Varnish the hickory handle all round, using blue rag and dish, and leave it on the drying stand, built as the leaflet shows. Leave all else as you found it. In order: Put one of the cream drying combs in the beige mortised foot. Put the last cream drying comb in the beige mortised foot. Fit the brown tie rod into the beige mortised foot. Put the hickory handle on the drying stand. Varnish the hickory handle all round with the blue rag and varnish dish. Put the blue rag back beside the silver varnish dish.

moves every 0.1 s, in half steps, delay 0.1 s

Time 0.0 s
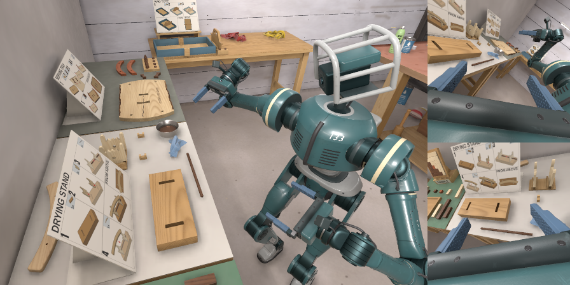C538 R491629471434550444440509580110e521659548 L550647376432507573567464565110e649686342

hold
R500496500 L500496500
R500488500e500488500 L500488500e500488500
R500478500e500478500 L500478500e500476500
R500468500e500468500 L500466500e500466500
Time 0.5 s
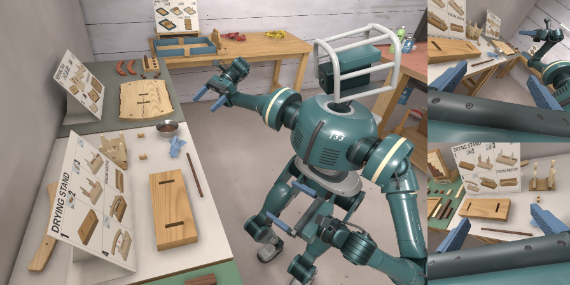C538 R491626471434550444440509580110e521657549 L550644376432507573567464565110e649684342

R500458500e498458500 L500458500e498460498
R500450500e496448500 L500450500e496456498
R500452500e498450500 L500452500e498456498
R500456500e500456500 L500456500e500456500
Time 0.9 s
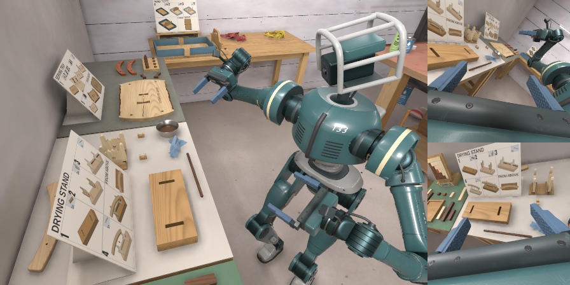C538 R491618471434551445440509580110e521649549 L550636376432507573567464565110e649677342

R500456500e500456500 L500456500e500456500
R500460500e502460500 L500460500e502460502
R500456500e500456500 L500456500e500456500
R500458500e500458500 L500458500e502458500
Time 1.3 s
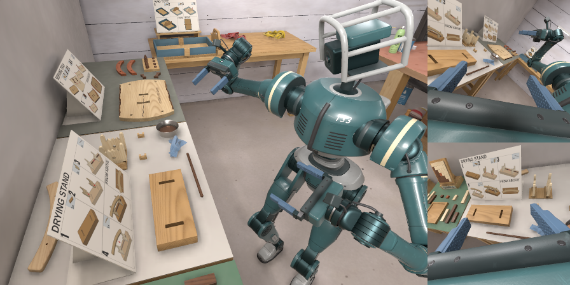C538 R491609471434551444440509580110e521640549 L550627376432507573567464565110e648668342

R500458500e500458500 L500458500e500458500
R500458500e500458500 L500458500e500458500
R500460500e500460500 L500460500e500460500
R500460500e500460500 L500462500e500460500
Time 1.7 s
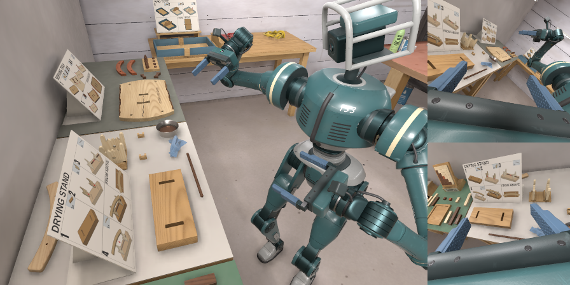C538 R491598471434551444440509580110e521628549 L550616376432507573567464565110e648657342

R500460500e500460500 L500460500e500460500
R500460500e500460500 L500460500e500460500
R500460500e500462500 L500460500e500460500
R500460500e500462500 L500462500e500460502
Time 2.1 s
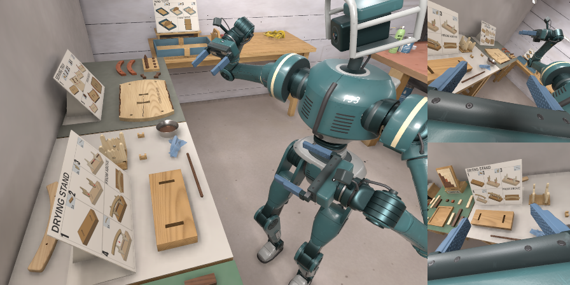C538 R491591471434551444440509580110e521622549 L550609376432507573567464565110e648650342

R500460500e500460500 L500460500e500458500
R500462500e500460500 L500460500e500460500
R500466500e502466500 L500466500e502462502
R500478500e504480498 L500478500e504472506
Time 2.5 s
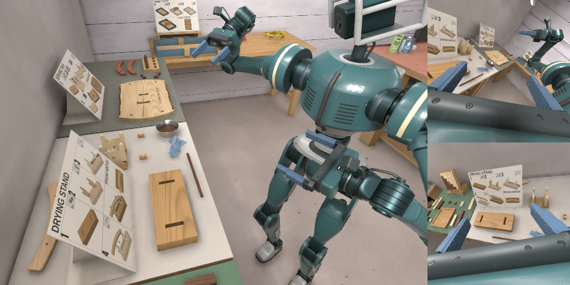C538 R491583471434551445440509580110e521613549 L550600376432507573567464565110e649641342

R500490500 Le504486504
hold
hold
hold
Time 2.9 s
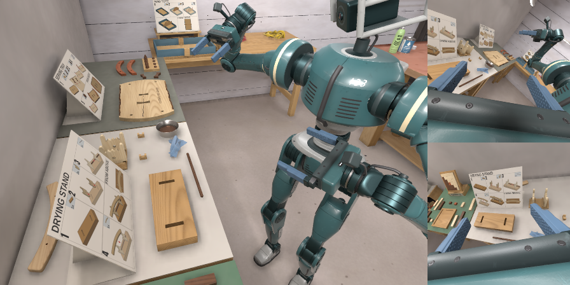C538 R491581471434551444440509580110e521611548 L550599376432507573567464565110e649638342

hold
hold
B507498492
B520494477
L496500500 B536488459
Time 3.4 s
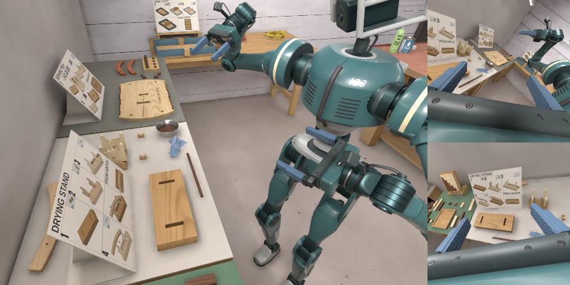C538 R489580473432550446442509581110e520611550 L546598376434507575569465563110e643638340

B547484447
B553481440
B553481438
B547483445
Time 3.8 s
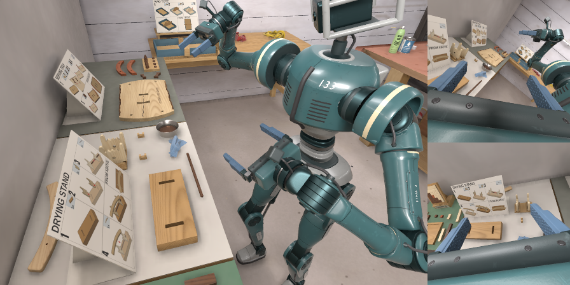C538 R474581484425550457455509589110e517611555 L516599381446507584577464553110e613638332

B537487457
B524492473
hold
hold
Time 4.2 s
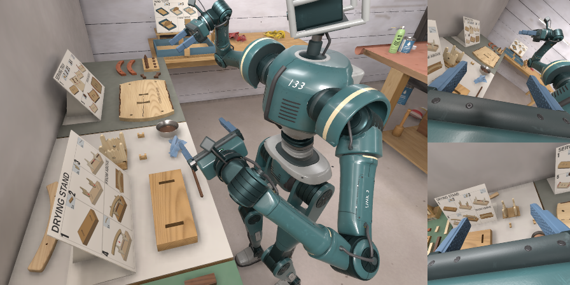C538 R463581495421551465465510593110e515611561 L493599387456507589582464544110e579638328

hold
hold
hold
hold
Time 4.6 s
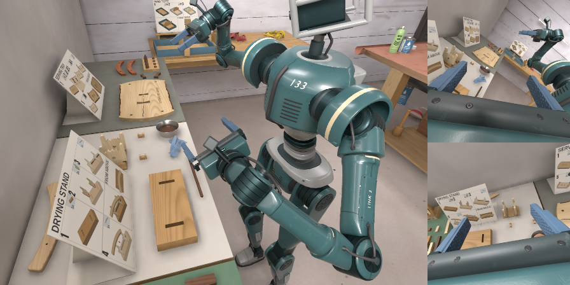C538 R464581495421551465465509593110e515611561 L495599387455507589582464544110e581638328

hold
hold
hold
E504503
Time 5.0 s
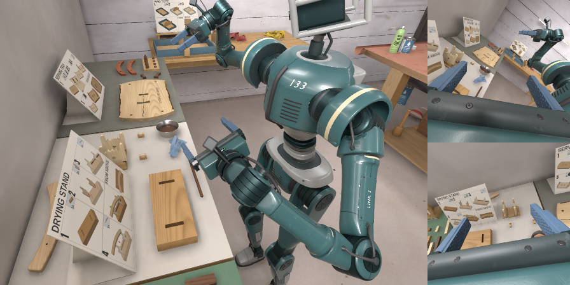C538 R464581495421550465465509593110e515611561 L495599387455507589582464544110e580638328

E524516
E556538
E588559
E606572
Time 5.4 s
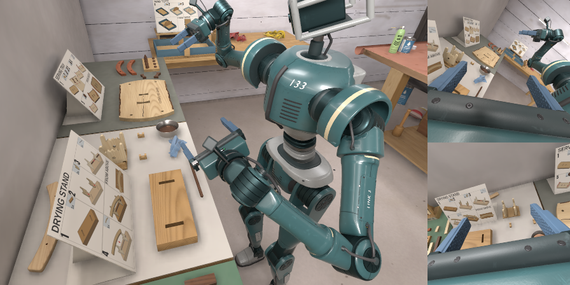C538 R464581495421550465465509593110e515611561 L495599387455507589582464544110e580638328

E603570
E579554
hold
hold
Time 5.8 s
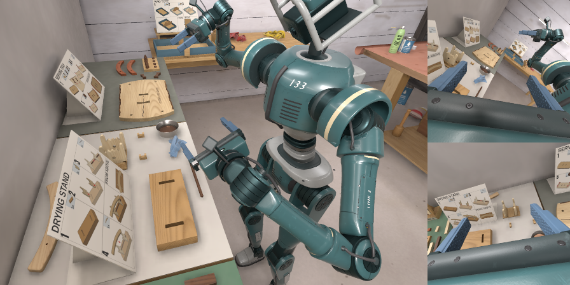C538 R464581495421550465465509593110e515611561 L495599387455507589582464544110e580638328

hold
hold
hold
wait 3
Re507496504
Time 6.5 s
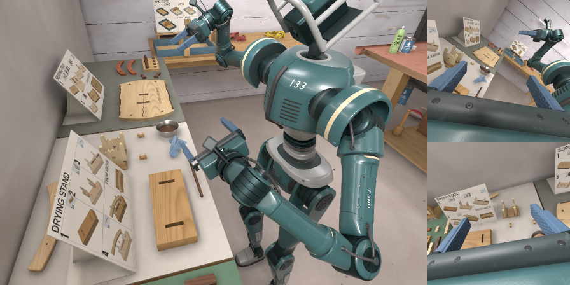C538 R464581495421550465465509593110e515611561 L495599387455507589582464544110e580638328

hold
R500500500500500500460e514492509 L500500500500500500465
R502498488499492502460e514496509 L496510488496500501500
R504498468497478503460 L487524470487500500500
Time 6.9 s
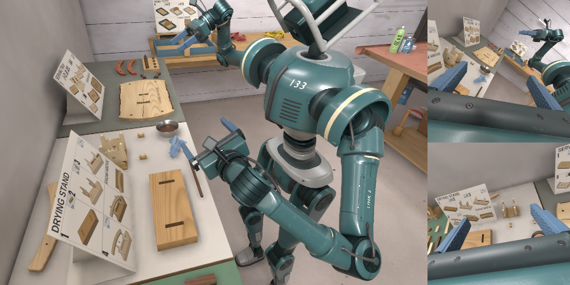C538 R464581495421550465464509593103e517609563 L495599387455507589582464544100e580638327

R505498447494464506460 L478536451481500500500
R507498433491452508460 L475546441477502501500
R510498425489446509460 L471554434473502499500
R510496423488444511500 L467558426468502500500
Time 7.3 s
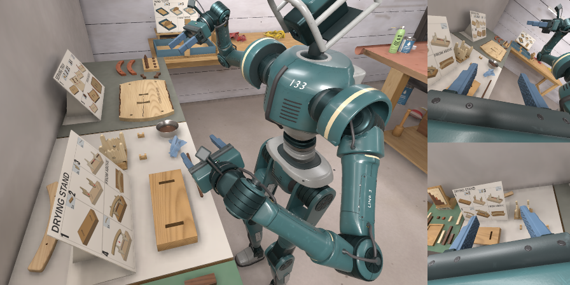C538 R465580485430546445443511582071e518612562 L491606378456518588583470548075e579635326

R510490425485446512500 L467560422468500500500
R508482431479450514500 L467560422468500500500
R508472437472454516500 L467560422468500500500
R506464445465458518500 L467558422468502502500
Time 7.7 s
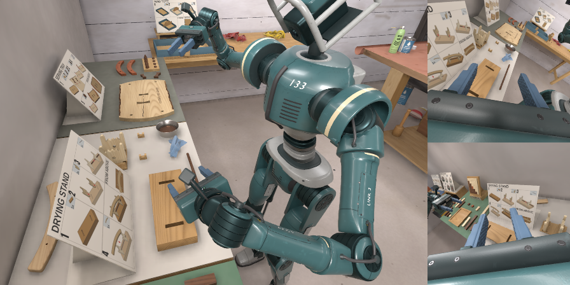C538 R468578469454533418416513553040e517614561 L484618362456537582583481552075e576630324

R494458454458466520500 L468558424468502500500
R482456460452474518500 L469554427470500501500
R463458473449488515500 L474546437475500500500
R443462488445500513500 L478540446479500499500
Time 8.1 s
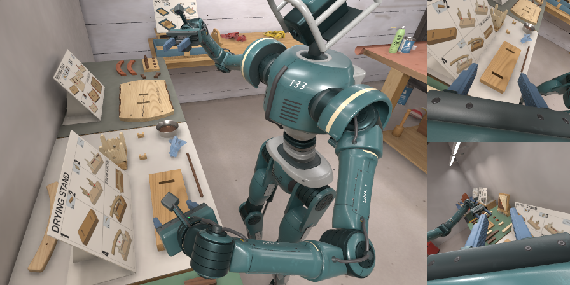C538 R467570459474502403404513526040e514617558 L477630346457554573584494554075e570626323

R422476500447514508500 L485528463485500499500
R403494506453526501500 L493512483492500499500
R389522512462536494500
R381548516475544487500
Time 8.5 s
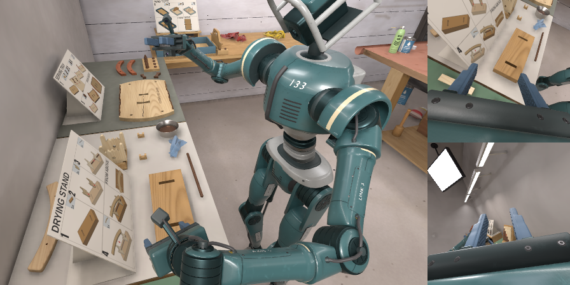C538 R451565457467465412406517528040e509629550 L474636338458562567584499554075e566623323

R386574515487548481500
R398590515497546478500e487390553
R413604514506542475500e478408529
R420622514516540470500e474436508
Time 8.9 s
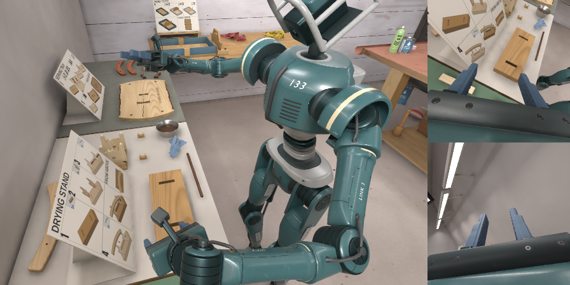C538 R425581460435463434424533556040e506616554 L474636338458562566584500554075e566623323

R435632512523536468500e476464496
R446640510530532466500e477486488
R463642505535526465500
R476644503537522464500
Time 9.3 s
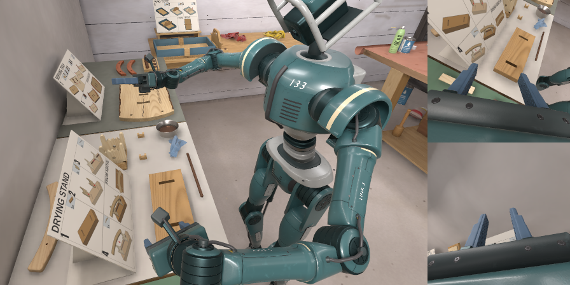C538 R413605462416487447447536576040e502612553 L474636338458562566584500554075e566623323

R492646504540518463500
R505642504542512463500
R514640502544508464500
R518640504544506462500
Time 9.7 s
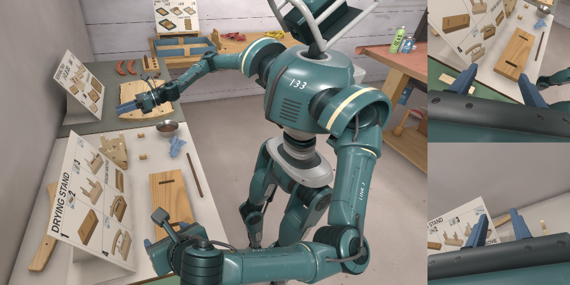C538 R411639463412527462467520592040e496614548 L474636338458562566584500554075e566623323

R520626504539504464500
R517604506533504471500
R511568504523502480500
R506530500
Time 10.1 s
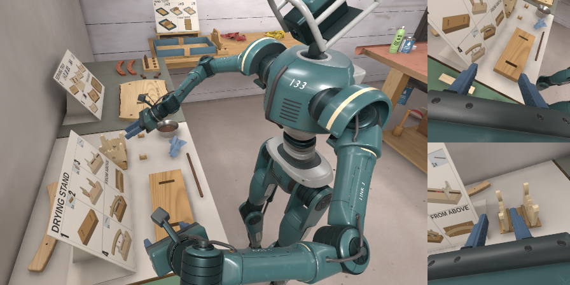C538 R415662464419553475472503596040e493618543 L474636338458562566584500554075e566623323

hold
hold
hold
R483518494
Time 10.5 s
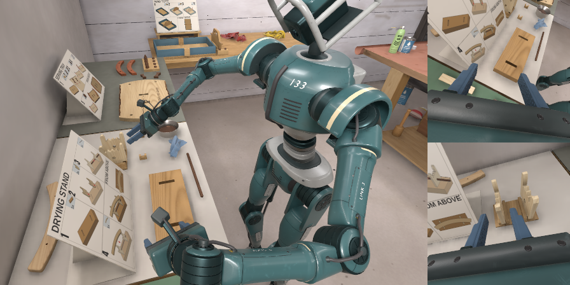C538 R416666464421557477472500596040e492618542 L474636338458562566584500554075e566623323

R466536489
R449552483
R439556482
R442552483
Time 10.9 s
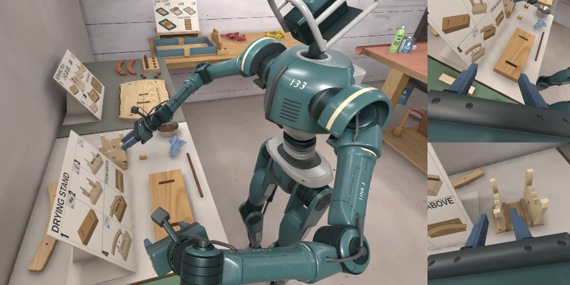C538 R407674461421557477472500596040e490623537 L474636338458562566584500554075e566623323

R452540486
R459532489
R468524489
R481514494
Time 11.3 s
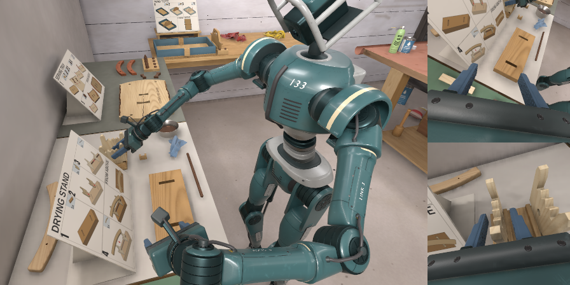C538 R397683458421557477472500596040e486628525 L474636338458562566584500554075e566623323

hold
hold
hold
R500500500500502500460
hold
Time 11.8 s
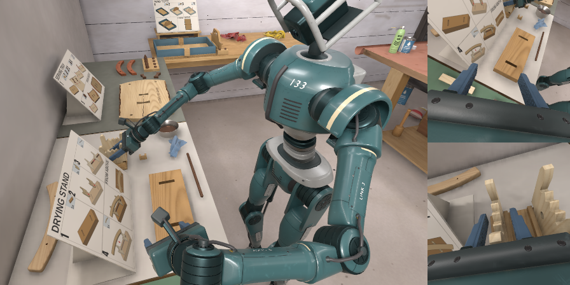C538 R396684458421557477472500596040e486628524 L474636338458562566584500554075e566623323

hold
hold
R500500500
hold
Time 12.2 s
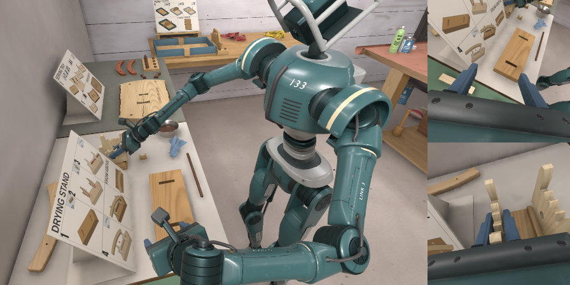C538 R396684458421557478473500596013e486629524 L474636338458562566584500554075e566623323

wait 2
R500496500
R504472501
R512444502
R536428506
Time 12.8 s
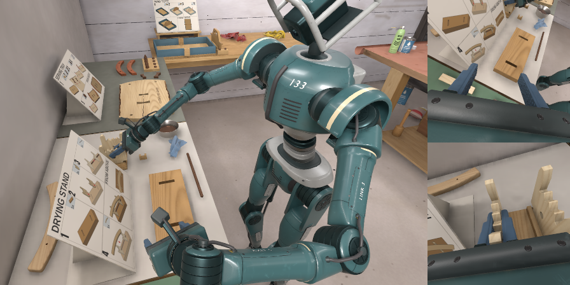C538 R396682458421557478473500596012e486628525 L474636338458562566584500554075e566623323

R561430505
R587454505
R606480505
R614494500
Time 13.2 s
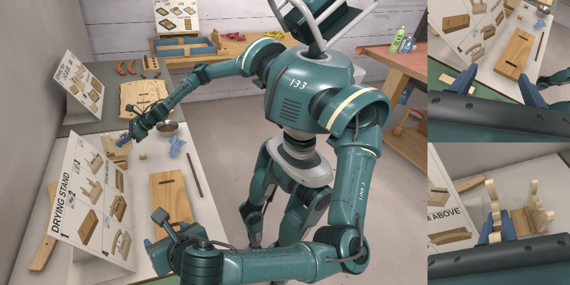C538 R408668459421557478473500596012e488622535 L474636338458562566584500554075e566623323

R614496493
R611498476
R605498457
R590496431
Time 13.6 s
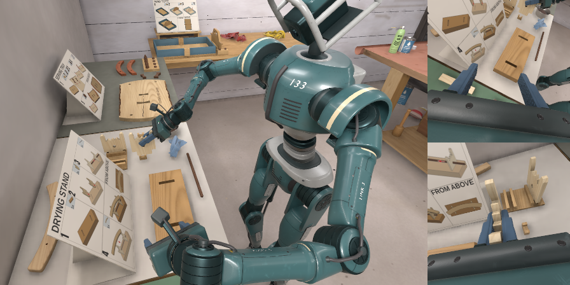C538 R432666458421557478473500596012e494622542 L474636338458562566584500554075e566623323

R571498412
R555498398
R546498391
R541496387
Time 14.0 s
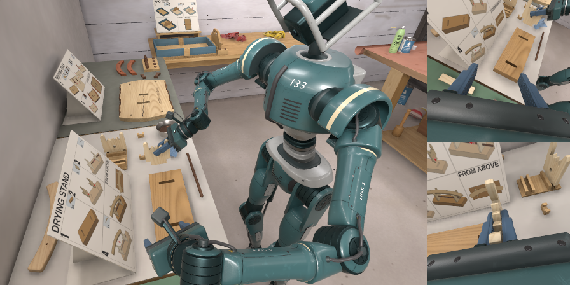C538 R449665438421557478473500596012e490636522 L474636338458562566584500554075e566623323

R540496391
R540496391
R540496391
R538496390
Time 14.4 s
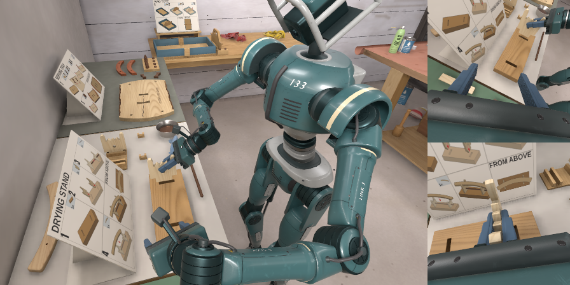C538 R456665418421557478473500596012e489642503 L474636338458562566584500554075e566623323

R539498395
R533504414
R522510440
R510510470
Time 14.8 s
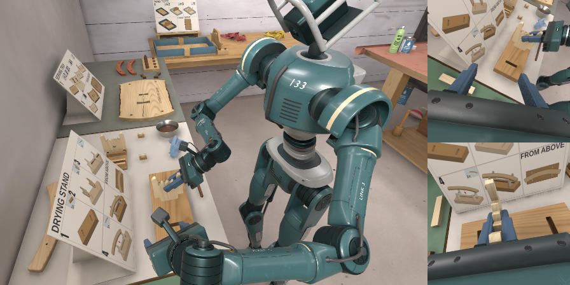C538 R464665396421557478473500596012e491645481 L474636338458562566584500554075e566623323

R503504491
hold
hold
R507510479
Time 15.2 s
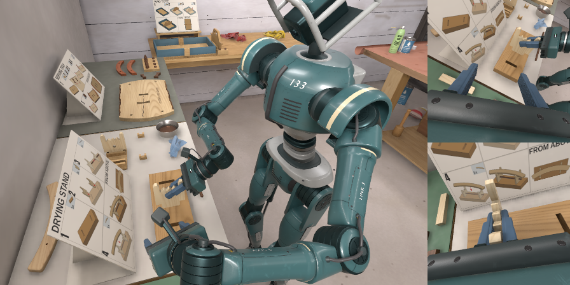C538 R466666392421557478473500596012e492645477 L474636338458562566584500554075e566623323

R514518456501498498500
R521524444
R519526447 L500500500
R513526466
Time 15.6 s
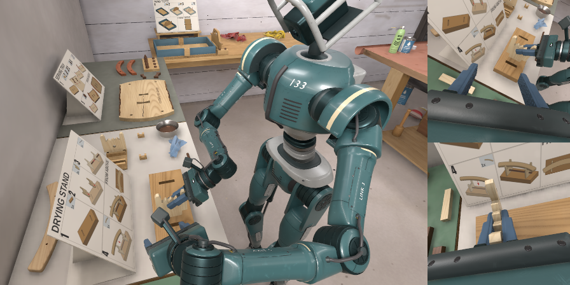C538 R469670383421558478472500596012e495645470 L474636338458562566584500554075e566623323

R507524485
R501514496
hold
hold
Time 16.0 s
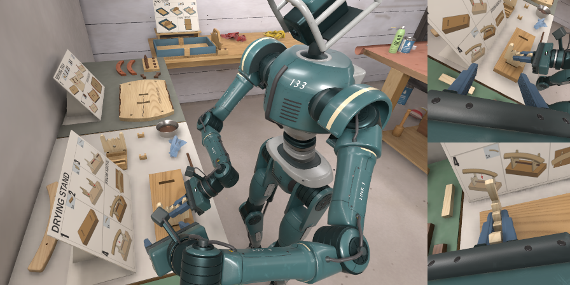C538 R470674380422558477472500596012e498646466 L474636338458562566584500554075e566623323

R500500500
R500504500
R500510500
R500512500
R500512500
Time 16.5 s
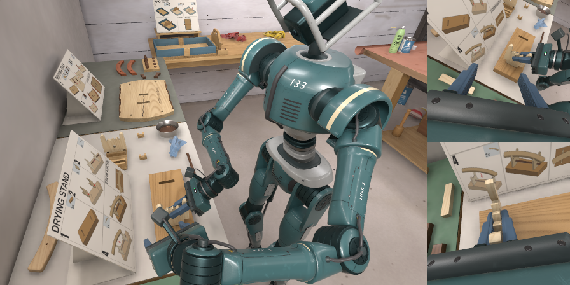C538 R470675380421558477472500596012e498646466 L474636338458562566584500554075e566623323

R500512500
R502514501
R502512501
R502510501
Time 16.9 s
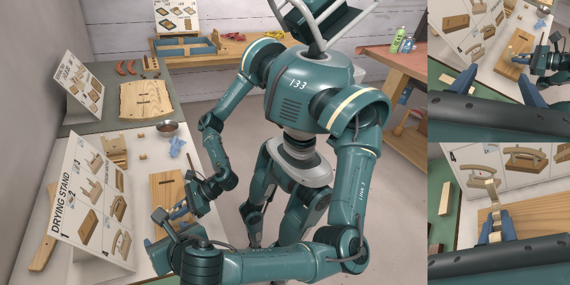C538 R470678380421557477472500596012e499647466 L474636338458562566584500554075e566623323

R502512501
R502512501
R502512501
R502512501
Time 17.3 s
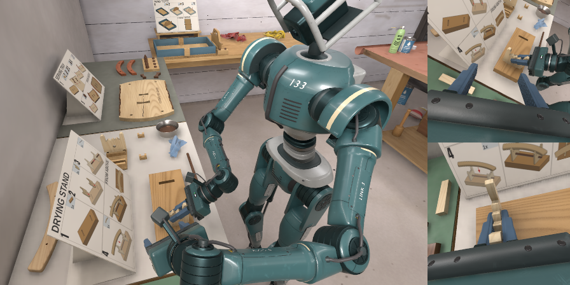C538 R470680380421557477472500596012e500647467 L474636338458562566584500554075e566623323

R502512501
R502516501
R500500500500500500500
hold
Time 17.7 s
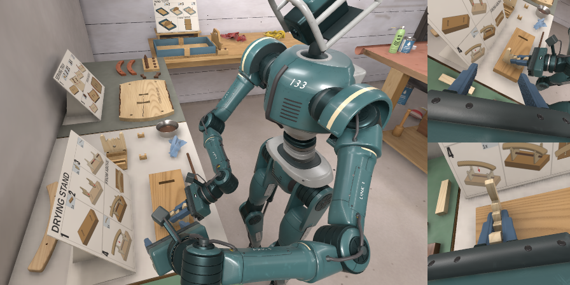C538 R470680380421557477472500596012e500647466 L474636338458562566584500554075e566623323

hold
hold
hold
hold
R502500501501500498528
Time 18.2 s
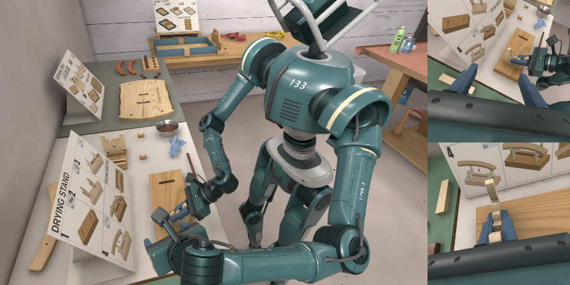C538 R470680380421557477472500596012e500647466 L474636338458562566584500554075e566623323

hold
R500500500
hold
hold
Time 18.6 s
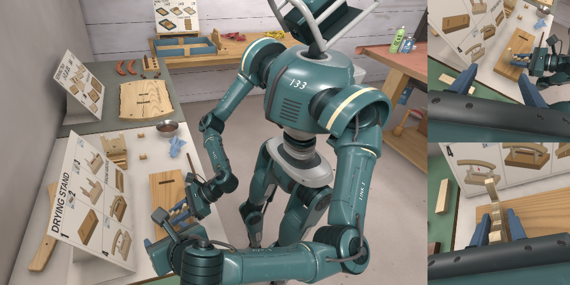C538 R470680380422558477472500596039e500647467 L474636338458562566584500554075e566623323

hold
R506488502
R517460506
R530430510
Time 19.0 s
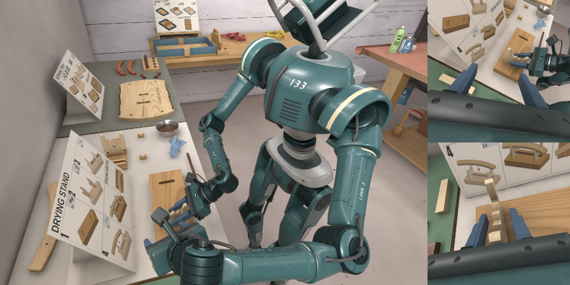C538 R470680380422558477472500596040e500647467 L474636338458562566584500554075e566623323

R544402512
R534402530500500500500
R493434565
R451472598
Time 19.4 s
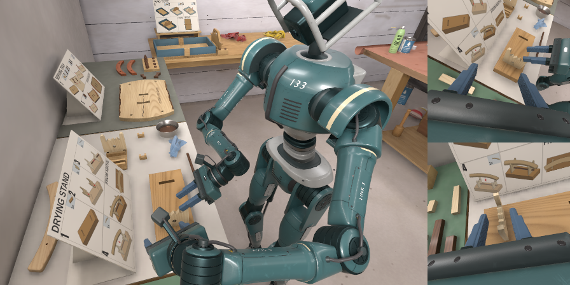C538 R478662384422558476471501596040e497645466 L474636338458562566584500554075e566623323

R429496613
R423506613
R421510611
R421510611
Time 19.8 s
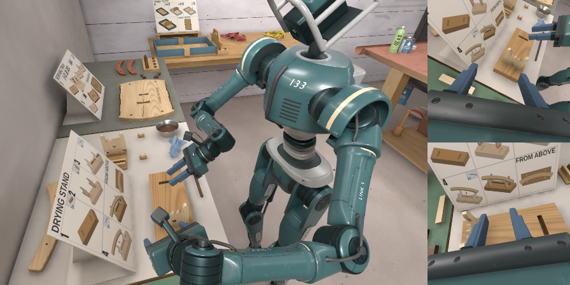C538 R463659408422558476472501596040e488643496 L474636338458562566584500554075e566623323

R423510612
R423510612
R423510612
R423510613
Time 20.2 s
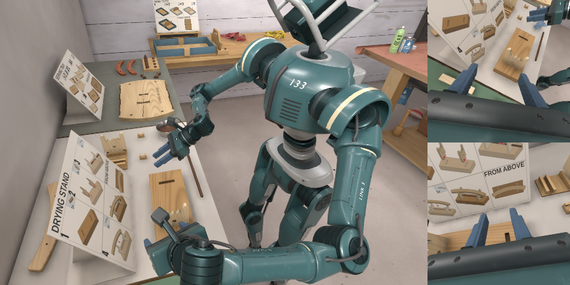C538 R447661432422558477472500596040e489634522 L474636338458562566584500554075e566623323

R423508613
R423508612
R421510611
R421508611
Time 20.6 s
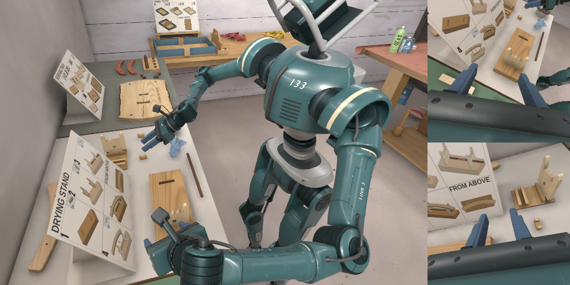C538 R432663452422558477472500596040e492624538 L474636338458562566584500554075e566623323

R423508612
R428508605
R440508587
R458504562
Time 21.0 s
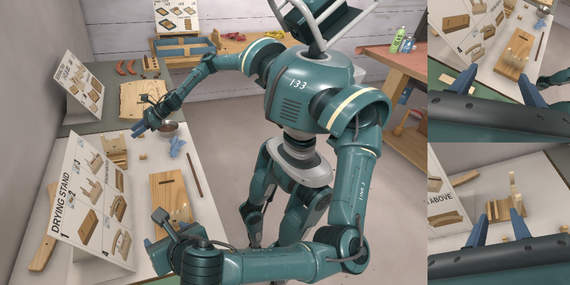C538 R414665478422558477472500596040e498612550 L474636338458562566584500554075e566623323

R479502533
hold
hold
hold
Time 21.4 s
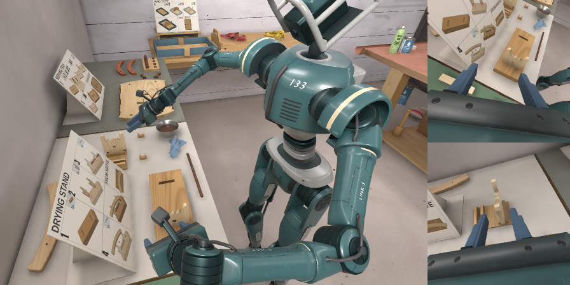C538 R410666484422558477472500596040e499611551 L474636338458562566584500554075e566623323

hold
R484518492
R466536487
R447554481502502501500
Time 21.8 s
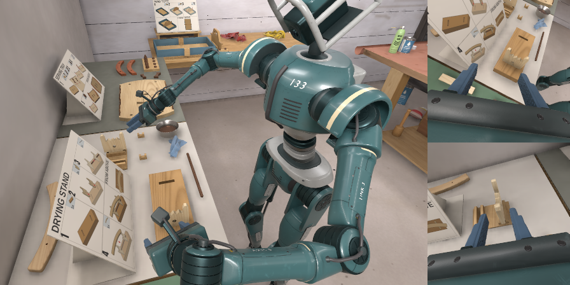C538 R409667483422558477472500596040e498612550 L474636338458562566584500554075e566623323

R439556480501502503500
R443552481
R450544486
R458532488
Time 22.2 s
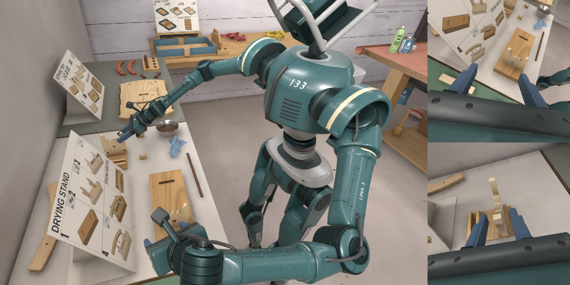C538 R397678479421557478472500596040e492621540 L474636338458562566584500554075e566623323

R467524491
R481512494
hold
R500500500
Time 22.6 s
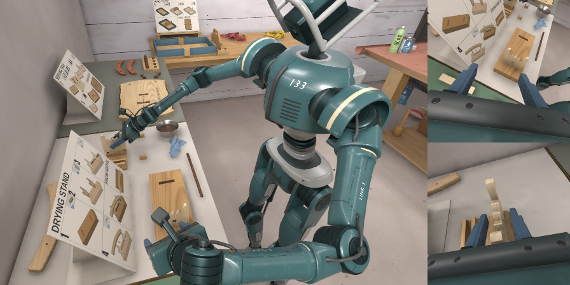C538 R390684477421557478472500596040e489625533 L474636338458562566584500554075e566623323

hold
R499500502500500500460
hold
hold
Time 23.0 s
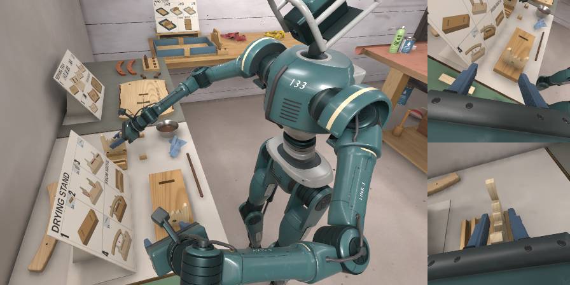C538 R390684477421557478472500596030e489625532 L474636338458562566584500554075e566623323

hold
hold
hold
R502496501
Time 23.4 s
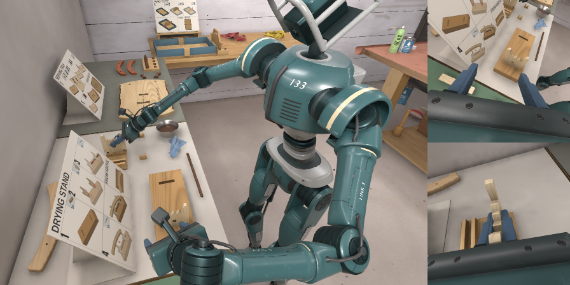C538 R390684477421557478472500596012e489625533 L474636338458562566584500554075e566623323

R506474502
R511446504
R532428506498500499500
R557428506
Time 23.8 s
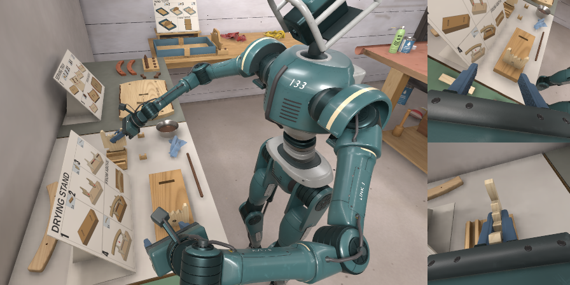C538 R392676477421557478473500596012e489622535 L474636338458562566584500554075e566623323

R584454507
R602480504
R611494501
R611496496
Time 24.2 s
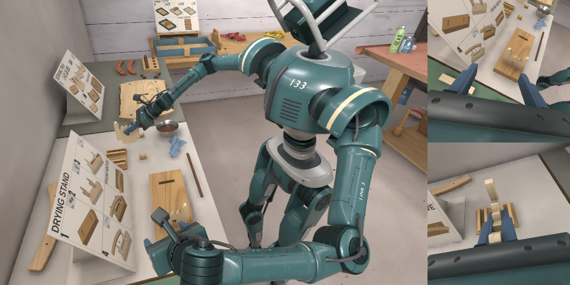C538 R411668479421557477473500596012e496614547 L474636338458562566584500554075e566623323

R607496483502500501500
R604496465
R591498442
R576500422
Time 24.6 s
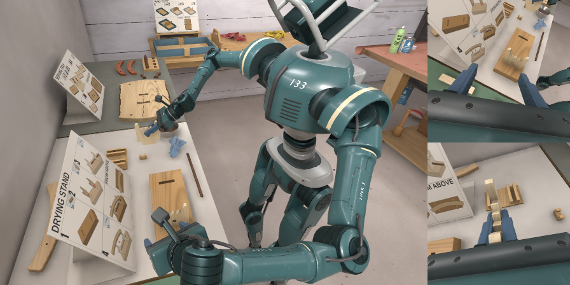C538 R433666474421557478473499596012e502611553 L474636338458562566584500554075e566623323

R560500408
R548500398
R541498394
R539498395
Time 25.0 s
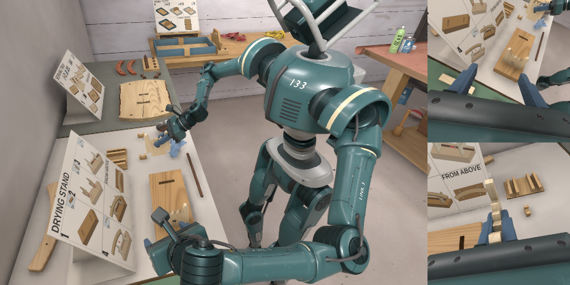C538 R445666455421557478473499596012e497624543 L474636338458562566584500554075e566623323

R539500395
R538498392
R539498393
R538498399
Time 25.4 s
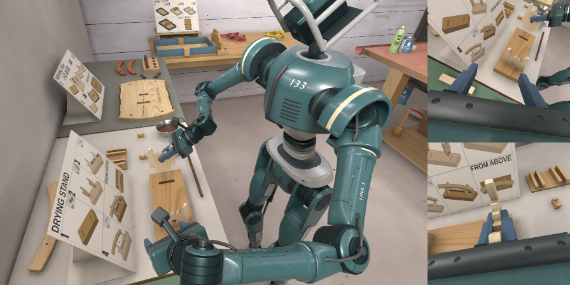C538 R454665429421557478473499596012e492641516 L474636338458562566584500554075e566623323

R531506418
R521512442498498499500
R513510468
hold
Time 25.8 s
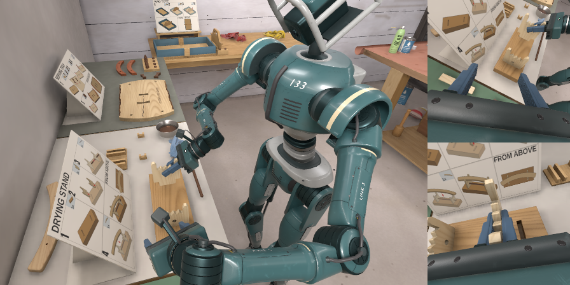C538 R459667417421557477472500596012e492646504 L474636338458562566584500554075e566623323

hold
hold
R493508521
R486514544
R484520556
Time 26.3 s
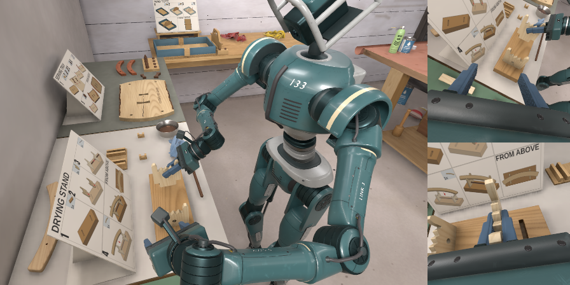C538 R459668417421557477472500596012e492646504 L474636338458562566584500554075e566623323

R486520550502500501500
R491524535
R495522515
R498514506
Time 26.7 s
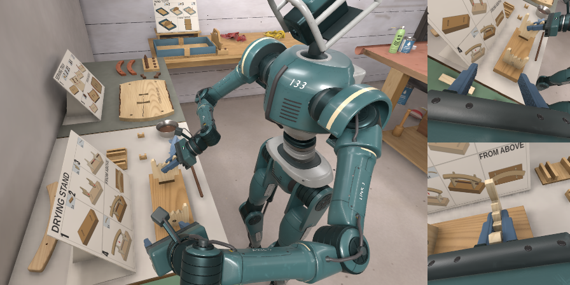C538 R456672427421557477472499596012e493644515 L474636338458562566584500554075e566623323

hold
hold
hold
R500502500
R500508500
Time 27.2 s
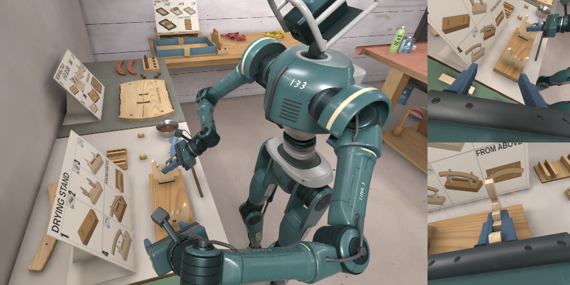C538 R456674428421557477472499596012e494644515 L474636338458562566584500554075e566623323

R500512500
R500512500
R500512500
R500516500
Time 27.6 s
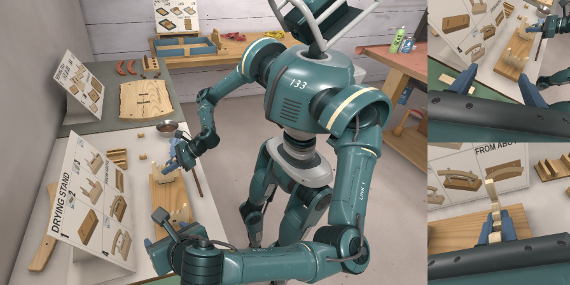C538 R456675428421557477472499596012e494644515 L474636338458562566584500554075e566623323

R500500500
hold
hold
hold
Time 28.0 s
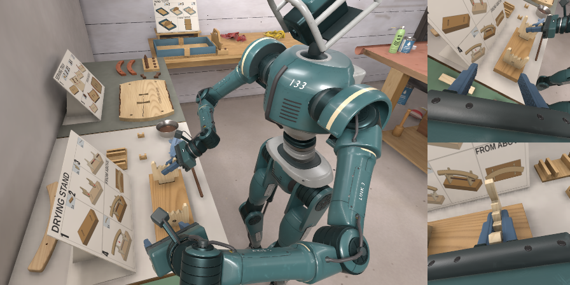C538 R456675428421557477472499596012e494644515 L474636338458562566584500554075e566623323

hold
hold
R500502500
R500504500
R500506500
R500508500
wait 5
R502506501
R501506498
hold
R499508497
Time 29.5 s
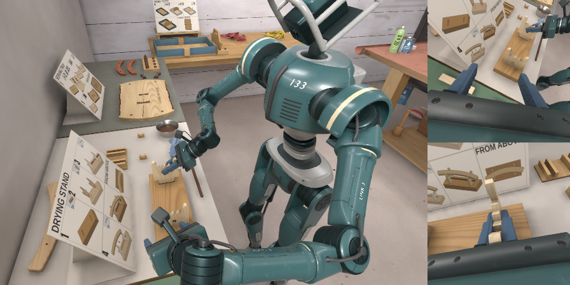C538 R456675428421557478472499596012e494644515 L474636338458562566584500554075e566623323

R498506499
hold
R496506501
R497508503
hold
R499506504
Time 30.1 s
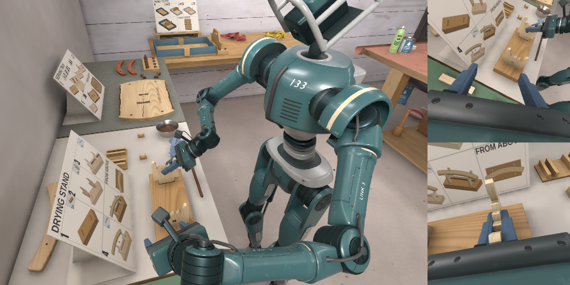C538 R456675428421557477472499596012e494644516 L474636338458562566584500554075e566623323

R501506504
R503508505
R503508503
R504508501
R506508502
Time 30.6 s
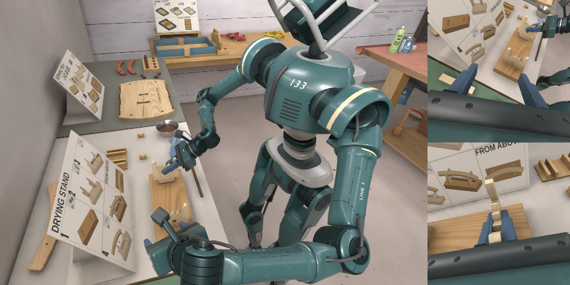C538 R456675428421556477472500596012e494644516 L474636338458562566584500554075e566623323

R506508500
R505508497
R503508497
R502508494
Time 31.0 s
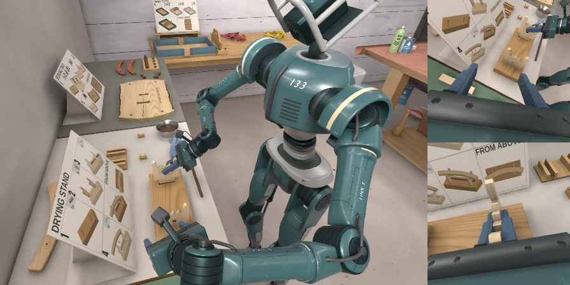C538 R456675428420556478472499596012e494644515 L474636338458562566584500554075e566623323

R502508494
R500508494
R497506495
R495506496
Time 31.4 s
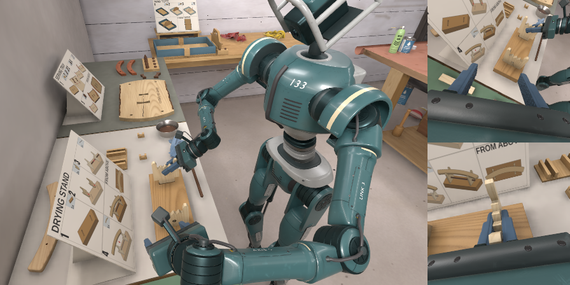C538 R456675428421557478472498596012e494645514 L474636338458562566584500554075e566623323

R496502499498500499500
R502500501
R502504501500500500500
R502510501
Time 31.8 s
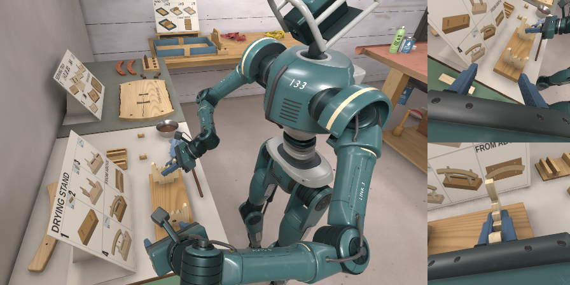C538 R456676427421557478472499596012e494645515 L474636338458562566584500554075e566623323

R500512500
R500512500501500498500
R500512500
R500514500
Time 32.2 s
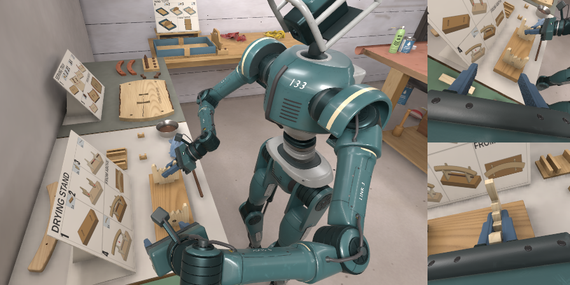C538 R456678427422558478472499596012e495645515 L474636338458562566584500554075e566623323

R500514500
R500514500
R500514500
R502518501
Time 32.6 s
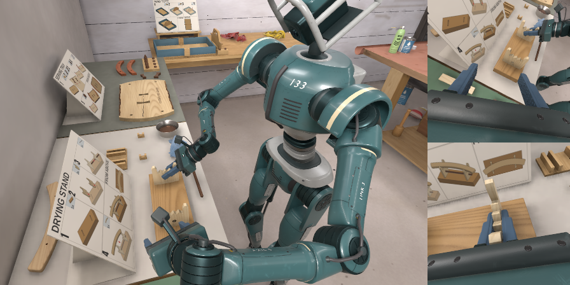C538 R456681427421558478472499596012e495646515 L474636338458562566584500554075e566623323

R502518501503500499500
hold
hold
R501516503
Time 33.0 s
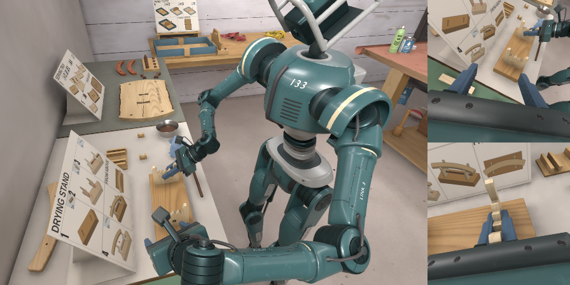C538 R456681427421557478472499596012e495646514 L474636338458562566584500554075e566623323

R501516503501500496500
hold
R498500499500500500500
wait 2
L500500500
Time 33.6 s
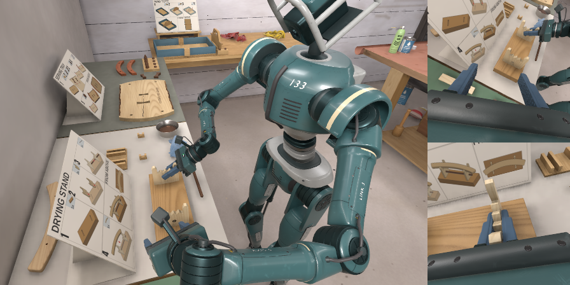C538 R456681427421557478472499596012e495646515 L474636338458562566584500554075e566623323

hold
R498502499500500500523
hold
hold
hold
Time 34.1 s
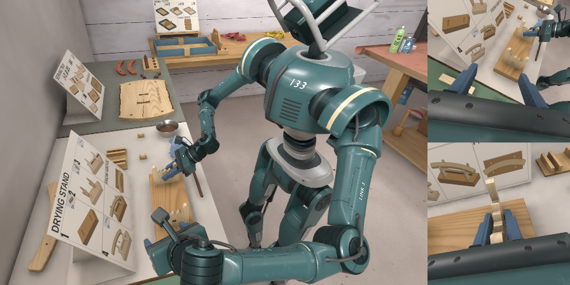C538 R456681427421557478472499596027e495646514 L474636338458562566584500554075e566623323

hold
hold
R504492501
R523454506
R541412511
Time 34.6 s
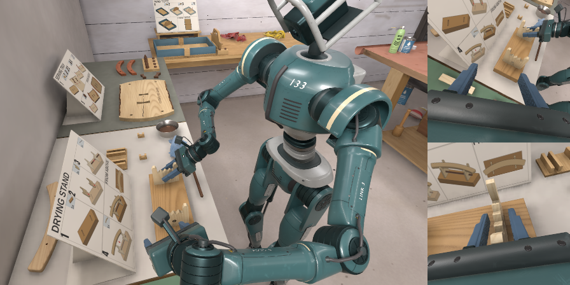C538 R456679428421557478472499596035e495645515 L474636338458562566584500554075e566623323

R550390514
R548396514
R531436508
R512474502
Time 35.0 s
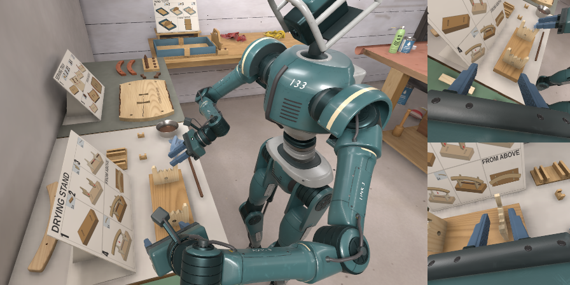C538 R466658430421557477472499596035e492643514 L474636338458562566584500554075e566623323

hold
hold
hold
R498500499
R494500498497500501500
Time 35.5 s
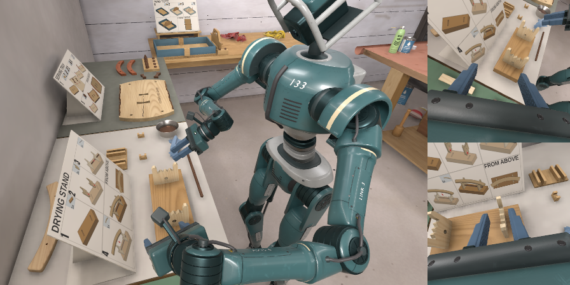C538 R467657430421557478472499596035e492643513 L474636338458562566584500554075e566623323

R491500495493498502500e508504509
R487500494491498503500e515508513
R481498494488498504500e516510516
R475496492485496506500e518510521
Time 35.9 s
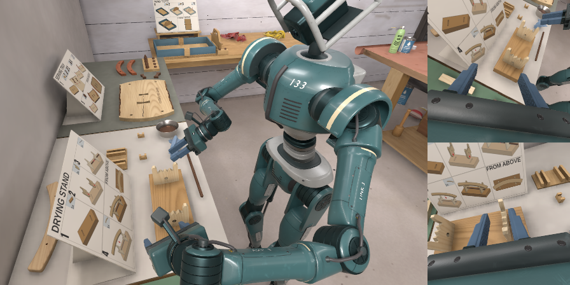C538 R464657429420555474471503596035e494644515 L474636338458562566584500554075e566623323

R471494493483494507500e522510524
R466492495482494509500e527510528
R462490500482494511500e530510531
R461488504480492515500e535510535
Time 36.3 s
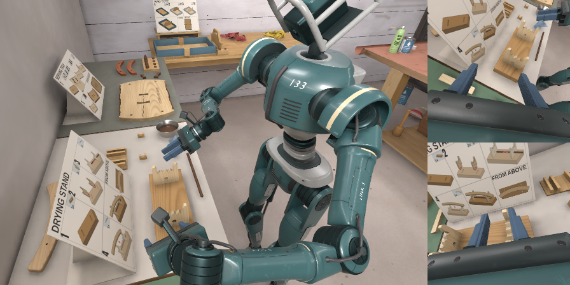C538 R458656428419547465467513594035e498646520 L474636338458562566584500554075e566623323

R460488508482490517500e538508538
R460486514485488520500e539506540
R461484521486488523500e541502541
R464486526489486526500e543500543
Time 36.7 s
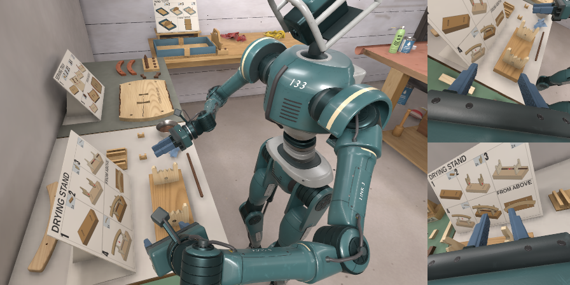C538 R449653430417531454458520589035e506648527 L474636338458562566584500554075e566623323

R472488529493482527500e544496544
R479492533498478527500e546494545
R486494537502474526500e546490547
R496498539506472525500e544486544
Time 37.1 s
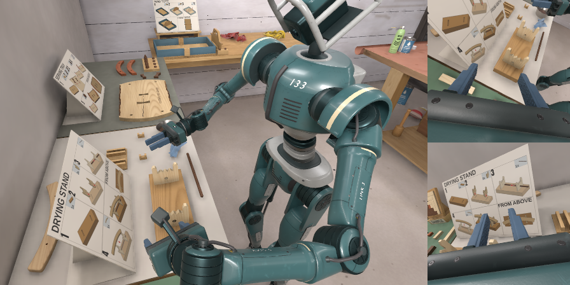C538 R443650436420513442443514581035e515647536 L474636338458562566584500554075e566623323

R506506540511470525500e543482543
R518514542513468523500
R526522542519466519500
R534528543522462516500
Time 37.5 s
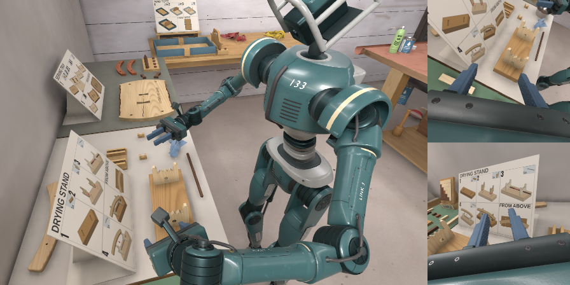C538 R445652445433506426425497567035e524643546 L474636338458562566584500554075e566623323

R540534545523462512500
R545540549527462509500e532472530
R550542552528462505500e527470528
R553546555529462501500e523468526
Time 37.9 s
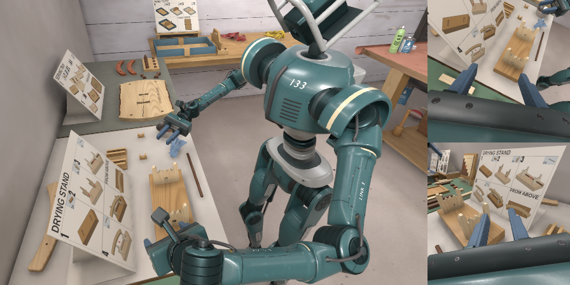C538 R454660455456517412411480541035e531636554 L474636338458562566584500554075e566623323

R553544557528462499500e517468525
R552542559527464496500e514468521
R552540559525468494500e510470520
R550534559525470494500e509472518
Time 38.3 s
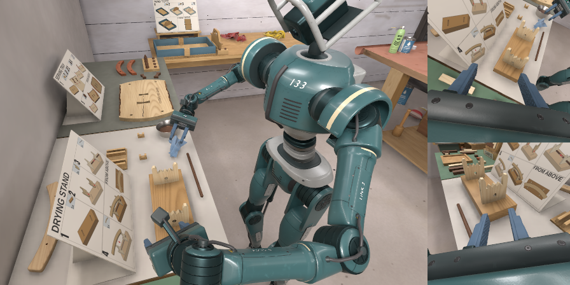C538 R467670470483538409403476508035e536628560 L474636338458562566584500554075e566623323

R545528555523474493500e506474515
R538522550520478492500e504476512
R531518546518482491500e501482509
R527514538515484492500e500486506
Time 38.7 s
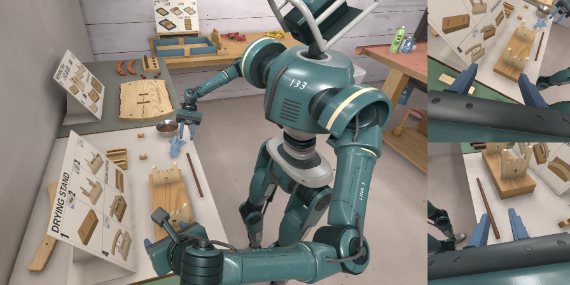C538 R474675480499550414402481490035e537624563 L474636338458562566584500554075e566623323

R522510528511488493500e501488504
R515506520508492496500e499490504
R508504513505494497500e499496502
Re498500499
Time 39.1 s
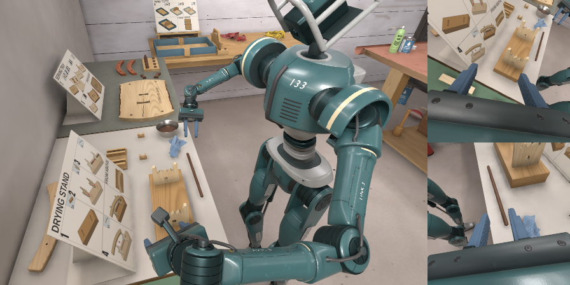C538 R478677486507557418403486481035e537621564 L474636338458562566584500554075e566623323

R500500500500500500500
hold
hold
R493516489500500500495
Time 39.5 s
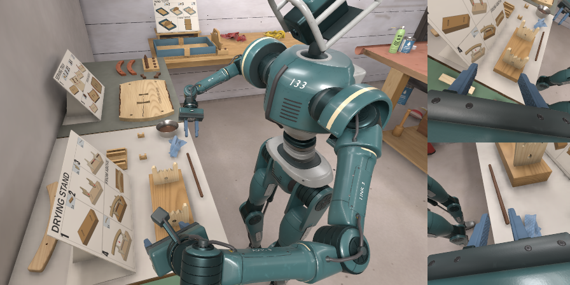C538 R479677486508557418403486481035e537621564 L474636338458562566584500554075e566623323

R486534479
R482548471
R482552471
R487550475
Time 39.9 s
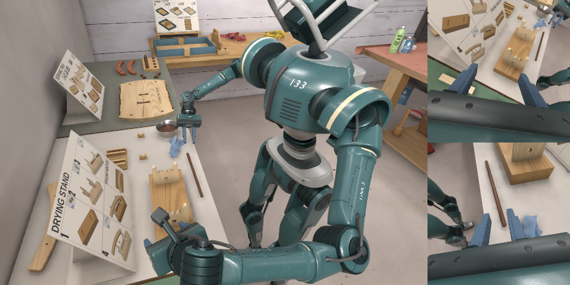C538 R476684482508557418403486480030e533625561 L474636338458562566584500554075e566623323

R493544483
R499538491
R499528496
R501514498
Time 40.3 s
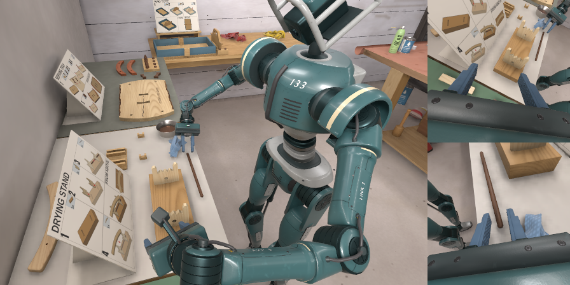C538 R475693478508557418403486481030e530632557 L474636338458562566584500554075e566623323

R500506500
hold
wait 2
R500502500
R500504500
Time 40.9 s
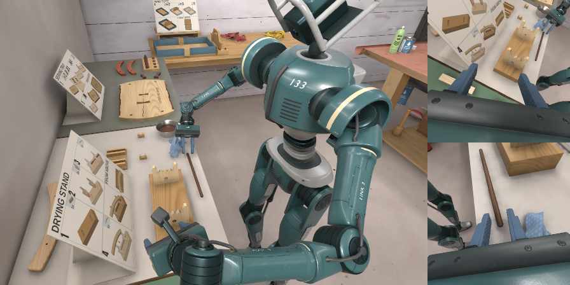C538 R475694478508557418403486481030e530633556 L474636338458562566584500554075e566623323

R500506500
R500508500
R500508500
R500508500
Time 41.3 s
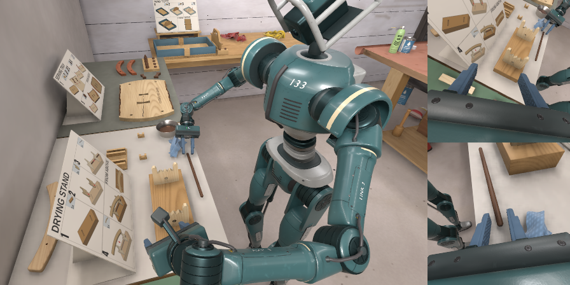C538 R475696478508557418403486481030e531634555 L474636338458562566584500554075e566623323

R500508500
R502508501
R500500500
hold
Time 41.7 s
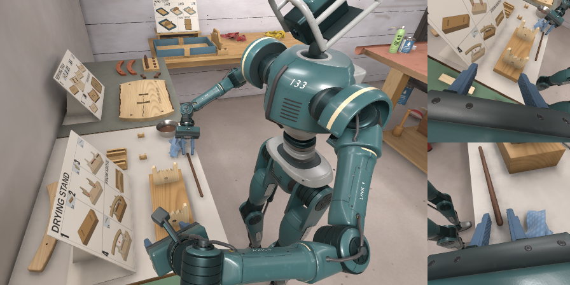C538 R475697478508557418403486481029e531635555 L474636338458562566584500554075e566623323

hold
hold
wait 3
R502498501
hold
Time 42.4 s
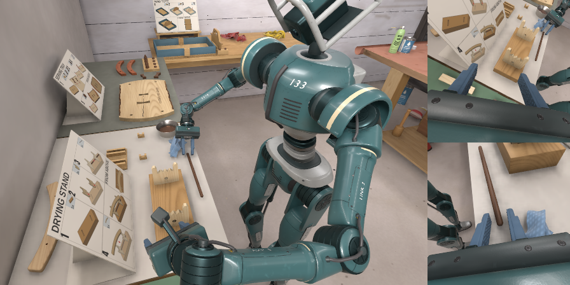C538 R475696478508557418403486481030e531634555 L474636338458562566584500554075e566623323

hold
hold
R498500499500500500470
hold
hold
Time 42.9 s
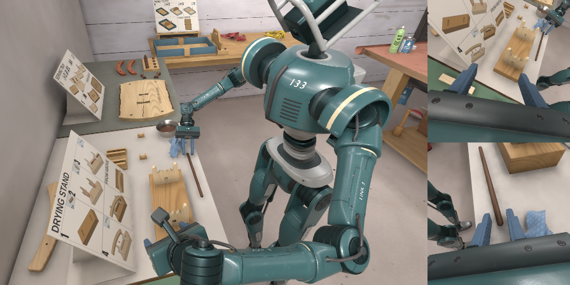C538 R475696478508557418403486481019e530634555 L474636338458562566584500554075e566623323

hold
hold
hold
R502488501
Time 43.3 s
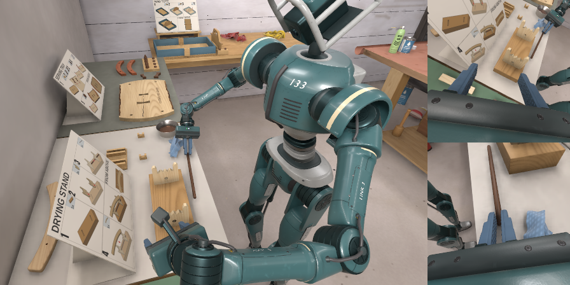C538 R475696478508557418403486481010e530634555 L474636338458562566584500554075e566623323

R502464501
R502434501
R506414502498496499500
R512402502498494499500
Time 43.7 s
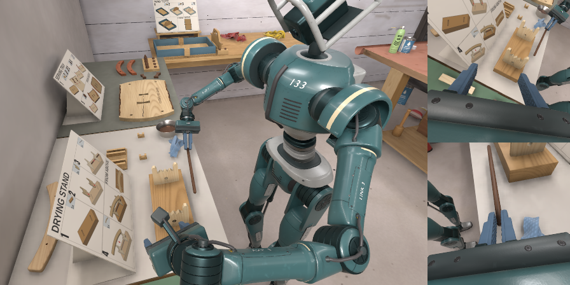C538 R475684479509557418403486480010e530626560 L474636338458562566584500554075e566623323

R514400502498492499500
R516398503500490500500
R518398504500490500500
R516410503498492499500
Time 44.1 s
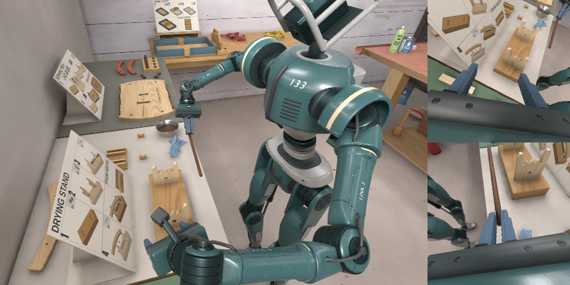C538 R478663479513557419404486474010e532616565 L474636338458562566584500554075e566623323

R514424502498494499500
R508450503498496499500
R504476501
R500494500
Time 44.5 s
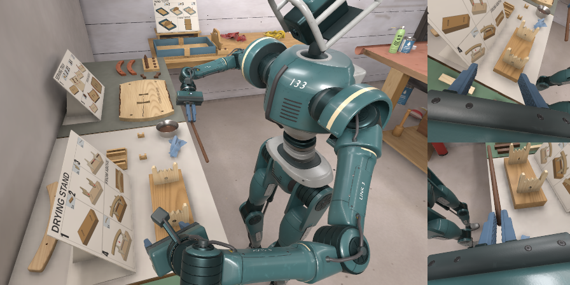C538 R480652480516557419405486471010e534615565 L474636338458562566584500554075e566623323

hold
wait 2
B499499501
hold
hold
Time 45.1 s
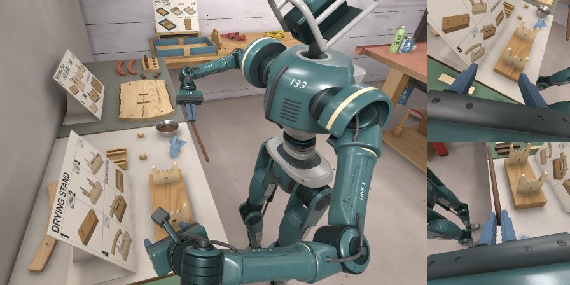C538 R480651480516556419405486471010e534615566 L474636338457562566584500554075e567623323

hold
hold
R475494511500502500500
R449488525497504501500
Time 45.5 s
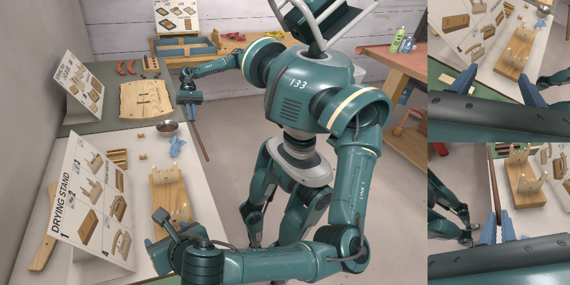C538 R480651480516556419405486471010e534615566 L474636338457562566584500554075e567623323

R424486538497506501500
R412492543498506499500
R418504536
R432516528e441450493
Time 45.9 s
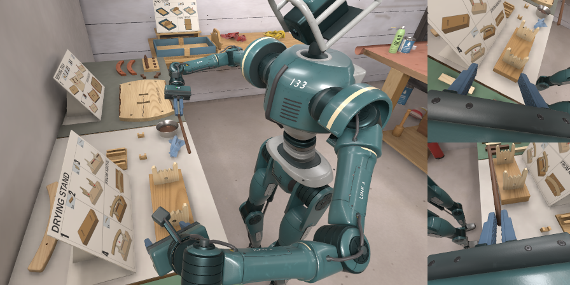C538 R464649488513555418404486475010e526612565 L474636338457562566584500554075e567623323

R444524523499500502500e440436491
R453524520e449452487
R467524516e470488488
R475524513
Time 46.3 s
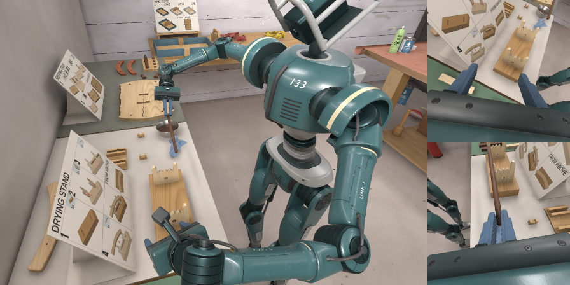C538 R452655493513555417404485475010e512601562 L474636338457562566584500554075e567623323

R480526510
R480526508501500498500
R480526510
R475530511
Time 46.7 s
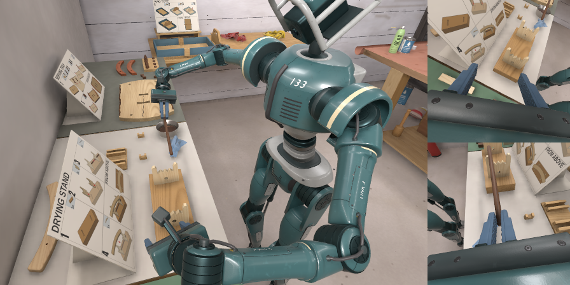C538 R448659495514555418404486475010e511609560 L474636338457562566584500554075e567623323

R462552519502498501500
R453574520504498501500
R463578504504498499500
R481570487
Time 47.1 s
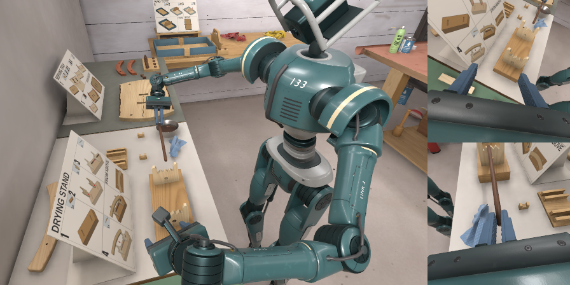C538 R440671498515556419405486473010e506621552 L474636338458562566584500554075e567623323

R497554478502498501500
R503538478
R503520486
hold
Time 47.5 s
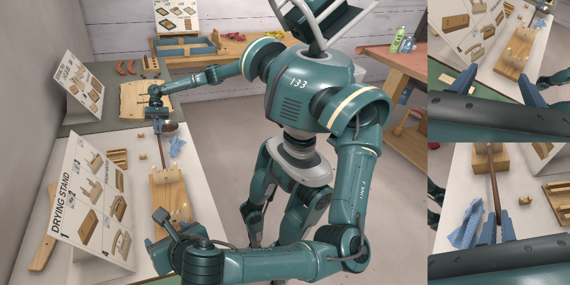C538 R439682494516557419405486472010e502628545 L474636338457562566584500554075e567623323

hold
hold
R503498499
R504498495
R503498492
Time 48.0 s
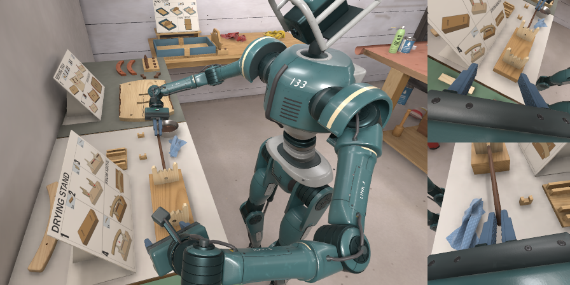C538 R440682494515557419405486472010e502628545 L474636338457562566584500554075e567623323

R503496492
R503496492
R503498491
R504500489
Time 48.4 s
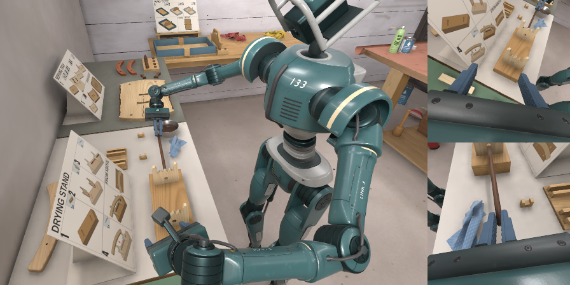C538 R440681492515557419405486472010e503628546 L474636338457562566584500554075e567623323

R504500489
R504500489
R504500489
R504500489
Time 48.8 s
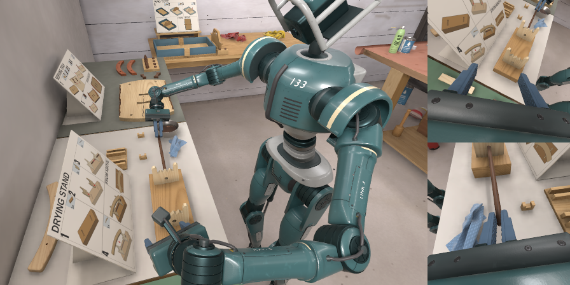C538 R441681490515557419405486472010e503628546 L474636338458562566584500554075e567623323

R504500489
R503500491
hold
hold
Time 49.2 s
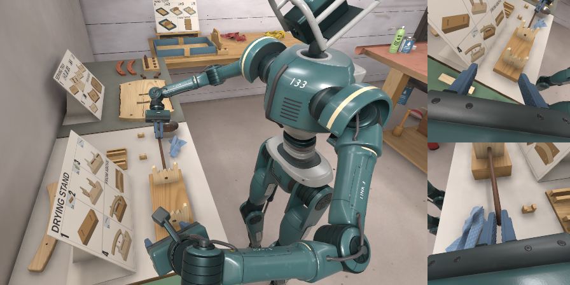C538 R442681487515557419405486472010e504629546 L474636338457562566584500554075e567623323

R501500498
R503500484
R509500465
R515500448
R518502439
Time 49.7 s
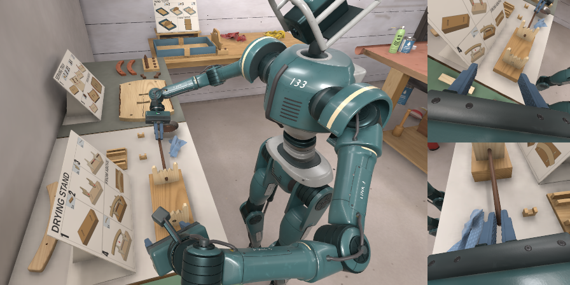C538 R443681483515557419405486472010e504629546 L474636338458562566584500554075e567623323

R518502432
R519500430
R518500432
R520500433
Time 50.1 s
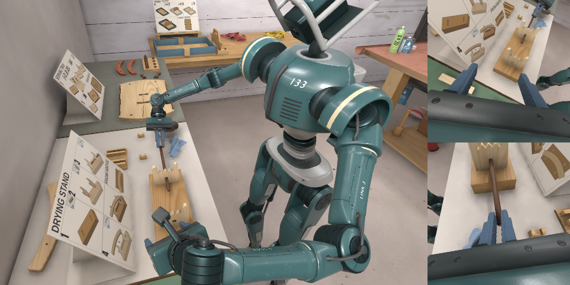C538 R446682470515557419405486472010e504631544 L474636338458562566584500554075e567623323

R520500433
R518500432
R516500438
R517500442
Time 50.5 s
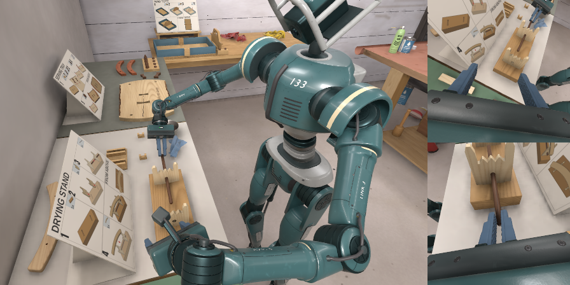C538 R451682456515557419405486472010e503635541 L474636338458562566584500554075e567623323

R513500454
R509498467
R505498485
R502500494
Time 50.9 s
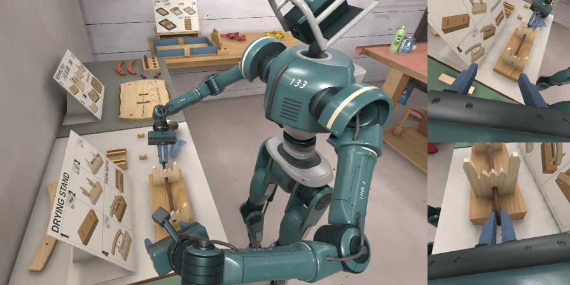C538 R454682446515557419405486472010e502637537 L474636338458562566584500554075e567623323

hold
hold
hold
R501500496500502500500
R503498492
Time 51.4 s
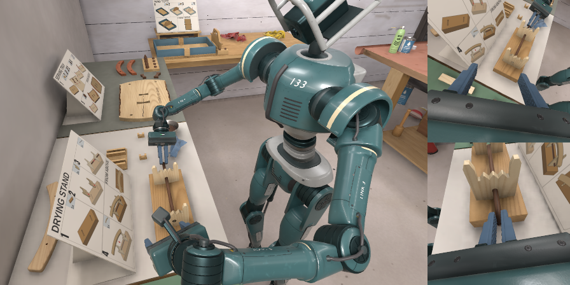C538 R454682445515557419405486472010e502637537 L474636338457562566584500554075e567623323

R503500491
R504500489
R504500489
R503498491
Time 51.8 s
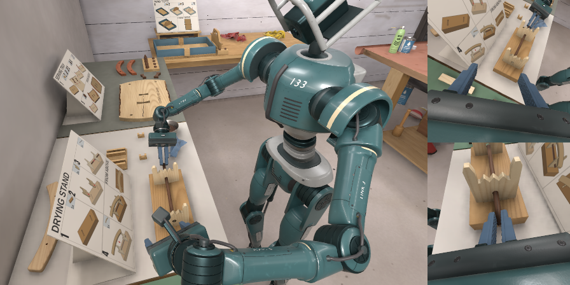C538 R454682443515557419405486473010e502638536 L474636338457562566584500554075e567623323

R503498491502500501500
R502500488
R502500488500500500500
R503500491
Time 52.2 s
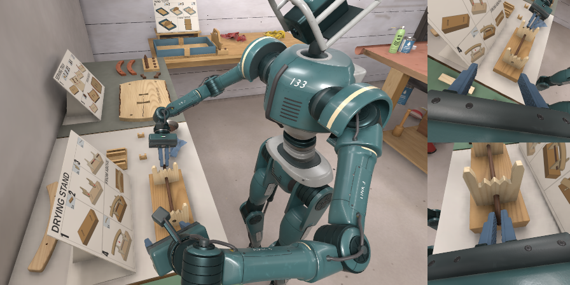C538 R455681441515558420405486473010e501638535 L474636338457562566584500554075e567623323

R503500491
R503500491
R504502489
R504500489
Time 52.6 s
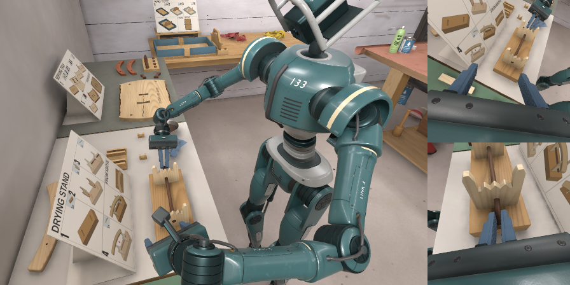C538 R456681439515558420405486473010e501638534 L474636338457562566584500554075e567623323

R503500491
R501500490
R501500490498500499500
R503500491
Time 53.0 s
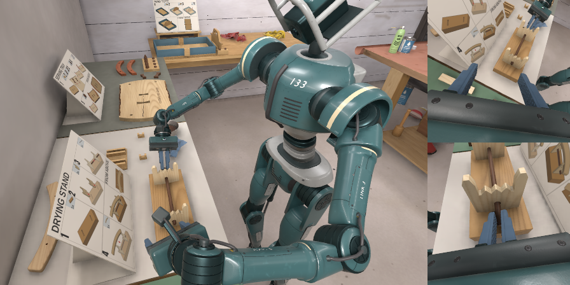C538 R456682437515558420405486473010e501639533 L474636338457562566584500554075e567623323

R503500491
R504500489
R502500488
R503500491
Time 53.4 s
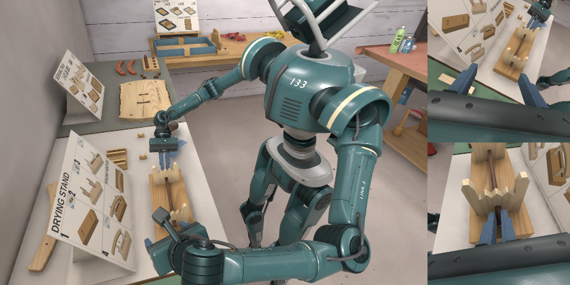C538 R457682434515557419405486473010e500640532 L474636338457562566584500554075e567623323

R502500494
hold
hold
hold
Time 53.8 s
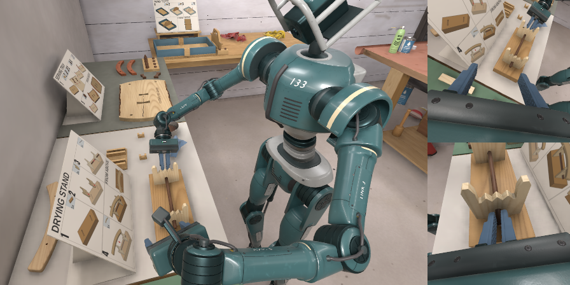C538 R457682433515557419405486473010e500640531 L474636338457562566584500554075e567623323

R500500500500500500540
R500500500500500500540
R500500500500500500540
R500500500500500500540
R500500500500500500540
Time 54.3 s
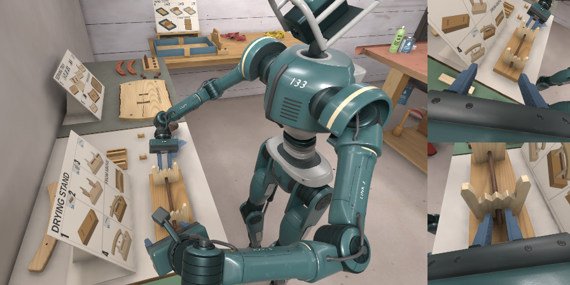C538 R457682433515557419405486473028e500640531 L474636338457562566584500554075e567623323

R500500500500500500533
hold
hold
hold
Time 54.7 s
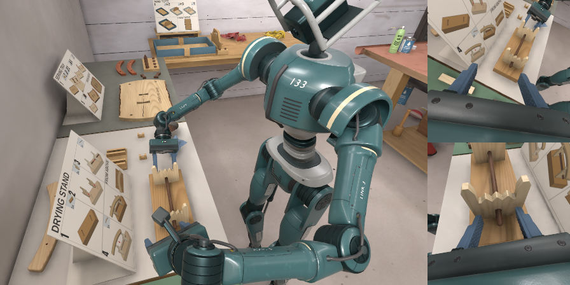C538 R457682433515557419405486473064e500640531 L474636338457562566584500554075e567623323

hold
R497494516
R487482544e508488526
R482454566
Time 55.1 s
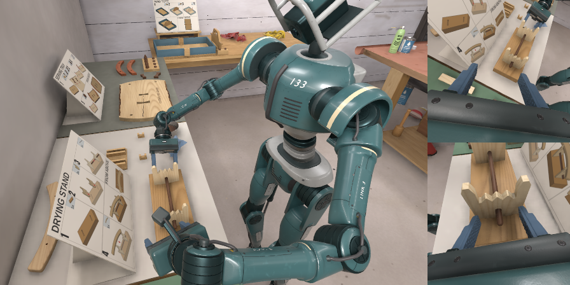C538 R457681434515557419405486473070e500640532 L474636338457562566584500554075e567623323

R481418570
R487404578500506500500
R492418594499514497500
R498440607499520497500
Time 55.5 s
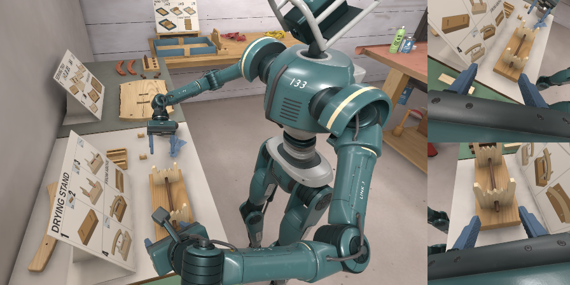C538 R453667449513557419404486475070e502630543 L474636338457562566584500554075e567623323

R498454609499522497500
R501464599499520497500e533372566
R500472576499514497500e510354541
R499478552499510497500e487346513
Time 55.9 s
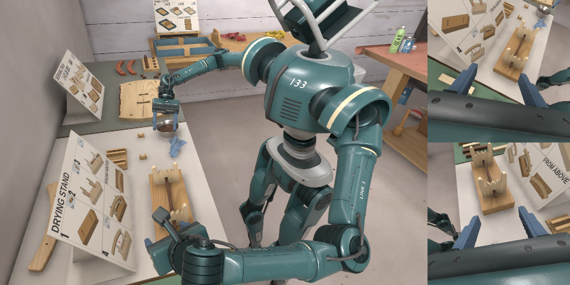C538 R453655473501557418401488491070e511600562 L474636338457562566584500554075e567623323

R498482544499510497500
R497484547498510499500
R498484550498510499500e503424491
R498478569499514497500e515426492
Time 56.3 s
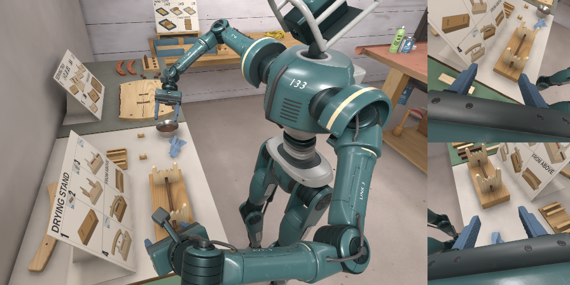C538 R453652482496556417401489497070e509581561 L474636338457562566584500554075e567623323

R498470601499520496500e531424496
R497464623499526497500e543432497
R498466634499528497500e543444497
R498472632499528496500
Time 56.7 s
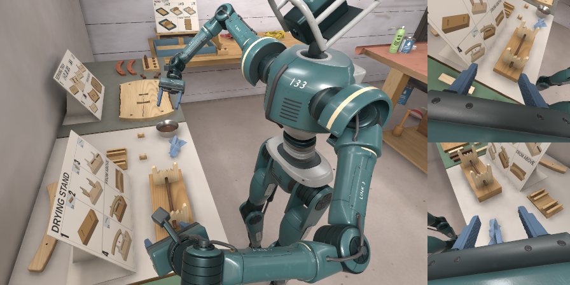C538 R452646502485556419401491512070e515565559 L474636338457562566584500554075e567623323

R498476632497526495500
R500480635497526495500
R499486637499528496500
R497490636499528496500e503506505
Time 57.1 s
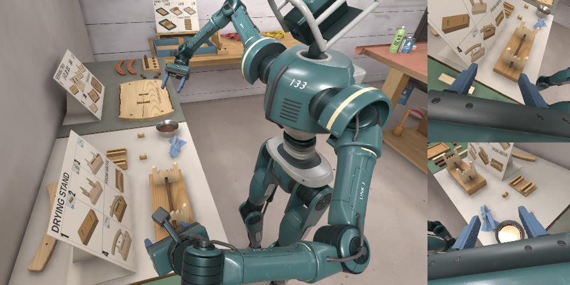C538 R451640534469556423406494534070e523559560 L474636338457562566584500554075e567623323

R497494636497528495500e496516507
R498498634497528495500e492530510
R499502637499528496500e489542513
R500502635499528496500
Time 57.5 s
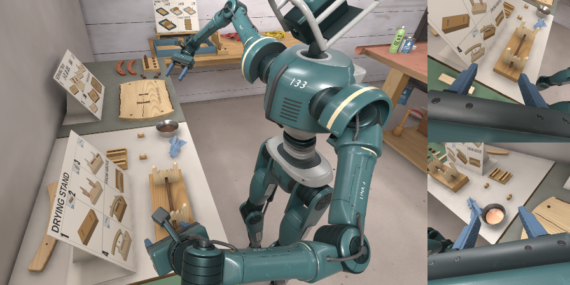C538 R451639560457556430414497551070e522562561 L474636338457562566584500554075e567623323

R498502632499528497500
R498504621499526497500
R498506602499520497500
R497504566499514497500
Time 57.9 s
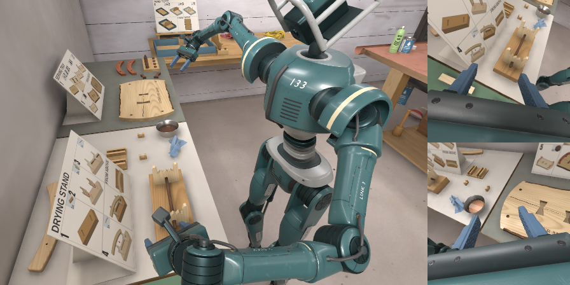C538 R451639588445557439425499566070e519576564 L474636338457562566584500554075e567623323

R497504528
hold
hold
hold
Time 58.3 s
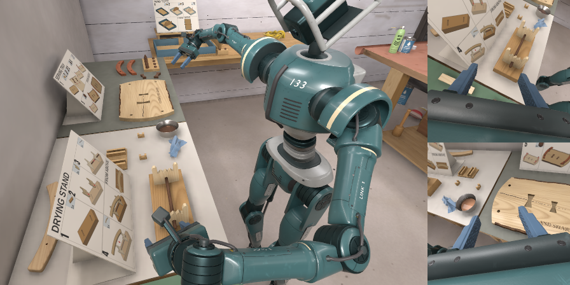C538 R450639597442557442429500571070e516586564 L474636338457562566584500554075e567623323

hold
hold
B499498504
B498496511
B496493519
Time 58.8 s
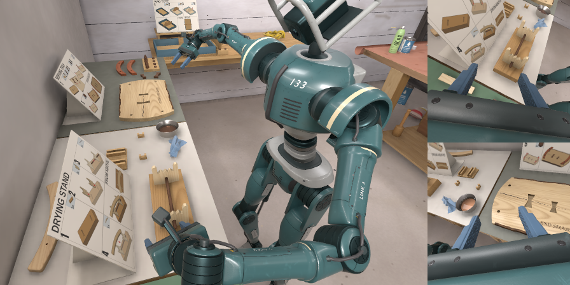C538 R450639596442557442429500571070e515586564 L475636338457562566584500555075e567623324

B495489526
B493486534
B492483542
B491481549
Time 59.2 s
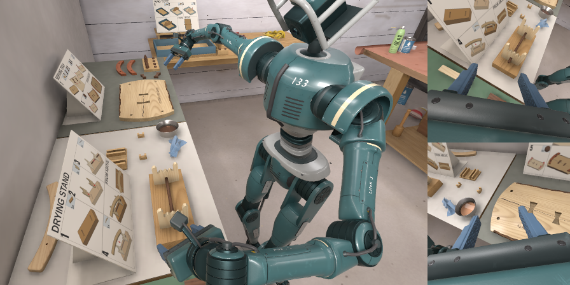C538 R439639591447557438424500565070e507586564 L483636335453562563580500561075e576623328

B490478554
B489475561
B488473566
B487471571
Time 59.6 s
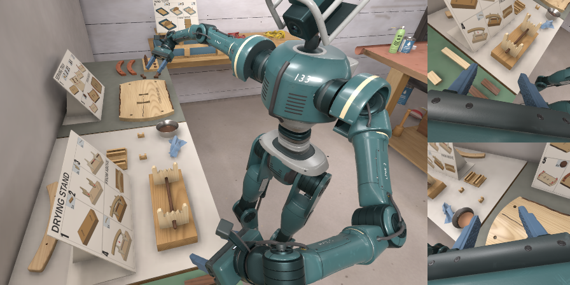C538 R418639577457557430415500552070e489586561 L502636331443562554569500572075e595623338

B487470575
B486468580
B486467582
B485466584
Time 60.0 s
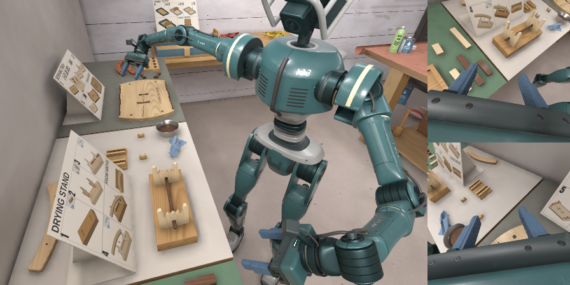C538 R393639552473557423405500533070e466586552 L528636330433562541551500586075e617623358

B485465585
B485465586
B486465585
B486466585
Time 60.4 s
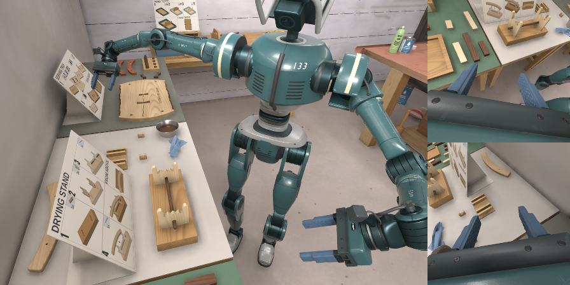C538 R371639518493557418400500508070e442586536 L557636337425562523529500596075e637623385

B486467582
B485467581
B486468578
B487470574
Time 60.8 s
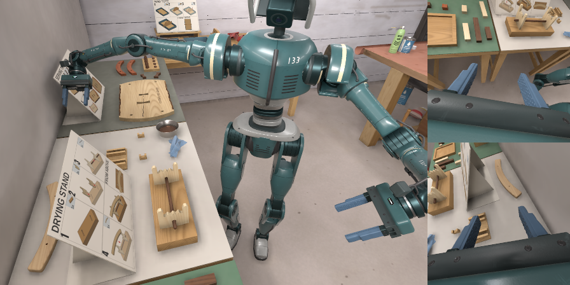C538 R359639480513557419401500484070e423586515 L583636350421562504504500600075e649623416

B488473568
B488474564
B489477558
B490479552
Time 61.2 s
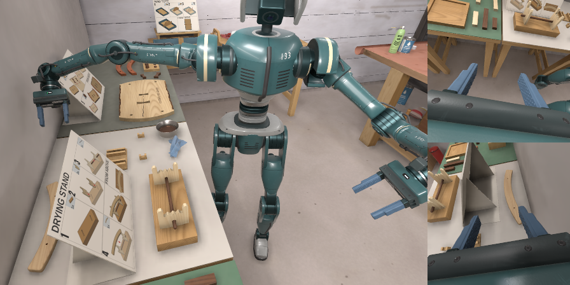C538 R356639447530557424407500464070e412586494 L603636365422562487484500599075e653623444

B492482546
B493485538
B494488531
B495490524
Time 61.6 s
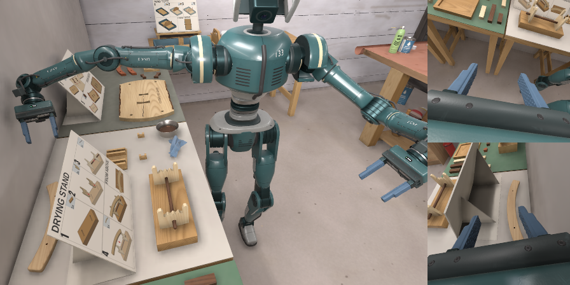C538 R358639424540557429413500451070e407586479 L613636378425562477470500595075e653623463

B497494515
B499497507
hold
hold
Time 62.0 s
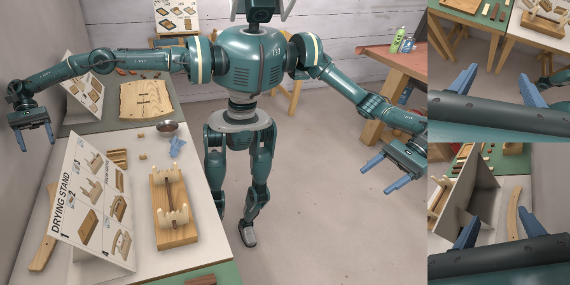C538 R359639416544557431415500447070e405586473 L617636383426562473465500594075e652623470

hold
hold
R500504500 L500504500
R500514500e500514500 L500514500e500514500
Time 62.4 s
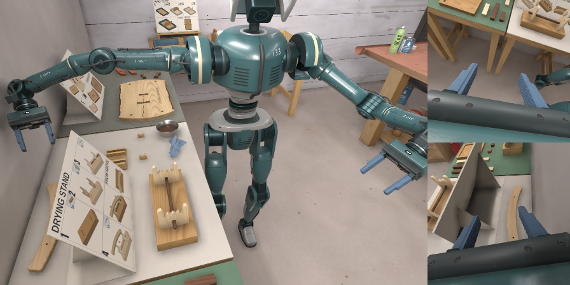C538 R359639416544557431415500447070e405586473 L617636383426562473466500594075e652623470

R500528500e500530500 L500528500e500530500
R500542500e500542500 L500542500e500542500
R500550500e500550498 L500550500e500546502
R500554500e500552498 L500554500e500546502
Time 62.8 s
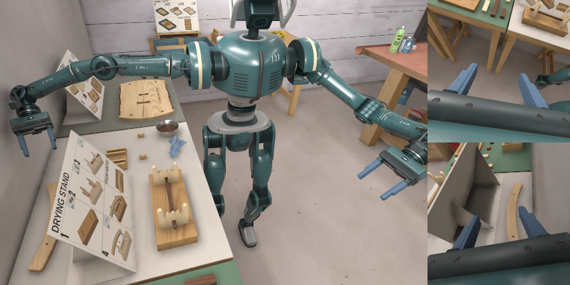C538 R359646416544557431415500447070e405591473 L617643383426562473466500594075e652628470

R500548500e500546500 L500548500e500544500
R500544500e500544500 L500546500e500544500
R500542500e500544500 L500544500e500544500
R500544500e500544500 L500542500e500544500
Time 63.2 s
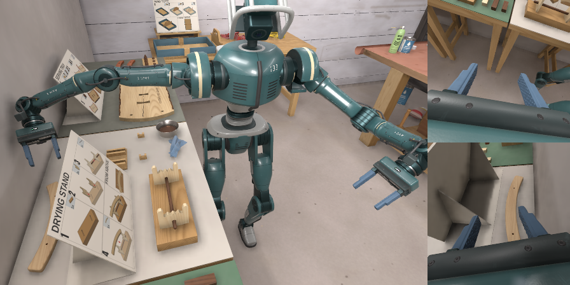C538 R360656416544557431415500447070e405602473 L617653383426562473466500594075e651638470

R500542500e500542500 L500540500e500544500
R500544500e500544500 L500542500e500544500
R500544500e500544500 L500544500e500544500
R500544500e500544500 L500544500e500544500
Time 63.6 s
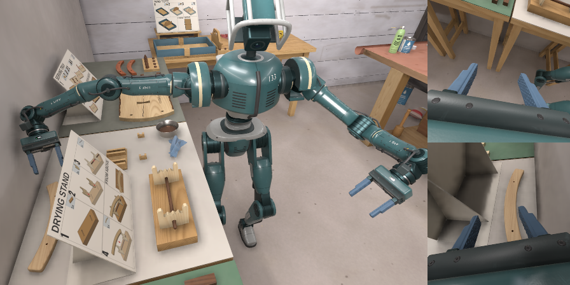C538 R360666416544557431415500447070e405611473 L617662383426562473466500594075e652648470

R500544500e500544500 L500544500e500544500
R500542500e500542500 L500542500e500544500
R500536500e500538502 L500536500e500542498
R500522500e500526504 L500522500e500530498
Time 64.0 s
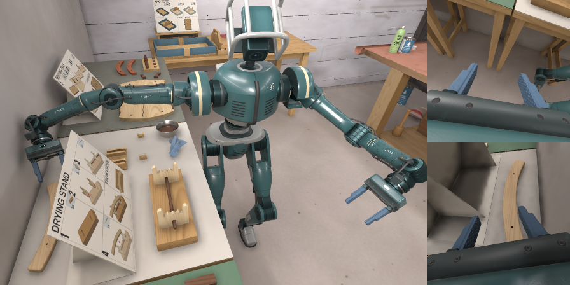C538 R360675416544557431415500447070e405621473 L617672383426562473466500594075e652657470

R500510500 L500510500
hold
hold
hold
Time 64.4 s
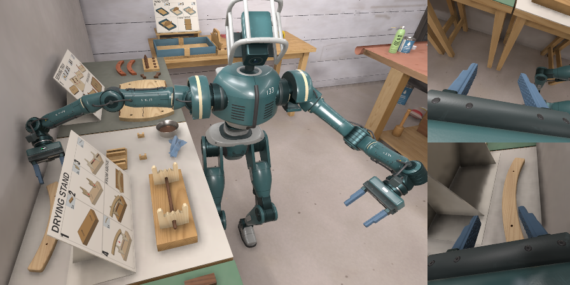C538 R359677416544557431415500447070e405624473 L617673383426562473466500594075e652661470

hold
R502520482500504500496
R504540464500510500500
R505560448500514500500
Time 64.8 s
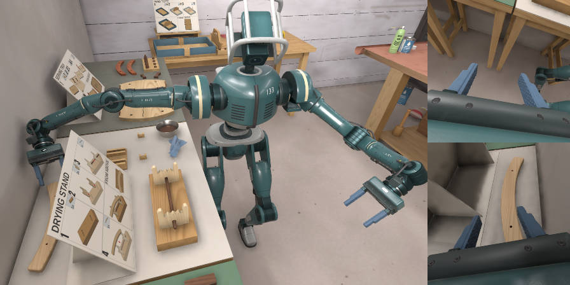C538 R360681413541557429414500450066e405625472 L617674383426562473466500594075e652661470

R505568444500514500500
R507568452500510500500
R505556466500506500500
R504544478
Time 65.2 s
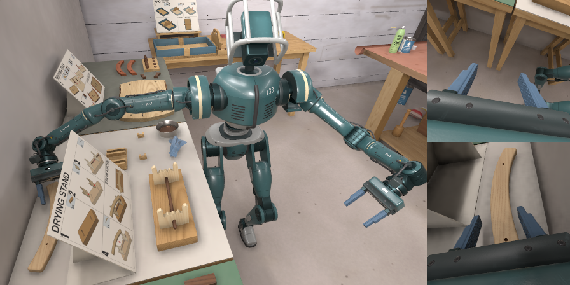C538 R361693404536557427410500456066e406631470 L617674383426562473466500594075e652661470

R503534486500502500500
R503520492
hold
hold
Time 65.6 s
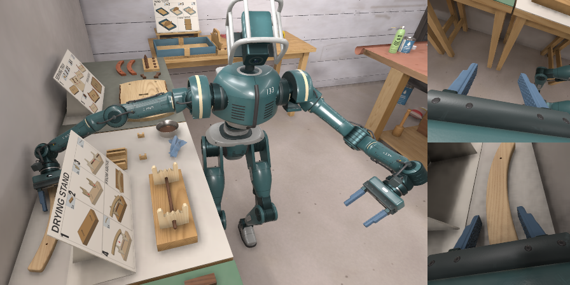C538 R362698402536557426410500457066e407638467 L617674383426562473466500594075e651661470

R500510498500500500460
R500510498500500502460
R500510496500500502460
hold
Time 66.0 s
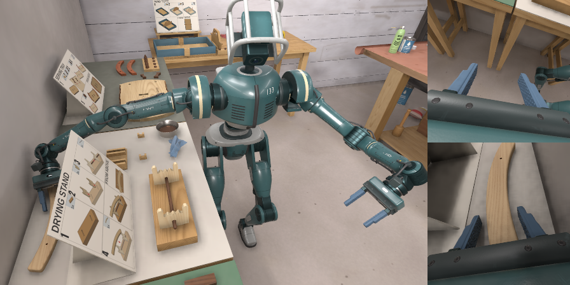C538 R362698402536557426410500456066e407639467 L617674383426562473466500594075e651661470

R500510496
R496510496500502502460
R496510496500502502460
R496510496502502502490
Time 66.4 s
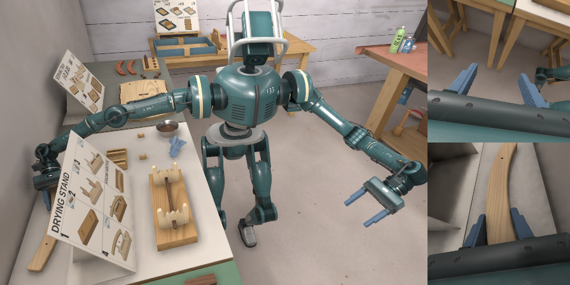C538 R362698402537557426410501456044e407639467 L617674383426562473466500594075e652661470

R496506496502502502490
R496484496500500502490
R498456496500500502500
R502418498
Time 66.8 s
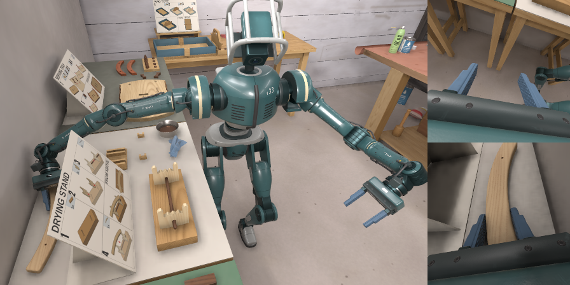C538 R362696401536558427410501456044e407637468 L617674383426562473466500594075e652661470

R506394503498496502500
R512390505498490500500
R516394506498488500500
R518394506498488500500
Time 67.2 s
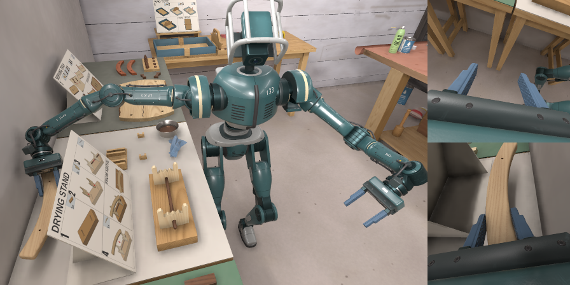C538 R364676401539558428412500453044e405621474 L617674383426562473466500594075e652661470

R517396508498486500500
R515412508498488498500
R512432503498492498500
R506460501
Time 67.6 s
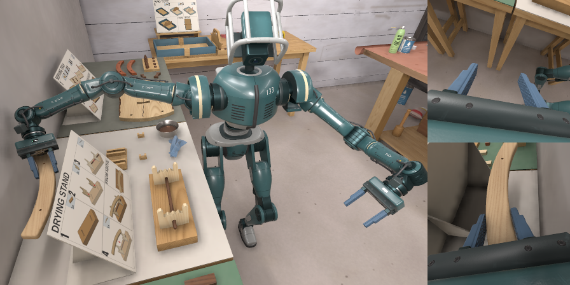C538 R367656403545558432416500445044e406611477 L617674383426562473466500594075e652661470

R502486500498498500500
hold
R500500500
hold
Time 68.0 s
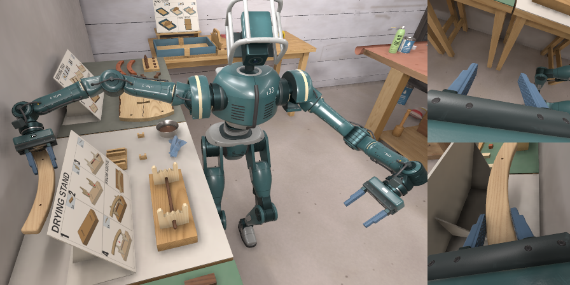C538 R368653403546558432417500444044e407609477 L617674383426562473466500594075e652661470

R500492500 L500494500
R500480500e500482498 L500482500e500482500
R500466500e500464498 L500466500e500466500
R500454502e500456500 L502456500e500456500
R500446500e500454500 L500448500e502454498
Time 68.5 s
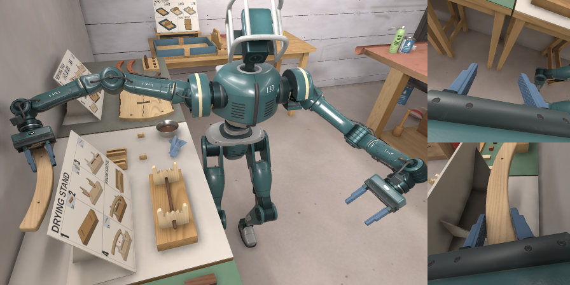C538 R368648403546558432417500444044e407603477 L617668383426562473466500594075e652655469

R500446500e500456500 L500448500e502454498
R500456500e500460500 L500458500e500458500
R500460500e500462500 L500462502e500460502
R500460500e500460500 L500462500e500460500
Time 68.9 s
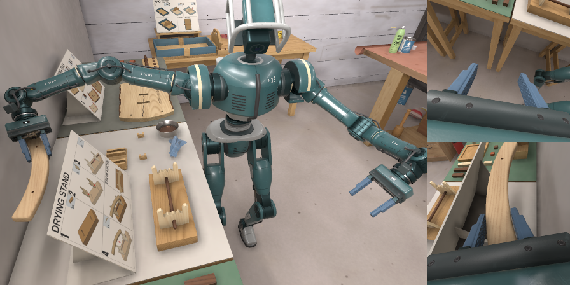C538 R368638403546558432417500444044e407596477 L617659383426562473466500594075e652648469

R500456500e500460500 L502458500e500460500
R500458500e500462502 L502460500e500460500
R500458500e500462502 L500462500e500460500
R500460500e500460500 L500462500e500460500
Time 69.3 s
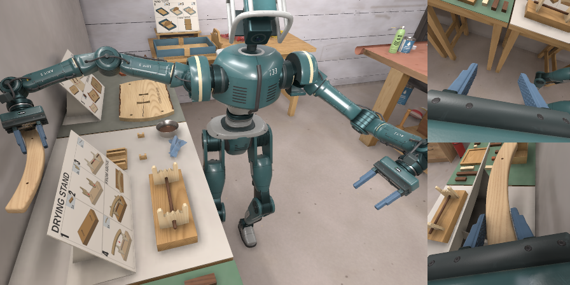C538 R368629403546558432417500444044e407585477 L617650383426562473466500594075e652637469

R500460500e500460500 L500460500e500460500
R500460500e500460500 L500460502e500462500
R500458500e500460500 L500460502e500460500
R500460502e500460502 L500464500e500460500
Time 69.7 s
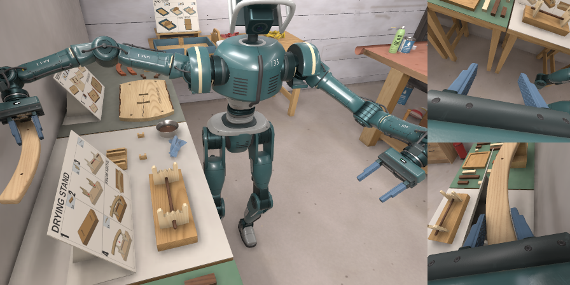C538 R368622403546558432417500444044e407579477 L617642383426562473466500594075e652631469

R500468500e498464502 L500470500e498462502
R500482500e498478500 L500482500e498476502
hold
hold
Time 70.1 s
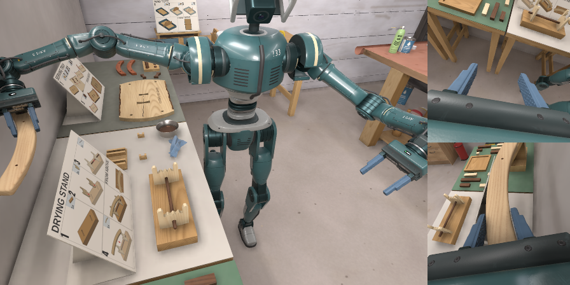C538 R367615403546558432417499444044e407571477 L617636383426562473466500594075e652623470

hold
hold
hold
B500501498
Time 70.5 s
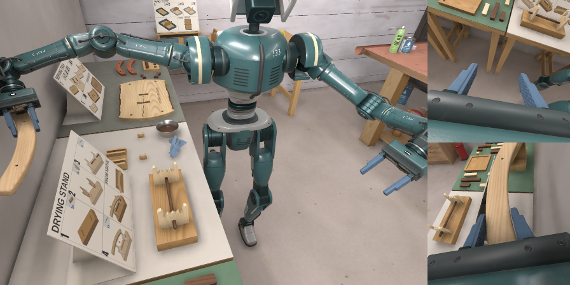C538 R367616403546558432417500444044e407572476 L617636383426562473466500594075e652624470

B500502492
L502500500 B500504483
B500507474
B500509465
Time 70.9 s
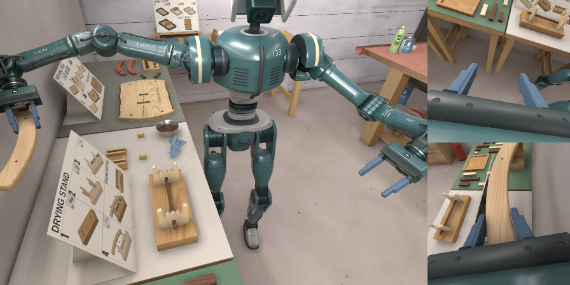C538 R365616408543558431415500447044e407572480 L614636380425562476469500595075e651624467

B500511457
B499513449
B499516442
B500517436
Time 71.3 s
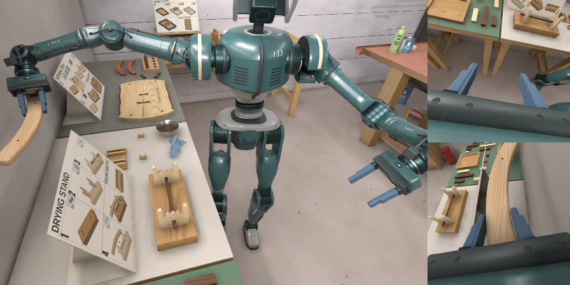C538 R357616438532558425408500461044e410572503 L598636371422562488484500599075e649624449

R502496500 B500518431
B500519426
B500521422
B501521419
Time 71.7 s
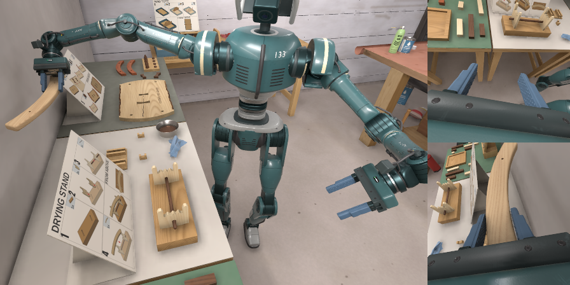C538 R353615473518558420402500478044e416571524 L578636363421562502503500600075e643623433

B501522417
B500522416
B500522417
B500521417
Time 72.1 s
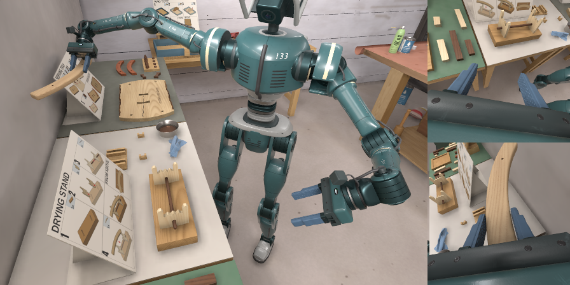C538 R361615526495558418400500506044e437571560 L546636358425562524530500595075e627623405

B500521420
B500520422
B501519427
B500518431
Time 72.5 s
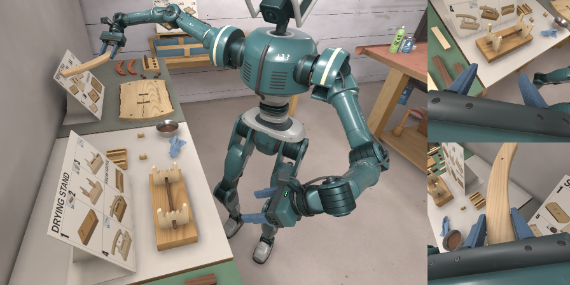C538 R375615562479557421403500526044e454571578 L523636360432562538549500587075e613623392

B500517437
B500515443
B500513450
B500511458
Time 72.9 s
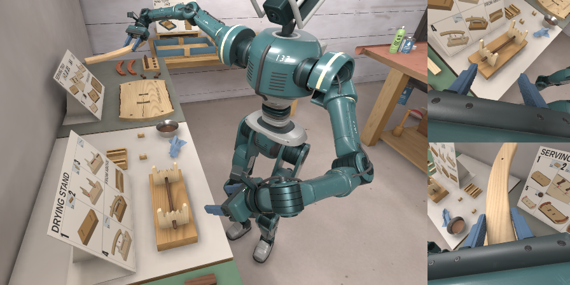C538 R395615593463558427410500544044e479571595 L500636366440562551565500576075e593623379

B500509467
B500506476
B499504485
hold
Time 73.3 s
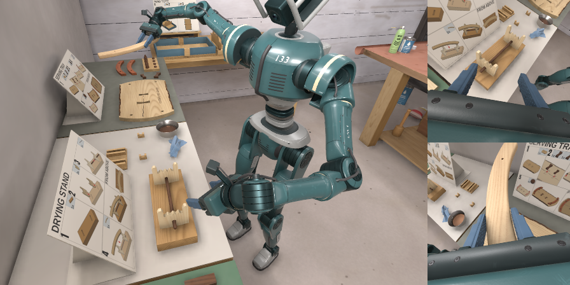C538 R404615604458558430414500551044e487571599 L493636370444562555570500571075e587623376

hold
hold
hold
hold
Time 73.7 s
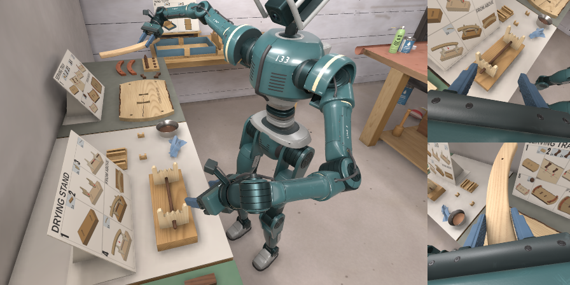C538 R405615605458558430414500551044e489571600 L492636370444562556571500571075e586623375

hold
R508514482499490502500 L500490519500502500491
R516530461499480502500 L500478539498504499500
R523548442499470502500 L500470556497504498500
R528556433499464502500 L499466564497506498500
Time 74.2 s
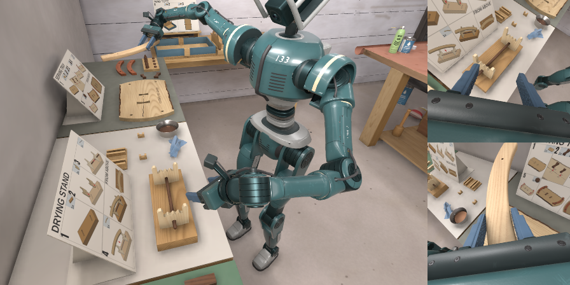C538 R407619601463557427411500545044e489572600 L492634374445562556572500570066e586624375

R532560426497460501500 L499462572499506497500
R533556424497462501500 L499458576499506497500
R534556418497460501500 L500456579497508498500
R535552416496462502500 L500458579497508498500
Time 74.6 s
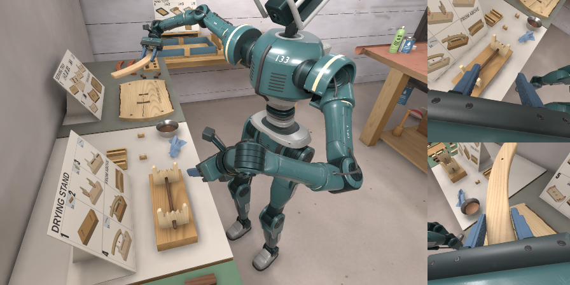C538 R414633583487557419401500515044e486577600 L492625391449565557575500567066e586622375

R538552411497462501500 L500458579499508497500
R542548406499462502500 L500458579499508497500
R544542403499462502500 L500460574497508498500
R545536401497464501500 L500462567497506498500
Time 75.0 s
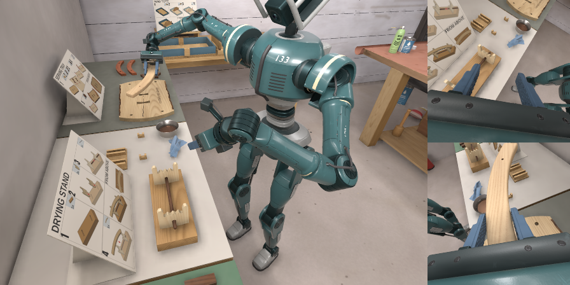C538 R422642567508556418401499490044e485580599 L492617406453567558578500563066e582621375

R544530398497468501500 L500468558498506499500
R544524398497470501500 L499474548
R545516396497474501500 L500484528500502500500
R546510395497476501500 L501494510
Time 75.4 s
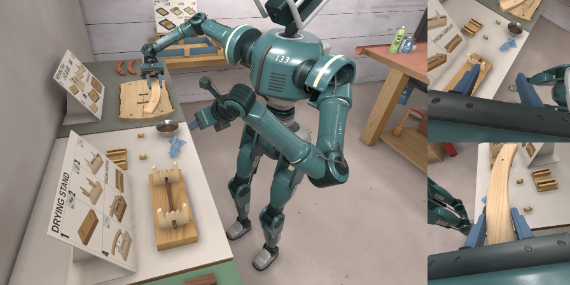C538 R431649546528556422406498466044e483584598 L492611418456568558580500560066e576618376

R545502396497480501500
R543496395496482500500
R544490394496484500500
R543486395498486499500
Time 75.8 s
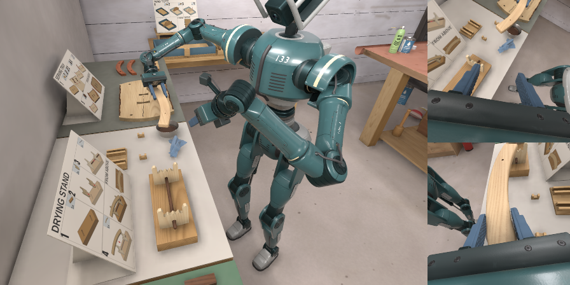C538 R441651523540555427413497451044e480591597 L492610420456568559580500560066e575618376

R545480396498488499500
R543476395498490499500
R542474397498492499500
R543472395496492500500
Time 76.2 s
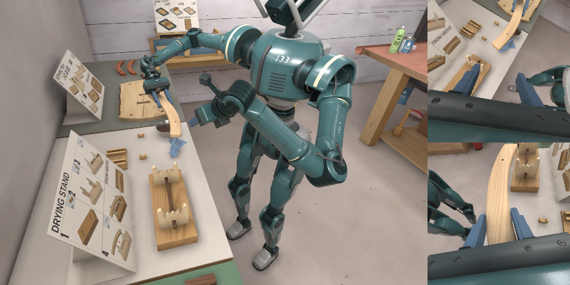C538 R451647501546555431418497443044e476601592 L492610420456568559580500560066e575618376

R544472398496492500500
R544472398498492499500
R545472396498492499500
R542472397498492499500
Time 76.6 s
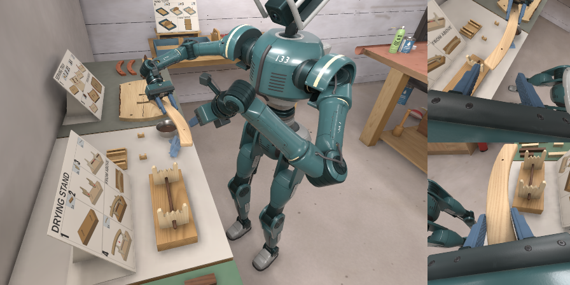C538 R460642479550555433422497438044e469613581 L492610420456568559580500560066e575618376

R544474398497492498500
R542474397497492498500
R544474398498492499500
R543472400498492499500
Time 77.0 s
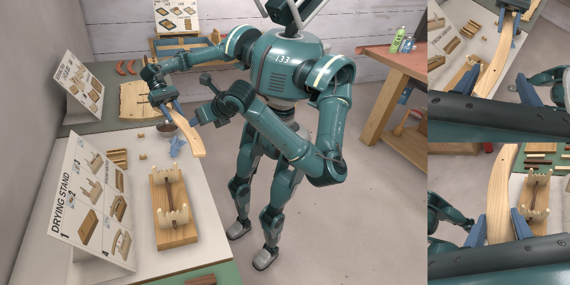C538 R469636457555555436425497433044e462620562 L492610420456568559580500560066e575618376

R536476415497492501500
R527482435497494501500
R514490464
hold
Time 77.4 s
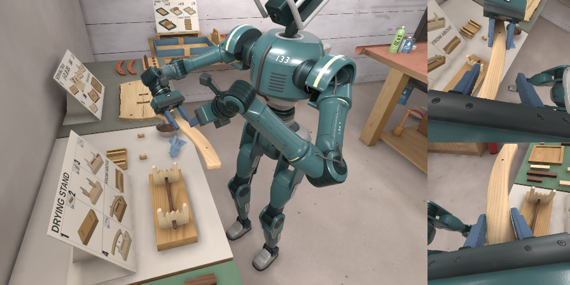C538 R478631438558555440430496429044e458622542 L492610420456568559580500560066e575618376

hold
hold
R500500500499500497500 L491520511
L480542523500502500500
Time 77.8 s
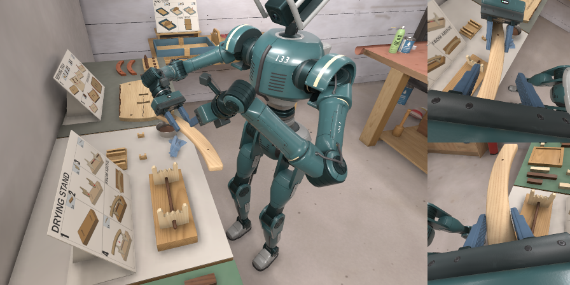C538 R478631438558555439429496429044e458622542 L492610420456568559580500560066e575618376

L472560532
L470564531501502498500
L478562526
L483552520
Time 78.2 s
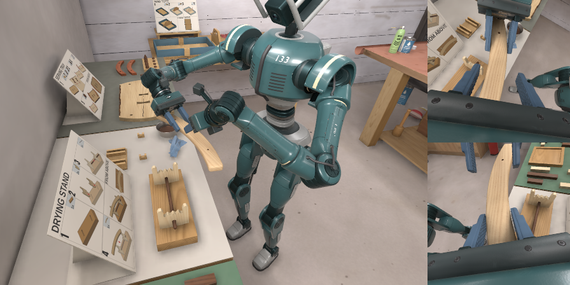C538 R478632438558554439429497429044e459622542 L487621425457568559581500559066e573623379

L489542514
L492532509
R500498500 L497518505
hold
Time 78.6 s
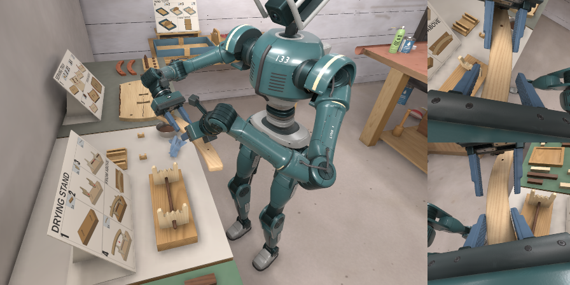C538 R478632438558554439429497429044e459622542 L484630429458568560581499558066e572628381

hold
hold
L500500500500500500460
L500500500500500500460
L500500500500500500460
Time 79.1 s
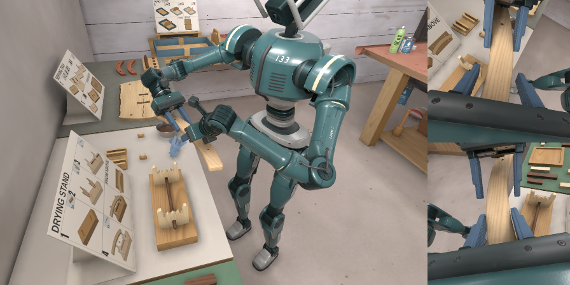C538 R478631438558554439429497429044e459622542 L484631429458568560581499558064e573628381

L500500500500500500460
L500500500500500500460
L500500500500500500490
L500500500500500500490
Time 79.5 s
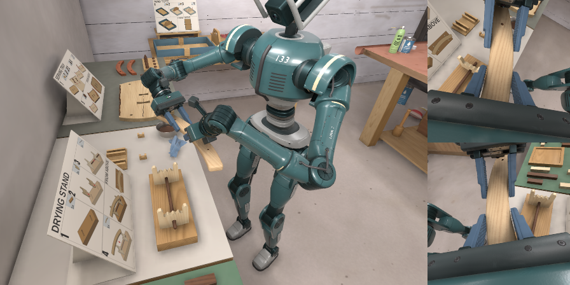C538 R478631438558554439429497429044e459622542 L484631429458568560581499558044e573628381

L500500500500500500490
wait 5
R500498500500500500520
hold
hold
hold
L500498500
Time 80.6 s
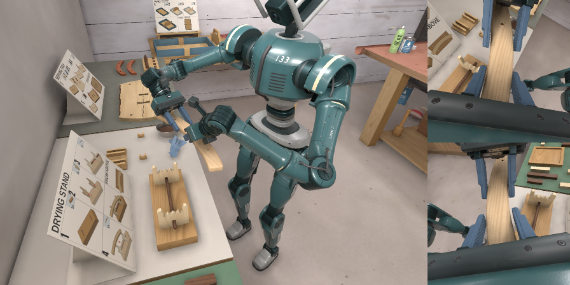C538 R478631438558554439429497429053e458622542 L484631429458568560581499558044e573628381

hold
hold
hold
R492488509
R480466523
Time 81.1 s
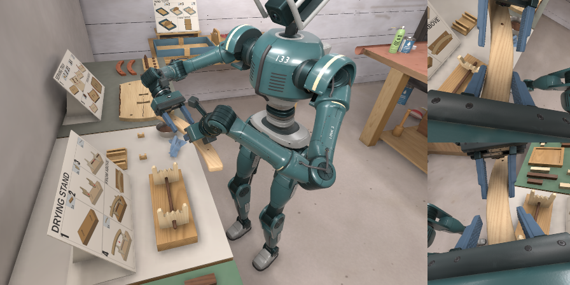C538 R478631438558554439429497429064e458622542 L484631429458568560581499558044e572628381

R465444547500504500500
R456434571501510498500
R459446589503524499500
R471478604504540500500
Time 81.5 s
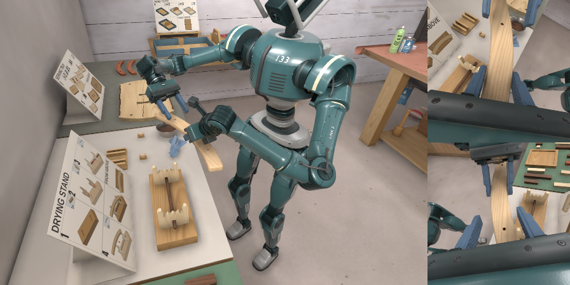C538 R471621447556554438427497432064e457617549 L484631429458568560581499558044e572628381

R486512610507552500500e554450664
R490532611507554500500e575424665
R490552603506550501500
R491576597506548501500
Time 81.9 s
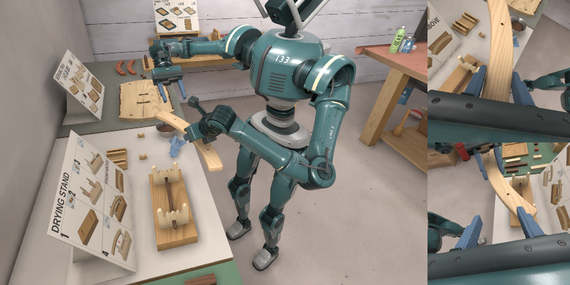C538 R466621469532557425408499461064e468606581 L484631429458568560581499558044e572628381

R491594585505542499500
R490606576505536499500
R491614567504532500500
R492614565503530502500
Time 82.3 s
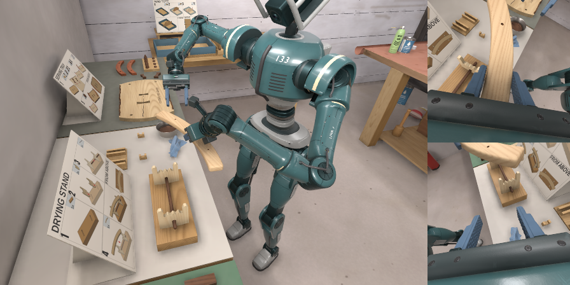C538 R465640488507561421400501491064e484585599 L484631429458568560581499558044e572628381

R493610563504530500500
R493600559504528500500
R494594554504526500500e501528505 Le502500501
R494582550503522499500e503532506
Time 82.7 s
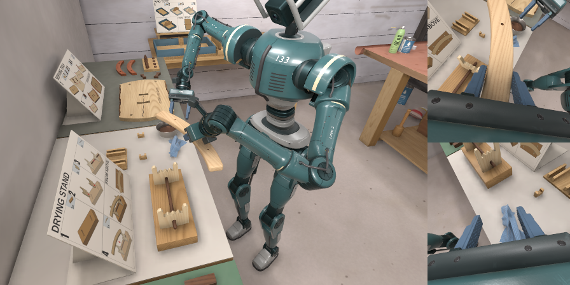C538 R464663500490563423401500513064e485582600 L484631429458568560581499558044e572628381

R496568542503518499500e501528503 Le500502500
R500542528503510499500
R498514511
hold
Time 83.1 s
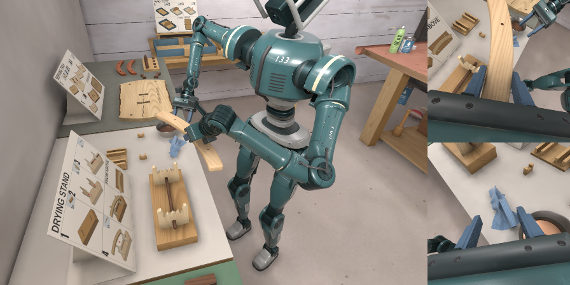C538 R463677508480564425403500526064e485588601 L484631429458568560581499558044e572628381

hold
hold
R501500498
R507500492498498499500
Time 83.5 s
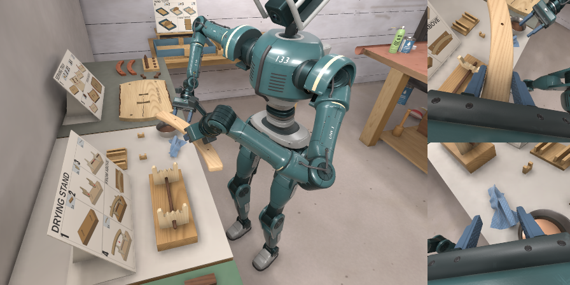C538 R463677509480564426403500526064e485588601 L484631429458568560581499558044e572628381

R513498482498494499500
R519498472497488498500
R525498461497484498500
R531496456495482497500
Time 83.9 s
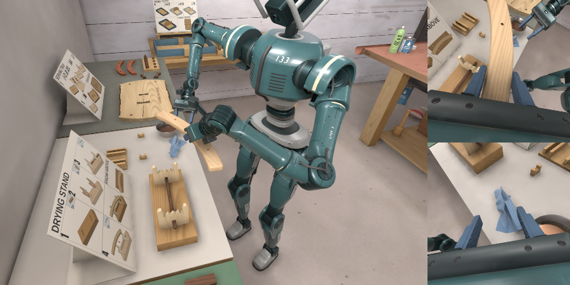C538 R466677504486563424402502520064e484590600 L484631429458568560581499558044e572628381

R538494448493480496500
R542492444491480495500
R546492441491480495500
R549490441491480495500e490546485 Le499500502
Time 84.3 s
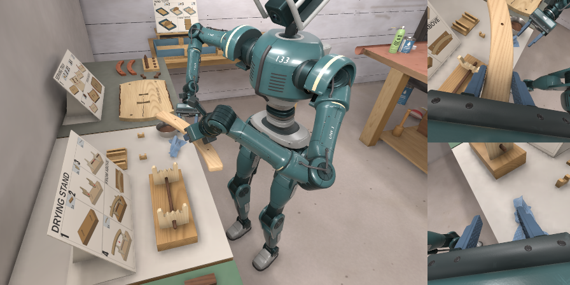C538 R474676493499559419400505506064e480596597 L484631429458568560581499558044e572628381

R552486440489480496500e498558487
R552486440489482496500e505566491
R545482443488484497500e509568489
R532480454489490498500e517564491
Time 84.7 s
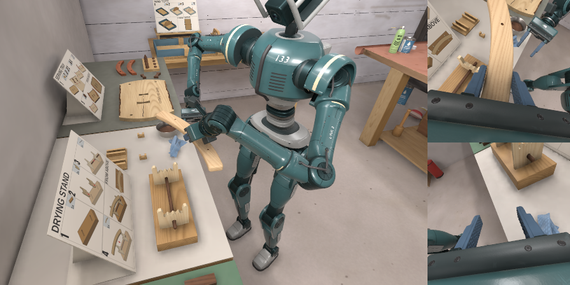C538 R484673481512553416401508491064e479606594 L484631429458568560581499558044e572628382

R522482462492496498500e525562496
R510486471494500499500e535562500
R498488480495506501500e545560503
R486492492496512502500e552554507
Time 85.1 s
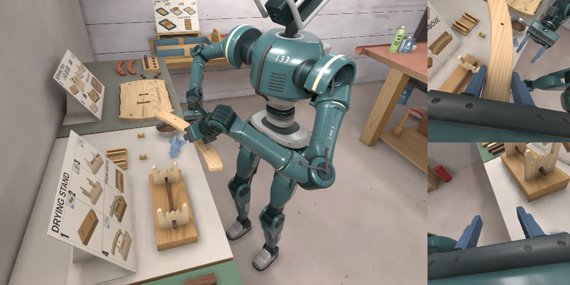C538 R488669474514548413401508488064e484620593 L484631429458568560581499558044e572628382

R475496504499516502500e557548510
R466502515503518502500e560542512
R460508528506522501500e565534513
R456514539508526502500e568526515
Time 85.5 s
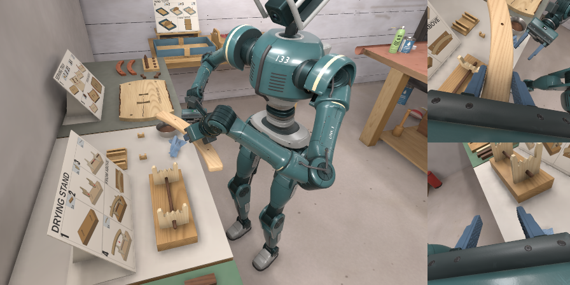C538 R482669475503548413400507500064e496630595 L484631429458568560581499558044e572628382

R453518549511526502500e566520514
R453520556512526503500e564516514
R457520561515526502500e560510512
R463520562515524502500e556504512
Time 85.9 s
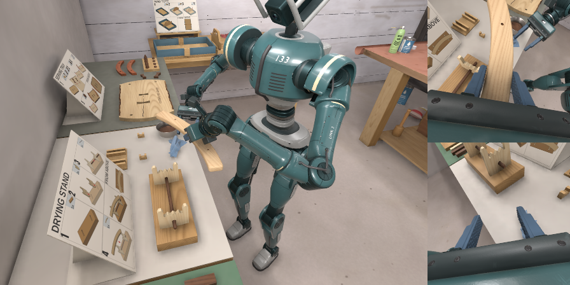C538 R472673486486555418402505520064e509634598 L484631429458568560581499558044e572628382

R469516556513522501500e548502510
R475516550511518502500e540500507
R480512542509514501500e532500505
R485510533507510500500
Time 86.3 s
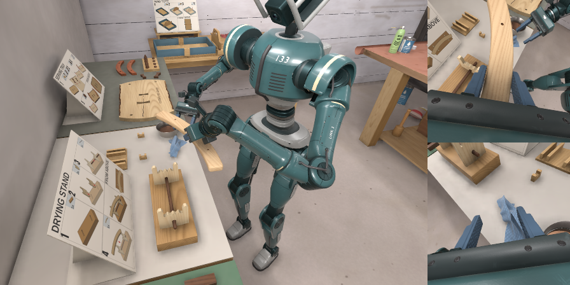C538 R466676498474562426406501534064e520634601 L484631429458568560581499558044e572628382

R492504521504508500500
hold
hold
hold
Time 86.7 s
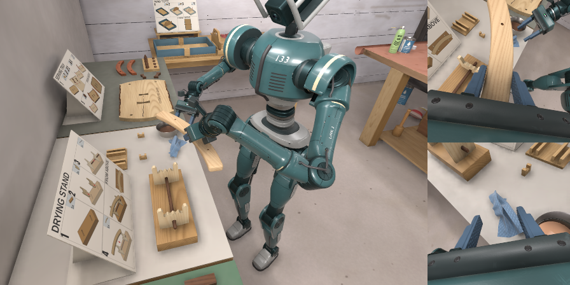C538 R464677501471564429408500538064e523634601 L484631429458568560581499558044e572628382

R496508491500508500500
R490518482500516500500
R484526472500524500500
R481536465500530500500
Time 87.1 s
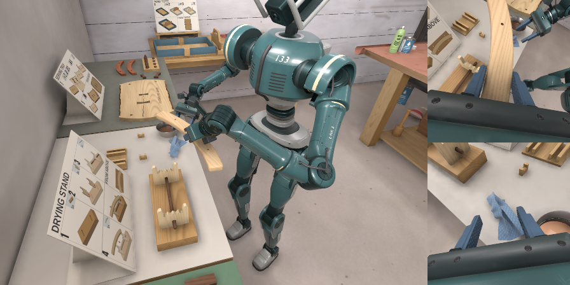C538 R463680499465564432411500545064e526639598 L484631429458568560581499558044e572628382

R481548465500528500500
R483556469500520500500
R489554479
R491546488
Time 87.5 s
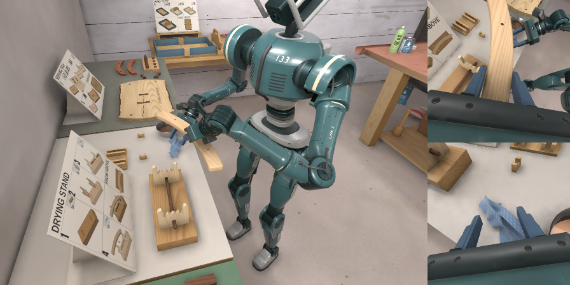C538 R459691491454564439420500560064e535655580 L484631429458568560581499558044e572628382

R492536493
R497526494
R499514497
hold
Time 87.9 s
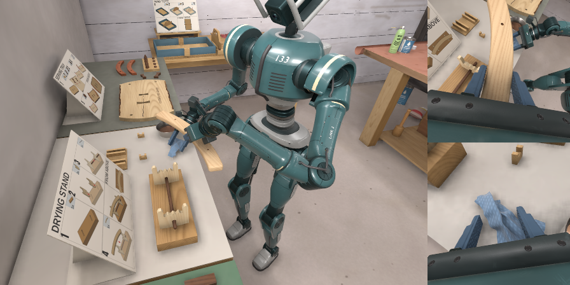C538 R458697490454564438420500560064e534657578 L484631429458568560581499558044e572628382

hold
hold
R500502500503500499460
R500502500503500499460
R497502501502502501460
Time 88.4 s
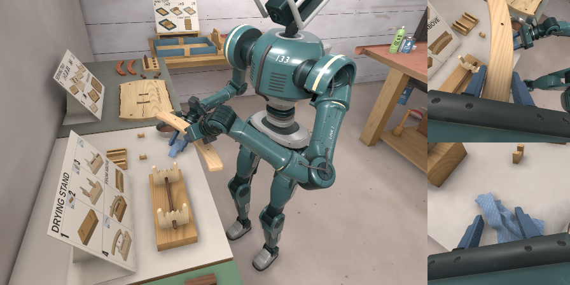C538 R458697490455564439420500560053e534657578 L484631429458568560581499558044e572628382

R496502502502502501490
R496502502502500501490
R500502500500500500490
R499502502500500500490
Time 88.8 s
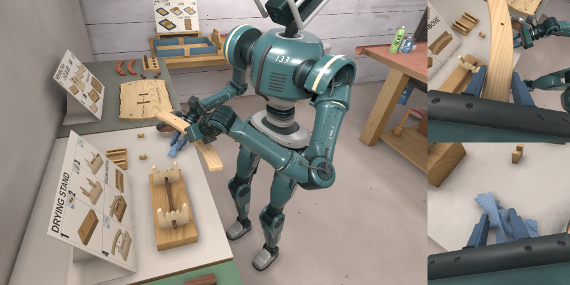C538 R458697490454565439420500560032e534657578 L484631429458568560581499558044e572628382

R496502502500500500490
R497502501502500501490
R497502501502500501490
R497502501500500500491
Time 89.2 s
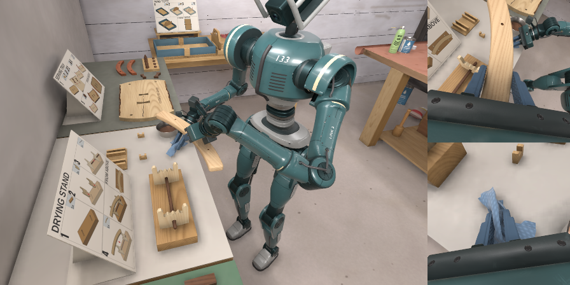C538 R458697490454565439420500560013e534657578 L484631429458568560581499558044e572628382

R496502502500500500495
hold
hold
hold
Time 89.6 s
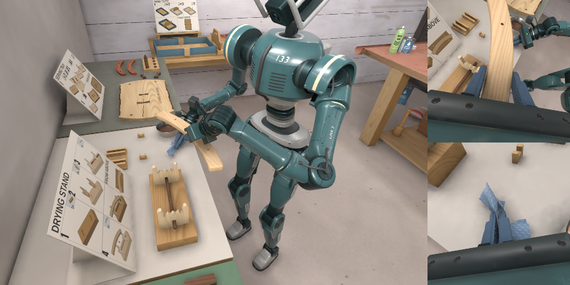C538 R458697490454565439420500560004e534657578 L484631429458568560581499558044e572628382

R500486500 L502496497506498497500
R500460500500502500490 L503490490518496490500
R500432500e490496508 L507484481527494481500
R500412500 L507478476535492476500
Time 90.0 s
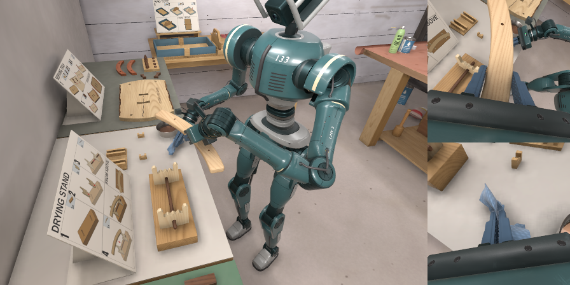C538 R458689490454565439421500561003e534656579 L484630427461564566579487560044e573628382

R499402502 L506474474540490475500
R498402503502500501500 L506476474541490473500
R492412521503502499500 L507478472541492473500
R482426545505504496500 L506476474540492475500
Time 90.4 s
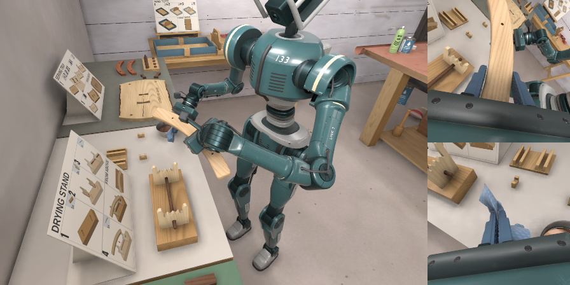C538 R458672491454565440421499561003e529656580 L486625422466551579571458557044e573629382

R475448569506506494500 L506474474541490473500
R471476585507508492500 L506474474540490472500
R468492593509510493500 L506476471540492472500
R467498595509510493500 L506476471540492475500
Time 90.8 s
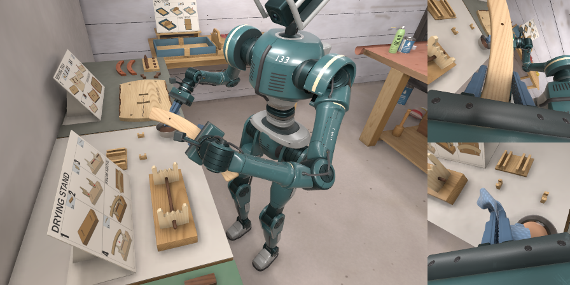C538 R452662507454570445424500565003e525650588 L487620416469532590556430544044e573629382

R471500585509508493500 L503476472540490475500
R478500568508506495500 L503476472539490474500
R486500543 L503480479529494482500
R493500519 L502492489514498492500
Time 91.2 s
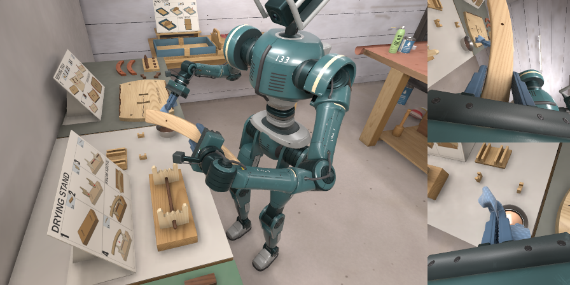C538 R446662524454575452427500568003e527643595 L488615409467510594538410523044e574631383

L501498498
hold
hold
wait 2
R501526498 L501494494509498493500
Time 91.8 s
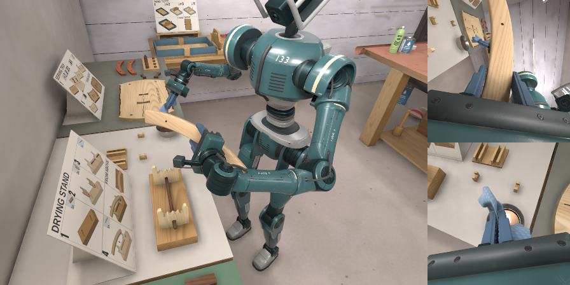C538 R446662524454575452427499568003e527642595 L488614409467509594537410522044e574631383

R500554500 L501488487519496488500
R500580500 L502482478529494482500
R502594501 L503478472536492479500
R502590501 L502476469538492476500
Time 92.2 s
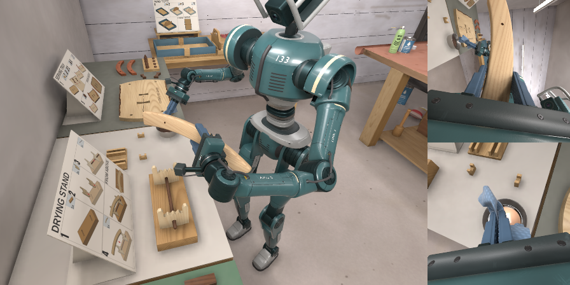C538 R446677524454575452427500568003e532645592 L489611405463495593525403505044e576633383

R502580501498502499500 L502478469538492476500
R500564500 L501478470537492477500
R500552500500500500500 L500480472534492478500
R502530501 L501486482523496485500
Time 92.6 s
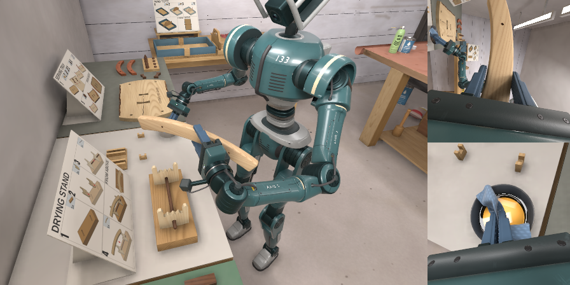C538 R446691524454574451427500569003e535648590 L489607399457480588510402483044e578634383

hold
hold
hold
hold
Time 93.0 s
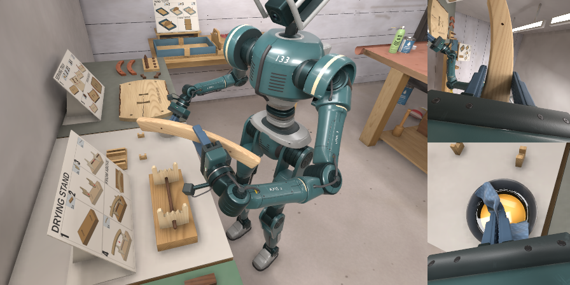C538 R446693524454574451427500569003e536648589 L489606398455476586506403476044e580635383

R500500500
R500504500
R500508500
R500510500
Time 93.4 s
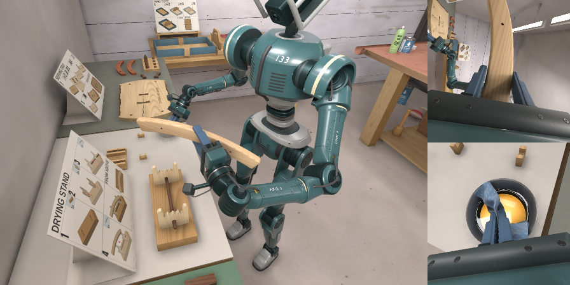C538 R446694524454575451427500569003e535648589 L489606398455476586506403476044e580635383

R500510500
R500510500
R500512500
R500512500
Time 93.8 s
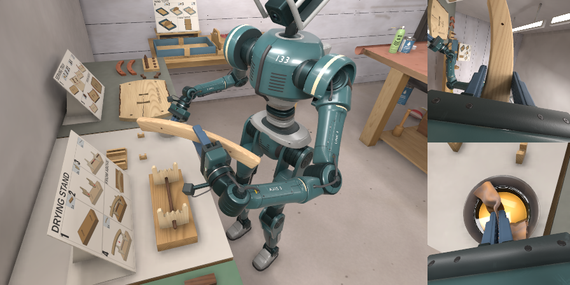C538 R446696524454574451427500569003e536649588 L489606398455476586506403477044e580635383

R500500500
hold
hold
hold
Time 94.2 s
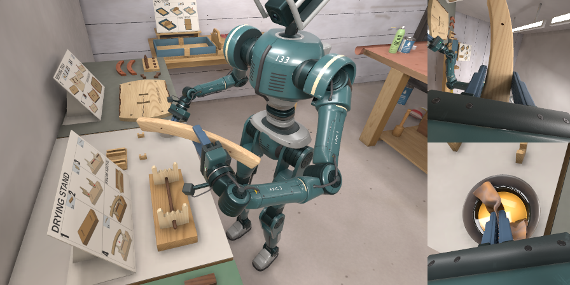C538 R446696524454574451427500569003e536649588 L489606398455476586506403477044e580635383

hold
hold
hold
R500502500
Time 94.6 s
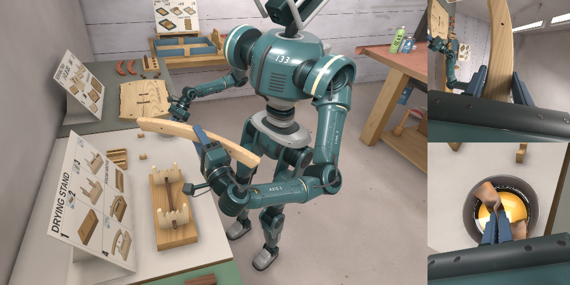C538 R446696524454574451427500569003e536649588 L489606398455476586506403477044e580635383

hold
R500504500
hold
hold
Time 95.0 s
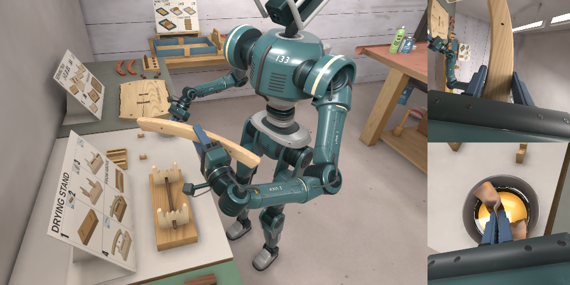C538 R446696524454574451427500569003e536649588 L489606398455476586506403477044e580635383

R500470500 L499496497505498496500
R502434501 L501494491511498493500
R499398502 L501492487514498492500
R500378500 L499490486517496491500
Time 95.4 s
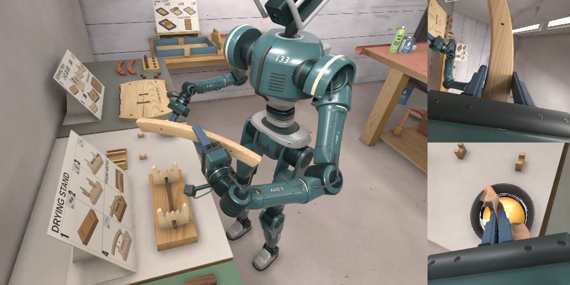C538 R446687524454575452427500569003e535648590 L489605396453474584503404472044e581635383

R502368489500498500500 L499488486519496488500
R507368476497496501500 L500488484520496486500
R514378457497494501500 L501490482519496488500
R516386437496492502500 L501490482521494489500
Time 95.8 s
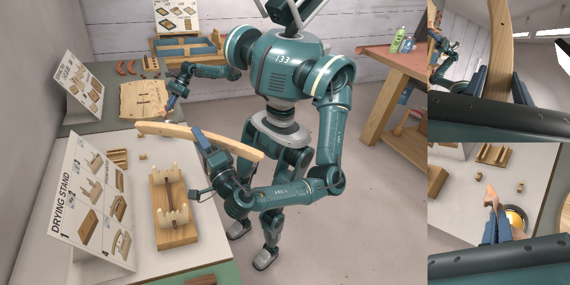C538 R447660521455574450426500567003e527644594 L489603393448467579496409459044e583636383

R506398420496490502500 L500490484519496488500
R498406406495488501500 L499490486518496490500
R499408400495488501500 L498492487515496490500
R509412403494488503500e362410479 L500494488513498494500
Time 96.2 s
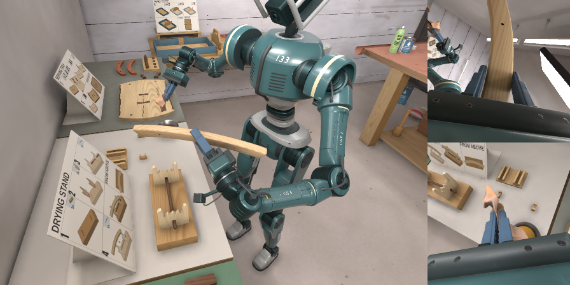C538 R449638503458572445421501562003e503639592 L489601390442462572490416447044e586637384

R517426420494490503500e393408481 L501494494508500495500
R523436434495492501500e417436467 L501498498
R526444441496492500500e432490434
R534444434496490500500e433518405 L500500500
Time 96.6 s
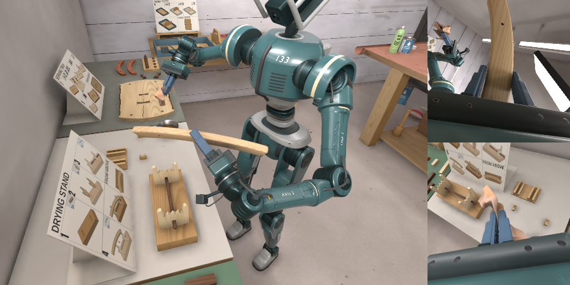C538 R452624487460570441418501557003e479622587 L489601389441460570488418443044e588637383

R547440424495488501500e430514382
R555438419496488502500e431500369
R559436407495486504500
R557440396494484503500e449470358
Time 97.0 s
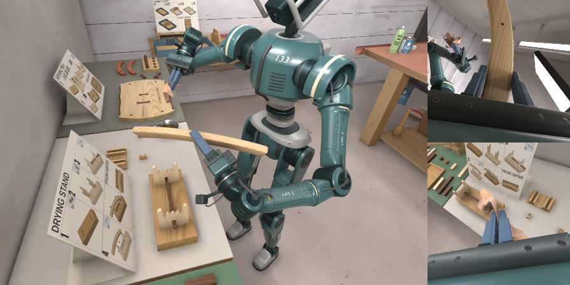C538 R462611471464568436414502550003e464624563 L489601389441460570488418444044e588637384

R551444386494484503500e461452370
R544448382494484503500e473446384
R542456378492482502500e491456390
R542464378492482502500
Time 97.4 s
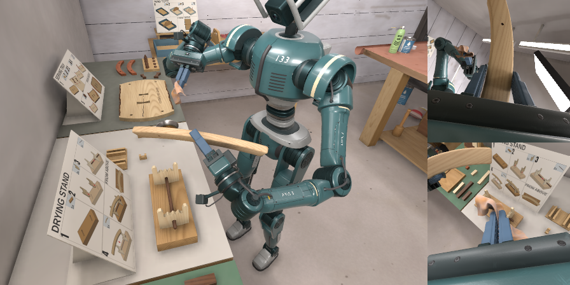C538 R474599444471564429408501539003e455612529 L489601388441460570488418444044e588637383

R542472374492482502500
R544476370491484504500
R542482374491484504500
R541484380492484502500
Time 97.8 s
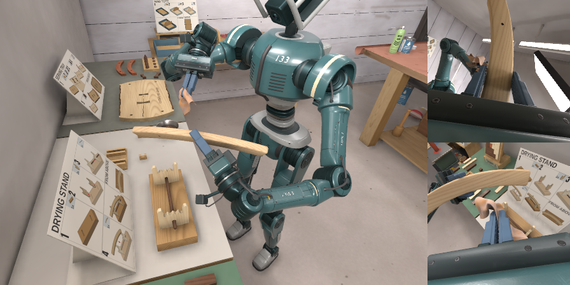C538 R482595421477561424404501529003e458608512 L489601388441460570488418444044e588637384

R534486399494486503500
R524490428495488501500
R509494466
R501498491
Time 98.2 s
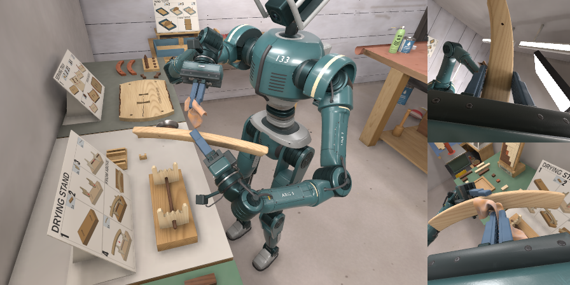C538 R489592402484558420402500520003e464604497 L489601388441460570488418444044e588637384

hold
hold
hold
hold
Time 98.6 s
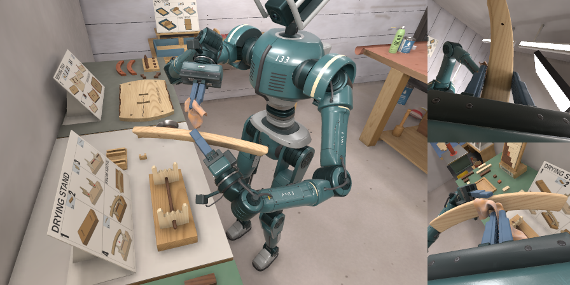C538 R489592402484558420402500520003e465605497 L489601388441460570488418444044e588637384

hold
hold
hold
hold
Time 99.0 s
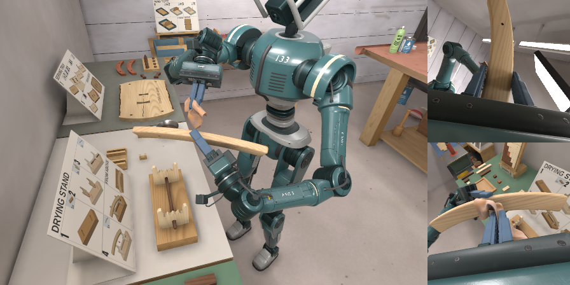C538 R489592402484558420402500520003e465605497 L489601388441460570488418444044e588637384

R491528464 L500498500500498500500
R484552433499498502500
R488542446
R496516479
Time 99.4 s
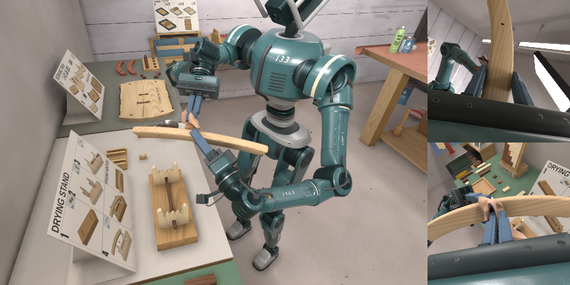C538 R487599393484558420402500519003e466607494 L489601388440460570488418444044e588637384

R500500500 L501496503501500503500
hold
L499500502500500500500
hold
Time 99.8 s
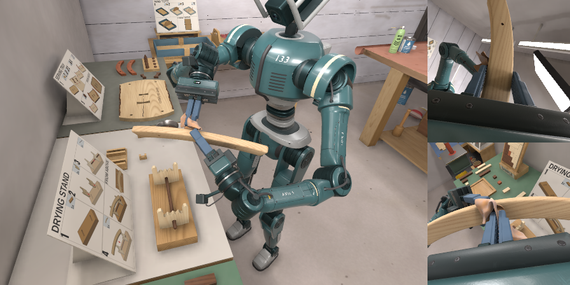C538 R486600392484557419402500519003e467608494 L489601388440460569489418443044e588638384

hold
hold
R499502497 L500498500
R500504493
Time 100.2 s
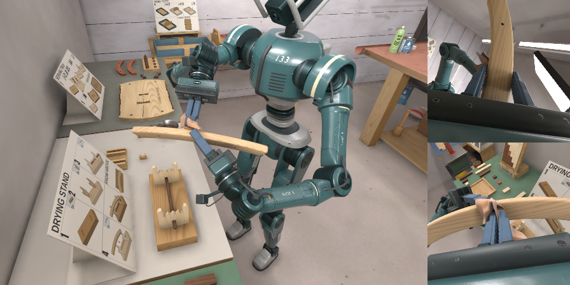C538 R486599392484557420402500519003e467608494 L489601389440460570489418444044e588638384

R499506490
R499506490
R499506490
R498508492
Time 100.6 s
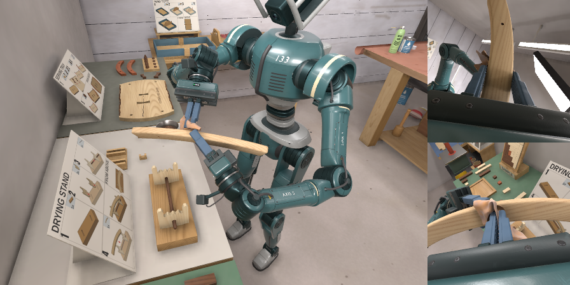C538 R486600391484557419402500519003e468608493 L489601388440460569489418443044e588637384

R501498503 L499498502
L501498503
hold
hold
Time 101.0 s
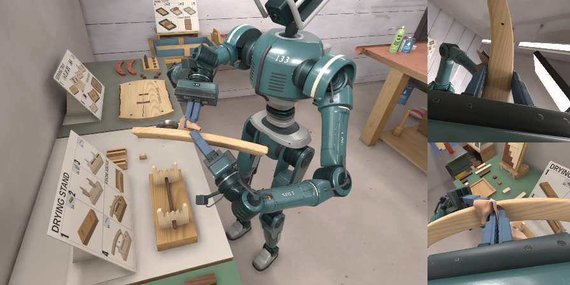C538 R486600391484557419402500519003e468608493 L489601388440460570489418444044e588637384

hold
hold
hold
hold
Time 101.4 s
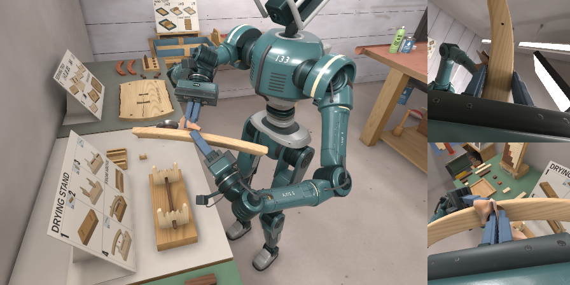C538 R486600391484557420402500519003e468608493 L489601388440460570489418444044e588637384

R515504495500502500500 L472498509
R531506491 L441498517
R537508492 L428498520
R538510495 L426496519
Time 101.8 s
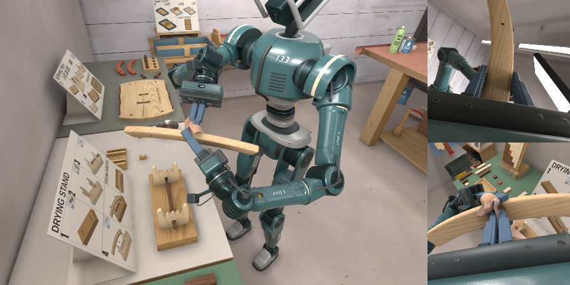C538 R491601390483557420402500520003e469608491 L480601390441460570489418443044e579636385

R539516500 L426496519
R540520503 L426496519
R538524506 L424496518
R537522512 L427498517
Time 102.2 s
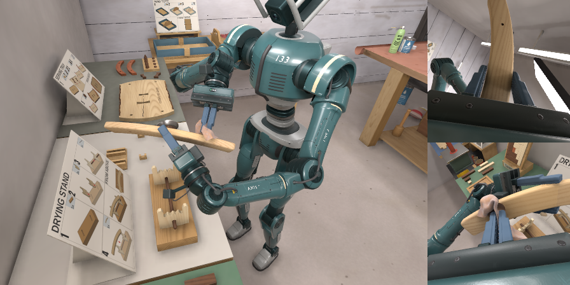C538 R498604390483557420402500520003e471609489 L467601393441460570489418444044e568633387

R535500539503492511500 L446498512502498497500
R533478559509482528500 L465498507506498497500
R526478546516466556500 L482498503513500498500
R519496518522450580500 L490498501518500497500
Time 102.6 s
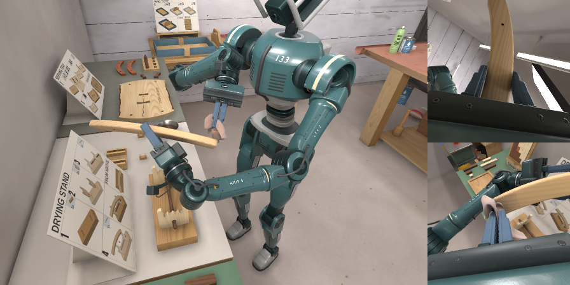C538 R505603399482557420402485511003e470608490 L456601395440459568488420441044e557629391

R515506502526444590500 L495500497519500495500
R515506497525444591500 L495502497519500495500
R517504499525444591500 L496498500520500498500
R516504500525442591500 L496500500520498498500
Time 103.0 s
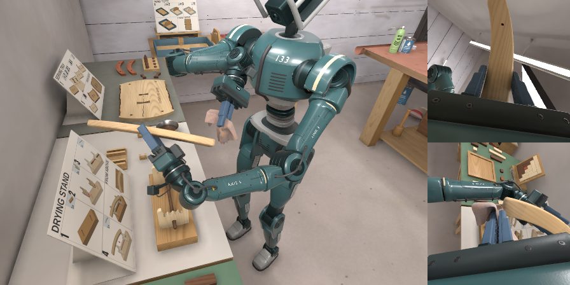C538 R509604399475557422443426464003e467590491 L455601395439450561485431429044e557632394

R517504499525442591500 L496500500519500495500
R513508494524446589500 L496500500519500495500
R496522475520458568500 L496500500515500497500
R479536457513472545500 L498500499510500499500
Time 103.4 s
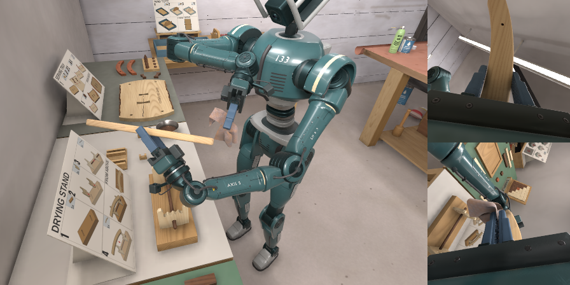C538 R511606398472554421506418443003e468580490 L454601395437445555484440421044e557635395

R480528467507484523500 L498500499
R493512489502494508500
R500500500
hold
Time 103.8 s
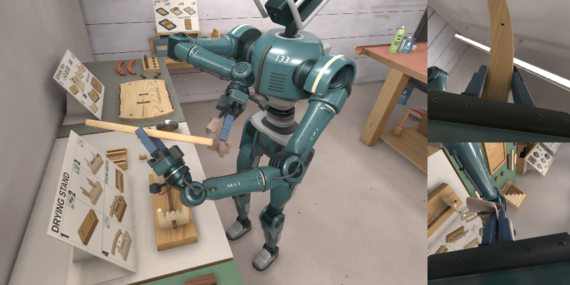C538 R508611393471553420523423441003e470578489 L454601394437444553483443420044e557636396

hold
hold
R497500501
R496498500
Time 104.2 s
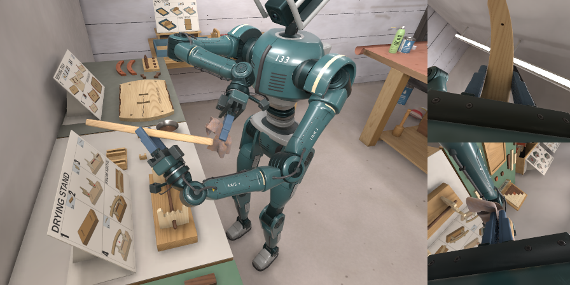C538 R508611393471553420523423441003e470578489 L454601394437444553483443420044e557636396

R491498499
R489496498
R489496498
R489496498
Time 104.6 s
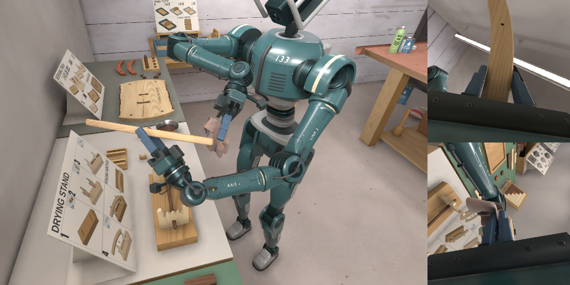C538 R506610392471553420523423441003e469578490 L454601395437444553483443420044e557636396

R488498500
R488498500
R491498499
R489496498
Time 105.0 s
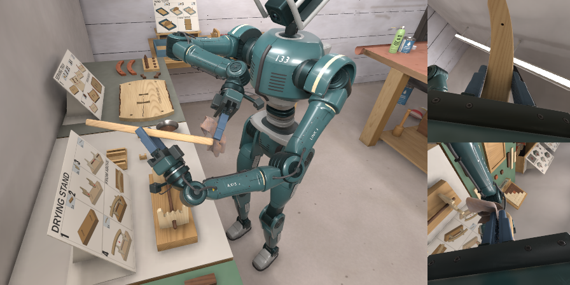C538 R504610392472553420523423441003e468578491 L454601394437444553483443420044e557636396

R502500501
R502500501
L503500499
hold
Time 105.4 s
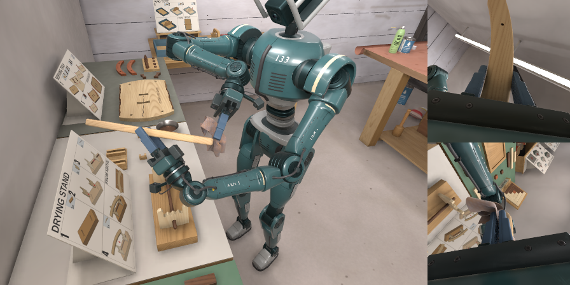C538 R504610392472553420523423441003e468578491 L454601395437444553483443420044e557636396

hold
hold
R495508509
R492512509
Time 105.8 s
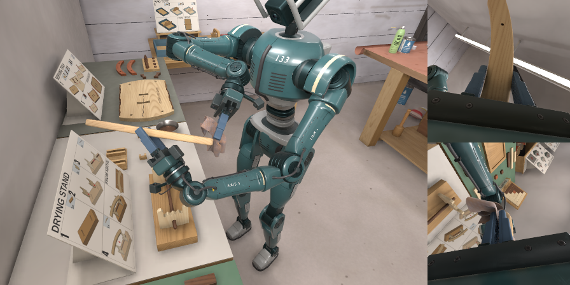C538 R504610392472553420523423441003e468578491 L454601394437444553483443420044e557636396

R499488490
R509460468
R510460471
R503486490
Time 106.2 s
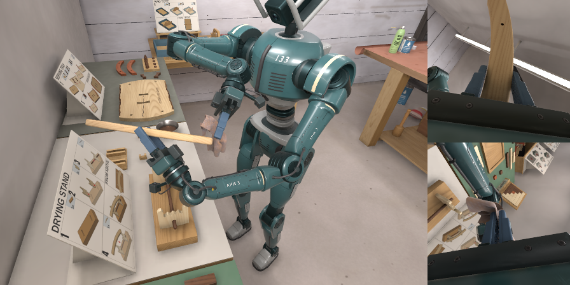C538 R505606389471553420523423440003e469577490 L454601394437444554483443420044e557635396

R491524520
R485548537
R487538530
R496512507
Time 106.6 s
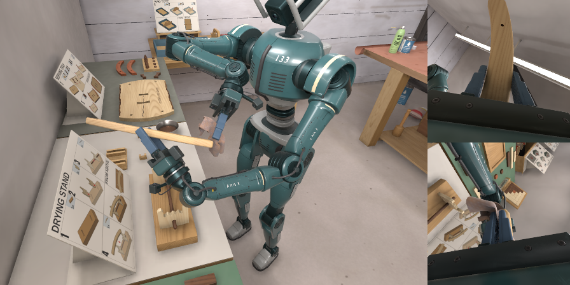C538 R503611394472553420523423441003e467579492 L454602395438443554484442420044e557636397

R508478479
R520456463
R537466473
R549492499
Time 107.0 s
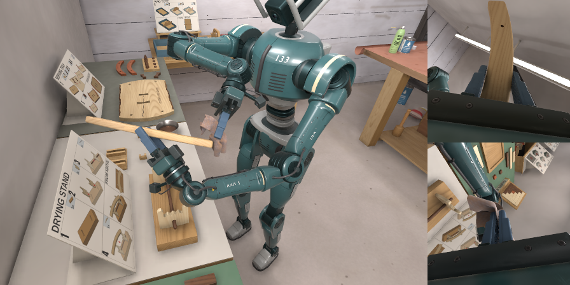C538 R507606389471553420523423440003e471576488 L454601394437444553483443420044e557636396

R554502534
R550498557
R527494544
R510498518
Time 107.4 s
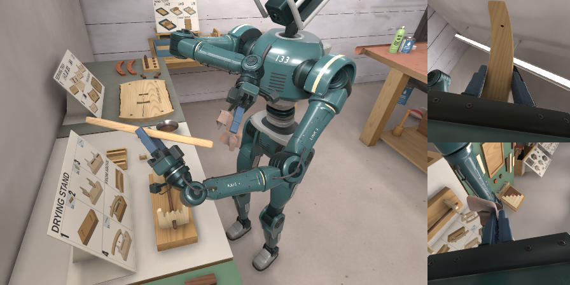C538 R516606397471553420523423441003e472575487 L454601395437444553483442420044e557636396

hold
R500500500
hold
hold
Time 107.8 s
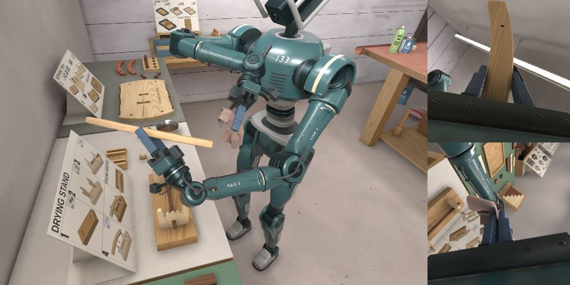C538 R516606398471553420523423441003e472575487 L454601394437444553483443420044e557636396

hold
hold
hold
hold
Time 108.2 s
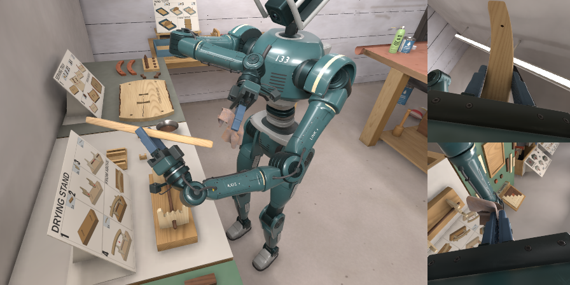C538 R516606398471553420523423441003e472575487 L454601394437444553483443420044e557636396

hold
hold
R488496500490522466500 L507498500493498500500
R477492500481544431500 L512498500486498501500
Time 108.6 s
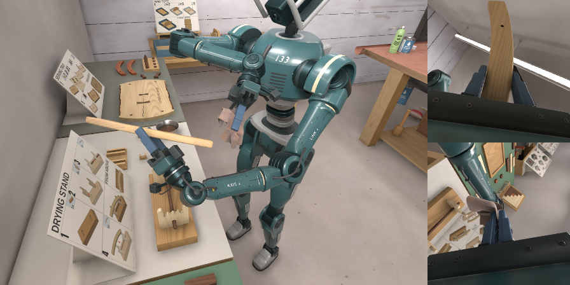C538 R516606398471553420520422441003e472575487 L454601395437444554483442420044e557636396

R472494500476552414500 L514498499481498500500
R472492500476552414500 L514496499481498500500
R472492500477554412500 L517498499481496500500
R472490500477554412500 L517498499480496502500
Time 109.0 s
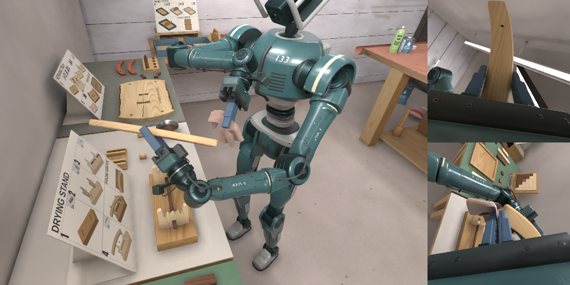C538 R510604398475557422450423459003e469587489 L457601394436452559485432428044e560635393

R472490500476554414500 L515498497480498502500
R472490500476556414500 L514496499483498501500
R474490501476556411500 L516496500483498501500
R476494497478550420500 L514498499483498501500
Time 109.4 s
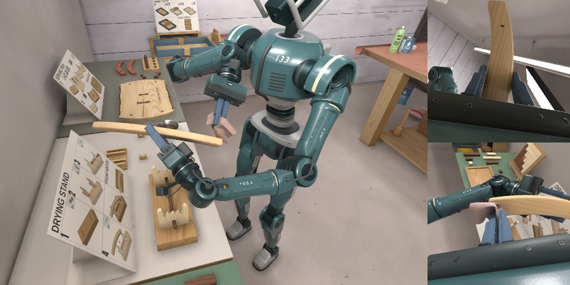C538 R504602398481559421405469499003e468600490 L460601394435460564487422438044e564633389

R481506482486532450500 L510498499488498500500
R487520467494512483500
R494524466
R495516474 L504498498
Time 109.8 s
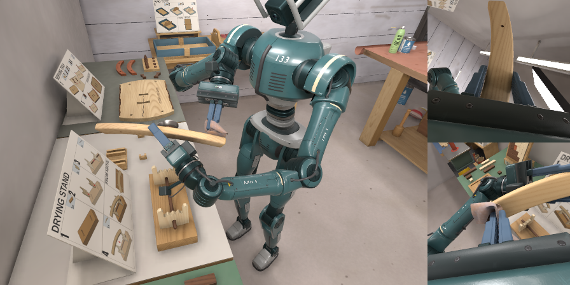C538 R501604392484557420402500520003e471609489 L462601394434464566488418444044e567633387

R484500484 L525496496
R472490488 L549496492
R467484492 L563498488
R465486496500502500500 L564496489
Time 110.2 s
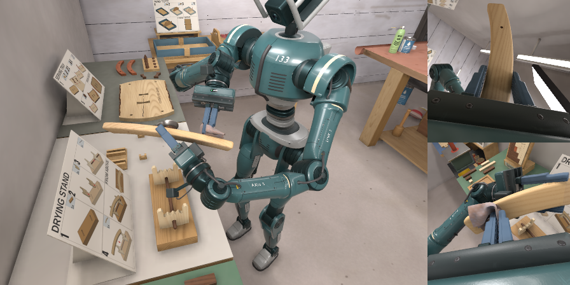C538 R496603389484557420402500519003e470608489 L470601392434464566488418444044e574635385

R463490499 L564496489
R462492501 L564498489
R464496502 L564496489
R465500505 L564496489
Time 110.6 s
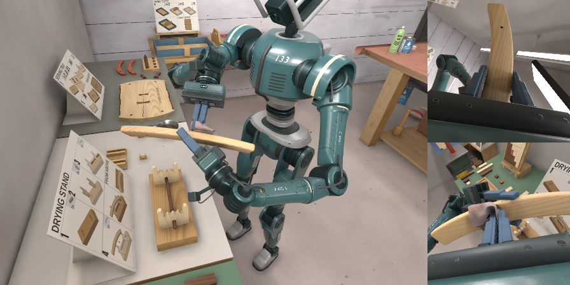C538 R489601390484557420402500519003e468607492 L484601389434464566488418443044e588637383

R464504509 L564496489
R464504514 L562498490
R478494526 L546498492
R492478544 L531498495
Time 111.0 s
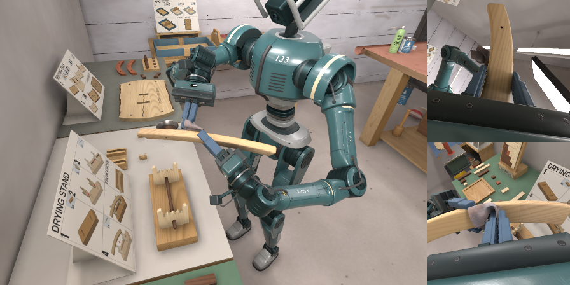C538 R484601392484557420402500520003e466607495 L495601387434464566488418444044e597637382

R503462562 L515498497
R509456568 L508498498
R509470545
R504488516
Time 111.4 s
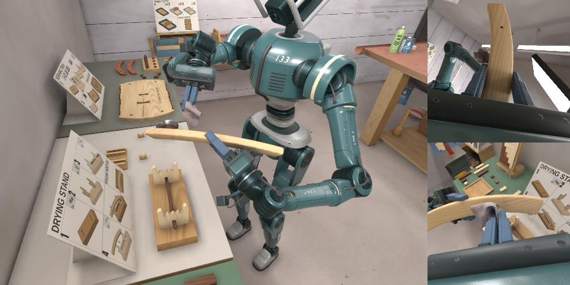C538 R484593404483557420402500520003e462605501 L499601387434464566488418444044e601637382

hold
L500500500
hold
hold
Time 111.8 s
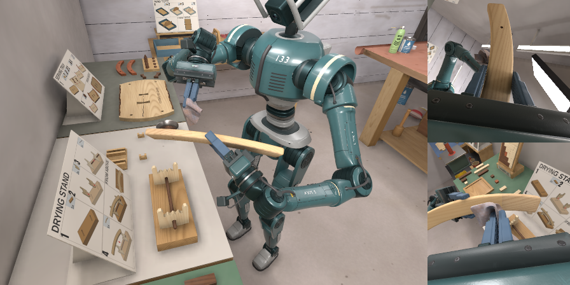C538 R484593405484557420402500520003e462605501 L499601386434464566488418444044e601637382

hold
hold
hold
hold
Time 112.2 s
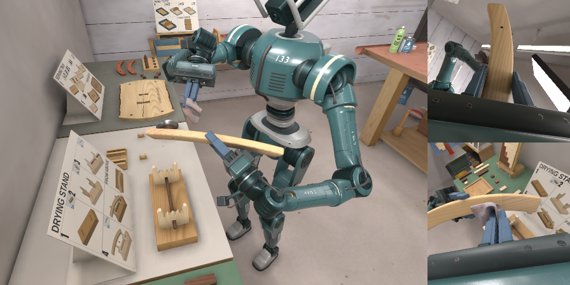C538 R484593405484557420402499520003e462605501 L499601386434464566488418444044e601637382

hold
hold
hold
hold
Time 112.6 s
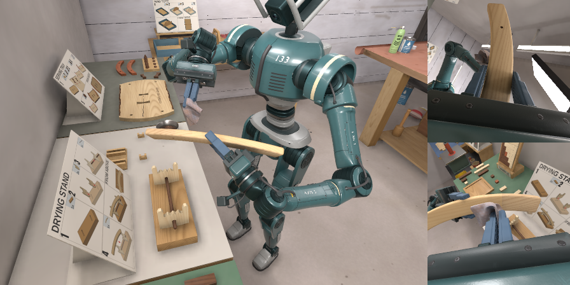C538 R484593405484557420402499520003e462605501 L499601386434464566488418444044e601637382

R490502533501502498500 L476500505501502503500
R476504567501504498500 L455500509501504505500
R462506600501504498500 L462500510
R455506620501504498500
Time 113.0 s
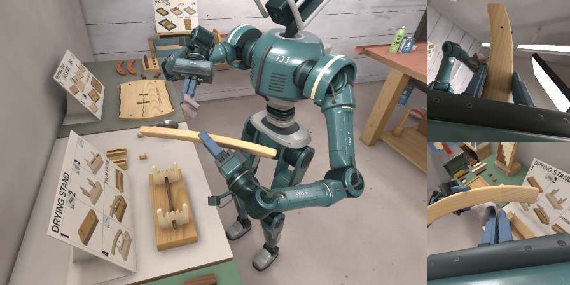C538 R481594414483558420402500521003e460606507 L493601387436462567489418443044e596637383

R456506630503506499500
R457506632503506499500
R453508630504506498500
R453508630504506498500e508514635 L499498502
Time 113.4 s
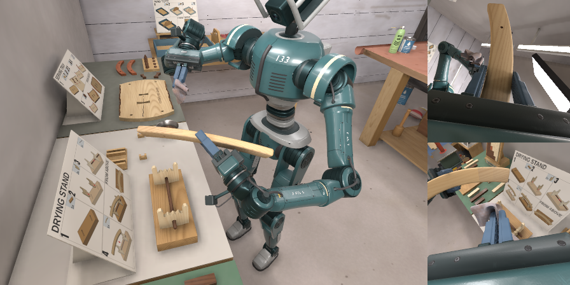C538 R470595444480559422403501526003e454611538 L492601388436462567489418443044e594637383

R453508630503506499500
R455508627503506499500
R459506617503506499500
R464506604503506499500
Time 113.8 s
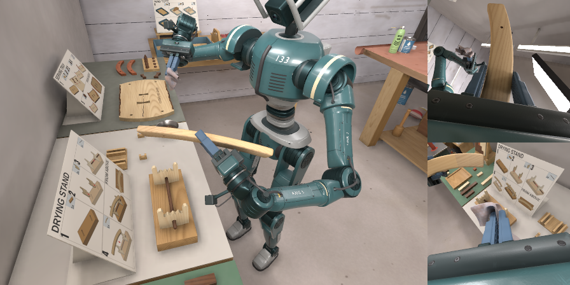C538 R461597468477560423404501529003e459612562 L492601388436462567489418443044e594637383

R467506592503504499500e569472620 L500500500
R474510575503504499500e559494581
R478512564503504499500e541536533
R478516561503504499500e531566507
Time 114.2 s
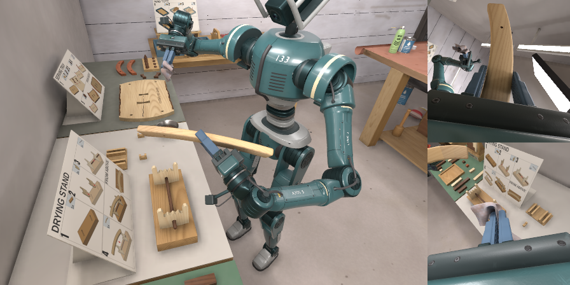C538 R455598486475561425405501532003e472608586 L492601388436462567489418443044e594637383

R476524567504506498500e533578496
R472546586504512498500e551598493
R467572599505516496500
R470600594508520495500
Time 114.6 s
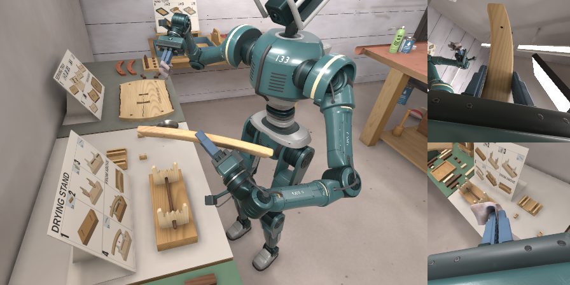C538 R450605502472563427407501537003e480625586 L492601388436462567489418443044e594637383

R479618578510522494500
R489630558510524494500
R494634541510524494500
R498640531510524494500
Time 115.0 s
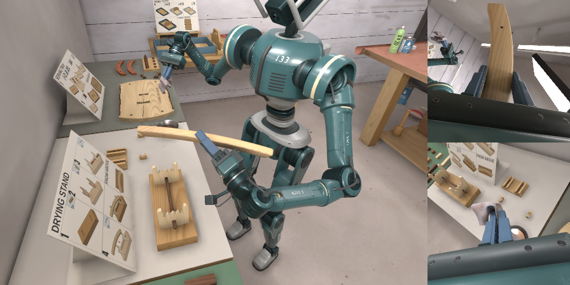C538 R446629517464568436414502551003e502646585 L492601388436462567489418443044e594637383

R501640526510524494500
R502640524508524495500
R503638523508520495500
R501634517506514497500
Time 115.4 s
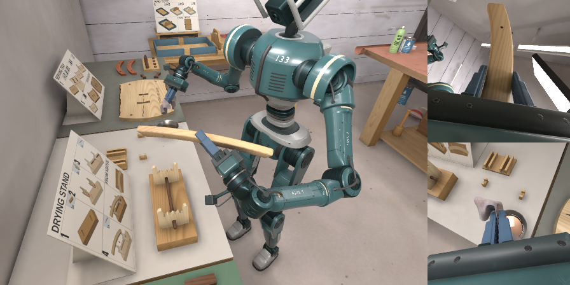C538 R446662523456573448424501565003e530656580 L492601388436462567489418443044e594637383

R501626510504508498500e565514469
R502606504
R502590501500502500500
R500572500
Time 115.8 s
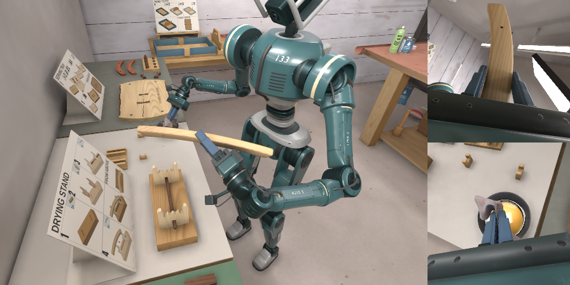C538 R446685524455574451427500568003e541658575 L492601388436462567489418443044e594637383

R500556500
R500530500
R502510501
hold
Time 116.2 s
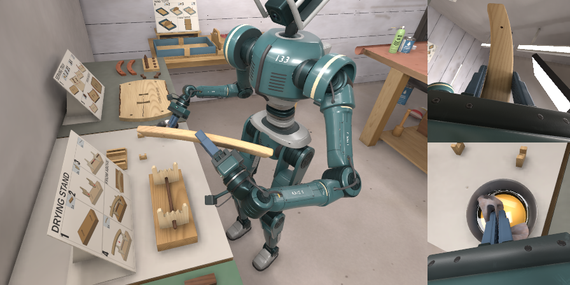C538 R446693524455574451427500568003e542658573 L492601388436462567489418443044e594637383

hold
hold
hold
R500502500
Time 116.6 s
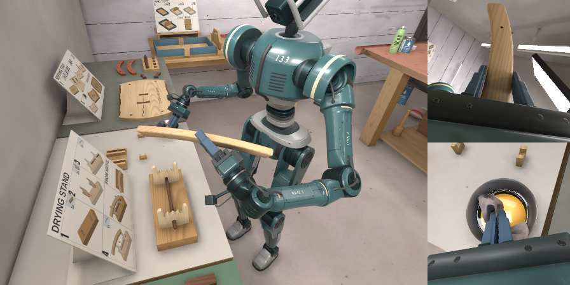C538 R446693524455574451427500568003e542658573 L492601388436462567489418443044e594637383

R500506500
R500510500
R500510500
R500510500
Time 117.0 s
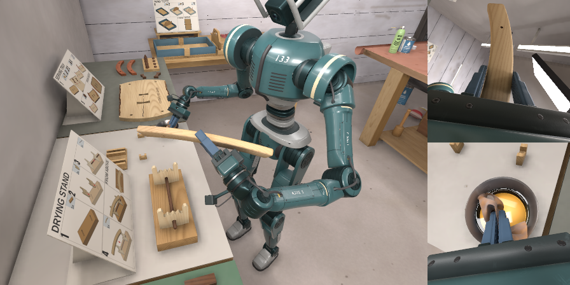C538 R446695524455574451427500568003e542658573 L492601388436462567489418443044e594637383

R500512500
R500512500
R500512500
R500500500
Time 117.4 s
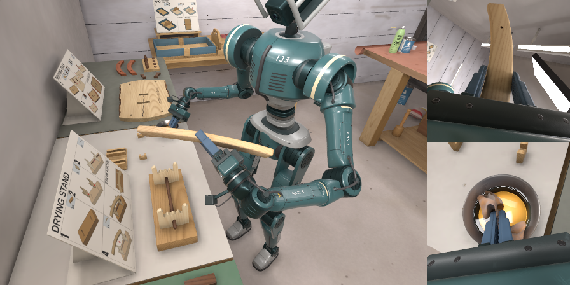C538 R446696524454574451427500568003e543658573 L493601388436462567489418443044e594637383

hold
hold
hold
hold
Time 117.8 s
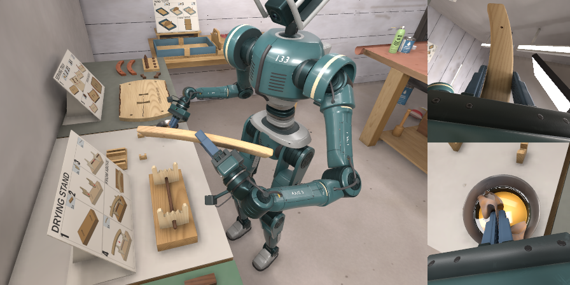C538 R446696524455574451427500568003e542659573 L492601388436462567489418443044e594637383

hold
R501502503
R501504503
hold
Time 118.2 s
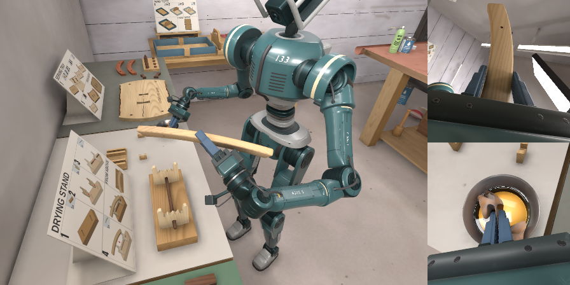C538 R446696524454574451427500568003e542658573 L492601388436462567489418443044e594637383

hold
hold
R500470500
R500434500
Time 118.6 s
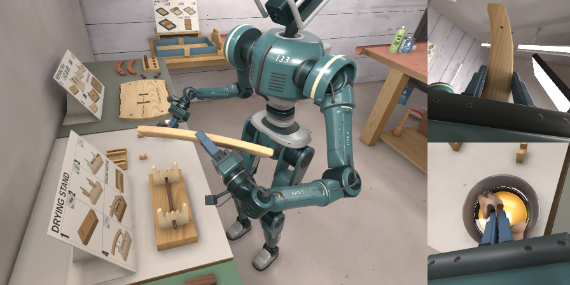C538 R446696524455574451427501568003e542658573 L492601388436462567489418443044e594637383

R500398500
R501380498
R502370489e450496517
R506370478500498500500e433498511
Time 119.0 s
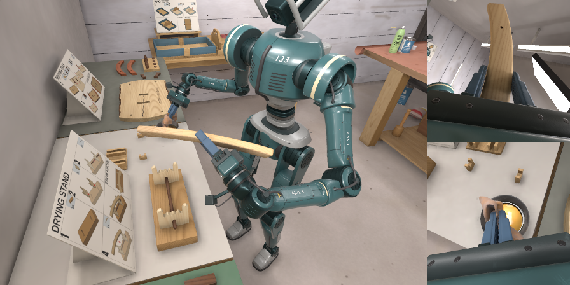C538 R446670523455574451427500568003e535657578 L492601388436462567489418443044e594637383

R512380456499496502500
R517384436496492502500
R509396415495490501500
R499410404495488501500
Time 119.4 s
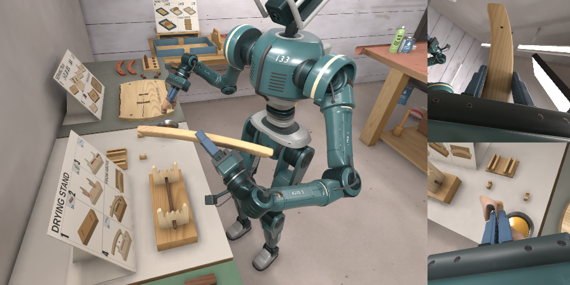C538 R449648513456573448424500565003e521656578 L492601388436462567489418443044e594637383

R499414400496488502500e358474453
R511412399496488502500e361454455
R524412400494488503500e367430466
R535416405494488503500e379418466
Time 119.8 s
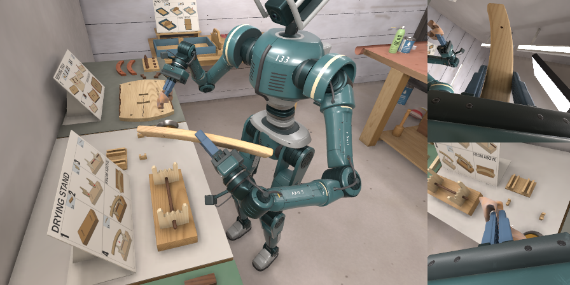C538 R450630492459571443419500559003e491650570 L492601388436462567489418443044e594637383

R548422407495486501500e392418448
R558426406493486500500e407424422
R560430398492484502500e418420414
R555436391492484502500e431414408
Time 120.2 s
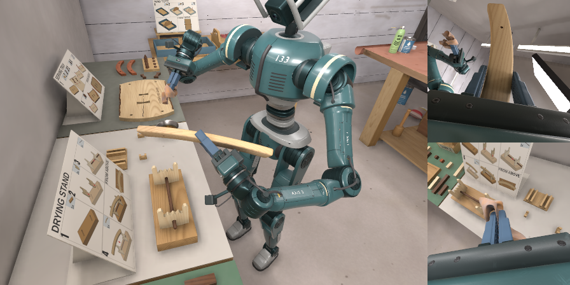C538 R462612470463568437414501551003e463628554 L492601388436462567489418443044e594637383

R549444382492482502500e452432393
R544452378495482501500
R543458372494482503500
R544464370492482502500
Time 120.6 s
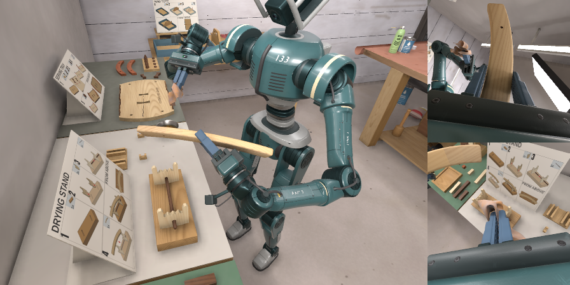C538 R471602445470565430409501541003e457616529 L492601388436462567489418443044e594637383

R544472370492482502500
R545478369492482502500
R545484369492482505500
R546486371492480505500
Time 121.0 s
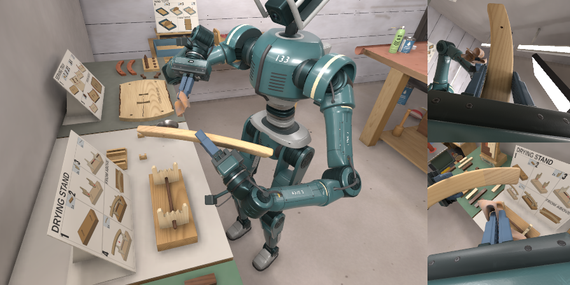C538 R480597418477561425405501530003e461611508 L492601388436462567489418443044e594637383

R540488389494482503500
R531492412494486503500
R520494447495492501500
R510498478
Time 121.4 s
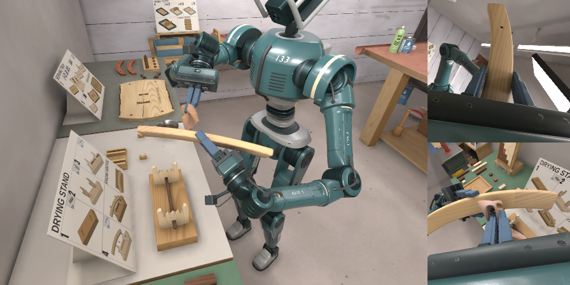C538 R486595400482559421402499521003e466608496 L492601388436462567489418443044e594637383

hold
R501500498
hold
R501500498500498500500
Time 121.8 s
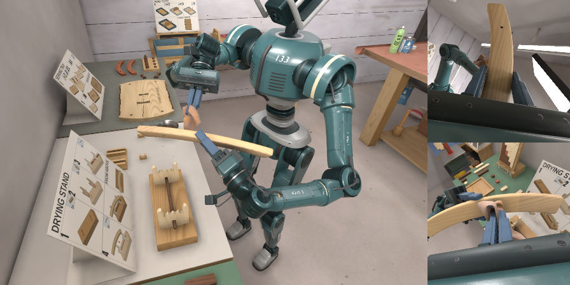C538 R487595400483558420402500521003e466608496 L492601388436462567489418443044e594637383

hold
hold
R497514477498498499500
R493526456498496499500 L499498502
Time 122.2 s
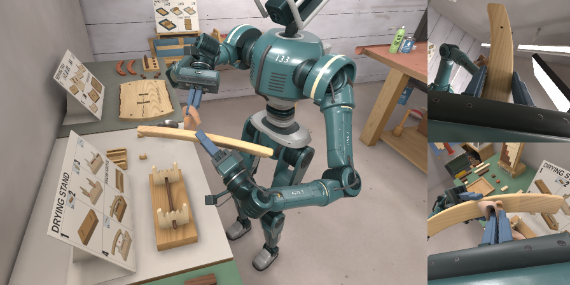C538 R487595399483558420402500520003e466608496 L492601388436462567489418443044e594637383

R492530454
R493524465 L504498500
R485516486 L525498496
R476512505e498516511 L549496492503502499500
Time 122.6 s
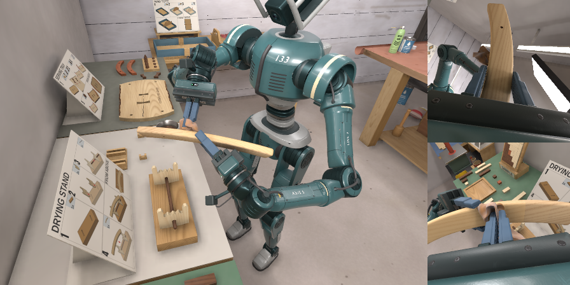C538 R485601391485557419402500518003e468610493 L493601387435463566489418443044e594637383

R471512513499502502500e493514517 L559494491513504498500
R472512516501506503500e492512518 L557496490527504497500
R474512520504508505500 L553498489534502497500
R478510522504508505500 L551498488535502495500
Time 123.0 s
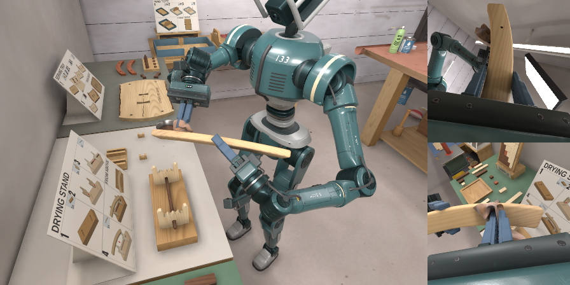C538 R480603393483557420402499521003e467613496 L504601385434457561486427433044e605638384

R482508522504508505500 L547500488535502495500
R486506520507508504500 L537500489535502495500
R497500505504506505500 L508502495535500495500
R506492490 L478502501534500494500
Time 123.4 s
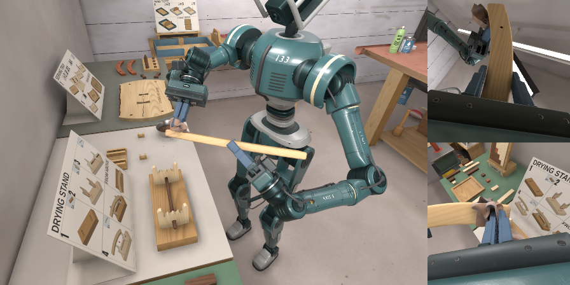C538 R477604397476559423404494526003e466612498 L512601382431445547483449416044e617641389

R514490480 L461500507523500497500
R513494482498498499500 L463498508
R505500496498500499500 L494498503
R494506510502502501500 L524498498
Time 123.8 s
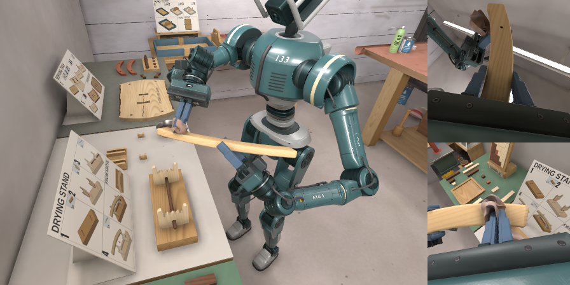C538 R479603394476559423404495527003e467611495 L506602383430442541482458411044e613644391

R486508520503504502500 L539496493
R487504525503504499500 L539496493498502503500
R499486546498506487500 L531496495488502505500
R509470563494512471500 L520496498477502507500
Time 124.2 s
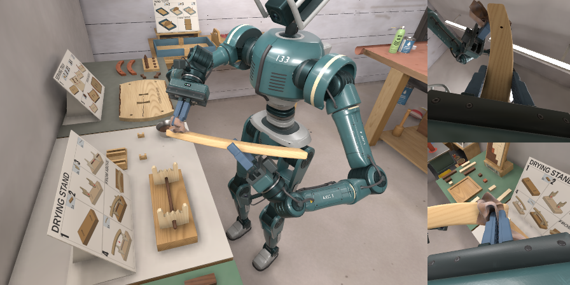C538 R477604399474560424404495529003e466611497 L513602382431442543482456412044e619642391

R501480549487530443500 L512498500479500504500
R491502520481546419500 L506498501
R485514503479554406500 L504500500497500501500
R483514501480558404500 L504500498497500501500
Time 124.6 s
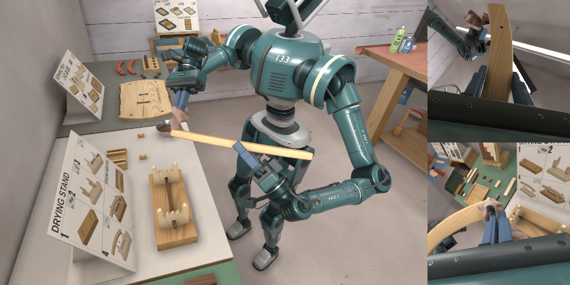C538 R476601407483562423423540549003e466617501 L516601382432446549483446417044e620640389

R482514503479556406500e540558487 L504498498497500501500
R481514500477558405500e548562486 L504498500497500501500
R481514500479556406500e550556486 L504498500497500501500
R481514496480554412500e551548484 L504498500497500501500
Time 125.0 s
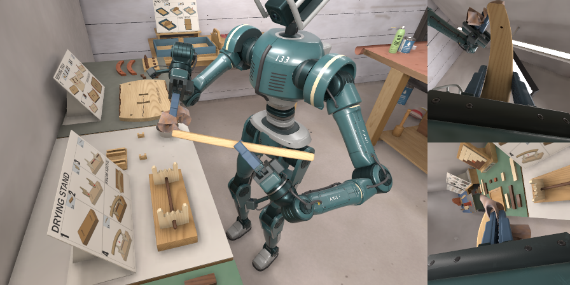C538 R472604407493558419491581558003e474630498 L517601382432447551483444419044e620640389

R486522469483542430500 L504498500
R492528442489530452500 L503498499499500502500
R499520455495516476500
R501508482
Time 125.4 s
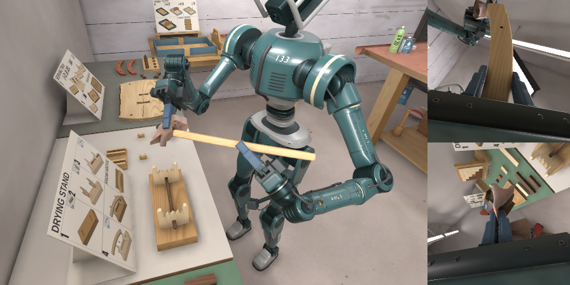C538 R470609400495553415543578546003e484637493 L517601381433447552483443420044e620639389

hold
hold
hold
L500500500
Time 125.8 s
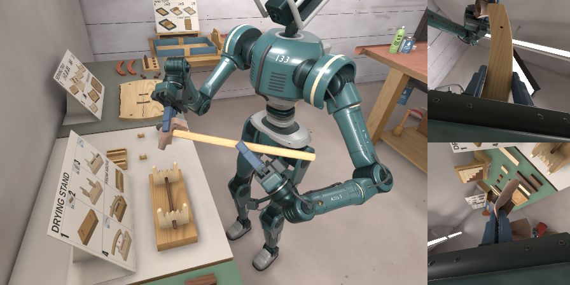C538 R470609399495552415544577545003e486637492 L517601381433447552483443420044e620639389

hold
R500498500
R504498498
R508496495e491494504
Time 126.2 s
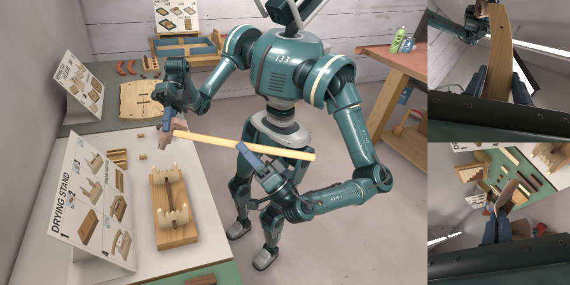C538 R470609399495552415544578545003e486637492 L517601381433447552483443420044e620639389

R510496494e484492507
R508498495e487494506
R508500495
R509496496
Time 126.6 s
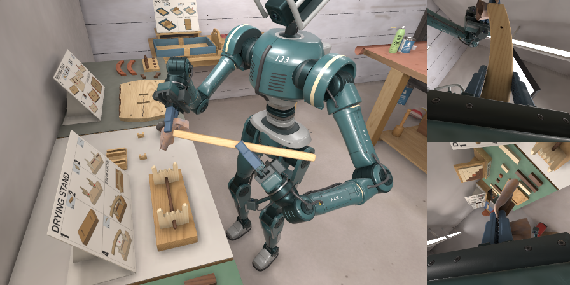C538 R472608398495552415544578545003e483636493 L517601381433447552483443420044e620639389

R510496494
R509496496
R509498496
R510498494
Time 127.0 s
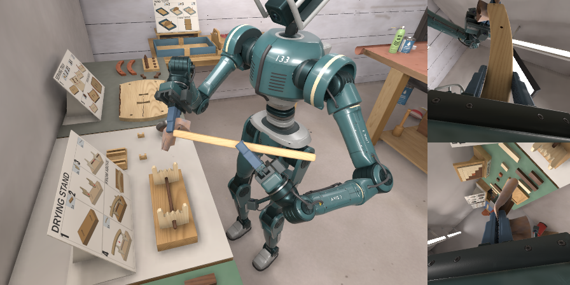C538 R473608397494553415544578545003e484635492 L518601381433447552484443420044e620639389

R499500502
hold
hold
hold
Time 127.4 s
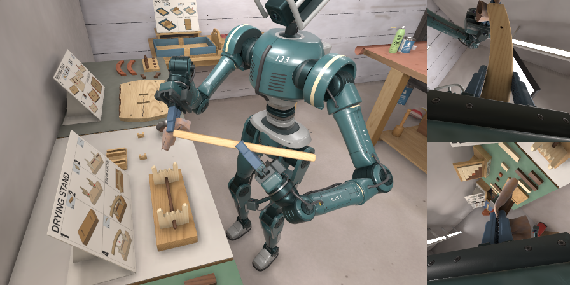C538 R473608397495552415544578545003e484635492 L517601381433447552484443420044e620639389

hold
hold
R497490494
R497486489
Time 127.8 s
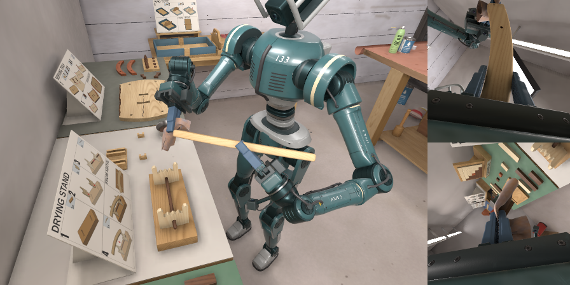C538 R473608397495553415544577545003e484635492 L517601381433447552484443420044e620639389

R511512504
R528540523
R525538521
R510514506
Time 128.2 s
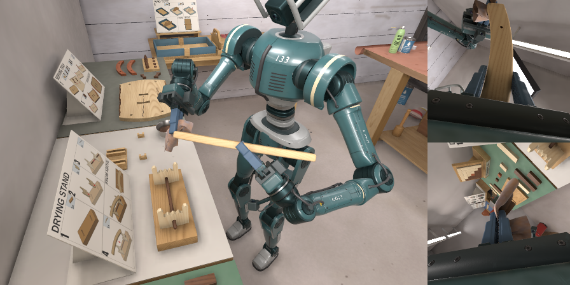C538 R476611399494552415544578545003e485637494 L518602381432448552483443420044e621639389

R491478483
R478454471
R481460477
R494486494498500499500
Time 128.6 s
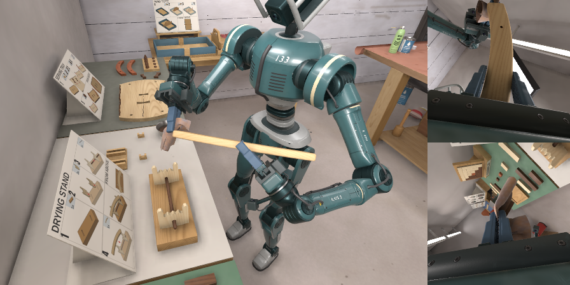C538 R473606396495553415544577546003e484634492 L518601381433446551485443419044e620640389

R515524514
R525548529
R504544533
R472522535
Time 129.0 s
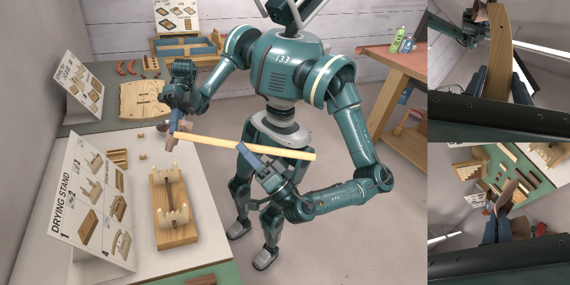C538 R475611399495552415544578545003e485637494 L518602381432448552483443420044e621639389

R455488545
R460466553
R475470539
hold
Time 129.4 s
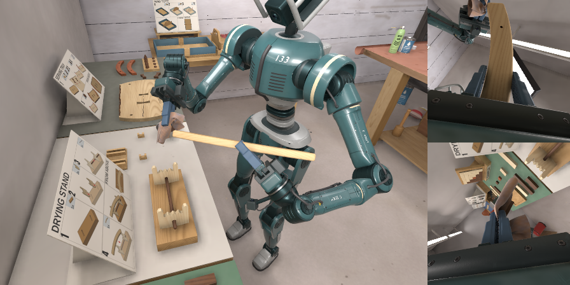C538 R467608409495552415544578545003e480638500 L517601382433447552483443420044e620639389

R500500500
hold
hold
hold
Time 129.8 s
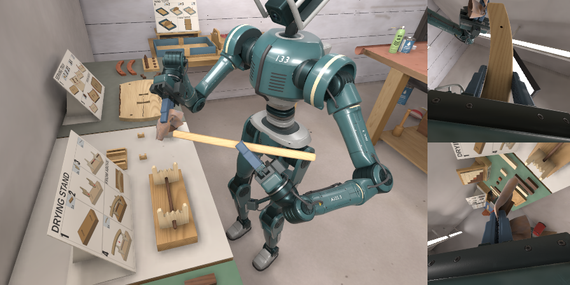C538 R467608409495552415544577545003e480638500 L517601381433447552484443420044e620639389

hold
hold
hold
hold
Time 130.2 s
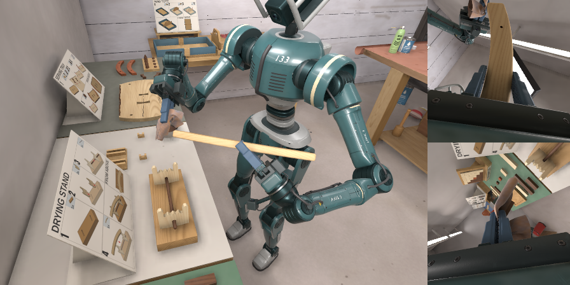C538 R467608409495552415544577545003e480638500 L517601381433447552483443420044e620639389

hold
R502490492501482526500 L499498506476500505500
R503482483501464554500 L498496511453500509500
R503478479501456566500 L496496511442500512500
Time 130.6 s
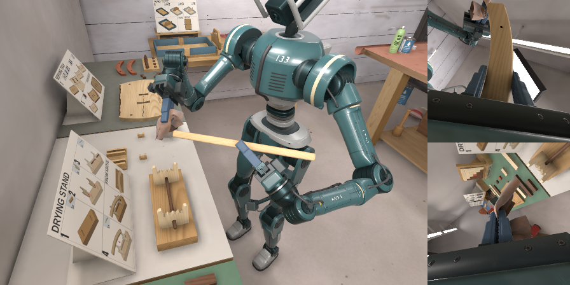C538 R467606407496552415523584550003e477635501 L517601383434454560486430430044e618637386

R505478480501454566500 L493498512443500513500
R507478481503454567500 L496498511442500512500
R507478481503454567500e476462497 L496500511442500512500
R505478480501454566500 L495500509443500513500
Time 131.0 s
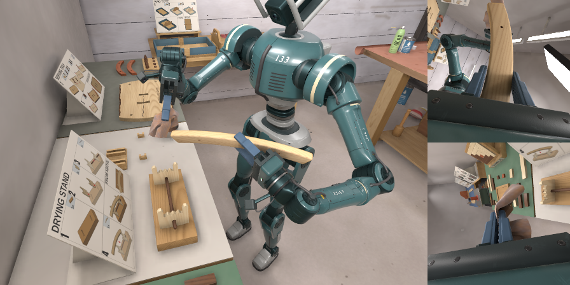C538 R469602403500552415466580549003e470627502 L516601385438478575493406466044e614631381

R505478480500454567500 L495500509442500512500
R505480480503454567500 L496500507443500510500
R507478481503454567500 L496498507443500510500
R507478481501454566500 L495500504443500513500
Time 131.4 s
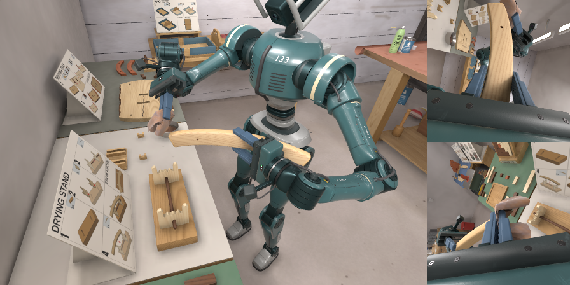C538 R470598399503553415423556532003e467620501 L515601386438502579500400503044e612626377

R506484482501458561500 L494500503446500512500
R507506481500472539500 L496500502465500507500
R511530481500490516500
R513538482
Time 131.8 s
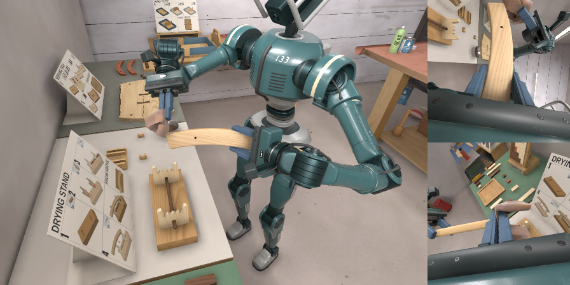C538 R471599394504555417404524511003e465614499 L514602387437523575506406534044e611621374

R512526488 L496498500
R518504497501502505500 L475498506
R527486502503504511500 L454498510
R533476503503504515500 L443498513
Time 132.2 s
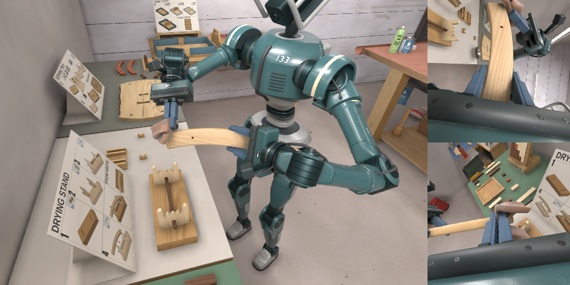C538 R475600393501556417403520513003e466614498 L509602388438522575506406533044e606622374

R534478501503504515500 L442500512
R535482500504506514500 L442500512
R535482500504506514500 L442498512
R536468502503506515500 L442498512
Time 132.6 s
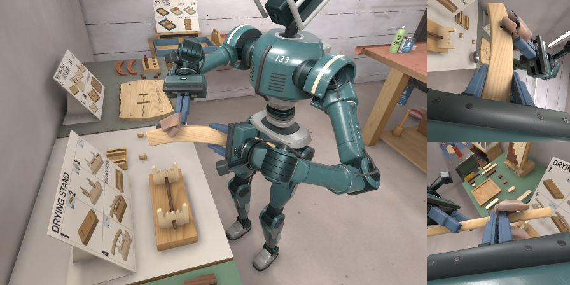C538 R482597393493557418402511516003e467611496 L498602390438522575507406533044e597622374

R537454508503504515500e508462475 L443498513
R538462506504504514500e511466474 L445500511
R540484498504506514500e516478472 L445500511
R534522485504506516500 L442498512
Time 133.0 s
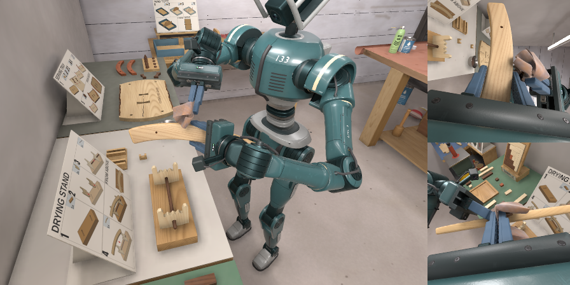C538 R489590394484557420402500520003e469604491 L486602392438522575507406533044e586622375

R530548476503506515500 L442498512
R529546478503506515500 L442498512
R531526483504504514500 L443500513
R533518487504504514500 L443498513
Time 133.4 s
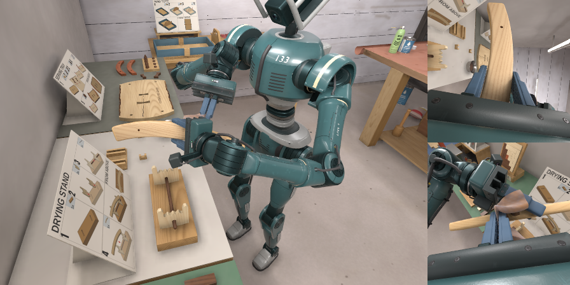C538 R496597390474556422404489524003e473605486 L474602395438522575507406533044e574620377

R531520486504506514500e518482478 L442498512
R535524484504504514500e514470480 L440498516
R524522486502504513500e508466486 L449500512
R506504497501500503500e491466504 L489500503
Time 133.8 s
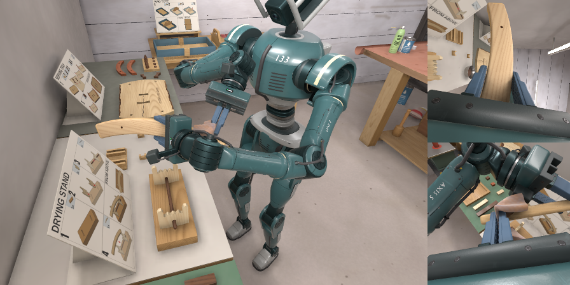C538 R503601387465555424406478527003e476601481 L462602397438522575507406533044e563617380

R488482509500496493500 L529498494
R492456518 L538498490
R506438522499498495500 L526496495
R512424528499498495500 L523500497
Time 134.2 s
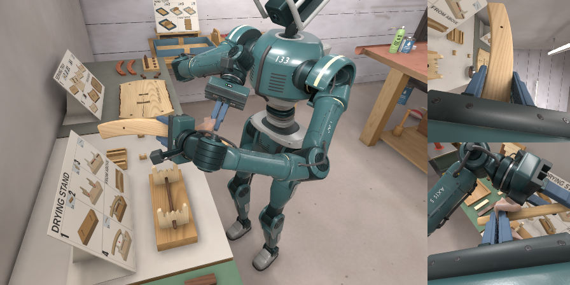C538 R502596389468556424405481526003e474595483 L465601397437522575506406533044e565618380

R509422528499498495500 L525498496
R505446519 L519500495
R500482507501500498500
R498500499
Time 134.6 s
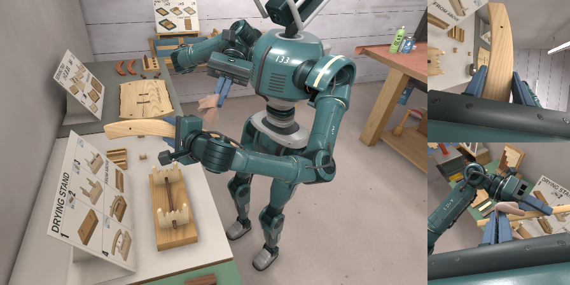C538 R504583393470556423405484525003e474588483 L469602396437522575507406533044e569619378

R498500499
hold
hold
L500498500
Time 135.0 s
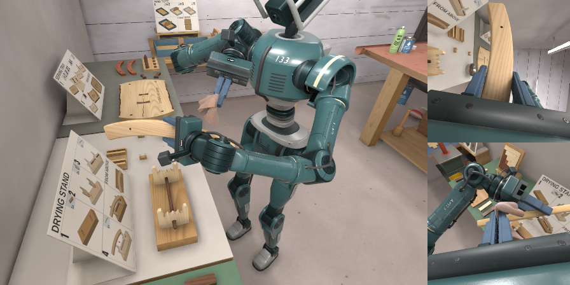C538 R503583393471557423404484525003e474588483 L469602396437522575507406533044e569619378

hold
hold
hold
hold
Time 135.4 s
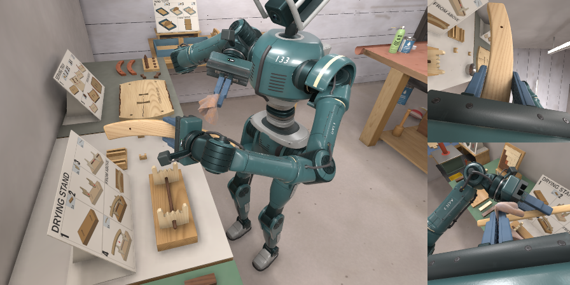C538 R503583393471557423404484525003e474588483 L469602396437522575507406533044e569619378

hold
hold
hold
hold
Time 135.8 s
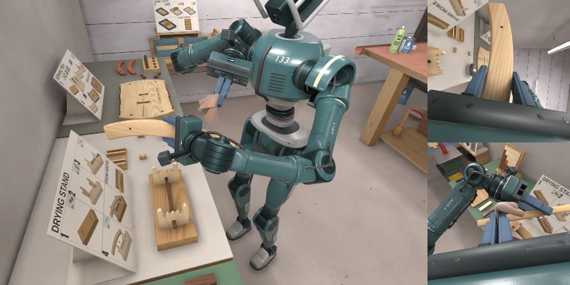C538 R503583393471557423404484525003e474588483 L469602396437522575507406533044e569619378

hold
B508498500
B521494499
B531491499
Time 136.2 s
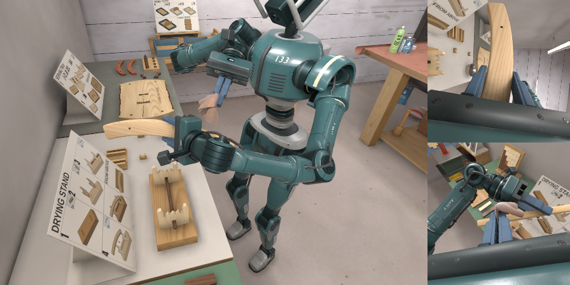C538 R502583393470556423405484525003e473588483 L468601395437522575507406533044e568619378

B530491499
B518495500
hold
hold
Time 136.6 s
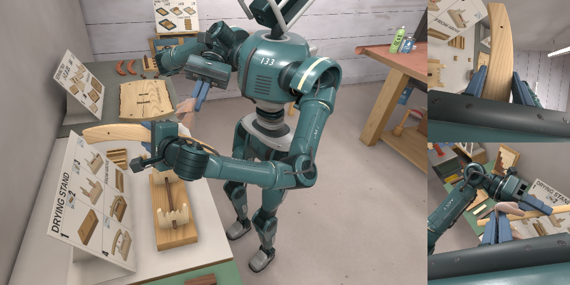C538 R490584389471557423404485525003e462588479 L456602391438522575506406533044e557619374

R506498501499500502500
R496502500
hold
hold
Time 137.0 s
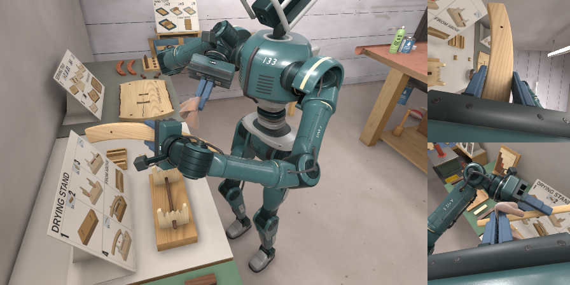C538 R492584389470556423405484525003e462588479 L457602392437522575507406533044e558619374

hold
hold
hold
hold
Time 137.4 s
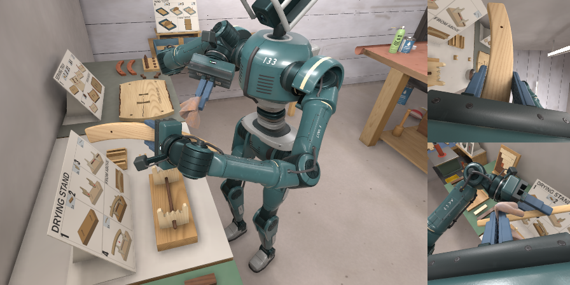C538 R492584389470556423405484525003e462588479 L458602392438522575507406533044e557619374

hold
hold
Re503512495
Re513528487
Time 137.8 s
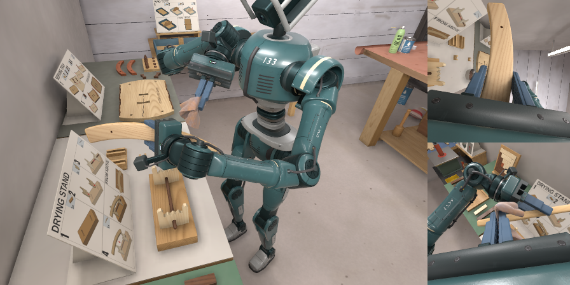C538 R492583389470556423405484525003e462588479 L458602392438522575507406533044e557619374

Re512532488
R490506522500502500500 L500504500496494495500
R475504550501504498500 L497508501492484490500
R459508585502504497500e443502566 L496516502484472484500
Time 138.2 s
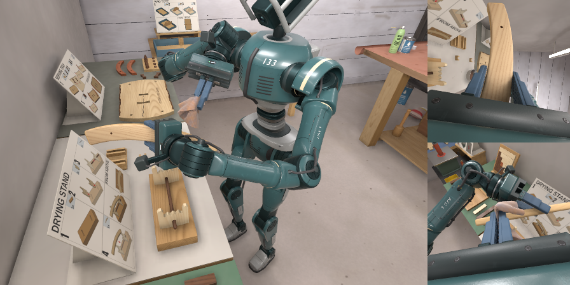C538 R490584392470556423405485526003e463593478 L458602391436525572503406535044e558619374

R449514607503504495500e436498585 L496524502480466479500
R442516619505506496500 L497524498478462478500
R442518622505508496500e442510607 L498526499476462477500
R443518620505508496500e447506617 L499524497476462477500
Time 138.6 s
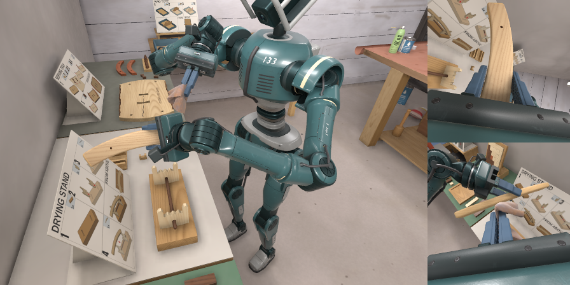C538 R478587418469559425405487530003e448596500 L457608392424547545475415547044e566614369

R441516621505506496500e460514620 L501522498478462478500
R441518621506506494500e471524624 L501522498478460478500
R442518622504506493500 L502522497477460475500
R443516620503508495500 L502520497479462476500
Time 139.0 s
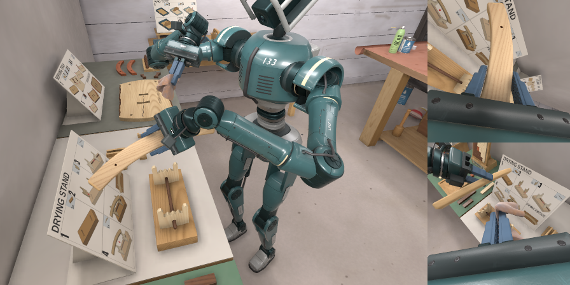C538 R467590439468562428406490533003e442599520 L457612391424563517451428549044e566609368

R441518623505508496500 L504522498476460477500
R440516622505506496500 L505522499476460477500
R441516621503506495500 L505520499476462477500
R451516603503506495500e556512642 L505516499482466480500
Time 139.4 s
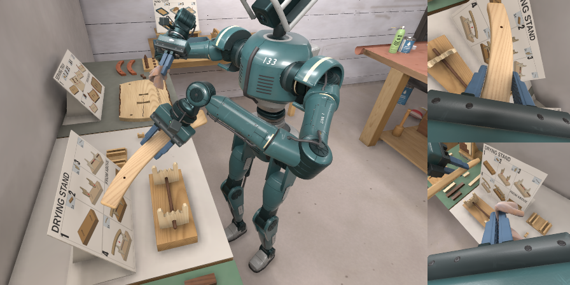C538 R455594465467564431408492537003e444604551 L457617390436575485427446542044e558603369

R464514581 L505510499486474485500
R471512562503504499500 L506508497488480488500
R474510556503504499500 L506510497488482488500
R480508546503502499500e543496553 L504506500490484489500
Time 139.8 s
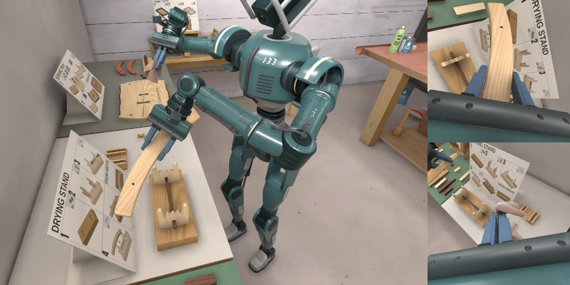C538 R446597483466566433409494540003e460601583 L459620390451579464413460530044e548599374

R483512541501502498500e510572492 L503504502492486490500
R483520537500504496500e499600469 L503506499492488493500
R483522537502506497500e510576483 L503506499492488493500
R488516537e516548493 L503502499492488493500
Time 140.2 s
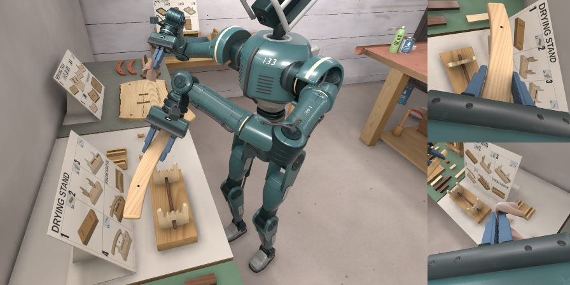C538 R443600490466567434409495541003e462612582 L459622390459580456409466524044e544598376

R488516537503504499500e518544497 L503502502492488493500
R485522538502504497500e521546496 L503506502493488491500
R482546554502504497500 L506510501489478487500
R480576577503506495500 L509512501482468480500e453458537
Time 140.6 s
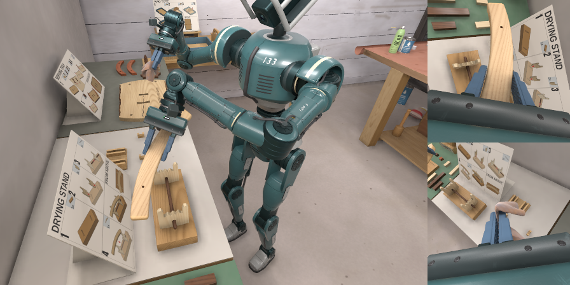C538 R440604498465568436410495543003e466622580 L460623390468579448405473517044e540596379

R486602582504508493500 L510512503476462477500e447446547
R496618574504508493500e620598494 L511510504476460477500e442450559
R507624555505508496500e633580499 L513522510476460477500e442466568
R513626540505506496500 L511530513478462478500e445480574
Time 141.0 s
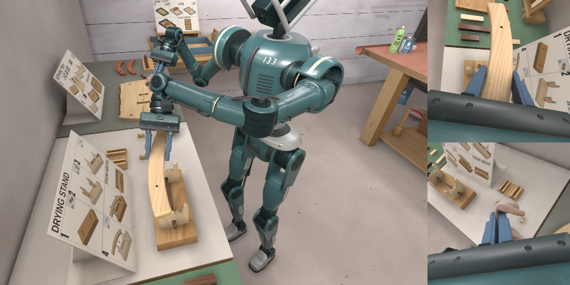C538 R438625514465571438412498547003e485645578 L462626391498572431401490492044e529588388

R519630534505506496500 L509556528482470483500e445498577
R520632533505506496500 L505586542487480487500e452510578
R519630530502506497500e626516483 L503606546492490493500e463530567
R517626526502504497500e607502488 L499608541e476552549
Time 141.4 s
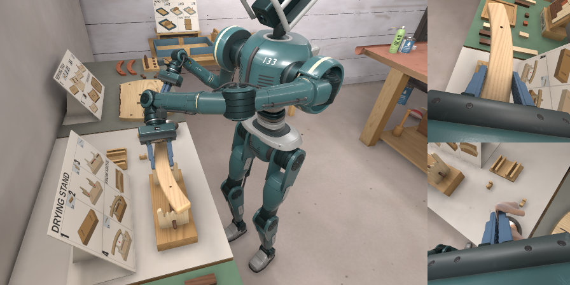C538 R442656522465573442414499551003e521657574 L463644398522562424404500472044e516588408

R512626519502504497500 L500600528e485558533
R507620511 L501582514
R504606505 L500548504
R502588504 L499516502
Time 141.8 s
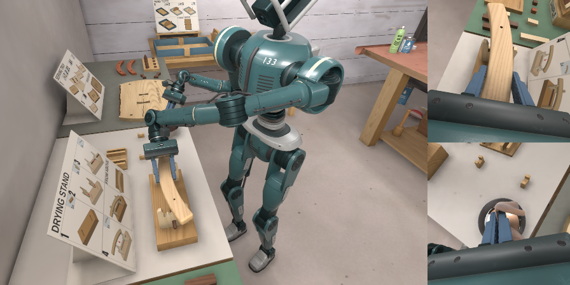C538 R444679525465574443415500553003e533658571 L463660402522562425404500472044e514597413

R502572501
R500556500 L502498501
R500532500
R500512500
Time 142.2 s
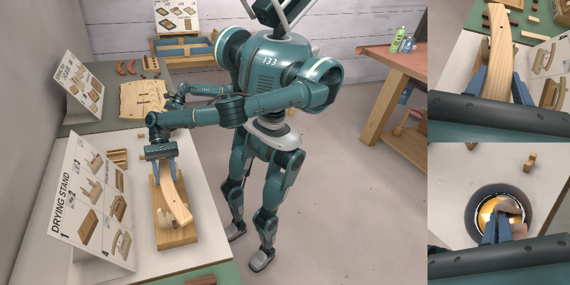C538 R444693525465574443415500553003e537658568 L463661402522562425404500472044e514599413

hold
hold
hold
R499502502
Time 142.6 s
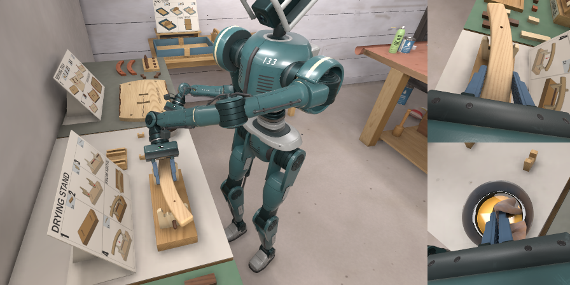C538 R444693525465574443415500553003e537658567 L463661402522562425404500472044e514599413

R499508502
R500510500
R500510500
R500510500
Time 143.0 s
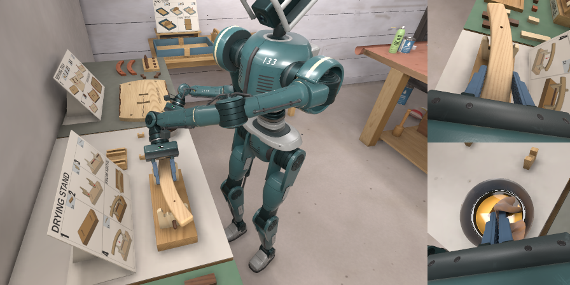C538 R444695525465574443415500553003e537658567 L463661402522562425404500472044e514599413

R500512500
R500512500
R500500500
hold
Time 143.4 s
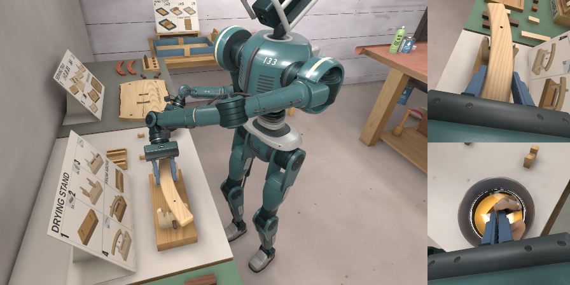C538 R444696525464574443415500553003e537658567 L463661402522562425404500472044e514599413

hold
hold
hold
hold
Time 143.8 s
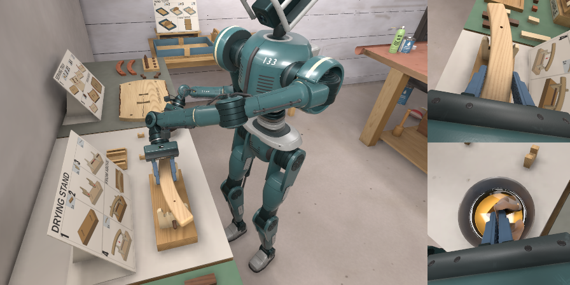C538 R444696525465574443415500553003e537659567 L463661402522562425404500472044e514599413

R502502501
hold
R500504500
R500502500
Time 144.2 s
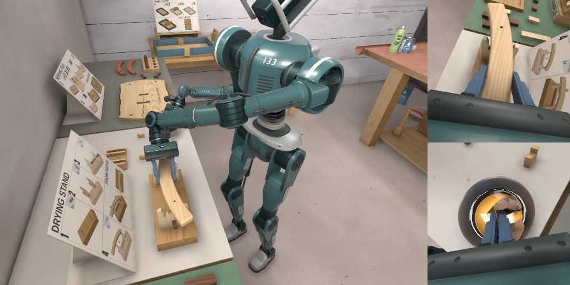C538 R444696525465574443415500553003e537658567 L463661402522562425404500472044e514599413

R500496500
R500490500
R500490500
hold
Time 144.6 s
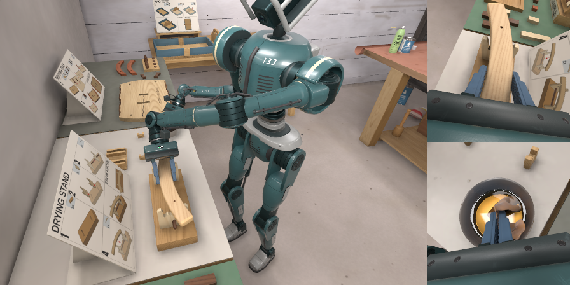C538 R444695525465574443415500553003e537658567 L463661402522562425404500472044e514599413

R500498500
hold
hold
L498502499
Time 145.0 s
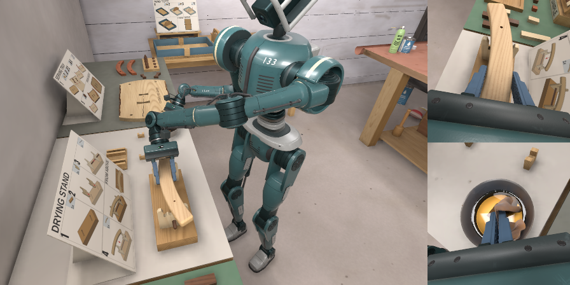C538 R444694525465574443415500553003e537658568 L463661402522562425404500472044e514599413

L496506500
L496508500
L496508500
L496508500
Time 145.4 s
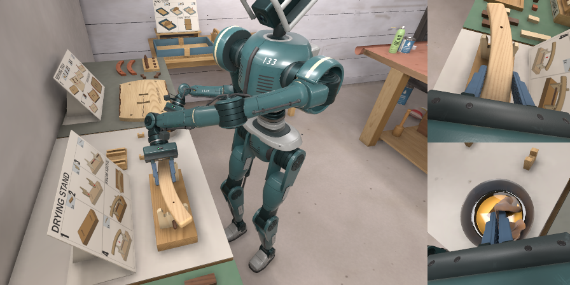C538 R444694525465574443415500553003e537658568 L463662402522562425404500472044e514600414

L496508500
L497508501
L500510500
L500510500
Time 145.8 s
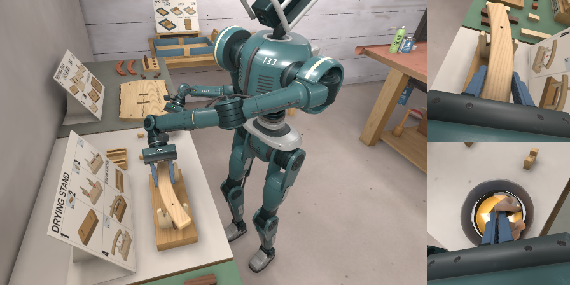C538 R444694525465574443415500553003e537658568 L462664402522562425404500472044e514601415

L500510500
L499510502
L501512503
L502512501
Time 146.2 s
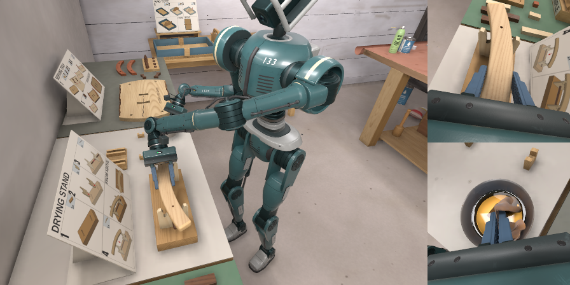C538 R444694525465574443415500553003e537658568 L462667402522562425404500472044e514603416

L500510500
L500510500
L500510500
L500510500
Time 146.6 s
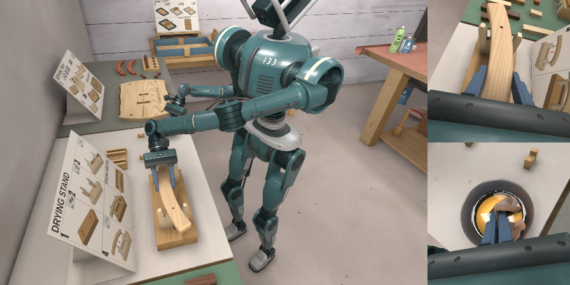C538 R444694525465574443415500553003e537658568 L462670402522562425404500472044e514605417

L500510500
L500510500
L500498500
hold
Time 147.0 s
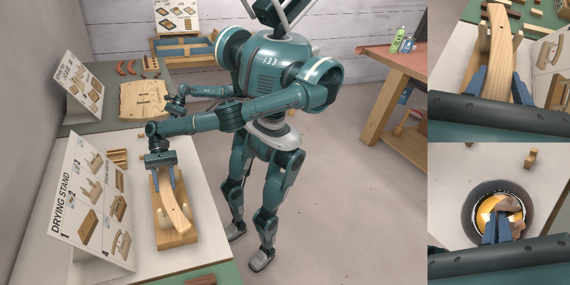C538 R444694525465574443415500553003e537658568 L462671402522562425404500472044e514606418

hold
hold
hold
hold
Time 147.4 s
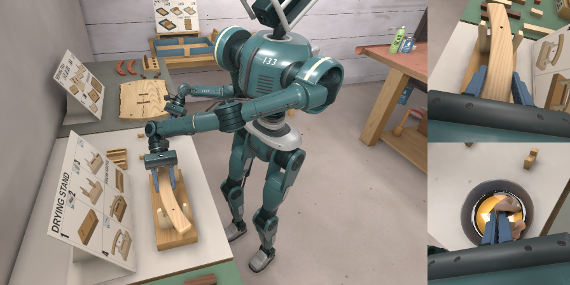C538 R444694525465574443415500553003e537658568 L462671402522562425404500472044e514606418

R500466500 L500500500502500501526
R500428500 L501496503
R502394501 L498470508500500500500
R502376497e462492529 L497438512498502499500
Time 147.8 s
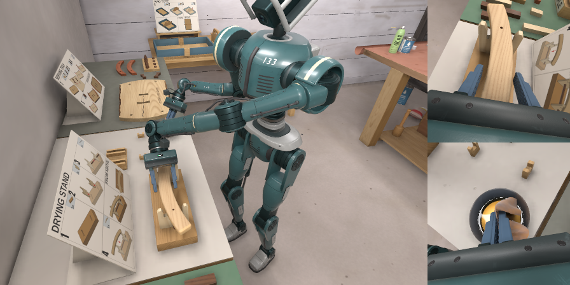C538 R444681525464574443415500553003e535657571 L462668402522563425404500472065e513604417

R505370480e446496524 L500408504500508500500
R506374457498496499500e424500518 L504396486500516500500
R501392427497494501500 L514414441500532500500
R494416399497492501500 L527446402500546500500
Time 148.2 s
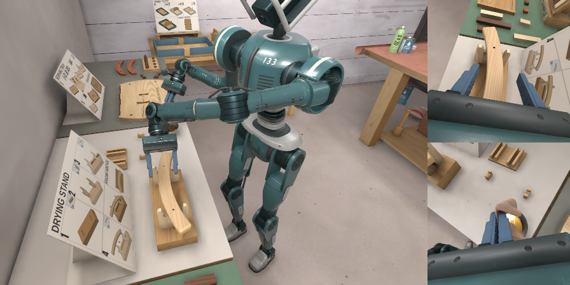C538 R445655516466574442414500551003e520657575 L463649399511562423401499485070e517588405

R494434380497490501500 L534470383500554500500
R496442372496490502500e367498459 L535476381501556498500
R505444373496492502500e374496438 L534476383501556498500
R516444375495492501500e382490421 L535476386500554500500
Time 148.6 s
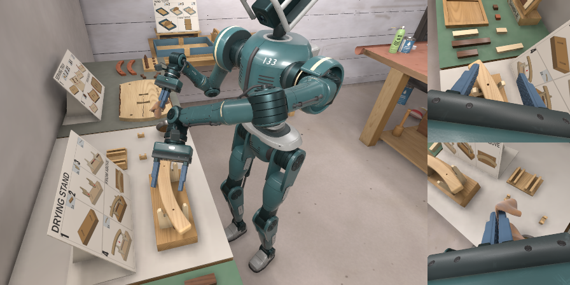C538 R444644494469573439411500546003e498656571 L469643377484562424402499521070e533579386

R532444375495490501500e391480417 L536478387500556500500
R546448379496490500500e399470415 L538478388500556500500
R551456377495490501500e409460414 L537476390500556500500e659514447
R552466373495488501500e418456407 L536476391502554501500e655540461
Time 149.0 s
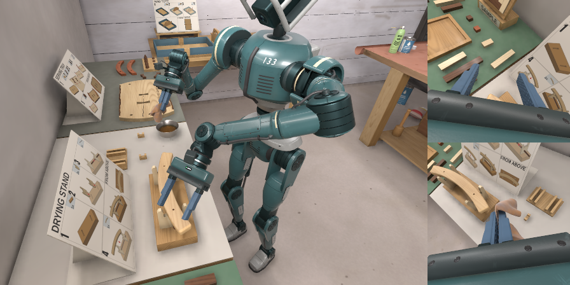C538 R452633468472571435408500540003e475652554 L476638353454562436419500558070e562572369

R543478368496488500500e440464397 L532482405500546500500
R531486365496488500500e470478385 L524484428499536502500e578518493
R527496360495486501500e495490383 L512488460499522502500e543512498
R527506360495486501500e508494391
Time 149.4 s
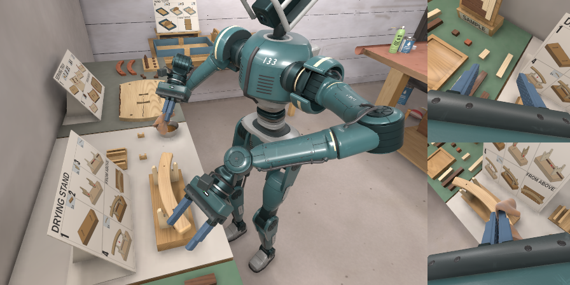C538 R461629437478569431405500531003e462644526 L483634335437562454441500581070e590579364

R526514362495488501500e517496401
R526522362495488501500
R527528363495488501500
R529530364495488501500
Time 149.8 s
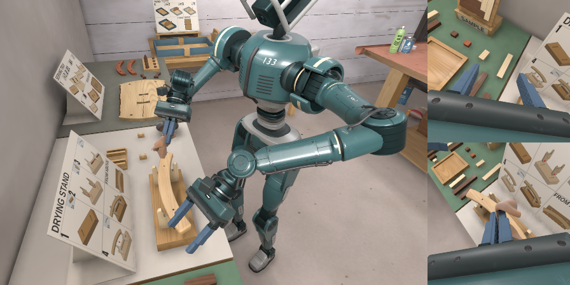C538 R466633409482567428403500524003e465642507 L483634335436562454441500581070e590579364

R529534364495488501500
R529544368495488501500
R529568387496490500500
R530590409497494501500e534496458
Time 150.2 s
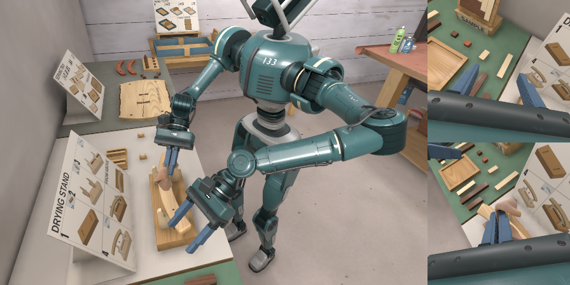C538 R471643382487565425401500517003e473639491 L483634335437562454441500581070e590579364

R527594439e528504477
R520578463497498501500
R513550482
hold
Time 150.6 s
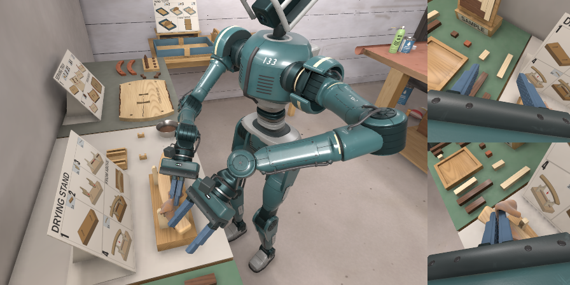C538 R475658374488565425401500516003e477639488 L483634335437562454441500581070e590579364

hold
R503502499
hold
hold
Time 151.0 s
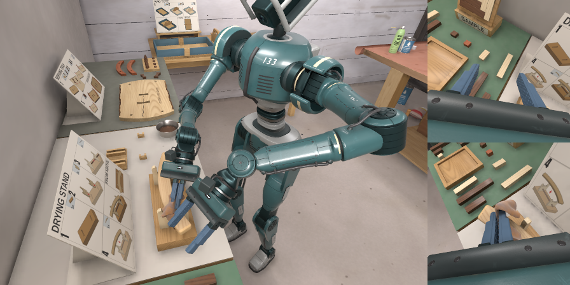C538 R475659373488564424401500516003e478640488 L483634335436562454441500581070e590579364

hold
hold
hold
hold
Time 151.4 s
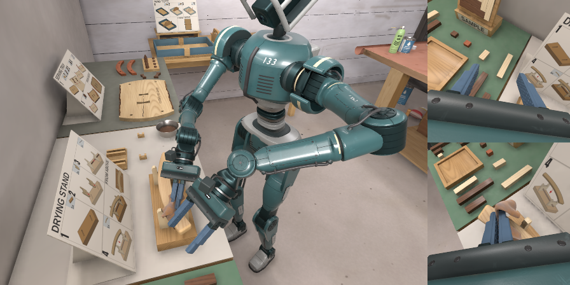C538 R475659373488564424401500516003e478640488 L483634335436562454441500581070e590579364

hold
hold
hold
R501502498
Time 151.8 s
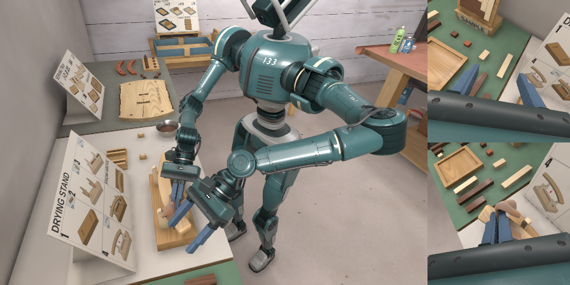C538 R475659373488564424401500516003e478640488 L483634335436562454441500581070e590579364

R502504497e491492499
R502506497e488488500
R499508497e488490500
R501508498
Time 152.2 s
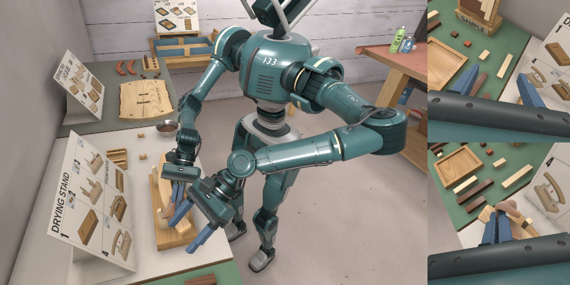C538 R476660372488564424401500516003e476639488 L483634335436562454441500581070e590579364

R500510500
R500512500
R500514500
R500512500
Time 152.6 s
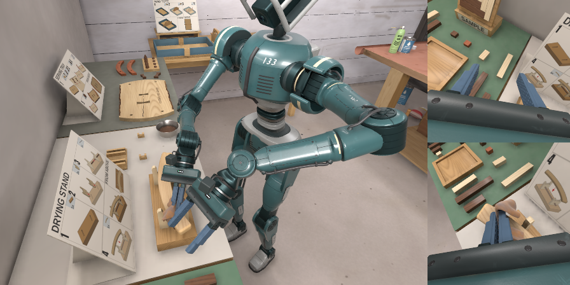C538 R476662372488564424401500516003e476639488 L483634335436562454441500581070e590579364

R500512500
R500512500
R500512500
R500510500
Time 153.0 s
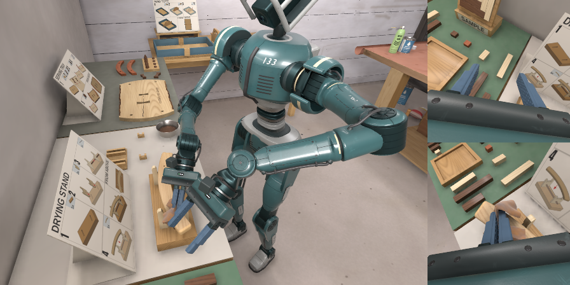C538 R476665372488564424401500516003e477640488 L483634335436562454441500581070e590579364

R500510500
R500512500
R500498500
hold
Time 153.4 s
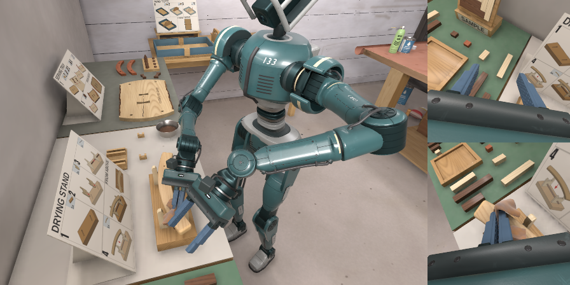C538 R476666372488564424401500516003e477640488 L483634335436562454441500581070e590579364

R500500500
hold
hold
hold
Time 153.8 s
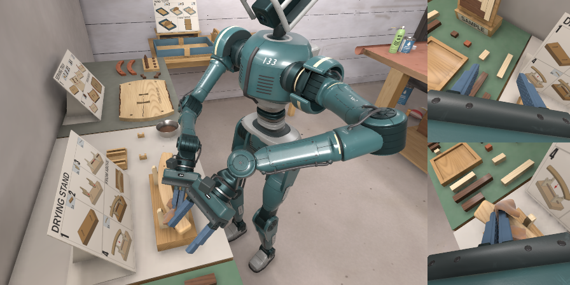C538 R476666372488564424401500516003e477640488 L483634335436562454441500581070e590579364

hold
hold
R509500484
R519502467500498500500e511480469
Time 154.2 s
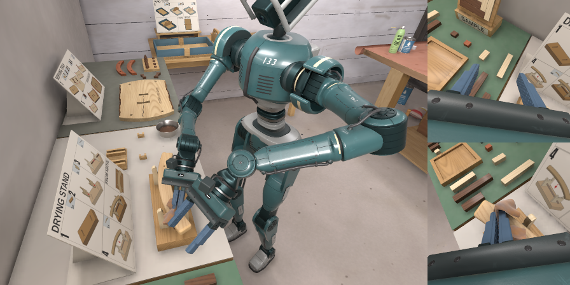C538 R476666372488564424401500516003e477640488 L483634335436562454441500581070e590579364

R528502456e510468459
R522500467e502466469
R495500509e475484506
R465500551e451506548
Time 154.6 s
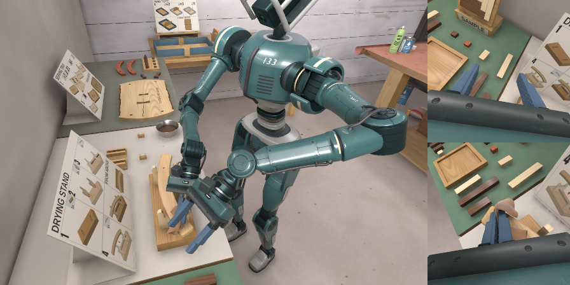C538 R480666366488564424401500515003e477634482 L483634334436562454441500581070e590579364

R451502576e444520571
R455500580e450520577
R460500581e456516579
R461500582e461512579
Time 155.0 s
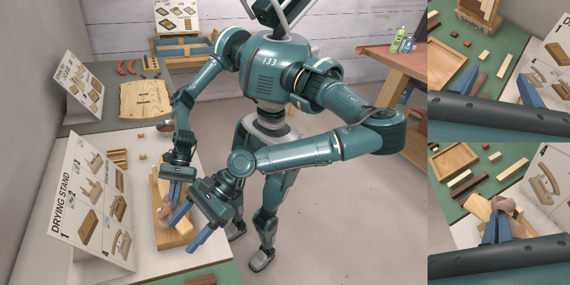C538 R471666380489564424401500515003e468637494 L483634335436562454441500581070e590579364

R462502584e465510584
R466502585e469506584
R471500585e473502586
R474500587
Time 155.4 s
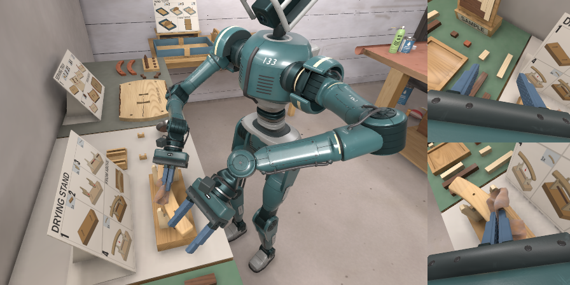C538 R464666398489564424401500515003e461639511 L483634335436562454441500581070e590579364

R478502589
R482500587500500500500
R485502589e498500590
R488502588e501494589
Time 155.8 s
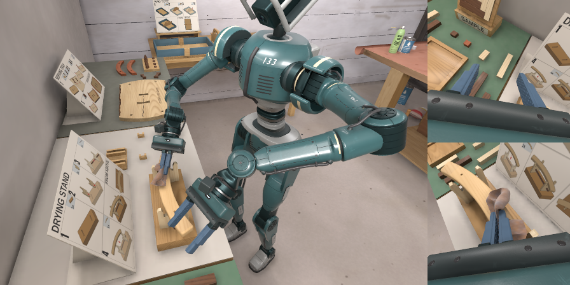C538 R459666417488564424401500515003e457639531 L483634335436562454441500581070e590579364

R492500588
R497502589
R498502590
R501498584
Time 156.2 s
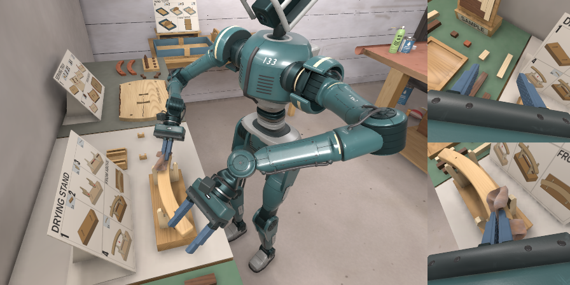C538 R458666436488564424401500515003e457636550 L483634335436562454441500581070e590579364

R503482555
R502460520
R502434517
R503420530e484450528
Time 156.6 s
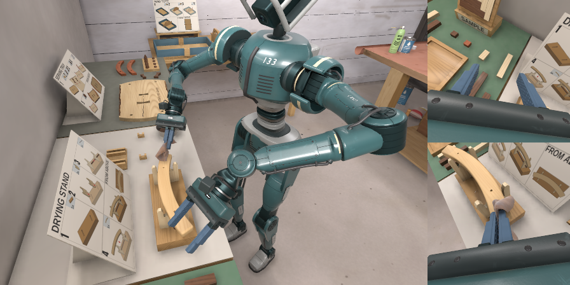C538 R458660446489564424401500515003e458630562 L483634335436562454441500581070e590579364

R505446526
R501480510
hold
hold
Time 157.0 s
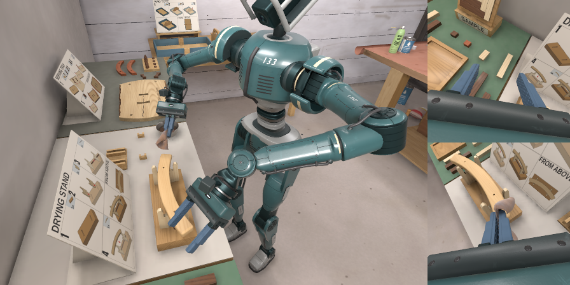C538 R459651450489565424401500515003e456624566 L483634335436562454441500581070e590579364

hold
R502500501
hold
hold
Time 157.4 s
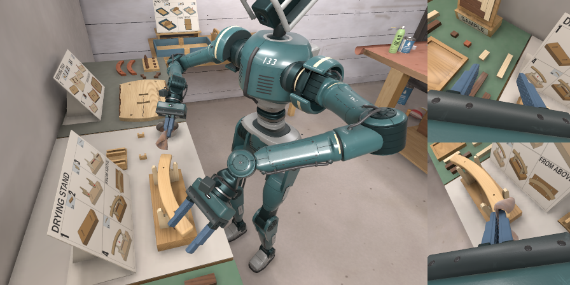C538 R459651450489564424401500515003e456624566 L483634335436562454441500581070e590579364

hold
hold
hold
hold
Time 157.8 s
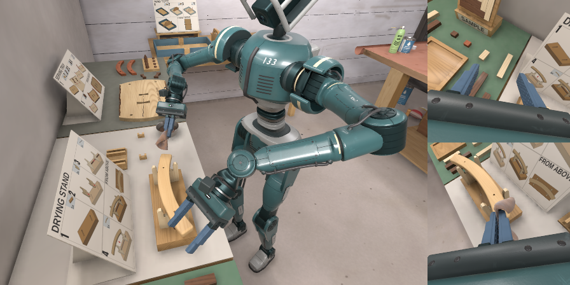C538 R459651450489564424401500515003e456624566 L483634335436562454441500581070e590579364

hold
hold
hold
hold
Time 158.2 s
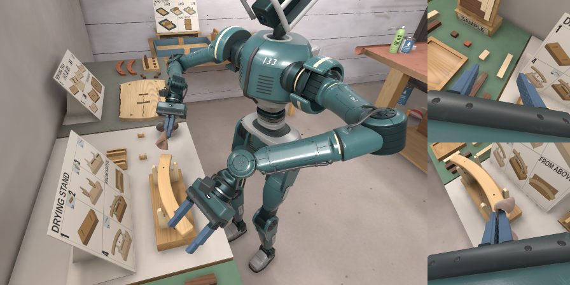C538 R459651450489564424401500515003e456624566 L483634335436562454441500581070e590579364

hold
hold
hold
hold
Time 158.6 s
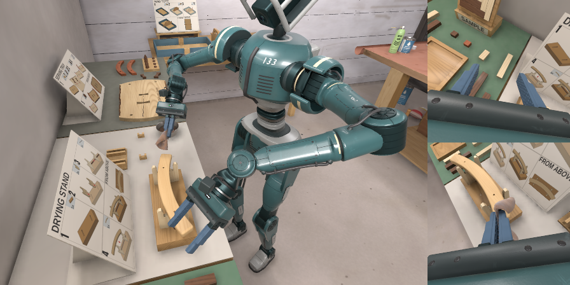C538 R459651450489564424401500515003e456624566 L483634335436562454441500581070e590579364

R506500474
R516500445
R524500416500498500500
R530500402
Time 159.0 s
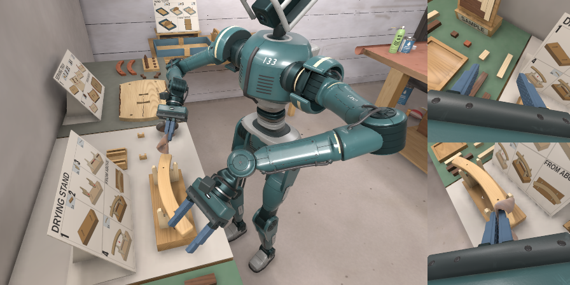C538 R461651443489564424401500515003e455627560 L483634335437562454441500581070e590579364

R532502394
R532502394
R532500394500498500500e508516384
R532500394e511506390
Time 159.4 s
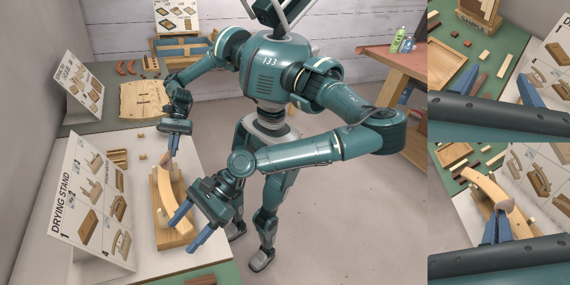C538 R468651418490565424401500514003e455637529 L483634335437562454441500581070e590579364

R532500394
R532502394
R531502395500498500500
R531502395
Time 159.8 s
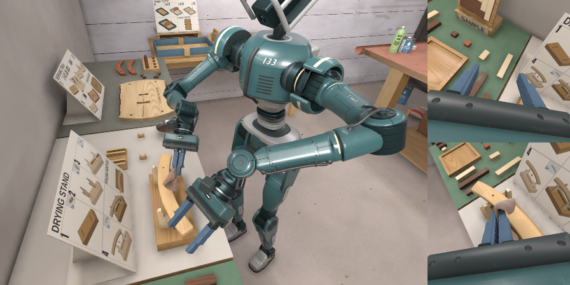C538 R475652395490565425401500513003e460636506 L483634335437562454441500581070e590579364

R532500394497498501500
R532500394497498501500
R532502394
R529506399500498500500
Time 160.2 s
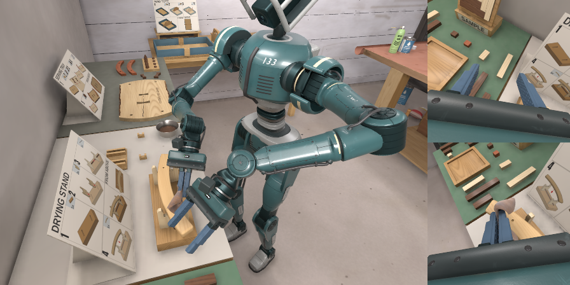C538 R482652375491564424401500512003e468633491 L483634335437562454441500581070e590579364

R526522413e546458430
R521540433e536460447
R509548461e522474471
R502546485e513496489
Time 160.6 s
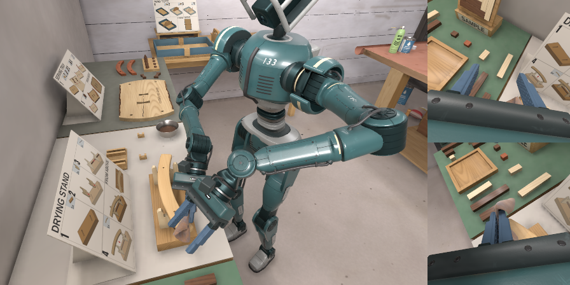C538 R487659358491565424401499511003e479624474 L483634335437562454441500581070e590579364

R499542497e509510501
R499534502
R489520510
R481508521
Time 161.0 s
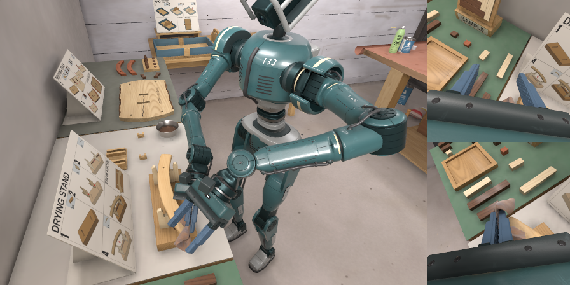C538 R487666358491564424401500511003e481625474 L483634335436562454441500581070e590579364

R477502528
R476500530
R476500530
R476502532
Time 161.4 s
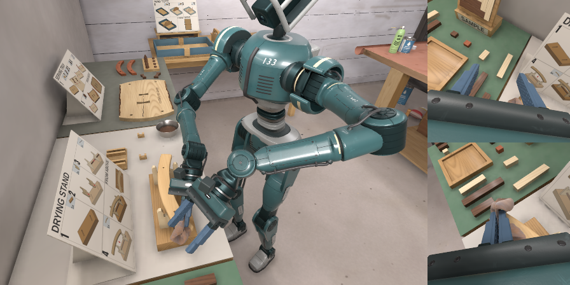C538 R482666364491564424401500511003e474628480 L483634335436562454441500581070e590579364

R474500536
R472500539
R472500544
R472498544
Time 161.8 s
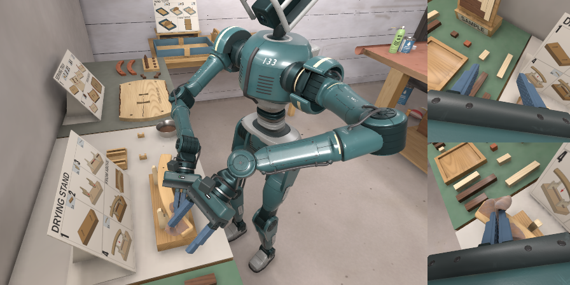C538 R477666371491564424401500511003e469629486 L483634335436562454441500581070e590579364

R476482537
R485462526
R491442516
R494438510
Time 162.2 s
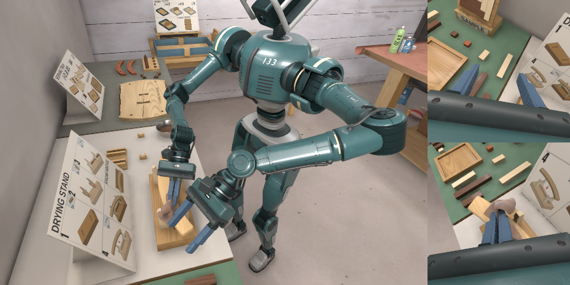C538 R472659379491564424401500511003e462628494 L483634335436562454441500581070e590579364

R497458505
hold
hold
hold
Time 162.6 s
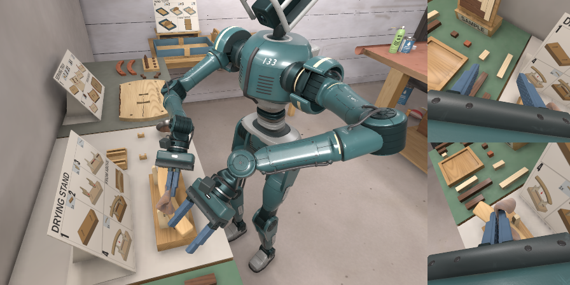C538 R472654379491565424401500511003e460626494 L483634335436562454441500581070e590579364

hold
hold
hold
hold
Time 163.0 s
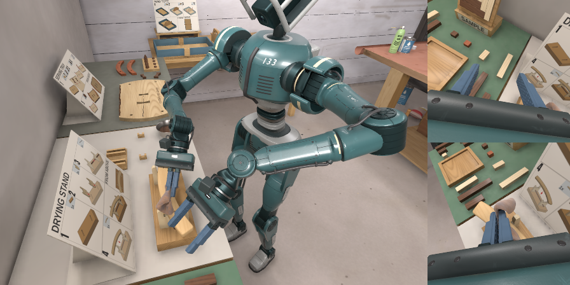C538 R472654379491565424401500511003e460626494 L483634335436562454441500581070e590579364

hold
hold
hold
hold
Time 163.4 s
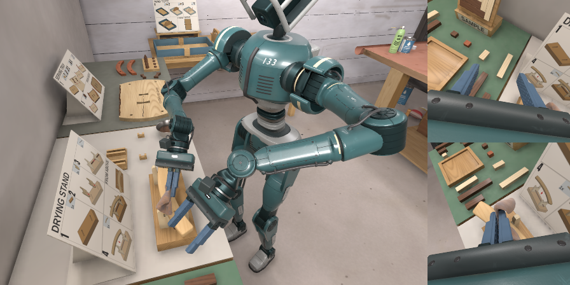C538 R472654379491565424401500511003e460626494 L483634335436562454441500581070e590579364

hold
R500498500
hold
hold
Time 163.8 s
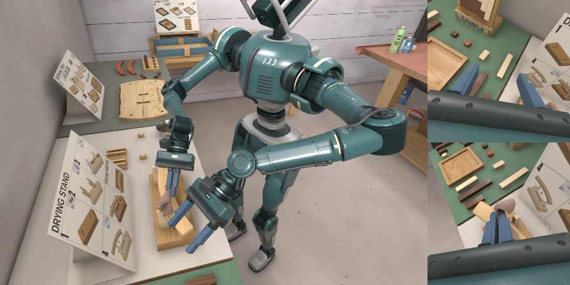C538 R472654379491565424401500511003e460626494 L483634335436562454441500581070e590579364

hold
hold
hold
hold
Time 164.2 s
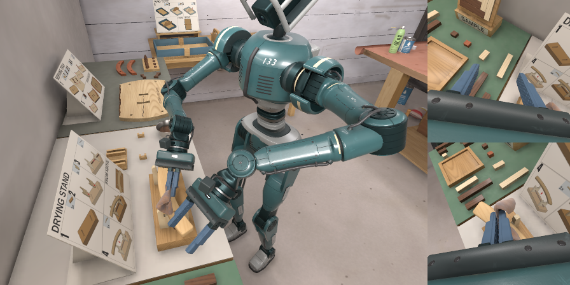C538 R472653379491565424401500511003e460626494 L483634335436562454441500581070e590579364

hold
hold
hold
hold
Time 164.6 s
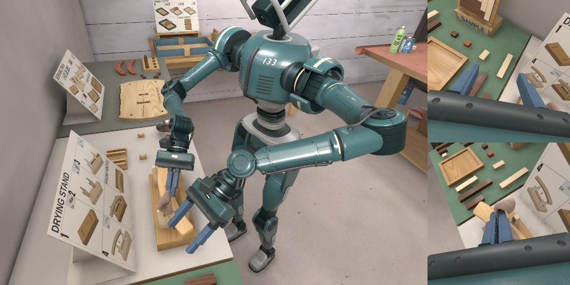C538 R472653379491565424401500511003e460626494 L483634335436562454441500581070e590579364

R496516507498500499500
R491530516
R488540521
R491542520
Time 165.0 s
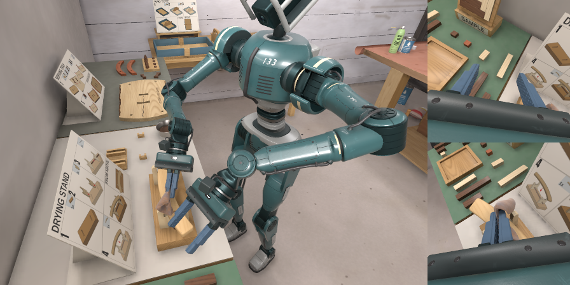C538 R471657381491564424401500511003e460628496 L483634335436562454441500581070e590579364

R493536512
R496530507
R498524503
R499522502
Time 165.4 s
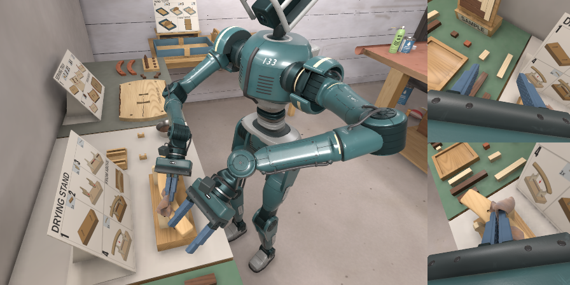C538 R469665384491564424401500511003e460632500 L483634335436562454441500581070e590579364

R500512500
R499506502
R496506507
R494506515e492496514
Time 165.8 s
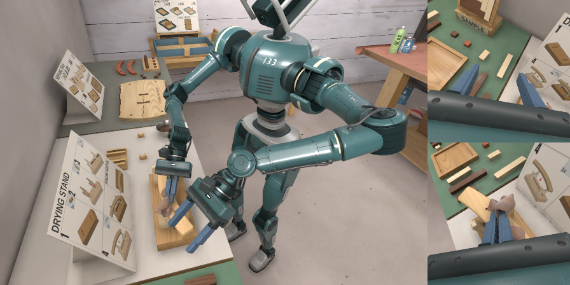C538 R469666384492563423401500511003e461633500 L483634335436562454441500581070e590579364

R491506520e489496519
R491506520e490498517
R493506512
R496504507
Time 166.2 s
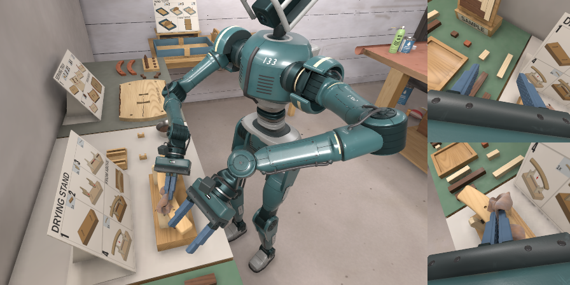C538 R468666387492563423401500511003e459632503 L483634335436562454441500581070e590579364

R498488503
R498466503
R494438510
R493428519
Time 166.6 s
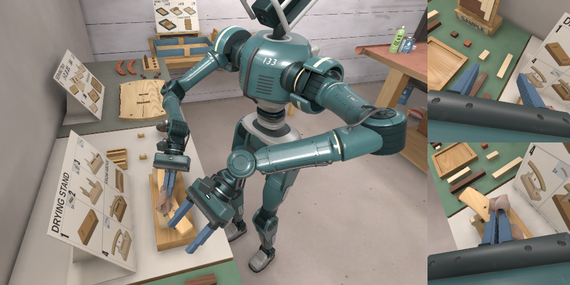C538 R468661388492564424401500511003e458631504 L483634335436562454441500581070e590579364

R494450515
hold
R500500500
hold
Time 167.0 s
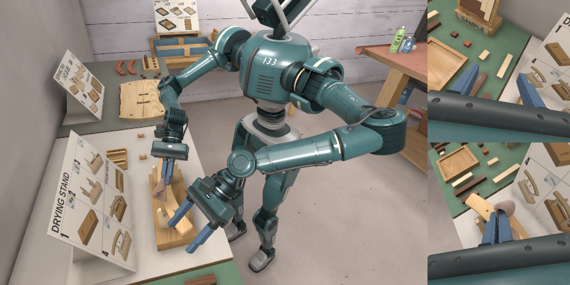C538 R466653390492564424401500511003e455627505 L483634335436562454441500581070e590579364

hold
hold
hold
hold
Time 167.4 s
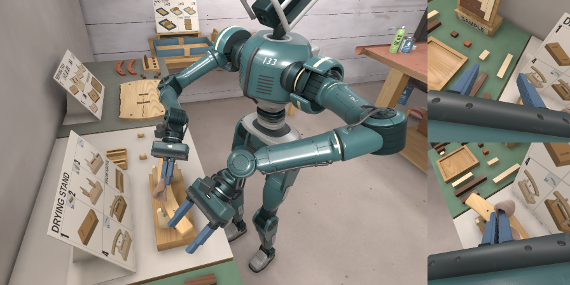C538 R466653390492564424401500511003e455627505 L483634335436562454441500581070e590579364

hold
hold
hold
hold
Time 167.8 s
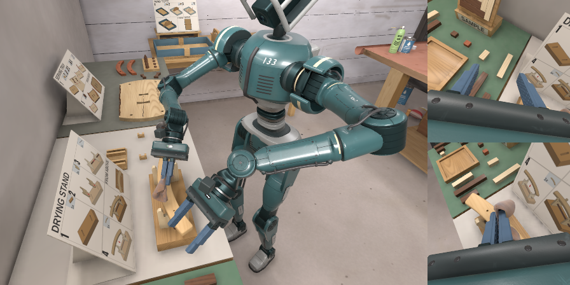C538 R466653390492564424401500511003e455627505 L483634335436562454441500581070e590579364

hold
hold
hold
hold
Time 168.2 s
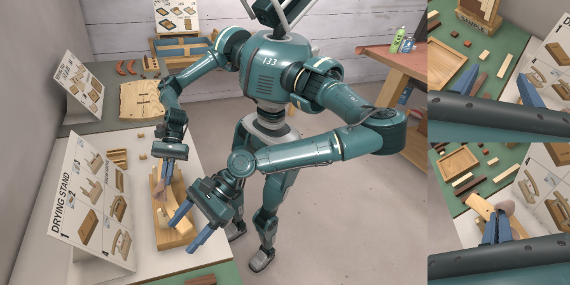C538 R466653390492564424401500511003e455627505 L483634335436562454441500581070e590579364

R498514508
R494532518
R492542521
R493542519
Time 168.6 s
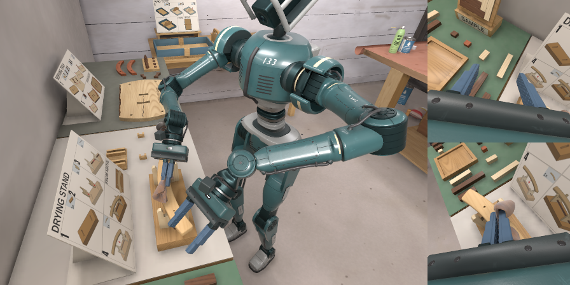C538 R465658393492564424401500511003e455629509 L483634335436562454441500581070e590579364

R495538513
R498530508
R500524504
R498522503
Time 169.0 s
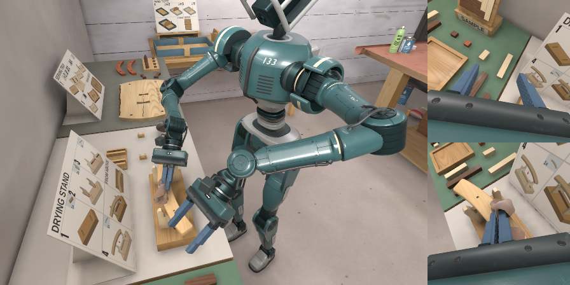C538 R465665395492564424401500511003e456632511 L483634335436562454441500581070e590579364

hold
R499506502
R495506509
R492506518502500501500
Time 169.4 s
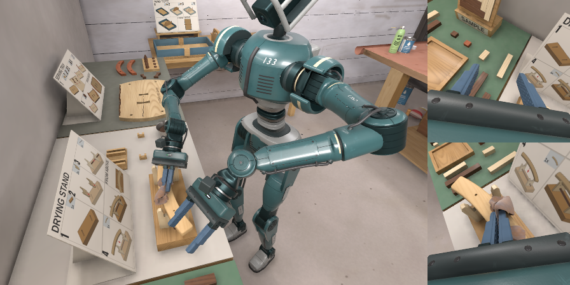C538 R465666396492563423401500511003e456633512 L483634335436562454441500581070e590579364

R490506524e489494523
R490506524
hold
R498504508
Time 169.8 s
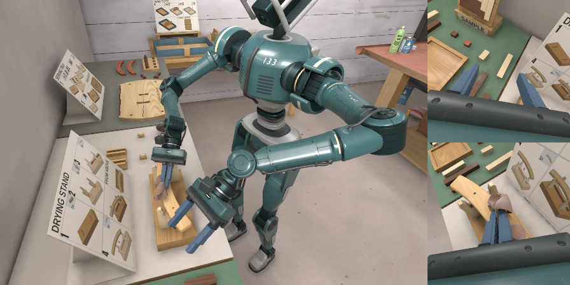C538 R463666400491563423401500511003e454632516 L483634335436562454441500581070e590579364

R500488504
R500466504
R495438513
R494428522
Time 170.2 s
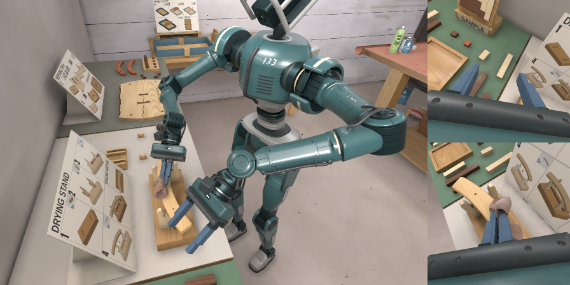C538 R463660401491564424401500511003e452629517 L483634335436562454441500581070e590579364

R494450518
R499482506
hold
hold
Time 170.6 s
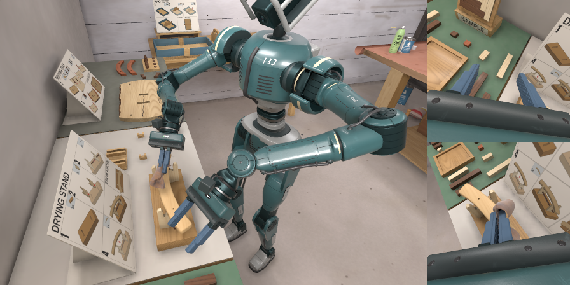C538 R462653404491564424401500511003e450627518 L483634335436562454441500581070e590579364

hold
hold
hold
hold
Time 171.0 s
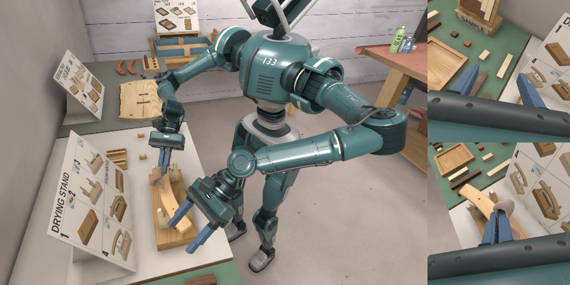C538 R462653403491564424401500511003e450627518 L483634335436562454441500581070e590579364

hold
hold
hold
hold
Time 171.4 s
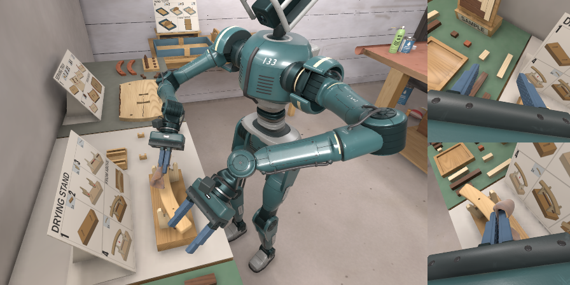C538 R462653403491564424401500511003e451627518 L483634335436562454441500581070e590579364

hold
hold
hold
R499492534
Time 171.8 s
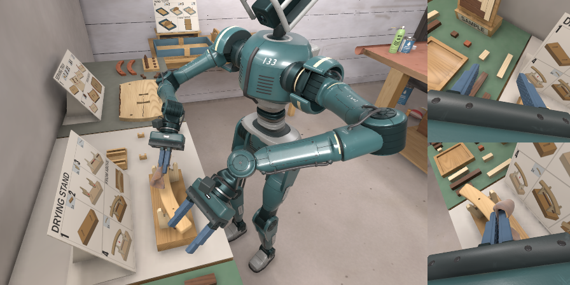C538 R462653403491564424401500511003e451627518 L483634335436562454441500581070e590579364

R496484570
R494476605e482478598
R492472623503500499500
R492470632503502499500
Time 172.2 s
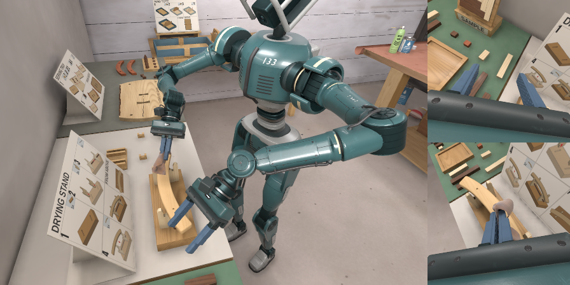C538 R461649420491564424401500511003e448625531 L483634335436562454441500581070e590579364

R494474633503502499500
R493492635505504499500
R490510636509508496500
R488538635514512496500
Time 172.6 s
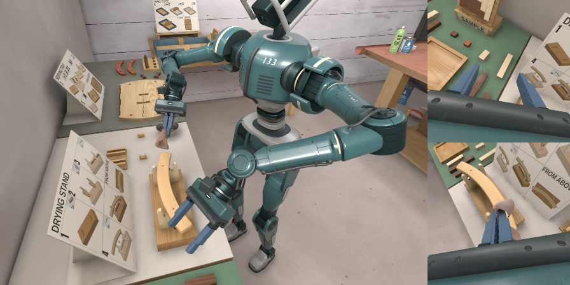C538 R459646448489566426401500515003e449617558 L483634335436562454441500581070e590579364

R488562627516514496500
R487584613519516495500
R486598603519518495500
R488606591516518496500
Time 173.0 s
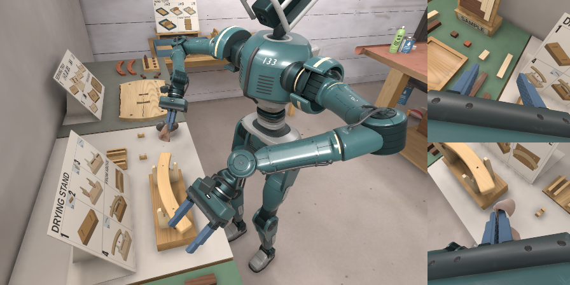C538 R457660473484575436403501525003e460607581 L483634335436562454441500581070e590579364

R494608578514514496500
R499600557510508499500
R503590539505504499500
R506578525e500520493
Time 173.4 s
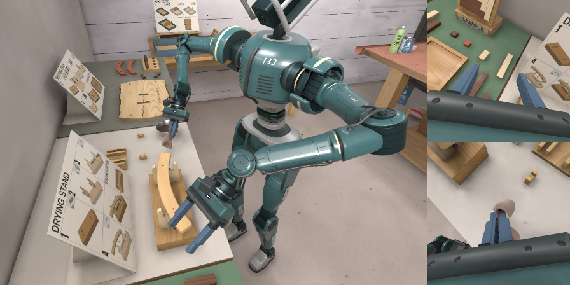C538 R455681488480580444406500534003e465605587 L483634335436562454441500581070e590579364

R506566517
R504540509
hold
hold
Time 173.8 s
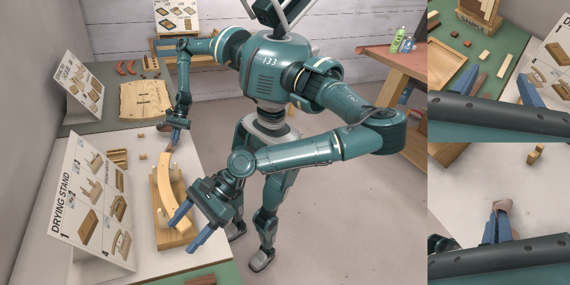C538 R457693491480581444406501534003e465609586 L483634335436562454441500581070e590579364

hold
hold
hold
hold
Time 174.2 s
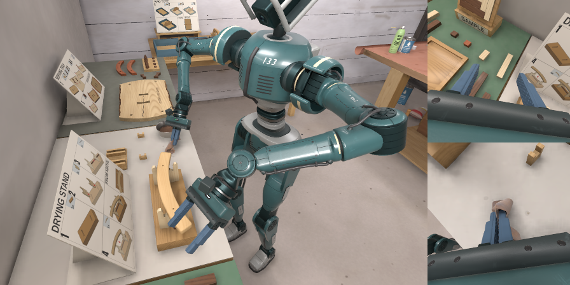C538 R457693491480581444406500534003e465609586 L483634335436562454441500581070e590579364

hold
R500500500500502500540
R500500500500502500540
R500500500500500500540
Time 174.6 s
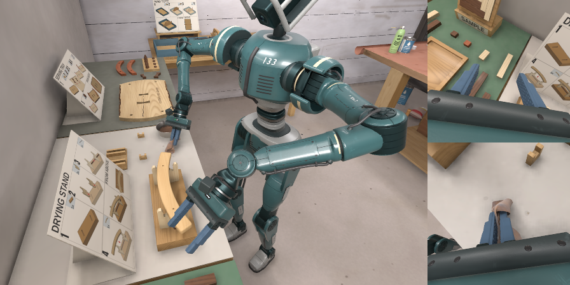C538 R457693491480581444406500535011e465610586 L483634335436562454441500581070e590579364

R500500500500500500540
R500500500500500500535
R500500500
hold
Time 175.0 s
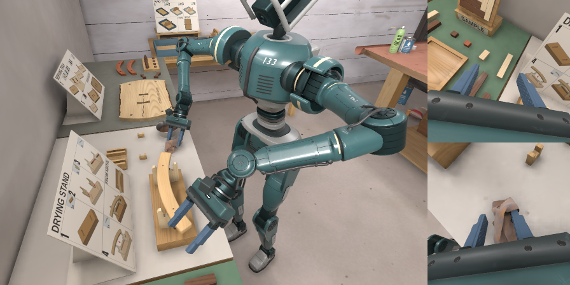C538 R457693491480581444406500534047e465610586 L483634335436562454441500581070e590579364

hold
hold
hold
hold
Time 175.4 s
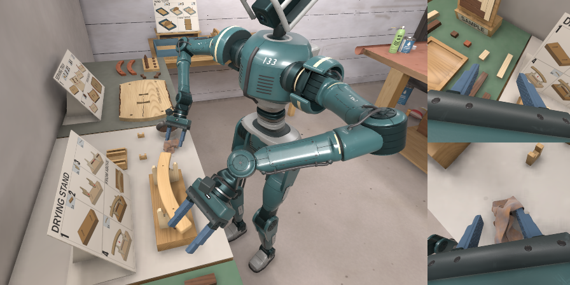C538 R457693491480581444406500534060e465610586 L483634335436562454441500581070e590579364

hold
R501490503
R502472508502500501500
R502450513
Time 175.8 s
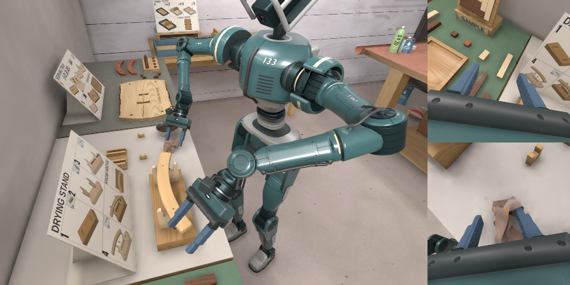C538 R457691492480581444406500534060e465609587 L483634335436562454441500581070e590579364

R505430512
R502418504
R497414494
R495420488
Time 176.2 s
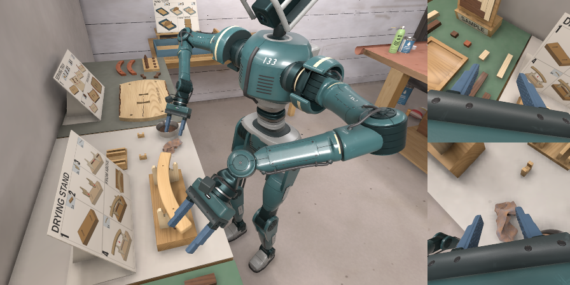C538 R457676493479581445406500535060e467600591 L483634335436562454441500581070e590579364

R497436489
R500456493
R500478496
hold
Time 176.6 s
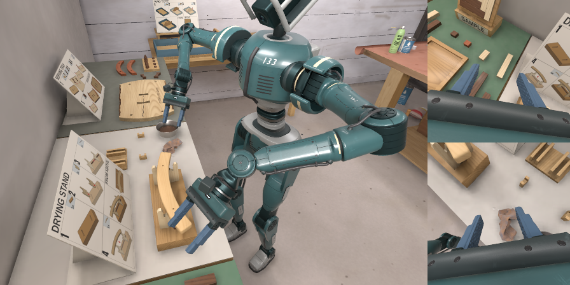C538 R456664491480581445406500534060e469594592 L483634335436562454441500581070e590579364

hold
hold
hold
hold
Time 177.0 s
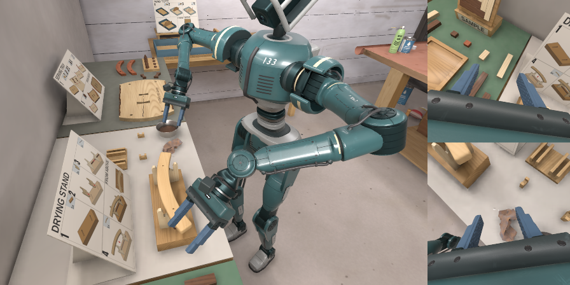C538 R456664491480581445406500534060e469594592 L483634335436562454441500581070e590579364

hold
hold
hold
hold
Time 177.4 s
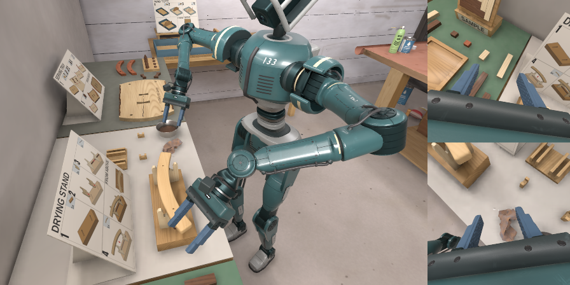C538 R456664491480581445406500534060e469594592 L483634335436562454441500581070e590579364

hold
hold
hold
hold
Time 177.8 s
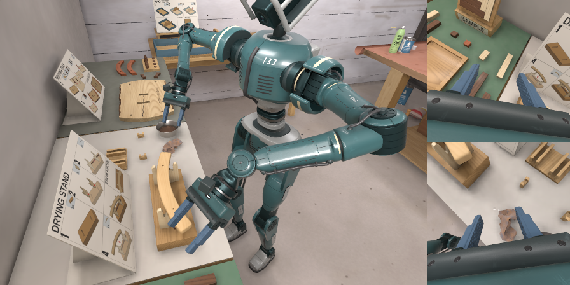C538 R456664491480581445406500534060e469594592 L483634335436562454441500581070e590579364

hold
hold
hold
hold
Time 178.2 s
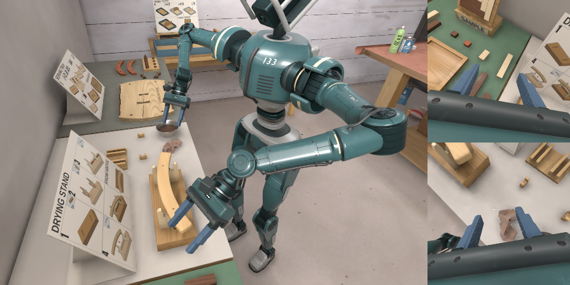C538 R456664491480581445406500534060e469594592 L483634335436562454441500581070e590579364

done
